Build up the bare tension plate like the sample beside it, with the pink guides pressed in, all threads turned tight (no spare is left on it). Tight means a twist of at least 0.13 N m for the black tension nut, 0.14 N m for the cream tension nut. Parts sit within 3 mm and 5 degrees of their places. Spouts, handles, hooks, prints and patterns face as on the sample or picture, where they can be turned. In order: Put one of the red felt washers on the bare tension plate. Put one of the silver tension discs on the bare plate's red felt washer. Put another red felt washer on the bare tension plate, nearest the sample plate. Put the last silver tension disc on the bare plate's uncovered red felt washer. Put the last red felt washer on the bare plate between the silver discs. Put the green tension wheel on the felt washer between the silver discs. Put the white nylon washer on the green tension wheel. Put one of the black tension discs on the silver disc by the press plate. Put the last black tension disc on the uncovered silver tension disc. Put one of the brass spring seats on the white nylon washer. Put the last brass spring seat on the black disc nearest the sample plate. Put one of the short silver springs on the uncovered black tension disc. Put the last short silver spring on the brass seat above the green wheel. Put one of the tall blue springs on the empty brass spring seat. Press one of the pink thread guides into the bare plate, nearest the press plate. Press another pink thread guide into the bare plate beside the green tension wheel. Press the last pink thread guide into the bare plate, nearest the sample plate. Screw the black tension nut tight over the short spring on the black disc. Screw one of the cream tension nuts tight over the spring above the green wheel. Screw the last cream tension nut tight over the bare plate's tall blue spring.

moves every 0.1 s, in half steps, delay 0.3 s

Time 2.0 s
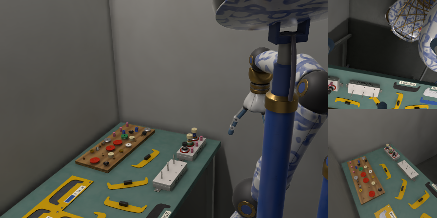C525 R574650527500600500431500427142t500418647i571541647m429541647e586583447

hold
R500494500
R500480500e500482500
R500464500e500464500
R500454500e500456500
R500450500e500458500
R500454500e500458500
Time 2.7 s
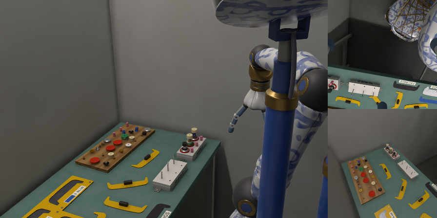C525 R574647527500600500431500427142t500418647i571541647m429541647e586581447

R500464500e500458500
R500480500e499466501
hold
hold
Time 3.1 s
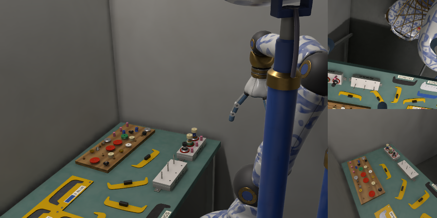C525 R574637527500600500431500427142t500418647i571541647m429541647e586572447

hold
hold
hold
B501498501
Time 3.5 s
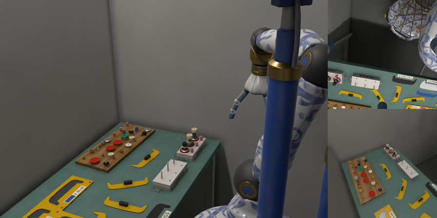C525 R574635527500600500431500427142t500418647i571541647m429541647e586567447

B505491505
B511482511
B517472517
B522464522
B526457526
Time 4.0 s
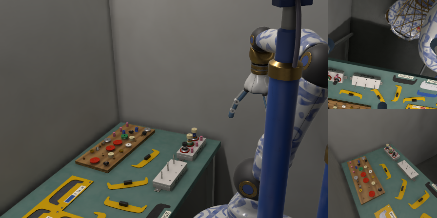C525 R574635530500600500432500427142t500418647i571541647m429541647e586568449

B530451530
B532447533
B534445534
B534445534
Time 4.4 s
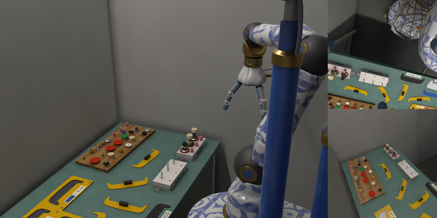C525 R571635549500600500438500422142t500418647i571541647m429541647e589568467

B534446533
B532448532
B530452529
B526458526
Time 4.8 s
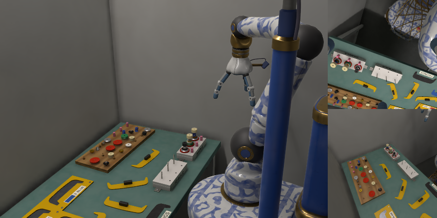C525 R566635578500600500446500416142t500418647i571541647m429541647e592568497

B521465522
B515473516
B510483510
B505492505
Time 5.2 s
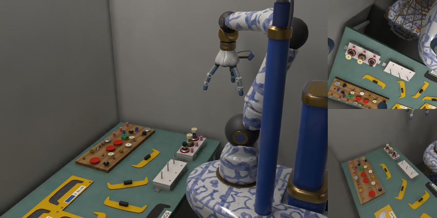C525 R559635600500600500453500411142t500418647i571541647m429541647e592568524

hold
hold
hold
hold
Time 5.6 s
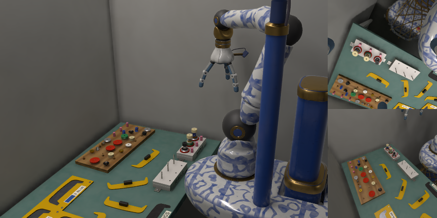C525 R556635607500600500456500410142t500418647i571541647m429541647e591568534

R489500500500502500500t500502500i499499500m501499500
R475502497t500507500i494497500m506497500
R449512494500504500500t500512500i490494500m510494500
R428524493t500511500i490495500m509495500
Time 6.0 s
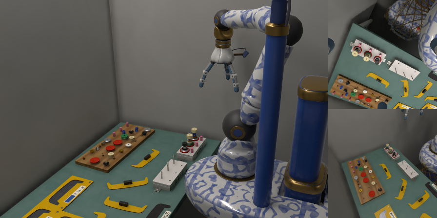C525 R556635607500600500456500410142t500418647i571541647m429541647e591568534

R414534493500506500500t500508499i491495499m509495499
R408542493500506500500t500506500i491495500m509495500
R405544493499506501500t500505500i491494500m509495500
R405544493500508503500t500506500i490494500m510494500
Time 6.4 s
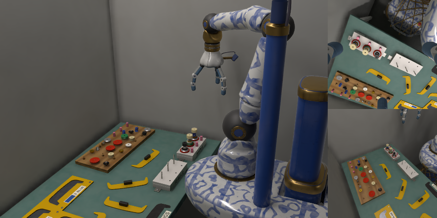C525 R543639606501600500453500412122t500431647i560535647m440535647e585566536

R405546493501508501500t500507500i490494500m510494500
R407548492501508501500t500508500i490494500m510494500
R407548492500508503500t500508500i490494500m510494500
R407548492500510503500t500508500i490494500m510494500
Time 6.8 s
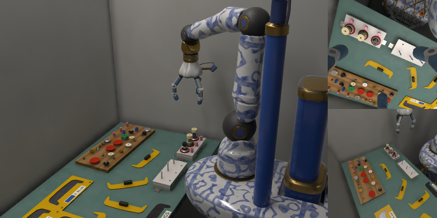C525 R523649604501600500448500414099t500439647i548528647m452528647e569562540

R407548492500510503500t500508500i489494500m510494500
R407548495501510501500t500508500i491495500m509495500
R408550493501508501500t500511500i495497500m505497500
R408550493500508503500t500512500i497498500m504498500
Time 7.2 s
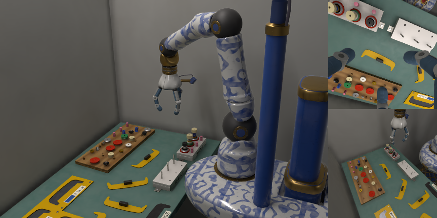C525 R502659602501600499443500418074t500449647i536521647m464521647e548563542

R408550493500510503500t500508500m501499500
R408550493500510503500t500502499i494497498m506496498e419542502
R408550493500510503500t500502500i499500500m501500500
R408550493500510503500t500502500i499499500m502499500
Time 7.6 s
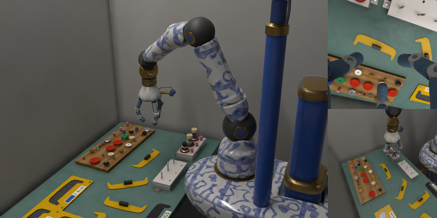C525 R482670601501600500437500422054t500462647i529517647m471517647e527569544

R408550493500508503500t500506499i496497499m505498499
R408552493500508503500t500501500i501501500m499501500
R408554493501508501500t500501500i503502500
R409554495501508501500
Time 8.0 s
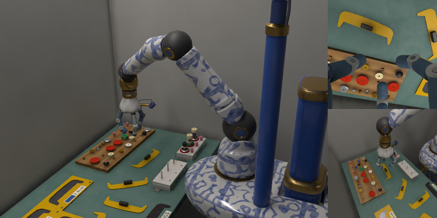C525 R462682599501600499432500427048t500465646i527515646m473515646e510579545

R411554493500506503500e442572507
R414554493500506503500
R418552495500506503500
R428548496500506503500
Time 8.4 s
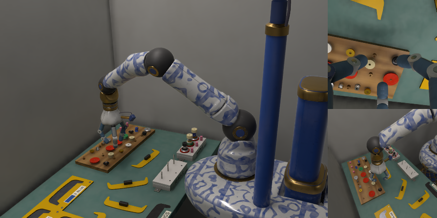C525 R442693598501600500428501431049t500467646i528516646m473516646e496593547

R452536497
R472524497500502503500
R487512499
R496504501
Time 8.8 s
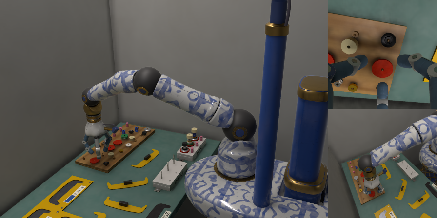C525 R426705596501600499425501434049t500467646i529517646m472516646e485610550

hold
R500498500501500501500
hold
hold
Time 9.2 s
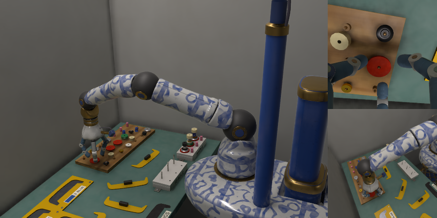C525 R424707596500600499424500434049t500467646i529517646m472516646e484615551

R497494506
R494492508
R494500508
R494510508
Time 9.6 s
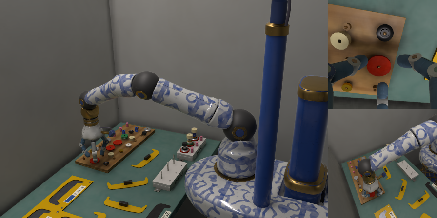C525 R423707596500600500424500434049t500467646i529517646m472516646e484614551

R496508504
hold
hold
R500500500
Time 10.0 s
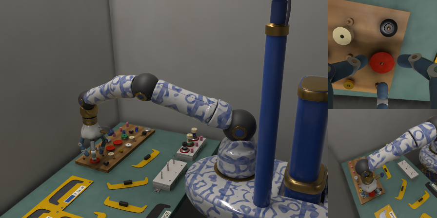C525 R422707598500600500424500435049t500467646i529517646m472516646e483616553

hold
R500504500
R500510500
R500518500
R500522500
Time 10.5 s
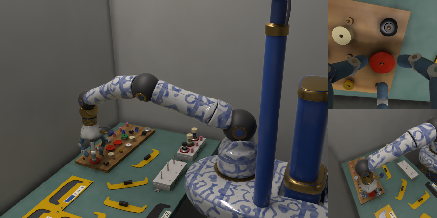C525 R422708598500600500424500434049t500467646i529517646m472516646e483617553

R500518500
R500512500
R500506500
hold
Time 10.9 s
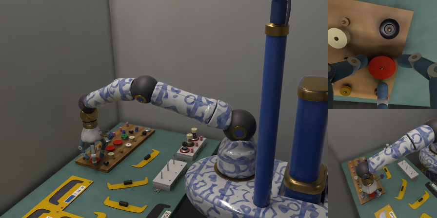C525 R422712598500600500425500434049t500467646i529517646m472516646e483619553

R501500501
hold
Rt500502500i498499500m502499500
Rt500504500i496498500m504498500
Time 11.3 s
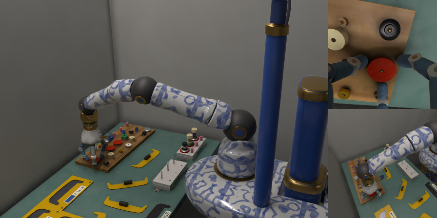C525 R422713598500600500425500434049t500467646i529517646m472516646e482620553

Rt500504500
Rt500504500i496498500m503498500
Rt500501500i499499500m501499500
Rm501499500
Ri499500500
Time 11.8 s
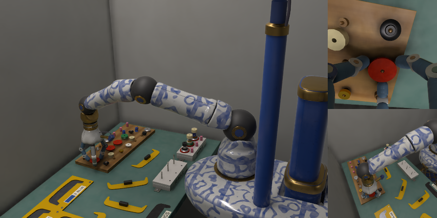C525 R422713598500600500424500434043t500471646i526515646m475515646e482619553

Rt500501500
R500498500
R500494500
R500486500i499499500
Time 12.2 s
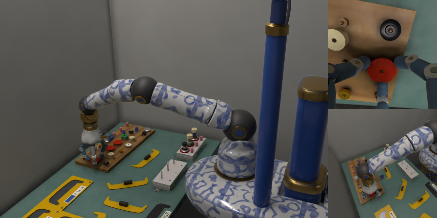C525 R422713598500600500424500434040t500472646i524514646m476514646e482619553

R501474499m501499500
R508464494
R537464480e517444469
R566468464t500501500e528422452
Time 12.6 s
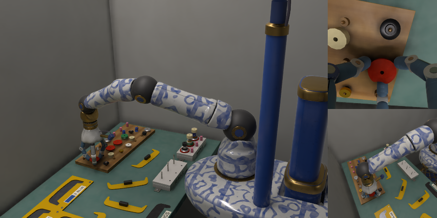C525 R422711598500600500424500434039t500472646i524514646m477514646e483619553

R585474455e539414449
R592480450
R593484449500502497500m501500500
R593488449
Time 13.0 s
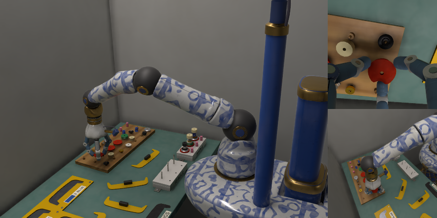C525 R430704594499600500424500435038t500473646i523514646m477513646e487607547

R595490450i499499500
R596490449t500501500e556444469
R596492449e556448472
R595496450e559452477
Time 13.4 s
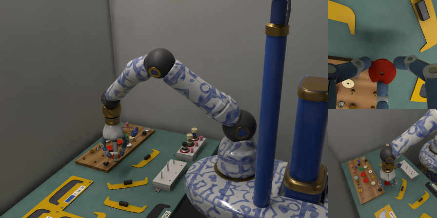C525 R450701583499600500424499435037t500473646i523514646m478513646e498590538

R595498450e561458481
R595500450e561462484
R589504453
R579508460
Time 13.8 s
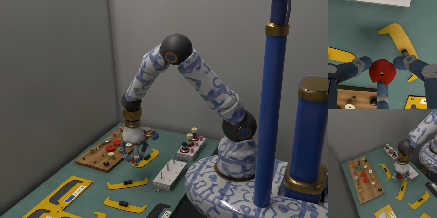C525 R470699572499600500424499435036t500474646i522513646m478513646e511578533

R555512473501502499500
R530514484
R510508493
R504502499499500499500
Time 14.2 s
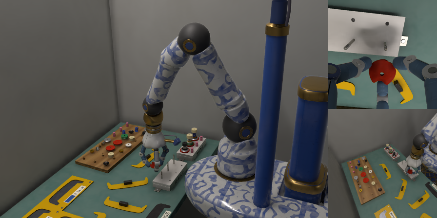C525 R489700562499600500424499435036t500474646i522513646m478513646e524570531

hold
hold
R499504499497500489500
R497510497494500480500
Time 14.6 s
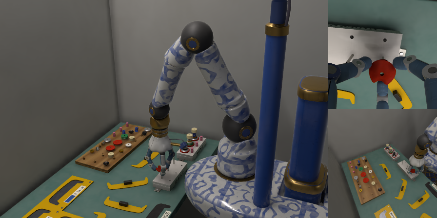C525 R494702560500600500423500436036t500474646i522513646m478513646e525570531

R497512497494500483500
R499512499497500489500
R501512499
R500512500
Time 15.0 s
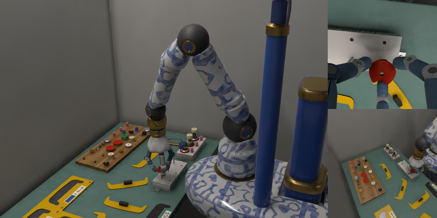C525 R494703559507600498423504436036t500474646i522513646m478513646e520572530

R500514500
R500516500
R500514500
R500508500t500499500i501501500m499500500
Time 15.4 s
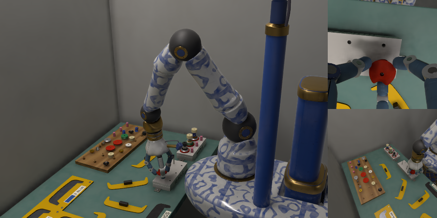C525 R494706559512599497424508436036t500474646i522513646m478513646e515575529

hold
R500500500
hold
hold
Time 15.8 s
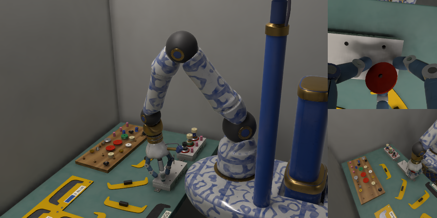C525 R494709559512599497424507436036t500474646i522513646m478513646e513577530

Rt500494500i505503500m494503500
Rt500493500i506503500m494504500
Rt500495500m495503500
hold
R500492500
R500480500
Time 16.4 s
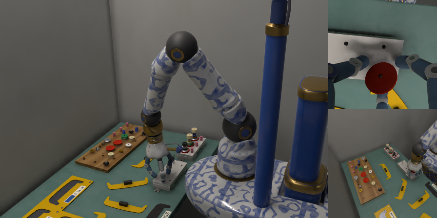C525 R494709559512599497424507436046t500468646i527516646m473515646e513577530

R499458504e531480489
R497434511500504500500e551470489
R494432537500510500500e544476501
R489450571503516500500e511492517
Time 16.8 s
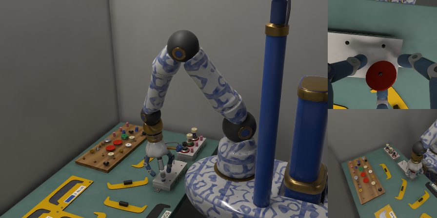C525 R493707559512599497424507436051t500467646i529517646m471517646e515575530

R482470598503520500500e480508528
R480486608504522501500e459520535
R480496608504526501500e452528540
R480502608504528501500e451534544
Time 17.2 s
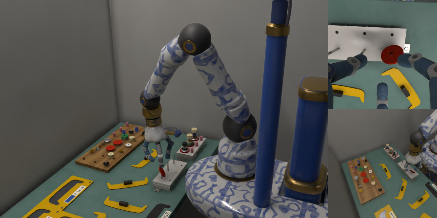C525 R492694567511599497419507441051t500467646i529517646m471517646e522571530

R480506608504530504500e452538548
R482510606506532506500
R482512606506534506500
R480514608504536504500
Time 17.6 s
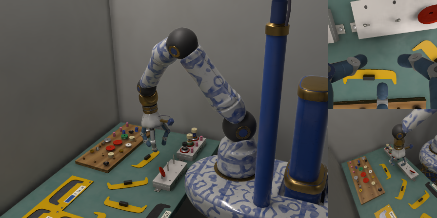C525 R488692591510599497410508458051t500467646i529517646m471517646e512577539

R480516608504536504500
R482518606504534504500
R482518606504534504500e473564567
R480520605504534504500
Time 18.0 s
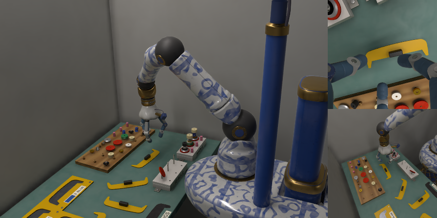C525 R484695614506600497402506483051t500467646i529517646m471517646e503587553

R480522605504532504500
R480524605503530506500
R482528600503526506500
R483530593504524504500
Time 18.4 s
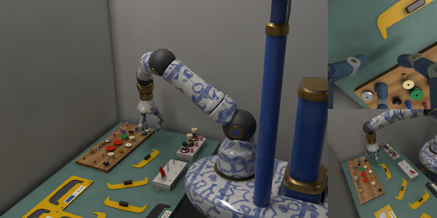C525 R480698638504600498400504509051t500467646i529517646m471517646e497601568

R486528574504520504500
R490522547501516504500
R494514523501510504500
R497506508
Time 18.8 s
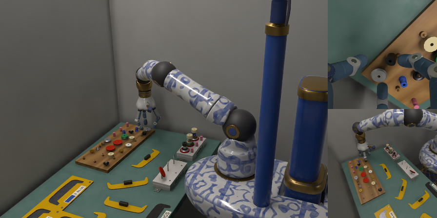C525 R476704659502600499404502529051t500467646i529517646m471517646e499619586

hold
hold
hold
hold
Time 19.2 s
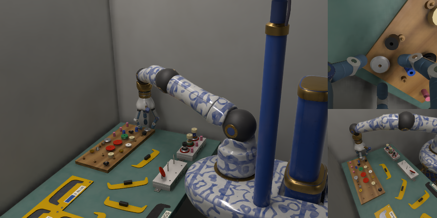C525 R475708666500600499407500536051t500467646i529517646m471517646e502626592

R500490494500502500500t500505500i495497500m505497500
R504478484500504500500t500511500i491495500m509495500
R511474455501508499500t500512500i490494500m510494500e477448452
R518476425501510499500t500512500i490494500m510494500e470428425
R524478402500512500500i492496500m507496500e476420414
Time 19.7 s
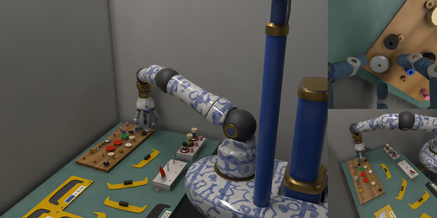C525 R475707666500600500407500537049t500468646i528516646m472516646e502625592

R528482395499516499500t500503499i495497498m505497498
R528484392499518499500t500502500i498499500m502499500
R528486392499518499500t500501500i499500500m501500500
R529490391497520497500t500503499i497498499m503498499
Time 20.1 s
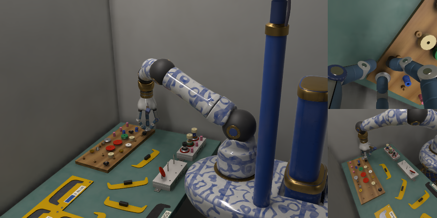C525 R478702651499600501410499543021t500482647i517510647m483509647e497610577

R528492392497522497500t500501500i499499500m501499500e508450418
R527492391499522499500t500501500i499499500m501499500
R527492391500522497500t500502499i498499499m503499499
R529492391499522496500t500499500i501500500m500501500
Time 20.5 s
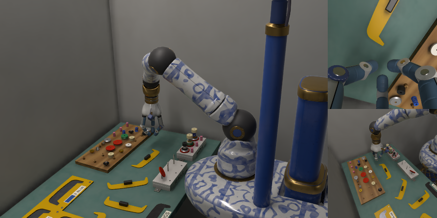C525 R484699628499600500417499555016t500485646i514508646m486508646e498595559

R528494392497522497500t500502500i497498499m503498499e532462422
R528496392499522499500t500502500e538466425
R528498392499522499500e544468428
R528500392499520499500t500499500i501501501m499501501e548470432
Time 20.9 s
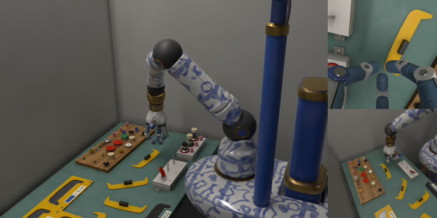C525 R490698604500600501427499568012t500486645i512507645m488507646e503584541

R527502394499518499500t500498501i502501502e552474436
R527504400499516499500e552478442
R524506411499514499500e545484452
R515510436499512499500e527492467
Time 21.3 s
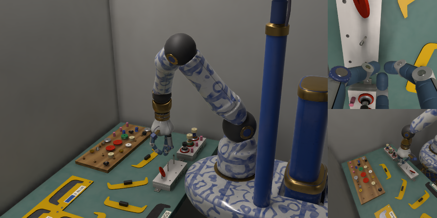C525 R496698580499600501439499579008t500487646i510506645m490506645e513577526

R507512465499510499500e506502483
R501508484e499504493
hold
hold
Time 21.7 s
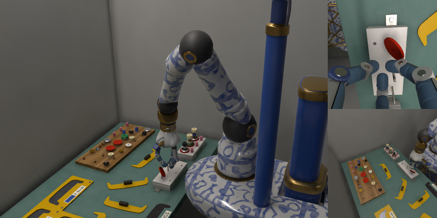C525 R501699561500600501448499585012t500486647i512507647m489507646e523573515

hold
hold
R493500499
R487502499
R484502499
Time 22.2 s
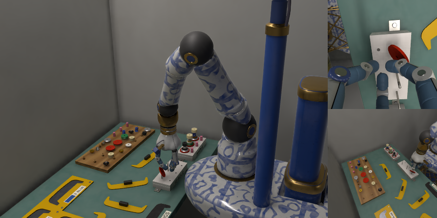C525 R501700559500600500450500587012t500486647i512507647m489507646e523574514

R483500500
R482500501
R483500500
R484500499
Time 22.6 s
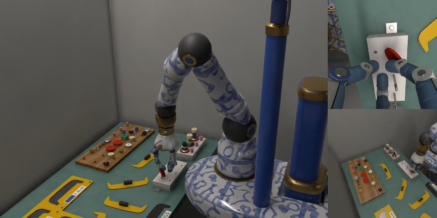C525 R499700559500600500450500586012t500486647i512507647m489507646e521575513

R487500499
R490500501
R493500501
hold
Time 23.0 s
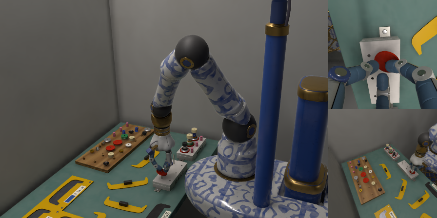C525 R495701559500600500450500587012t500486647i512507647m489507646e519576512

hold
hold
R497494511500496500500t500494500i505503500m494503501
R494488525500494500500t500489500i510506500m489506501
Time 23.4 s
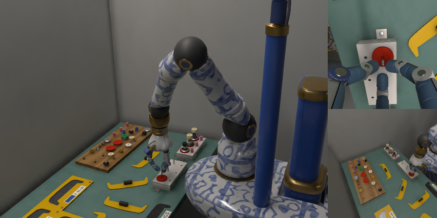C525 R494701559500600500450500586012t500486647i512507647m489507646e518577512

R492488554500490500500t500487500i512507500m488507500
R486490579499488501500i508505500
R483494596500486500500t500496500e453518555
R482498603501484501500e449526560
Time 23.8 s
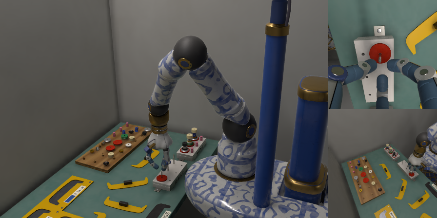C525 R493699562500600500448500585022t500480647i516509647m484509647e518576514

R482500606501482501500e453528567
R482502609500482500500e458532571
R480504608501480501500e462534575
R482504606501480501500e468534575
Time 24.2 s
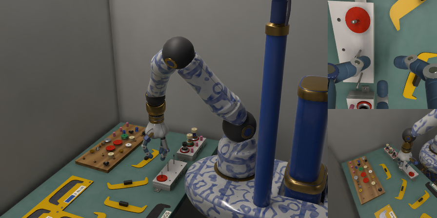C525 R490698582500600500439500579040t500472647i524514647m476514646e509580525

R482506606501480501500e473538578
R482508606501478501500e479542578
R482508606501478501500e483544579
R480508608501480501500e489548579
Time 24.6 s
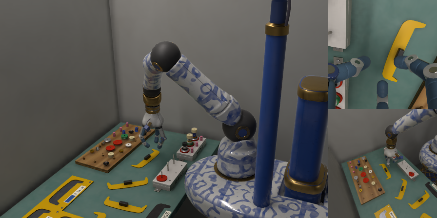C525 R486699605500600499428501569041t500472647i524514647m475514646e500588542

R480510608503480503500e495552582
R482510606503480503500e500556582
R480512605503482503500e504562583
R480514605501484501500
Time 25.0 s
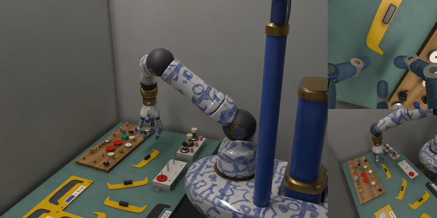C525 R482700629501600499418501557041t500472647i524514647m475514646e496598560

R482518598501486501500
R483518588503488503500
R487518561501490504500
R492516534501492504500
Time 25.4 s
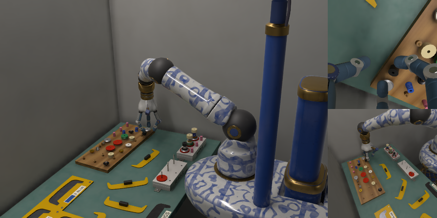C525 R478703652501600499411501545041t500472647i524514647m475514646e497612579

R494508514
R496502504503498500500
hold
hold
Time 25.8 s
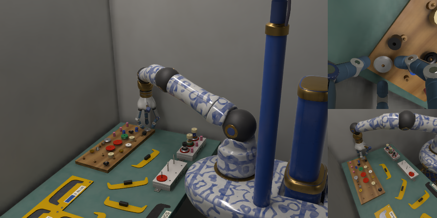C525 R476707666500600499407500537041t500472647i524514647m475514646e502625592

hold
hold
R500504500
R500510500
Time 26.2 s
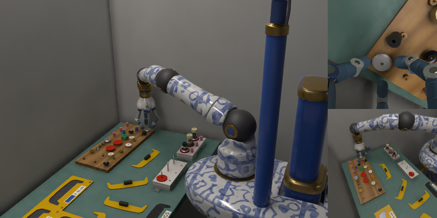C525 R475708667500600500407500536041t500472647i524514647m475514646e502626592

R500518500
R500520500
R500518500
R500512500
R500506500
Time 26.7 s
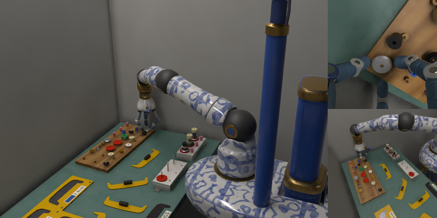C525 R475710667500600500407500536041t500472647i524514647m475514646e502627593

hold
hold
Rt500503500i497498500m502499500
Rt500505500i495497500m504498500
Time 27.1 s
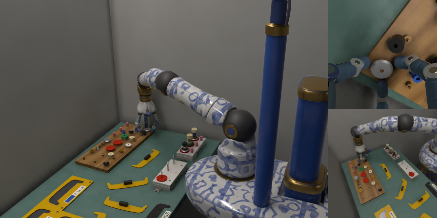C525 R475713667500600500407500536041t500472647i524514647m475514646e502628593

Rt500505500
Rt500505500i495497500m504498500
Rt500505500i495497500m504498500
Rt500500499i499500500m504497500
Rt500502499i497498499m501499500
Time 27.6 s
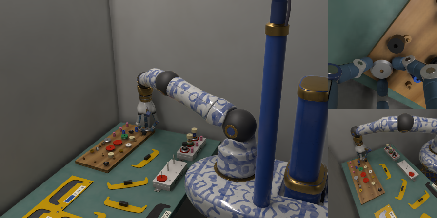C525 R475713667500600500407500536033t500476647i520512647m478513646e502628593

Rt500506498i494496497m504497498
Rt500506498m503498498
R500494500
R500486500t500504499i495496498
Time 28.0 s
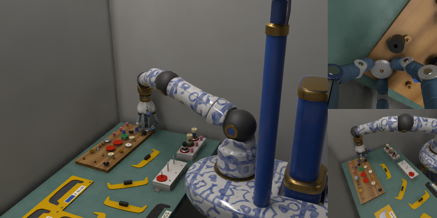C525 R475713667500600500407500536029t500476647i519511647m480511647e502628593

R500474497i496496498
R500464489
R506464458
R513470422e472422427
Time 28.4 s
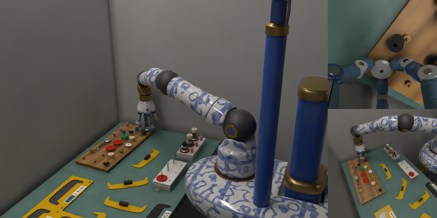C525 R475711667500600500407500536028t500477647i518511647m480512646e502628593

R518474400e473416411
R520478392e483420410
R520482390t500505498i495496498m504498499e493428414
R518486388499498499500e501434417
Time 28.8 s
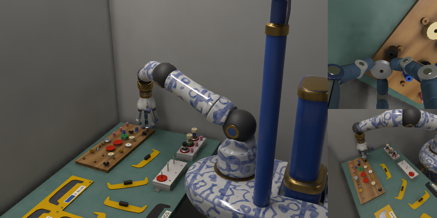C525 R477704658499600501407499536028t500477647i518511647m481511646e499616584

R520488390m504497498
R518490391
R520490390497500497500
R520492390
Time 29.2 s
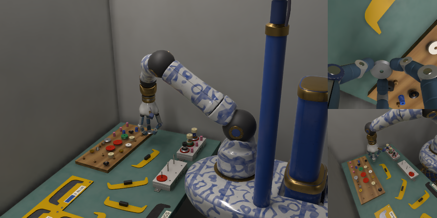C525 R481701634499600501407499536028t500477647i518511647m481512646e497599564

R520494390e528458426
R518494391e531460426
R518496391499498499500e538462433
R518498391e544464436
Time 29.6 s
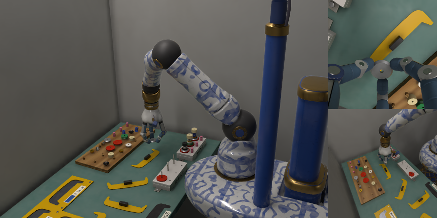C525 R485699610499600501406499535028t500477647i518511647m481511646e502586548

R520500390
R520502392
R518508400
R515512411
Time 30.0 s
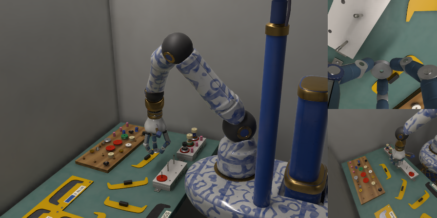C525 R489698586499600500406499535028t500477647i518511647m481511646e511578533

R511516438499500499500
R506516466
R503510486
Ri495495497
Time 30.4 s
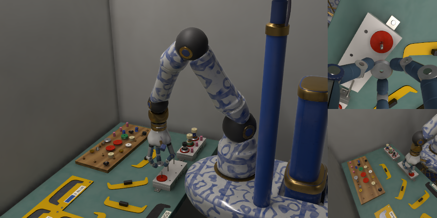C525 R492700564499600500406499535028t500477647i518511647m481511646e521573523

R500500500
hold
hold
R500504500
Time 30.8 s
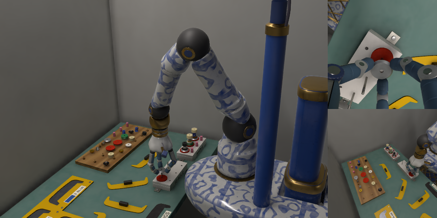C525 R493702559500600500406500535028t500477647i518511647m481511646e521573522

R497508500
R497510500
R500512500
R501516501
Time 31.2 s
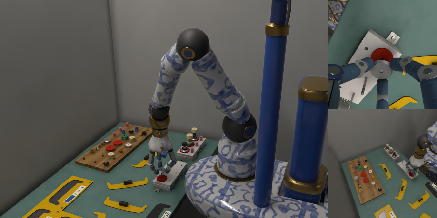C525 R493703559500600500406500535028t500477647i518510647m481511646e520573522

R500520500i496495498m503498499e477512500
R500518500e480512500
R500514500
hold
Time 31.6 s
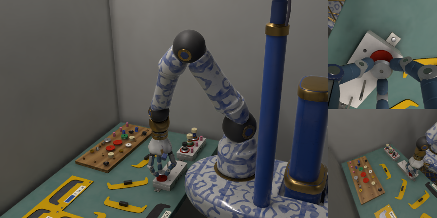C525 R493706559500600500406500535028t500477647i518510646m481511646e518574523

R500502500
hold
hold
Rt500504499i497497499m502498499
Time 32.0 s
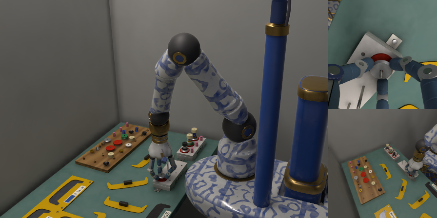C525 R493709559500600500406500535028t500477647i518510647m481511646e514576523

Rt500501500i499499500m501499500
Rt500499500i501500500m499500500
Rt500499500i501500500m499501500
Rt500498500i502501500m498501500
Rt500498500m497502500
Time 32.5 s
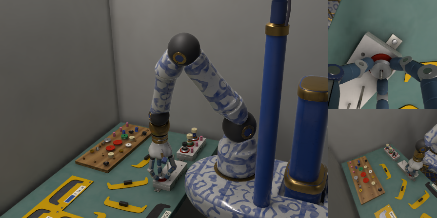C525 R493709559500600500406500535029t500477647i519510647m481511646e514576523

Rt500495499i506503499m495503500
Rt500493499i508505499m493504500
Rm495503500
Ri504503500
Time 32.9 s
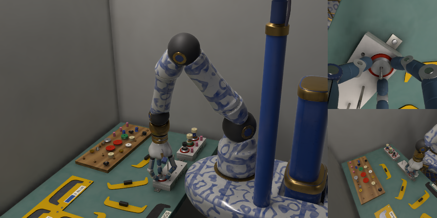C525 R493709559500600500406500535033t500474647i521511647m479513646e514576523

R500498500
R500488500m499500500
R497476503500498500500
R483464517
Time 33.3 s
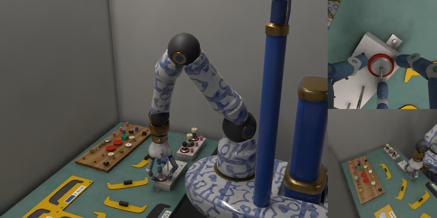C525 R493709559500600500406500535048t500468647i528516646m472516646e514576523

R466462537500498500500
R449474557500496500500
R435486571500496500500
R429494577500496500500e441538523
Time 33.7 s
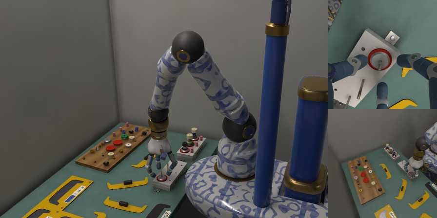C525 R491704561499600500406500534049t500467646i528516646m472516646e517575522

R431500578500494500500
R431502578501494501500
R429502577501494501500
R431504575501492501500
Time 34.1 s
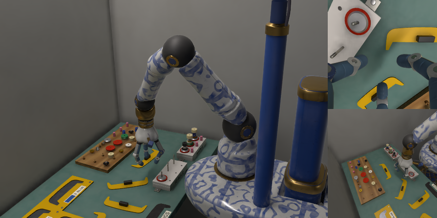C525 R479700575500600499405500531049t500467646i528516646m472516646e509580526

R429506577500492503500e455554548
R429508577500494503500
R429510577500494503500
R431512578501494504500
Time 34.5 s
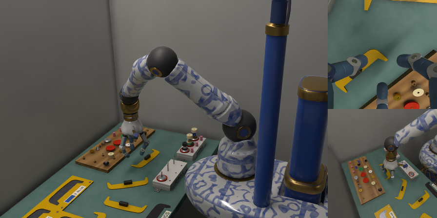C525 R463700592501600500403501526049t500467646i528516646m472516646e497590536

R432514577501494504500
R435516571501494501500
R442518561501496501500
R461518543501496504500
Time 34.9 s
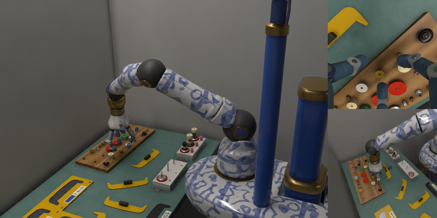C525 R448702609501600500402501521049t500467646i528516646m472516646e488604549

R477516523
R490508507
R497502503
R500500500
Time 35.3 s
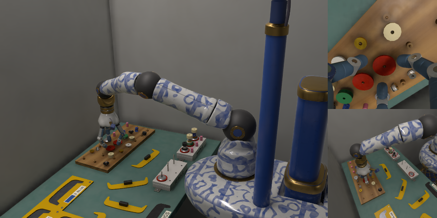C525 R437706622501600500402501517049t500467646i528516646m472516646e485619562

hold
hold
R500504500
R500510500
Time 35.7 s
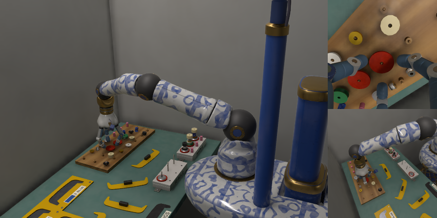C525 R435707623500600500401500517049t500467646i528516646m472516646e485620564

R500518500
R501522501e492518500
R501520501
R500514500
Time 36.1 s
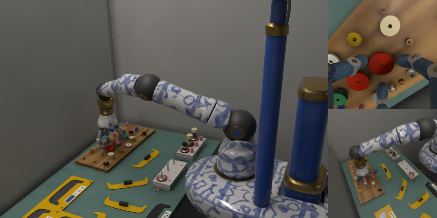C525 R435709623500600500401500517049t500467646i528516646m472516646e485621564

hold
hold
hold
Rt500505500i496498500m504498500
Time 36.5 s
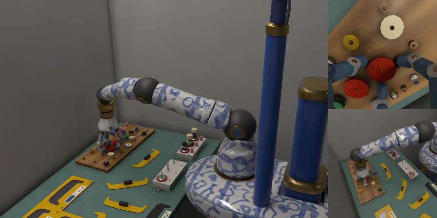C525 R435713624500600500401500517049t500467646i528516646m472516646e484624563

hold
Rt500505500i496498500m504498500
Rt500501500i499500500m501499500
Rt500501500i499500500m501499500
Ri499499500m501499500
R500496500
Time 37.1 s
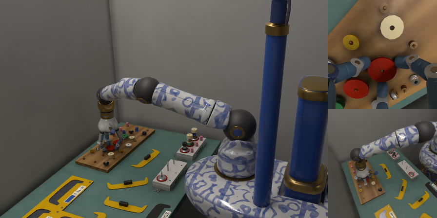C525 R435713624500600500401500517041t500472646i525514646m475514646e484624563

R500490500i499499500
R500480500499498499500t500501500m501500500
R501470499499496499500
R520466489500494500500i499500500m501500500
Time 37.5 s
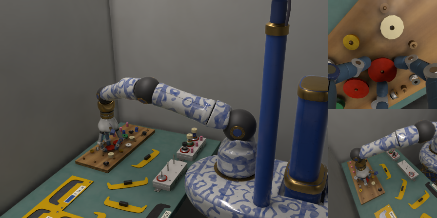C525 R435712624500600500401500517039t500473647i524514646m476514647e484624563

R549464473500490500500m501499500
R573466460500484500500i499499500
R586474453500480500500
R592480447501478499500m501500500e535420450
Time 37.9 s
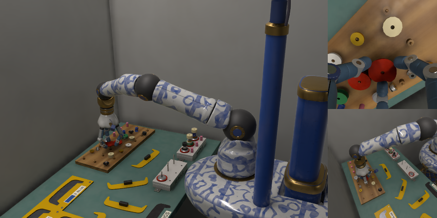C525 R437707623500600500401500514038t500473647i524514646m476514647e485619562

R593482449500476497500e539428455
R593484449500474497500i499500500e547432465
R595486450500474497500e551434472
R595488450500472497500e555438476
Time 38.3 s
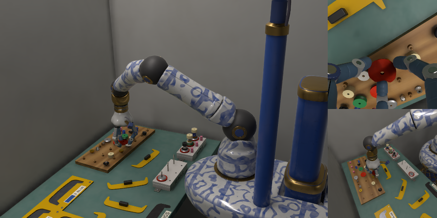C525 R455701613499600500400499500037t500473647i523513646m477513647e492599551

R593490452500472497500e559444480
R593492452499474499500e562448483
R595494450499476499500
R590498452500478497500
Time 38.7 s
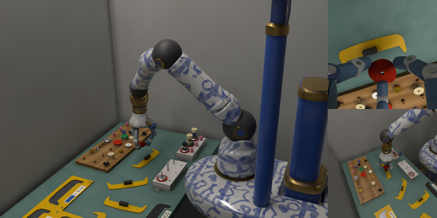C525 R475698602499600501402499480037t500473647i523513647m477513647e504584545

R583502456500480497500
R565508466500482497500
R542512480500486497500
R521510490499492499500
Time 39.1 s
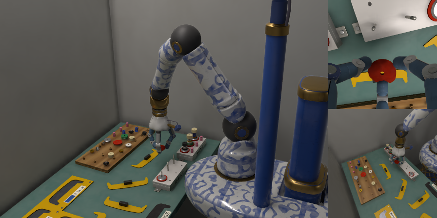C525 R495697591499600500407499463036t500474647i523513647m478513647e518573542

R507504496499496499500
hold
R500500500
hold
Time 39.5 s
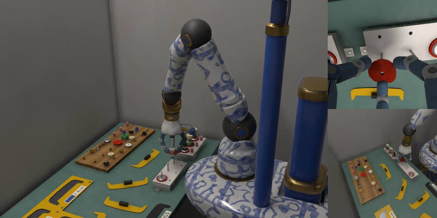C525 R505699585500600500412500453036t500474647i523513647m478513647e525570542

R501504501
R501512501
R503516500
R501514499
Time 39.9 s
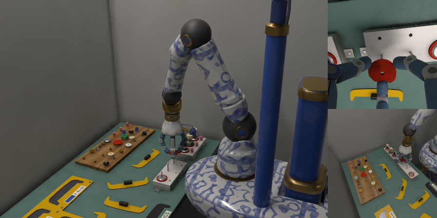C525 R506699585500600500412500453036t500474647i523513647m478513647e525570542

R500518500
R500530500
R500534500
R500528500
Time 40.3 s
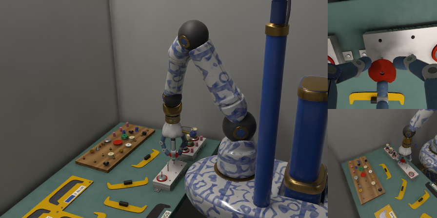C525 R506702585500600500412500453036t500474647i523513647m478513647e522571544

R501518499
hold
hold
hold
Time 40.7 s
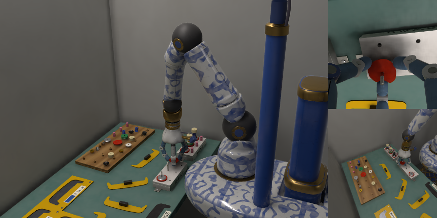C525 R506709585500600500412500453036t500474647i523513647m478513647e518575548

hold
hold
Rt500498500i501501500m499501500
Rt500495500i504502500m496502500
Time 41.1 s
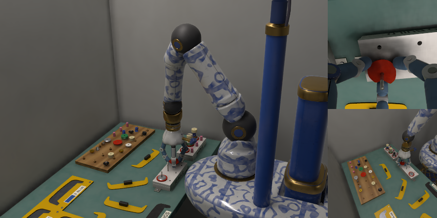C525 R506710585500600500412500453036t500474647i523513647m477513647e517575549

Rt500493500i506503500m494503500
Rm495503500
hold
R500498500i502501500
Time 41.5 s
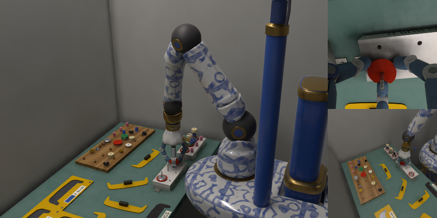C525 R506710585500600500412500453040t500471647i524514647m476514647e517575549

R499488501e503496486
R499474501e511490477
R493454501e525480469
R483442506500498500500e531478466
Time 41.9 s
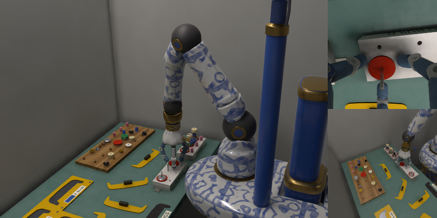C525 R506710585500600500412500453050t500466647i529516647m471517647e517575549

R452456520500494500500e501496479
R421478534500492500500e463520494
R407494540500492500500
R405500538500490500500
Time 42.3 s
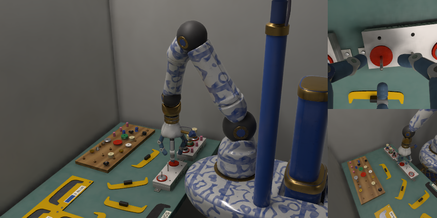C525 R504701586500600500412500452051t500466647i529517647m471517647e522571543

R407502540501488501500
R405504538500486503500
R405506538500486503500e448548521
R407508540500486503500e448552521
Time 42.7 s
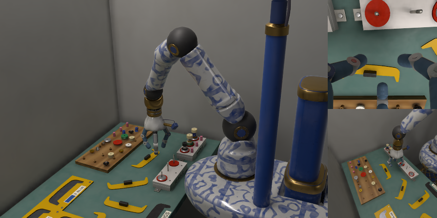C525 R486698594501600500416500446051t500466647i529517647m471517647e512577543

R407510540500486503500
R407510540501486501500
R407512540501486501500
R407514540500486503500
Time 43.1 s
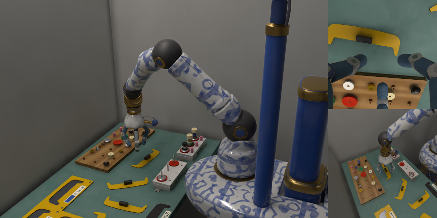C525 R465699602501600500422500438051t500466647i529517647m471517647e501588548

R405516541500486503500
R408518541500488503500
R415520537500490503500
R427520534499490504500
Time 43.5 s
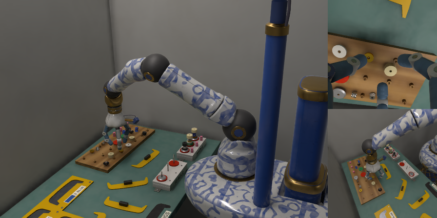C525 R445701611501600500429501430051t500466647i529517647m471517647e491602556

R451520524501492504500
R473518513501494504500
R487510504
hold
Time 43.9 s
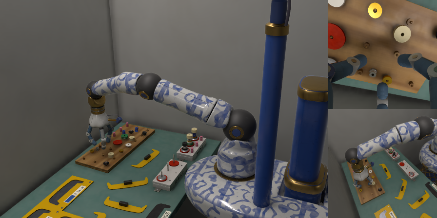C525 R426705619501600500435501424051t500466647i529517647m471517647e486624568

hold
hold
B500499500
B502491500
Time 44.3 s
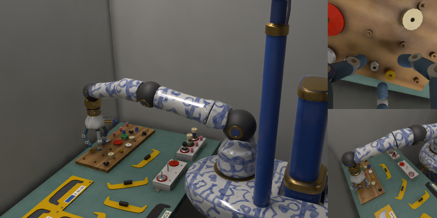C525 R422708620500600500437500422051t500466647i529517647m471517647e486631571

B504476500
B506462500
B507455500
B507457501
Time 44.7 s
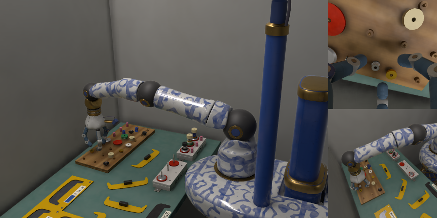C525 R423707621500600501437500422051t500466647i529517647m471517647e486630572

B506467501
B503483500
hold
hold
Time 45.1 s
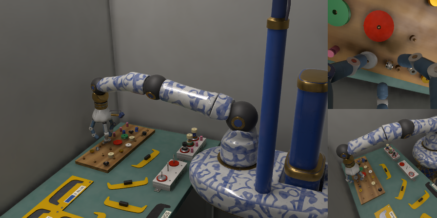C525 R428707639500600500437500422051t500466647i529517647m471517647e491630590

hold
hold
hold
hold
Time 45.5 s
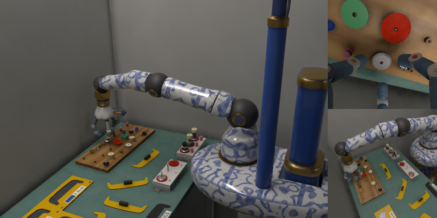C525 R429707643500600500437500422051t500466647i529517647m471517647e492630594

R500504500t500504500i496498500m503498500
R500510500t500505500m504498500
R501518499t500501500i498499500m502499500
R501524499t500503499i495497499m505497499
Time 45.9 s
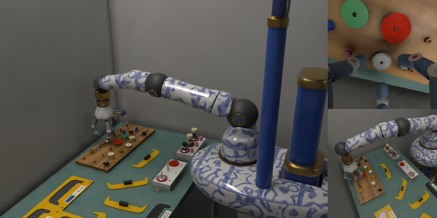C525 R429708643500600500437500422051t500466647i529517647m471517647e492630594

R500520500t500502500i498499500m502499500
R501514501t500504499i496498499m504498499
Rt500500501i501500500m499500500
hold
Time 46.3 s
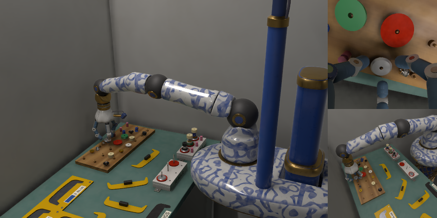C525 R429712643500600500437500422041t500471646i525514646m476514646e492632594

hold
Rt500505500i497498501m503498501
Rt500506499
R500500500t500506499i496498500m504498500
Rt500505500i495497500m505497500
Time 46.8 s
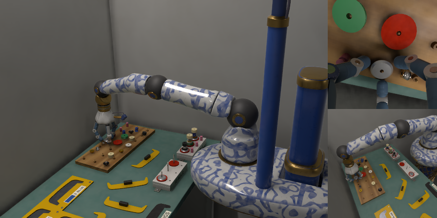C525 R429713643500600500437500422040t500471647i524514646m476514646e492633594

Rt500504501i495497500m505497500
Rt500501500i498499499m502499499
Rt500503498i494497497m506497497
hold
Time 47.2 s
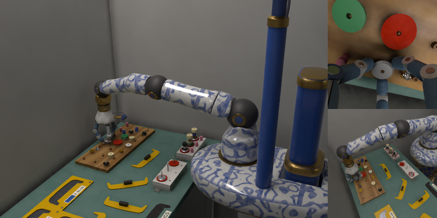C525 R429713643500600500437500422030t500478646i521512647m479512647e492633594

R500496500i495497498m505497498
R500490500
R501480499
R504468496
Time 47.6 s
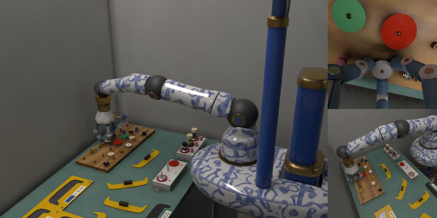C525 R429713643500600500437500422029t500478647i520511647m481511647e492633594

R520462483
R548464463500502500500
R572470445
R583476436e528392429
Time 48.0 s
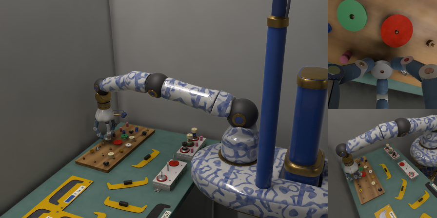C525 R430709643499600500437500422029t500478647i520511647m481511647e492629593

R588480435500502497500
R589484433
R588486435500502497500
R588486435500504497500
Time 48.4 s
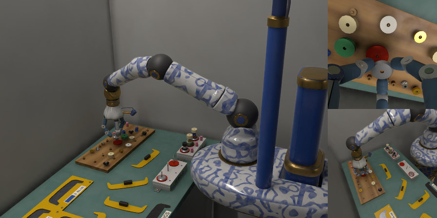C525 R443703632498600500436499423029t500478647i520511647m481511647e496606580

R588488435
R588490435500504497500e552444459
R588490435e554450460
R588492435499502499500e558454467
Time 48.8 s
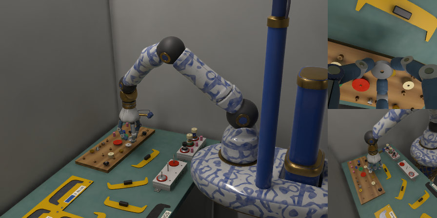C525 R463699618499600501435500424029t500478647i520511647m481511647e507588569

R588494435499504499500
R588496435
R583500439500502497500
R579504443500502497500t500504498i497497498m504497498
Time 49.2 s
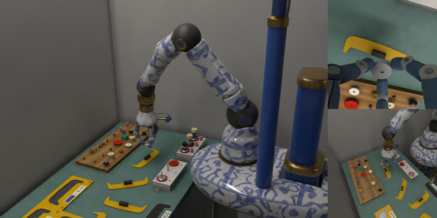C525 R482698603498600501433499426029t500478647i520511647m481511647e520576561

R562508455
R540510472499502499500
R520510486
hold
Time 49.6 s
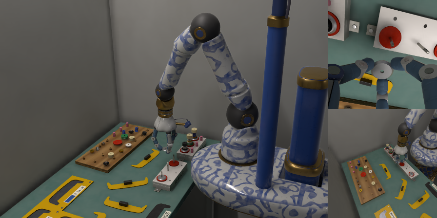C525 R500698589499600501432500427029t500478646i520511647m480511647e535568557

hold
hold
hold
R500504500
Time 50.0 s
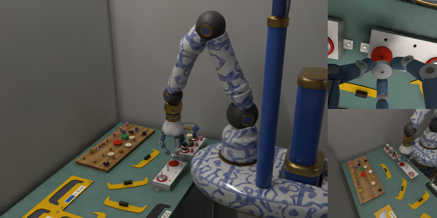C525 R506700585499600500431500428029t500478646i520511646m481511647e538567557

R499508501
R499510501
R499512501
R500524500
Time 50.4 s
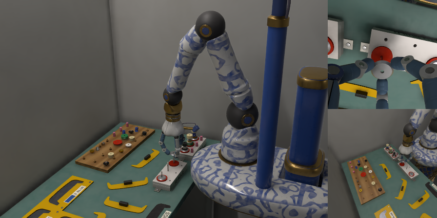C525 R506700585499600500431500428029t500478646i520511646m481511647e537567557

R500534500
R500532500
R500524500
R500512500i496498499m503496499
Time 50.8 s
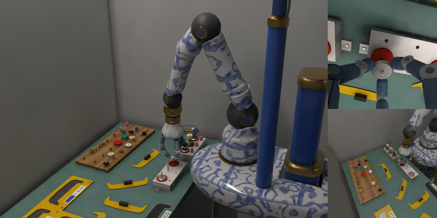C525 R506704585500600500431500428029t500478646i520511646m481511647e533569558

hold
hold
hold
hold
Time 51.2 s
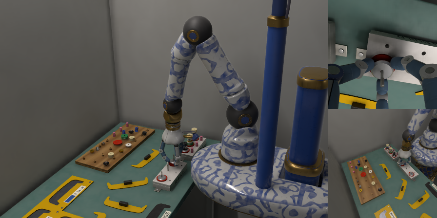C525 R506709585500600500431500428029t500478646i521511646m481511647e527572561

Rt500502499i498499499m502499499
Rt500501500i499500500m500501500
Rt500499500i501500500m499500500
Rt500498500i502501500m498500500
Rt500497500i502501500m498501500
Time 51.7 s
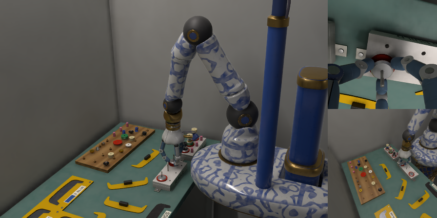C525 R506709585499600500431500428029t500478646i520511647m480510647e528572561

Rt500497500i503502500m497501500
Rt500492500i507504500m493505500
Ri506504500
hold
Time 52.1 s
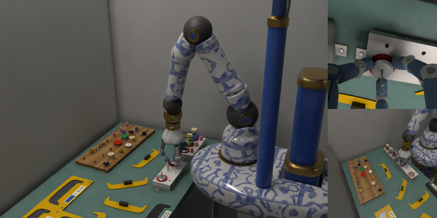C525 R506709585499600500431500428033t500475646i522512647m478511647e528572561

hold
R500494500
R500484500
R494466503
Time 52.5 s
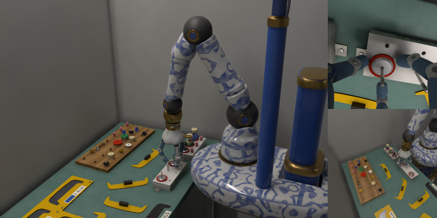C525 R506709585499600500431500428048t500468646i528516647m472516647e528572561

R487448510500502500500e541482473
R469450526500504500500e523490480
R444470545501506499500
R424488560501508499500
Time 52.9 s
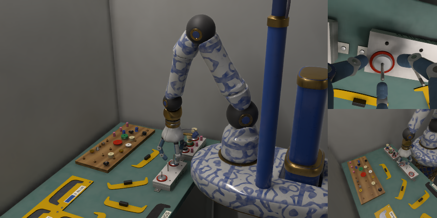C525 R505705585499600500431500428049t500468646i529516647m471516647e531570559

R417498564500510500500
R420502564499510501500
R420506564499510501500
R420508564501512501500e435548520
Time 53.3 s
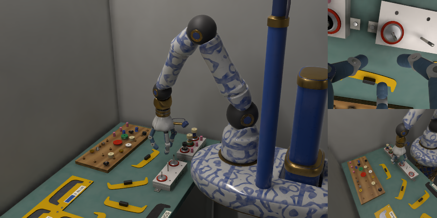C525 R494698594500600500428500431049t500468646i529516647m471516647e529571558

R420510564501512501500e438552520
R420510564500512503500e444556528
R421512565500514503500
R421514565501512501500
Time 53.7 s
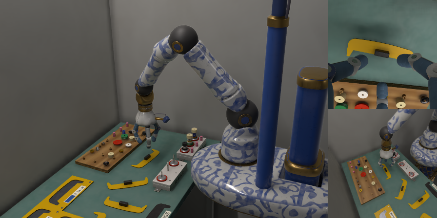C525 R476699609501600500422500437049t500468646i529516647m471516647e514581563

R420516564501512501500
R424518560500512503500
R431522555501510504500
R448522544501508504500
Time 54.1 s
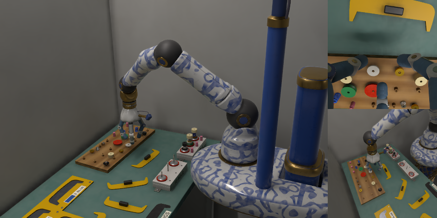C525 R459701623501600500417501444049t500468646i529516647m471516647e502594570

R469520526500506503500
R484514513
hold
hold
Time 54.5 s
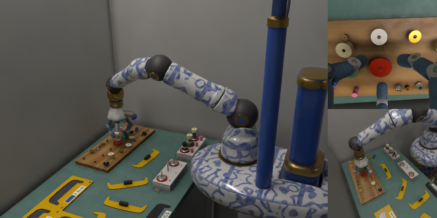C525 R444705634501600500413500451049t500468646i529516647m471516647e494609580

hold
hold
hold
R500504500
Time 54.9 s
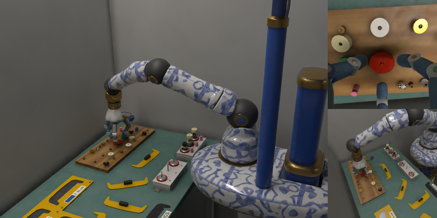C525 R442707636500600500412500452049t500468646i529516647m471516647e494612582

R500510500
R499518501
R499522501
R500520500
R501514499
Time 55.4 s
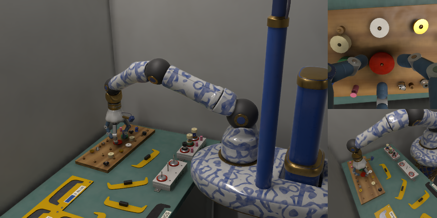C525 R442708636500600500412500452049t500468646i529516647m471516647e493613582

hold
hold
hold
hold
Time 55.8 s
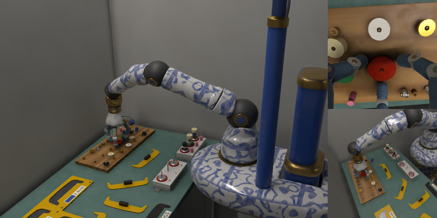C525 R442713636500600500412500452049t500468646i529516647m471516647e493615582

Rt500502500i497498499m504498499
Rt500504500i495497499m505497499
Rt500504500i495498500
Rt500501500i499500500m502500500
Ri499500500m502500500
Rt500501500i499499500m501500500
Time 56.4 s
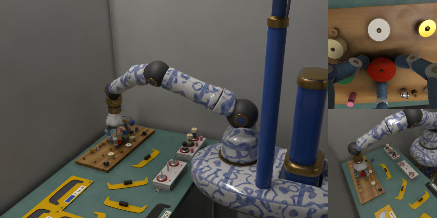C525 R442713636500600500412500452043t500470646i526514646m475514646e493615582

hold
R500494500
R500484500i499499500m501499500e497496492
R503472497e500488486
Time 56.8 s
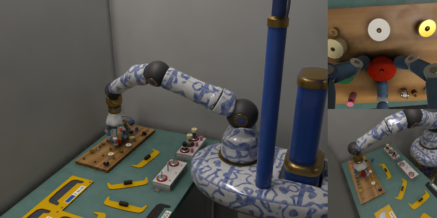C525 R442713636500600500412500452040t500471646i524514646m476514646e493615582

R508466489e508472486
R531464466t500501500e518446467
R554466440i499500500
R569472425501498499500m501499500
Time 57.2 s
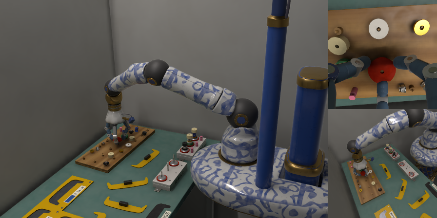C525 R443708635499600500412500452039t500472646i523513647m477514646e493613581

R575478419500496497500t500501500
R575482416i499499500
R575486416500498497500e548438446
R576488418500496497500t500501500e551444449
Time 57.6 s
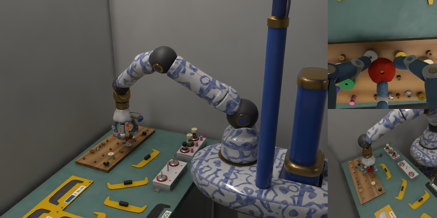C525 R454702622499600501413499451037t500473646i523513647m477513646e499598571

R576488418e556448455
R576490418499498499500e561452459
R576494418499496499500
R575496416500496497500
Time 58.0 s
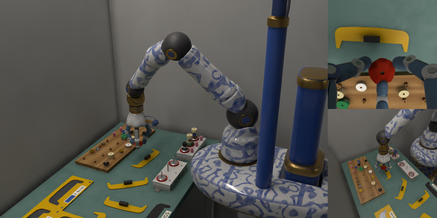C525 R471699604499600501414499449036t500473647i522513647m478513646e510584560

R575496419
R571502423500498497500
R563506431
R544510450499498499500
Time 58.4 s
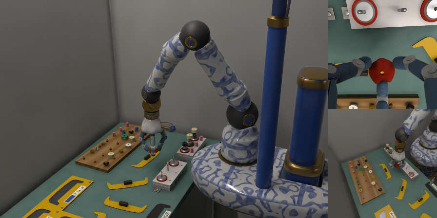C525 R487698586499600501415499447036t500474647i522513647m478513646e525573552

R525512472
R511508489
hold
hold
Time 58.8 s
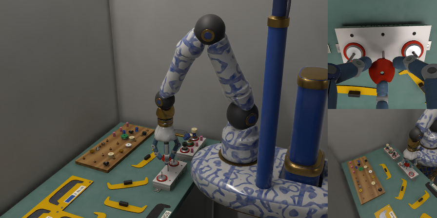C525 R499699573499600501416500446036t500474647i522513647m478513646e536568549

hold
R499504501494500494500
R499506501490500490500
R499506501487500490500
R499504501487500490500
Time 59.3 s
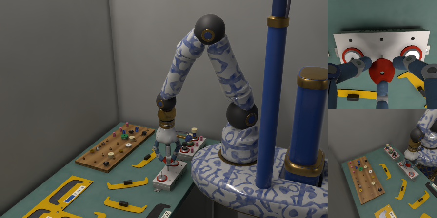C525 R500700572499600500416500446036t500474647i522513647m478513646e536568549

R499504501487500490500
R499506501486500492500e470516504
R499508501
R500512500499500499500
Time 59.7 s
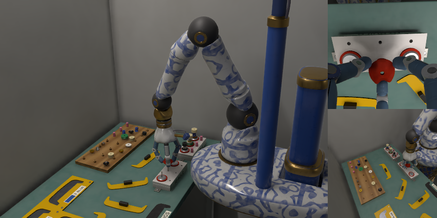C525 R500701572507599492416502446036t500474647i522513647m478513646e530571550

R501520501
R500526500
R500524500
R500518500t500499500i501501500m499501500
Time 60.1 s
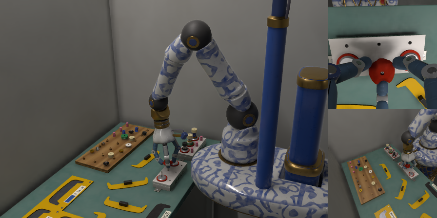C525 R500703572511598486416502446036t500474647i522513647m478513646e525573551

R501510501
hold
hold
hold
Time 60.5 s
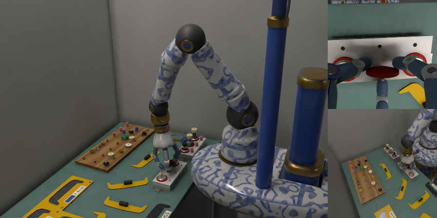C525 R500708572511598486416502446036t500474647i522513647m478513646e521576552

hold
hold
hold
Rt500498500i502501500m498501500
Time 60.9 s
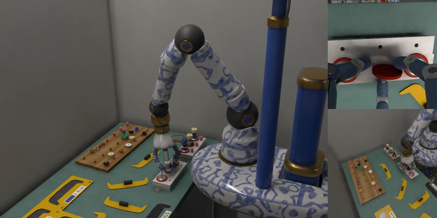C525 R500709572511598486416502446038t500473647i523513647m477513647e520576552

Rt500494500i506503500m494503500
Rt500494500
hold
Ri502501500
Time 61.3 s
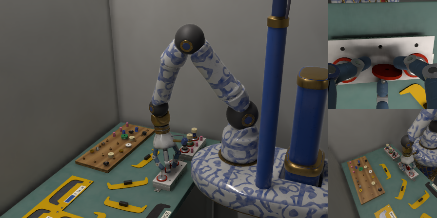C525 R500709572511598486416502446039t500472647i523514647m476514647e520576552

hold
hold
R500492500
R500480500
R494462508
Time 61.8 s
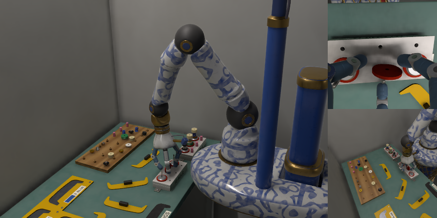C525 R500709572511598486416502446051t500466647i529517647m471516647e520576552

R487446518500498500500
R472456542501496501500
R455476568503494503500
R444492582503494503500
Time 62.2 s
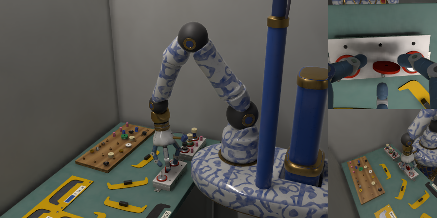C525 R499704573511598486416502446051t500466647i529517647m471516647e524574552

R444498585503494503500e451530524
R445500584504492504500e452532526
R444502582504492507500e456532533
R445504584504492507500e459534535
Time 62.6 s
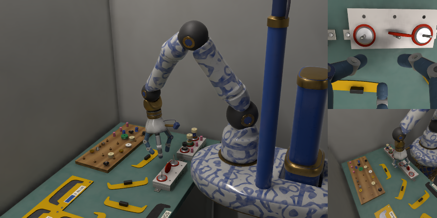C525 R490698586510599488418501443051t500466647i529517647m471516647e522575556

R445504584506490506500
R444506582506490506500
R444508582504490507500
R444508585504492507500
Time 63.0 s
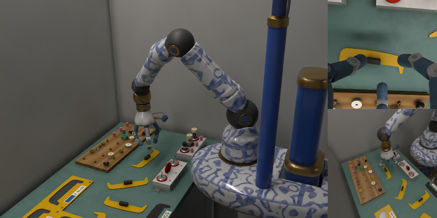C525 R478698605507599491422500438051t500466647i529517647m471516647e512582562

R445510584507492507500
R444512582507492507500e470554547
R444514582504492507500e472562551
R448518578503492506500
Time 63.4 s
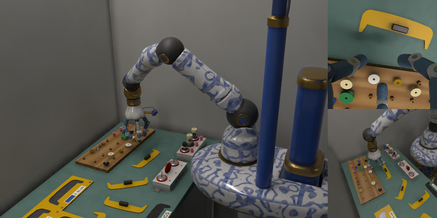C525 R466699623505600494426500432051t500466647i529517647m471516647e504592573

R455520568504494504500
R468518547504496504500
R479516527504496504500
R490510513
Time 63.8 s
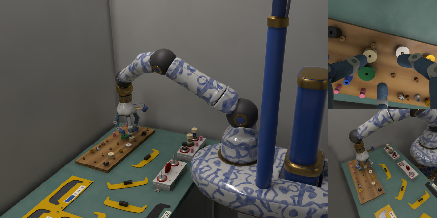C525 R454702641502600498431500428051t500466647i529517647m471516647e498606585

hold
hold
hold
R499500499
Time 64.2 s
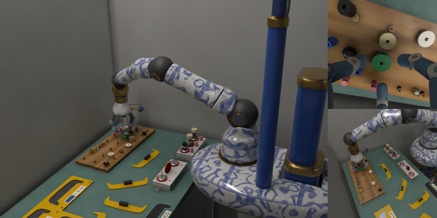C525 R449706649501600500433500426051t500466647i529517647m471516647e497613590

hold
B497505500
B492513500
B487521500
B485525500
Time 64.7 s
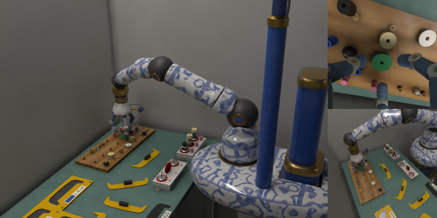C525 R449706649500600500433500426051t500466647i529517647m471516647e497613590

B487522500
B492514500
hold
hold
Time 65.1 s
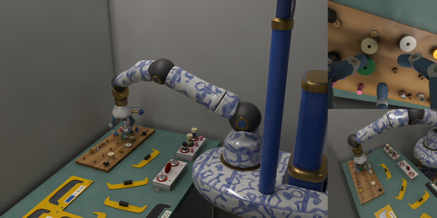C525 R450706639500600500433500426051t500466647i529517647m471516647e498613581

hold
hold
hold
hold
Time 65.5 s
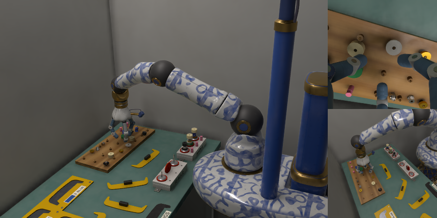C525 R450706635500600500433500426051t500466647i529517647m471516647e498613577

hold
Rt500494502i505503502m495503502
Rt500479504i518511504m482511504
Rt500467503i532518502m468519502
Rt500464499i534520498m466520498
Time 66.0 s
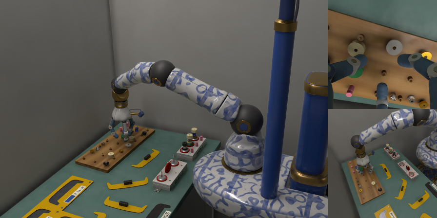C525 R450706635500600500433500426052t500466647i529517647m471517647e498613577

Rt500475497i524514496m475514496
Rt500483496
hold
Rt500496498i502501499m499501499
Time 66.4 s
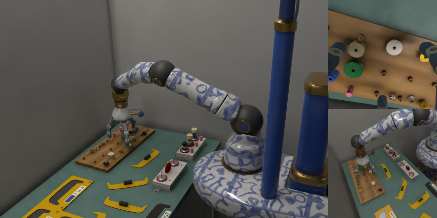C525 R450706635500600500433500426129t500428650i563536649m437537649e498613577

R501498499t500504500i499500500m502499500
R506492494t500510500i494497500m507496500
R513484484t500513500i490494500m510494500
R530480462t500511499i491495499m509495499
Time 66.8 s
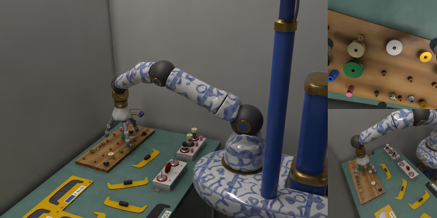C525 R450706635500600500433500426142t500417646i570541647m429541647e498613577

R545476440500498500500t500508500i492495499m509495499
R558476425t500505500i491495499m509495499
R565480418t500504500i490494500m510494500
R566484416t500505500i489494500m511494500e538434439
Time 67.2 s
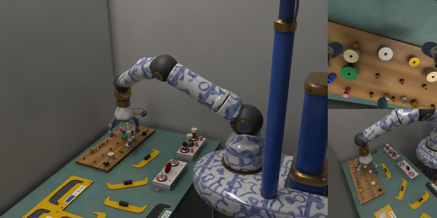C525 R455702629500600500433500426121t500432646i560535647m441534647e499607573

R568486415500498497500t500507500i489494500m511494500
R568488415t500508500i490494500m511494500
R568490415t500509500i490494496m511494495
R568492415t500509500i490494493m510494492
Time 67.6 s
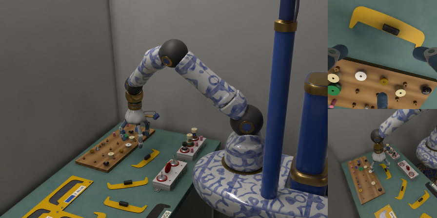C525 R469699612499600501434500425098t500438647i547528646m453527646e507590560

R568494415499498499500t500509500i489494489m510494488e554458457
R568496415t500509498i493496492m504497494
R568498415500498497500t500511493i496498494m504498494
R565502421t500512489i497498496m503498497
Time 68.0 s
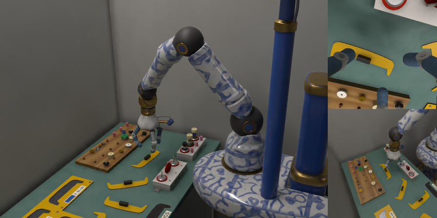C525 R483697593499600501434500424069t500450647i534520641m467519640e520578550

R556506429t500511491i500500499m501500500
R539510449t500506499i496497498m504498498
R523512472t500499500i499499499m501500499
R510510487t500501496
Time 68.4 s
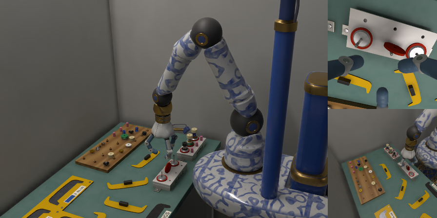C525 R498697575499600501436500424050t500465638i527516633m473516633e533570543

Rt500501497i499500500m500499500
Rt500501500i497498499m503498499
Rt500501499i501501501m499500501
R500502500m499501501
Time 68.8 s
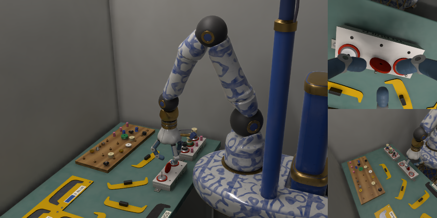C525 R502699569500600501436500424045t500468634i526515632m474515632e537568541

R500516500
R500530500
R500528500
R504520499
R508510497
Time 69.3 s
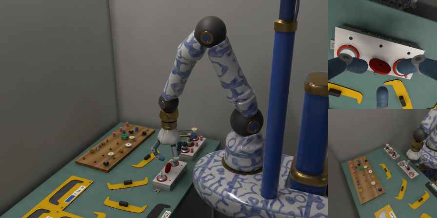C525 R502701569500600500436500424045t500469633i526515633m474515633e535569541

R510502496
R510498493
R510500493
R508500494
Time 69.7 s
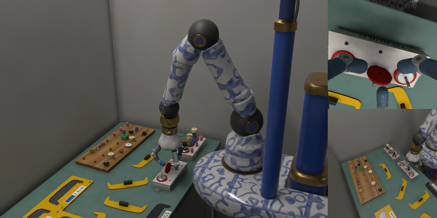C525 R503705569500600500436501424045t500469633i526516633m474515633e530571543

R507500496
hold
hold
R500498500
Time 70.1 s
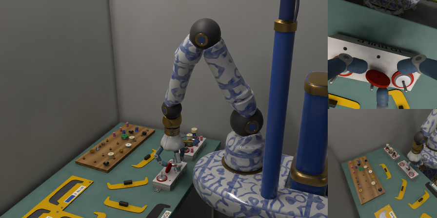C525 R505705567500600500435500424045t500469633i526516633m474515633e532570542

hold
hold
R497508500
R494516500
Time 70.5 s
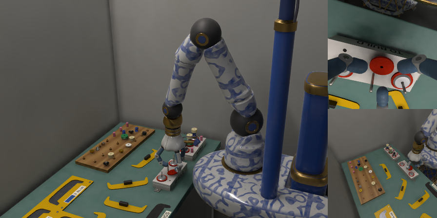C525 R505705567500600500435500424045t500469633i526516633m474515633e532570542

R494528503
R497538503e459522516
R499532501
R500520500
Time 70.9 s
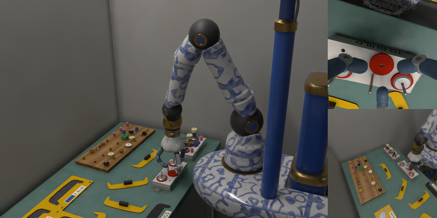C525 R505707567500600501436500424045t500469633i526516633m474515633e530571543

R501510499
hold
hold
Rt500501500i498499500m502499500
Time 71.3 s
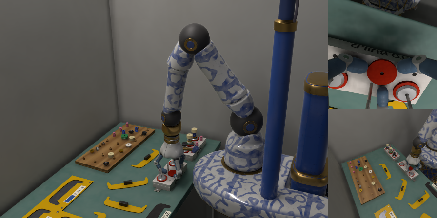C525 R504714567500600501436501424045t500469633i526516633m474515633e523575546

Rt500503500i496497500m504498500
hold
Ri499499500m501499500
Rt500503499i498499499m502499499
Rt500504499i497499499m503498499
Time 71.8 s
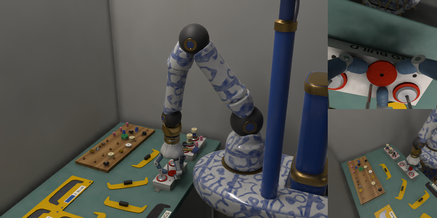C525 R504714567500600500436500424042t500470633i525514632m475514632e523575546

R500500500
R500492500
R500486500i498498499
R500478500500506500500t500503499i498498499m502499499
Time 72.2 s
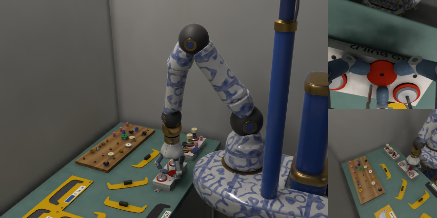C525 R504714567500600501436500424036t500473632i522513632m478513632e523575546

R499466501500514500500
R497446503500520500500i499499500m501499500
R494426506500526500500t500499502i501501502m498501502
R486416514500530500500m498501502
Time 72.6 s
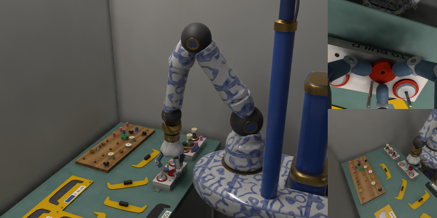C525 R504711567500600500434500425031t500476631i520512631m480512631e526573544

R479422521499532499500t500499501
R479480521500532497500
R483538514501530499500e435526483
R489546509500522500500
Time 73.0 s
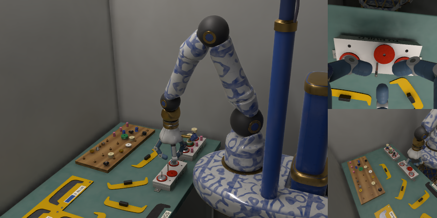C525 R503696569499600500421499438032t500476633i521512632m479512632e540567540

R499520504
hold
hold
hold
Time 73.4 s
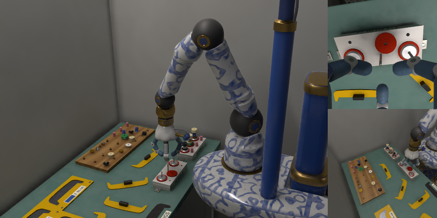C525 R499698572501600500410500456033t500475633i521512633m479512633e533570538

R504504496500492500500t500494500i505503500m495503500
R510512487500482500500i506503500
R514530480500476500500
R517544477500472500500
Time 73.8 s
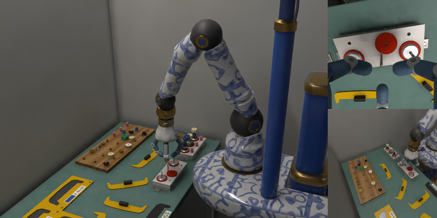C525 R499699572500600500410500457033t500475633i521512633m479512633e532570538

R514540483500474500500
R508526489500480500500
R504512496500488500500
hold
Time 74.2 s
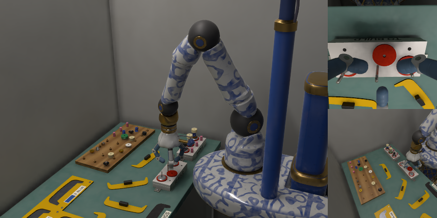C525 R502705568500600500418500442045t500470633i526515633m474515633e530571540

R500500500
hold
hold
R500504500
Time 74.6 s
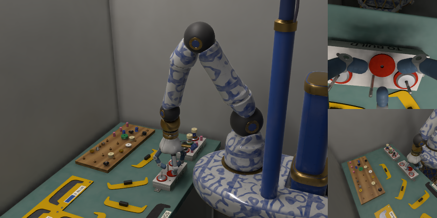C525 R503709567500600500425500434045t500469633i527515633m474515633e527572541

R500510500
R499518501
R500524500501500501500
R500520500
R500512500
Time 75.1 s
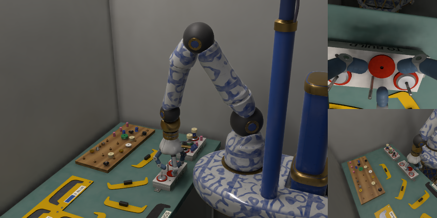C525 R503710567500600500425500434045t500469633i527515633m474515633e526573542

hold
R500502500
hold
hold
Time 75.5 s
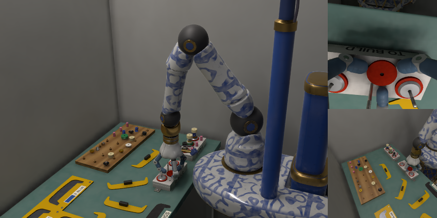C525 R503714567500600501425500434045t500469633i527515632m474515633e523575545

Rt500503500i496498500m504498500
hold
Rt500505500i496498500m504498500
Rt500502500i499500500m501499500
Rt500503499i497499499m503498499
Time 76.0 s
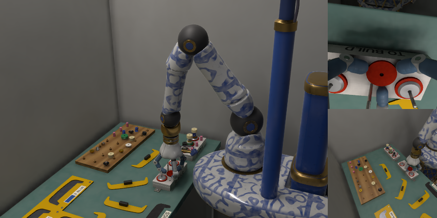C525 R503714567500600501425500434041t500471632i525514632m475514632e523575545

hold
Ri497498499
Rm503498499
hold
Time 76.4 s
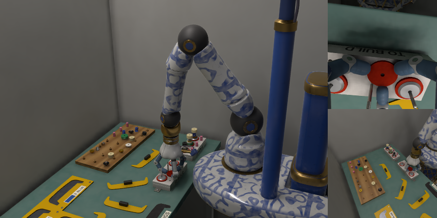C525 R503714567500600501425500434036t500474632i522513632m478513632e522575545

hold
R500498500
R500496500
R500494500
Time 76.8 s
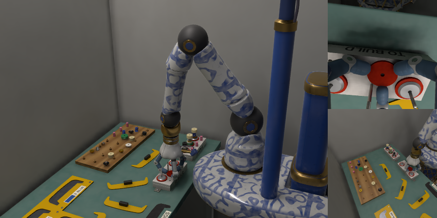C525 R503714567500600501425500434036t500474632i522513632m478513632e522575545

R500492500i499499499m502499499
R500488500t500502500i499499500
R500488500t500502500
R500492500i499500500m501500500
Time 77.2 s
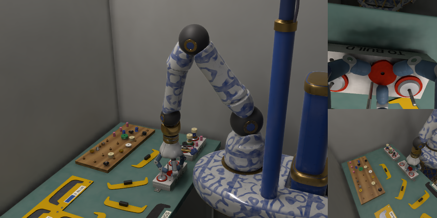C525 R503713567500600501424500434033t500474632i521512632m480512631e523575544

Ri499499500m501499500
Rt500501500i498499500
hold
R500498500t500499501i502501501m498501502
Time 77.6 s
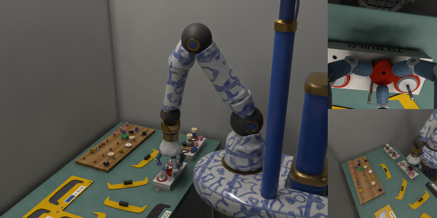C525 R503711567500600501425500434031t500476632i520512631m480512631e525574543

R500492500t500498501
R500484500
R501478499m499501500
R501472499
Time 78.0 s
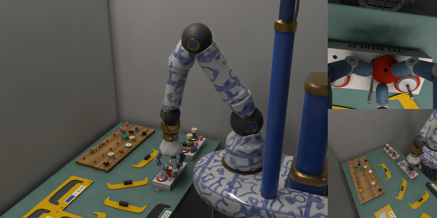C525 R503711567500600501425500434030t500477632i520511632m480511632e525573543

R500468500
R500468500499500499500
R499474501493500499500
R497478503490500499500e510496504
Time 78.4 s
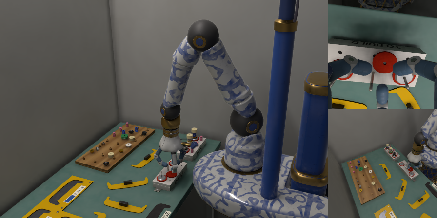C525 R503705567500600501425500434033t500475633i521512632m479512633e530571541

R494486511487500496500
R492492514484500496500
R487498521482500496500
R486500523482500496500
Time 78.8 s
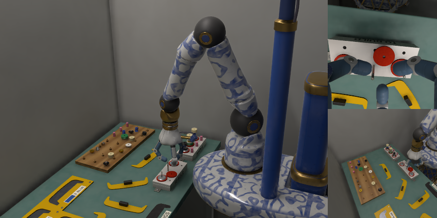C525 R503700567501600495425497434034t500475633i521512632m479512633e535569540

R487504518484500496500
R490506516489500497500
R494506508493500499500
R499506504
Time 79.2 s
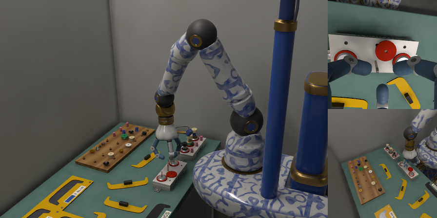C525 R501699571504598482424492435034t500475633i521512632m479512633e529571545

R500504500
R500502500
hold
hold
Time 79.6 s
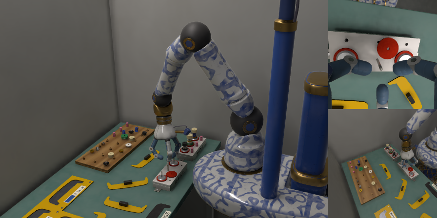C525 R500701573505597478424490436034t500475633i521512632m479512633e525574548

R504500493507502501500t500495500i505503500m495503500
R508504483514506503500
R513520470521510504500t500496500
R517536466524512504500
R514534475521510504500
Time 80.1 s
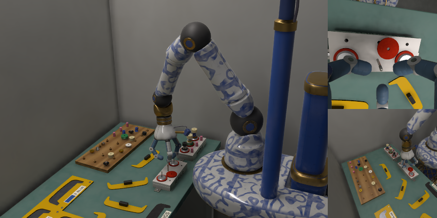C525 R500701572505598480424491436036t500474633i523513632m478513633e525573547

R508522486518508504500
R503512494
hold
hold
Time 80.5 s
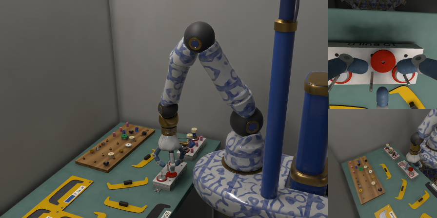C525 R503707566501600495419498441044t500470633i526515632m474515633e527572541

hold
R500504500
R500510500
R499518499
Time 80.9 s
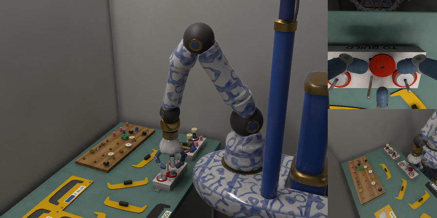C525 R503709566500600500418500443045t500470633i526515632m474515633e527573540

R499524499
R500520500
R500512500
hold
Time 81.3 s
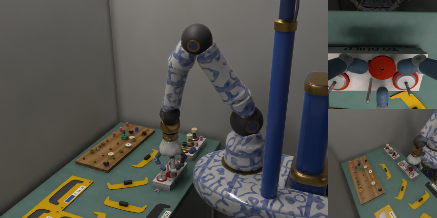C525 R503711565500600500418500442045t500470633i526515632m474515633e524574541

R500502500
hold
hold
Rt500501500i499500500m501499500
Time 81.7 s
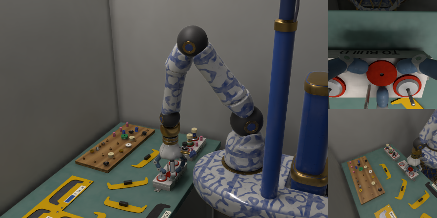C525 R503714565500600500418500443044t500470632i526515632m474515632e522576543

Rt500502500i498499500
hold
Rt500502500m501499500
Rm501499500
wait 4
R500500500
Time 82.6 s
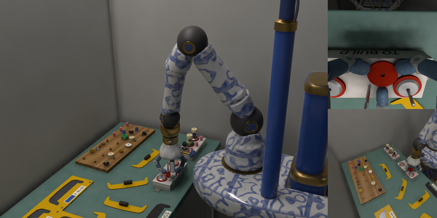C525 R503714565500600500418500442040t500473632i524514632m475514632e522576543

hold
Rt500501500i499500500m501500500
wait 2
Ri499499500
Rt500501500
R500498500
Rm501499500
R500498500
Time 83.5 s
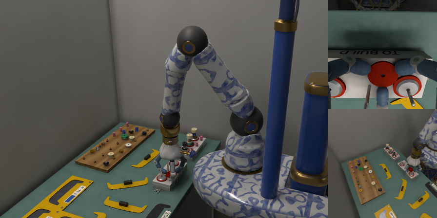C525 R503714565500600500418500442038t500474632i524514632m476514632e522576543

R500498500t500501500
R500494500
R500490500
R500486500t500499501i500500501m500500501
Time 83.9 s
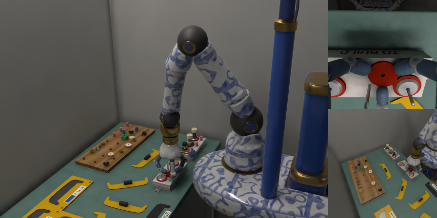C525 R503714565500600500418500442037t500474632i523513632m477513632e522575543

R500486500
R500490500
hold
hold
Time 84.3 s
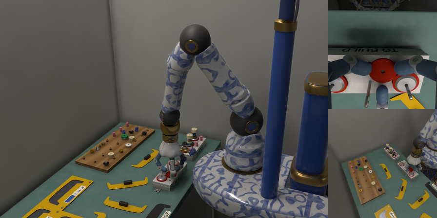C525 R503711565500600499418499442037t500474632i523513632m477513632e524574542

hold
B497500500
B487500500
B473500500
R504498499501500501500 B459499500
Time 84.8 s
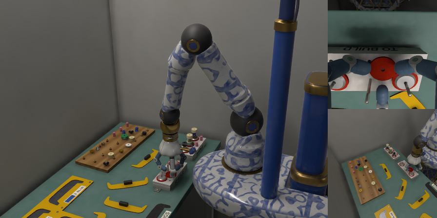C525 R503711565500600499418500442037t500474633i523513633m477513633e525574541

B449499501
B443499501
B441499501
B443500500
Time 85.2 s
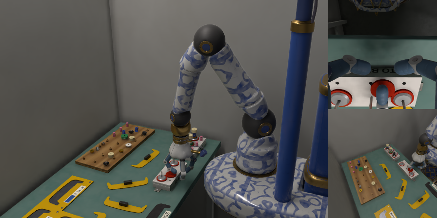C525 R515711560500600500418500442037t500474633i523513633m477513633e535574536

B448500500
B457499500
B469499501
B482500500
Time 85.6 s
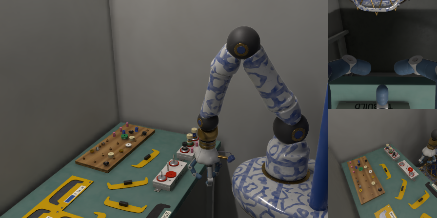C525 R538710549499600500418499442037t500474633i523513633m477513633e558574525

hold
hold
hold
hold
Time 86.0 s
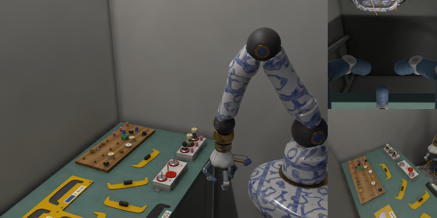C525 R549710544499600500418499442037t500474633i523513633m477513633e571574519

hold
hold
R489500506t500498500i502501500m498501500
R472500511500502500500t500496500i503502500m497502500
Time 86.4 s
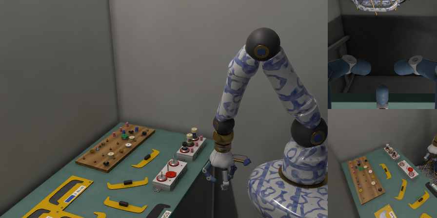C525 R549711544499600500418500442037t500474633i523513633m477513633e571574519

R446500523500504500500
R425498536
R411500541500502500500
R404500543500504500500e448540499
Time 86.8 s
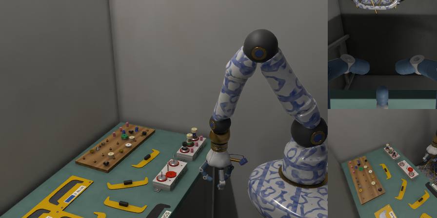C525 R544711546500600500418500443042t500471633i525515633m475514633e569575519

R403500544e449544500
R403500544e452546509
R408500544e455546514
R417500538500500503500e460542514
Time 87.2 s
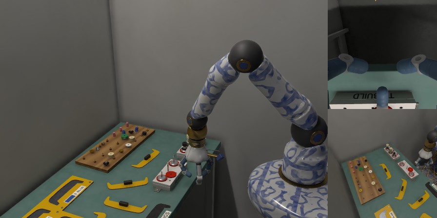C525 R524710555501600500416500445044t500470633i526515633m474515633e559582518

R441502528
R465502516
R484500507
R496500501
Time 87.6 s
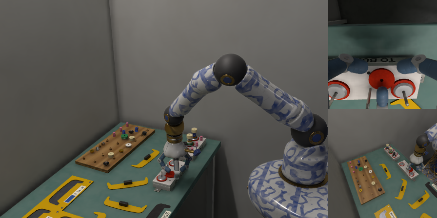C525 R505710564501600500416500445044t500470633i526515633m474515633e549592521

hold
R500500500
hold
R501502501
R501506501
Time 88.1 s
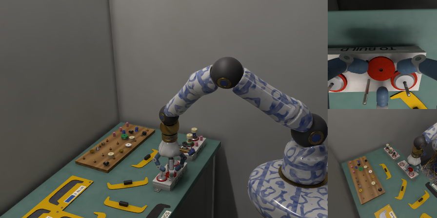C525 R502711565500600500416500445044t500470633i526515633m474515633e547595522

R500510503
R500512503
R503506503500496500500
R506502503500490500500
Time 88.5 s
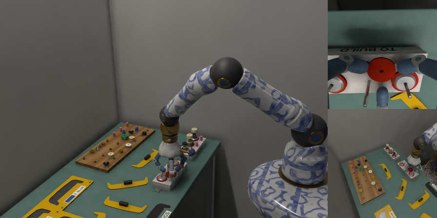C525 R502712565500600500416500445044t500470633i526515633m474515633e546595522

R508500503500480500500
R511500506500472500500
R511498506500470500500
R508498503500474500500
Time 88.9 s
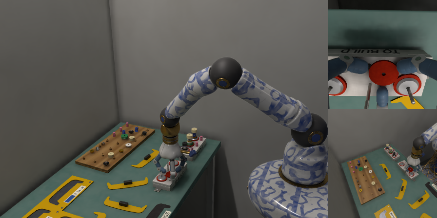C525 R503713566500600500420500441044t500470633i526515633m474515633e546596523

R507500504500476500500
R507500504500476500500
R507500504500474500500
R506500503500474500500e504496504
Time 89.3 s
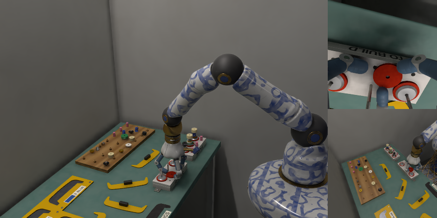C525 R505713567500600500434500425044t500470633i526515633m474515633e547594526

R506500503500476500500
R506498503500474500500
R507498504500474500500
R506500503500476500500
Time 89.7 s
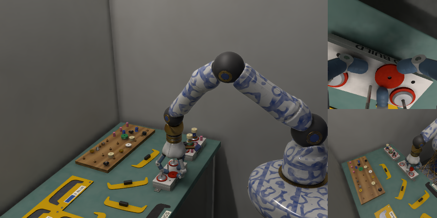C525 R506713568500600500450500414044t500470633i526515633m474515633e548593528

R503500503500486500500
hold
hold
hold
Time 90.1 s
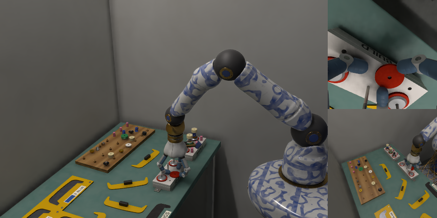C525 R508713568500600500466500406044t500470633i526515633m474515633e550592531

R500494494507506507500
R503490489516510513500
R507492490523514517500
R510500496524516518500
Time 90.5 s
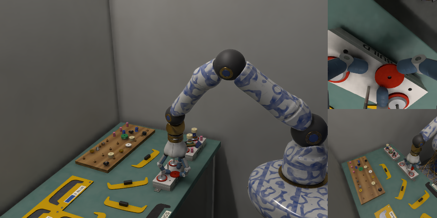C525 R508713569499600501466500406044t500470633i526515633m474515633e550592531

R510504499525514517500
R507506499528512517500
R503506497528508517500
R503506497527506515500
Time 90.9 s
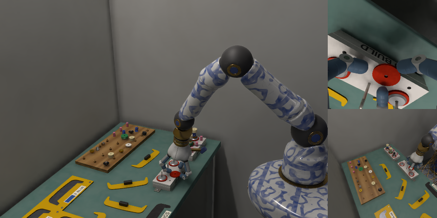C525 R509712567487598517456510411044t500470633i526515633m474515633e553587524

R503506500525504514500
R500504500523500514500
R500502500514500508500
hold
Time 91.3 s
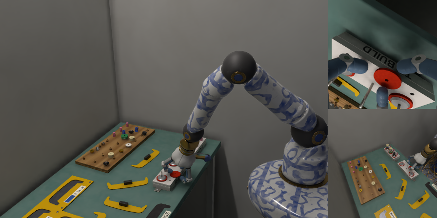C525 R509713568477590538449522417044t500470633i526515633m474515633e553588512

hold
hold
R494498503
R490498504
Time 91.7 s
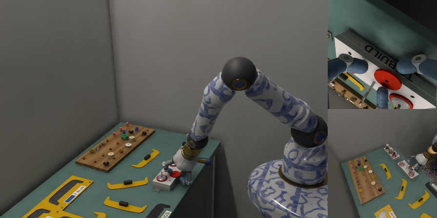C525 R509713568473585545448526419044t500470633i526515633m474515633e552591506

R493498504501500501500
R494496503501498501500
R497492500501494501500
R497488500504488501500
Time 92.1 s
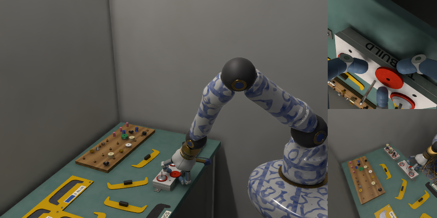C525 R508713568473585545448526419044t500470633i526515633m474515633e552591506

R496484499507482504500
R494484497506480506500e514476534
R494484500506480506500e516478538
R496482501507480507500e516480535
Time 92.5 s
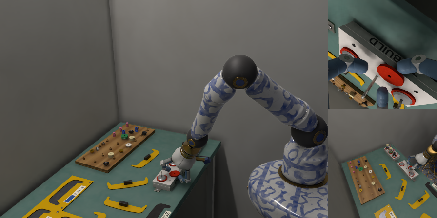C525 R507711568468583545453528416044t500470633i526515633m474515633e553590507

R492482500507478507500
R492484500507478507500
R493488501506480506500
R493490501504482507500
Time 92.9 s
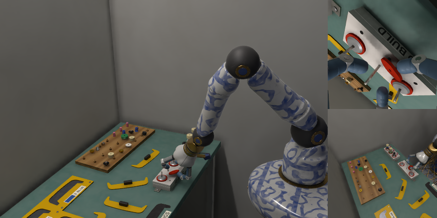C525 R505707568458579544465530411044t500470633i526515633m474515633e556585514

R493490501503484506500
R496492501501486504500
R497496500
R499500501501498501500
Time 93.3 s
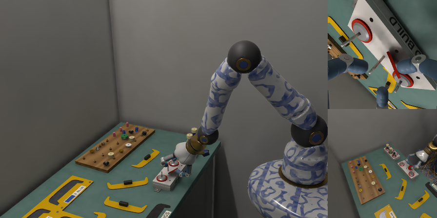C525 R503705568448575540477533408044t500470633i526515633m474515633e558583520

hold
hold
R501500501496502499500i497498500m502499500
R503502500490504499500t500506500i492495500m507496500
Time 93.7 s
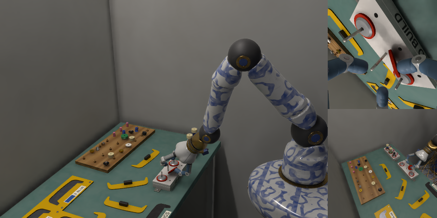C525 R502704568445574538481534408044t500470633i526515633m474515633e559582523

R503504500486506500500t500509500i489494500m510494500
R503506500484506499500t500512500i495497500m509495500
R503508500483506500500t500503500i495497500m505497500
R504508501483506500500t500502500m503498500
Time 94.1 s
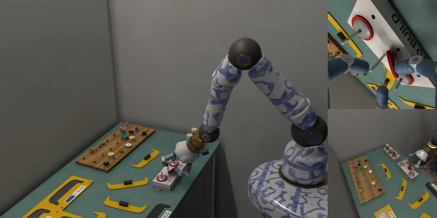C525 R503705568446576536479529407035t500473633i522512633m478513633e559582525

R504504501487504499500t500502500
R503502500493502499500t500499499i498499499m501499499
Rt500502498i496498497m504498497
Rt500502500i500500499m500501500
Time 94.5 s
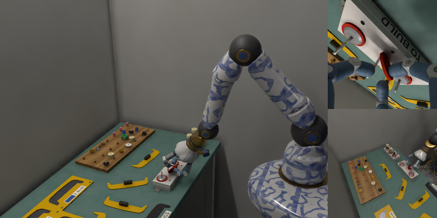C525 R504706568448580529475518405021t500480633i515509633m485509633e561581532

Rm499501501
Ri502501501
hold
hold
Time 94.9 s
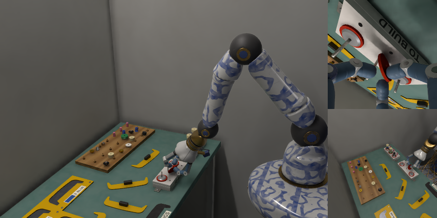C525 R504707568448581528474516405016t500482632i513508632m487508632e562581534

R500500500500506497500t500504500i497498501m503498500
R501502499499510493500t500505500i496498500m504497500
R503502497500512492500t500501499i499500499m501499499
R504502499500512492500t500501499i498499499m502499499
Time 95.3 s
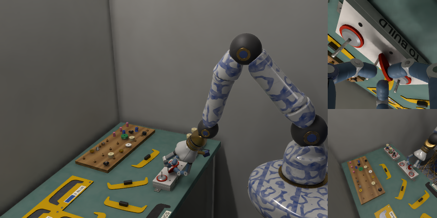C525 R504707568449581528474516405018t500483633i515509632m486509633e562581534

R503502497499510493500t500501500i499499500m501499500
R501502499500508494500t500501500i499499500m502499500
hold
Rt500501499i499499499
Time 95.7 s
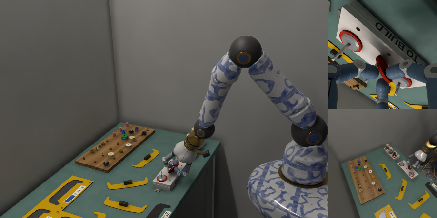C525 R504707568456584532467517407011t500486632i512507632m488507632e560581528

R500498500500502500500
Rt500501500
hold
hold
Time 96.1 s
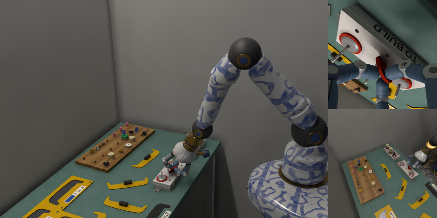C525 R505707568458585533464518408009t500488632i511506632m490506632e560582525

R501496501m501499499
R501494499
R503490497
R503488497
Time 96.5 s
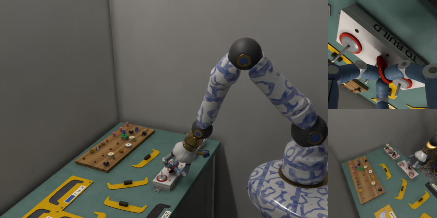C525 R505707568459585533464518409008t500488632i511506632m490506632e560582524

hold
R500498500
hold
hold
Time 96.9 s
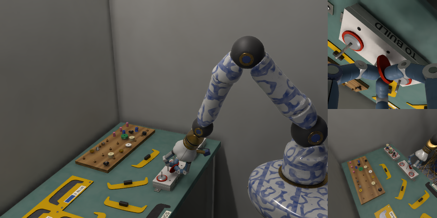C525 R505705567459585533464518409008t500488632i511506631m490505631e561580523

R504492499497504503500
R506486497494510506500
R507484499490520507500
R504484499483532511500
R503490497472558523500i499500500
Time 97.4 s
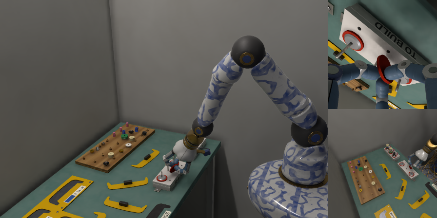C525 R505704567458585533462517409008t500488632i511506631m490505631e562580523

R503496500460582531500
R500500500455590534500
R499500501455592534500
R500498500456592535500m501500500e509496534
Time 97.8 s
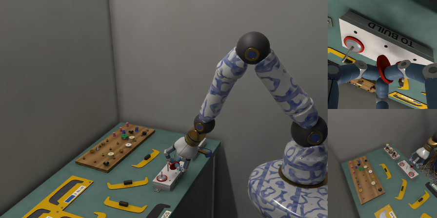C525 R506701567458585533438500422008t500488632i511506631m490505631e565577524

R500498500455592537500
R501500501453592535500
R500500500453592535500t500501500i499499500
R499498499455592537500
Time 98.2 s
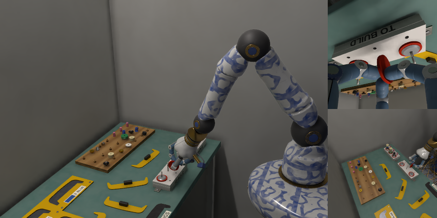C525 R506701566459585534409461486007t500488632i510506632m490505631e567576530

R500498500455592537500
R500500500453592535500
R500500500458586534500
R500500500475552520500
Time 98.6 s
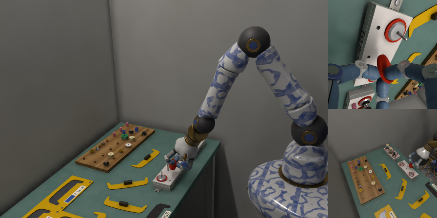C525 R506701567459585533440447560007t500489632i510506632m490506632e569576538

R500500500490518507500
R500498500499502501500
hold
R501500501501498501500
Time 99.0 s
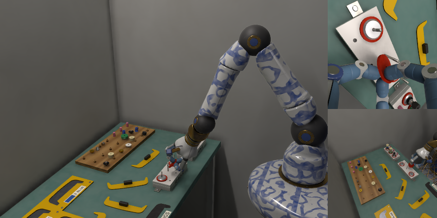C525 R507702567459585533496462592007t500489632i510506632m490506632e571577543

R503502503503494514500
R504500501506490528500
R503498503506490537500
R500498500506488537500
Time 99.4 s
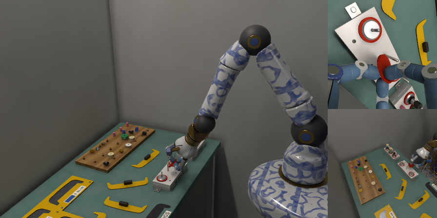C525 R507701567458584533497462593007t500489632i510506632m490506632e571577544

R500500500506488537500
R500500503506488537500
R497500506506488537500
R497502508506488537500
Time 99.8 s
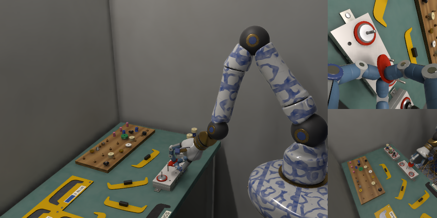C525 R507701567437571533500458591007t500489632i510506632m490506632e573581558

R496504510506488537500
R494504511509488537500
R492506514509488537500e497586562
R489508514506490534500
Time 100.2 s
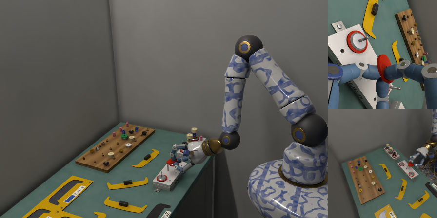C525 R506700568418550528504455589007t500489632i510506632m490506632e572593573

R487508516504494521500
R489506514
R493504510
R497504506
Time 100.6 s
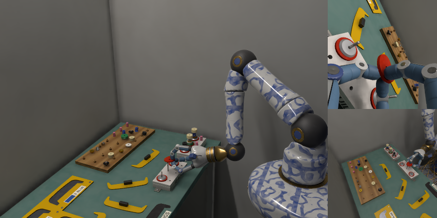C525 R503701570406525523509453588007t500489632i510506632m490506632e571610586

R497504503
hold
hold
hold
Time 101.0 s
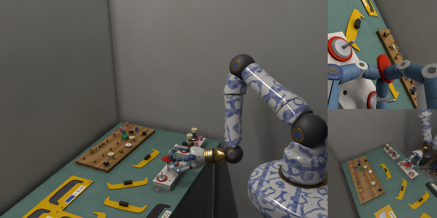C525 R501701572405522522509453588007t500489632i510506632m490506632e571612587

R503504500
R504508499
R503508500
R501506501
hold
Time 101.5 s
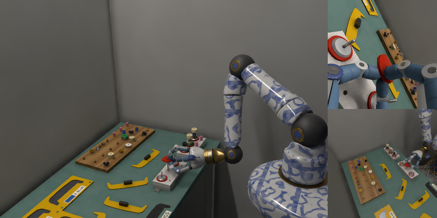C525 R501702572405522522509453588007t500489632i510506632m490506632e571613587

hold
hold
R500500497
R500502497
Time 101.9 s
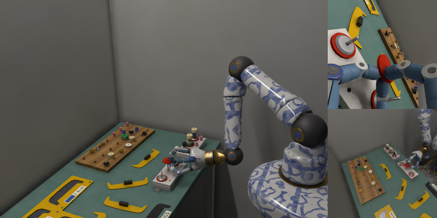C525 R502704572405522522509452588007t500489632i510506632m490506632e570614588

R501506499
R500506500
R500506500
R500506500499500496500
R500504500499500490500
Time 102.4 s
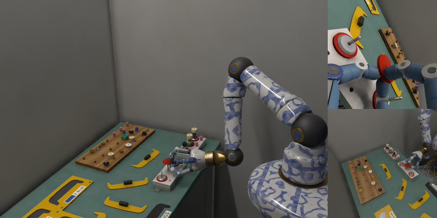C525 R502704572405522522509453588007t500489632i510506632m490506632e570615588

R501502499499500487500
R501502499496500487500
R500500500496500487500
hold
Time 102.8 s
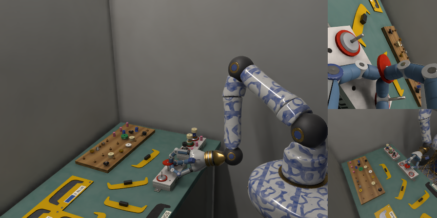C525 R502706572406527522507453588007t500489632i510506632m490506632e570614587

hold
hold
Ri500501500m500500501
Rt500499500i501501500m499501500
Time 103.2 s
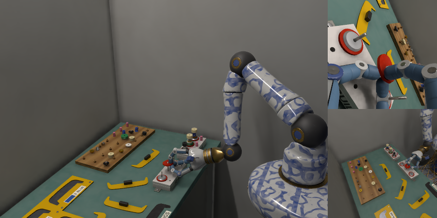C525 R502706572408533521504454589007t500489632i510506632m490506632e571609585

Rt500497500i502501500m497501500
Rt500496500i503501500m497502500
hold
hold
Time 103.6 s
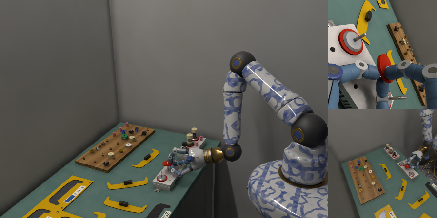C525 R502706572408533521504454589008t500488632i511506632m490506632e571609585

hold
R503500500m499500500
R507500499
R511498497
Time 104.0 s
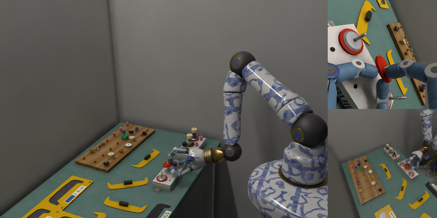C525 R502706572408533521504454589014t500485632i513507632m487508632e571609585

R516498496
R518500496
R521498496500500497500
R516492496499498484500
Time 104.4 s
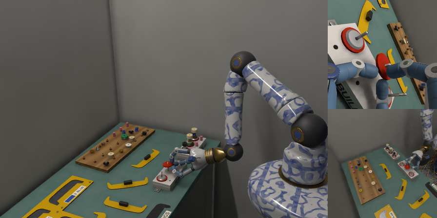C525 R504706571408534521504454589015t500485632i513507632m487508632e571609585

R508486497497494472500
R506482497496494465500
R504482499494494463500
R501482499494494463500
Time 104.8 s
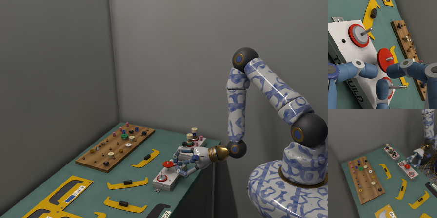C525 R508705570411541520499455589015t500485632i513507632m486508632e573605584

R500482500496494465500
R499482499497494463500
R499482499496496462500
R497482497494496463500
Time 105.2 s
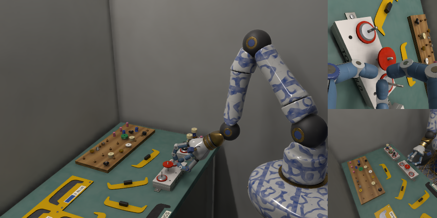C525 R509702570424563514484460590015t500485632i513507632m486508632e579587571

R496484499494494463500
R494484500494494463500
R493486499494494463500
R492486500496494465500
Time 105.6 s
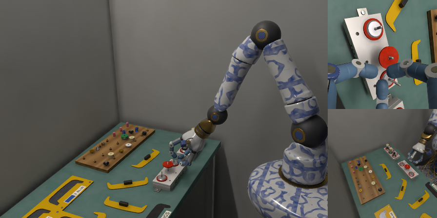C525 R509699570443582510471469590015t500485632i513507632m486508632e583577559

R489486500497494463500
R489486500496494462500
R489486500494496463500
R487486501496496465500
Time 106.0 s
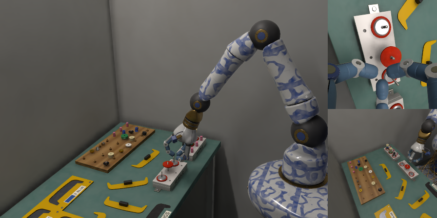C525 R508696570467594505460482590015t500485632i513507632m486508632e580575553

R487488501497494466500
R492494500499496479500
hold
hold
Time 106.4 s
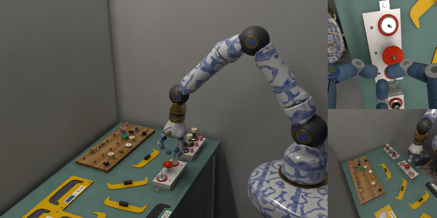C525 R505693570493600501454496589015t500485632i513507632m486508632e572579551

R501498499500500500500
hold
Rt500500501i500501501m500500501
Rt500492507i507504507m493504507
Rt500476514i524514516m476514516
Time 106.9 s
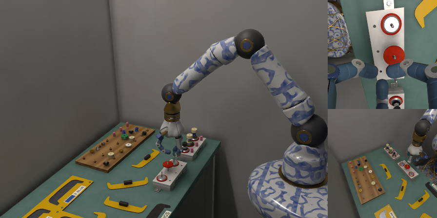C525 R505692570500600500453500588015t500485632i513507632m486508632e568581552

Rt500452515i543525515m457525515
Rt500448507i544525507m457525507
Rt500463500i534520498m466520498
Rt500480496
hold
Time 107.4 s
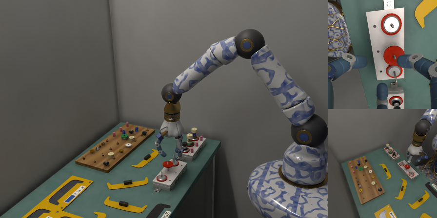C525 R505692570500600500453500588068t500458648i537521648m463521649e568581551

Rt500496499
hold
hold
R500496503500486500500t500506500i498498500m502499500
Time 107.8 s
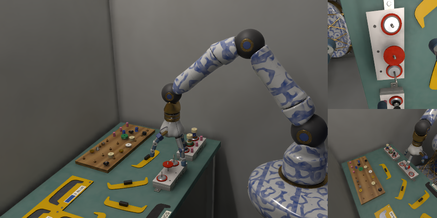C525 R505692570500600500453500588142t500419647i570540647m430540647e568581551

R499490507500470500500t500512500i493496500m507496500
R497484517500464500500t500512500i490494500m510494500
R496482530500464500500t500509500i490495500m509495500
R492484545500464500500t500506500i490495500m509495500
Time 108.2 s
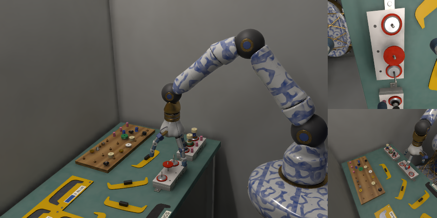C525 R505692570500600500449500586142t500419647i570540647m430540647e568581552

R489488557500464500500t500505500i490494500m509495500
R487492564500464500500t500505500i491494500m509495500
R487496566500464500500t500506500i491494500m509495500
R486502568501462501500t500507500i490494500m509495500
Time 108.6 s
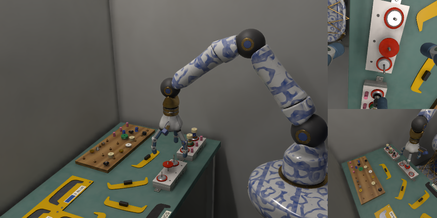C525 R504688576500600500427500569117t500433647i557533647m442534647e570582556

R486508568501462501500t500508500i490495500m509494500
R487512566501464501500t500508500i490494500m510494500
R487518566501464501500t500508500i490494500m510494500
R487528561500464500500t500508500i489494500m511494500
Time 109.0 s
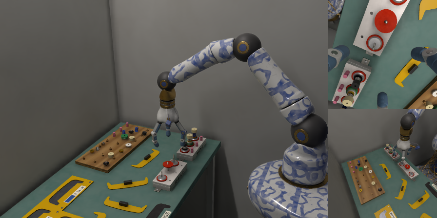C525 R501687591500600500411500545095t500441647i546526647m453527647e569588564

R489536557500464500500t500509500i489494500m511494500
R490544547501464501500t500512500i495497500m511494500
R494550537501464501500t500512500i495497500m505497500
R497546523501464501500t500513500m504498500
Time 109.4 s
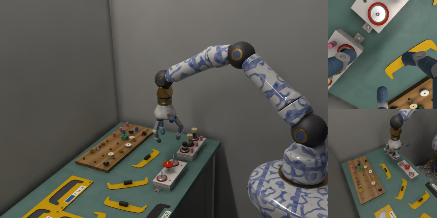C525 R498692605501600500402501519069t500451647i533519647m465520647e566598573

R497538511501464501500t500502499i495497498m505497498
R499526504501464501500t500504498i491495497m509495497
R500516500501468501500t500501500i499500500m501500500
R500506500501480501500t500505500i498499500m502499500
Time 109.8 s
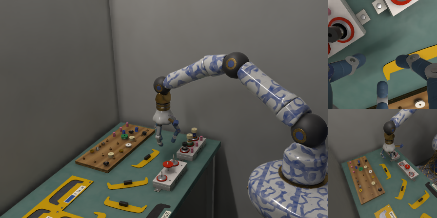C525 R497702613501600500400501491047t500466647i526515647m474515647e563608579

Rt500507499i495497498m505497498
Rt500502501i503502501m497502501
Rt500500501
Rt500498501
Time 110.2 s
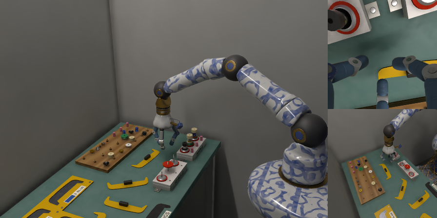C525 R497706614500600500405500469038t500469646i522513646m479513646e563611580

B503499500
B509498500
B516497500
B521497500
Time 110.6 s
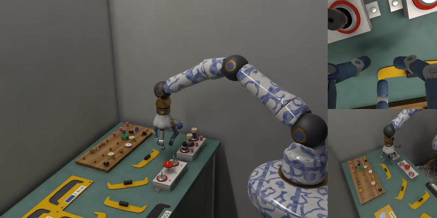C525 R497706614500600501405500469039t500472647i524514646m477514647e564611580

B526496500
B531494500
B535493501
B538493501
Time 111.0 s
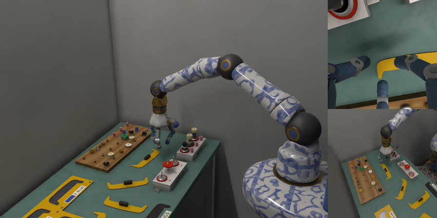C525 R491706617500600501405500469041t500471647i524514647m476514647e558611584

B540493500
B541493500
B541492500
B540492500
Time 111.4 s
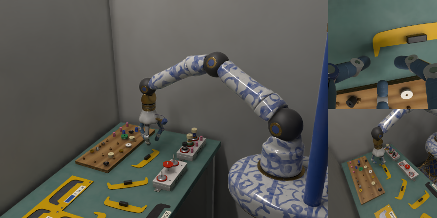C525 R479706626500600501405500469041t500471647i524514647m476514647e546611593

B538493500
B535494501
B531495501
B526495500
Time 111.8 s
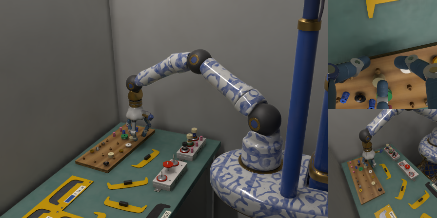C525 R464706637500600500405500469041t500471647i524514647m476514647e531611604

B521496500
B516497500
B510498500
hold
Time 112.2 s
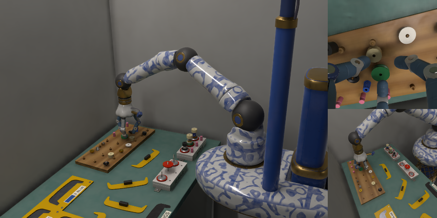C525 R452706645500600500405500468041t500471647i524514647m476514647e520611612

hold
hold
hold
hold
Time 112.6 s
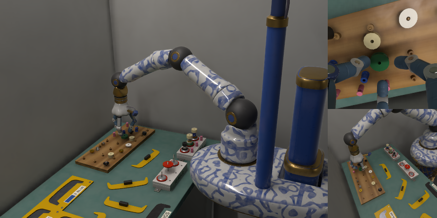C525 R449706648500600500405500468041t500471647i524514647m476514647e516611615

R500504503
R501510507
R503520506
R503526503
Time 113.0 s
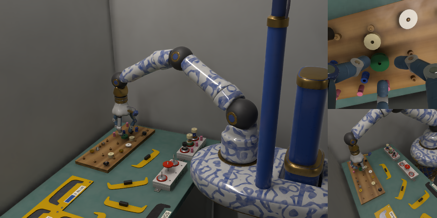C525 R449706648500600500405500468041t500471647i524514647m476514647e516611615

R501522501
R499514501
R500506500
hold
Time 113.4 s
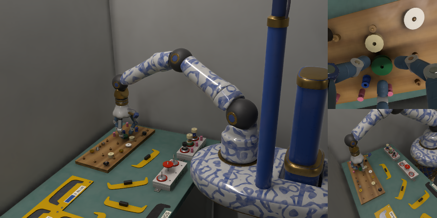C525 R449710649500600500405500468041t500471647i524514647m476514647e515613616

hold
R500500500t500503500i498498500m503498500
Rt500506500i496497500m505497500
Ri496497500
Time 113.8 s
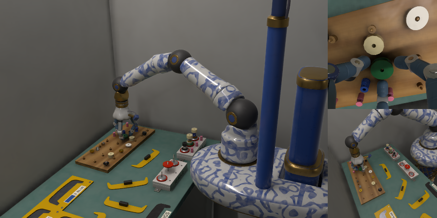C525 R449712649500600500405500468041t500471647i524514647m476514647e515614616

Rt500506500i495497500m505497500
Rt500503500i495498500m505497500
Rt500502499i498499499m502499499
Rt500505498i494497497m506496497
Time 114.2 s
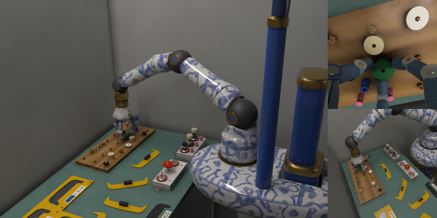C525 R449712649500600501405500468031t500476647i521512647m480512647e515614616

Ri494496497
Rt500505498
R500492500
R500486500
R501476499m506497497
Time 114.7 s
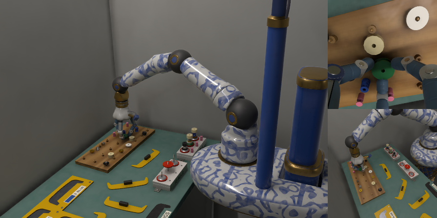C525 R449712649500600500405500468029t500478647i520511647m481511647e515614616

R504466493
R521462467500498500500
R539466441500494500500
R552472422500494500500
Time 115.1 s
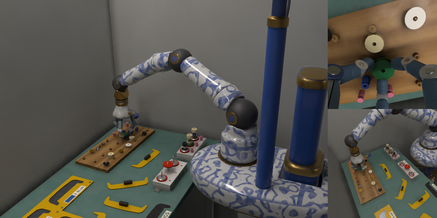C525 R449709649500600501405500468029t500478647i520511647m481511647e516613615

R556478415499494499500
R559482412499492499500
R558484411499492499500
R558486411499492499500
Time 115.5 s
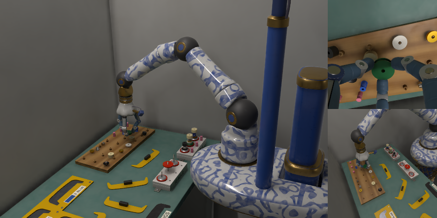C525 R456702638499600501406500466029t500478647i520511647m481511646e522598611

R559488412499490499500
R559490412499490499500
R559490412499492499500
R559492412499492499500
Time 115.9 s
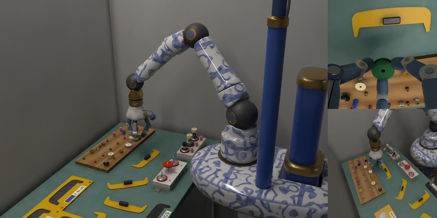C525 R469698618499600501408500460029t500478647i520511647m481511646e530584601

R558494411499492499500e530468456
R558496411499490499500
R559498412497492497500
R555502416497494497500
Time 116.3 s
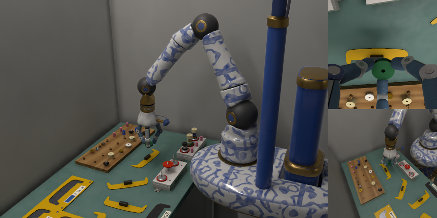C525 R482696599499600501411500454029t500478647i520511647m481511646e537574590

R546506428499494499500m505498498
R532510450499494499500
R518512470
R507508487
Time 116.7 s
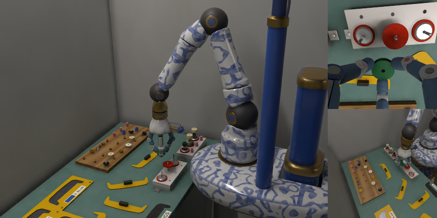C525 R495696580500600501414500449029t500478647i520511647m481511646e543568579

hold
R501500499
hold
R500500500500498500500
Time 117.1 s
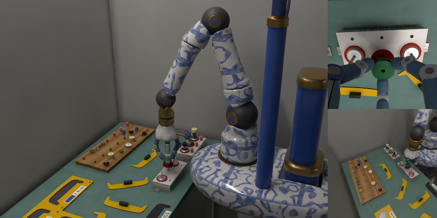C525 R500698573500600501415500447029t500478647i520511647m481511646e544567575

R500502503
R500506503
R499510501
R500512500
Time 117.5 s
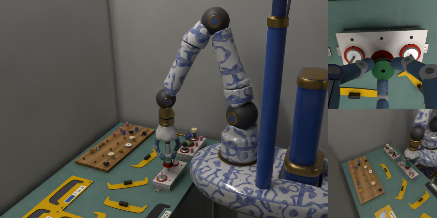C525 R500698572500600500416500446029t500478647i520511647m481511646e544567575

R500518500
R500526500
R501532501
R501534501
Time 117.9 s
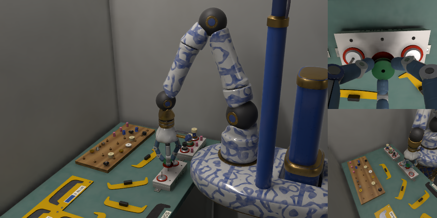C525 R500701573500600500416500446029t500478647i520511647m481511646e542568577

R500526500
R500516500
hold
hold
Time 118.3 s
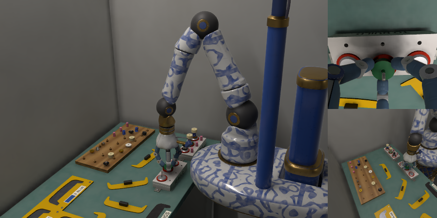C525 R500708573500600500416500446029t500478647i520511647m481511646e535571579

hold
hold
Rt500504499i495497498m504498499
Rt500501500i498499500m501499500
Rt500499500i501500500m499500500
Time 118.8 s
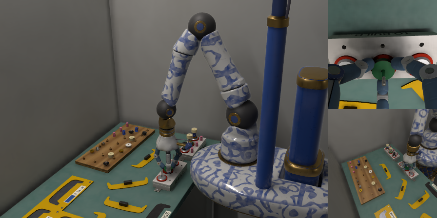C525 R500709573500600500416500446029t500478647i520511647m481511646e533572579

Rt500499500i501501500m499501500
Rt500498500i502501500m499501500
Rt500498500i502501500m498501500
Rt500497500i503501500m497502500
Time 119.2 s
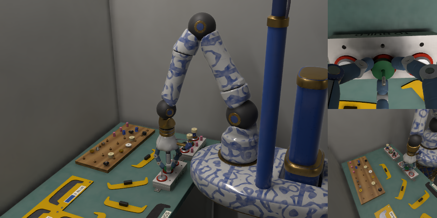C525 R500709573500600500416500446031t500477647i521512647m480512647e533572579

Ri502501500
hold
hold
R500498500m499500500
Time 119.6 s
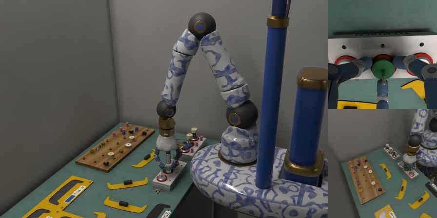C525 R500709573500600500416500446037t500474647i524513647m478513647e533572579

R500488500
R499476501
R493456510
R480444523
R462460547
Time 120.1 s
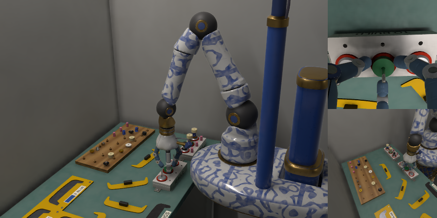C525 R500707573500600500416500446039t500473647i524514647m476514647e534572579

R444482571
R435496582
R435502582
R435506582
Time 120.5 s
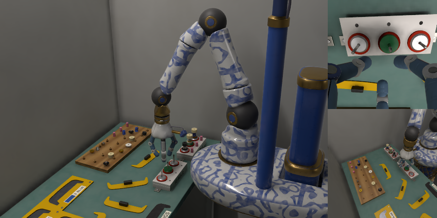C525 R494698580500600500416500446039t500473647i524514647m476514647e541569580

R432510582e470542558
R432512582
R435512582
R437516581
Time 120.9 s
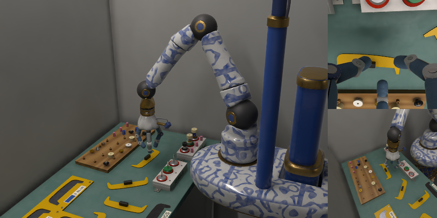C525 R479699599501600500416501446039t500473647i524514647m476514647e535576591

R435518579
R441522574500498503500
R448524564
R465524544503500503500
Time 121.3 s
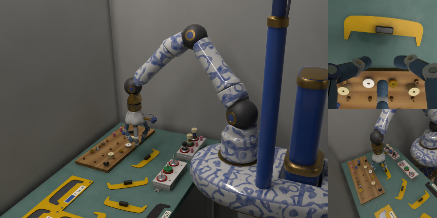C525 R465702616501600500416501446039t500473647i524514647m476514647e528587603

R480520523
R492510509
R497504503
hold
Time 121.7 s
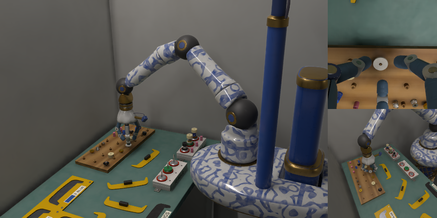C525 R456707628500600500416500446039t500473647i524514647m476514647e522599610

hold
R501504499t500502500i497499500m502498500
R501510499t500505498i494497498m505497498
R500518500t500502500i498499500m502499500
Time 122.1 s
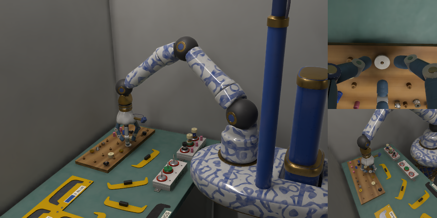C525 R455708629500600500416500446039t500473647i524514647m476514647e521600611

R500524500
R500520500
R500514500
hold
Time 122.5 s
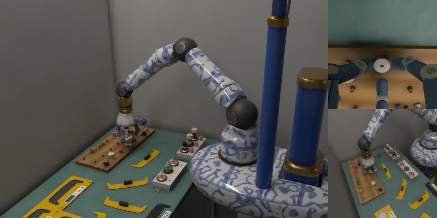C525 R455711629500600500416500446032t500476647i521512647m479512646e520601611

R500502500
hold
hold
Rt500506500i495497500m505497500
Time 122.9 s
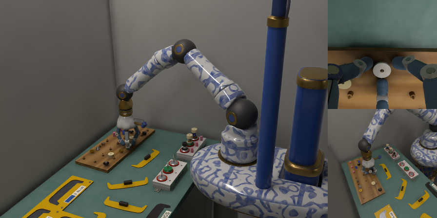C525 R455713629500600500416500446034t500476647i522512647m478512647e519603611

hold
Rt500506500i494497500m505497500
Rt500506499i494497499m505497499
Rt500501499i499499499m505497499
Rt500504498i495497497m505497498
Rt500506497i493496496m505497497
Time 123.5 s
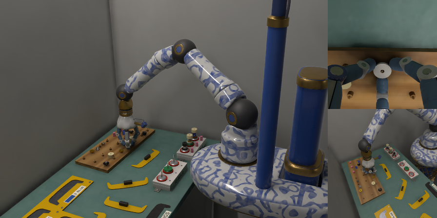C525 R455713629500600500416500446024t500481647i518510647m483510647e519603611

Rt500505498i494497498m504498498
R500496500
R500490500
R500478500
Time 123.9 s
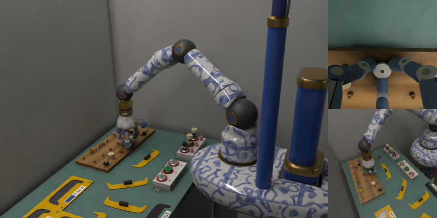C525 R455713629500600500416500446022t500481647i517510647m484509647e519603611

R501468496
R516462479
R538462450
R556466429
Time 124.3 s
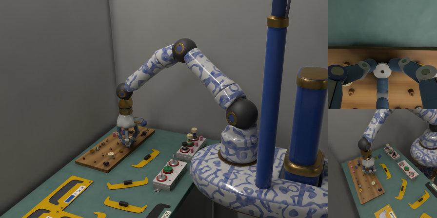C525 R455711629500600500416500446022t500482647i517510647m484510647e520601611

R563472419
R566478416i494496497m505497497e541444459
R568482415t500505498
R569484414
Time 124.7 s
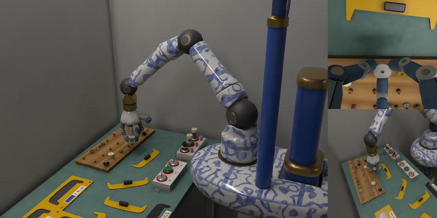C525 R462703619499600501416500446022t500482647i517510647m483510647e526590605

R569486414
R569490414
R569494414
R565498415
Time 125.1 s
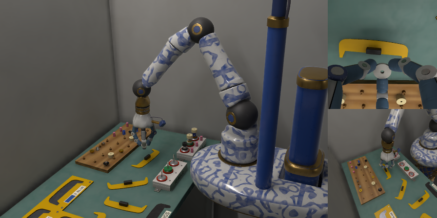C525 R477699601499600501416499446021t500482647i516509647m483509646e534578594

R561502422500502497500
R549506439
R531512460
R516512479
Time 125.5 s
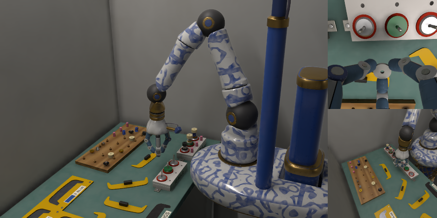C525 R492698582499600501416499446021t500482647i516509647m483509646e541570582

hold
hold
hold
R500504500
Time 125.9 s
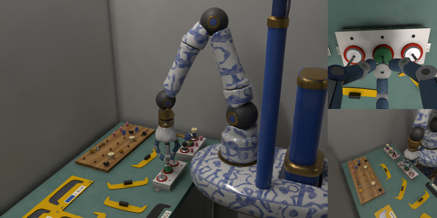C525 R499700573500600501415500447021t500482647i516509647m483509646e542568576

R501508499
R501510499
R500512500
R500518500
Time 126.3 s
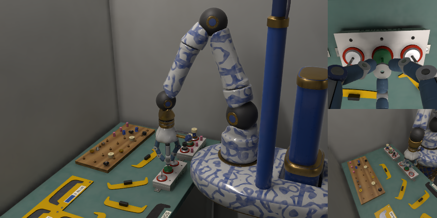C525 R500700572500600501415500447021t500482647i516509647m483509646e542568576

R500522500
R500520500
R500516500
hold
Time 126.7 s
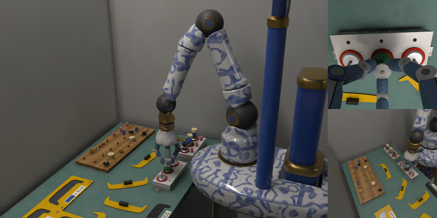C525 R500704572500600501415500447021t500482647i516509647m483509646e539569577

hold
hold
Rt500502499i497498499m503498499
Rt500501500i499500500m501500500
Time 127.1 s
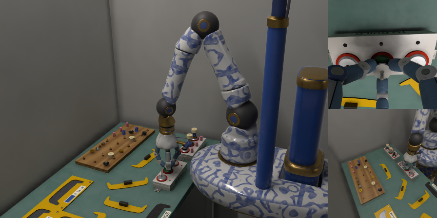C525 R500707572500600501415500447021t500482647i516509647m483509646e535571578

Rt500499500i501500500m499501500
Rt500498500i501501500m498501500
Rt500498500i502501500
Rt500497500i503501500m498501500
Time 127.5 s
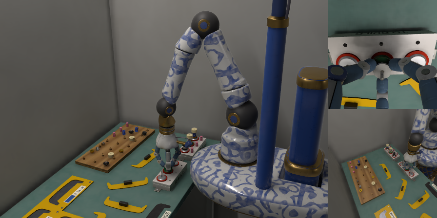C525 R500707572500600501415500447023t500481647i517510647m483510647e535571578

Rt500496500i503502500m498501500
Rm498501500
Ri501501499
hold
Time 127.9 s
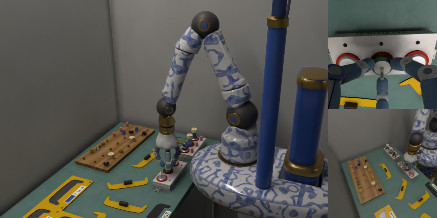C525 R500707572500600501415500447028t500478647i519511647m481511647e535571578

R500494500
R500480500
R487468504
R460460511
R434466519
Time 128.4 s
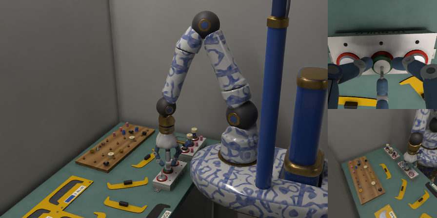C525 R500705572500600501415500447032t500475647i521512646m479512647e536571578

R411482527497500500500
R397498530e446538548
R394506530500502500500e439544544
R394508530
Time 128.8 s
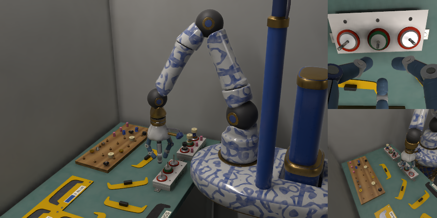C525 R489698575500600501415500447032t500475647i521512646m479512647e539570579

R395512529
R395516531
R395518531500502503500
R401520529
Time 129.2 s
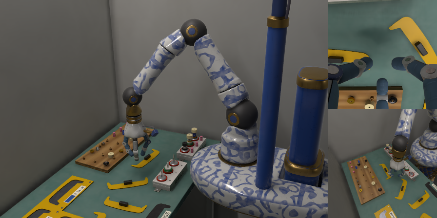C525 R466699582501600500415501447032t500475647i521512646m479512647e526579588

R408524527
R427526520
R453524513
R479516507
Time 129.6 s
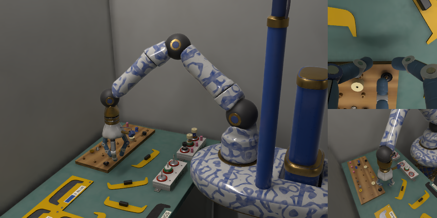C525 R444703588501600499415500448032t500475647i521512646m479512647e512593593

R492508503
R497502500501502501500
hold
hold
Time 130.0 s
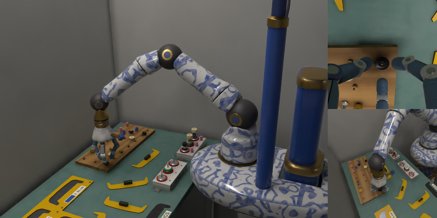C525 R435708591500600500415500448032t500475647i521512646m479512647e504602594

R501504501
R501510501
R500518500
R501524499
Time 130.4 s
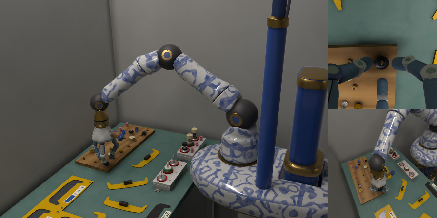C525 R435708591500600500414500449032t500475647i521512646m479512647e504602593

R501520499
R500514500
hold
hold
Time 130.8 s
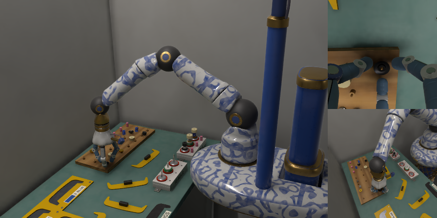C525 R435712591500600500414500449032t500475647i521512646m479512647e503604593

hold
Rt500504499i498499500m503499500
Rt500506499i496498500m504498500
Rt500506500i496498500m504498500
Rt500505500i496498500m504497500
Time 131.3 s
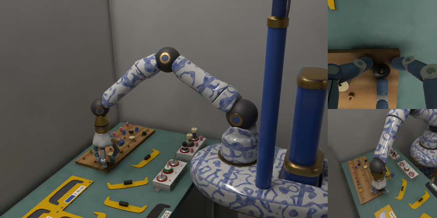C525 R435713591500600500414500449032t500475647i521512646m479512647e502605594

Rt500505500i496497500m504497500
Rt500500499i496497500m501500500
Rt500503499i497498499m504498498
Rt500505498i496498497m506496497
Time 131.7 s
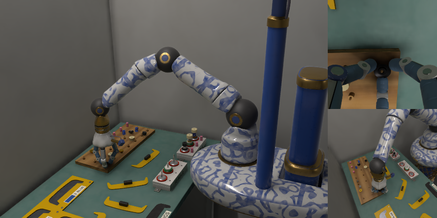C525 R435713591500600500414500449022t500482647i517510647m483510647e503605594

Rt500504498m505497497
R500494500
R500486500
R501476499i497498499m504497498
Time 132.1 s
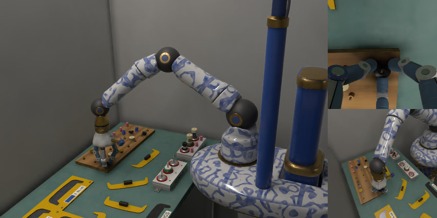C525 R435713591500600500414500449020t500482647i516509646m484509647e503605594

R507468496
R531464483500498500500
R561464467e542444497
R579470457
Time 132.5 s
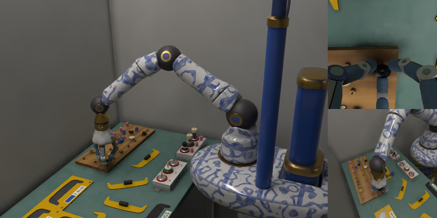C525 R435710591500600500414500449021t500482646i516509646m484509646e503604593

R588478455t500504499i496498498
R590484452499498499500m505497498
R592486450
R593488449500498497500
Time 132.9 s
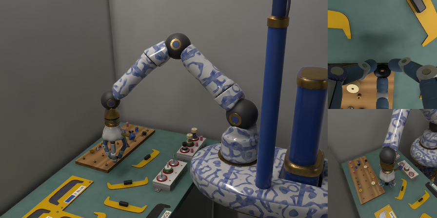C525 R449703584499600500415499448021t500482646i516509646m484509646e512592592

R593492449
R592494450
R590498452499498499500
R585504455
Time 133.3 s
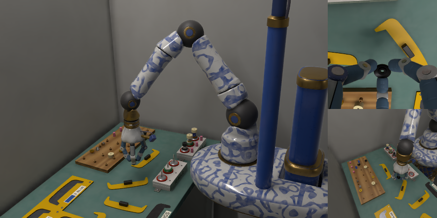C525 R469700573499600501415500447020t500482647i516509646m484509646e523580585

R573508460
R552512473
R530512484
R513508493499498499500
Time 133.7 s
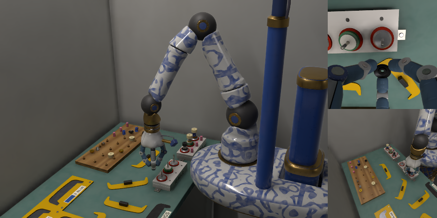C525 R488700562499600500416499446020t500482647i516509646m484509646e533572577

hold
hold
hold
R500504500
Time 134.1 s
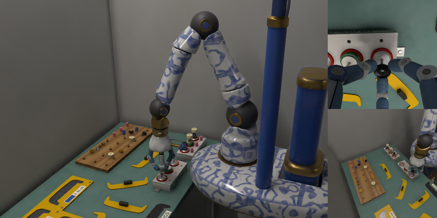C525 R493702559499600500416499445020t500482647i516509646m484509646e534570573

R500508500
R500510500
R501512501
R501516501
R500520500m504496498
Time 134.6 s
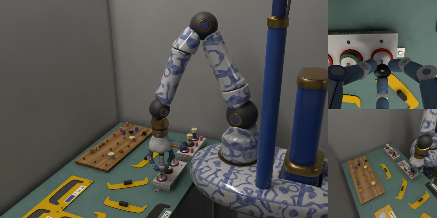C525 R493703559499600500416499445020t500482647i516509646m484509646e533571574

R500518500
R500512500
hold
hold
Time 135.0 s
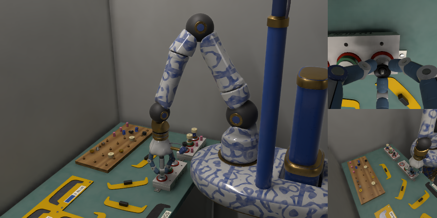C525 R494707559500600500416499445020t500482647i516509646m484509646e530572574

hold
Rt500502499i498499499m502498499
Rt500501500i499500500m501500500
Rt500499500i501500500m499500500
Rt500498500i502501500m499501500
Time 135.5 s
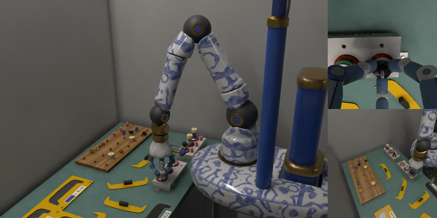C525 R494708559499600500416499445020t500482647i516509646m484509646e528573574

Rt500497500i502501500m498501500
Rt500497500i503502500m497501500
Rt500496500m497502500
Ri502501500
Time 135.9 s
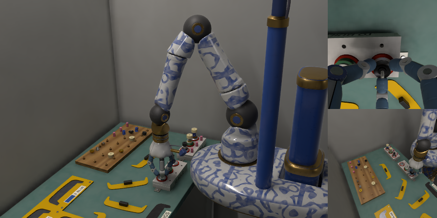C525 R494708559499600500416499445024t500480647i517510646m482510647e528573574

hold
hold
R500494500
R500482500
R496472513500502500500
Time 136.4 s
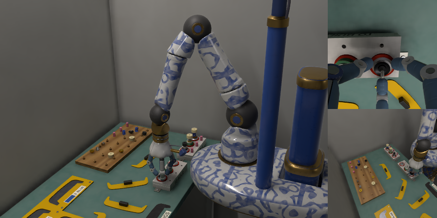C525 R494708559499600500416499445031t500476647i520512646m479512647e528573574

R486464537500504500500
R476468561500506500500
R469478582500508500500
R463488593500510500500
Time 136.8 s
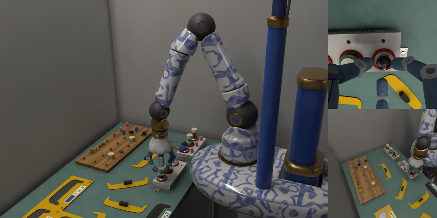C525 R493704562500600500416500446032t500476647i520512646m479512647e532571574

R462494598500512500500e500518551
R463496596501514499500e494522551
R463498596503514500500
R463500596501516501500
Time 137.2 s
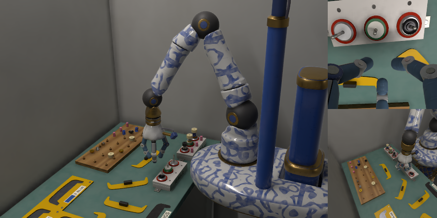C525 R486699580500600499412500452032t500476647i520512646m479512647e536572582

R465500598501516501500
R465502598501516501500
R463504596501518501500
R462504595501518501500
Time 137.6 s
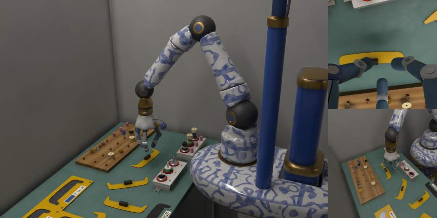C525 R478699601500600499407500462032t500476647i520512646m479512647e534577593

R463504596503516500500
R463506596503516500500
R463508596501516501500
R465510595501514501500
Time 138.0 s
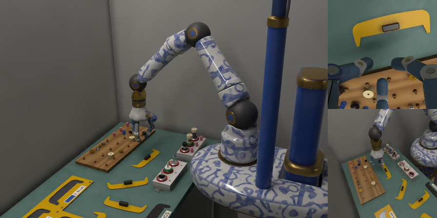C525 R470700623500600499403500475032t500476647i520512646m479512647e531585603

R465514595501514501500
R463518591501514501500
R468520584501512501500
R475522562501508501500
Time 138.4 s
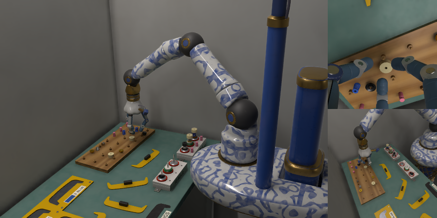C525 R463702644500600500401500486032t500476647i520512646m479512647e526596612

R485520535501506501500
R492514517
R497506506503502500500
hold
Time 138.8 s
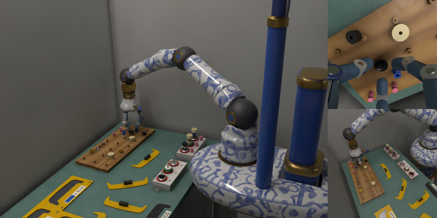C525 R457706660500600499400500494032t500476647i520512646m479512647e520612618

hold
hold
hold
R500504500
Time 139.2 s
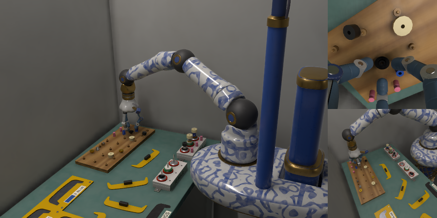C525 R456708661500600500400500495032t500476647i520512646m479512647e518615619

R500510500
R500518500
R500524500
R499522499
R499514499
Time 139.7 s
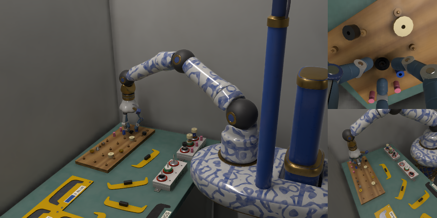C525 R456709661500600500400500495032t500476647i520512646m479512647e518615619

R500506500
hold
hold
hold
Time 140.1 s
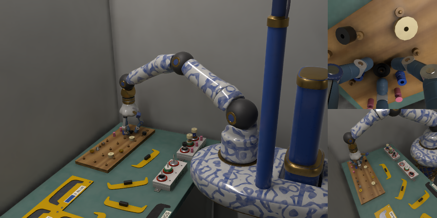C525 R456713661500600500400500495032t500476647i520512646m479512647e517618619

Rt500506500i497498501m505497500
hold
Rt500506500i496497500m505497500
Rt500506500i495497500m505497500
Rt500501499i495497499m501500499
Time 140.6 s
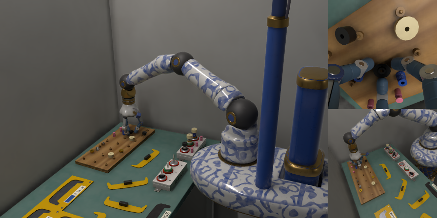C525 R456713661500600500400500495027t500479647i519511647m481511647e517618619

Rt500503499i498499499m503498499
Rt500506497i495497497m507496496
hold
R500496500i496498498m506497498
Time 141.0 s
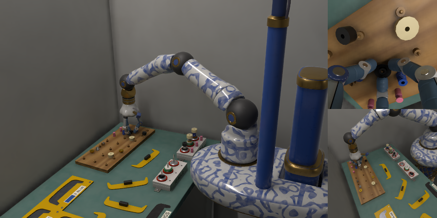C525 R456713661500600500400500495021t500481647i516509647m483509647e517618619

R500490500t500505498
R500480500
R500470497
R513466482500496500500
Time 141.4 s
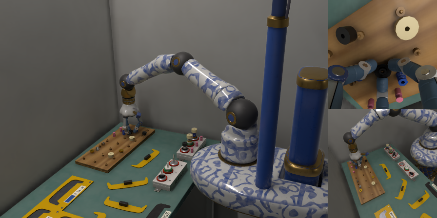C525 R456713661500600500400500495020t500482647i516509647m484509647e517618619

R531464455500492500500e537434489
R547468431500490500500
R554474418500488500500i495497498m506496497
R558480414499486499500i494497497m506495497
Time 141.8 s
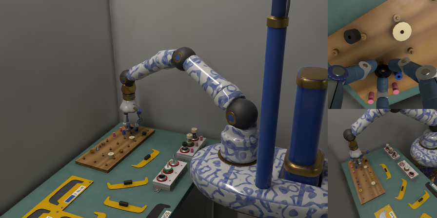C525 R458707658500600500400500493020t500483647i516509647m484509647e519612618

R559482412499486499500
R558484414499484499500
R559486412499482499500i495497498m506496497
R559488412499482499500
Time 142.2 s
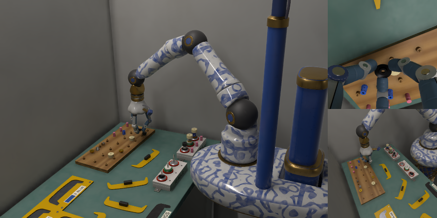C525 R469701640500600501401500483020t500483647i516509647m484509647e529595612

R559490412499482499500
R558492411497482497500
R558492411497482497500
R559494412499484499500
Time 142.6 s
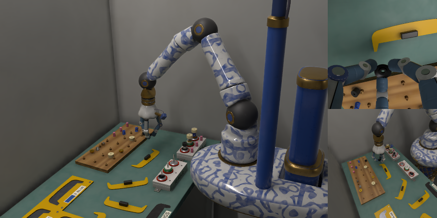C525 R482698621499600501404500471020t500483647i516509647m484509647e537581602

R559496412497484500500
R556498415497486500500
R552502422499488499500
R541508439499490499500
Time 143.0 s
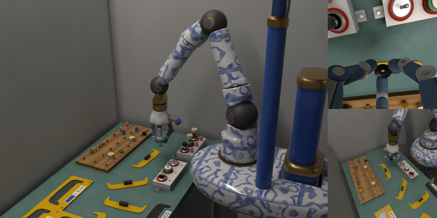C525 R495697602499600501409500459020t500483647i516509647m484509647e544572590

R525512460499492499500
R513510482499494499500
R504504493
hold
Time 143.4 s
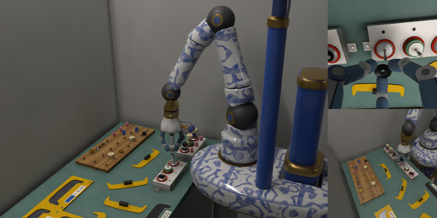C525 R505698587499600501413500451020t500483647i516509647m484509647e549567579

hold
R499500501
hold
hold
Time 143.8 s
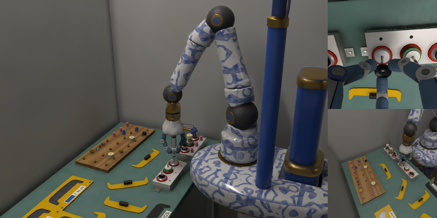C525 R506699585500600500414500449020t500483647i516509647m484509647e548567579

R500502500508500497500
R499504499516500496500
R499504499514500497500
R500502500510500499500
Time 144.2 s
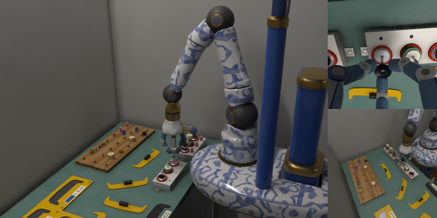C525 R506699585500600501414501449020t500483647i516509647m484509647e548567579

hold
hold
hold
hold
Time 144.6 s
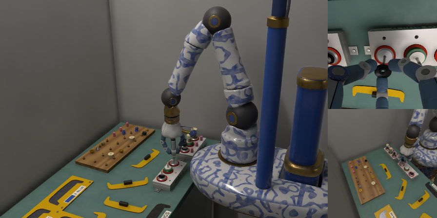C525 R506700585502599510414507449020t500483647i516509647m484509647e545567576

R501502499
R501506499m507497497
R500512500
R500522500
R500530500e469514523
R500528500e472514520
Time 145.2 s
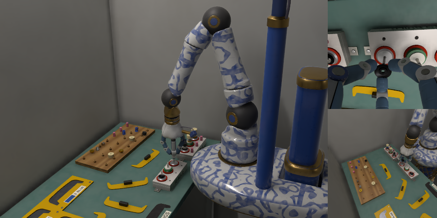C525 R506700585502599510414507449020t500483647i516509647m484509647e544567576

R500520500
R501510499
hold
R500500500
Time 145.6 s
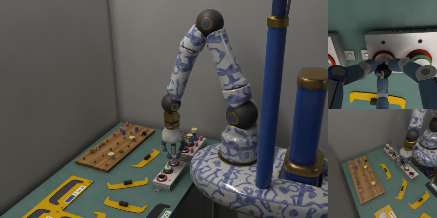C525 R506706585502599510414507449020t500483647i516509647m485509647e538570580

hold
Rt500503499i496498498m504496498
Rt500501499i499499499m502499499
Rt500499500i501500500m500501500
Rt500499500i501501500m499501500
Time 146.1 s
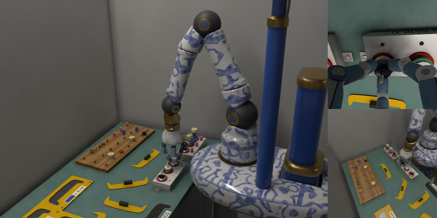C525 R506707585502599510414507449020t500482647i516509647m485509647e537571580

Rt500498500i501501500m498501500
Rt500498500i502502500m498501500
Rt500496500i504502500m496502500
Ri502502500
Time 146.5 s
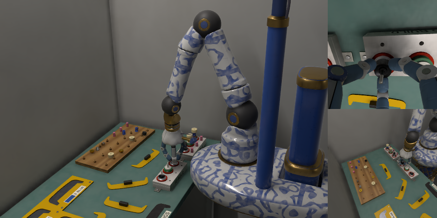C525 R506707585502599510414507449023t500481647i517509647m484510647e537571580

Ri501501500
Rm500500499
R500498500
R500486500
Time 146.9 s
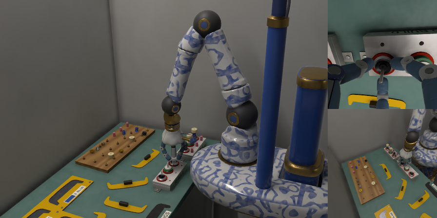C525 R506707585502599510414507449030t500477647i520511647m480512647e537571580

R497472503t500500499
R482458510
R460452520499498499500
R434468536497498500500
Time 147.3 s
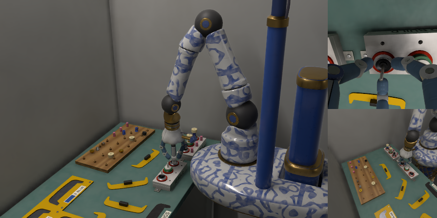C525 R506705585502599510414507449030t500477647i520512647m480512646e538570580

R412488548496498501500
R404502554496498501500
R403508553496498501500
R404510551496498501500
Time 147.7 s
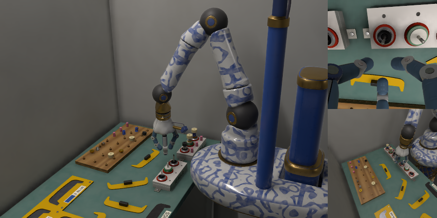C525 R495698591502600509415507448030t500477646i520512647m480512646e543569581

R405514553494496503500
R405518553496496504500
R405520553497498503500
R411524547497498503500e451570541
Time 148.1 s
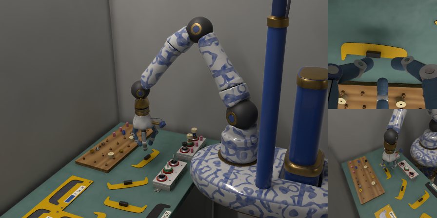C525 R474699603502600505416504447030t500477646i520512647m480512646e532578593

R422528541497498503500
R446526531499498504500
R470522516
R489512506
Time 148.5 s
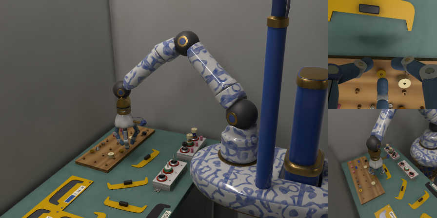C525 R454704613501600501417502445030t500477646i520512647m480512646e521593604

hold
R500500500500500500500
hold
hold
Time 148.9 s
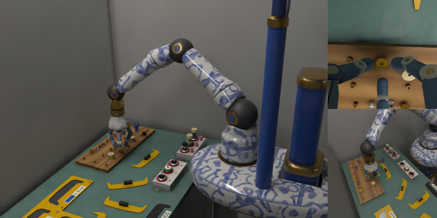C525 R448708617500600500417500444030t500477646i520512647m480512646e516601607

R500504500
R500510500
R500518500
R500524500
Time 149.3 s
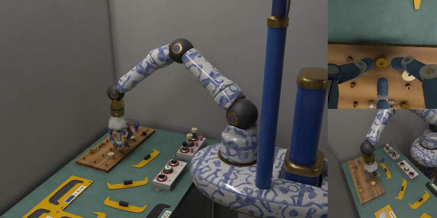C525 R448708616500600500417500444030t500477646i520512647m480512646e516601607

R500520500
R500512500
R500506500
hold
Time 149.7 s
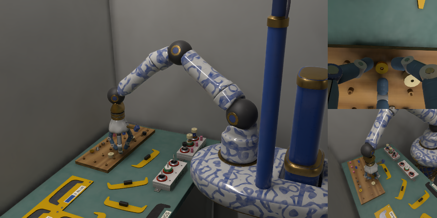C525 R448712617500600500417501444030t500477646i520512647m480512646e514603607

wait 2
Rt500504500i495497500m504497500
hold
Rt500504500i495497500
Rt500504500i495497499m504498500
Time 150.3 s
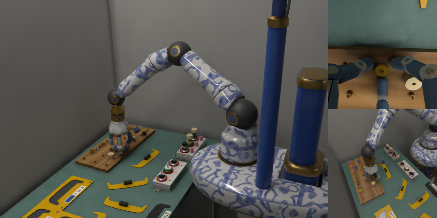C525 R448713617500600500417500444030t500477646i520512647m480512646e514604608

Rt500504500i495497499m504498500
Rt500504500i495498500m504498500
Rt500500501i499500500m501500500
Rt500503498i495497497m504497497
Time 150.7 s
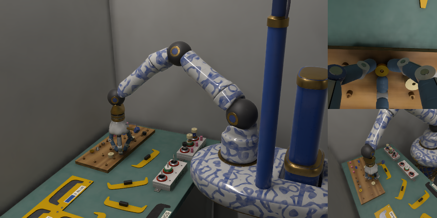C525 R448713617500600500417500444019t500482646i514508647m484509646e514604608

R500496500t500504498m505497497
R500492500
R500482500i496497498
R501470499m504498498
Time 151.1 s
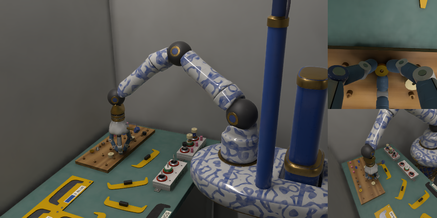C525 R448713617500600500417500444016t500483647i513508647m486508647e514604607

R517462486
R541462465
R562464446
R573470438
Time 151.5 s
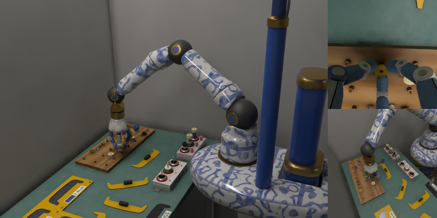C525 R448709616500600500417500444015t500483647i513507646m487508646e515602607

R578476433499502499500
R579482432
R580484431
R582486432499502499500e547454459
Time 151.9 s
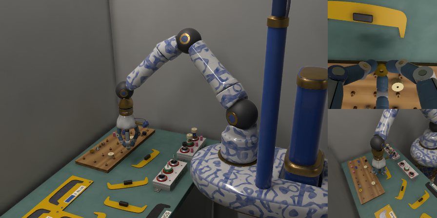C525 R460702606500600501417500444015t500483647i513507646m487508646e524588601

R582490432e545458457
R580492431e542462452
R578496433499502499500e537466452
R572502439e531474455
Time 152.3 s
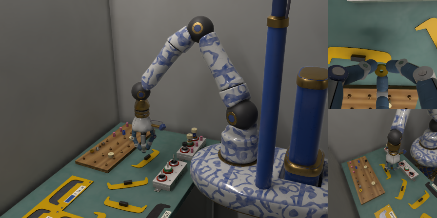C525 R478698591499600501416500445015t500483647i513507646m487508646e534576591

R556508452t500504498i497496498m503498499e518484467
R537512469e504494484
R518510484e497500497
hold
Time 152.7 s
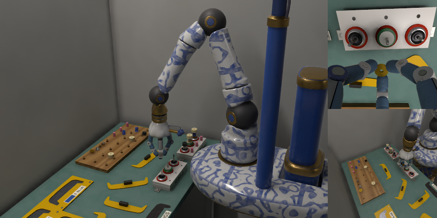C525 R494697577499600501416499446015t500483647i513507646m487508646e542569580

hold
hold
R499502499
R500506497
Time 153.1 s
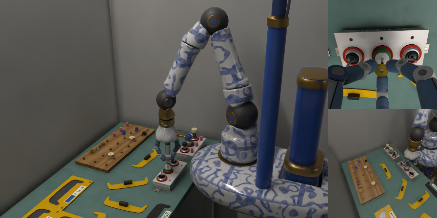C525 R499699572500600500416500446015t500483646i513507646m486508646e543568578

R501510499
R500512500
R500516500
R500520500
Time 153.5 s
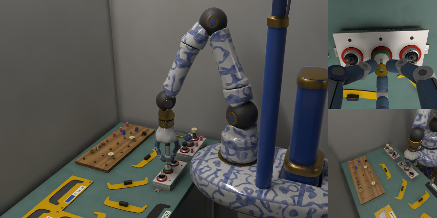C525 R499700572500600500416500446015t500483646i513507646m486508646e542568578

R500518500
R500514500
hold
R500502500
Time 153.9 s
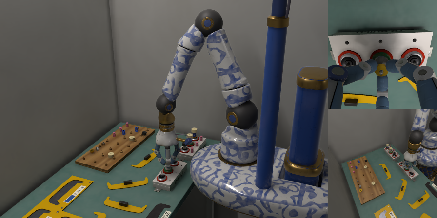C525 R499704572500600500416500446015t500483646i513507646m486508646e538570580

hold
hold
Rt500503499i497498499m502498499
Rt500501500i499499500m501499500
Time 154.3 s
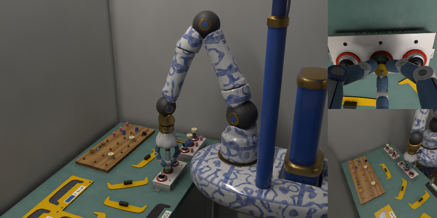C525 R499706572500600500416500446015t500483646i513507646m486508646e536571580

Rt500499500i501500500m499500500
Rt500499500i501500500m499501500
Rt500498500i502501500m498501500
Rt500498500i502501500m498502500
Rt500497500i503502500m497502500
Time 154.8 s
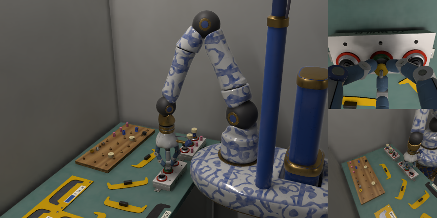C525 R499706572500600500416500446017t500482647i514507647m486508647e536571580

Rt500499500i503502500
Rt500499500m498501500
hold
R500498500i501501500
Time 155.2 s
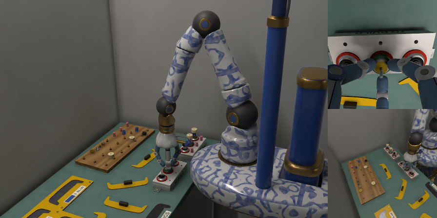C525 R499706572500600500416500446022t500480647i516509647m483510647e536571580

R500488500
R497476503
R479468513500502500500
R456466524500504500500
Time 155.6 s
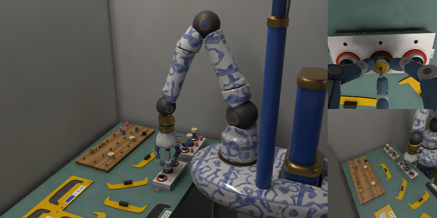C525 R499705572500600500416500446026t500479647i518510647m482511647e537571580

R434476536500506500500
R418488543500506500500
R411498547500508500500
R410502548500510500500
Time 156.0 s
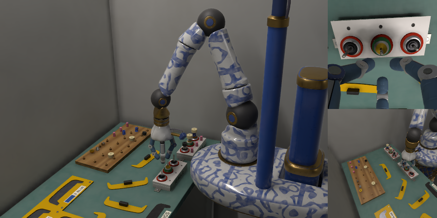C525 R493699576500600500415500448026t500479647i518511647m482511647e540569580

R410502548500510500500
R410504548501510501500e453546535
R410506548501510501500e453548533
R411506547501512501500e451550527
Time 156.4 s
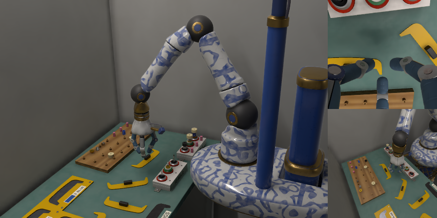C525 R473698586501600499411500454027t500479647i518511647m482511647e532576589

R411508547501512501500
R411510547501512501500
R410512548501510501500
R410512548501510504500
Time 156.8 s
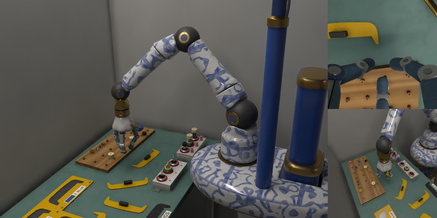C525 R454699597501600500408501461027t500479647i518511647m482511647e521587596

R411514547501510504500
R411516547501510501500
R417520544501508501500
R428522538503508503500
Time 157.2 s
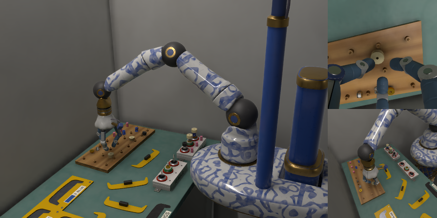C525 R434702607501600499405500469027t500479647i518511647m482511647e508602599

R452518526503506503500
R473516513501504501500
R489510506
hold
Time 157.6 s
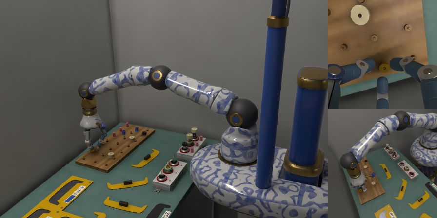C525 R418706616501600500403501475027t500479647i518511647m482511647e495624597

hold
hold
R499504501
R499510501
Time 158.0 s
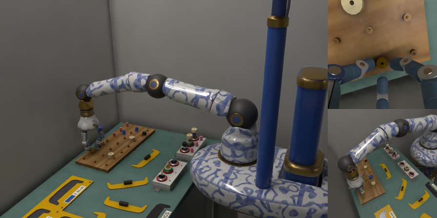C525 R416707617500600500403500476027t500479647i518511647m482511647e492632595

R500520500
R500524500
R500520500
R500514500
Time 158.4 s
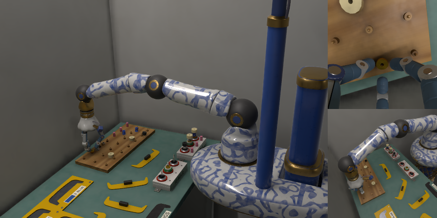C525 R415709618500600500403500476027t500479647i518511647m482511647e492633595

hold
hold
hold
Rt500505500i495497500m505497500
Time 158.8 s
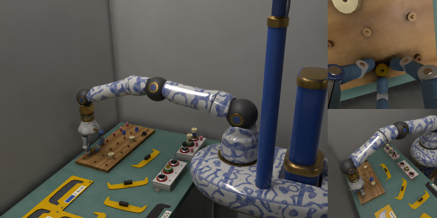C525 R415713618500600500403500476027t500479647i518511647m482511647e492635595

hold
Rt500505500i495497500m505497500
Rt500505500i495497500m505497500
Rt500501499i497499499m502499499
Rt500504497i494496496m506497496
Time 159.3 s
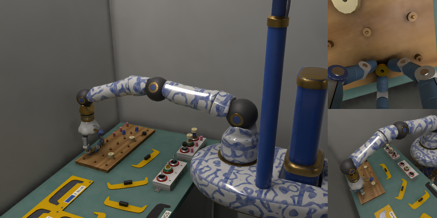C525 R415713618500600500403500476018t500483647i515508647m485509647e492635595

R500498500
R500490500t500504498i495497497m505497497
R500480500m504497498
R504468499t500504499
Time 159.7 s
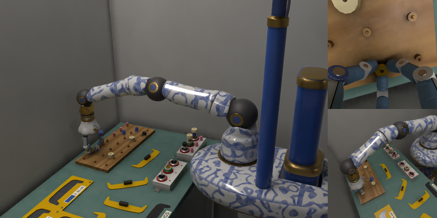C525 R415713618500600500403500476015t500484646i513508647m487508646e492635595

R523464491
R552464481500498500500
R578468473e565384531
R593474466500498500500
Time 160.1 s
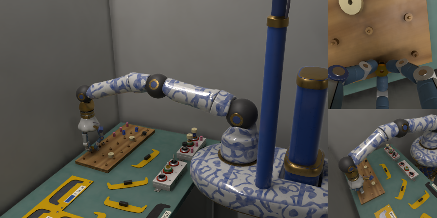C525 R416708617500600500403500476015t500484647i513508646m487508646e492632595

R602478463500496500500
R603482462499496499500
R602484463499496499500
R602486463499494499500
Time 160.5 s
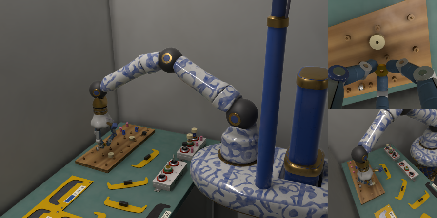C525 R434702611499600501403500475015t500484647i513508646m487508646e505608600

R605488463i496496498
R603488464499496499500
R602490463499494499500
R602492463
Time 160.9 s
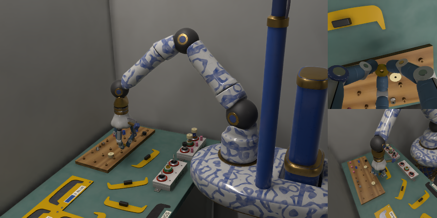C525 R456699603499600501404499471015t500484647i513508647m487508646e520589598

R603494464499496496500
R603494464500496497500
R600498464499496499500
R593502466499496499500
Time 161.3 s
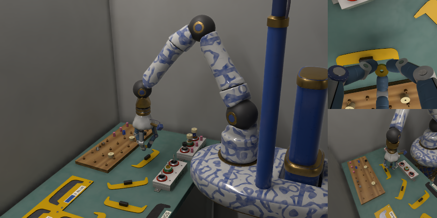C525 R479697595499600501405499469015t500484647i514507647m487508646e534576591

R578506473499496499500t500505498m503497499
R551510483
R527510490
R510506496
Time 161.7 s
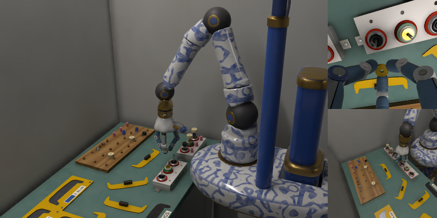C525 R500697587499600501406499466015t500484647i514507647m487508646e546568581

hold
hold
hold
R500502500
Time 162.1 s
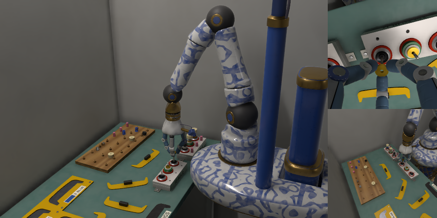C525 R506699585499600500406499465015t500484647i513507647m486508647e548567579

R500506500
R500510500e494506514
R500512500
R500520500
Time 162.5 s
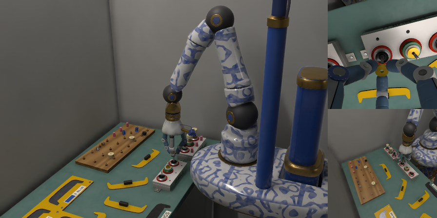C525 R506699585499600500406500465015t500484647i513507647m486508647e548567579

R499528499
R500528500
R500520500
R500510500
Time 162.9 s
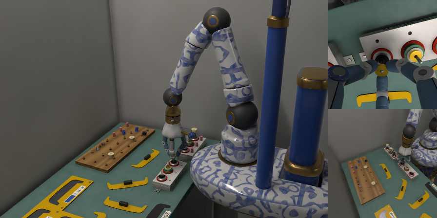C525 R506703585500600500406500465015t500484647i513507647m486508647e545569582

hold
hold
hold
Rt500502499i498499499m502498499
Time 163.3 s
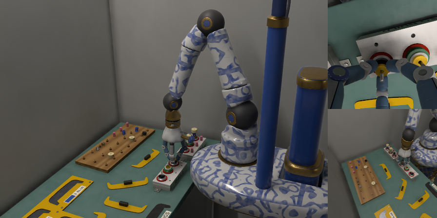C525 R506707585500600500406500465015t500484647i513507647m486508647e541571585

Rt500499500i499500500m501500500
Ri501500500m499501500
Rt500499500i502501500m498501500
Rt500498500i502501500m498501500
Rt500497500i503501500m497501500
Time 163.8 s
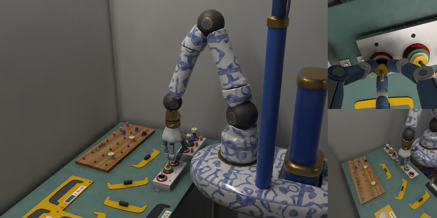C525 R506707585500600500406500465017t500482647i514508647m486508647e541571585

Ri503502500m497502500
hold
Rm499501500
hold
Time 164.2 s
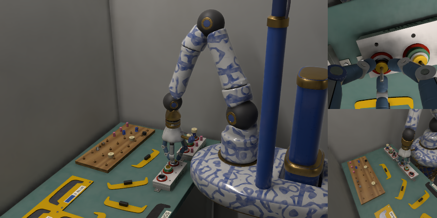C525 R506707585500600500406500465022t500480647i516509647m483509647e541571585

R500494500
R500484500
R492470503500498500500
R476456510
R453458521500498500500
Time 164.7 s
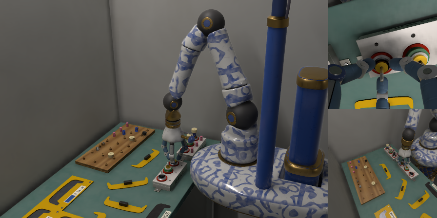C525 R506707585500600500406500465026t500479647i518510647m482510647e541571584

R428476533500496500500
R411492541
R407500543500496500500
R407502540500494500500
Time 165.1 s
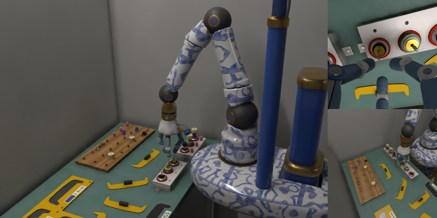C525 R500698588500600500407500464026t500479647i518510647m482510647e546569582

R408504541501494501500
R407506543501494501500e452548543
R407506543501494501500
R407508543500494503500
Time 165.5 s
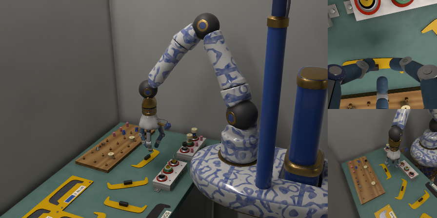C525 R480698597501600500408500460026t500479647i518510647m482510647e536576592

R407510540500494503500
R408512541501494501500
R408512541501494501500
R407514543501494501500
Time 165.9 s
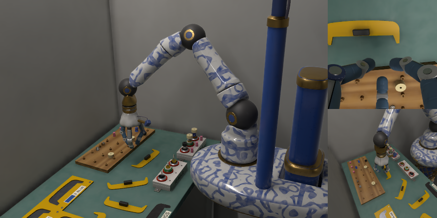C525 R460699606501600500410500456026t500479647i518510647m482510647e525588601

R407516543503494503500
R411520538501494504500
R419522536
R438520528501496501500
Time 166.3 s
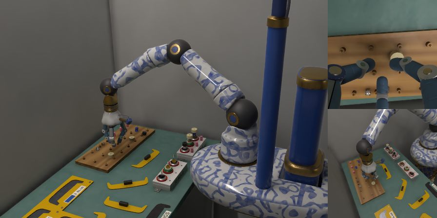C525 R440702615501600499412501452026t500479647i518510647m482510647e511603604

R462520518
R480514509
hold
R499500501
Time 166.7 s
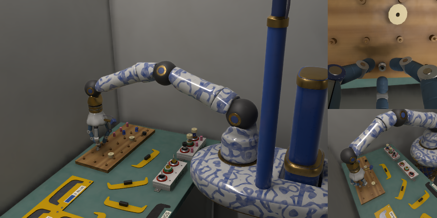C525 R423706623501600499414500449026t500479647i518510647m482510647e499624602

hold
hold
R500504500
R500510500
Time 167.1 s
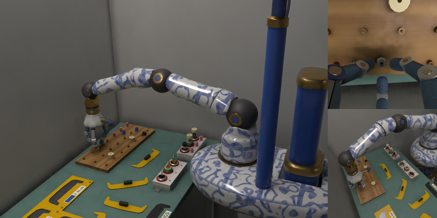C525 R421708624500600500414500449026t500479647i518510647m482510647e496628601

R500518500
R500524500
R500522500
R500514500
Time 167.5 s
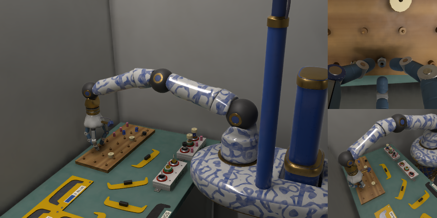C525 R421709624500600500414500449026t500479647i518510647m482510647e496629601

hold
hold
hold
Rt500506500i495497500m505497500
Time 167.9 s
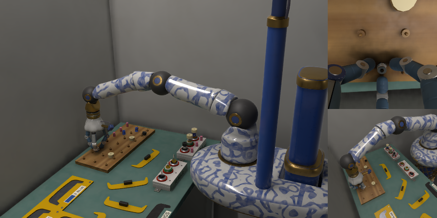C525 R420713624500600500414500449026t500479647i518510647m482510647e496631601

hold
Rt500506500i495497500m506497500
Rt500506499i495497499m506497499
Rt500506499i495497499m506497499
Rt500502499i497499499m503498499
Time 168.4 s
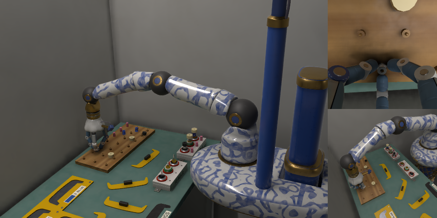C525 R420713624500600500414500449016t500484647i514508647m486508647e496631601

Rt500503498i495497497m505497497
hold
R501496499
R503490497
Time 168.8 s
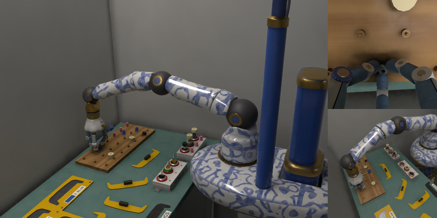C525 R420713624500600500414500449011t500487647i513507647m488507648e496631601

R513482487
R531476472500498500500
R551472455e544412515
R566472442e551406511
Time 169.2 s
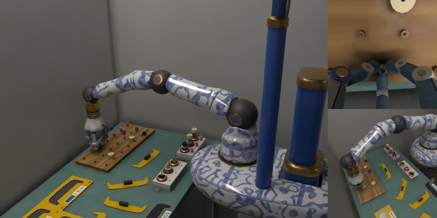C525 R421712623500600500414500449011t500487647i512507647m488506647e496630601

R573476435
R576480432
R576480432499498499500
R578482433
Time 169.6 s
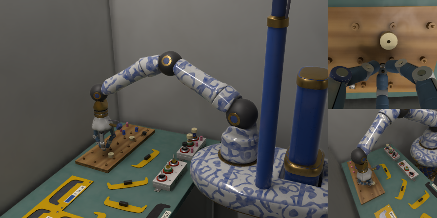C525 R433707613499600501415500448011t500487647i512507647m488506647e505612603

R576484432
R576486432
R576486432500498497500
R576488432
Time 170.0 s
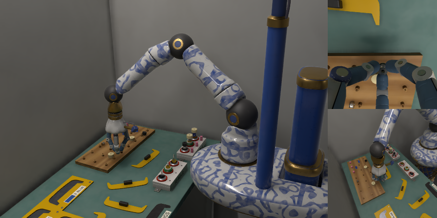C525 R450703598499600501415500447011t500487647i512507647m489506647e515594599

R576488432499498499500e538458470
R575490433
R575492433
R575494431
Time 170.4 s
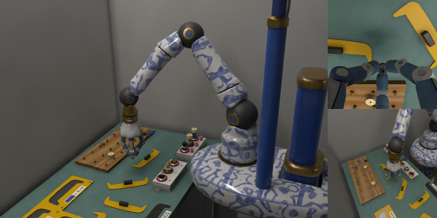C525 R466700583499600501415500447011t500487647i512507647m489506647e524582591

R573496435499498499500
R568500440
R552506453
R532510470
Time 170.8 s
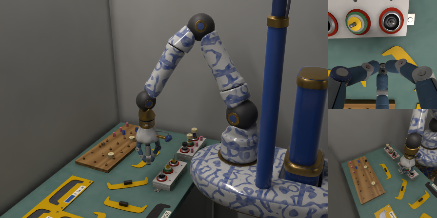C525 R483699569499600501416500446011t500487647i512507647m489506647e532573582

R516508484
R506504494
hold
hold
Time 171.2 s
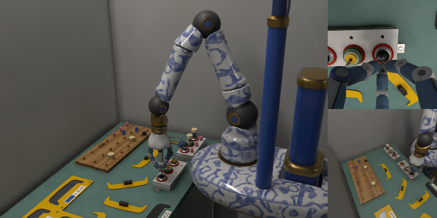C525 R493700560499600500416500446011t500487647i512507647m489506647e536570575

hold
R500504500
R499508501
R499510501
R501512501
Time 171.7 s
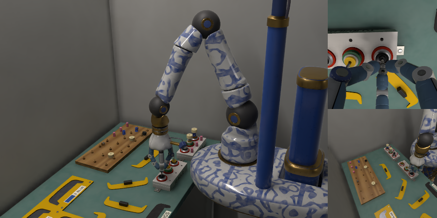C525 R493700560500600500416500446011t500487647i512507647m489506647e536570575

R501518501
R500522500
R500520500
R500514500
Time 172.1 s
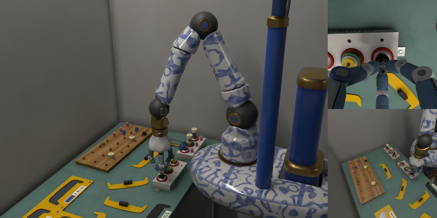C525 R493703560500600500416500446011t500487647i512507647m489506647e533571576

hold
R500502500
hold
hold
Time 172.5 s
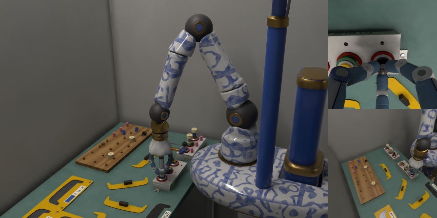C525 R493707560500600500416500446011t500487647i512507647m489506647e529573576

Rt500503499i496499498m504499498
Rt500501500i499499500m501500500
Rt500499500i501500500m499500500
Rt500499500i501501500m499500500
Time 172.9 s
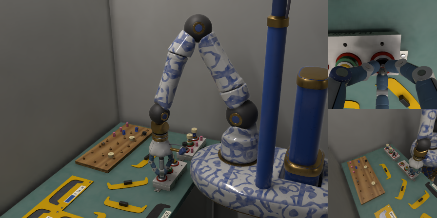C525 R493707560500600500416500446011t500487647i512507647m489506647e529573576

Rt500498500i502501500m498501500
Rt500497500i502501500m498501500
Rt500495500i504503500m495503500
hold
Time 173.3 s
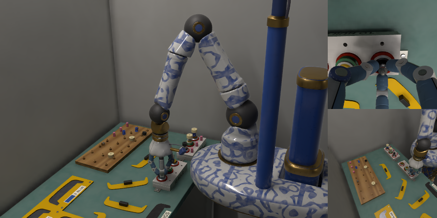C525 R493707560500600500416500446014t500485647i514507647m487507647e529573576

Rt500497500
hold
R500498500
R500488500
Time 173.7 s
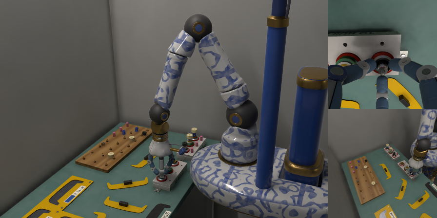C525 R493707560500600500416500446023t500481647i517510647m483509647e529573576

R497478506
R482472524496502501500
R463470545493506504500
R449480568490510504500
R441490579489512506500
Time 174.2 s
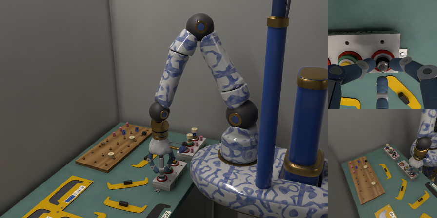C525 R493705560499600500416500446025t500480647i518510647m482510647e531572576

R437496584484514507500
R437498584483516509500e506542585
R437500584482518510500
R435500582479518510500
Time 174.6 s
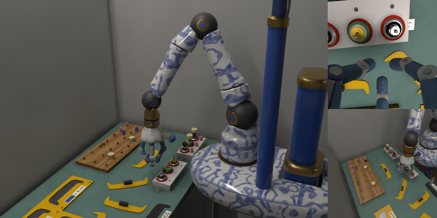C525 R483700573496600493413493452025t500480647i518510647m482510647e535574587

R435502582476518510500
R437504584476520510500
R437506584476520507500
R437506581476518507500
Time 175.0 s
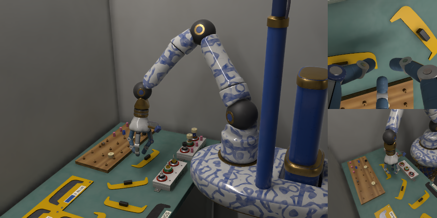C525 R469700591489597479408482465025t500480647i518510647m482510647e536585606

R435508582476518507500
R435508582477516506500
R432510579479516504500
R432512577479514504500
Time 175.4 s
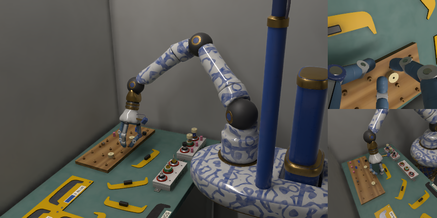C525 R454701609480591463405472483025t500480647i518510647m482510647e535601621

R437514572482512504500
R444516562484512501500
R456516538489510500500
R475516517492506500500
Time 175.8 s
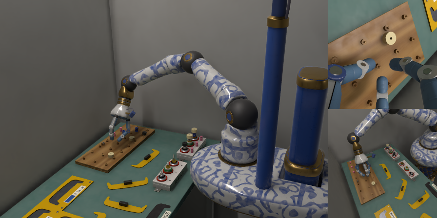C525 R440703626473583451405468499025t500480647i518510647m482510647e527622627

R489508506496504501500
hold
hold
hold
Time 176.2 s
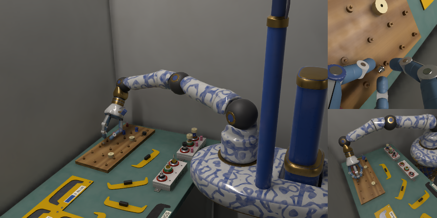C525 R431706635469577444405468508025t500480647i518510647m482510647e514642623

hold
B504500500
B509500500
R497502500 B511500500
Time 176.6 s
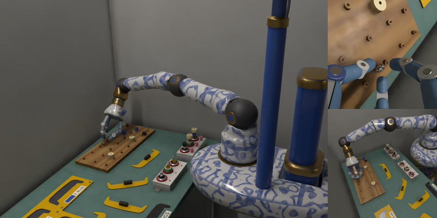C525 R430707636468577444406468509025t500480647i518510647m482510647e514642623

hold
hold
hold
hold
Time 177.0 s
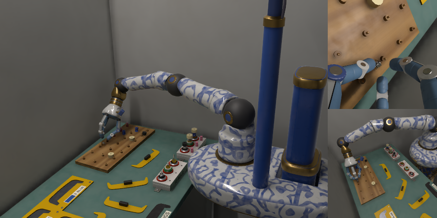C525 R427707637468577444406468509025t500480647i518510647m482510647e511642624

hold
hold
R501504499
R500512497
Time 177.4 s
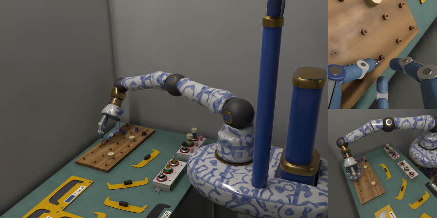C525 R427707637468577444406468509025t500480647i518510647m482510647e511642624

R497520492
R494524486
R493520487
R496512490
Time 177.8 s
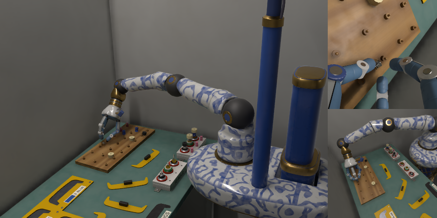C525 R427708637468577444406468509025t500480647i518510647m482510647e511643625

R497506494
hold
hold
hold
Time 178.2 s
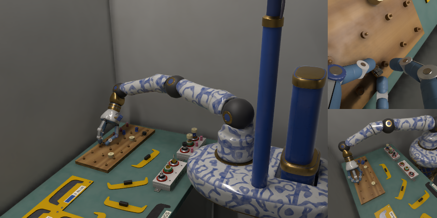C525 R426712634468577444406468509025t500480647i518510647m482510647e511644624

Rt500506500i495497500m506497500
hold
Rt500506499i495497499m506497499
Rt500502499i495497499m502499499
Ri495497500
hold
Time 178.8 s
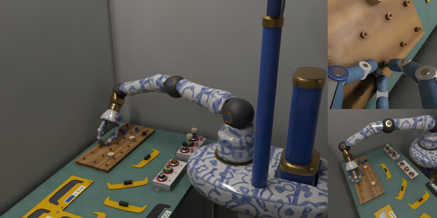C525 R426712634468577444406468509017t500484647i515509647m486508647e511644624

Ri496498500
Ri495497500
Ri495497500
Rt500503499i497499498m504497498
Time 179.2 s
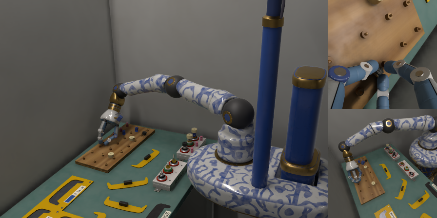C525 R426712634468577444406468509012t500485647i510506647m487509647e511644624

Rt500504498i497499497m505496497
Ri498499497m506496497
R500498500t500504499m505496498
R501494499i498499499
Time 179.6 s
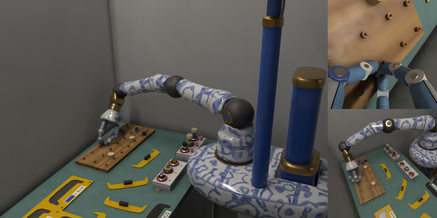C525 R426712634468577444406468509009t500485647i505503647m487509647e511644624

R501488499
R501484499
R499480499
R500478500
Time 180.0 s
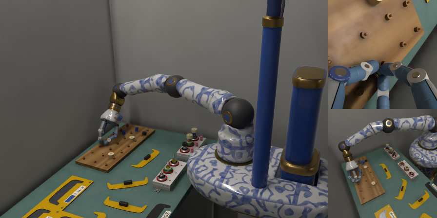C525 R426712634468577444406468509007t500485647i505503645m488508647e511644624

R500478500
R500480500
R500484500t500504498i498499499m503496498
R500488500
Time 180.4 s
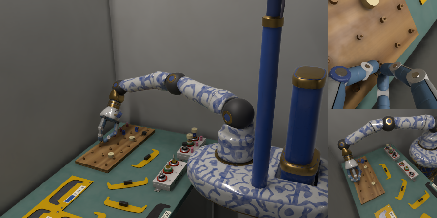C525 R426708634468577444406468509006t500486647i505503645m489508647e512641625

R500492500
hold
hold
hold
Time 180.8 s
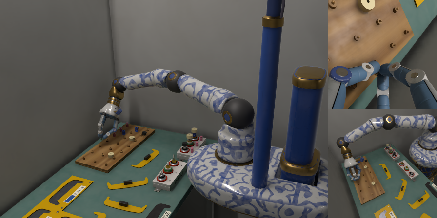C525 R426704634468577444406468509003t500488646i503502645m490507646e512639625

R501498499510500496500
R500496497518500490500
R501494493523500489500
R503498494525500486500
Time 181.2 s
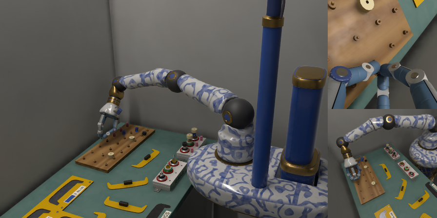C525 R426704634469577445406468509003t500488646i503502645m490507646e512638625

R506502494528500486500
R507506493530498484500
R507508493532498482500
R507512493535500482500
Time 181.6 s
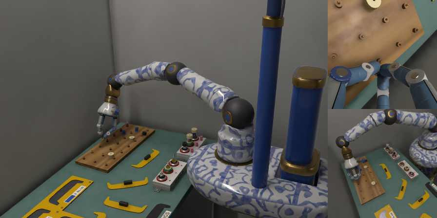C525 R426704633476589460403476504003t500488646i503502645m490507646e511629622

R507514493534500483500
R507514493534500483500
R504514493532498482500
R504512493532498482500
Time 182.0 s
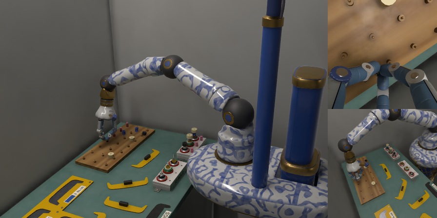C525 R428706632488598483401488499003t500488646i503502645m490507646e508619616

R504510496530500484500
R503506497527500484500
R500506497525500486500
R499504499523500489500
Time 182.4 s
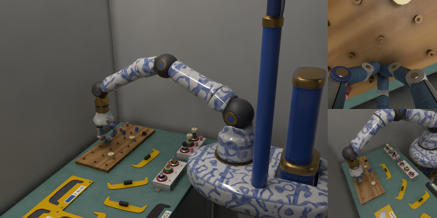C525 R430709632501600507400501497003t500488646i503502645m489507646e501615606

hold
R500500500
hold
hold
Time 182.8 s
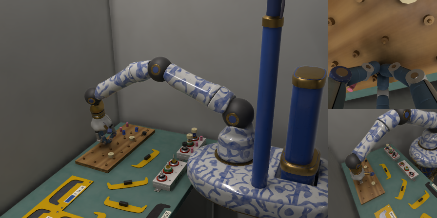C525 R430710632510597524401511498003t500488646i503502645m489507646e495616597

R500504500
R500508500
R499510499501500499500
R499510499
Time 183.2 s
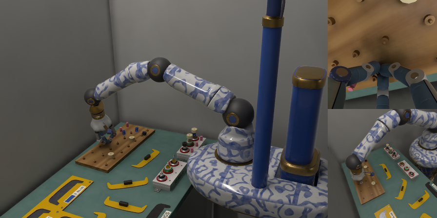C525 R430710632510597524401511498003t500488646i503502645m489507646e495616597

hold
hold
hold
Rt500501499m501498499
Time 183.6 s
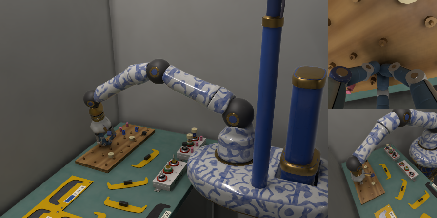C525 R430712632511596524401512498003t500488646i503502645m489507646e494617596

Rt500501500i499500500m501500500
Rt500499500i501501500m499501500
Rt500498500i502501500m498501500
Rt500497500i503501500m498501500
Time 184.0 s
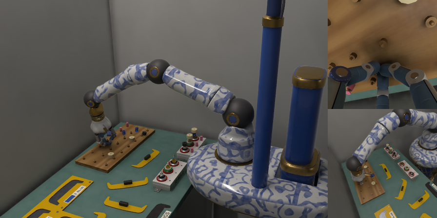C525 R430712632511596524401512498004t500487646i503502645m489507646e494618596

Rt500497500i503502500m497501500
Rt500494500i511506501m495502500
Rt500496500
Ri509505501m497501500
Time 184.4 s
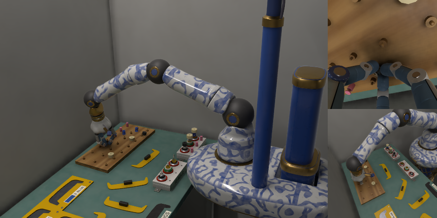C525 R430712632511596524401512498008t500485646i505503645m487509647e494618596

Ri505503501
R501498499
hold
R500498500
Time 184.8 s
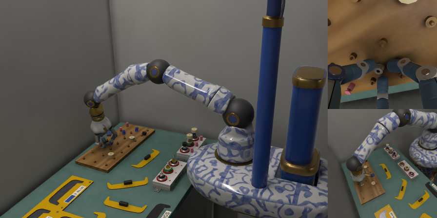C525 R430712632511596524401512498022t500480646i515509646m483510646e494618596

R500498500
R500496500
hold
hold
R500498500
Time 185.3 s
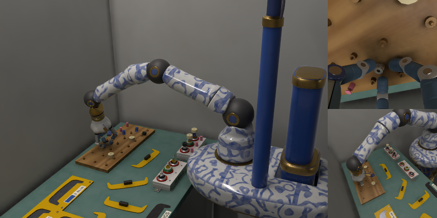C525 R430712632511596524401512498023t500480646i517510646m483510646e494617596

R500492500
R500486500
R500480500
R500476500
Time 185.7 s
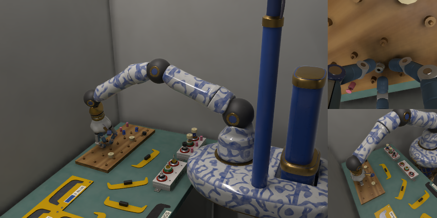C525 R430711632511596524401512498023t500480646i517510646m483510646e494617596

R500474500
R501478501e507492507
R501486501
R500494500
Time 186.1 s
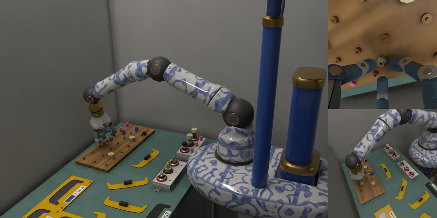C525 R430707632511596524401511498023t500480646i517510646m483510646e495615596

hold
hold
hold
R501496501493488501500
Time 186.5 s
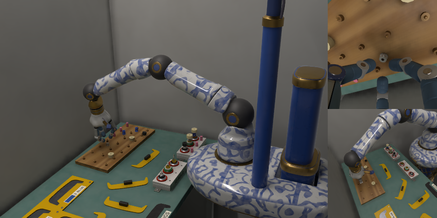C525 R430704632511596524401512498023t500480646i517510646m483510646e496614597

R501494501484478501500
R504500507482474501500
R506508511480472503500
R504512510480470506500
R503514508482470507500
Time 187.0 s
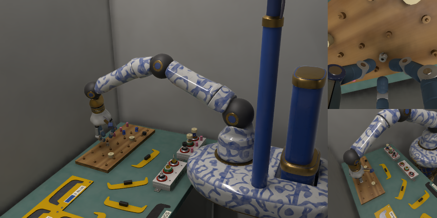C525 R430704632509598520401511489023t500480646i517510646m483510646e497613599

R503514506483472506500
R501508504486476506500
R501502501492486503500
hold
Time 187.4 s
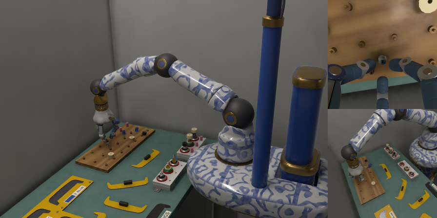C525 R431706634503600507406505466023t500480646i517510646m483510646e502615606

hold
hold
R500504500
R500510500
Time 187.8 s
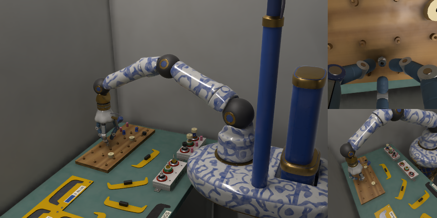C525 R431708634500600500410500456023t500480646i517510646m483510646e503617610

R500518500
R500524500
R500520500
R500514500
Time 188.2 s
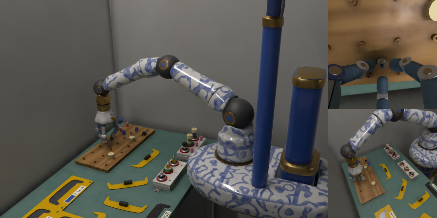C525 R431709634500600500410500456023t500480646i517510646m483510646e503618610

hold
hold
hold
Rt500502500i499499500m502499500
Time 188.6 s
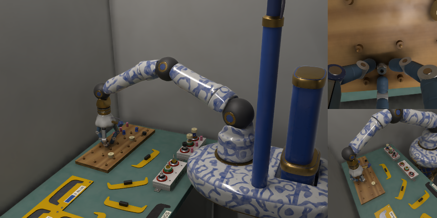C525 R431713634500600500410500456023t500480646i517510646m483510646e502620610

Rt500504500i497498500m504497500
hold
Rt500504500i497498500m504497500
Rt500504500i497498500m504498500
Rt500504500i497498500m504498500
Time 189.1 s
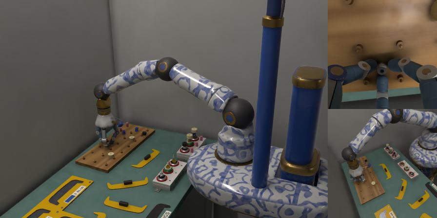C525 R431713634500600500410500456019t500483646i515509646m485509647e502620610

Rt500502501i496498501m505497500
Rt500502499i497498499m504498498
R501500499i496498497m504498497
R503494497
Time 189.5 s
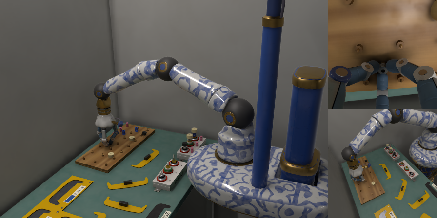C525 R431713634500600500410500456012t500487647i513507647m488507647e502620610

R507484493
R525476477
R544470459500498500500
R562468443500496500500
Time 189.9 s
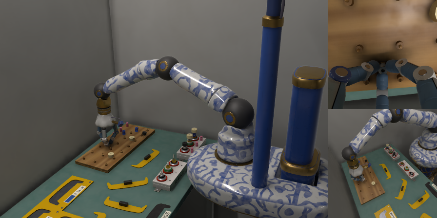C525 R431712634500600500410500456011t500486646i513507646m489506646e503619610

R573472435
R579474432499496499500
R579476429
R579478429499496499500e549436473
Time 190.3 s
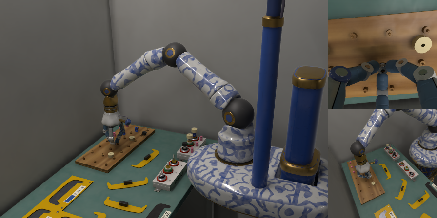C525 R442706624499600501411500454011t500487646i513507646m489506646e509605608

R579480429499494499500
R579480429
R579482426499496499500
R580484428499494499500
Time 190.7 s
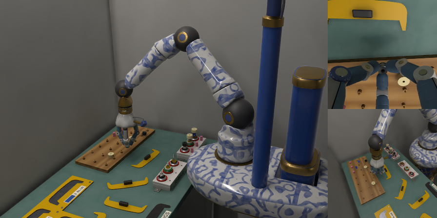C525 R459701609499600501412500452011t500487646i513507646m489506646e521588602

R579486429
R579488429499496496500
R579490429499496496500
R573494432499496499500
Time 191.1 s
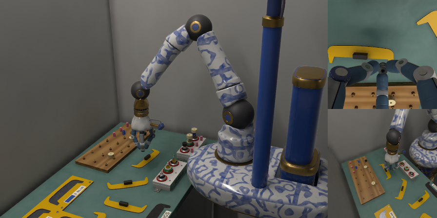C525 R477698593499600501414499449011t500487646i513507646m489506646e531576592

R565500440499496499500
R547506459
R527510476
R511506489
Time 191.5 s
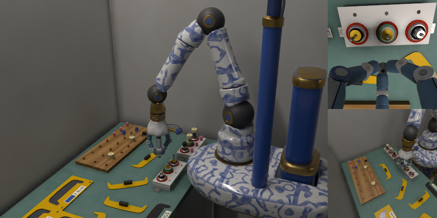C525 R493696578499600501415500447011t500487646i513507646m489506646e540568580

hold
R500500500t500503498i497498499m502498499
hold
hold
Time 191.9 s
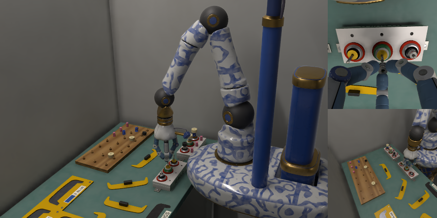C525 R498697573500600500416500446011t500487646i513507646m489506646e542566576

B497500500
B494500500
B495500500
hold
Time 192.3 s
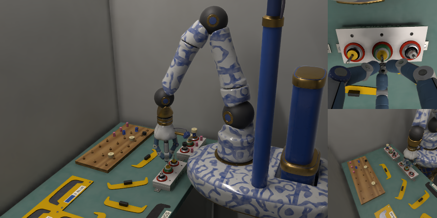C525 R498698573500600500416500446011t500487646i513507646m489506647e542567576

hold
hold
hold
R501502501
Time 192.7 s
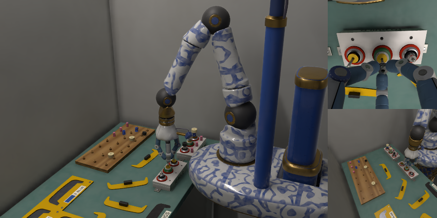C525 R500698572500600500416500446011t500487646i513507646m489506647e544567575

R501506501
R501510501
R500512500
R500518500t500502499m503499498
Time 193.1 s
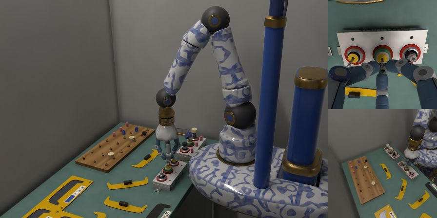C525 R500698573500600500416500446011t500487646i513507646m489506647e544567576

R500524500
R500520500
R500514500
R503508500
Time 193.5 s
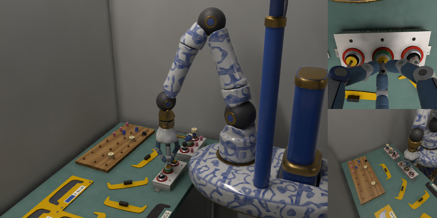C525 R500701573500600500416500446011t500487646i513507646m489506646e541568577

hold
hold
Ri496498498
Ri497498498m503499499
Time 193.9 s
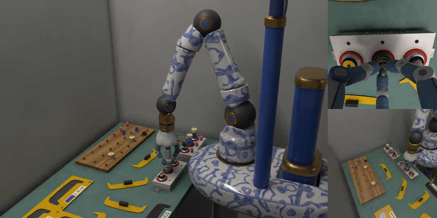C525 R500704573500600500416500446011t500487646i513507646m488507646e537570579

Rt500501500i499499500m501499500
Rt500499500i501500500m499500500
Rt500498500i501500500m499501500
Rt500497500i502501500m498501500
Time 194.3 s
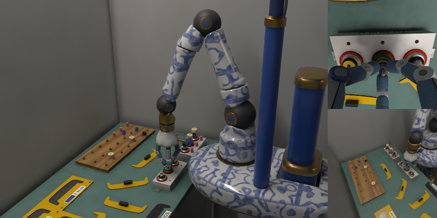C525 R500704573500600500416500446012t500487646i513507646m488507646e537570579

Rt500497500i503501500m498501500
Ri502501500
Rt500498500m498501500
R499498499i501501500
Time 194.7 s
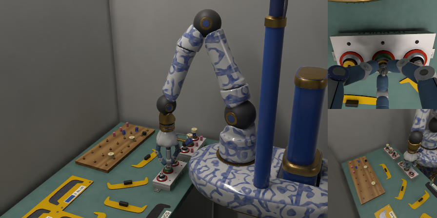C525 R500704573500600500416500446016t500485646i514508646m486508647e537569579

R500486500t500498501
R500474506
R490462527
R479458552m499500500
R469470576
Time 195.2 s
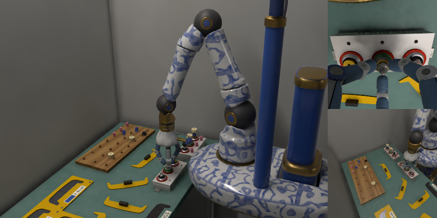C525 R500703573500600500416500446021t500482646i516509646m484509647e538569578

R462484592
R459494601500498500500
R459500601
R461502599
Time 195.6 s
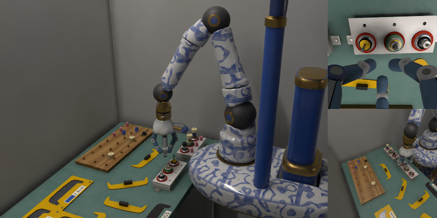C525 R496695583500600500416500446022t500481647i516510646m484509647e544568580

R459504601
R459508601
R459510601
R461512599
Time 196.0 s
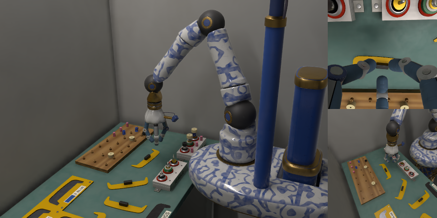C525 R487695605501600499416500445022t500481647i516510646m483509647e542573593

R459514598501498501500
R459516598e482556555
R458516599
R459518598
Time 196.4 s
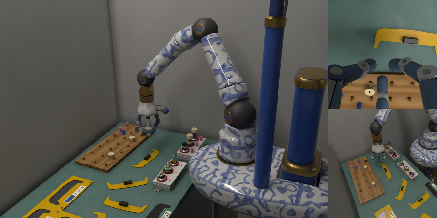C525 R479697627501600499416500445022t500481647i516510646m483509647e537583605

R461522596
R462524589503500503500
R466526579
R476524555
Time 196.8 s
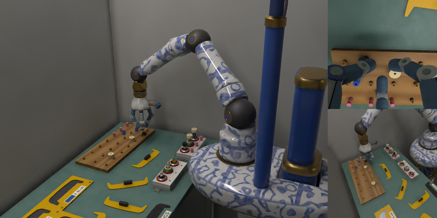C525 R470700649501600499417500444022t500481647i516510646m483509647e532596617

R485520530
R492510511
hold
hold
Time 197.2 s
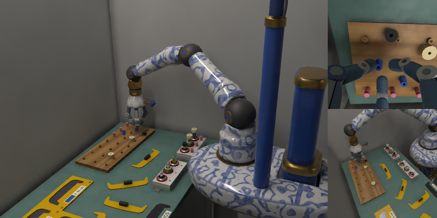C525 R464705666500600499417500444022t500481647i516510646m483509647e526612624

hold
R500504500500498500500
R500510500
R500520500
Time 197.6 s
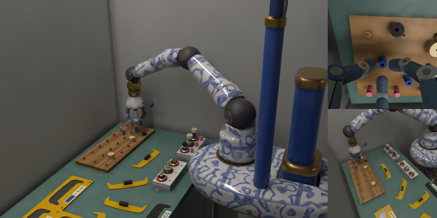C525 R463707667500600500417500444022t500481647i516510646m483509647e525614624

R500526500
R500522500
R500512500
R499506499
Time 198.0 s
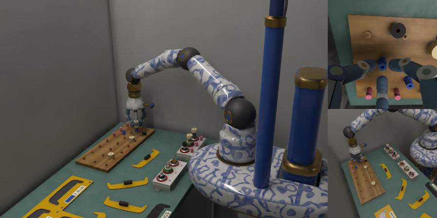C525 R463709667500600500417500444022t500481647i516510646m483509647e524615625

hold
R500500500
hold
Rt500503500i498499500m503499500
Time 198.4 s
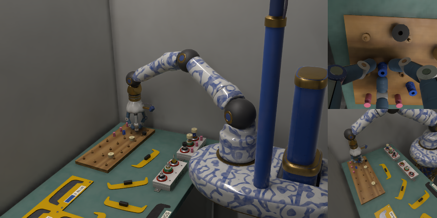C525 R462712667500600500417500444022t500481647i516510646m483509647e524617625

Rt500505500i496498500m505498500
Rt500505500i496498500m505498500
Rt500505500i496497500m505497500
Rt500505500i496497500m505497500
Rt500502499i498499499m502498499
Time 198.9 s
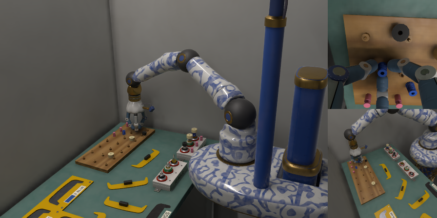C525 R462712667500600500417500444016t500485647i514508647m486508647e524617625

R501498499t500503498i495497497m505497497
R503492497
R506482492m504498497
R515472470i496498498
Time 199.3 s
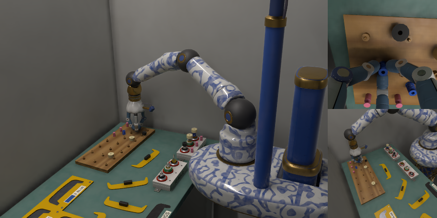C525 R463712667500600500417500444012t500487647i513507647m488507648e524617625

R527464448
R538464428
R545468415
R548470407
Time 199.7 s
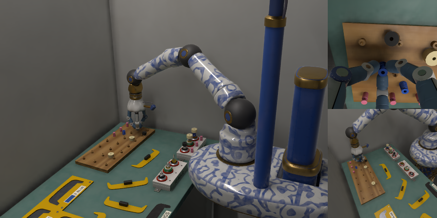C525 R465708662500600500417500444011t500487647i512507647m489507646e526611624

R549474405499498499500e538430456
R549478405e535438456
R549480405e532442450
R549482402499498499500e528446446
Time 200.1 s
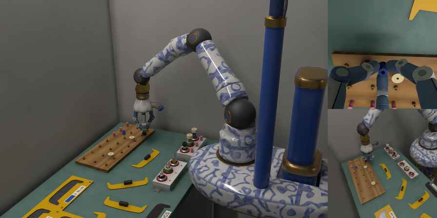C525 R475701644499600501417500444011t500487647i512507647m489507646e534593616

R549484402
R549486405
R549488405
R551488404499498499500
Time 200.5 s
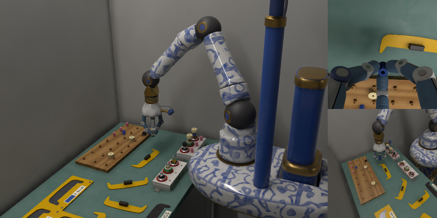C525 R485697623499600501418500443011t500487647i512507647m489507646e541580604

R551492404
R545496409
R541502419
R528508443
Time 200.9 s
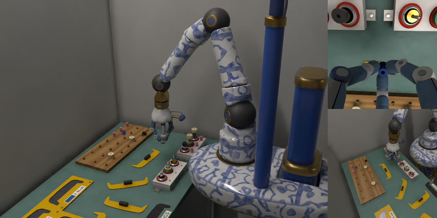C525 R496695602499600501418500442011t500487647i512507647m489507646e546570590

R515510467
R506506486m503499499
R501502496
hold
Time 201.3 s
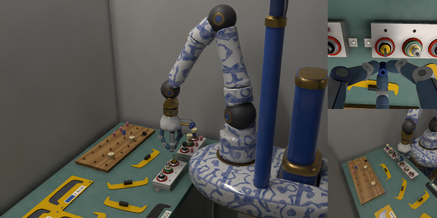C525 R504696587500600501419500442011t500487647i512507647m489507646e549566578

hold
hold
B497500500
B494500500
B494500500
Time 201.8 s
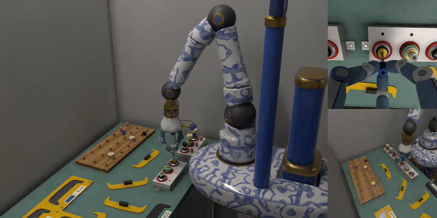C525 R505696586500600500419500442011t500487647i512507647m488507647e549566578

hold
hold
R499502501
R500502503
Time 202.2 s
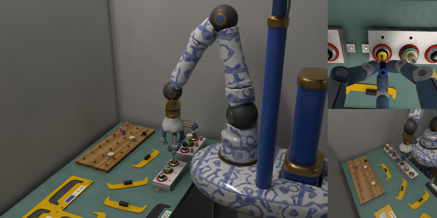C525 R506696585500600500419500442011t500487647i512507647m488507647e551566577

R499502501
R499504501
R500508500
R500512500
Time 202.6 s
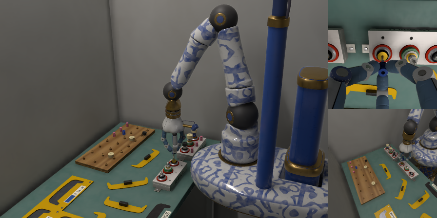C525 R506696585500600500419500442011t500487647i512507647m488507647e551566578

R500522500
R500532500
R500530500
R500522500
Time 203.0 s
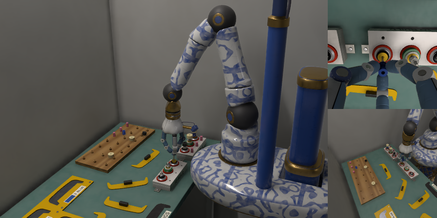C525 R506698585500600500419500442011t500487647i512507647m488507647e549567579

R501512499
hold
hold
hold
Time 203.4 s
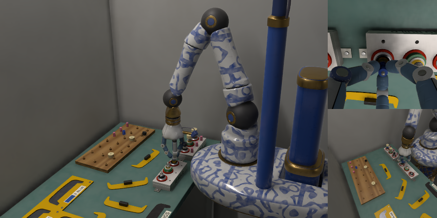C525 R506704585500600500419500442011t500487647i512507647m488507647e544570584

hold
Rt500502499i497498498m503499499
Rt500501500i499499500m501500500
Rt500499500i501500500m499500500
Rt500499500i501501500m499501500
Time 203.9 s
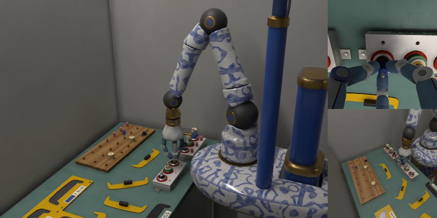C525 R506705585500600500419500442011t500487647i512507646m488507647e543570584

Rt500498500i502501500m498501500
Rt500497500i502501500m498501500
Rt500496500i502501500m497501500
hold
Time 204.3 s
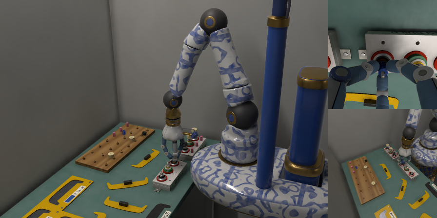C525 R506705585500600500419500442014t500486647i513508647m487508647e543570584

hold
hold
R499498501
R499488501
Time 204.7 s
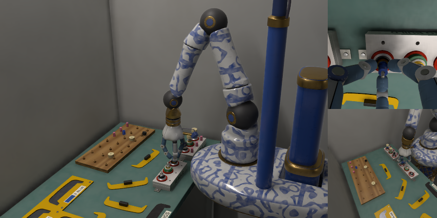C525 R506705585500600500419500442020t500482647i515509647m484509647e543570584

R497476503
R482468518
R462468538
R442478558
R431490569
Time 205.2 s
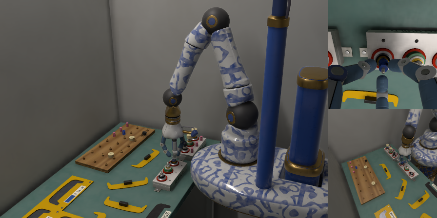C525 R506702586500600500419500442021t500481647i515509647m484509647e545569582

R427498574
R427500574501502501500
R427502574
R427504574
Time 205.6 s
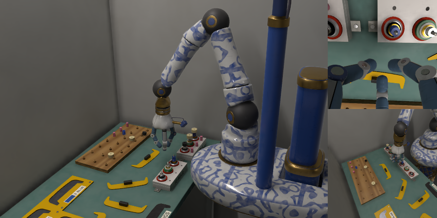C525 R494697597500600500419500442021t500481647i515509647m484509647e544571589

R427506574
R425506575501502501500e463554548
R424508574
R427510574
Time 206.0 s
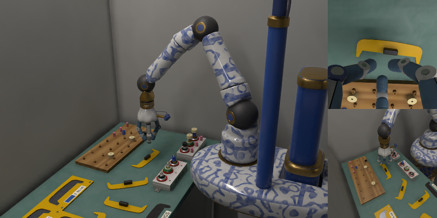C525 R478698614500600500418500443021t500481647i515509647m484509647e536580600

R425510572501502501500
R427510574
R425514575
R425516572
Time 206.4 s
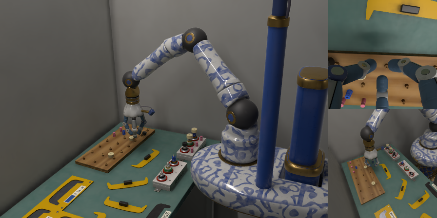C525 R462699630501600500418500443021t500481647i515509647m484509647e527593610

R431520567
R441522560503502503500
R458520543
R475518523501500501500
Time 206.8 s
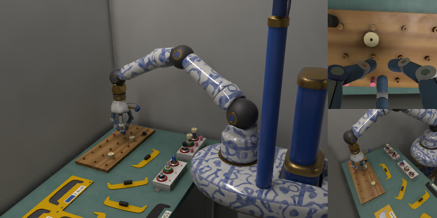C525 R446702646501600499417500444021t500481647i515509647m484509647e515612614

R489510509
hold
hold
hold
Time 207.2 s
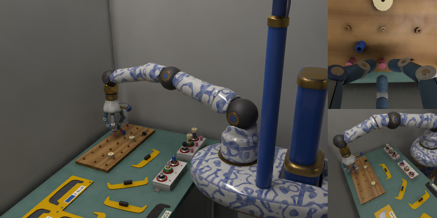C525 R437706655500600500417500445021t500481647i515509647m484509647e505632613

R499504501
R499508501
R500518500
R500524500
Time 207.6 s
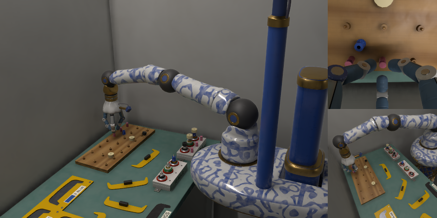C525 R436706656500600500417500445021t500481647i515509647m484509647e504633612

R500522500
R499514499
hold
hold
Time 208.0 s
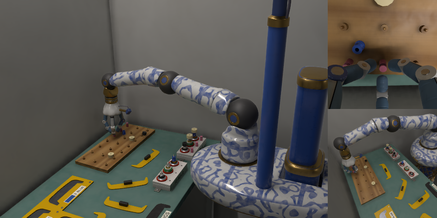C525 R436710656500600500417500445021t500481647i515509647m484509647e504636612

hold
Rt500506500i496497500m505497500
hold
Rt500506500i495497500m506497500
Rt500506500i495497500m506497500
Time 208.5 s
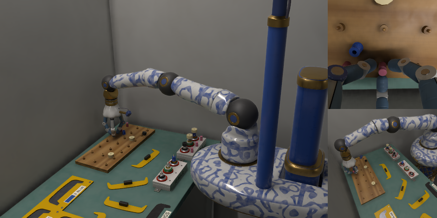C525 R436712656500600500417500445020t500482647i515509647m484509647e504636612

Rt500506500i495497500m506497500
Rt500506497i492496496m508495495
Rt500515490i480489485m520488484
Rt500523483i470483474m530483473
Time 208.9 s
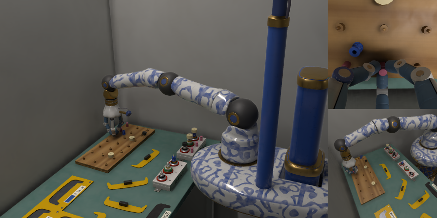C525 R436712656500600500417500445008t500489648i511506648m489506648e504636612

R501496501t500525483i469482473m531483473
R501490501t500524484i470483474
R500484500
R500480500
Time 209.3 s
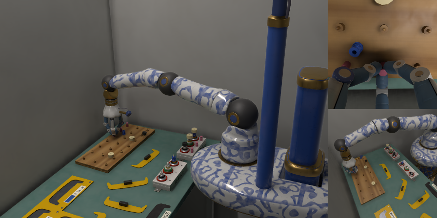C525 R436712656500600500417500444004t500491646i509506646m491505646e504636612

R506472492500504500500
R515464476500508500500
R530462453500512500500
R544466431500514500500
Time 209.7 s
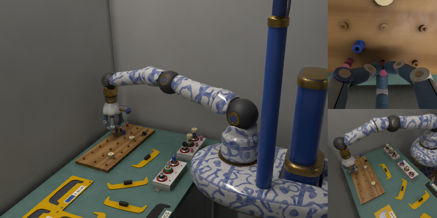C525 R436708656500600500417500445004t500491646i509506646m491505646e504635612

R554472415500518500500e555390490
R558478411499520499500
R558482411497522500500
R555484411497524500500
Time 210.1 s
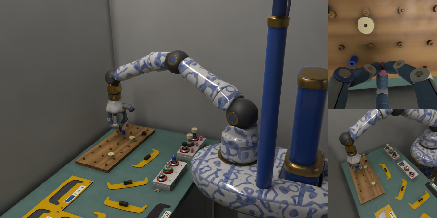C525 R444701644499600501412500453004t500491646i509506646m491505646e512614613

R556486409497526497500
R556488409497528497500
R555488411499528499500
R556490412499528499500
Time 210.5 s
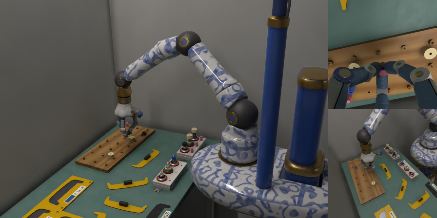C525 R456697625499600501405499469004t500491646i509506646m491505646e523594606

R555492411499530499500
R555494411499530499500
R555494411497528497500
R555496411496528499500
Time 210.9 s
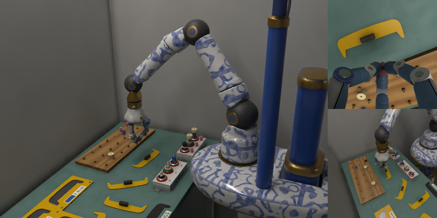C525 R469695605499600501400499491004t500491646i509506646m491505646e529581594

R555500411497528500500
R556502409499526499500
R555506411499524499500
R555512414499522499500t500523485i471482474m531484474
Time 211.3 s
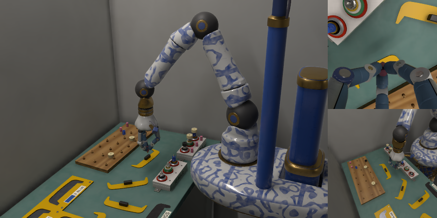C525 R481694586499600501401499513004t500491646i509506646m491505646e535572582

R552520419499520499500
R546528428499518499500
R534532446499514499500
R518530470499512499500
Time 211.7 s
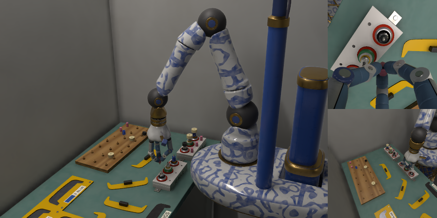C525 R493696567499600501405499530004t500491646i509506646m491505646e540567570

R506522489499508499500
R500510497499504501500
hold
R500498500500500500500
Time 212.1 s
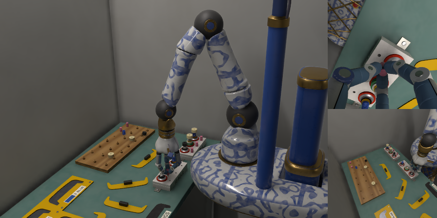C525 R500703557500600501409500540004t500491646i510505646m491505646e537568565

hold
R500500500
B498500500
B495500500
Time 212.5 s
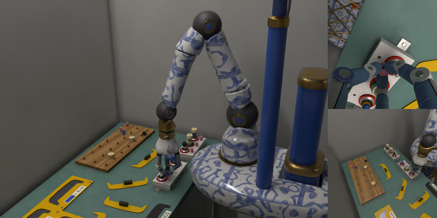C525 R499703557500600500409499541004t500491646i510505646m491505646e536568565

B494500500
hold
hold
hold
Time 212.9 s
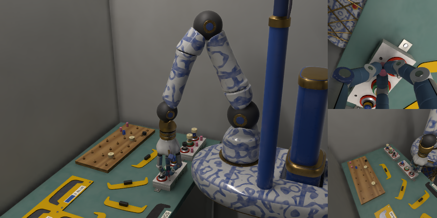C525 R501704556500600500409500541004t500491646i510505646m491505646e536568565

hold
R501504501
R501510501
R500512500
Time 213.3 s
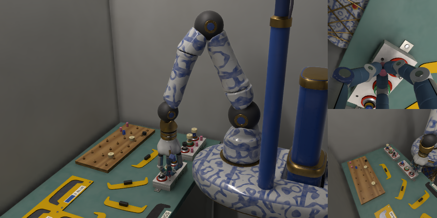C525 R501704556500600500409500541004t500491646i510505646m491505646e537568564

R500510500
R500510500
R501508501
R501508501
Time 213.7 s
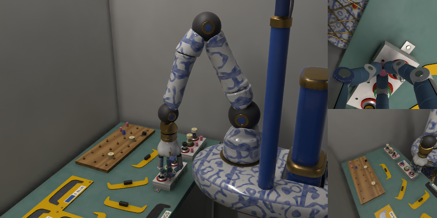C525 R501706556500600500409500541004t500491646i510505646m491505646e535569565

R500508500
hold
Ri470482473m531485474
hold
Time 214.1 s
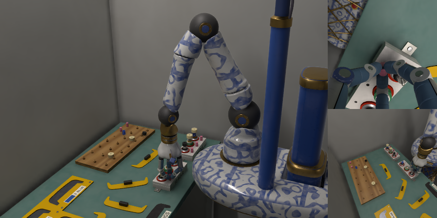C525 R501708556500600500409500541004t500491646i510505646m491505646e533570565

hold
R500506500
R500512500
R500514500
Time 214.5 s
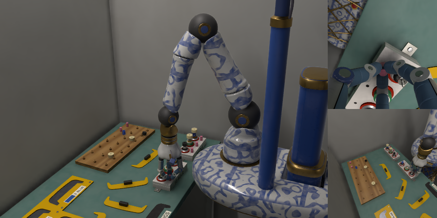C525 R501708556500600500409500541004t500491646i510505646m491505646e532570564

R501520501
R501524501t500523484i470483475m530483474
R499526501
R499524501
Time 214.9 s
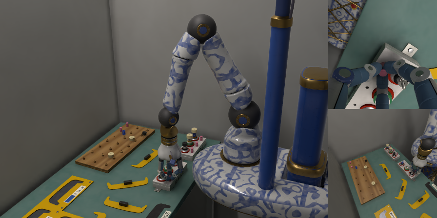C525 R501709556499600500409499541004t500491645i510505646m492505646e531571564

R499516501
R500508500
R500502500
R501504501
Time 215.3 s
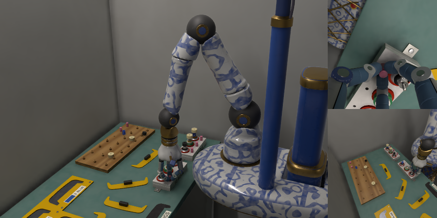C525 R501710556499600500409499541005t500490645i510506645m491505645e530571564

R501504501
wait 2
Rt500512494i483491490m516491490
Rt500499500i499500500m501500500
Ri501500500m499500500
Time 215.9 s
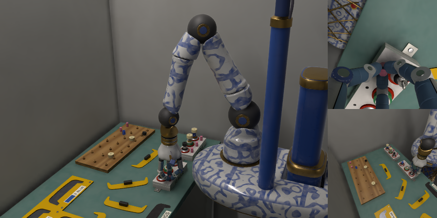C525 R501709556499600500409499541004t500490645i510505645m492505645e531571564

Rt500499500i501501500m499501500
R500504500t500499499i501501499m499501499
Rt500498500i502501500m498501500
Rt500498500m498501500
Rt500498500
R500494500
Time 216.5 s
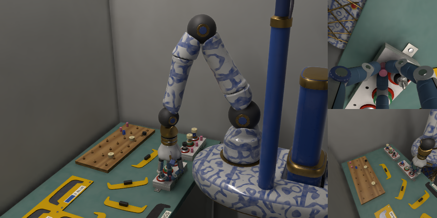C525 R501709556500600500409499541009t500488645i512507645m490506645e531571564

R500478500t500501500
R494462511t500499500m498501500
R486446531t500498501i501501501m498501501
R475446554t500497501m498501501
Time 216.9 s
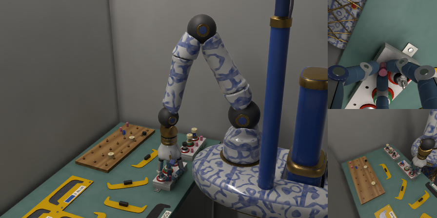C525 R501708556500600500409500541013t500486645i514507646m488507646e531571564

R462456575m498501501
R456472589t500498501
R454482595
R454490595
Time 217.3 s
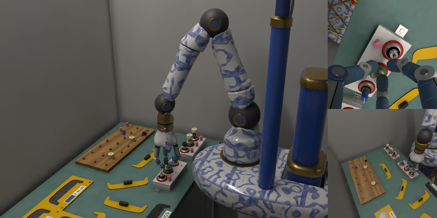C525 R497698565500600500409499541016t500484646i515508646m486508646e541567567

R454494595501502501500
R452498596
R452500596
R454504595
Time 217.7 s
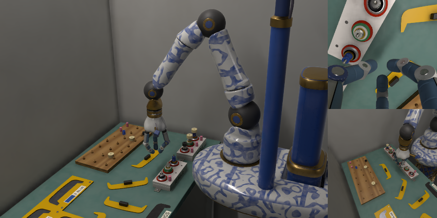C525 R487694585500600500409500541018t500483646i515508647m485508647e540569575

R454506595
R452508593501502501500e473542558
R452510593
R454512595
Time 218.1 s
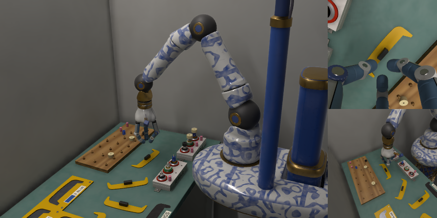C525 R477694606500600500409500542018t500483647i515508647m485508647e534575586

R452512593
R454514595
R454516595501502501500
R452518593
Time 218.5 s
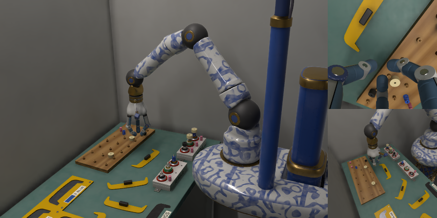C525 R467696627500600500410500543018t500483647i515508647m485508647e528585599

R452520593
R455524591
R458526582
R466524562
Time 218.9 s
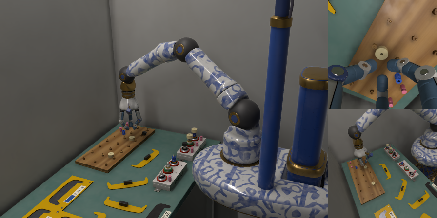C525 R457700648500600500410501544018t500483647i515508647m485508647e521601609

R479520538
R489514520
hold
hold
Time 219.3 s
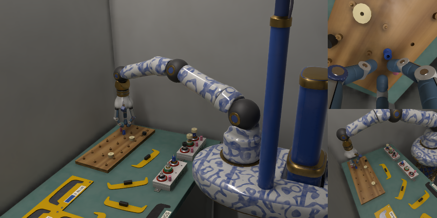C525 R449705664501600500410501544018t500483647i515508647m485508647e512624615

R499500499
hold
hold
hold
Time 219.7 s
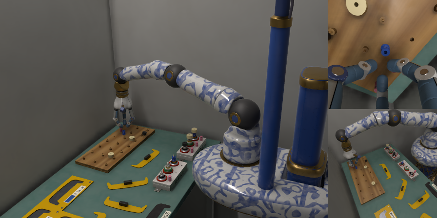C525 R448706666500600501410500544018t500483647i515508647m485508647e511629615

B505500500
B512500500
B516500500
B512500500
hold
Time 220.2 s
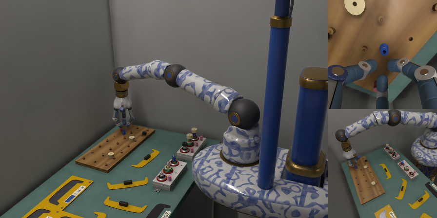C525 R447706666500600501410499544018t500483647i515508647m485508647e510629615

hold
hold
hold
R499504501
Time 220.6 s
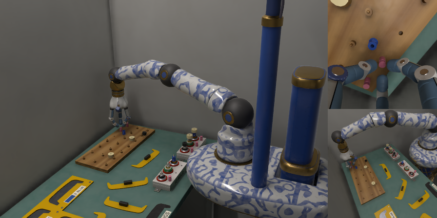C525 R443706668500600501410500544018t500483647i515508647m485508647e505629618

R500508503
R499518501
R499524501
R500520500
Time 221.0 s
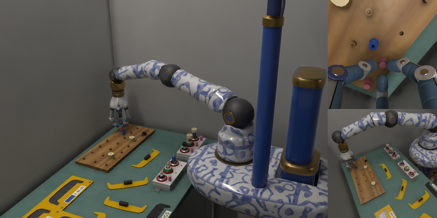C525 R443707668500600501410500544018t500483647i515508647m485508647e506630617

R500514500
R500508500
hold
hold
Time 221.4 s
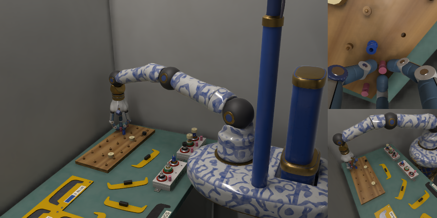C525 R443711668500600501410500544018t500483647i515508647m485508647e505632618

hold
Rt500505500i496498500m504498500
hold
Rt500505500i495498500m505497500
Rt500505500i495498500m505497500
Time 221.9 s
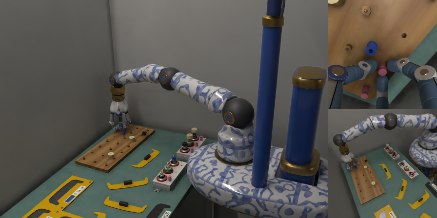C525 R443712668500600501410500544018t500483647i515508647m485508647e505633618

Rt500501500i499500500m505497500
Rt500509495i488493492m512493492
Rt500518488i476486482m523487482
Rt500520488i475486481m524486481
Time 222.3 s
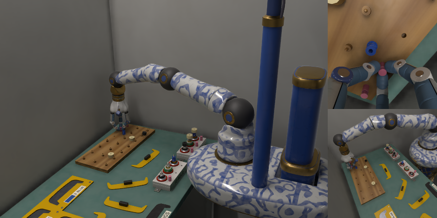C525 R443712668500600501410500544008t500488647i511506648m489506648e505633618

R500496500t500517490i478487484m521488484
R501490501
R501484501
R500480500t500517490m521487484
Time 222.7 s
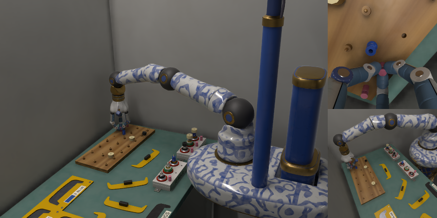C525 R443712668500600501410500544005t500490646i509505646m491505646e505633618

R504472490i477487483m522487483
R515464473t500518489i476486482
R530462450m523486482
R544466428t500520488i474485480m524485480
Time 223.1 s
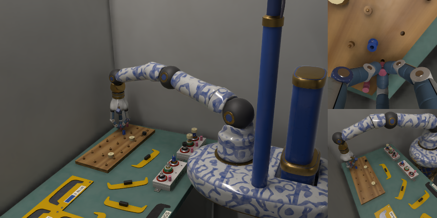C525 R443708668500600501410500544005t500490646i510505646m491505646e505632618

R551472412t500522486i472484477m527484477
R555478408t500524485i470483475m529483475
R554482409
R554484409i471483475
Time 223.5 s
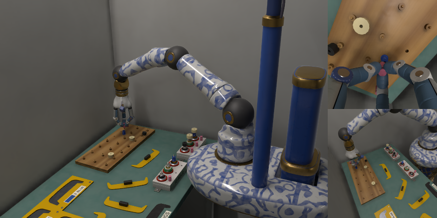C525 R450701656499600501410499544005t500490646i509505646m492505646e512610615

R552484408t500523485
R552486408
R552488408497498497500
R554488409
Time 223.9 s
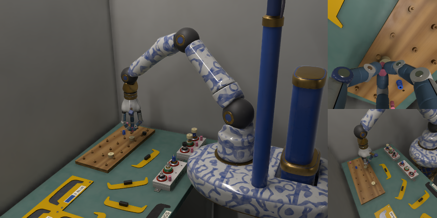C525 R462697636499600501410499544004t500490646i509505646m492505646e521590605

R554488409
R552490408
R552492408
R552492408
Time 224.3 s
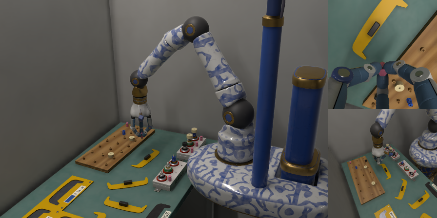C525 R474694616499600501410499543004t500490646i509505646m492505646e528578594

R552494408
R552494408
R549498414499498499500
R546502419
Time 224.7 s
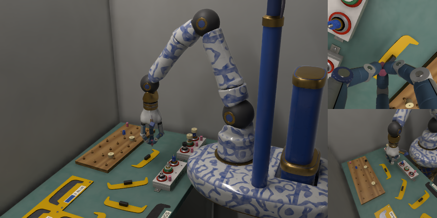C525 R485693596499600501410499543004t500490646i509505646m492505646e536570581

R537506435
R524508459499500499500
R510508479
hold
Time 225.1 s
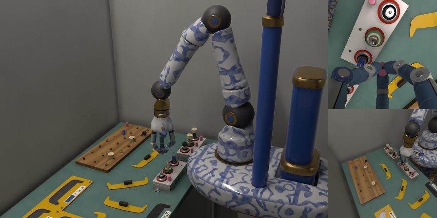C525 R496693578499600501409499542004t500490646i509505646m492505646e544565570

hold
hold
B496500500
B485500500
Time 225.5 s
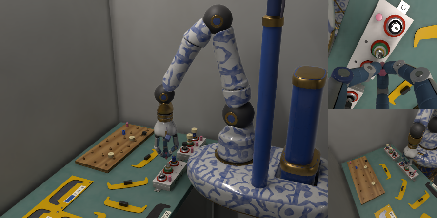C525 R498694573500600501409499543004t500490646i509505646m492505646e545564568

B474500500
B472500500
B482500500
hold
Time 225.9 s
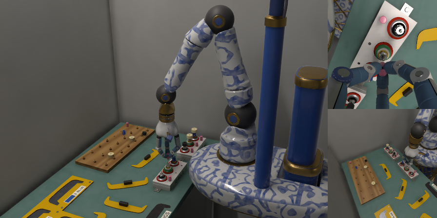C525 R502694572500600500409500543004t500490646i509505646m492505646e547564567

hold
hold
hold
hold
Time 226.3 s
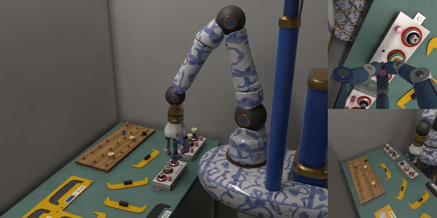C525 R508694569500600500409500543004t500490646i509505646m492505646e554564563

hold
R500520500i471482475m528482474
R501540499
R500544500
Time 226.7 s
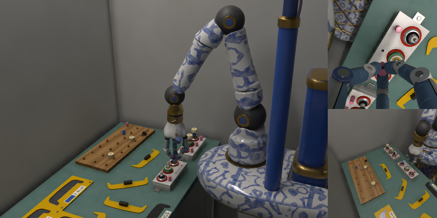C525 R508694569500600500409500542004t500490646i509505646m492505646e554564564

R500538500
R501530499
R501522499
R500510500
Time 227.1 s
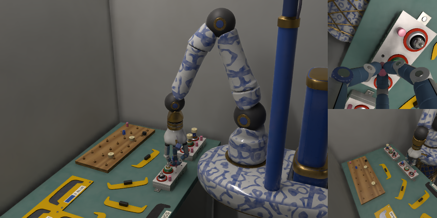C525 R508702569500600500409500542004t500490646i509505646m492505646e547567567

hold
hold
hold
hold
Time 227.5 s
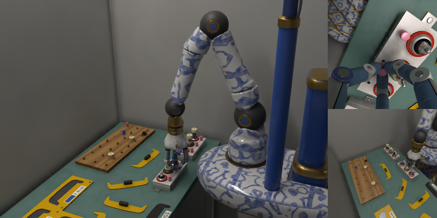C525 R508706569500600500409500542004t500490646i509505646m492505646e542569569

R500500500506500500500
R500500500510500501500
R500500497508500503500
R499500499506500503500
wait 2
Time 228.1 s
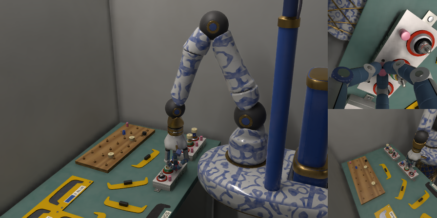C525 R508706569499600504409498542004t500490646i509505646m492505646e541569566

hold
R503500500496500499500
R501500501492500497500
R500500503492500497500
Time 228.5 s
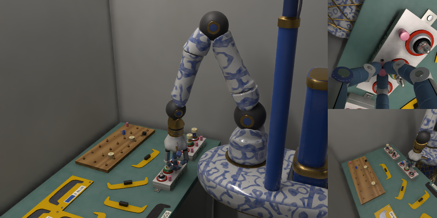C525 R507706569498600506409496542004t500490646i509505646m492505646e541569564

R500498500494500497500
hold
hold
hold
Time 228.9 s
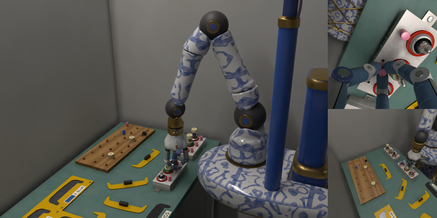C525 R508706569500600502409499542004t500490646i509505646m492505646e541569568

R500502500
R500504500
R499506499
R499508499
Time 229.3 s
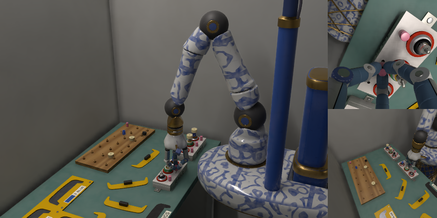C525 R508706569500600501409500542004t500490646i509505646m492505646e542569568

R500508500
R501506501
R501504501
hold
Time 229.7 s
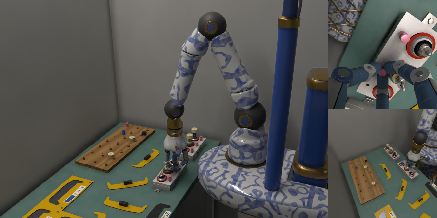C525 R507707569500600501409500542004t500490646i509505646m492505646e540570569

hold
R500506500
R501510501
R501514501
R503518500
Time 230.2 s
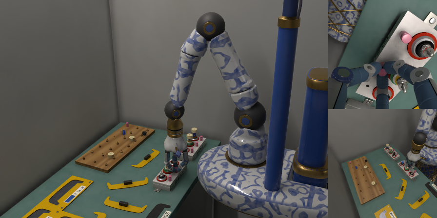C525 R507708569500600501409500542004t500490646i509505646m492505646e539570569

R501524501m528483476
R501526501
R501522501
R501518501
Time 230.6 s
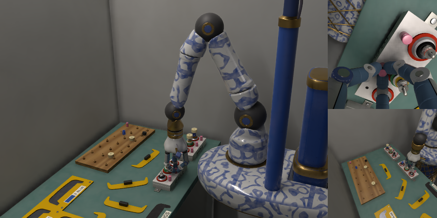C525 R507709569500600501409499542004t500490645i509505645m492505645e537571569

R501510501
R501504501
R501504501
hold
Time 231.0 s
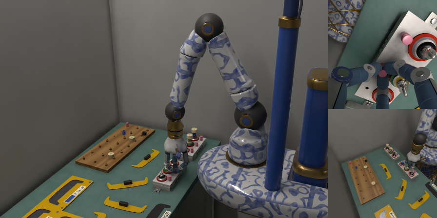C525 R507709569500600501409499542004t500490645i509505645m492505645e537571569

hold
Rt500512494i484491490m516491490
Rt500501500i499500500m501500500
Rt500499500i501500500m499500500
R501504501t500499500i501500500m499500500
Rt500498499i501500499m499500499
Rt500498500i501501500m498501500
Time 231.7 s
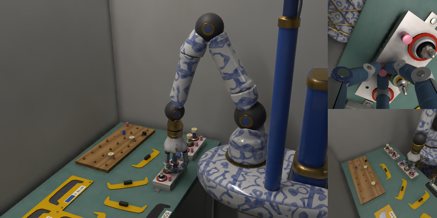C525 R507709569500600501409500542007t500489646i510506646m491506646e538571569

Rt500498500i501501500m498501500
Rt500498500i501501500m498501500
R501494501t500499500i501501500
R500480500
R497462508
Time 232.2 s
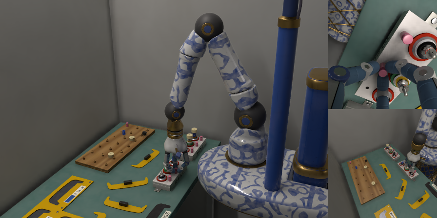C525 R508709569500600501409500542011t500486645i512507645m489507645e538571569

R489444525
R479438550t500499501i501500501m498500501
R469446571t500498501m498501501
R463458585t500498501i502501501m498501501
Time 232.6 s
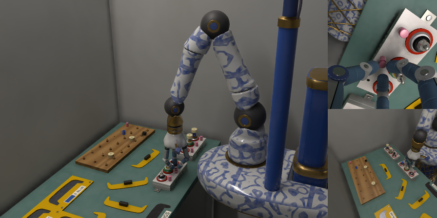C525 R507703570500600501409500542013t500485645i513508645m488508645e542569569

R461468593500500500500m498501501
R459474595t500499500
R459480595t500499500
R458486596501500501500
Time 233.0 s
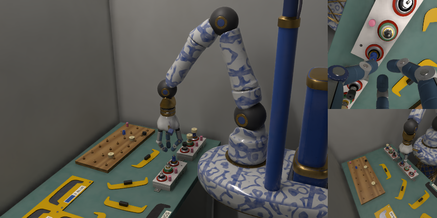C525 R500692586500600501409500542017t500484646i514508646m486508646e550567571

R459492598
R459496598
R461498596
R461500596e478540559
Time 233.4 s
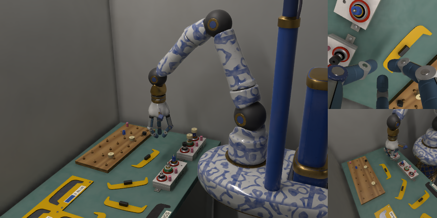C525 R491688608500600500409500542019t500483646i515509647m485509647e547570580

R459504598501500501500
R458508596
R458510596
R459514595501500501500
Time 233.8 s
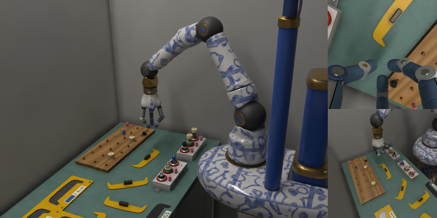C525 R483688629501600500409501542019t500483646i515509647m485509647e541578593

R459520595
R459528592
R461536591
R463544582
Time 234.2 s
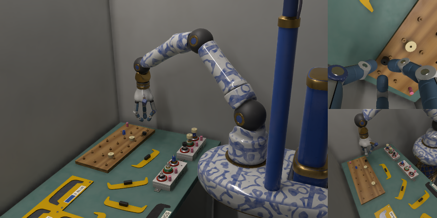C525 R474690650501600500409501542019t500483646i515509647m485509647e534592605

R469554568
R479554547
R489542523
R493524507
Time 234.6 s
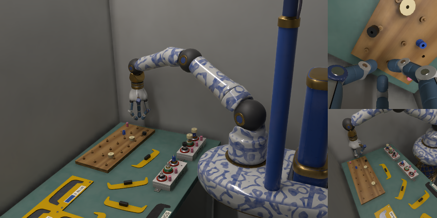C525 R466699669501600500409501542019t500483646i515509647m485509647e525613615

R497510500500500503500
hold
hold
hold
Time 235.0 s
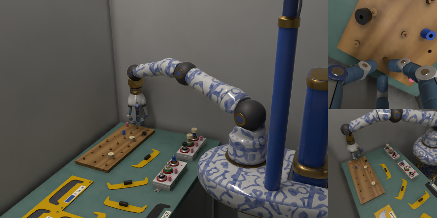C525 R464706674500600500409500542019t500483646i515509647m485509647e521628618

B503500500
B510500500
B519500500
B527500501
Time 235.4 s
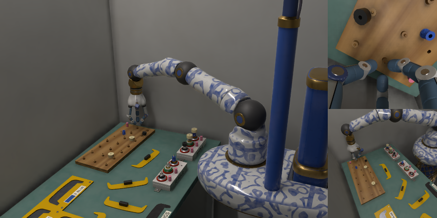C525 R464706674500600500409500542019t500483646i515509647m485509647e521627618

B529500501
B526500500
B518500500
B509500500
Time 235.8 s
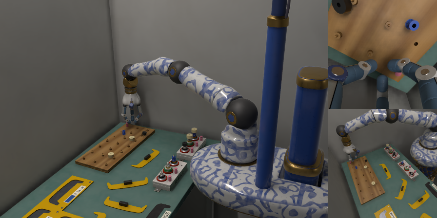C525 R455706677499600500409500542019t500483646i515509647m485509647e514627621

hold
hold
hold
hold
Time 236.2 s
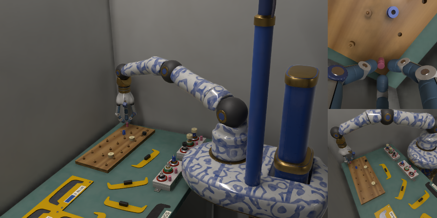C525 R449706680500600500409500542019t500483646i515509647m485509647e507628625

R501504501
R501510501
R500518503
R500522503
R500520500
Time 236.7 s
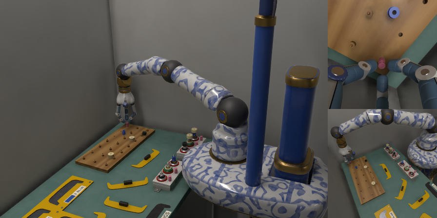C525 R450707680500600500409500542019t500483646i515509647m485509647e507628625

R500514500
hold
hold
hold
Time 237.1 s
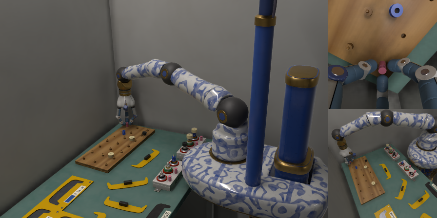C525 R450711681500600500409500542019t500483646i515509647m485509647e507630625

Rt500502500i498499500m502498500
Rt500505500i496498500m504497500
Ri496497500m504497500
Rt500505500i496497500m505498500
Rt500505500i496497500m505498500
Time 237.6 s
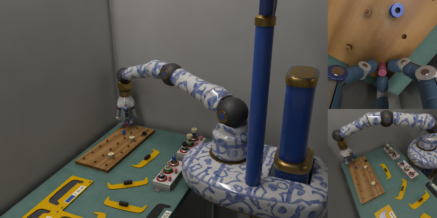C525 R450712681500600500409500542018t500483646i515509647m485509647e506631625

Rt500500499i499499499m502499499
Rt500509495i487493492m513492492
Rt500519488i476486481m524486481
Rt500525483i469483474m530482473
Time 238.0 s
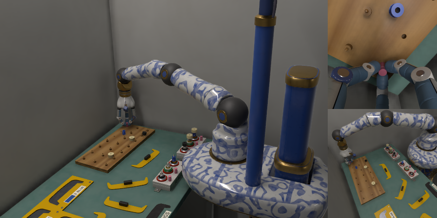C525 R450712681500600500409500542009t500488647i511506647m489506648e506631625

R500494500t500524484m529483474
R500486500t500523485i471484476m529483476
R501480499
R503476497
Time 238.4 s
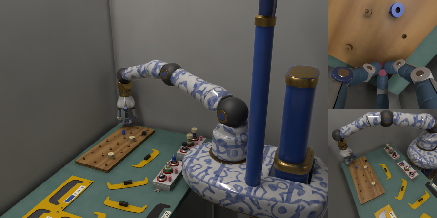C525 R450712681500600500409500542005t500490645i510505645m491505646e506631625

R511470483
R524462462
R541464439
R554472421
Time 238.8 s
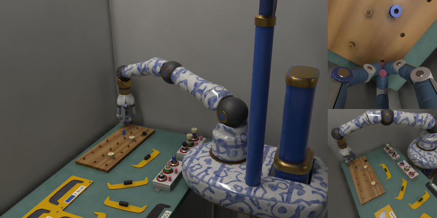C525 R450708681499600500409499542004t500490645i509505645m491505646e507628625

R559478412
R559482412499498499500
R558486411
R558486411
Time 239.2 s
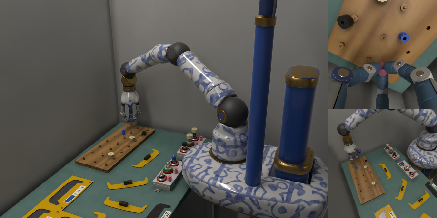C525 R458701668499600501409499542004t500490645i509505645m491505646e515605620

R559486412
R559488412
R559492412
R556492412
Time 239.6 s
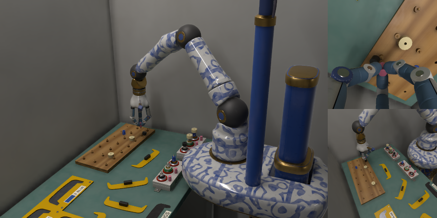C525 R471698649499600501409499541004t500490645i509505645m492505646e524587610

R556492412
R559494412
R559496412499498499500
R558498414
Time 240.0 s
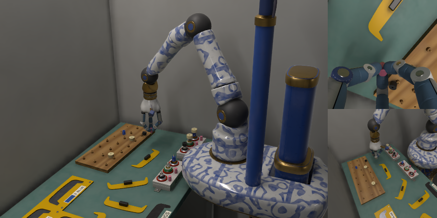C525 R484696630499600501409498541004t500490645i509505645m492505646e532575598

R554502418
R548506429
R532510450
R517510472
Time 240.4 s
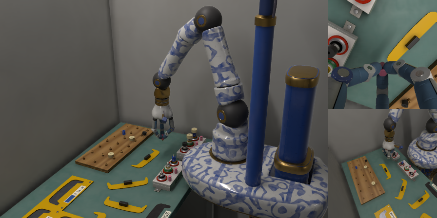C525 R497695611499600501409498541004t500490645i509505645m492505646e540567584

R506506489499500499500
R503502497
R500500500499500499500
R500500500
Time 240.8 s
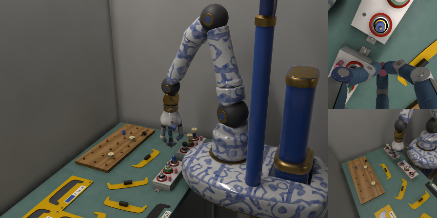C525 R504697599499600500409499541004t500490645i509505645m492505646e543565578

hold
B494504500
B485511500
B477517500
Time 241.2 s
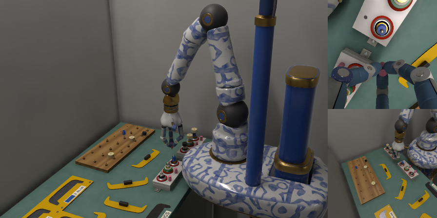C525 R504697599500600500409500541004t500490645i509505645m492505646e542565578

B472520500
B472520500
B477516500
B485510500
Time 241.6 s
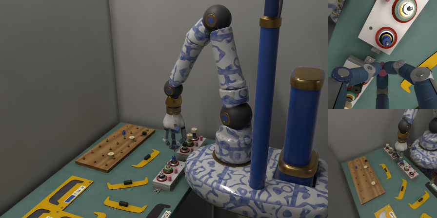C525 R508697592500600500409500541004t500490645i509505645m492505646e546565572

hold
hold
hold
hold
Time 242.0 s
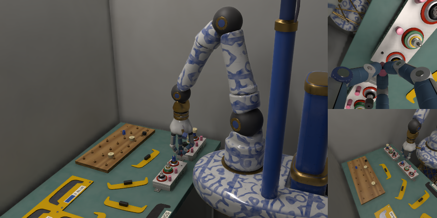C525 R514697581500600500409500541004t500490645i509505645m492505646e552565561

hold
hold
R500522500
R500542500
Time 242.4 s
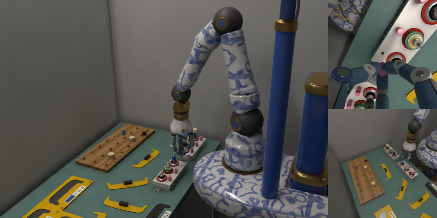C525 R514697582500600500409500541004t500490645i509505645m492505646e552565561

R500542500
R500530500
R501514499
R500504500
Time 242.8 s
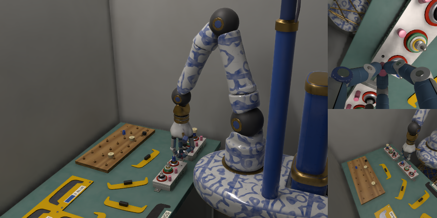C525 R514702582500600500409500541004t500490645i509505645m492505646e548567565

R500500500
hold
hold
R500502500
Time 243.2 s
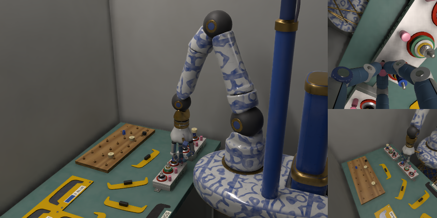C525 R514706582500600500409500541004t500490645i509505645m492505646e545569568

R500504500
R499506501
R500506500
R500508500
R500508500
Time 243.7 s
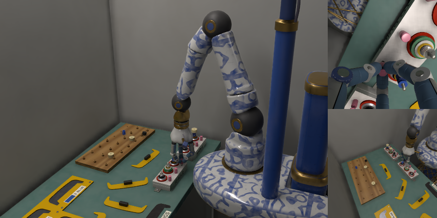C525 R514706582500600500409500541004t500490645i509505645m492505646e544569569

hold
Rt501522486i471483475m528482475
hold
hold
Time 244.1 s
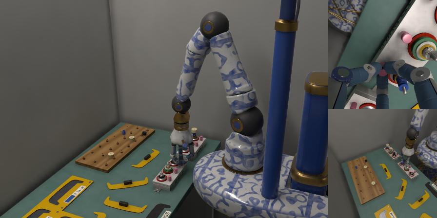C525 R514708582500600500409500541004t500490645i509505645m492505646e542570570

R500504500
R501510499
R501516499
R501520499
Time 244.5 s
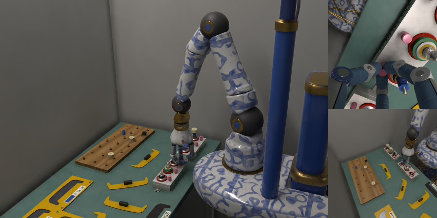C525 R514708582500600500409500541004t500490645i509505645m491505646e542570570

R501524499t500523485i471484476m529484476
R501526499
R500524500
R500518500
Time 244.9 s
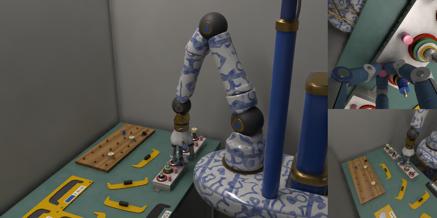C525 R514709582499600500409499541004t500490645i509505645m491504645e541571570

R500510500
R500504500
R500504500
hold
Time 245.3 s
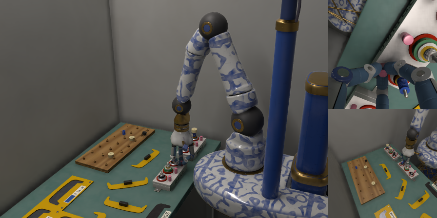C525 R514709582499600500409499541004t500491644i509506645m491505645e541571570

hold
Rt500512494i484491490m516491490
Rt500501500i499500500m501500500
Rt500499500i501500500m499500500
Rt500499500i501501500m499500500
R500504500t500498499i501501499m499500499
Rt500498500i502501500m498501500
Rt500489501i508505501m491505501
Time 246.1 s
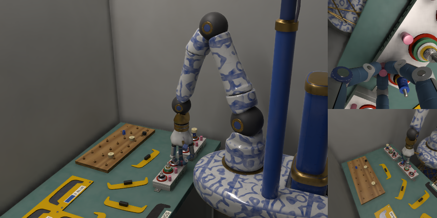C525 R514709582500600500409500541008t500489645i511507645m490506646e541571570

Rt500485501i512507501m487507501
Rt500490501i509505501m490506501
Rt500497501i504502501m496503501
R500494500
R500480500
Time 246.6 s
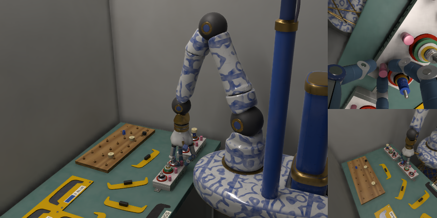C525 R514709582500600500409500541026t500479646i518511646m482510646e541571570

R499462507499500501500m500499500
R493442518497498503500
R485436541497496506500
R476442564497496506500
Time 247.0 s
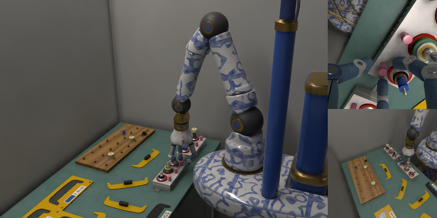C525 R514708582500600500409500541034t500475647i522513647m478513647e543570569

R468454581496496507500
R462468589494496508500
R462478592494494508500
R461486593496494510500
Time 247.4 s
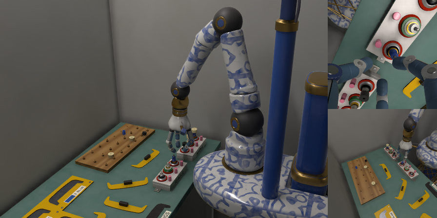C525 R511695590496600498408497539034t500475647i522513647m478512647e553566566

R461492593494496511500
R461498593494494511500
R459502595496494513500
R456508592496496513500
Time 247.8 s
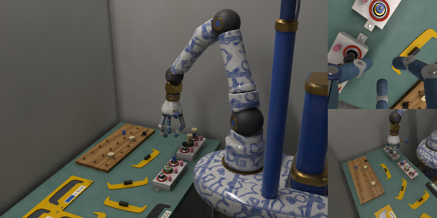C525 R502689610490599493407493535034t500475647i522513647m478512647e553570577

R458514591497496511500
R456520589497494511500
R455530585497494511500
R454540581497496511500
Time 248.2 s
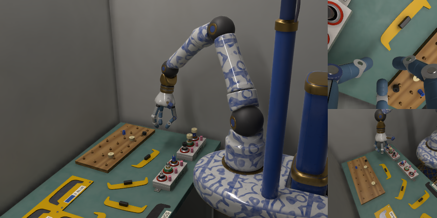C525 R493689630482598488406487532034t500475647i522513647m478512647e551580593

R453548567499496510500
R456556550499498510500
R466552528500498508500
R479540510500498506500
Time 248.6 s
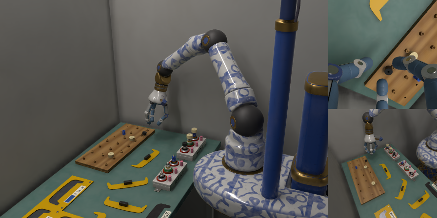C525 R484696649476596483406481528034t500475647i522513647m478512647e546595608

R490524499
hold
R499502499
hold
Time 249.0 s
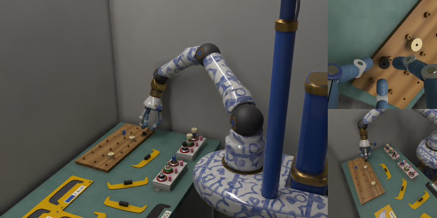C525 R476706656472594481406477526034t500475647i522513647m478512647e542609615

hold
R499504499
R497510497
R496516496
R494520494
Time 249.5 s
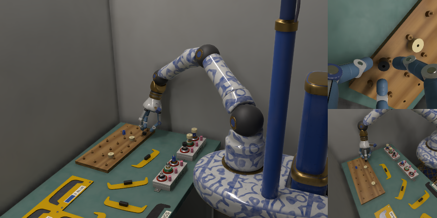C525 R476707656471594481406476526034t500475647i522513647m478512647e542610615

R493518496
R496514499
R499506499
hold
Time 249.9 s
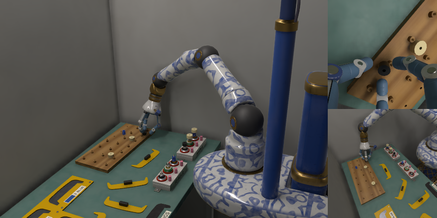C525 R475711655471594481406476526034t500475647i522513647m478512647e541611616

hold
hold
Rt500503500i498499500m503499500
Rt500506500i496497500m505498500
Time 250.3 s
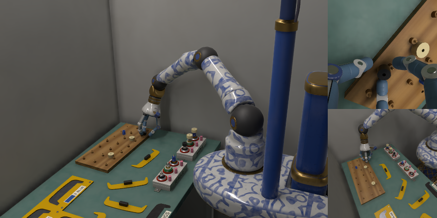C525 R474713655471594481406476526034t500475647i522513647m478512647e540612616

Ri496497500m505498500
Rt500506500i495497500m505497500
Rt500505500i495498500m505497500
Rt500505500i495498500m505497500
Rt500506500i495497500m505497500
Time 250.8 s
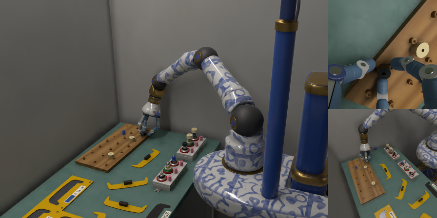C525 R474713655471594481406476526026t500480647i519511647m482511647e540612616

Rt500502499i497498498m503498498
Rt500505497i493496496m508496496
Rt500508495i489494493m512493493
Rt500509495i488494493m512493493
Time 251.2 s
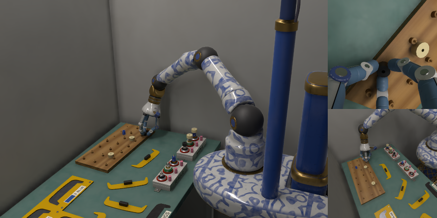C525 R474712655471594481406476526017t500485648i516509648m485509648e540612616

R501494499501494501500i488494494e510500504
R503488494504488501500m511494494
R506484480508480500500
R506480463511474500500
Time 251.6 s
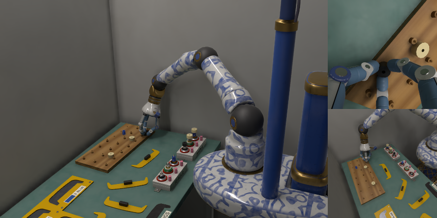C525 R474713655471594481406476526015t500486646i515508646m486508647e540612616

R510476445511472500500
R514476429513470499500
R515478419513468499500
R517482415513466499500
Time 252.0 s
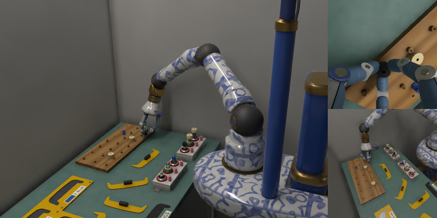C525 R475709651473595483404475511015t500486646i515508646m487508646e543607614

R517484415510466499500
R517484415508466497500
R517486415510466496500
R517486415511464497500
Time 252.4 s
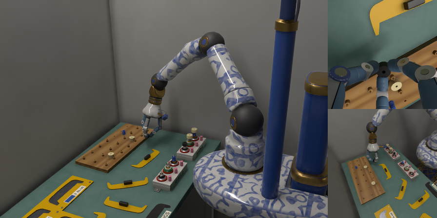C525 R479705634477596487404475486015t500486646i515508646m487508646e545594606

R517488415510464496500
R517488415508464494500
R515488417508464497500
R517490415508464497500
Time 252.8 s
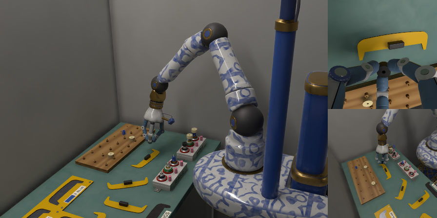C525 R482702615482598490411479459015t500486646i515508646m487508646e546584597

R517490415507464496500
R517492415507466493500
R517494415506466494500
R517494415506464494500
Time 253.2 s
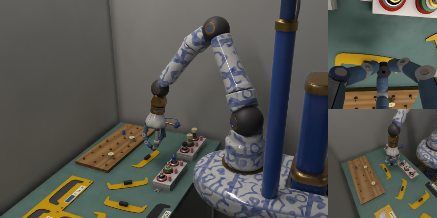C525 R486699597487599493425485435015t500486646i515508646m487508646e546576586

R517496415506466494500
R517498418506468494500
R515502428504468496500
R513504439503468494500
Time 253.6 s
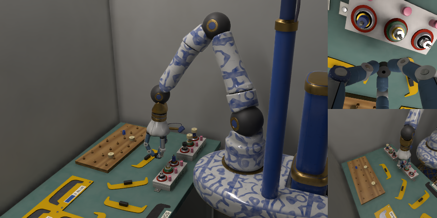C525 R490698578492600496445492417015t500486646i515508646m487508646e545571575

R507508459503468494500
R503510477503472494500
R503506492501484496500
hold
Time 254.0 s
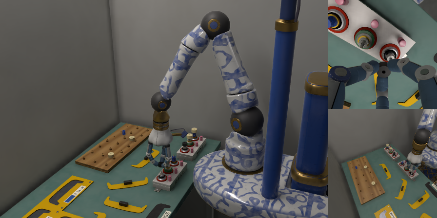C525 R493698562497600499467498406015t500486646i515508646m487508646e542569568

hold
hold
R497502503
R496504504
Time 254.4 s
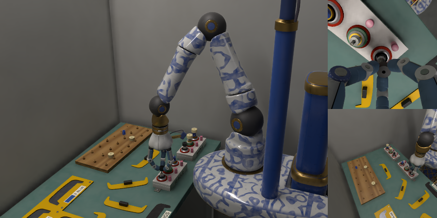C525 R494699559500600500480500402015t500486646i515508646m487508646e540570568

R497506503
R499506501
R500508500
R501510501
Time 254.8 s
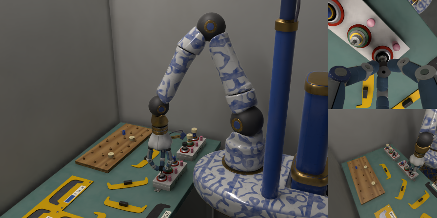C525 R493700560500600500479500402015t500486646i515508646m487508646e539571568

R501512501
R500514500
hold
hold
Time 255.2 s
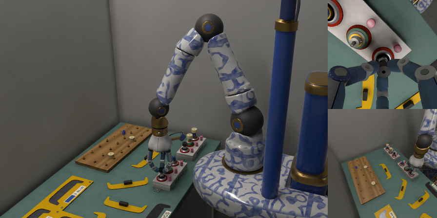C525 R493702560500600500479500402015t500486646i515508646m487508646e538572569

R500502500500544500500
R501502501500590500500
R503502500500606500500
R500502500500608500500t501507497i487495494m511494494
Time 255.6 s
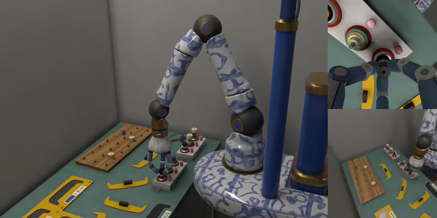C525 R493703560500600500475500403015t500486646i515508646m487508646e536572570

R500502500500610500500
R501502499499610499500
R501502499499608499500
R500502500500608500500
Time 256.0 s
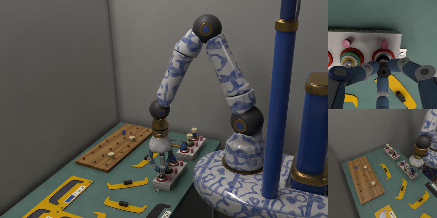C525 R494703560499600500414500449015t500486646i515508646m487508646e535571563

R500502500501610499500
R500502500500610500500
R500504500500608500500
R500502500500608500500
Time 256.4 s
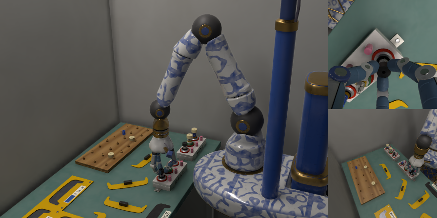C525 R494703560499600500404499528015t500486646i515508646m487508646e534570558

R500502500499610499500e494502483
R500504500499610499500t501508497i487496494m510494495
R500504500501608499500
R500502500501608499500
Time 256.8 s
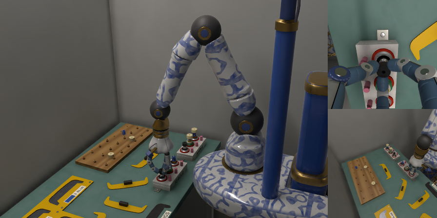C525 R494703559499600500455500589015t500486646i515508646m487508646e533570552

R500502500500610500500
R500504500500610500500
R500504500499608499500
R499502501499608499500
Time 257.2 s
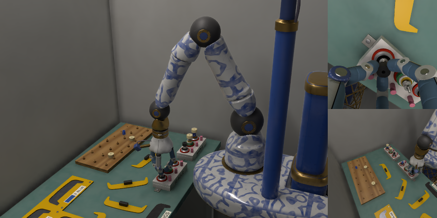C525 R494703559499600500534500594015t500486647i515508646m487508646e532570548

R499504501501610499500
R500504500501610499500
R501502501500608500500
R501504501499608499500
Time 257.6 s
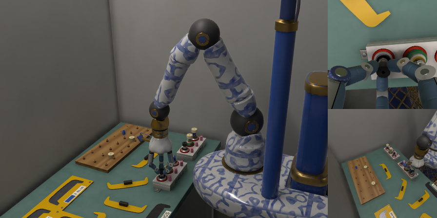C525 R493703559499600500592501540015t500486647i515508646m487507646e531570543

R501504501499610499500e480518443
R501504501500602497500e477526421
R500504500501564499500
hold
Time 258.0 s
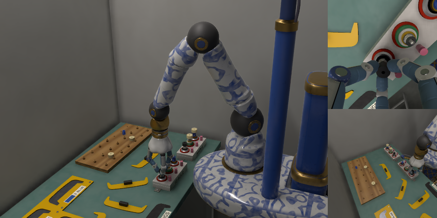C525 R493703559499600499592500460015t500486647i514508646m486507646e530571536

R500504500500504500500
hold
Rt501506497i491496496m508496496e494504494
Rt500502499i497499499m503498499
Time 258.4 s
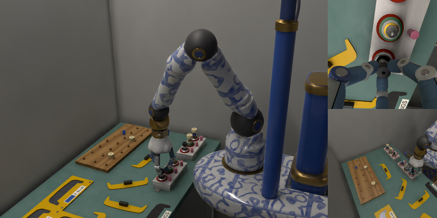C525 R493703560500600500570500429015t500487646i514509646m486508646e527575526

Rt500499500i501500500m499500500e496506490
Rt500499500i501501500
R500502500500498500500t500498500i501501500m498501500e494506489
R500502500500496500500t500497500i502501500e493506487
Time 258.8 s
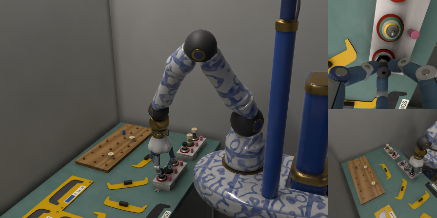C525 R493703560500600500570500429016t500486646i515509646m486508647e527575525

R501502499500488500500t500496500i503502500m497502500e496506490
R500500500500452500500e500500503
R500498500499414501500t500497500i501501500
R500498500499396501500i499499500
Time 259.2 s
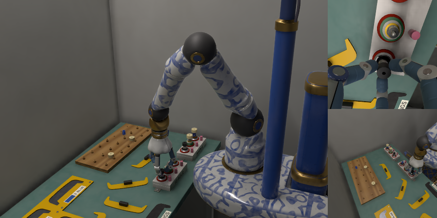C525 R493704559500600500572500431021t500483646i517510646m484509647e526576523

R501500501500392500500t500498500i499499500
R500500500500394500500
R500498500500394500500
R501498499500394500500
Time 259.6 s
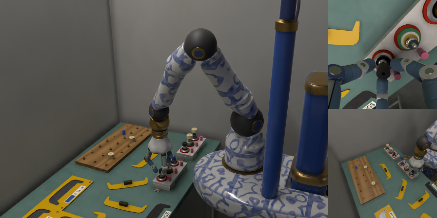C525 R493704560500600500599500488026t500480646i518511646m482510647e527574527

R500500500500394503500
R500500500499394501500
R500498500500394500500
R500498500500394500500
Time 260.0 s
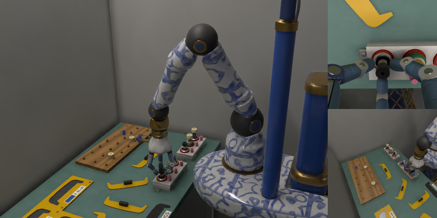C525 R493704559500600500577500563026t500479646i518511646m482510647e528572534

R501500499500394500500
R501500501500394500500
R500500500499394501500
R500500500499394501500
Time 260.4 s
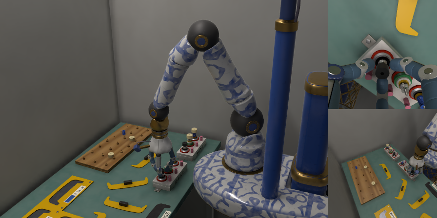C525 R493704559500600500507500600026t500479646i518511646m482510647e530571540

R500498500500394500500
R501498499500394500500
R501500499500394500500
R501500501500394500500
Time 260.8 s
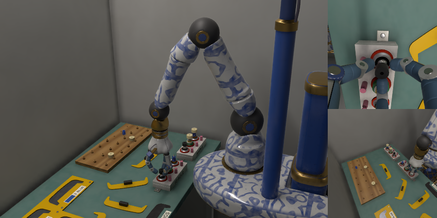C525 R493704559500600500433500574026t500479646i518511646m482510647e531570546

R500500500500394500500
R500500500499394501500
R500498500499394501500
R500498500500394500500
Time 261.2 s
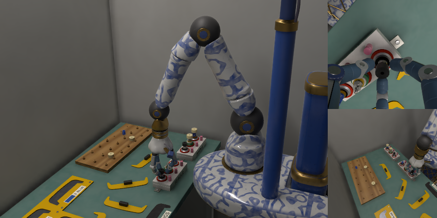C525 R493704559500600500400500502026t500479646i518511646m482510647e532570551

R500500500501394501500
R500500500501394501500
R500500500500394500500
R500500500500394500500
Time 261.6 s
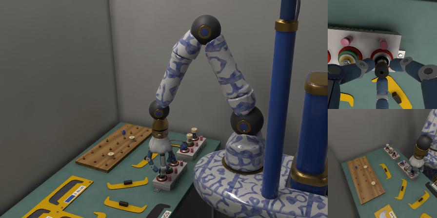C525 R493703559500600500430500429026t500479646i518511646m482510647e534570556

R500500500500394500500
R503498500500394500500
R501498499499394501500e506502520
R500500500499394501500
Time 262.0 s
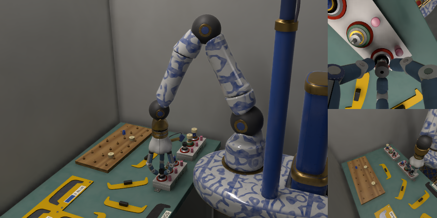C525 R493704559500600500503500400026t500479646i518511646m482510647e535571561

R500500500501400501500
R500500500501438501500
hold
hold
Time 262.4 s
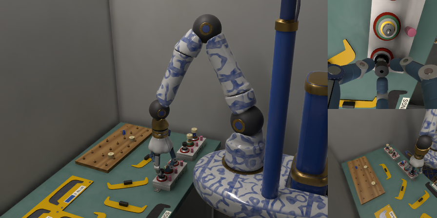C525 R494703559500600500574500433026t500479646i518511646m482510647e536571566

hold
Rt500505500i497498501m505498500
hold
Rt500505500i496498500m505497500
R501500501500502500500t500499500i495497500m505497500
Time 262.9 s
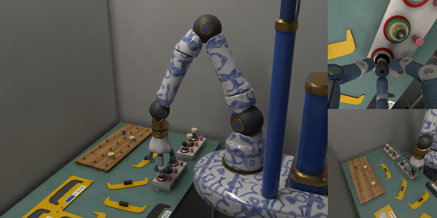C525 R494703559500600500585500448026t500479646i518511646m482510647e536572568

R501500501500508500500t500499500i499499500m505497500
R500500500500520500500t500503499i498498499m502498499
R500500500499554499500t500507498i494496496m506496496
R500500500499588499500t500508497i490495495m509495494
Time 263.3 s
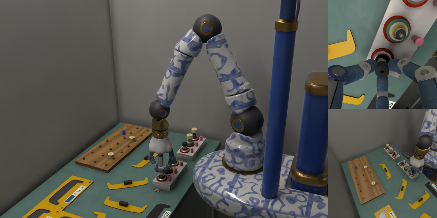C525 R494703559499600500585501447018t500482647i515509647m486508647e536572568

R500500500500602500500
R500500500500606500500t500508496i491495495m509494494
R501498501499606499500t500509496i490495495m510493494
R501498501500606497500
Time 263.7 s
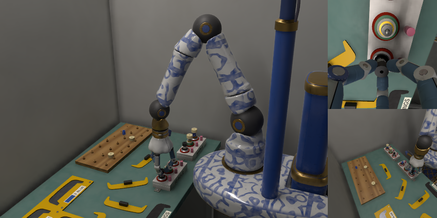C525 R494704559500600500558500418015t500483647i514508647m488508647e536571565

R501500499501606499500
R501500499500606500500i490494494
R503498500499606499500
R503498500499606499500
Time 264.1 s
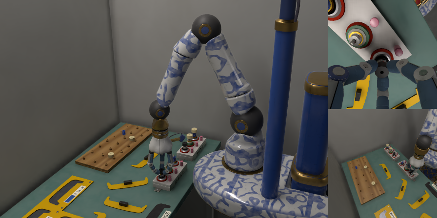C525 R493704559500600500481500402015t500484646i513508646m487508646e534570560

R503498500500606500500
R503498500501606499500
R501500499499606499500
R501500499499606499500
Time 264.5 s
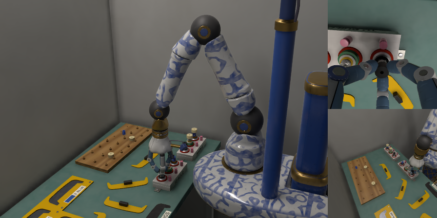C525 R493704559499600500416499446015t500484646i513508646m487508647e533570555

R501498499499604499500
R501498499500604500500
R501500499500606500500
R501500499499606499500
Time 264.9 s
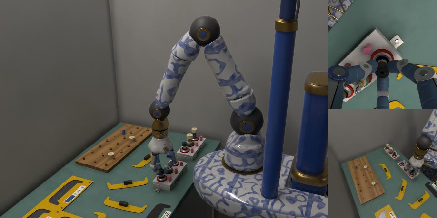C525 R493704560500600500403500524015t500484646i513509646m487508647e532570550

R501498499499606499500
R501498499501606499500
R501500499501606499500
R501500499500606500500
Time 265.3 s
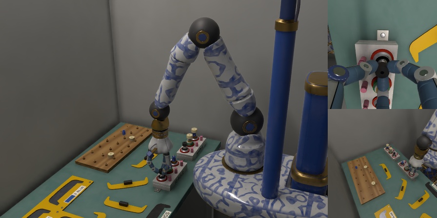C525 R493704560499600500450500586015t500484646i513509646m487509647e531570545

R501498499500606500500
R501500499500604500500
R499500499500604500500
R500498500500606500500
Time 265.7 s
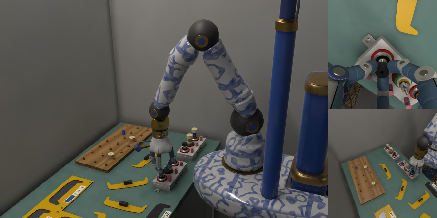C525 R494704559500600500528500596015t500484646i513509646m488509646e530571540

R500500500500606500500
R500500500499606499500
R500498500499606499500
R500500500501606499500
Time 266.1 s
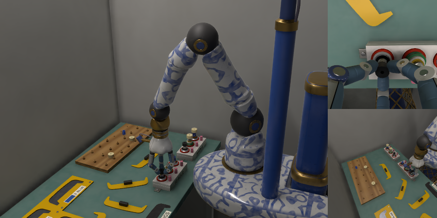C525 R494704559499600500588501547015t500484646i513508646m488509646e529572534

R500500500501606499500
R500500500500598500500i490495495m510492494e489526443
R500500500500560500500
R500498500500520500500t500509496m509492495
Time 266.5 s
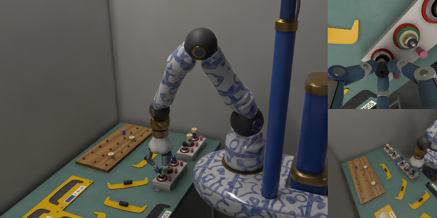C525 R494704559500600500595500468015t500484646i513508646m488508646e527574526

hold
hold
Rt500507497i493496497m508494496e497506489
Rt500502499i497499499m503498499
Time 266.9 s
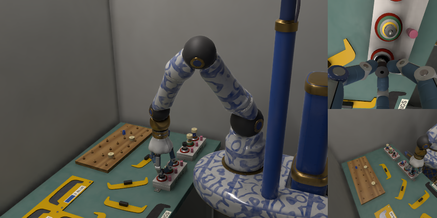C525 R494704559499600500570500428015t500484646i513509646m488508646e525578519

Rt500499500i501500500m499500500e497508486
R501500501500498500500t500499500i501500500m499501500
R500500500501496499500t500498500i502501500m498501500
R500500500500486500500t500498500
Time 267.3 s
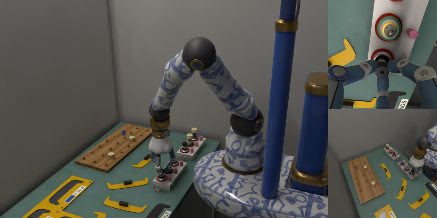C525 R493703559499600500570500429016t500484646i513509646m487508647e525578517

R500500500500450500500t500497500i503502500m497501500
R500500500500414500500t500498500i502501500m497502500
R500500500500398500500m497501500
R501498501501394501500i501500500
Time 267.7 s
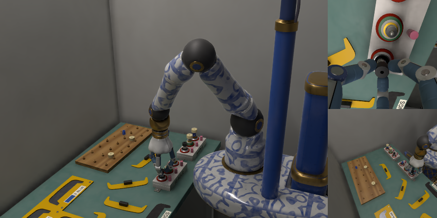C525 R494704559500600500574500432020t500481647i515510647m485510647e525579517

R500498500501394501500i501500500
R500500500500394500500
R500500500500394500500
R500498500499394501500
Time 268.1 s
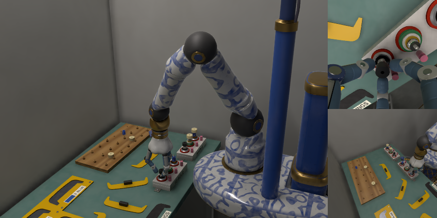C525 R494704559500600500600500498025t500479647i517511647m482511647e527575524

R500498500499394501500
R501500501500394500500
R500500500500394500500
R500500500500392500500
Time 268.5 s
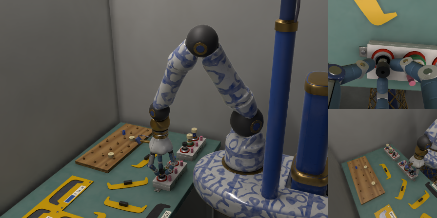C525 R494704559499600500571500571026t500479647i518511647m482511647e529572532

R500498500500394500500
R500498500500394500500
R500500500500394500500
R500500500500394500500
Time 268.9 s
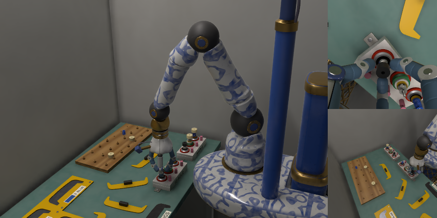C525 R494704559500600500497500600026t500479647i518511647m482511647e530571539

R500500500500394500500
R501500501500394500500
R501500501500394500500
R500498500499394501500
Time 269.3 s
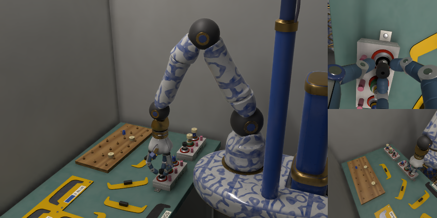C525 R494704559500600500425500566026t500479647i518511647m482511647e531570544

R500498500500394500500
R500500500500394500500
R500500500500394500500
R500500500500394500500
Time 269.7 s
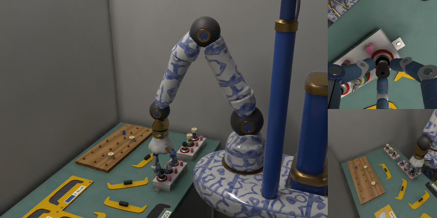C525 R494704559499600500400499491026t500479647i518511647m482511647e533570550

R500500500500394500500
R500500500500394500500
R500500500500394500500
R500498500499394501500
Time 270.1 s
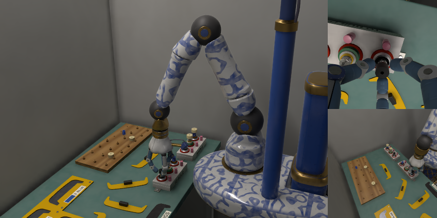C525 R494704559500600500438500422026t500479647i518511647m482511647e534570555

R500498500499394501500
R501500501501394501500
R500500500501394501500
R500500500500402500500e503502520
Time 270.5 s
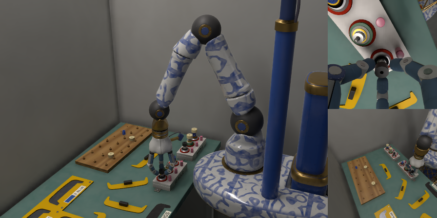C525 R494704559500600500514500401026t500479647i518511647m482511647e535571560

R500500500500440500500
R500500500500478500500
hold
hold
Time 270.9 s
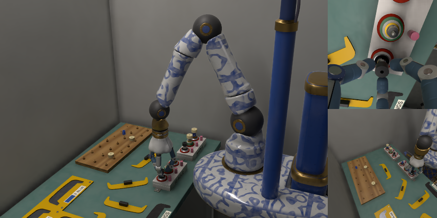C525 R494704560500600500580500440026t500479647i518511647m482511647e536571565

R500500500499502501500t500503500i498498500m503498500
Rt500505500i496497500m505497500
R500500500500502500500t500505500i496497500m505497499
R500500500500504500500i496497500m506497499
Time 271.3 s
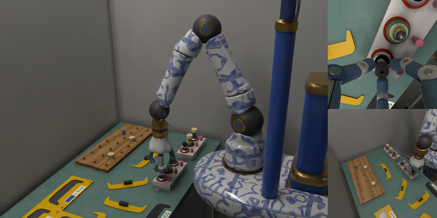C525 R494704560500600500585500448026t500479647i518511647m482511647e536571566

R501500499500508500500t500501499i499499499m501499499
R501500499500520500500t500504498i495497497m505497497
R500500500500554500500t500508496i491495495m509495495
R500500500500586497500t500510495i488495494m511493494
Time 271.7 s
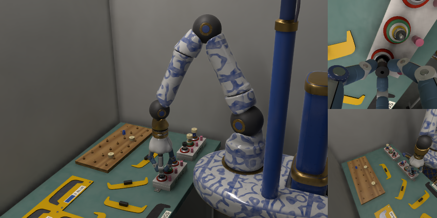C525 R493704559499600500584500447018t500483647i515509647m486508647e536571566

R500498500500602497500
R500498500500606500500
R501498499500606500500t500509497
R501498499500606500500
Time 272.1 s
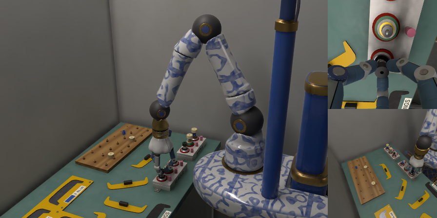C525 R494704559500600500558500418015t500484646i514507646m487508646e535571563

R500498500500606500500
R500498500499606499500
R500500500499606499500
R500500500501606499500
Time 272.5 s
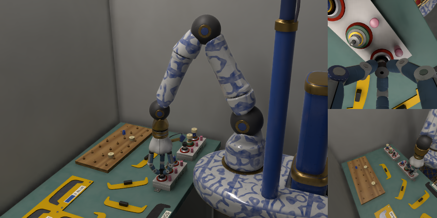C525 R494704559499600500481500402015t500484647i514508646m487508646e534570558

R501498499501606499500
R500500500499606499500
R501500501499606499500
R501498499500604500500
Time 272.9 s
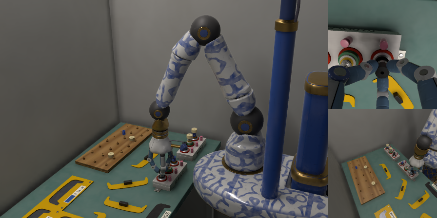C525 R494704559500600500416500446015t500485647i514508646m487508646e533570553

R501500499500604500500
R500500500500606500500
R500498500500606500500m510491494
R500500500500606500500
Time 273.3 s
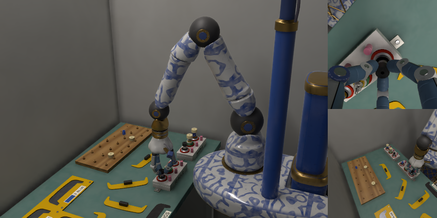C525 R494704559500600500403500523015t500485647i514508646m487509646e532570548

R501500501500606500500
R501500501500606500500e494504469
R503500500500606500500
R501498499500606500500
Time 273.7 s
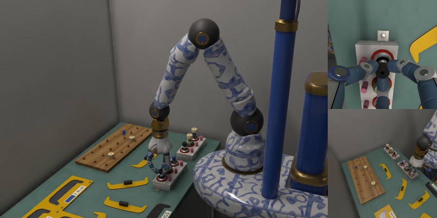C525 R493704559500600500450500586015t500485647i514508646m487508646e531570543

R500500500499606499500
R500500500499604499500
R501500499501604499500
R503500500501606499500
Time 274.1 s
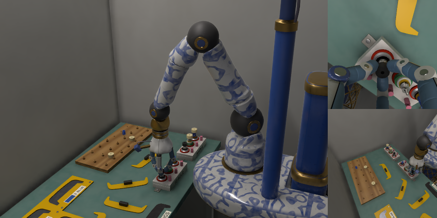C525 R493704559499600500528500596015t500485647i514508646m487508646e530571537

R501500499500606500500
R501500499500606500500
R501500499500606500500
R500500500499606499500
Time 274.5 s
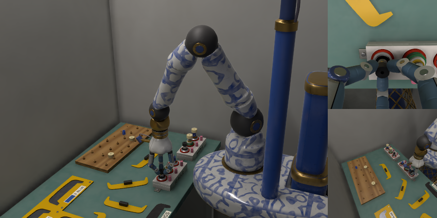C525 R493704559500600500588500547015t500485647i514508646m487508646e528573530

R500500500499604499500
R500500500501598499500e489522452
R500500500501562499500
hold
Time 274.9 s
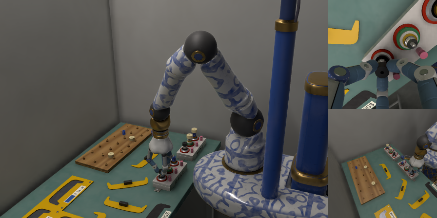C525 R494704559499600499595501468015t500484647i514508646m487508646e526576523

hold
Rt500508496i491497496m508493496
R500500500500500500500t500505498i494498498m505496498
Rt500502499i498499499m502498499
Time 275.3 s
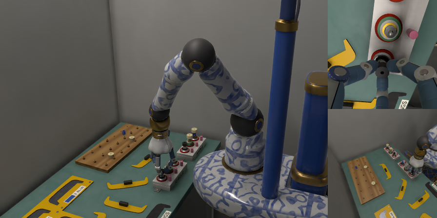C525 R494704559500600500570500428015t500484647i514508646m487508646e525579516

Rt500499500i501500500m500500499
R500500500500498500500t500499500m499500500
Rt500498500i501501500m498501500
R500500500500496500500t500498500i502501500m498501500
R500500500500486500500t500496500i503502500m497502500
R500500500500450500500
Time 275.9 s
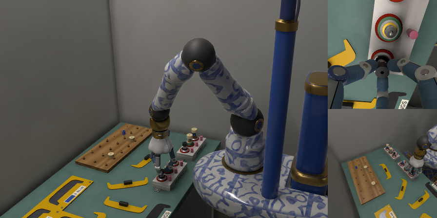C525 R493704559500600500570500429018t500483647i515509647m486509647e525579517

R500500500500414500500i501501500m498501500
R500498500500398500500
R500498500500394500500
R500500500500394500500
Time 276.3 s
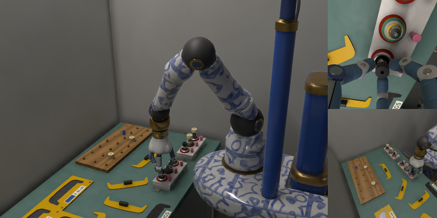C525 R493704559500600500582500442025t500479647i518510647m483510647e525578519

R500500500499394501500
R501498501499394501500
R501498501500394500500
R500500500501394501500
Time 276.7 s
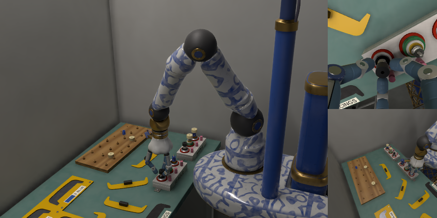C525 R493704559500600500598500518026t500479647i518511647m482511647e527574527

R500500500500394500500
R500498500500394500500
R500500500499394501500
R501500499499394501500
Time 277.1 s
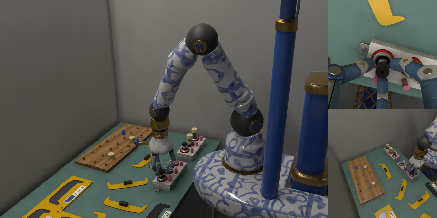C525 R493704559500600500555500584026t500479647i518511647m482511647e529572534

R500498500500394500500
R500500500500394500500
R500500500500394500500
R501500501500394500500
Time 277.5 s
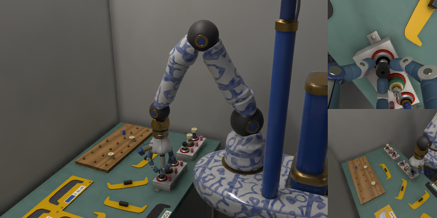C525 R494704559499600500477500597026t500479647i518511647m482511647e530571541

R501500501500394500500
R500500500500394500500
R500498500500394500500
R500498500499394501500
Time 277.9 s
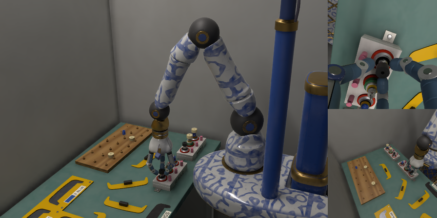C525 R494704559500600500414500550026t500479647i518511647m482511647e531570546

R500500500499394501500
R500500500500394500500
R500500500500394500500
R500500500501394501500e504502516
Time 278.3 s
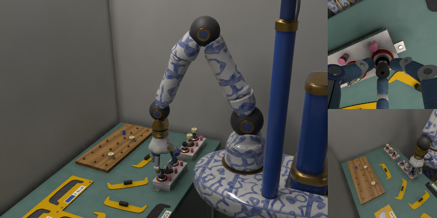C525 R494704559500600500404500472026t500479647i518511647m482511647e533570552

R500500500501394501500
R500498500500394500500
R500498500500394500500
R500500500500394500500
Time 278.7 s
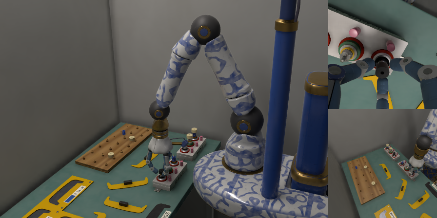C525 R494704559500600500454500411026t500479647i518511647m482511647e533570556

R500500500500394500500
R500500500499394501500
R500500500499400501500
R500500500500438500500
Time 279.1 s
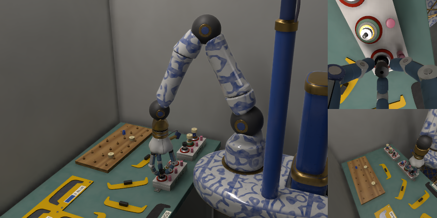C525 R494704559500600500533500406026t500479647i518511647m482511647e535571561

hold
hold
hold
Rt500506500i496497500m504497500
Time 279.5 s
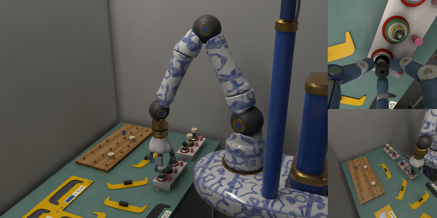C525 R494704559500600500585500447026t500479647i518511647m482511647e535572567

hold
Rt500506500i496497500m505497500
R501500501500502500500t500501499i495497500m505497500
R501500501500508500500i499500500m503499500
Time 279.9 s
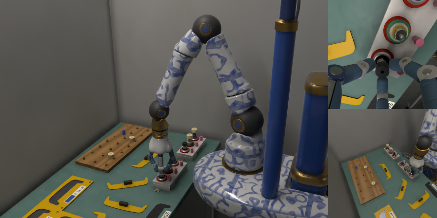C525 R493704559500600500585500447021t500482647i516509647m483510647e535572567

R500500500500518500500t500508497i493496496m507496496
R500500500500546500500t500514495i488493493m513493492
R500500500500572500500t500513495i487493493m513492492
R501500499500584500500t500512494i486493492m513491492
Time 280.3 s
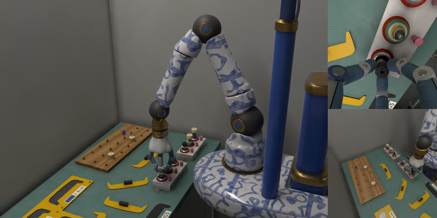C525 R494704560500600500583500444017t500482647i514508647m486508648e536572567

R501500499500586500500t500513494i484492491m514490491
R501500499500584500500t500515493i483491490m516489490
R501500499499578499500t500515492i482491489m517489489
R501500499499550499500
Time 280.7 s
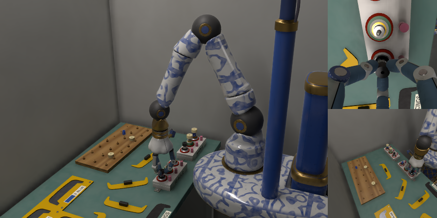C525 R493704560499600500542500409015t500485647i514507646m487508647e535571563

Ri482492490
hold
hold
R500500500500544500500i482493490m516487489
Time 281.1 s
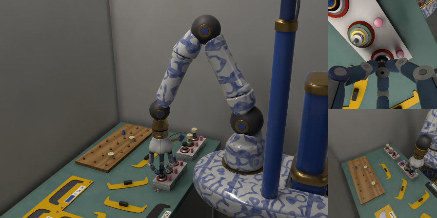C525 R494704560499600500497500400014t500485647i514506646m487509646e534571560

R500500500501592499500
R500500497500608497500e493498467
R499500499499602499500
R500500500500564500500
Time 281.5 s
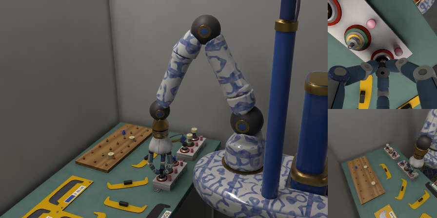C525 R494704560499600500473500404014t500485646i514506646m487509646e534570559

hold
Ri481494490m515486489
hold
R500500500500508500500
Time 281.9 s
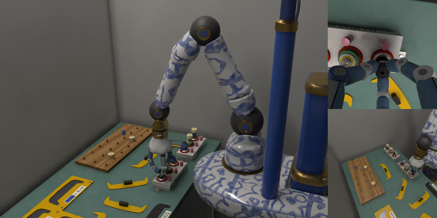C525 R493704560500600500424500435014t500485647i514506646m488508646e533570553

R500500500500546500500
R500500500500588500500
R500500500500606500500t500512495i483497492m512487491
R500500500500602500500t500510496i485498494m510488493
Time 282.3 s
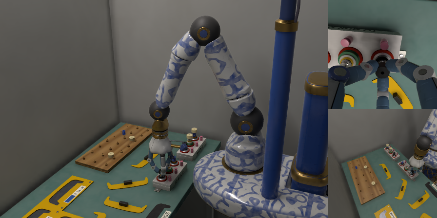C525 R494704560500600500420500440014t500485646i514506646m488508646e533570553

R500500500500564500500
Ri485498493
Rt500511495i483498492m510487492
R500500500500500500500t500512494i481498491m512485491
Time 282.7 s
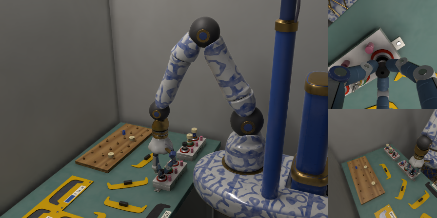C525 R493704559500600500400500508014t500485647i514506646m487509646e532570549

R500500500500508500500t500514493i479496489m514484489
R500500500500546500500
R500500500500588500500i479497489m514483489
R500500500499608499500
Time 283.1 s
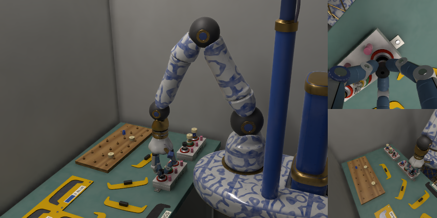C525 R494704559500600500401500513014t500485647i514506646m488509646e532570548

R500500500499604499500
R500500500500564500500i478499489
R500500500501522501500i477500489m512481489
hold
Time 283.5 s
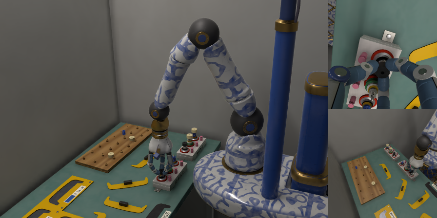C525 R493704559500600500428500569014t500485647i515505646m489510646e531571545

Rt501514493i476501489m510479489
R500500500500508500500
R500500500500548500500
R500500500500590500500
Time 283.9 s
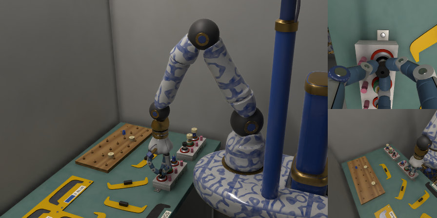C525 R494704560500600500442500581014t500485647i515505646m490510646e531571543

R500500500500608500500
R500500500500610500500
R500498500500612500500
R500498500500604500500e491506466
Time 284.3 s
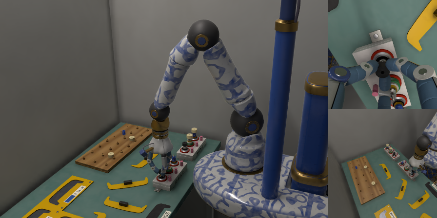C525 R494704559500600500482500598014t500485647i515506646m490510646e530571541

R501500501500566500500t501515493i476504489m508475489
R503498500500524500500t501514493i477506490m507475489
Rt501514493
Rt502514493
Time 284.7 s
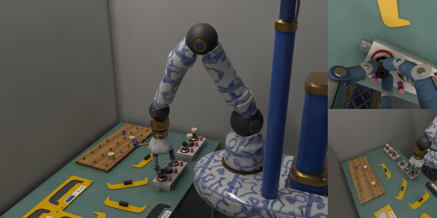C525 R493704559499600500555500583014t500485647i514501645m492514646e529572535

R503498500500508500500t502514493
R503498500500548500500t502514493
R503498500501580499500t502514493
R503498500501560499500t502514493
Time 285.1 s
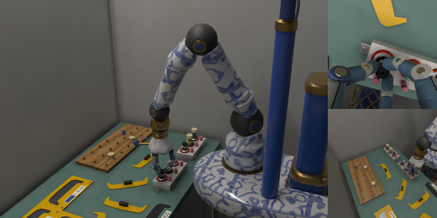C525 R493704559499600500560501580013t500486647i514501645m493514645e528572534

R504498501500524500500t502514493m503474491
Rt502514493i480510492
Rt502514493m504473491
Rt502511495i486506495m505481493
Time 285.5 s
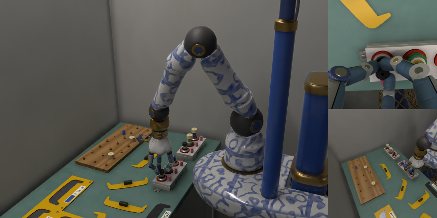C525 R493704560499600500586501551012t500486646i512497644m495515644e527573530

Rt501504498i496501498m502495498
Rt500499500i500501500m499500500
Rt500499500i500502500m498500500
Rt500499500i500503500m496500501
Rt500499500i500504500
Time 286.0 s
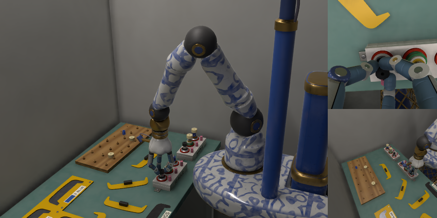C525 R493704559499600500587501550015t500485647i514496644m496517644e527573530

Rt500496499i504506500m493501501
Rt500495499i504511501m491498501
Ri505512502m492496501
R500500500t500499500i501511502m494495501
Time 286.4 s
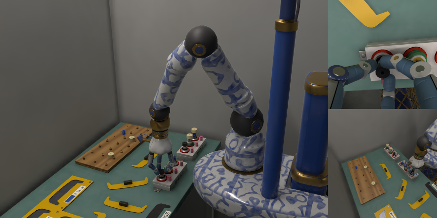C525 R493704559499600500587501549019t500482647i516496644m493517645e528573530

Ri499505502
R499500501i498502501m498498501
R499500501500496500500
R499500501500492500500m499499500
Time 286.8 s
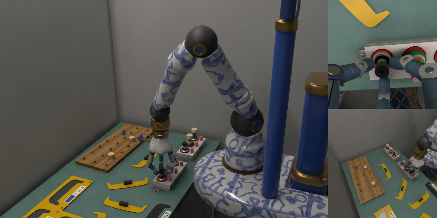C525 R494704559499600500587501550027t500478646i520510646m484512646e528573530

R497498500500482500500
R497498500500452500500
R500500500500422500500
R501500501500408500500
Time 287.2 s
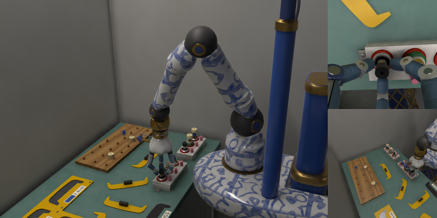C525 R493704560499600500584500554026t500479646i519510647m482511647e528573531

R500500500500404500500
R500500500500404500500
R500500500500406500500
R501500499500406500500
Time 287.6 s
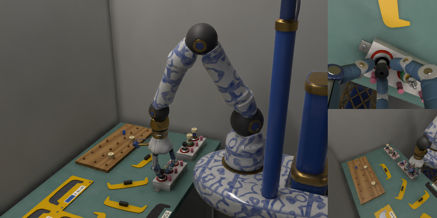C525 R493704560500600500540500592026t500479646i518510647m482510646e528572535

R501500499500406500500
R500498500499406501500
R500498500499406501500
R501500501500406500500
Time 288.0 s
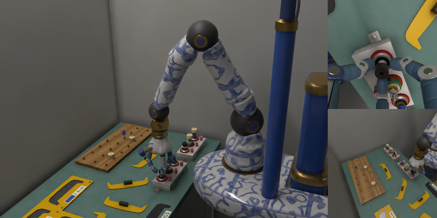C525 R493704559500600500469500595026t500479646i518510647m482510646e529571540

R500500500500406500500
R500500500500406500500
R501500499500412500500
R501500499500446500500
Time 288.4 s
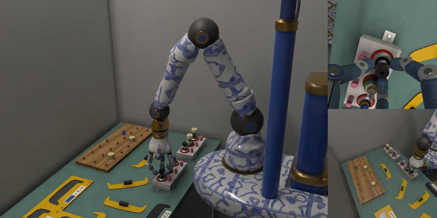C525 R493704559499600500414500551026t500479646i518510647m482510646e531570546

hold
R499500501500498500500
hold
hold
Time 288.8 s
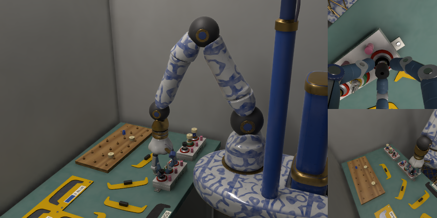C525 R493704559500600500400500503026t500479646i518510647m482510646e532570549

R500488500t500497500i503502500m497502500
R496478504
R476474521500496500500
R455478540500494500500
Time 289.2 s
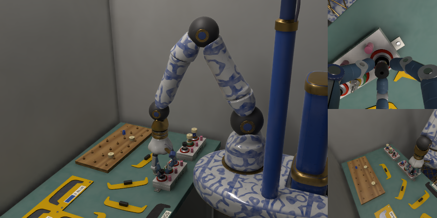C525 R493704559500600500400500503026t500479646i519510647m482510646e531570550

R436486555500492500500
R428494564500490500500e458526523
R425500567500488500500
R425502564501486501500
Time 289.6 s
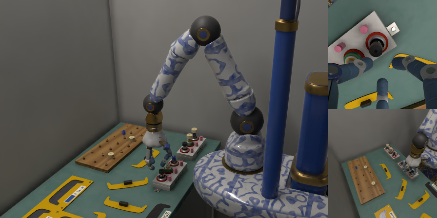C525 R486699566500600500400500499033t500476646i521512647m479512646e533570551

R427504565501484501500
R424506565500484503500
R424508565500484503500
R427510565501486501500
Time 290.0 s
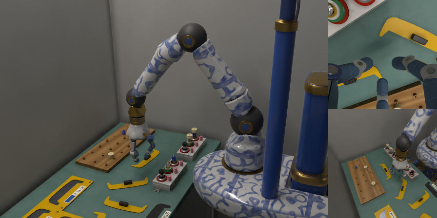C525 R470699580500600500401500490033t500476646i521512647m479512646e523576557

R427514565501486501500
R427516562500486503500
R434518558500488503500
R444520551501490501500
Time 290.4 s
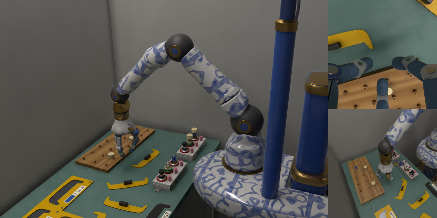C525 R454701595501600500402501478033t500476646i521512647m479512646e513587566

R460520534501492501500
R477518517500494503500
R492510506500496503500
R499502501501498501500
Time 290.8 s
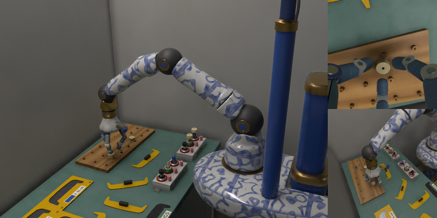C525 R440705607501600499405501470033t500476646i521512647m479512646e504601574

hold
hold
R500504500
R500510500
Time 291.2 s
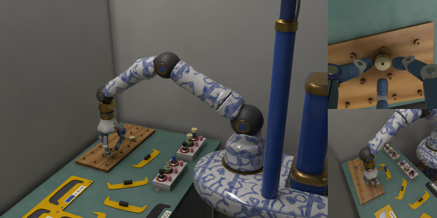C525 R438707608500600500406500467033t500476646i521512647m479512646e502605576

R499516499
R499522499
R500520500
R500512500
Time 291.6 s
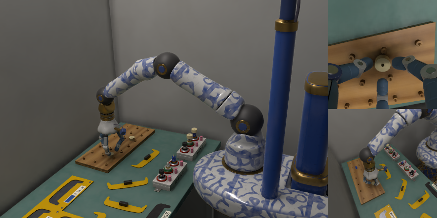C525 R438708608500600500406500467033t500476646i521512647m479512646e502605576

hold
R500502500
hold
hold
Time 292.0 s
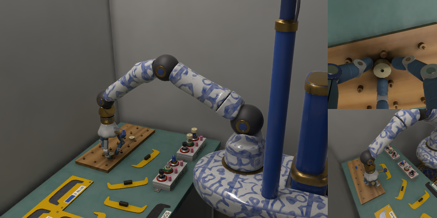C525 R438712608500600500406500467033t500476646i521512647m479512646e501608577

Rt500502500i497499500m502499500
Rt500504500i495497500m504498500
Rt500504500m504498500
Rt500504500i495497500m504497500
Rt500504500i495497500m504497500
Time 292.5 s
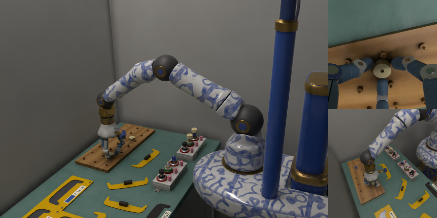C525 R438712608500600500406500467030t500477646i520512647m480512646e501608577

Rt500500501i499499499m501500500
Rt500503498i495497497m505498497
Rt500507496i491495495m509495495
R501498499t500509495i489494494m511494494
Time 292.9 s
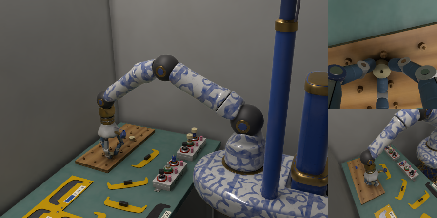C525 R438712608500600500406500467023t500480647i516509648m483510647e501608577

R501492499500494500500m510494495
R503484500500486500500t500507497
R514474494500476500500
R527464484500468500500
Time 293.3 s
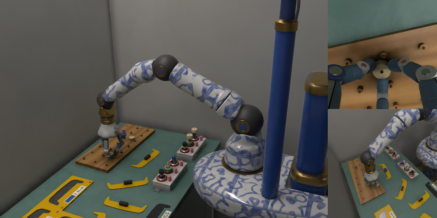C525 R438712608500600500406500466021t500481646i515509646m484510646e501608577

R547460473500466500500
R562460466500466500500
R571466457500464500500
R575472456500464500500
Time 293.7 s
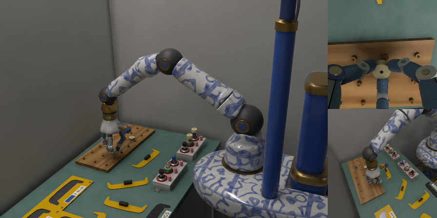C525 R443706606500600500414500449021t500481646i515509646m484509646e504602576

R576476455500464500500
R579480455500462497500
R579482455500462497500
R578484456499464499500
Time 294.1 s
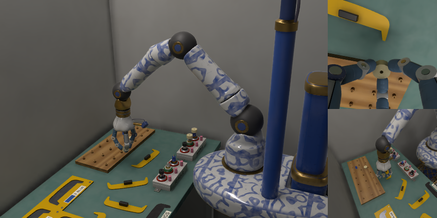C525 R458699596499600500431499428021t500481646i515509646m484509646e516587573

R581488456499464499500
R579492455499462499500
R578494453500464497500
R578496456500464497500
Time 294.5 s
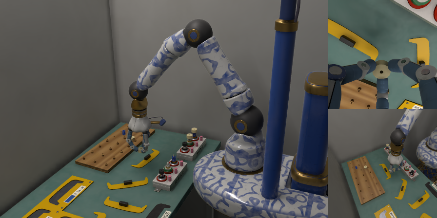C525 R475695587499600500454500411021t500481646i515509646m484509646e529576568

R571502460499464499500
R558506467499466499500
R537510477499468499500
R520510489500470500500
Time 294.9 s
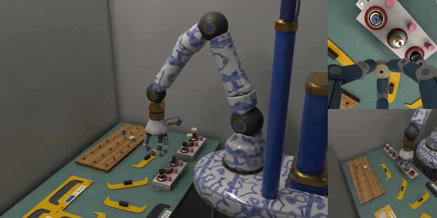C525 R492694576499600500481500402020t500481646i515509646m484509646e540569562

R507506496500482500500
R504502499499494499500
hold
hold
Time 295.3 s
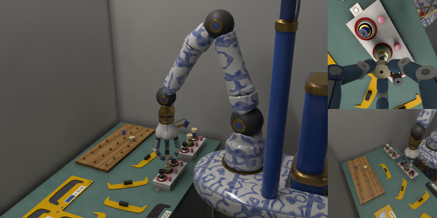C525 R500696572499600500504500400020t500481646i515509646m484509646e545567560

R500504500
R500510500
R500512500t500508497i491493495m509493495
R500512500
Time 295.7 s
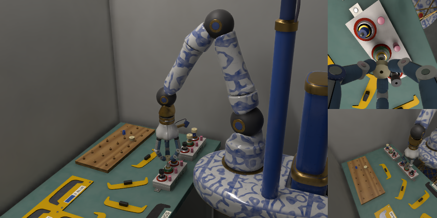C525 R500696572500600500505500400020t500481646i515509646m484509646e545567560

R501512501
R501512501
R500508500
hold
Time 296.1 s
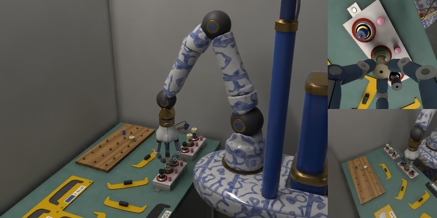C525 R500699572500600499505499400021t500481646i515508646m484509646e543568562

hold
R500502500500546500500
R500502500500592500500
R500502500501608499500
R500502500499608499500
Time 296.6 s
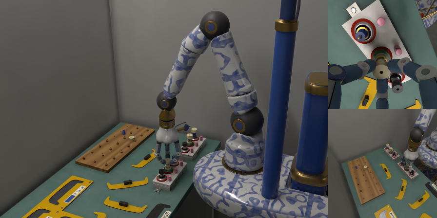C525 R500700572500600500505500400020t500481646i515508646m484509646e541568562

R500502500499610499500
R500502500500610500500
R500502500500610500500
R500502500499610499500
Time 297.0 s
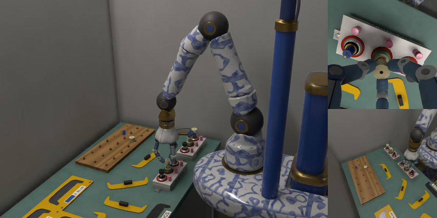C525 R500700572499600500436500423020t500481646i515508646m484509646e540568559

R500502500499608499500e486502477
R501502501500608500500i490495496
R501502501500610500500
R501502501499610499500
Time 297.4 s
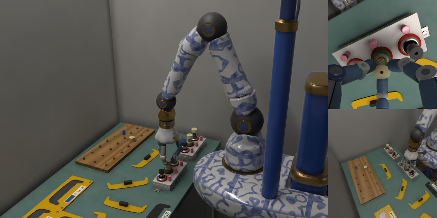C525 R500700572500600500400500494020t500481646i515508646m484509646e538568555

R501502501499610499500
R501502501500610500500
R501502501500610500500
R501502501500608500500
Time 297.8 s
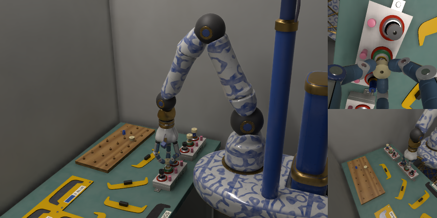C525 R499700572500600500428500569020t500481646i516509646m484509646e536568551

R501502501499608499500
R501502499499610499500
R501502499501610499500
R503502500501610499500
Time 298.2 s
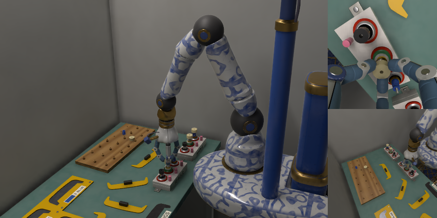C525 R500700573499600500501500600020t500481646i515509646m484509646e535569547

R503502500500610500500
R501502499500610500500
R501502499499608499500
R500502500499608499500
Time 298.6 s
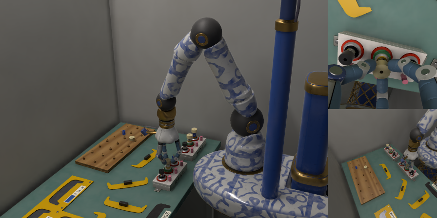C525 R500700573500600500574500567020t500481646i515509646m484509646e532570541

R500502500500610500500e479516459
R501502499500610500500
R501502499500610500500
R500504500499602499500e472530446
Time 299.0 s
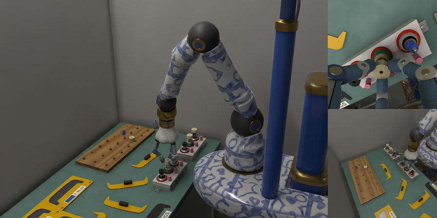C525 R500700573500600500600500492020t500481646i515509646m484509646e529572535

R500502500499564499500i492494496
hold
R500502500500504500500
hold
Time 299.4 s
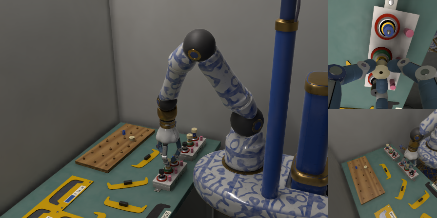C525 R500700572499600500564500423020t500481646i514509646m483509646e525576525

hold
Rt500506497i494495497m508495497
Rt500502499i498498499m503498499
R500502500500498500500t500499500i501500500m499500500
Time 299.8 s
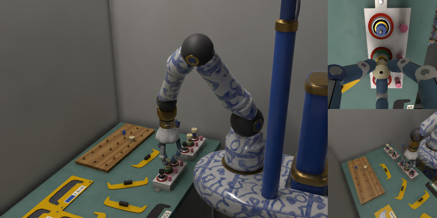C525 R500700572500600500556500417021t500481646i515509646m483509646e524577523

Rt500499500i501501500m499501500
R500502500500496500500t500498500i502501500m499501500
R500502500500488500500t500498500i502501500m498501500
R500502500500452500500t500498500i502501500
R500500500500414500500i502501500
R500498500500396500500i503501500
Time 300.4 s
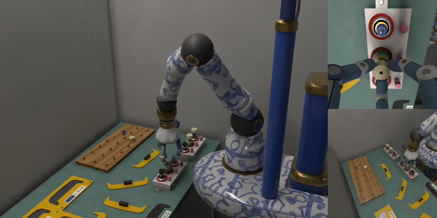C525 R500700572500600500557500418024t500479646i516510646m482510646e524577523

R500498500500394500500i502501500
R500498500500394500500m500501500
R500500500499394501500t500499500i501501500m499501500
R500500500499394501500
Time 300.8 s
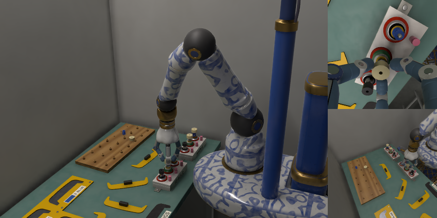C525 R500701572500600500592500460029t500477646i519511646m480511646e527574529

R500500500500394500500
R500498500501392501500
R500498500500394500500
R500500500500394500500
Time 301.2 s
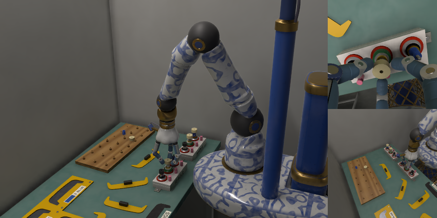C525 R500701572500600500592500539031t500477646i520512646m480511646e530571537

R500500500500394500500
R500500500499394501500
R500500500499394501500
R500498500500394500500
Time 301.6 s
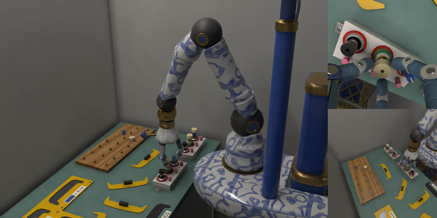C525 R500701572500600500535500594031t500476646i521512646m479512646e533569543

R500498500500394500500
R500500500500394500500
R500500500500394500500
R500500500500394500500
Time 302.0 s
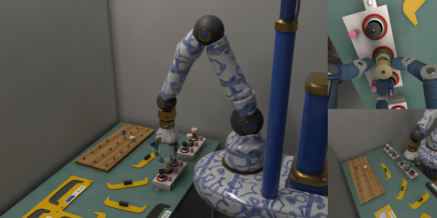C525 R500701572500600500456500590031t500476646i521512646m479512646e535569548

R500500500500394500500
R500500500500394500500
R500500500500394500500
R500498500500394500500
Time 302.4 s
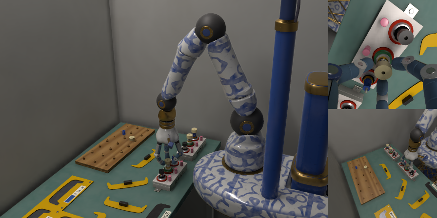C525 R500701572500600500405500530031t500476646i521512646m479512646e537568552

R500498500499394501500e506500511
R500500500499394501500
R500500500501394501500
R499500501501394501500
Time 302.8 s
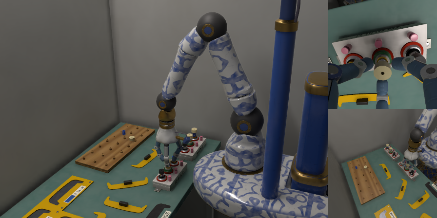C525 R500701572500600500413500452031t500476646i521512646m479512646e539568556

R500500500500392500500
R500500500500392500500
R500498500500394500500
R500498500500394500500
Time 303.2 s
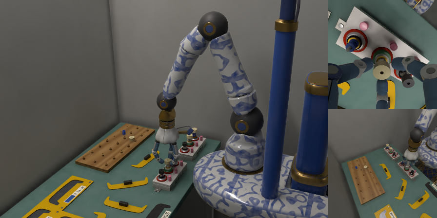C525 R500701572499600500475500403031t500476646i521512646m479512646e540568559

R500500500501402501500
R500500500500440503500
R500500500500480500500
hold
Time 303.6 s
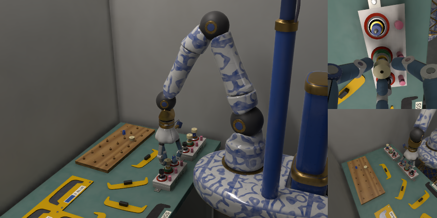C525 R500700572500600500553500415031t500476646i521512646m479512646e542568563

R500500500500500500500
hold
hold
Rt500501500i498499500m502499500
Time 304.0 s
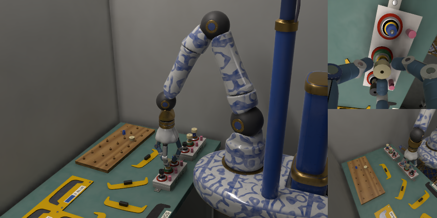C525 R500701572500600500574500433031t500476646i521512646m479512646e542569565

R500500500500502500500t500504500i496498500m504498500
Ri496498500
R500500500500502500500t500504500i496498500m504498500
R500500500500508500500t500499500i496497500m504498500
R500500500500520500500i500499500m501499500
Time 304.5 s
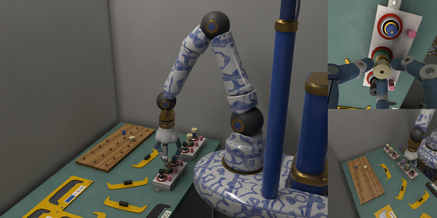C525 R500701572500600500574500433028t500478646i519511646m481511646e542569565

R500500500500554500500t500503499i496498498m503498498
R500500500499588499500t500507498i492496496m507496496
R500500500499602499500t500509496i489494494m510494494
R500500500500606500500t500508497m510494495
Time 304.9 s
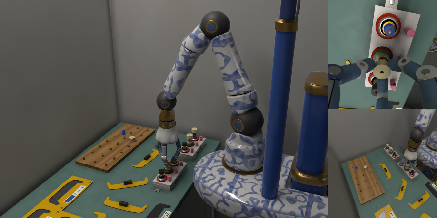C525 R500701572500600500569500427024t500478646i517509647m484510647e542569564

R500498500500606500500
R500498500500606500500i489496495
R500498500499606499500
R500498500499606499500
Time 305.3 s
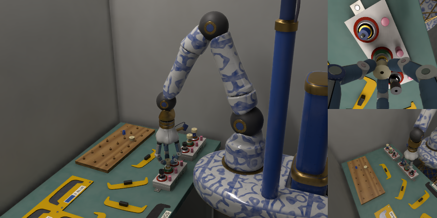C525 R500701572500600500503500400021t500481646i516508646m485510646e540568561

R500500500500606500500
R500498500500606500500
R500498500499606499500
R500500500499606499500
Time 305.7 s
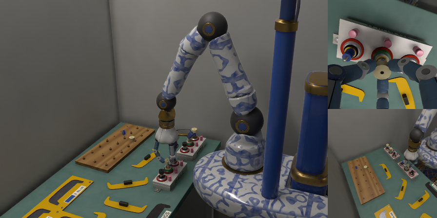C525 R500701572500600500430499429021t500481646i516509646m484510646e539568557

R501498501500606500500
R501498501500606500500e491500475
R500498500499606499500
R501498499499606499500
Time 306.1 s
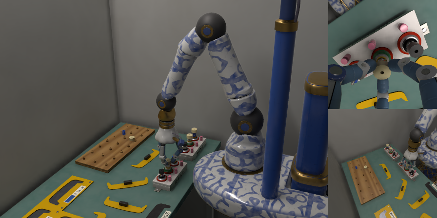C525 R500701572500600500400500502021t500481646i516509646m484510646e537568554

R503500500501606499500
R503500500501604499500
R503498500500604500500
R503498500500606500500
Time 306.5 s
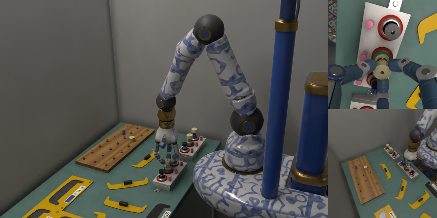C525 R500701572499600499432500574021t500482646i516509646m484510646e535568549

R503500500500606500500
R503500500500606500500
R501498499499606499500
R501498499499606499500
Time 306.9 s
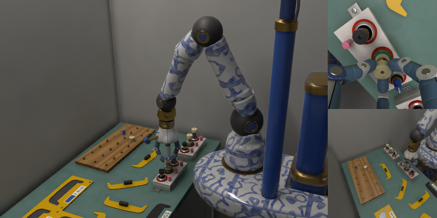C525 R500701572500600500506500600021t500482646i516509646m485510646e534569545

R501500499500606500500
R501500499500606500500
R501498499500606500500i488497495m509493495
R501498499500604497500
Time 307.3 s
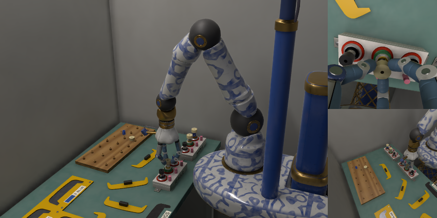C525 R500701572500600500576501565021t500481646i516508646m485510646e531570540

R501500499499604499500e480518458
R501500499500606500500
R501498499500606500500
R500500500499598499500e476526453
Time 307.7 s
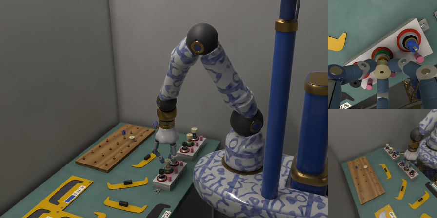C525 R500701572500600500599500490021t500481646i516508646m485510646e528573533

R500500500499560499500
R499498499501520499500
hold
R500500500500500500500
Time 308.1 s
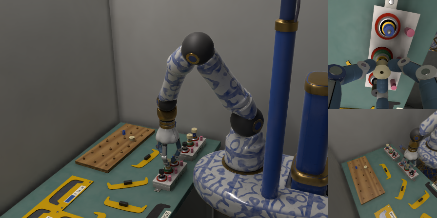C525 R500701572499600500563500422021t500481646i515509646m484509646e524577523

hold
hold
R500498500500498500500t500505498i492497497m508496497
Rt500502499i497499499m503499499
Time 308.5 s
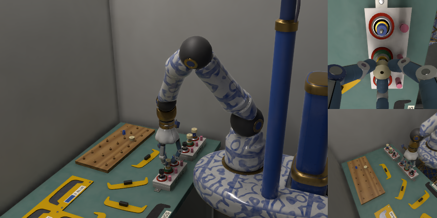C525 R500701572500600500555500417021t500481646i515509646m484509646e523579521

R500500500500498500500t500499500i501500500m499500500
Rt500499500i501501500m499500500
R500500500500496500500t500498500i501501500m499501500
R501500499500486500500t500498500i502501500m498501500
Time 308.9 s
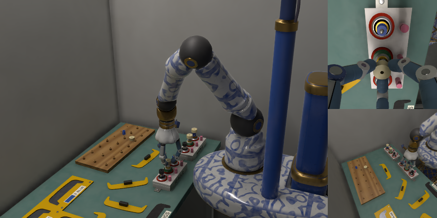C525 R500701572500600500556500417021t500481646i516509646m484510646e523578522

R501500499500452500500t500498500
R501500501500414500500
R499498501500396500500
R500498500500394500500i502501500
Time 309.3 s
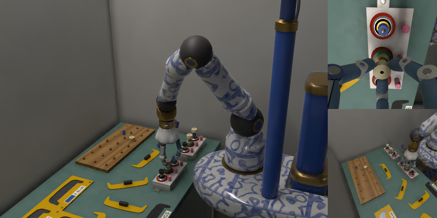C525 R500701572500600500560500420026t500478646i518510647m482511646e523578522

R500498500500394500500t500499500m499501500
R500500500500394500500
R500500500500394500500i501501500
R500500500499394501500m499500500
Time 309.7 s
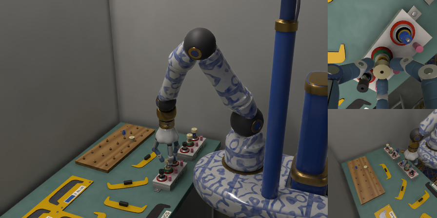C525 R500701572500600500598500480028t500477646i519511647m481511647e527574530

R501498501499394501500
R501498501501394501500
R500500500500394500500
R500500500500394500500
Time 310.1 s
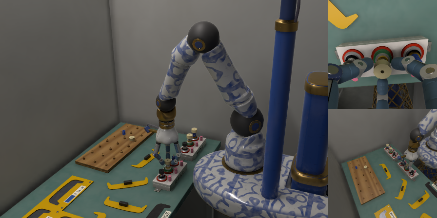C525 R500701572500600500582500557031t500476646i521512647m480512647e530571538

R500500500499394501500
R501500499500394500500
R500500500500394500500
R500498500500394500500
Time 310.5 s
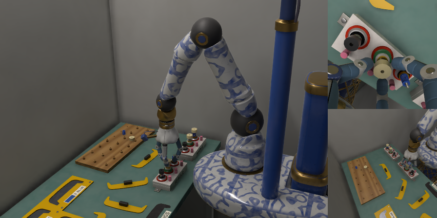C525 R500701572500600500515500599031t500476646i521512647m479512647e533569544

R500498500500394500500
R500500500500394500500
R500500500500394500500
R500500500500394500500
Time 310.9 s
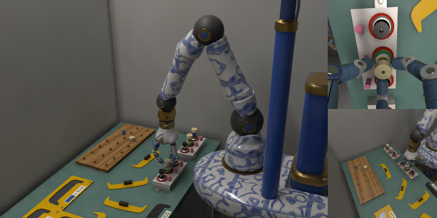C525 R500701572500600500439500579031t500476646i521512647m479512647e535569548

R500500500500394500500
R499500501500394500500
R500500500500394500500
R500500500500394500500
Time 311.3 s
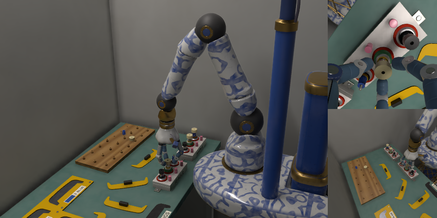C525 R500701572500600500401500510031t500476646i521512647m479512647e537568553

R500498500499394501500e504500513
R500498500500394500500
R500500500500394500500
R500500500500394500500
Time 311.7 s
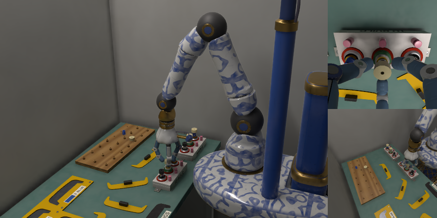C525 R500701572500600500424500435031t500476646i521512647m479512647e539568557

R501500501500394500500
R501500499501392501500
R500500500500392503500
R500500500500402500500
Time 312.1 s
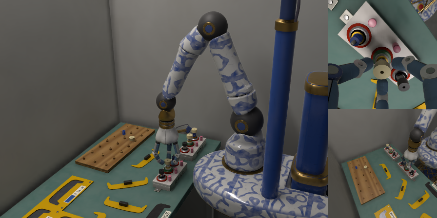C525 R500701572500600500495500400031t500476646i521512647m479512647e540568560

R500500500500440500500
hold
R500500500500498500500
R500500500500500500500
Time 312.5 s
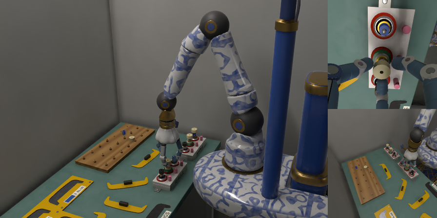C525 R500701572500600500568500426031t500476646i521512647m479512647e541569564

Rt500502500i498499500m502499500
Rt500504500i496497500m504498500
R500498500500502500500t500504500i496497500m504498500
Rt500504500i495497500m504498500
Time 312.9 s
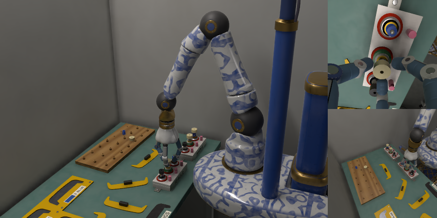C525 R500701572500600500574500433031t500476646i521512647m479512647e542569565

R500500500500502500500t500499500i495498500m504497500
R501500501500508500500t500501499i499500499m501499499
R500500500500520500500t500505498i495497497m505497497
R500500500500554500500t500509497i492495495m509495495
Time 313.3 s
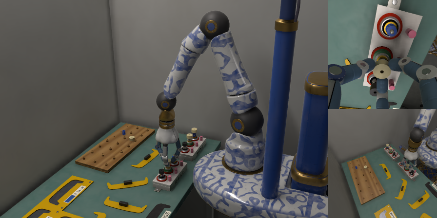C525 R500701572500600500574500432023t500480647i517509647m483510647e542569564

R500500500500588500500t500510496i489494494m511494494
R500500500499602499500
R500498500499604499500i490494495
R501498501500606500500t500508497
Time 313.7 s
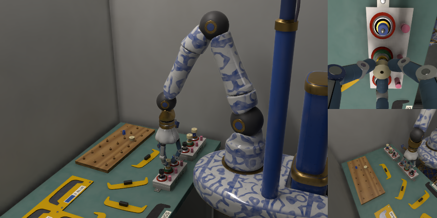C525 R500701572499600500550500414021t500481646i516509646m484509646e541568563

R503498500500606500500
R501498499499606499500
R500498500499606499500
R500498500500606500500
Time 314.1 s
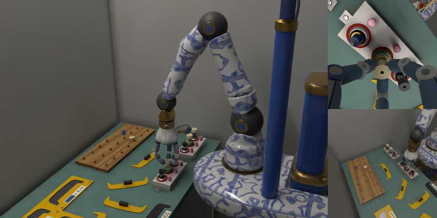C525 R500701572499600500473500404021t500481646i515509646m484510646e540568560

R501498499500606500500
R501498499499606499500
R500500500499606499500
R500500500500606500500
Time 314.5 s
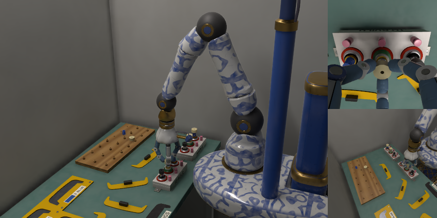C525 R500701572499600500412499453021t500481646i515509646m484510646e538568556

R503498500500606500500e491502475
R501498499499606499500
R500498500499606499500
R500498500500606500500
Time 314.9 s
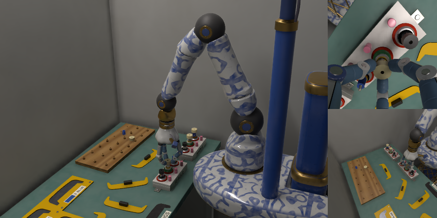C525 R500701572499600500405499531021t500481646i516509646m484510646e537568552

R501498499501604499500
R501498499500604500500
R500500500500606500500
R501498501500606500500
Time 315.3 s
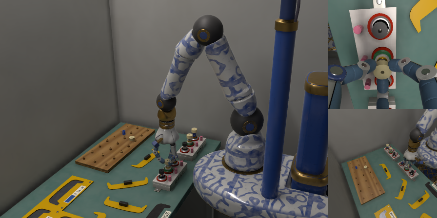C525 R500701572499600500457500590021t500481646i516509646m484510646e534569548

R500498500500606500500
R500500500499606499500
R500498500499606499500
R500498500501606499500m509493496
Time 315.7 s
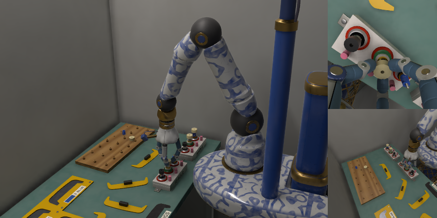C525 R500701572499600500535500594021t500481646i516509646m484510646e532569543

R501500499501606499500
R500500500500606500500e484514462
R500498500500606500500
R500498500500604500500
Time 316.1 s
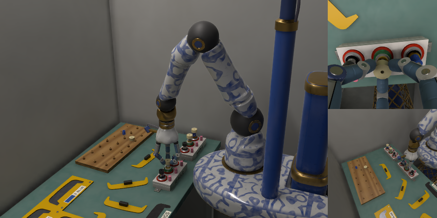C525 R500701572500600500592500539021t500481646i516509646m484509646e530571537

R500500500500604500500
R500500500500606500500
R500500500500598500500
R501498501499560499500
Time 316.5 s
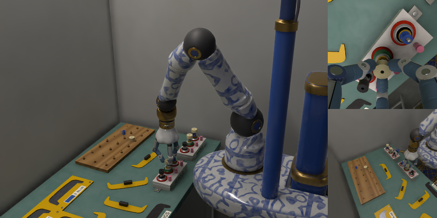C525 R500701572499600500592501461021t500481646i516509646m484509646e526574529

R500498500499522499500
hold
hold
Rt500506497i492496496m507495496
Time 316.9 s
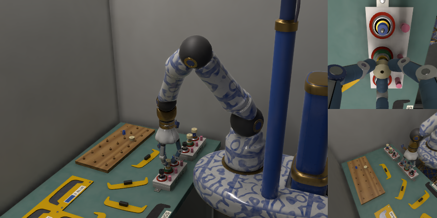C525 R500701572499600500556500417021t500481646i516509646m484509646e523578522

R501500501500498500500t500502499i497498499m503498499
Rt500499500i501500500m499500500
R500498500500498500500t500499500i501501500m499501500
R500500500500496500500t500498500i502501500m499501500
R500500500500488500500t500498500i502501500m498501500
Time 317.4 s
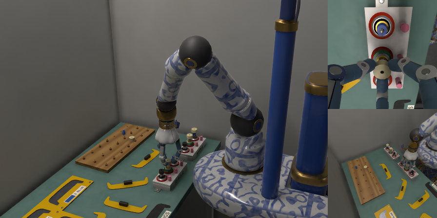C525 R500701572500600500556500417022t500480646i516509646m484509647e523579522

R500500500500452500500t500497500i502501500m498501500
R500500500501414501500t500498500i502501500m498501500
R500498500501396501500i502501500m498501500
R500498500500392500500
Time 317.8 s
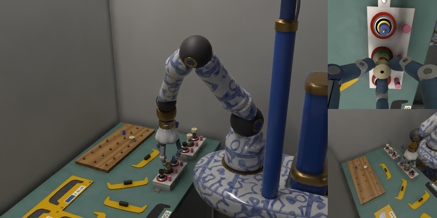C525 R500701572500600500564500423027t500478647i518510647m482511647e523578522

R500500500500394500500i501501500
R500500500500394500500
R501498499500394500500
R500498500501394501500
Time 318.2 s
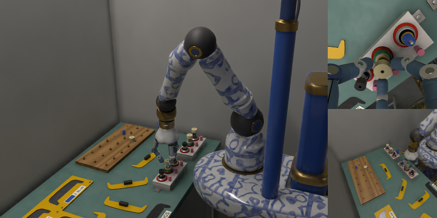C525 R500701572500600500599500490031t500476647i520511647m480512647e527574530

R501500501500394500500
R501500501500394500500
R500500500499394501500
R500500500500394500500
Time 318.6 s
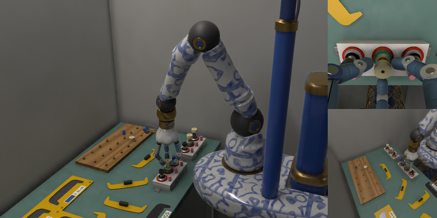C525 R500701572500600500576500565031t500476647i521512647m479512647e530571537

R500500500500394500500
R500498500500394500500
R501498501500394500500
R500500500500394500500
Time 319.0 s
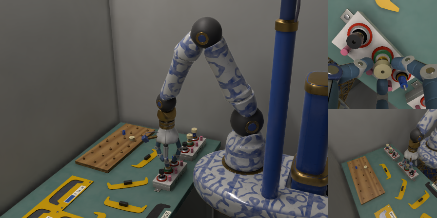C525 R500701572500600500505500600031t500476647i521512647m479512647e533569544

R500500500499394501500
R500500500500394500500
R500500500500394500500
R500500500500394500500
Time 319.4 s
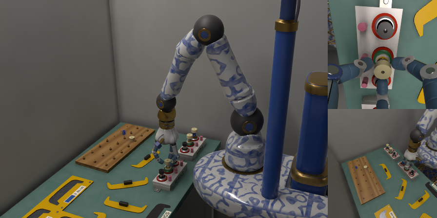C525 R500701572500600500431499572031t500476647i521512647m479512647e535569548

R500500500500394500500
R500500500500394500500
R500498500500394500500e506500511
R500498500500394500500
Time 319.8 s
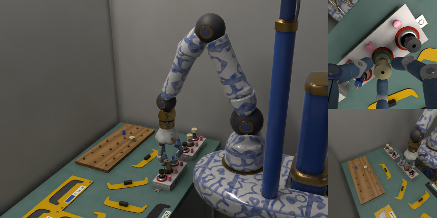C525 R500701572500600500400500500031t500476647i521512647m479512647e537568553

R500500500500394500500
R501500501500394500500
R500500500499394501500
R500500500499394501500
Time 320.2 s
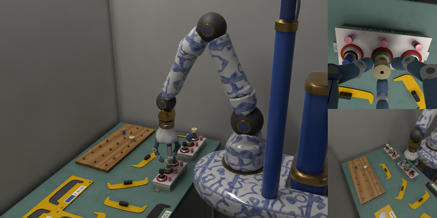C525 R500701572500600500431500428031t500476647i521512647m479512647e538568556

R500500500501392501500
R500500500501392501500
R500500500500394500500
R500500500500402500500
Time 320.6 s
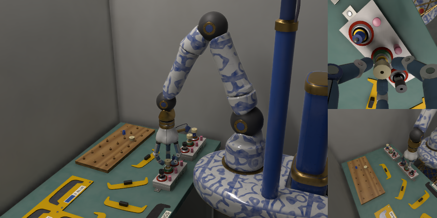C525 R500701572500600500505500400031t500476647i521512647m479512647e540568560

R501500501500440500500
R501498501500480500500
R500498500
hold
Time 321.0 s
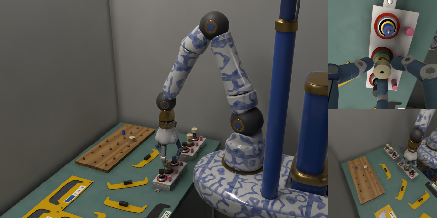C525 R500701572500600500571500430031t500476647i521512647m479512647e541569565

Rt500503500i497499500m503498500
R500500500t500505500i496498500m505497500
Rt500505500i496498500m505497500
Rt500505500i496497500m505497500
R500500500500502500500t500500499i496497500m501500499
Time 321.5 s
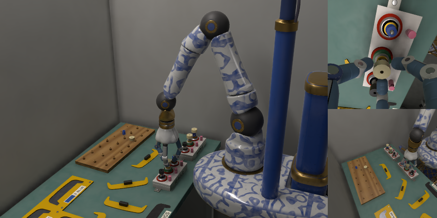C525 R500701572500600500574500433030t500477647i520512647m480511647e542569565

R500500500500508500500t500501499i499499499m503498498
R500500500500520500500t500505498i495497497m507496497
R500500500500552500500t500508498i492496496m510494496
R500500500500584500500
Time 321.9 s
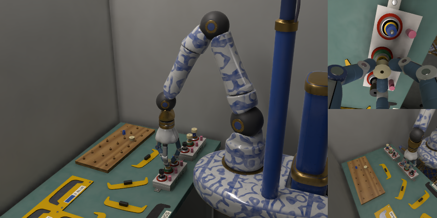C525 R500701572500600500573500432023t500480647i516509647m483510648e542569565

R500500500500598500500m508493496
R501500501500602500500t500507497i491498496m507492496
R501500501499604499500m506491496
R501500499499602499500i488499495m506489495
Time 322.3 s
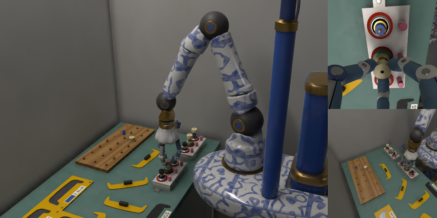C525 R500701572500600500543500410021t500481647i517508646m485511647e541569563

R500500500500602500500i489503497m504488496
R500500500500602500500t500507497i488506497m504485495e490500476
R499498499499604499500t500508496i487508497m503483495
R497498500500604500500t501509496i486509497m503480495
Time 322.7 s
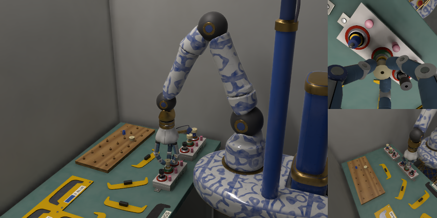C525 R500701572500600500468500405020t500482647i517503645m487513646e539568559

R499500504500604500500t501510495i489505497
R497498506500604500500t501510495i489505497
R497498506500604500500t501510495
R500498506500596500500
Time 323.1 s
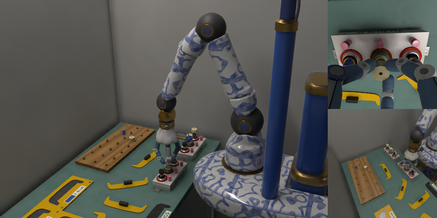C525 R500701572500600500411500455019t500482646i515505645m493517645e538568555

R503498506500560500500
R503498506500524500500t501510496m493481498
hold
hold
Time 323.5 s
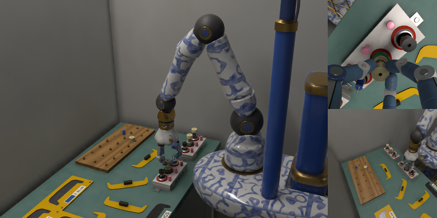C525 R499701571500600500404500528017t500482646i513506645m499517643e536569551

Rt501507497i494500498m494488500
Rt500503499i497501499m499497500
Rt500499500i500501500m499500500
Ri500502500m498500500
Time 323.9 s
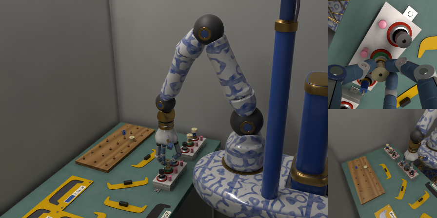C525 R499701571500600500407500537017t500481646i514505645m500517643e535569551

Rt500498500i500502500m497500501
Rt500497500i500503500m496500501
Rt500495500i503505500m491501501
Rt500497500i503507501m484501503
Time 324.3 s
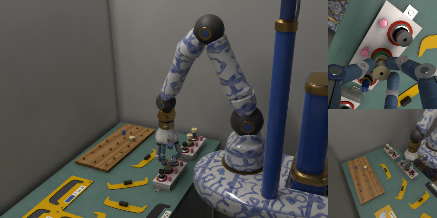C525 R499701572500600500407500538022t500480647i517504645m501519642e536569551

R500500503t500499500i503508501m480497503
Ri501504501m482495503
Rm492494501
R501500499500498500500m499496501
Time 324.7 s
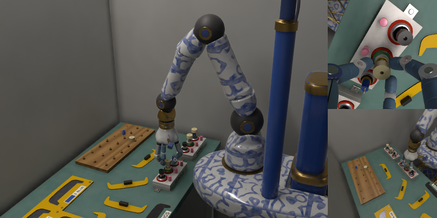C525 R500701572499600500407499538030t500476647i520510646m489519645e536569551

R500500497500496500500
R499498499500492500500
R499498499500486500500
R500500500500476500500
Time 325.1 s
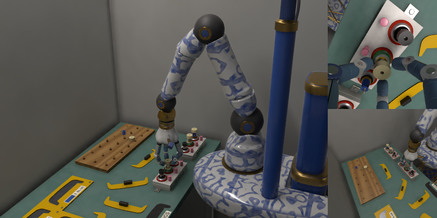C525 R500701572499600500407500537033t500476647i521512647m478513647e536569551

R501500501500470500500
R501500501500478500500
R500500500
hold
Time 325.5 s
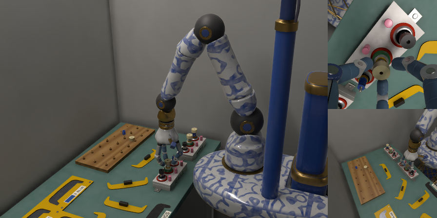C525 R499701572500600500403500523032t500476647i521512647m479512647e536568551

hold
Rt500503500i498498500m503498500
R500500500500502500500t500505500i496497500m505497500
Rt500505500i496497500
R500498500500502500500t500505500i496497500m505497500
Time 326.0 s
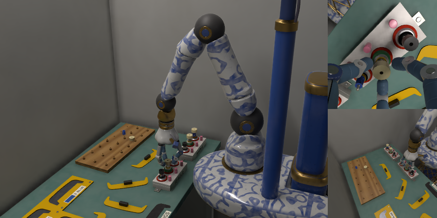C525 R499701572500600500401500517032t500476647i520512647m479512647e536568552

R500498500500508500500t500500499i495497500m501499500
R500500500500520500500t500502499i499499499m502498499
R500500500500554500500t500507497i493496496m509494495
R501500501500590500500t500513495i486493492m515491491
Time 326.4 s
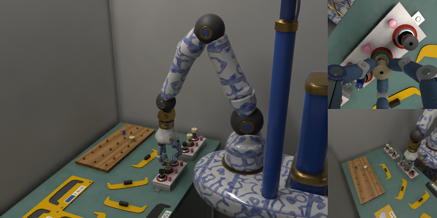C525 R499701572500600500402500519023t500480647i517509647m483510648e536568552

R500500500499606499500t500515493i481492490m518487489
R499498499499602499500t500515493i481494490m514484490
R499498499500566500500i480498491m510480491
Ri480502492m509477491
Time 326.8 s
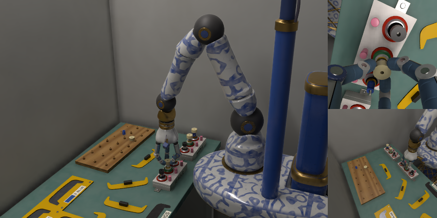C525 R500701572500600500422500563021t500481646i517505646m488514646e535569550

Ri480504492m508475490
hold
Ri479505492m508474490
Ri478506492
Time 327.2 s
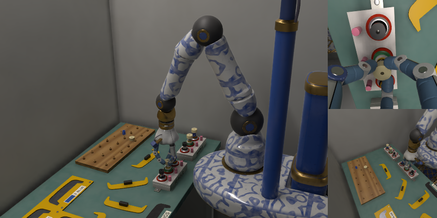C525 R500701572500600500452500588019t500483646i517502645m490516646e534569548

Ri478507492
R500496500
hold
R500496500
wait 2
Rt500507497i489502496m505487495
Rt500501500i500500501m501500500
Rt500499500i501501500m499500500
Rt500498500i501502500m498500500
Rt500498499i501502499m497499499
Rt500498500i502502500m497500500
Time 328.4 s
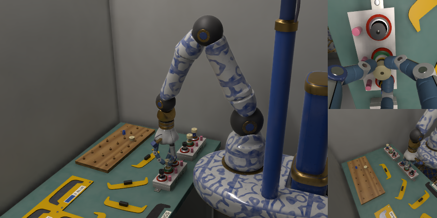C525 R499701572500600500452500588022t500482647i518502646m489518646e534569548

Rt500496500i504506500m494499500
Ri503507501m494497501
Rm495496500
Ri500504500m497497500
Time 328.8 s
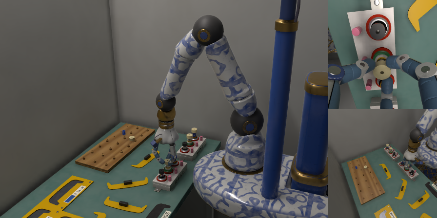C525 R499701572500600500452500588026t500479646i519504646m486517646e535569548

R500494500500498500500
R500484500500494500500i500502500m499499500
R493474513500484500500
R480466537500472500500
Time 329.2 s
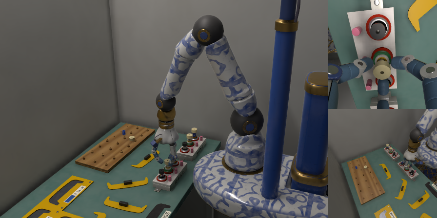C525 R499701572500600500452500588032t500476646i521511646m480513646e535569548

R465470561500466500500
R455484576500464500500
R451496586500464500500
R449502588501464501500e449530537
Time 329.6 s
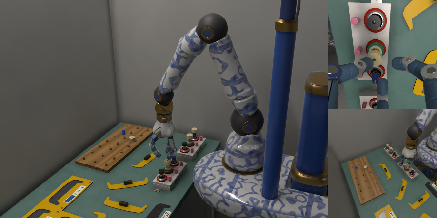C525 R496694577499600500439500579032t500476646i521512646m479512646e538568548

R451506586501464501500
R451508586501462501500
R451512586501462501500
R451514586501464501500
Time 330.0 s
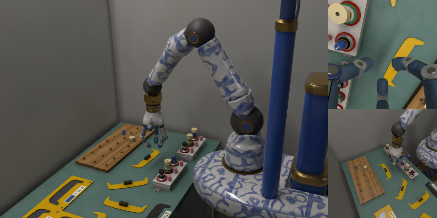C525 R486694596500600499420500559032t500476646i521512646m479512646e529572556

R449516585501464501500
R452518585500462503500
R452520585500462503500
R452522585501464501500
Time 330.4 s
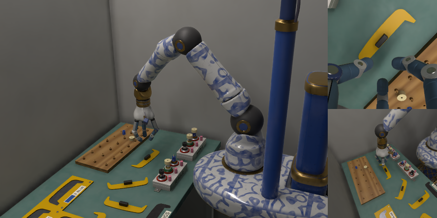C525 R475696615501600500406501534032t500476646i521512646m479512646e519582568

R452526579503464503500
R458528571503464503500
R469526554501464501500
R480522534500464503500
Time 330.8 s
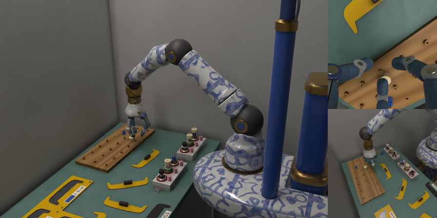C525 R465701634501600499400501507032t500476646i521512646m479512646e513595582

R490514516501474504500
R496506504501488501500
hold
hold
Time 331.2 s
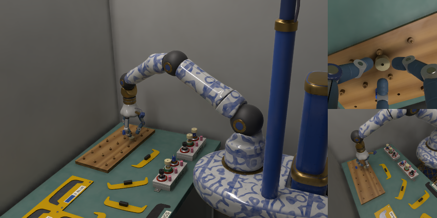C525 R459706644500600499402500480032t500476646i521512646m479512646e510608592

hold
R500502500
R500508500
R500518500
R500524500
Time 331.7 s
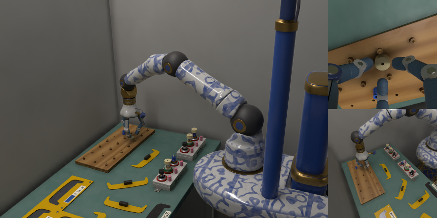C525 R458707644500600500403500477032t500476646i521512646m479512646e510609592

R500520500
R500512500
hold
hold
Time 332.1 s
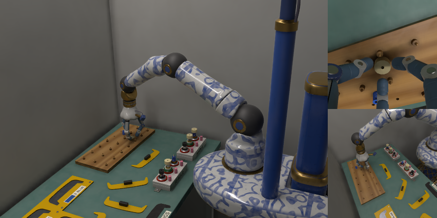C525 R458710645500600500403500477032t500476646i521512646m479512646e509611593

hold
Rt500504500i496498500m504497500
hold
Rt500504500i496498500m504497500
Rt500504500i496498500m504498500
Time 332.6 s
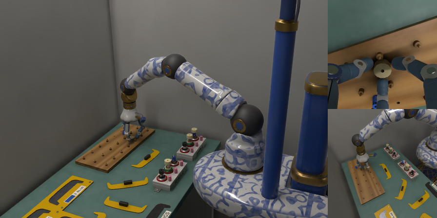C525 R458712645500600500403500477032t500476646i521512646m479512646e509612593

Rt500504500i496498500m504498500
Rt500502499i497498498m503498498
Rt500504497i493496496m507496496
Rt500508496i489494494m511493494
R500496500501496501500i490494495
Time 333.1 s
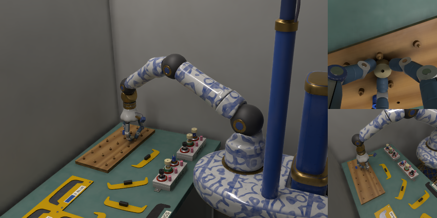C525 R458712645500600500403500477023t500481647i517510647m483510647e509612593

R501486499501488501500m511494495
R506472494500480500500t500507497
R510456487500472500500
R523444472500468500500
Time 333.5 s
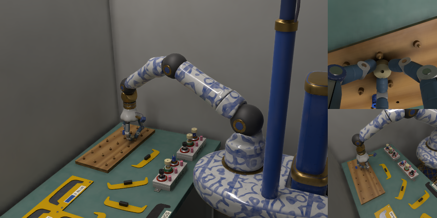C525 R458711645500600500403500475021t500482646i516509646m484509646e509611593

R539442452500466500500
R551448438500464500500
R556460432499464499500
R559470426499464499500
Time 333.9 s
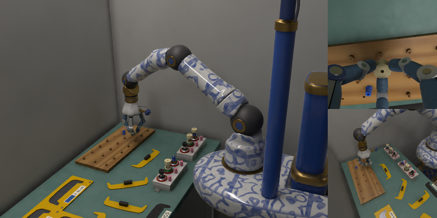C525 R462701640499600500411499455021t500482646i516509646m484509646e513603590

R562478423500462497500e545438452
R562484421500462497500
R561488422499462499500
R563492425499464499500
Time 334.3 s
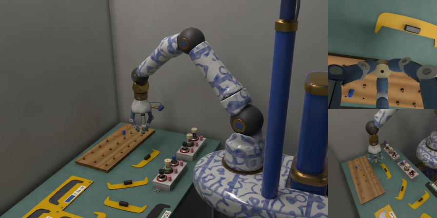C525 R474693625499600501427500432021t500482646i516509646m484509646e524585582

R563496422499464499500
R563502422499462499500
R563506422499464499500
R559510426499464499500
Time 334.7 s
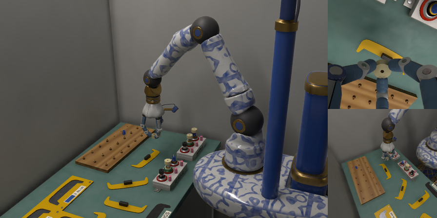C525 R488691608499600501449500414021t500482646i516509646m484509646e534574572

R554512435499466499500
R541514450499466499500i490496496m510494495
R525516469499466499500
R511514486499476499500
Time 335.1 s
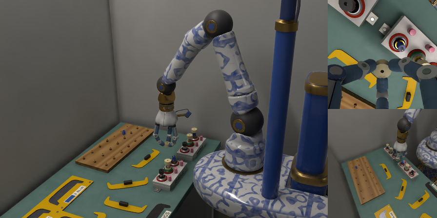C525 R501693591499600501475500403021t500482646i516509646m484509646e544568564

R504506496499490499500
hold
R500500500500500500500
hold
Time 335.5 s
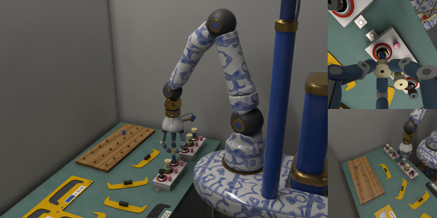C525 R506696585499600500495500400021t500482646i516510646m484509646e547566562

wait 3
R499500501
hold
R500500500
hold
hold
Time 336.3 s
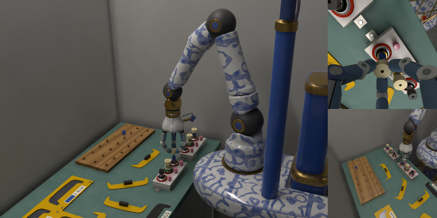C525 R506696585500600500495500400021t500482646i516510646m484509646e547567562

R500504500
R501508501
R501510501
R500512500
R500512500
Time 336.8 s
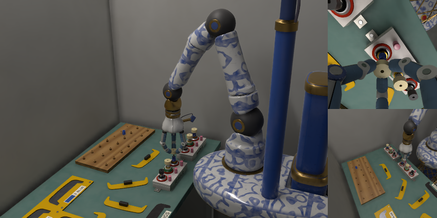C525 R506697585500600500495500400021t500482646i516510646m484509646e546567562

R500512500
R501508499
hold
R500502500
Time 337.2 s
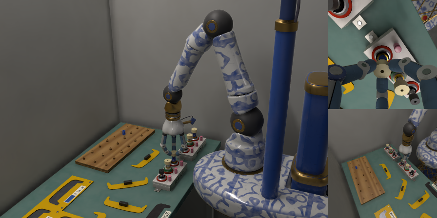C525 R506699585500600500495500400021t500482646i516510646m484509646e544568564

hold
R500502500500508500500
R500502500500546500500
R501502501500588500500i491494495m511494494
R503502500500606500500
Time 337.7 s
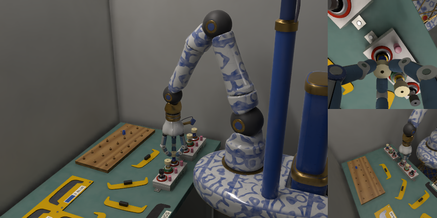C525 R506700585500600500495500400021t500482646i516510646m484509646e544568564

R503502500499610499500
R503502500499612499500
R503502500500612497500
R503502500499610499500
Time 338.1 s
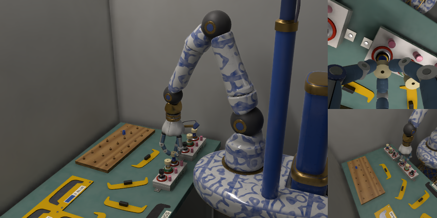C525 R506700585499600500444500417021t500482646i516509646m484509646e543568562

R503502500500610500500
R504502499500612500500
R503502497499612499500
R503502497499612499500i489495496m509492495e483502477
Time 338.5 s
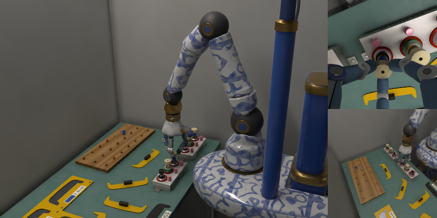C525 R506700585500600500401500485021t500482645i516509646m484510646e540568559

R503502497500612500500
R503502497500610500500
R503502500499610499500
R501502499499612499500
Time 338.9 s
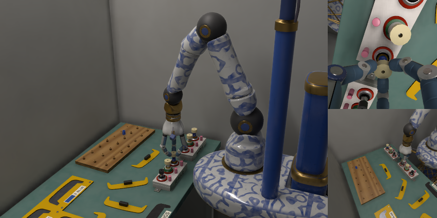C525 R506700585499600500423500563021t500483645i517510646m485510646e538568555

R503502497499612499500
R503502497499610499500
R501502499500610500500
R501502499500612500500
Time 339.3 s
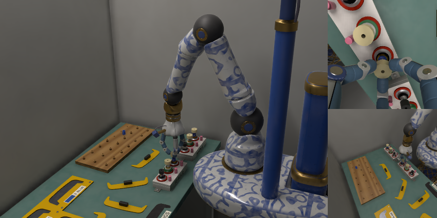C525 R506700585499600500495500600021t500482646i517509646m485509646e535569551

R501502499499612499500
R501502499499610499500e473514465
R501502499500610500500
R500502497500612500500i489497495
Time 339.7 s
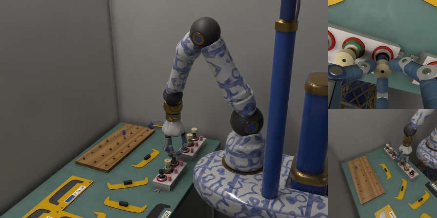C525 R506700585499600500570500571021t500482646i517509646m485509646e532570546

R500502500499612499500
R500502500499612499500
R500502500500612500500
R500502500500610500500i491496496
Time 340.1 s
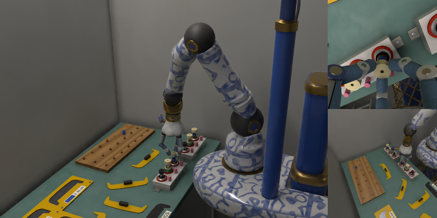C525 R506700585499600500600501496021t500481646i516509646m484508646e526573539

R500502500500602500500
R500502500500566500500
hold
hold
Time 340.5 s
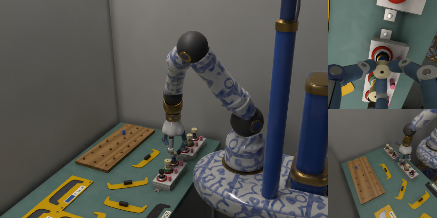C525 R506700585500600500564500423021t500482646i515510645m483508646e520578531

hold
Rt500503499i496498498m506497498
Rt500500501i499500500m501500500
Rt500499500i501500500m499500500
R500502500500498500500t500498500i501501500m499501500
R500502500500496500500t500498500i502501500m498501500
R500500500500488500500t500498500
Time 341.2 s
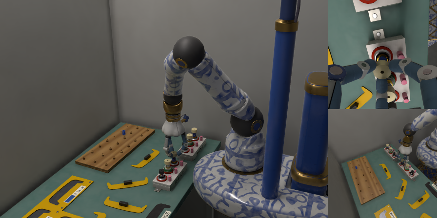C525 R506700585500600500540501408022t500481646i516510646m483509646e518580528

R500500500500452500500
R500500500500414500500t500499500i501500500m499501500
R500498500500396500500t500499500i502500500
R500498500500394500500t500498500m499501500
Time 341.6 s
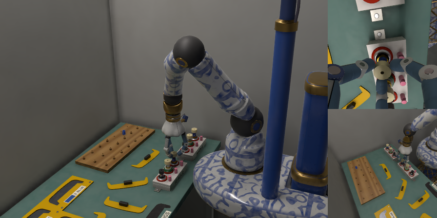C525 R506700585500600501548501412027t500479646i518511646m481510646e518580528

R500500500500394500500m499501500
R500500500500394500500
R500498500500394500500
R500498500500392500500
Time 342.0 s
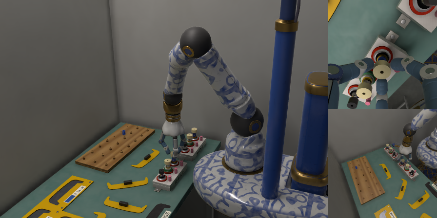C525 R506700585500600500596500471030t500477646i519511646m480511646e524575536

R500500500500394500500i501501500
R500500500500394500500
R500500500500394500500
R500500500499394501500
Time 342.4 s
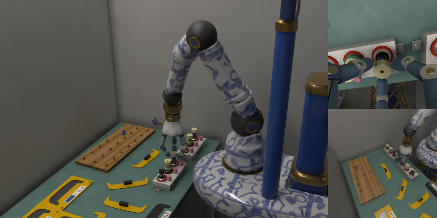C525 R506700585500600500586500550031t500476646i520511646m479511646e529571543

R501500499499394501500
R501498501500394500500
R501498501500394500500
R500500500500394500500
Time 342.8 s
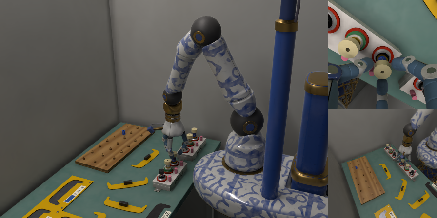C525 R506700585500600500523500597032t500476646i521512646m479511646e533570549

R500500500500394500500
R500500500500394500500
R500500500500394500500
R500500500500394500500
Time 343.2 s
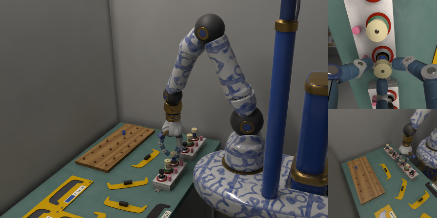C525 R506700585500600500446500584032t500476646i521512646m479511646e536569553

R500500500500394500500
R500500500500394500500
R500498500500394500500
R500498500500394500500
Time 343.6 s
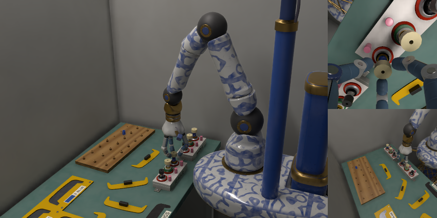C525 R506700585500600500402500518032t500476646i521512646m479511646e539568557

R500500500500394500500
R500500500500394500500e504500510
R500500500500394500500
R500500500500394500500
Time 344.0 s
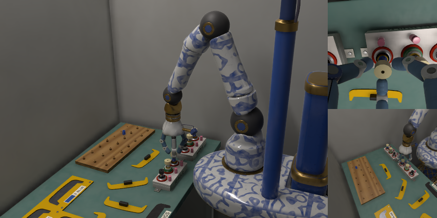C525 R506700585500600500419500441032t500476646i521512646m479511646e541568561

R500500500499394501500
R500500500499394501500
R500500500501394501500
R500500500501400501500
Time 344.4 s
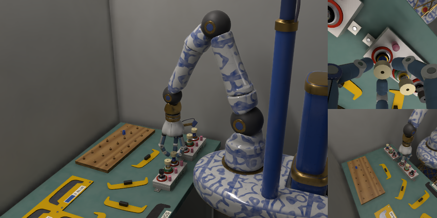C525 R506700585500600500487500401032t500476646i521512646m479511646e543568563

R501498499500438500500
hold
R500500500500498500500
hold
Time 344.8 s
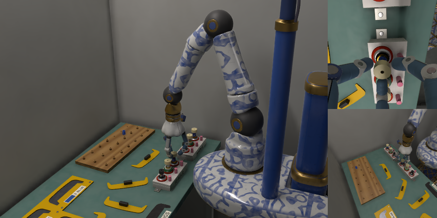C525 R506700585500600500558500418032t500476646i521512646m479511646e545568567

Rt500502500i499499500m502499500
Rt500504500i497498500m504498500
hold
Rt500504500i497498500m504498500
R500500500500502500500t500499500i497498500m504498500
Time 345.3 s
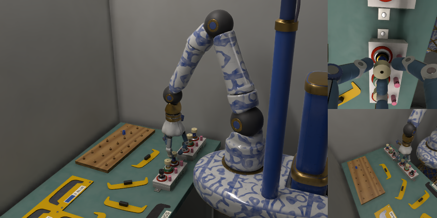C525 R506700585500600500560500420030t500477646i520512646m480511646e545568567

R500500500500508500500i497498501m500501500
R500500500500520500500i497498501
R500500500500554500500t500501500i499500500m503499499
R500500500500588500500t500505499i496498497m507495497
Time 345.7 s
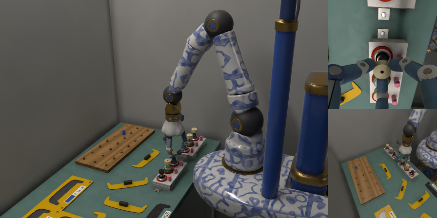C525 R506700585500600500559500419024t500479646i517510646m483510647e545568567

R499500499500602500500t500508497i491496495m511493495
R500500500500606500500t500508497i489495495m512492494
R500500500499606499500
R500498500499606499500
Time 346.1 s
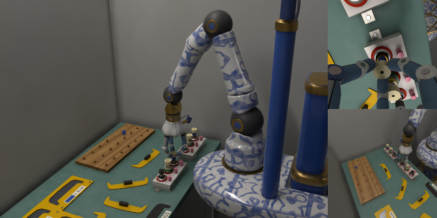C525 R506700585500600500515500401022t500480646i516508646m484510647e544568566

R500498500500606500500
R500500500500606500500
R501500501500606500500
R500500500499606499500
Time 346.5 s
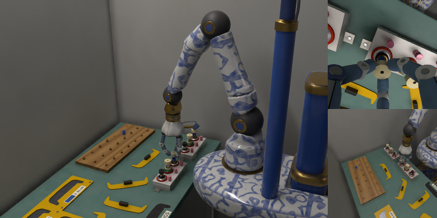C525 R506700585500600500439500421020t500481646i516507646m485510646e542568563

R500500500499606499500
R501500501500606500500e486502477
R501498501500606500500i489497494
R501500501500606500500
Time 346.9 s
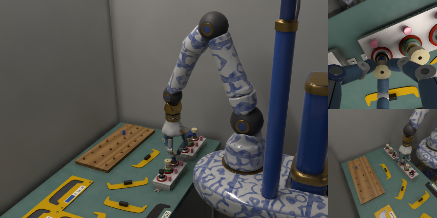C525 R506700585500600500401500490020t500481646i516507646m485510646e540568559

R501500501499606499500
R501498499499606499500
R500500500500606500500
R503500500500606500500
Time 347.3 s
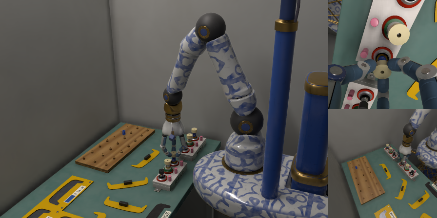C525 R506700585499600500424500565020t500481646i516508646m485510646e537568555

R503498500500606500500
R501498499500606500500i488498495
R501500499500606500500
R501500499499606499500
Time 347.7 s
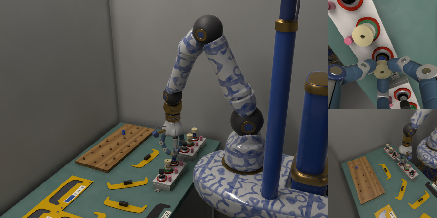C525 R506700585499600500494500600020t500481646i516508646m485510646e535569552

R501498499499604499500
R501498499500604500500
R501500499501606499500e477512466
R501500499501606499500
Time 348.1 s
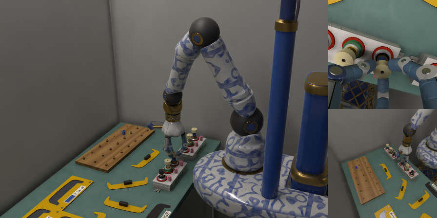C525 R506700585500600500568501573020t500481646i516508646m485510646e532570547

R501498499500606500500
R501498499500606500500
R501500499499606499500
R500500500500606500500
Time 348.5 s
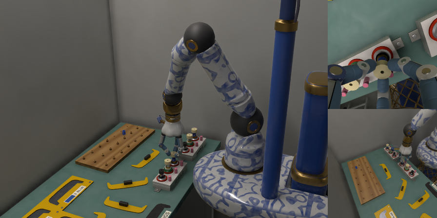C525 R506700585500600500600500502021t500481646i516508646m485510646e527572540

R500500500500606500500e469528458
R501498499500598500500
R500498500500560500500i489499496
R500500500500520500500
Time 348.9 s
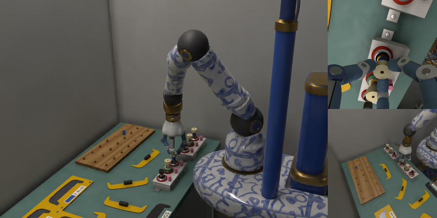C525 R506700585499600500570501429020t500481646i516508646m485510646e522576533

Rt500505497i490500496m509493495
Rt500504498i492501497m508494496
Rt500503498i494500498m506496497
Rt500501500i498500499m502499499
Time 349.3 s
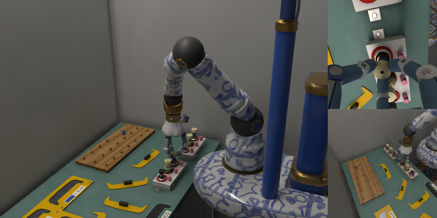C525 R506700585499600500539501408021t500481646i516508646m485510646e518580528

Rt500500501i501500500m500501500
Rt500499500m499500500
R500500500499498499500t500498500i501501500m499501500
R500500500499496499500t500498500i502502500m498501500
R500500500500488500500t500498500
R500498500501452501500m497501500
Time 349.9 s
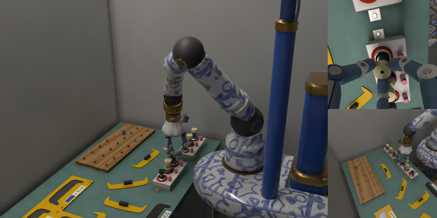C525 R506700585499600500540500408024t500479646i518509646m483511647e518580528

R501498501500414500500t500499500i501501500
R501500501500396500500t500499500i501501500
R500500500500394500500
R500500500500394500500i501501500
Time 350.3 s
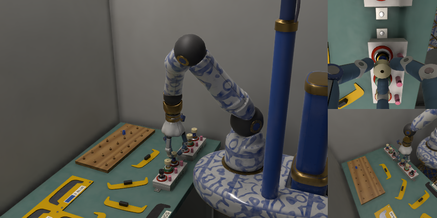C525 R506700585500600500562500422029t500477646i519510646m481512647e519579530

R500500500500392500500
R500498500501394501500
R500498500501394501500
R500500500500394500500
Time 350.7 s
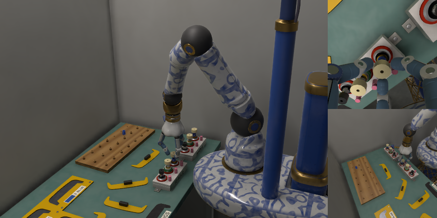C525 R506700585500600500600500491031t500476646i520511646m480512647e525574538

R500500500499394499500
R500500500500394500500
R500498500499394501500
R500498500499394501500
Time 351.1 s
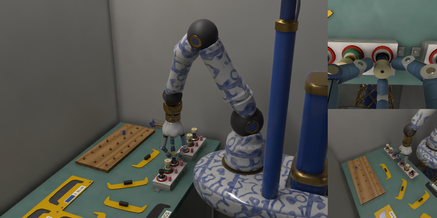C525 R506700585500600500575500566031t500476646i521512646m480512647e530571544

R500500500500394500500
R503500500500394500500
R500500500500394500500
R500500500500394500500
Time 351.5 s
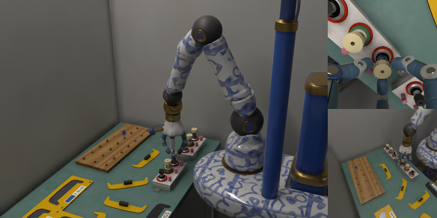C525 R506700585499600500503500600031t500476646i521512646m480512647e534569550

R500500500500394500500
R500500500500394500500
R500500500500394500500
R500500500500394500500
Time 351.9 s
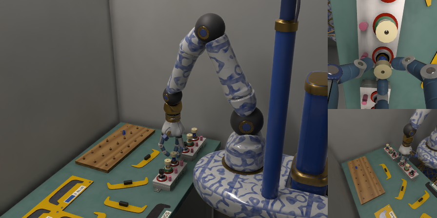C525 R506700585500600500430500571031t500476646i521512646m480512647e537569554

R500498500500394500500
R500498500500394500500
R500500500500394500500
R501500501500394500500
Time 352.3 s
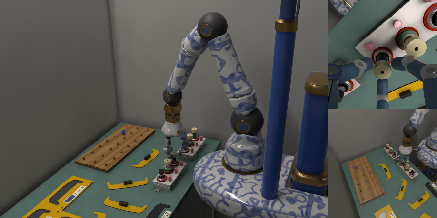C525 R506700585500600500400500498031t500476646i521512646m480512647e539568558

R500500500500394500500e507500510
R500500500500394500500
R500500500500394500500
R500500500500394500500
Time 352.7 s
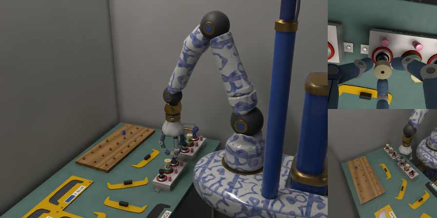C525 R506700585500600500432500426031t500476646i521512646m480512647e542568562

R500500500499394501500
R500498500499392501500
R501498501501400501500
R500500500501440501500
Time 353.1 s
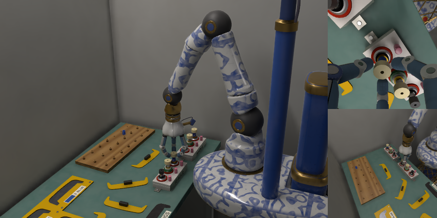C525 R506700585500600500507500400031t500476646i521512646m480512647e543568564

R500500500500480500500
R500500500
hold
Rt500502500i498499500m503498500
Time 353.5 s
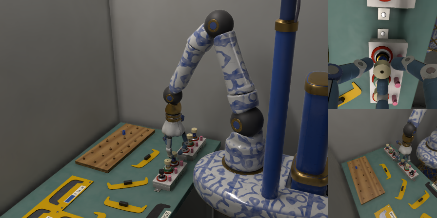C525 R506700585500600500560500420031t500476646i521512646m480512647e546568567

Rt500504500i496498500m504497500
Rt500504500m504497500
Rt500504500i496498500m505497499
R500500500500502500500t500499500i496498500m501500499
R500500500500508500500t500499500
R500500500500520500500t500504499i497499499m505497498
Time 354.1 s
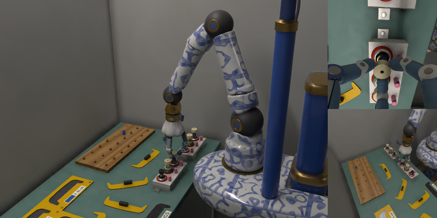C525 R506700585500600500560500420025t500479646i518510646m482510647e546568568

R500500500500554500500t500508497i493496496m509494496
R500500500500588500500t500506498i494497497m508495497
R500500500500604500500t500506497i493496496m508495496
R501500499499606499500t500507498i492496496m509494496
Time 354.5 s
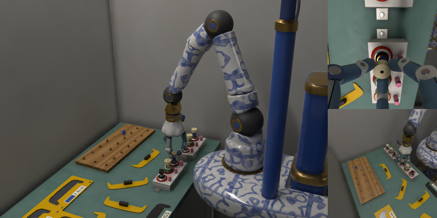C525 R506700585500600500554500416023t500480647i516509647m483510647e545568567

R501500499499606499500t500508497i490495495m510494495
R500498500500606500500i490495495m512493494
R500500500500606500500
R500500500499606499500
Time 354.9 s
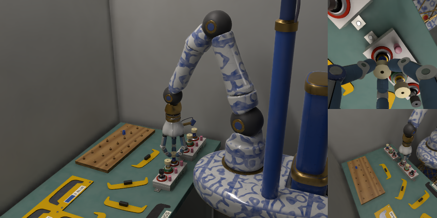C525 R506700585500600500484500401021t500481646i516508646m484510646e543568564

R500498500499606499500e486500480
R501500499500606500500
R501500499500604500500
R500498500499604499500
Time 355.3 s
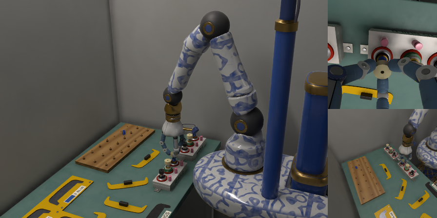C525 R506700585500600500418500443021t500481646i516509646m484510646e541568561

R500500500499606499500
R501500499500606500500
R501498499500606500500
R500498500500606500500
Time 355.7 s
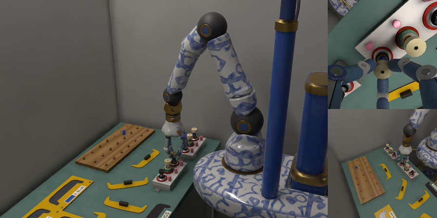C525 R506700585500600500402500520021t500481646i516509646m484510646e538568557

R500500500500606500500
R500500500500606500500
R500498500500606500500
R500498500500606500500
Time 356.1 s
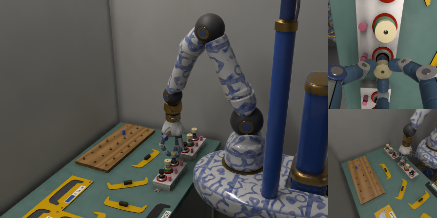C525 R506700585500600500447500585021t500481646i516509646m484510646e536569554

R501500499499606499500e480506472
R500500500499604499500
R500498500500604500500t500508496i489496495m511494495
R500498500501606499500
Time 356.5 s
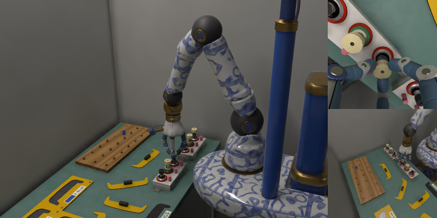C525 R506700585499600500524500597021t500481646i516509646m485510646e533569550

R500500500501606499500
R500500500500606500500
R503500500500606500500
R503498500500606500500
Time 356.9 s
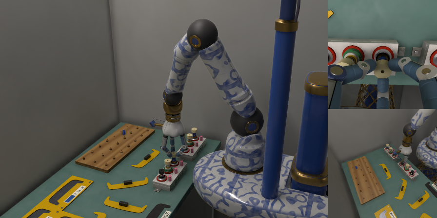C525 R506700585500600500587500550021t500481646i516508646m485510646e529571544

R500500500500606500500
R501500501500606500500
R503498500499606499500
R501500499499598499500
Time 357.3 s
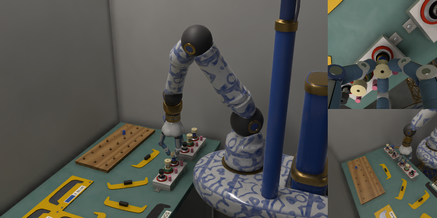C525 R506700585499600500596501472021t500481646i516508646m485510646e524574537

R500500500501560499500e480520472
R503498500501520499500
Rt501507497i490498496m509494495
Rt501506498i491499497m508495496
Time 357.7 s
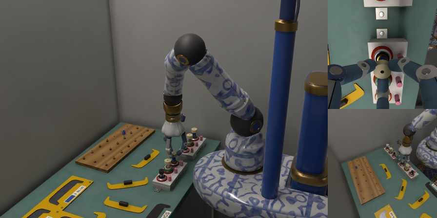C525 R506700585499600500548500412021t500481646i516508646m485510646e519579530

Rt500505498i493499497m507496496
R500500500t500502499i498499499m503499499
R500500500500498500500t500500499i501500500m500501500
Rt500499500i501500500m499501500
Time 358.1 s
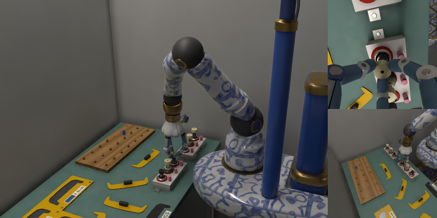C525 R506700585500600500539500408021t500481646i516509646m484510647e518580528

R501500499500498500500t500498500i502501500m499501500
R500500500500496500500t500498500i502501500m498501500
R500500500500486500500t500497500i502501500m498501500
R500500500500452500500t500499500i502501500m498502500
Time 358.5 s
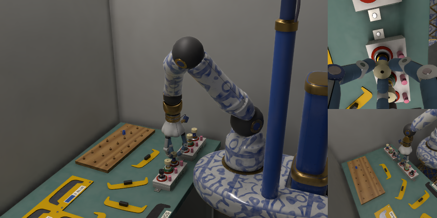C525 R506700585500600500540500408024t500479646i517509646m483511647e518580528

R500498500500416500500t500499500m498501500
R501498501500400500500i501501500
R501500501500398500500
R500500500500396500500
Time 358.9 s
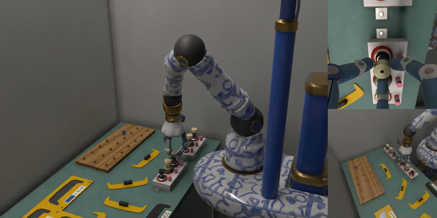C525 R506700585500600500562500422029t500477646i520511646m481512647e519579530

R500498500500396500500
R500498500500398500500
R500500500499398501500
R500500500499396501500
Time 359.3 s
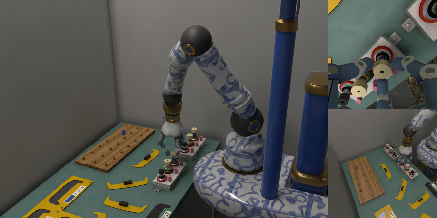C525 R506700585500600500599500489031t500476646i520511646m480512647e525574537

R500500500500396500500
R500500500501398501500
R500500500500398500500
R501498501500396500500
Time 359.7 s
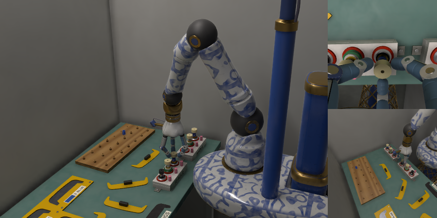C525 R506700585500600500578500563031t500476646i520511646m480512647e529571544

R500498500500396500500
R500500500500398500500
R500500500500398500500
R500500500500396500500
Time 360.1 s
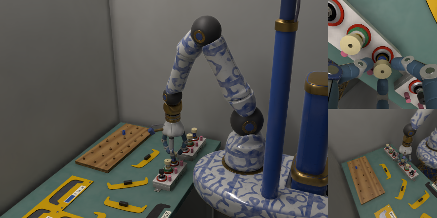C525 R506700585500600501511499599031t500476646i520511646m480512647e533569550

R500500500500396500500
R500500500500398500500
R500498500500398500500
R500498500500398500500
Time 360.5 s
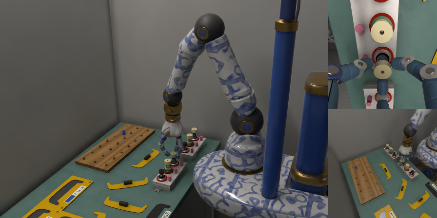C525 R506700585500600501437499578031t500476646i520511646m480512647e536569554

R500500500499396499500
R500500500500396500500e506500511
R500500500500398500500
R501500499500398500500
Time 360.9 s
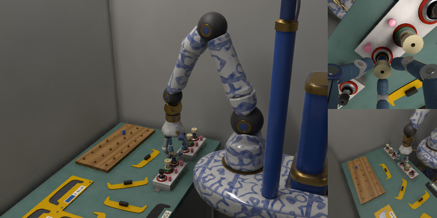C525 R506700585500600501401500510031t500476646i520511646m480512647e539568558

R501500501500396500500
R501500501500396500500
R500500500500396500500
R500500500500396500500
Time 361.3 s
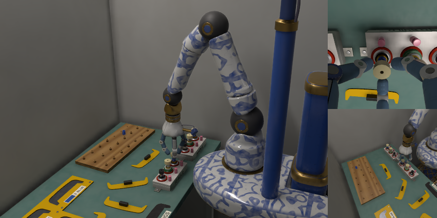C525 R506700585500600500422500437031t500476646i520511646m480512647e540568561

R500500500500404500500
R500498500500442500500
R500498500499480501500
hold
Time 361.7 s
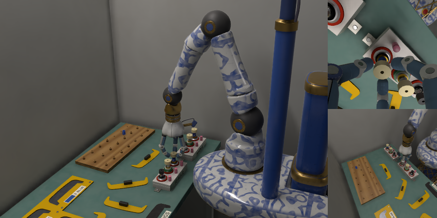C525 R506700585500600500490500401031t500476646i520511646m480512647e543568564

hold
Rt500502500i498499500m503498500
R500500500500502500500t500504500i496498500m504497500
Rt500504500m504497500
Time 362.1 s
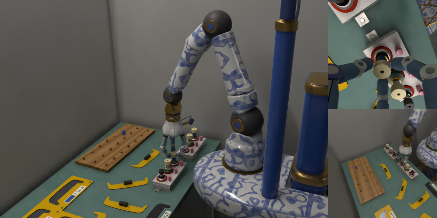C525 R506700585500600500507500400031t500476646i520511646m480512647e544568566

R500500500500504500500t500504500i496498500m505497500
R500500500500508500500t500504500i500501500m505497500
R500500500500518500500t500502499i497498498m503498498
R500500500501550499500t500505497i492496496m507495495
R501500499501582499500i491495496m508494495
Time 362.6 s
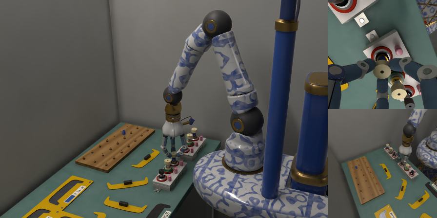C525 R506700585500600500506500400023t500480647i517510647m483510647e544568566

R500500500500596500500t500505498
R501500501500598500500t500506497i491496496m509494495
R501500501500600500500t500507497i490496496m510493495
R500498500500600500500t500507497i489495495
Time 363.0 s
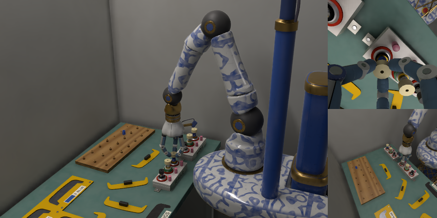C525 R506700585500600500470500405021t500481646i517509646m485510646e543568564

R500498500499598499500
R500500500499598499500m510492494
R500498500500598500500
R503498500500600500500m509491495e489500477
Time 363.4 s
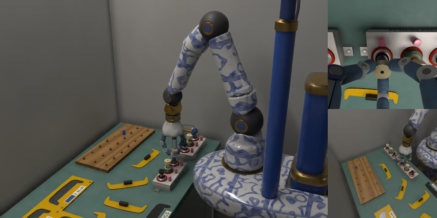C525 R506700585500600500413500451021t500482646i516509646m485510646e541568561

R503500500500600500500
R501498499500598500500
R501498499500598500500i488497495m507489495
R501500499500592500500
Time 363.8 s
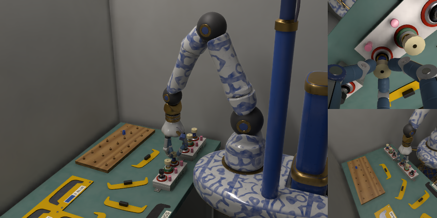C525 R506700585500600500403500524021t500482646i517508646m486511646e538568557

R500498500500558500500
Ri487499495m506488495
R499500499500504500500
Ri486500495m505487495
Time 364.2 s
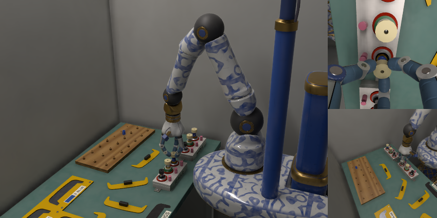C525 R506700585500600500443499582021t500482646i517507646m486511646e536569554

hold
R500498500500508500500t500509496i484499494m507485493
R500498500500546500500t500512494i481497491m511483490
R500500497500588500500t500513494i480497490m511482490
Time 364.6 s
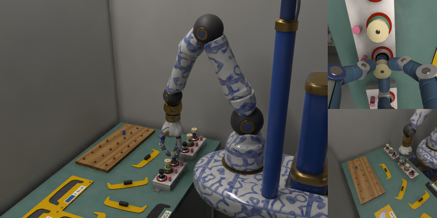C525 R506700585500600500451500587020t500481646i517507646m487511646e535569553

R500498497500606500500i480497491
R500498500500602500500
R500498500500566500500i480498491m511481490
Rm510480490
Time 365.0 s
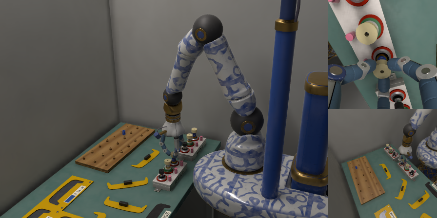C525 R506701585500600500483500599020t500482646i517507646m487511646e534569552

hold
Rt501513494i478500490m509479490
R497498500500510500500
R497498500500548500500
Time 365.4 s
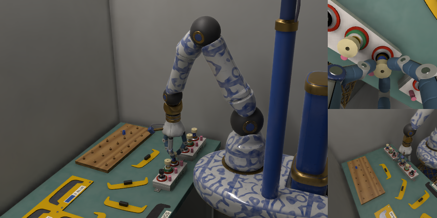C525 R506700585500600500531500595020t500482646i517506646m487511646e532570549

R497500500500588500500
R499500501500608500500t501513494i478501490
R499498501500604500500
R499498501500566500500t501512494i477502490
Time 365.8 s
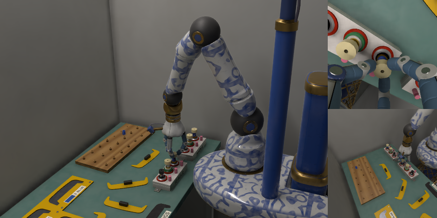C525 R506700585500600500545500589020t500482646i517506646m487511646e532570548

hold
R501498501500506500500
hold
Rt501509496i484501494m511488493
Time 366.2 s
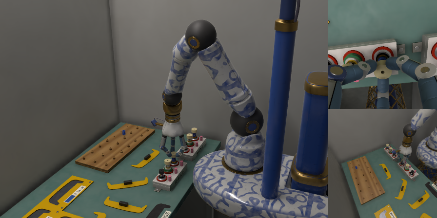C525 R506700585500600500590500543019t500483645i517504645m485510646e529572543

Rt500503499i495501498m503495498
Rt500499500i500501500m499500500
Rt500499500i501502500
R500500500t500499500m498500500
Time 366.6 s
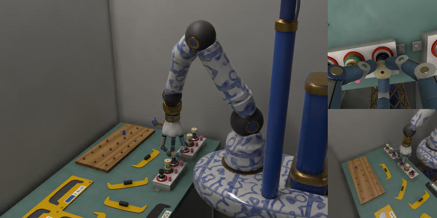C525 R506700585500600500591500541019t500482645i517503645m486511646e528572543

Rt500498500i502503500m498500500
Rt500494500i505505501m493502500
Rt500488500i509510501m488504500
Rt500484500i513512501m485507500
Rt500483500i514512500m485508500
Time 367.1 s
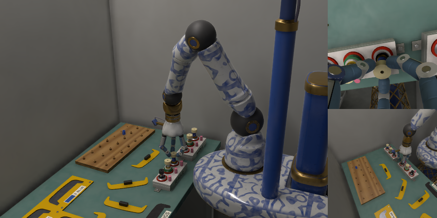C525 R506700585500600500591500541024t500480646i519504645m484512646e528572543

Ri510508500
Rm494503500
Ri502502500
hold
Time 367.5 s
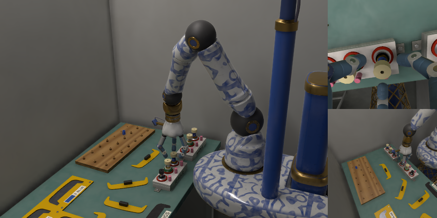C525 R506700585500600500591500540057t500462646i532516646m469519646e528572543

R500498500
R500488500
R500472500
R500446500
R500424500
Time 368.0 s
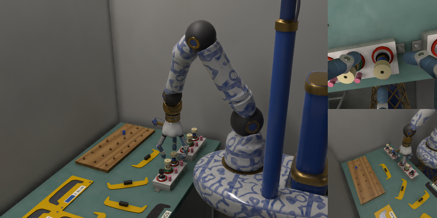C525 R506700585500600500591500540069t500457646i537521646m463522646e528572543

R500414500e585470491
R500418500e589474507
R500440500e574482520
R500464500e548490523
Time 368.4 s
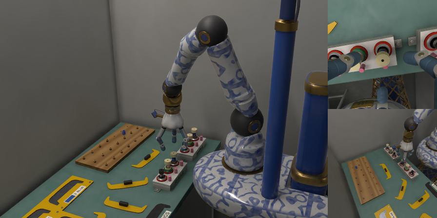C525 R506689585499600500591500541069t500457646i537521646m463522646e539567541

R499482501e523496511
R500494500e506498503
Re499500499
hold
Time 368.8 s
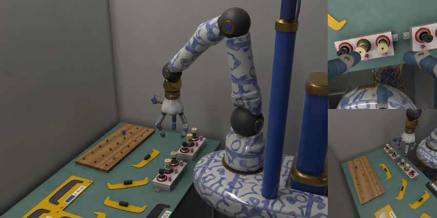C525 R506676585500600500591500540069t500457646i537521646m463522646e555563544

hold
R500518500500494500500t500502500i498499500m502498500
R500538500500486500500t500508500i493496500m507496500
R500546500500480500500t500511500i490495500m510494500
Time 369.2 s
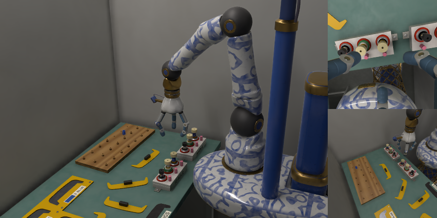C525 R506675585500600500591500540069t500457646i537521646m463522646e556563545

R501544501501476501500t500511500i490494500m510494500
R501544501501472501500t500511500i490494500m510494500
R500544500500468500500t500501500i498499500m502499500
R500544500499466501500t500505499i493496498m507496498
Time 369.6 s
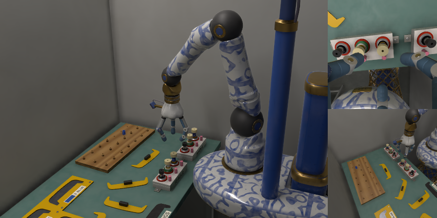C525 R506682585500600500587500549056t500464646i531518646m469518646e547565541

R501542501499466501500t500504500i497498500m503498500
R501530501500466500500t500502500i497499500m503499500
R500518500500468500500t500504499i494497498m506497498
R499514499500470503500t500499500i500501500m499500500
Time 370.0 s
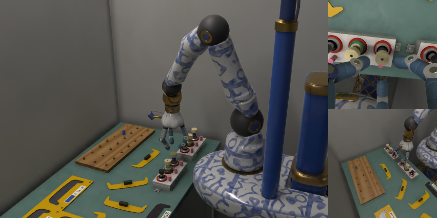C525 R506692585500600500574500568039t500472646i524513646m477513646e537568542

R500514500500474503500t500503499i497498499m503498499
R500514500500480500500t500500501i502501501m498501501
R500514500500484500500i499499500m501500500
R500508500t500503499i495497498m505497498
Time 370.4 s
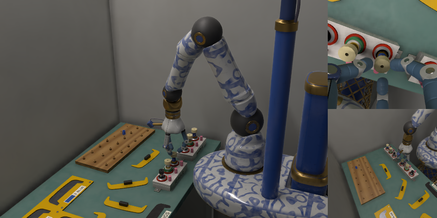C525 R506697585500600500555500584028t500476645i518511645m482511645e533569545

R501502501500498500500t500500501i502501501m498501501
Rt500499501
hold
Rt500503500i499500501m501499501
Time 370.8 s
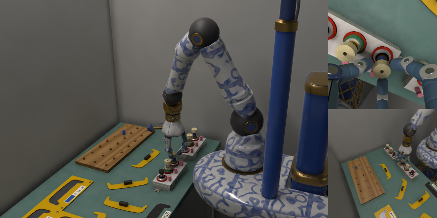C525 R506700585500600500544500590027t500477646i518510645m482510645e531570547

Rt500506500i496498501m504498501
Ri496498500m504498500
R500500500500502500500t500501500i495497500m505497500
R500500500i495497500m505497500
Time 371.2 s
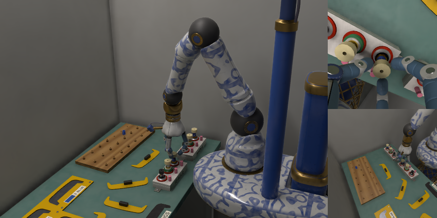C525 R506700585500600500544500590030t500477647i520512646m480512647e531570547

R500500500500508500500t500504498i497498498m503498498
R500500500500520500500t500510496i491495495m509494495
R500500500500554500500t500515493i485491490m515491490
R500500500500590500500t500516493i482490490m517489490
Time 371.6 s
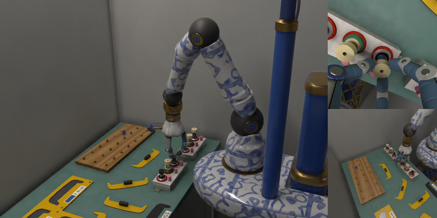C525 R506700585500600500545500589023t500480647i516509648m484509648e531570547

R500498500500606500500i482492490m515487490
R497498503500602500500i479495490m511484491
R499498504500566500500i477499490m509482492
Ri478502490m508479491
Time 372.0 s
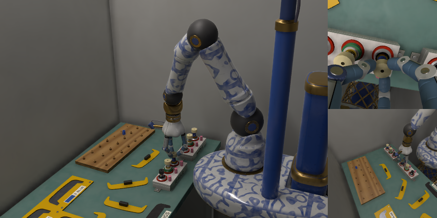C525 R506700585500600500576500565020t500481646i518506646m488512646e529571544

R501498501i477504491m507477491
R501498501500502500500i477505491m506476491
Ri477506491m506475491
Rt501510495i482502493m507482493
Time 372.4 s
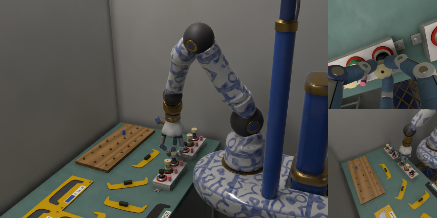C525 R506700585499600500598501522019t500483646i518501646m491515645e527573540

Rt500504498i494501498m502495498
Rt500499500i501500500m499500500
Rt500499500i501501500m498500500
Rt500499500i501502500m498500500
Rt500498500i502503500m498500500
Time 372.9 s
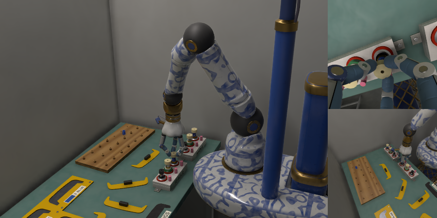C525 R506700585499600500598501521021t500482646i518501646m491516645e527573540

Rt500495499i504506500m494501500
Rt500488500i508510501m487502501
Rt500485500i511513501m483503501
Rt500483501i513513501m481505501
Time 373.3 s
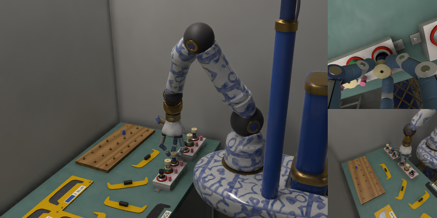C525 R506700585499600500598501521025t500479647i521503646m488517646e527573540

Rt500489500i511510500m486504500
Rt500494500m491502500
Ri503503500
hold
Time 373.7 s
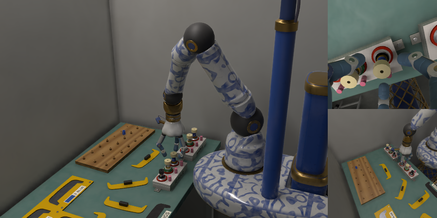C525 R506700585499600500598501521059t500461647i533517647m469520647e527573540

R500498500
R499488499e504498487
R499472499e518492482
R499448499e542478480
R500426500
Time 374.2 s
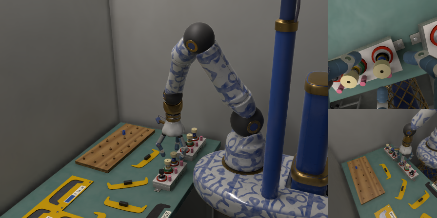C525 R506700585499600500598501521069t500457647i537521647m463521647e527573540

R500414500
R500418500
R500438500
R500462500
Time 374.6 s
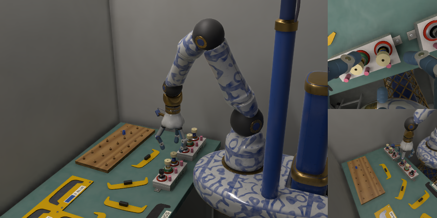C525 R506689585499600500598501521069t500457647i537521647m463521647e536568536

R500482500
hold
hold
hold
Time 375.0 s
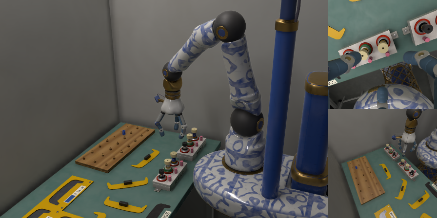C525 R506676585499600500598501521069t500457647i537521647m463521647e550564537

hold
hold
hold
hold
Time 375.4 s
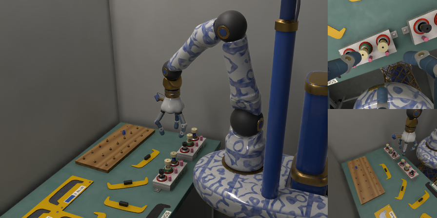C525 R506675585499600500598501521069t500457647i537521647m463521647e550564537

hold
hold
hold
hold
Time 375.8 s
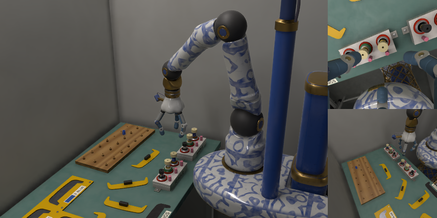C525 R506675585499600500598501521069t500457647i537521647m463521647e550564537

done
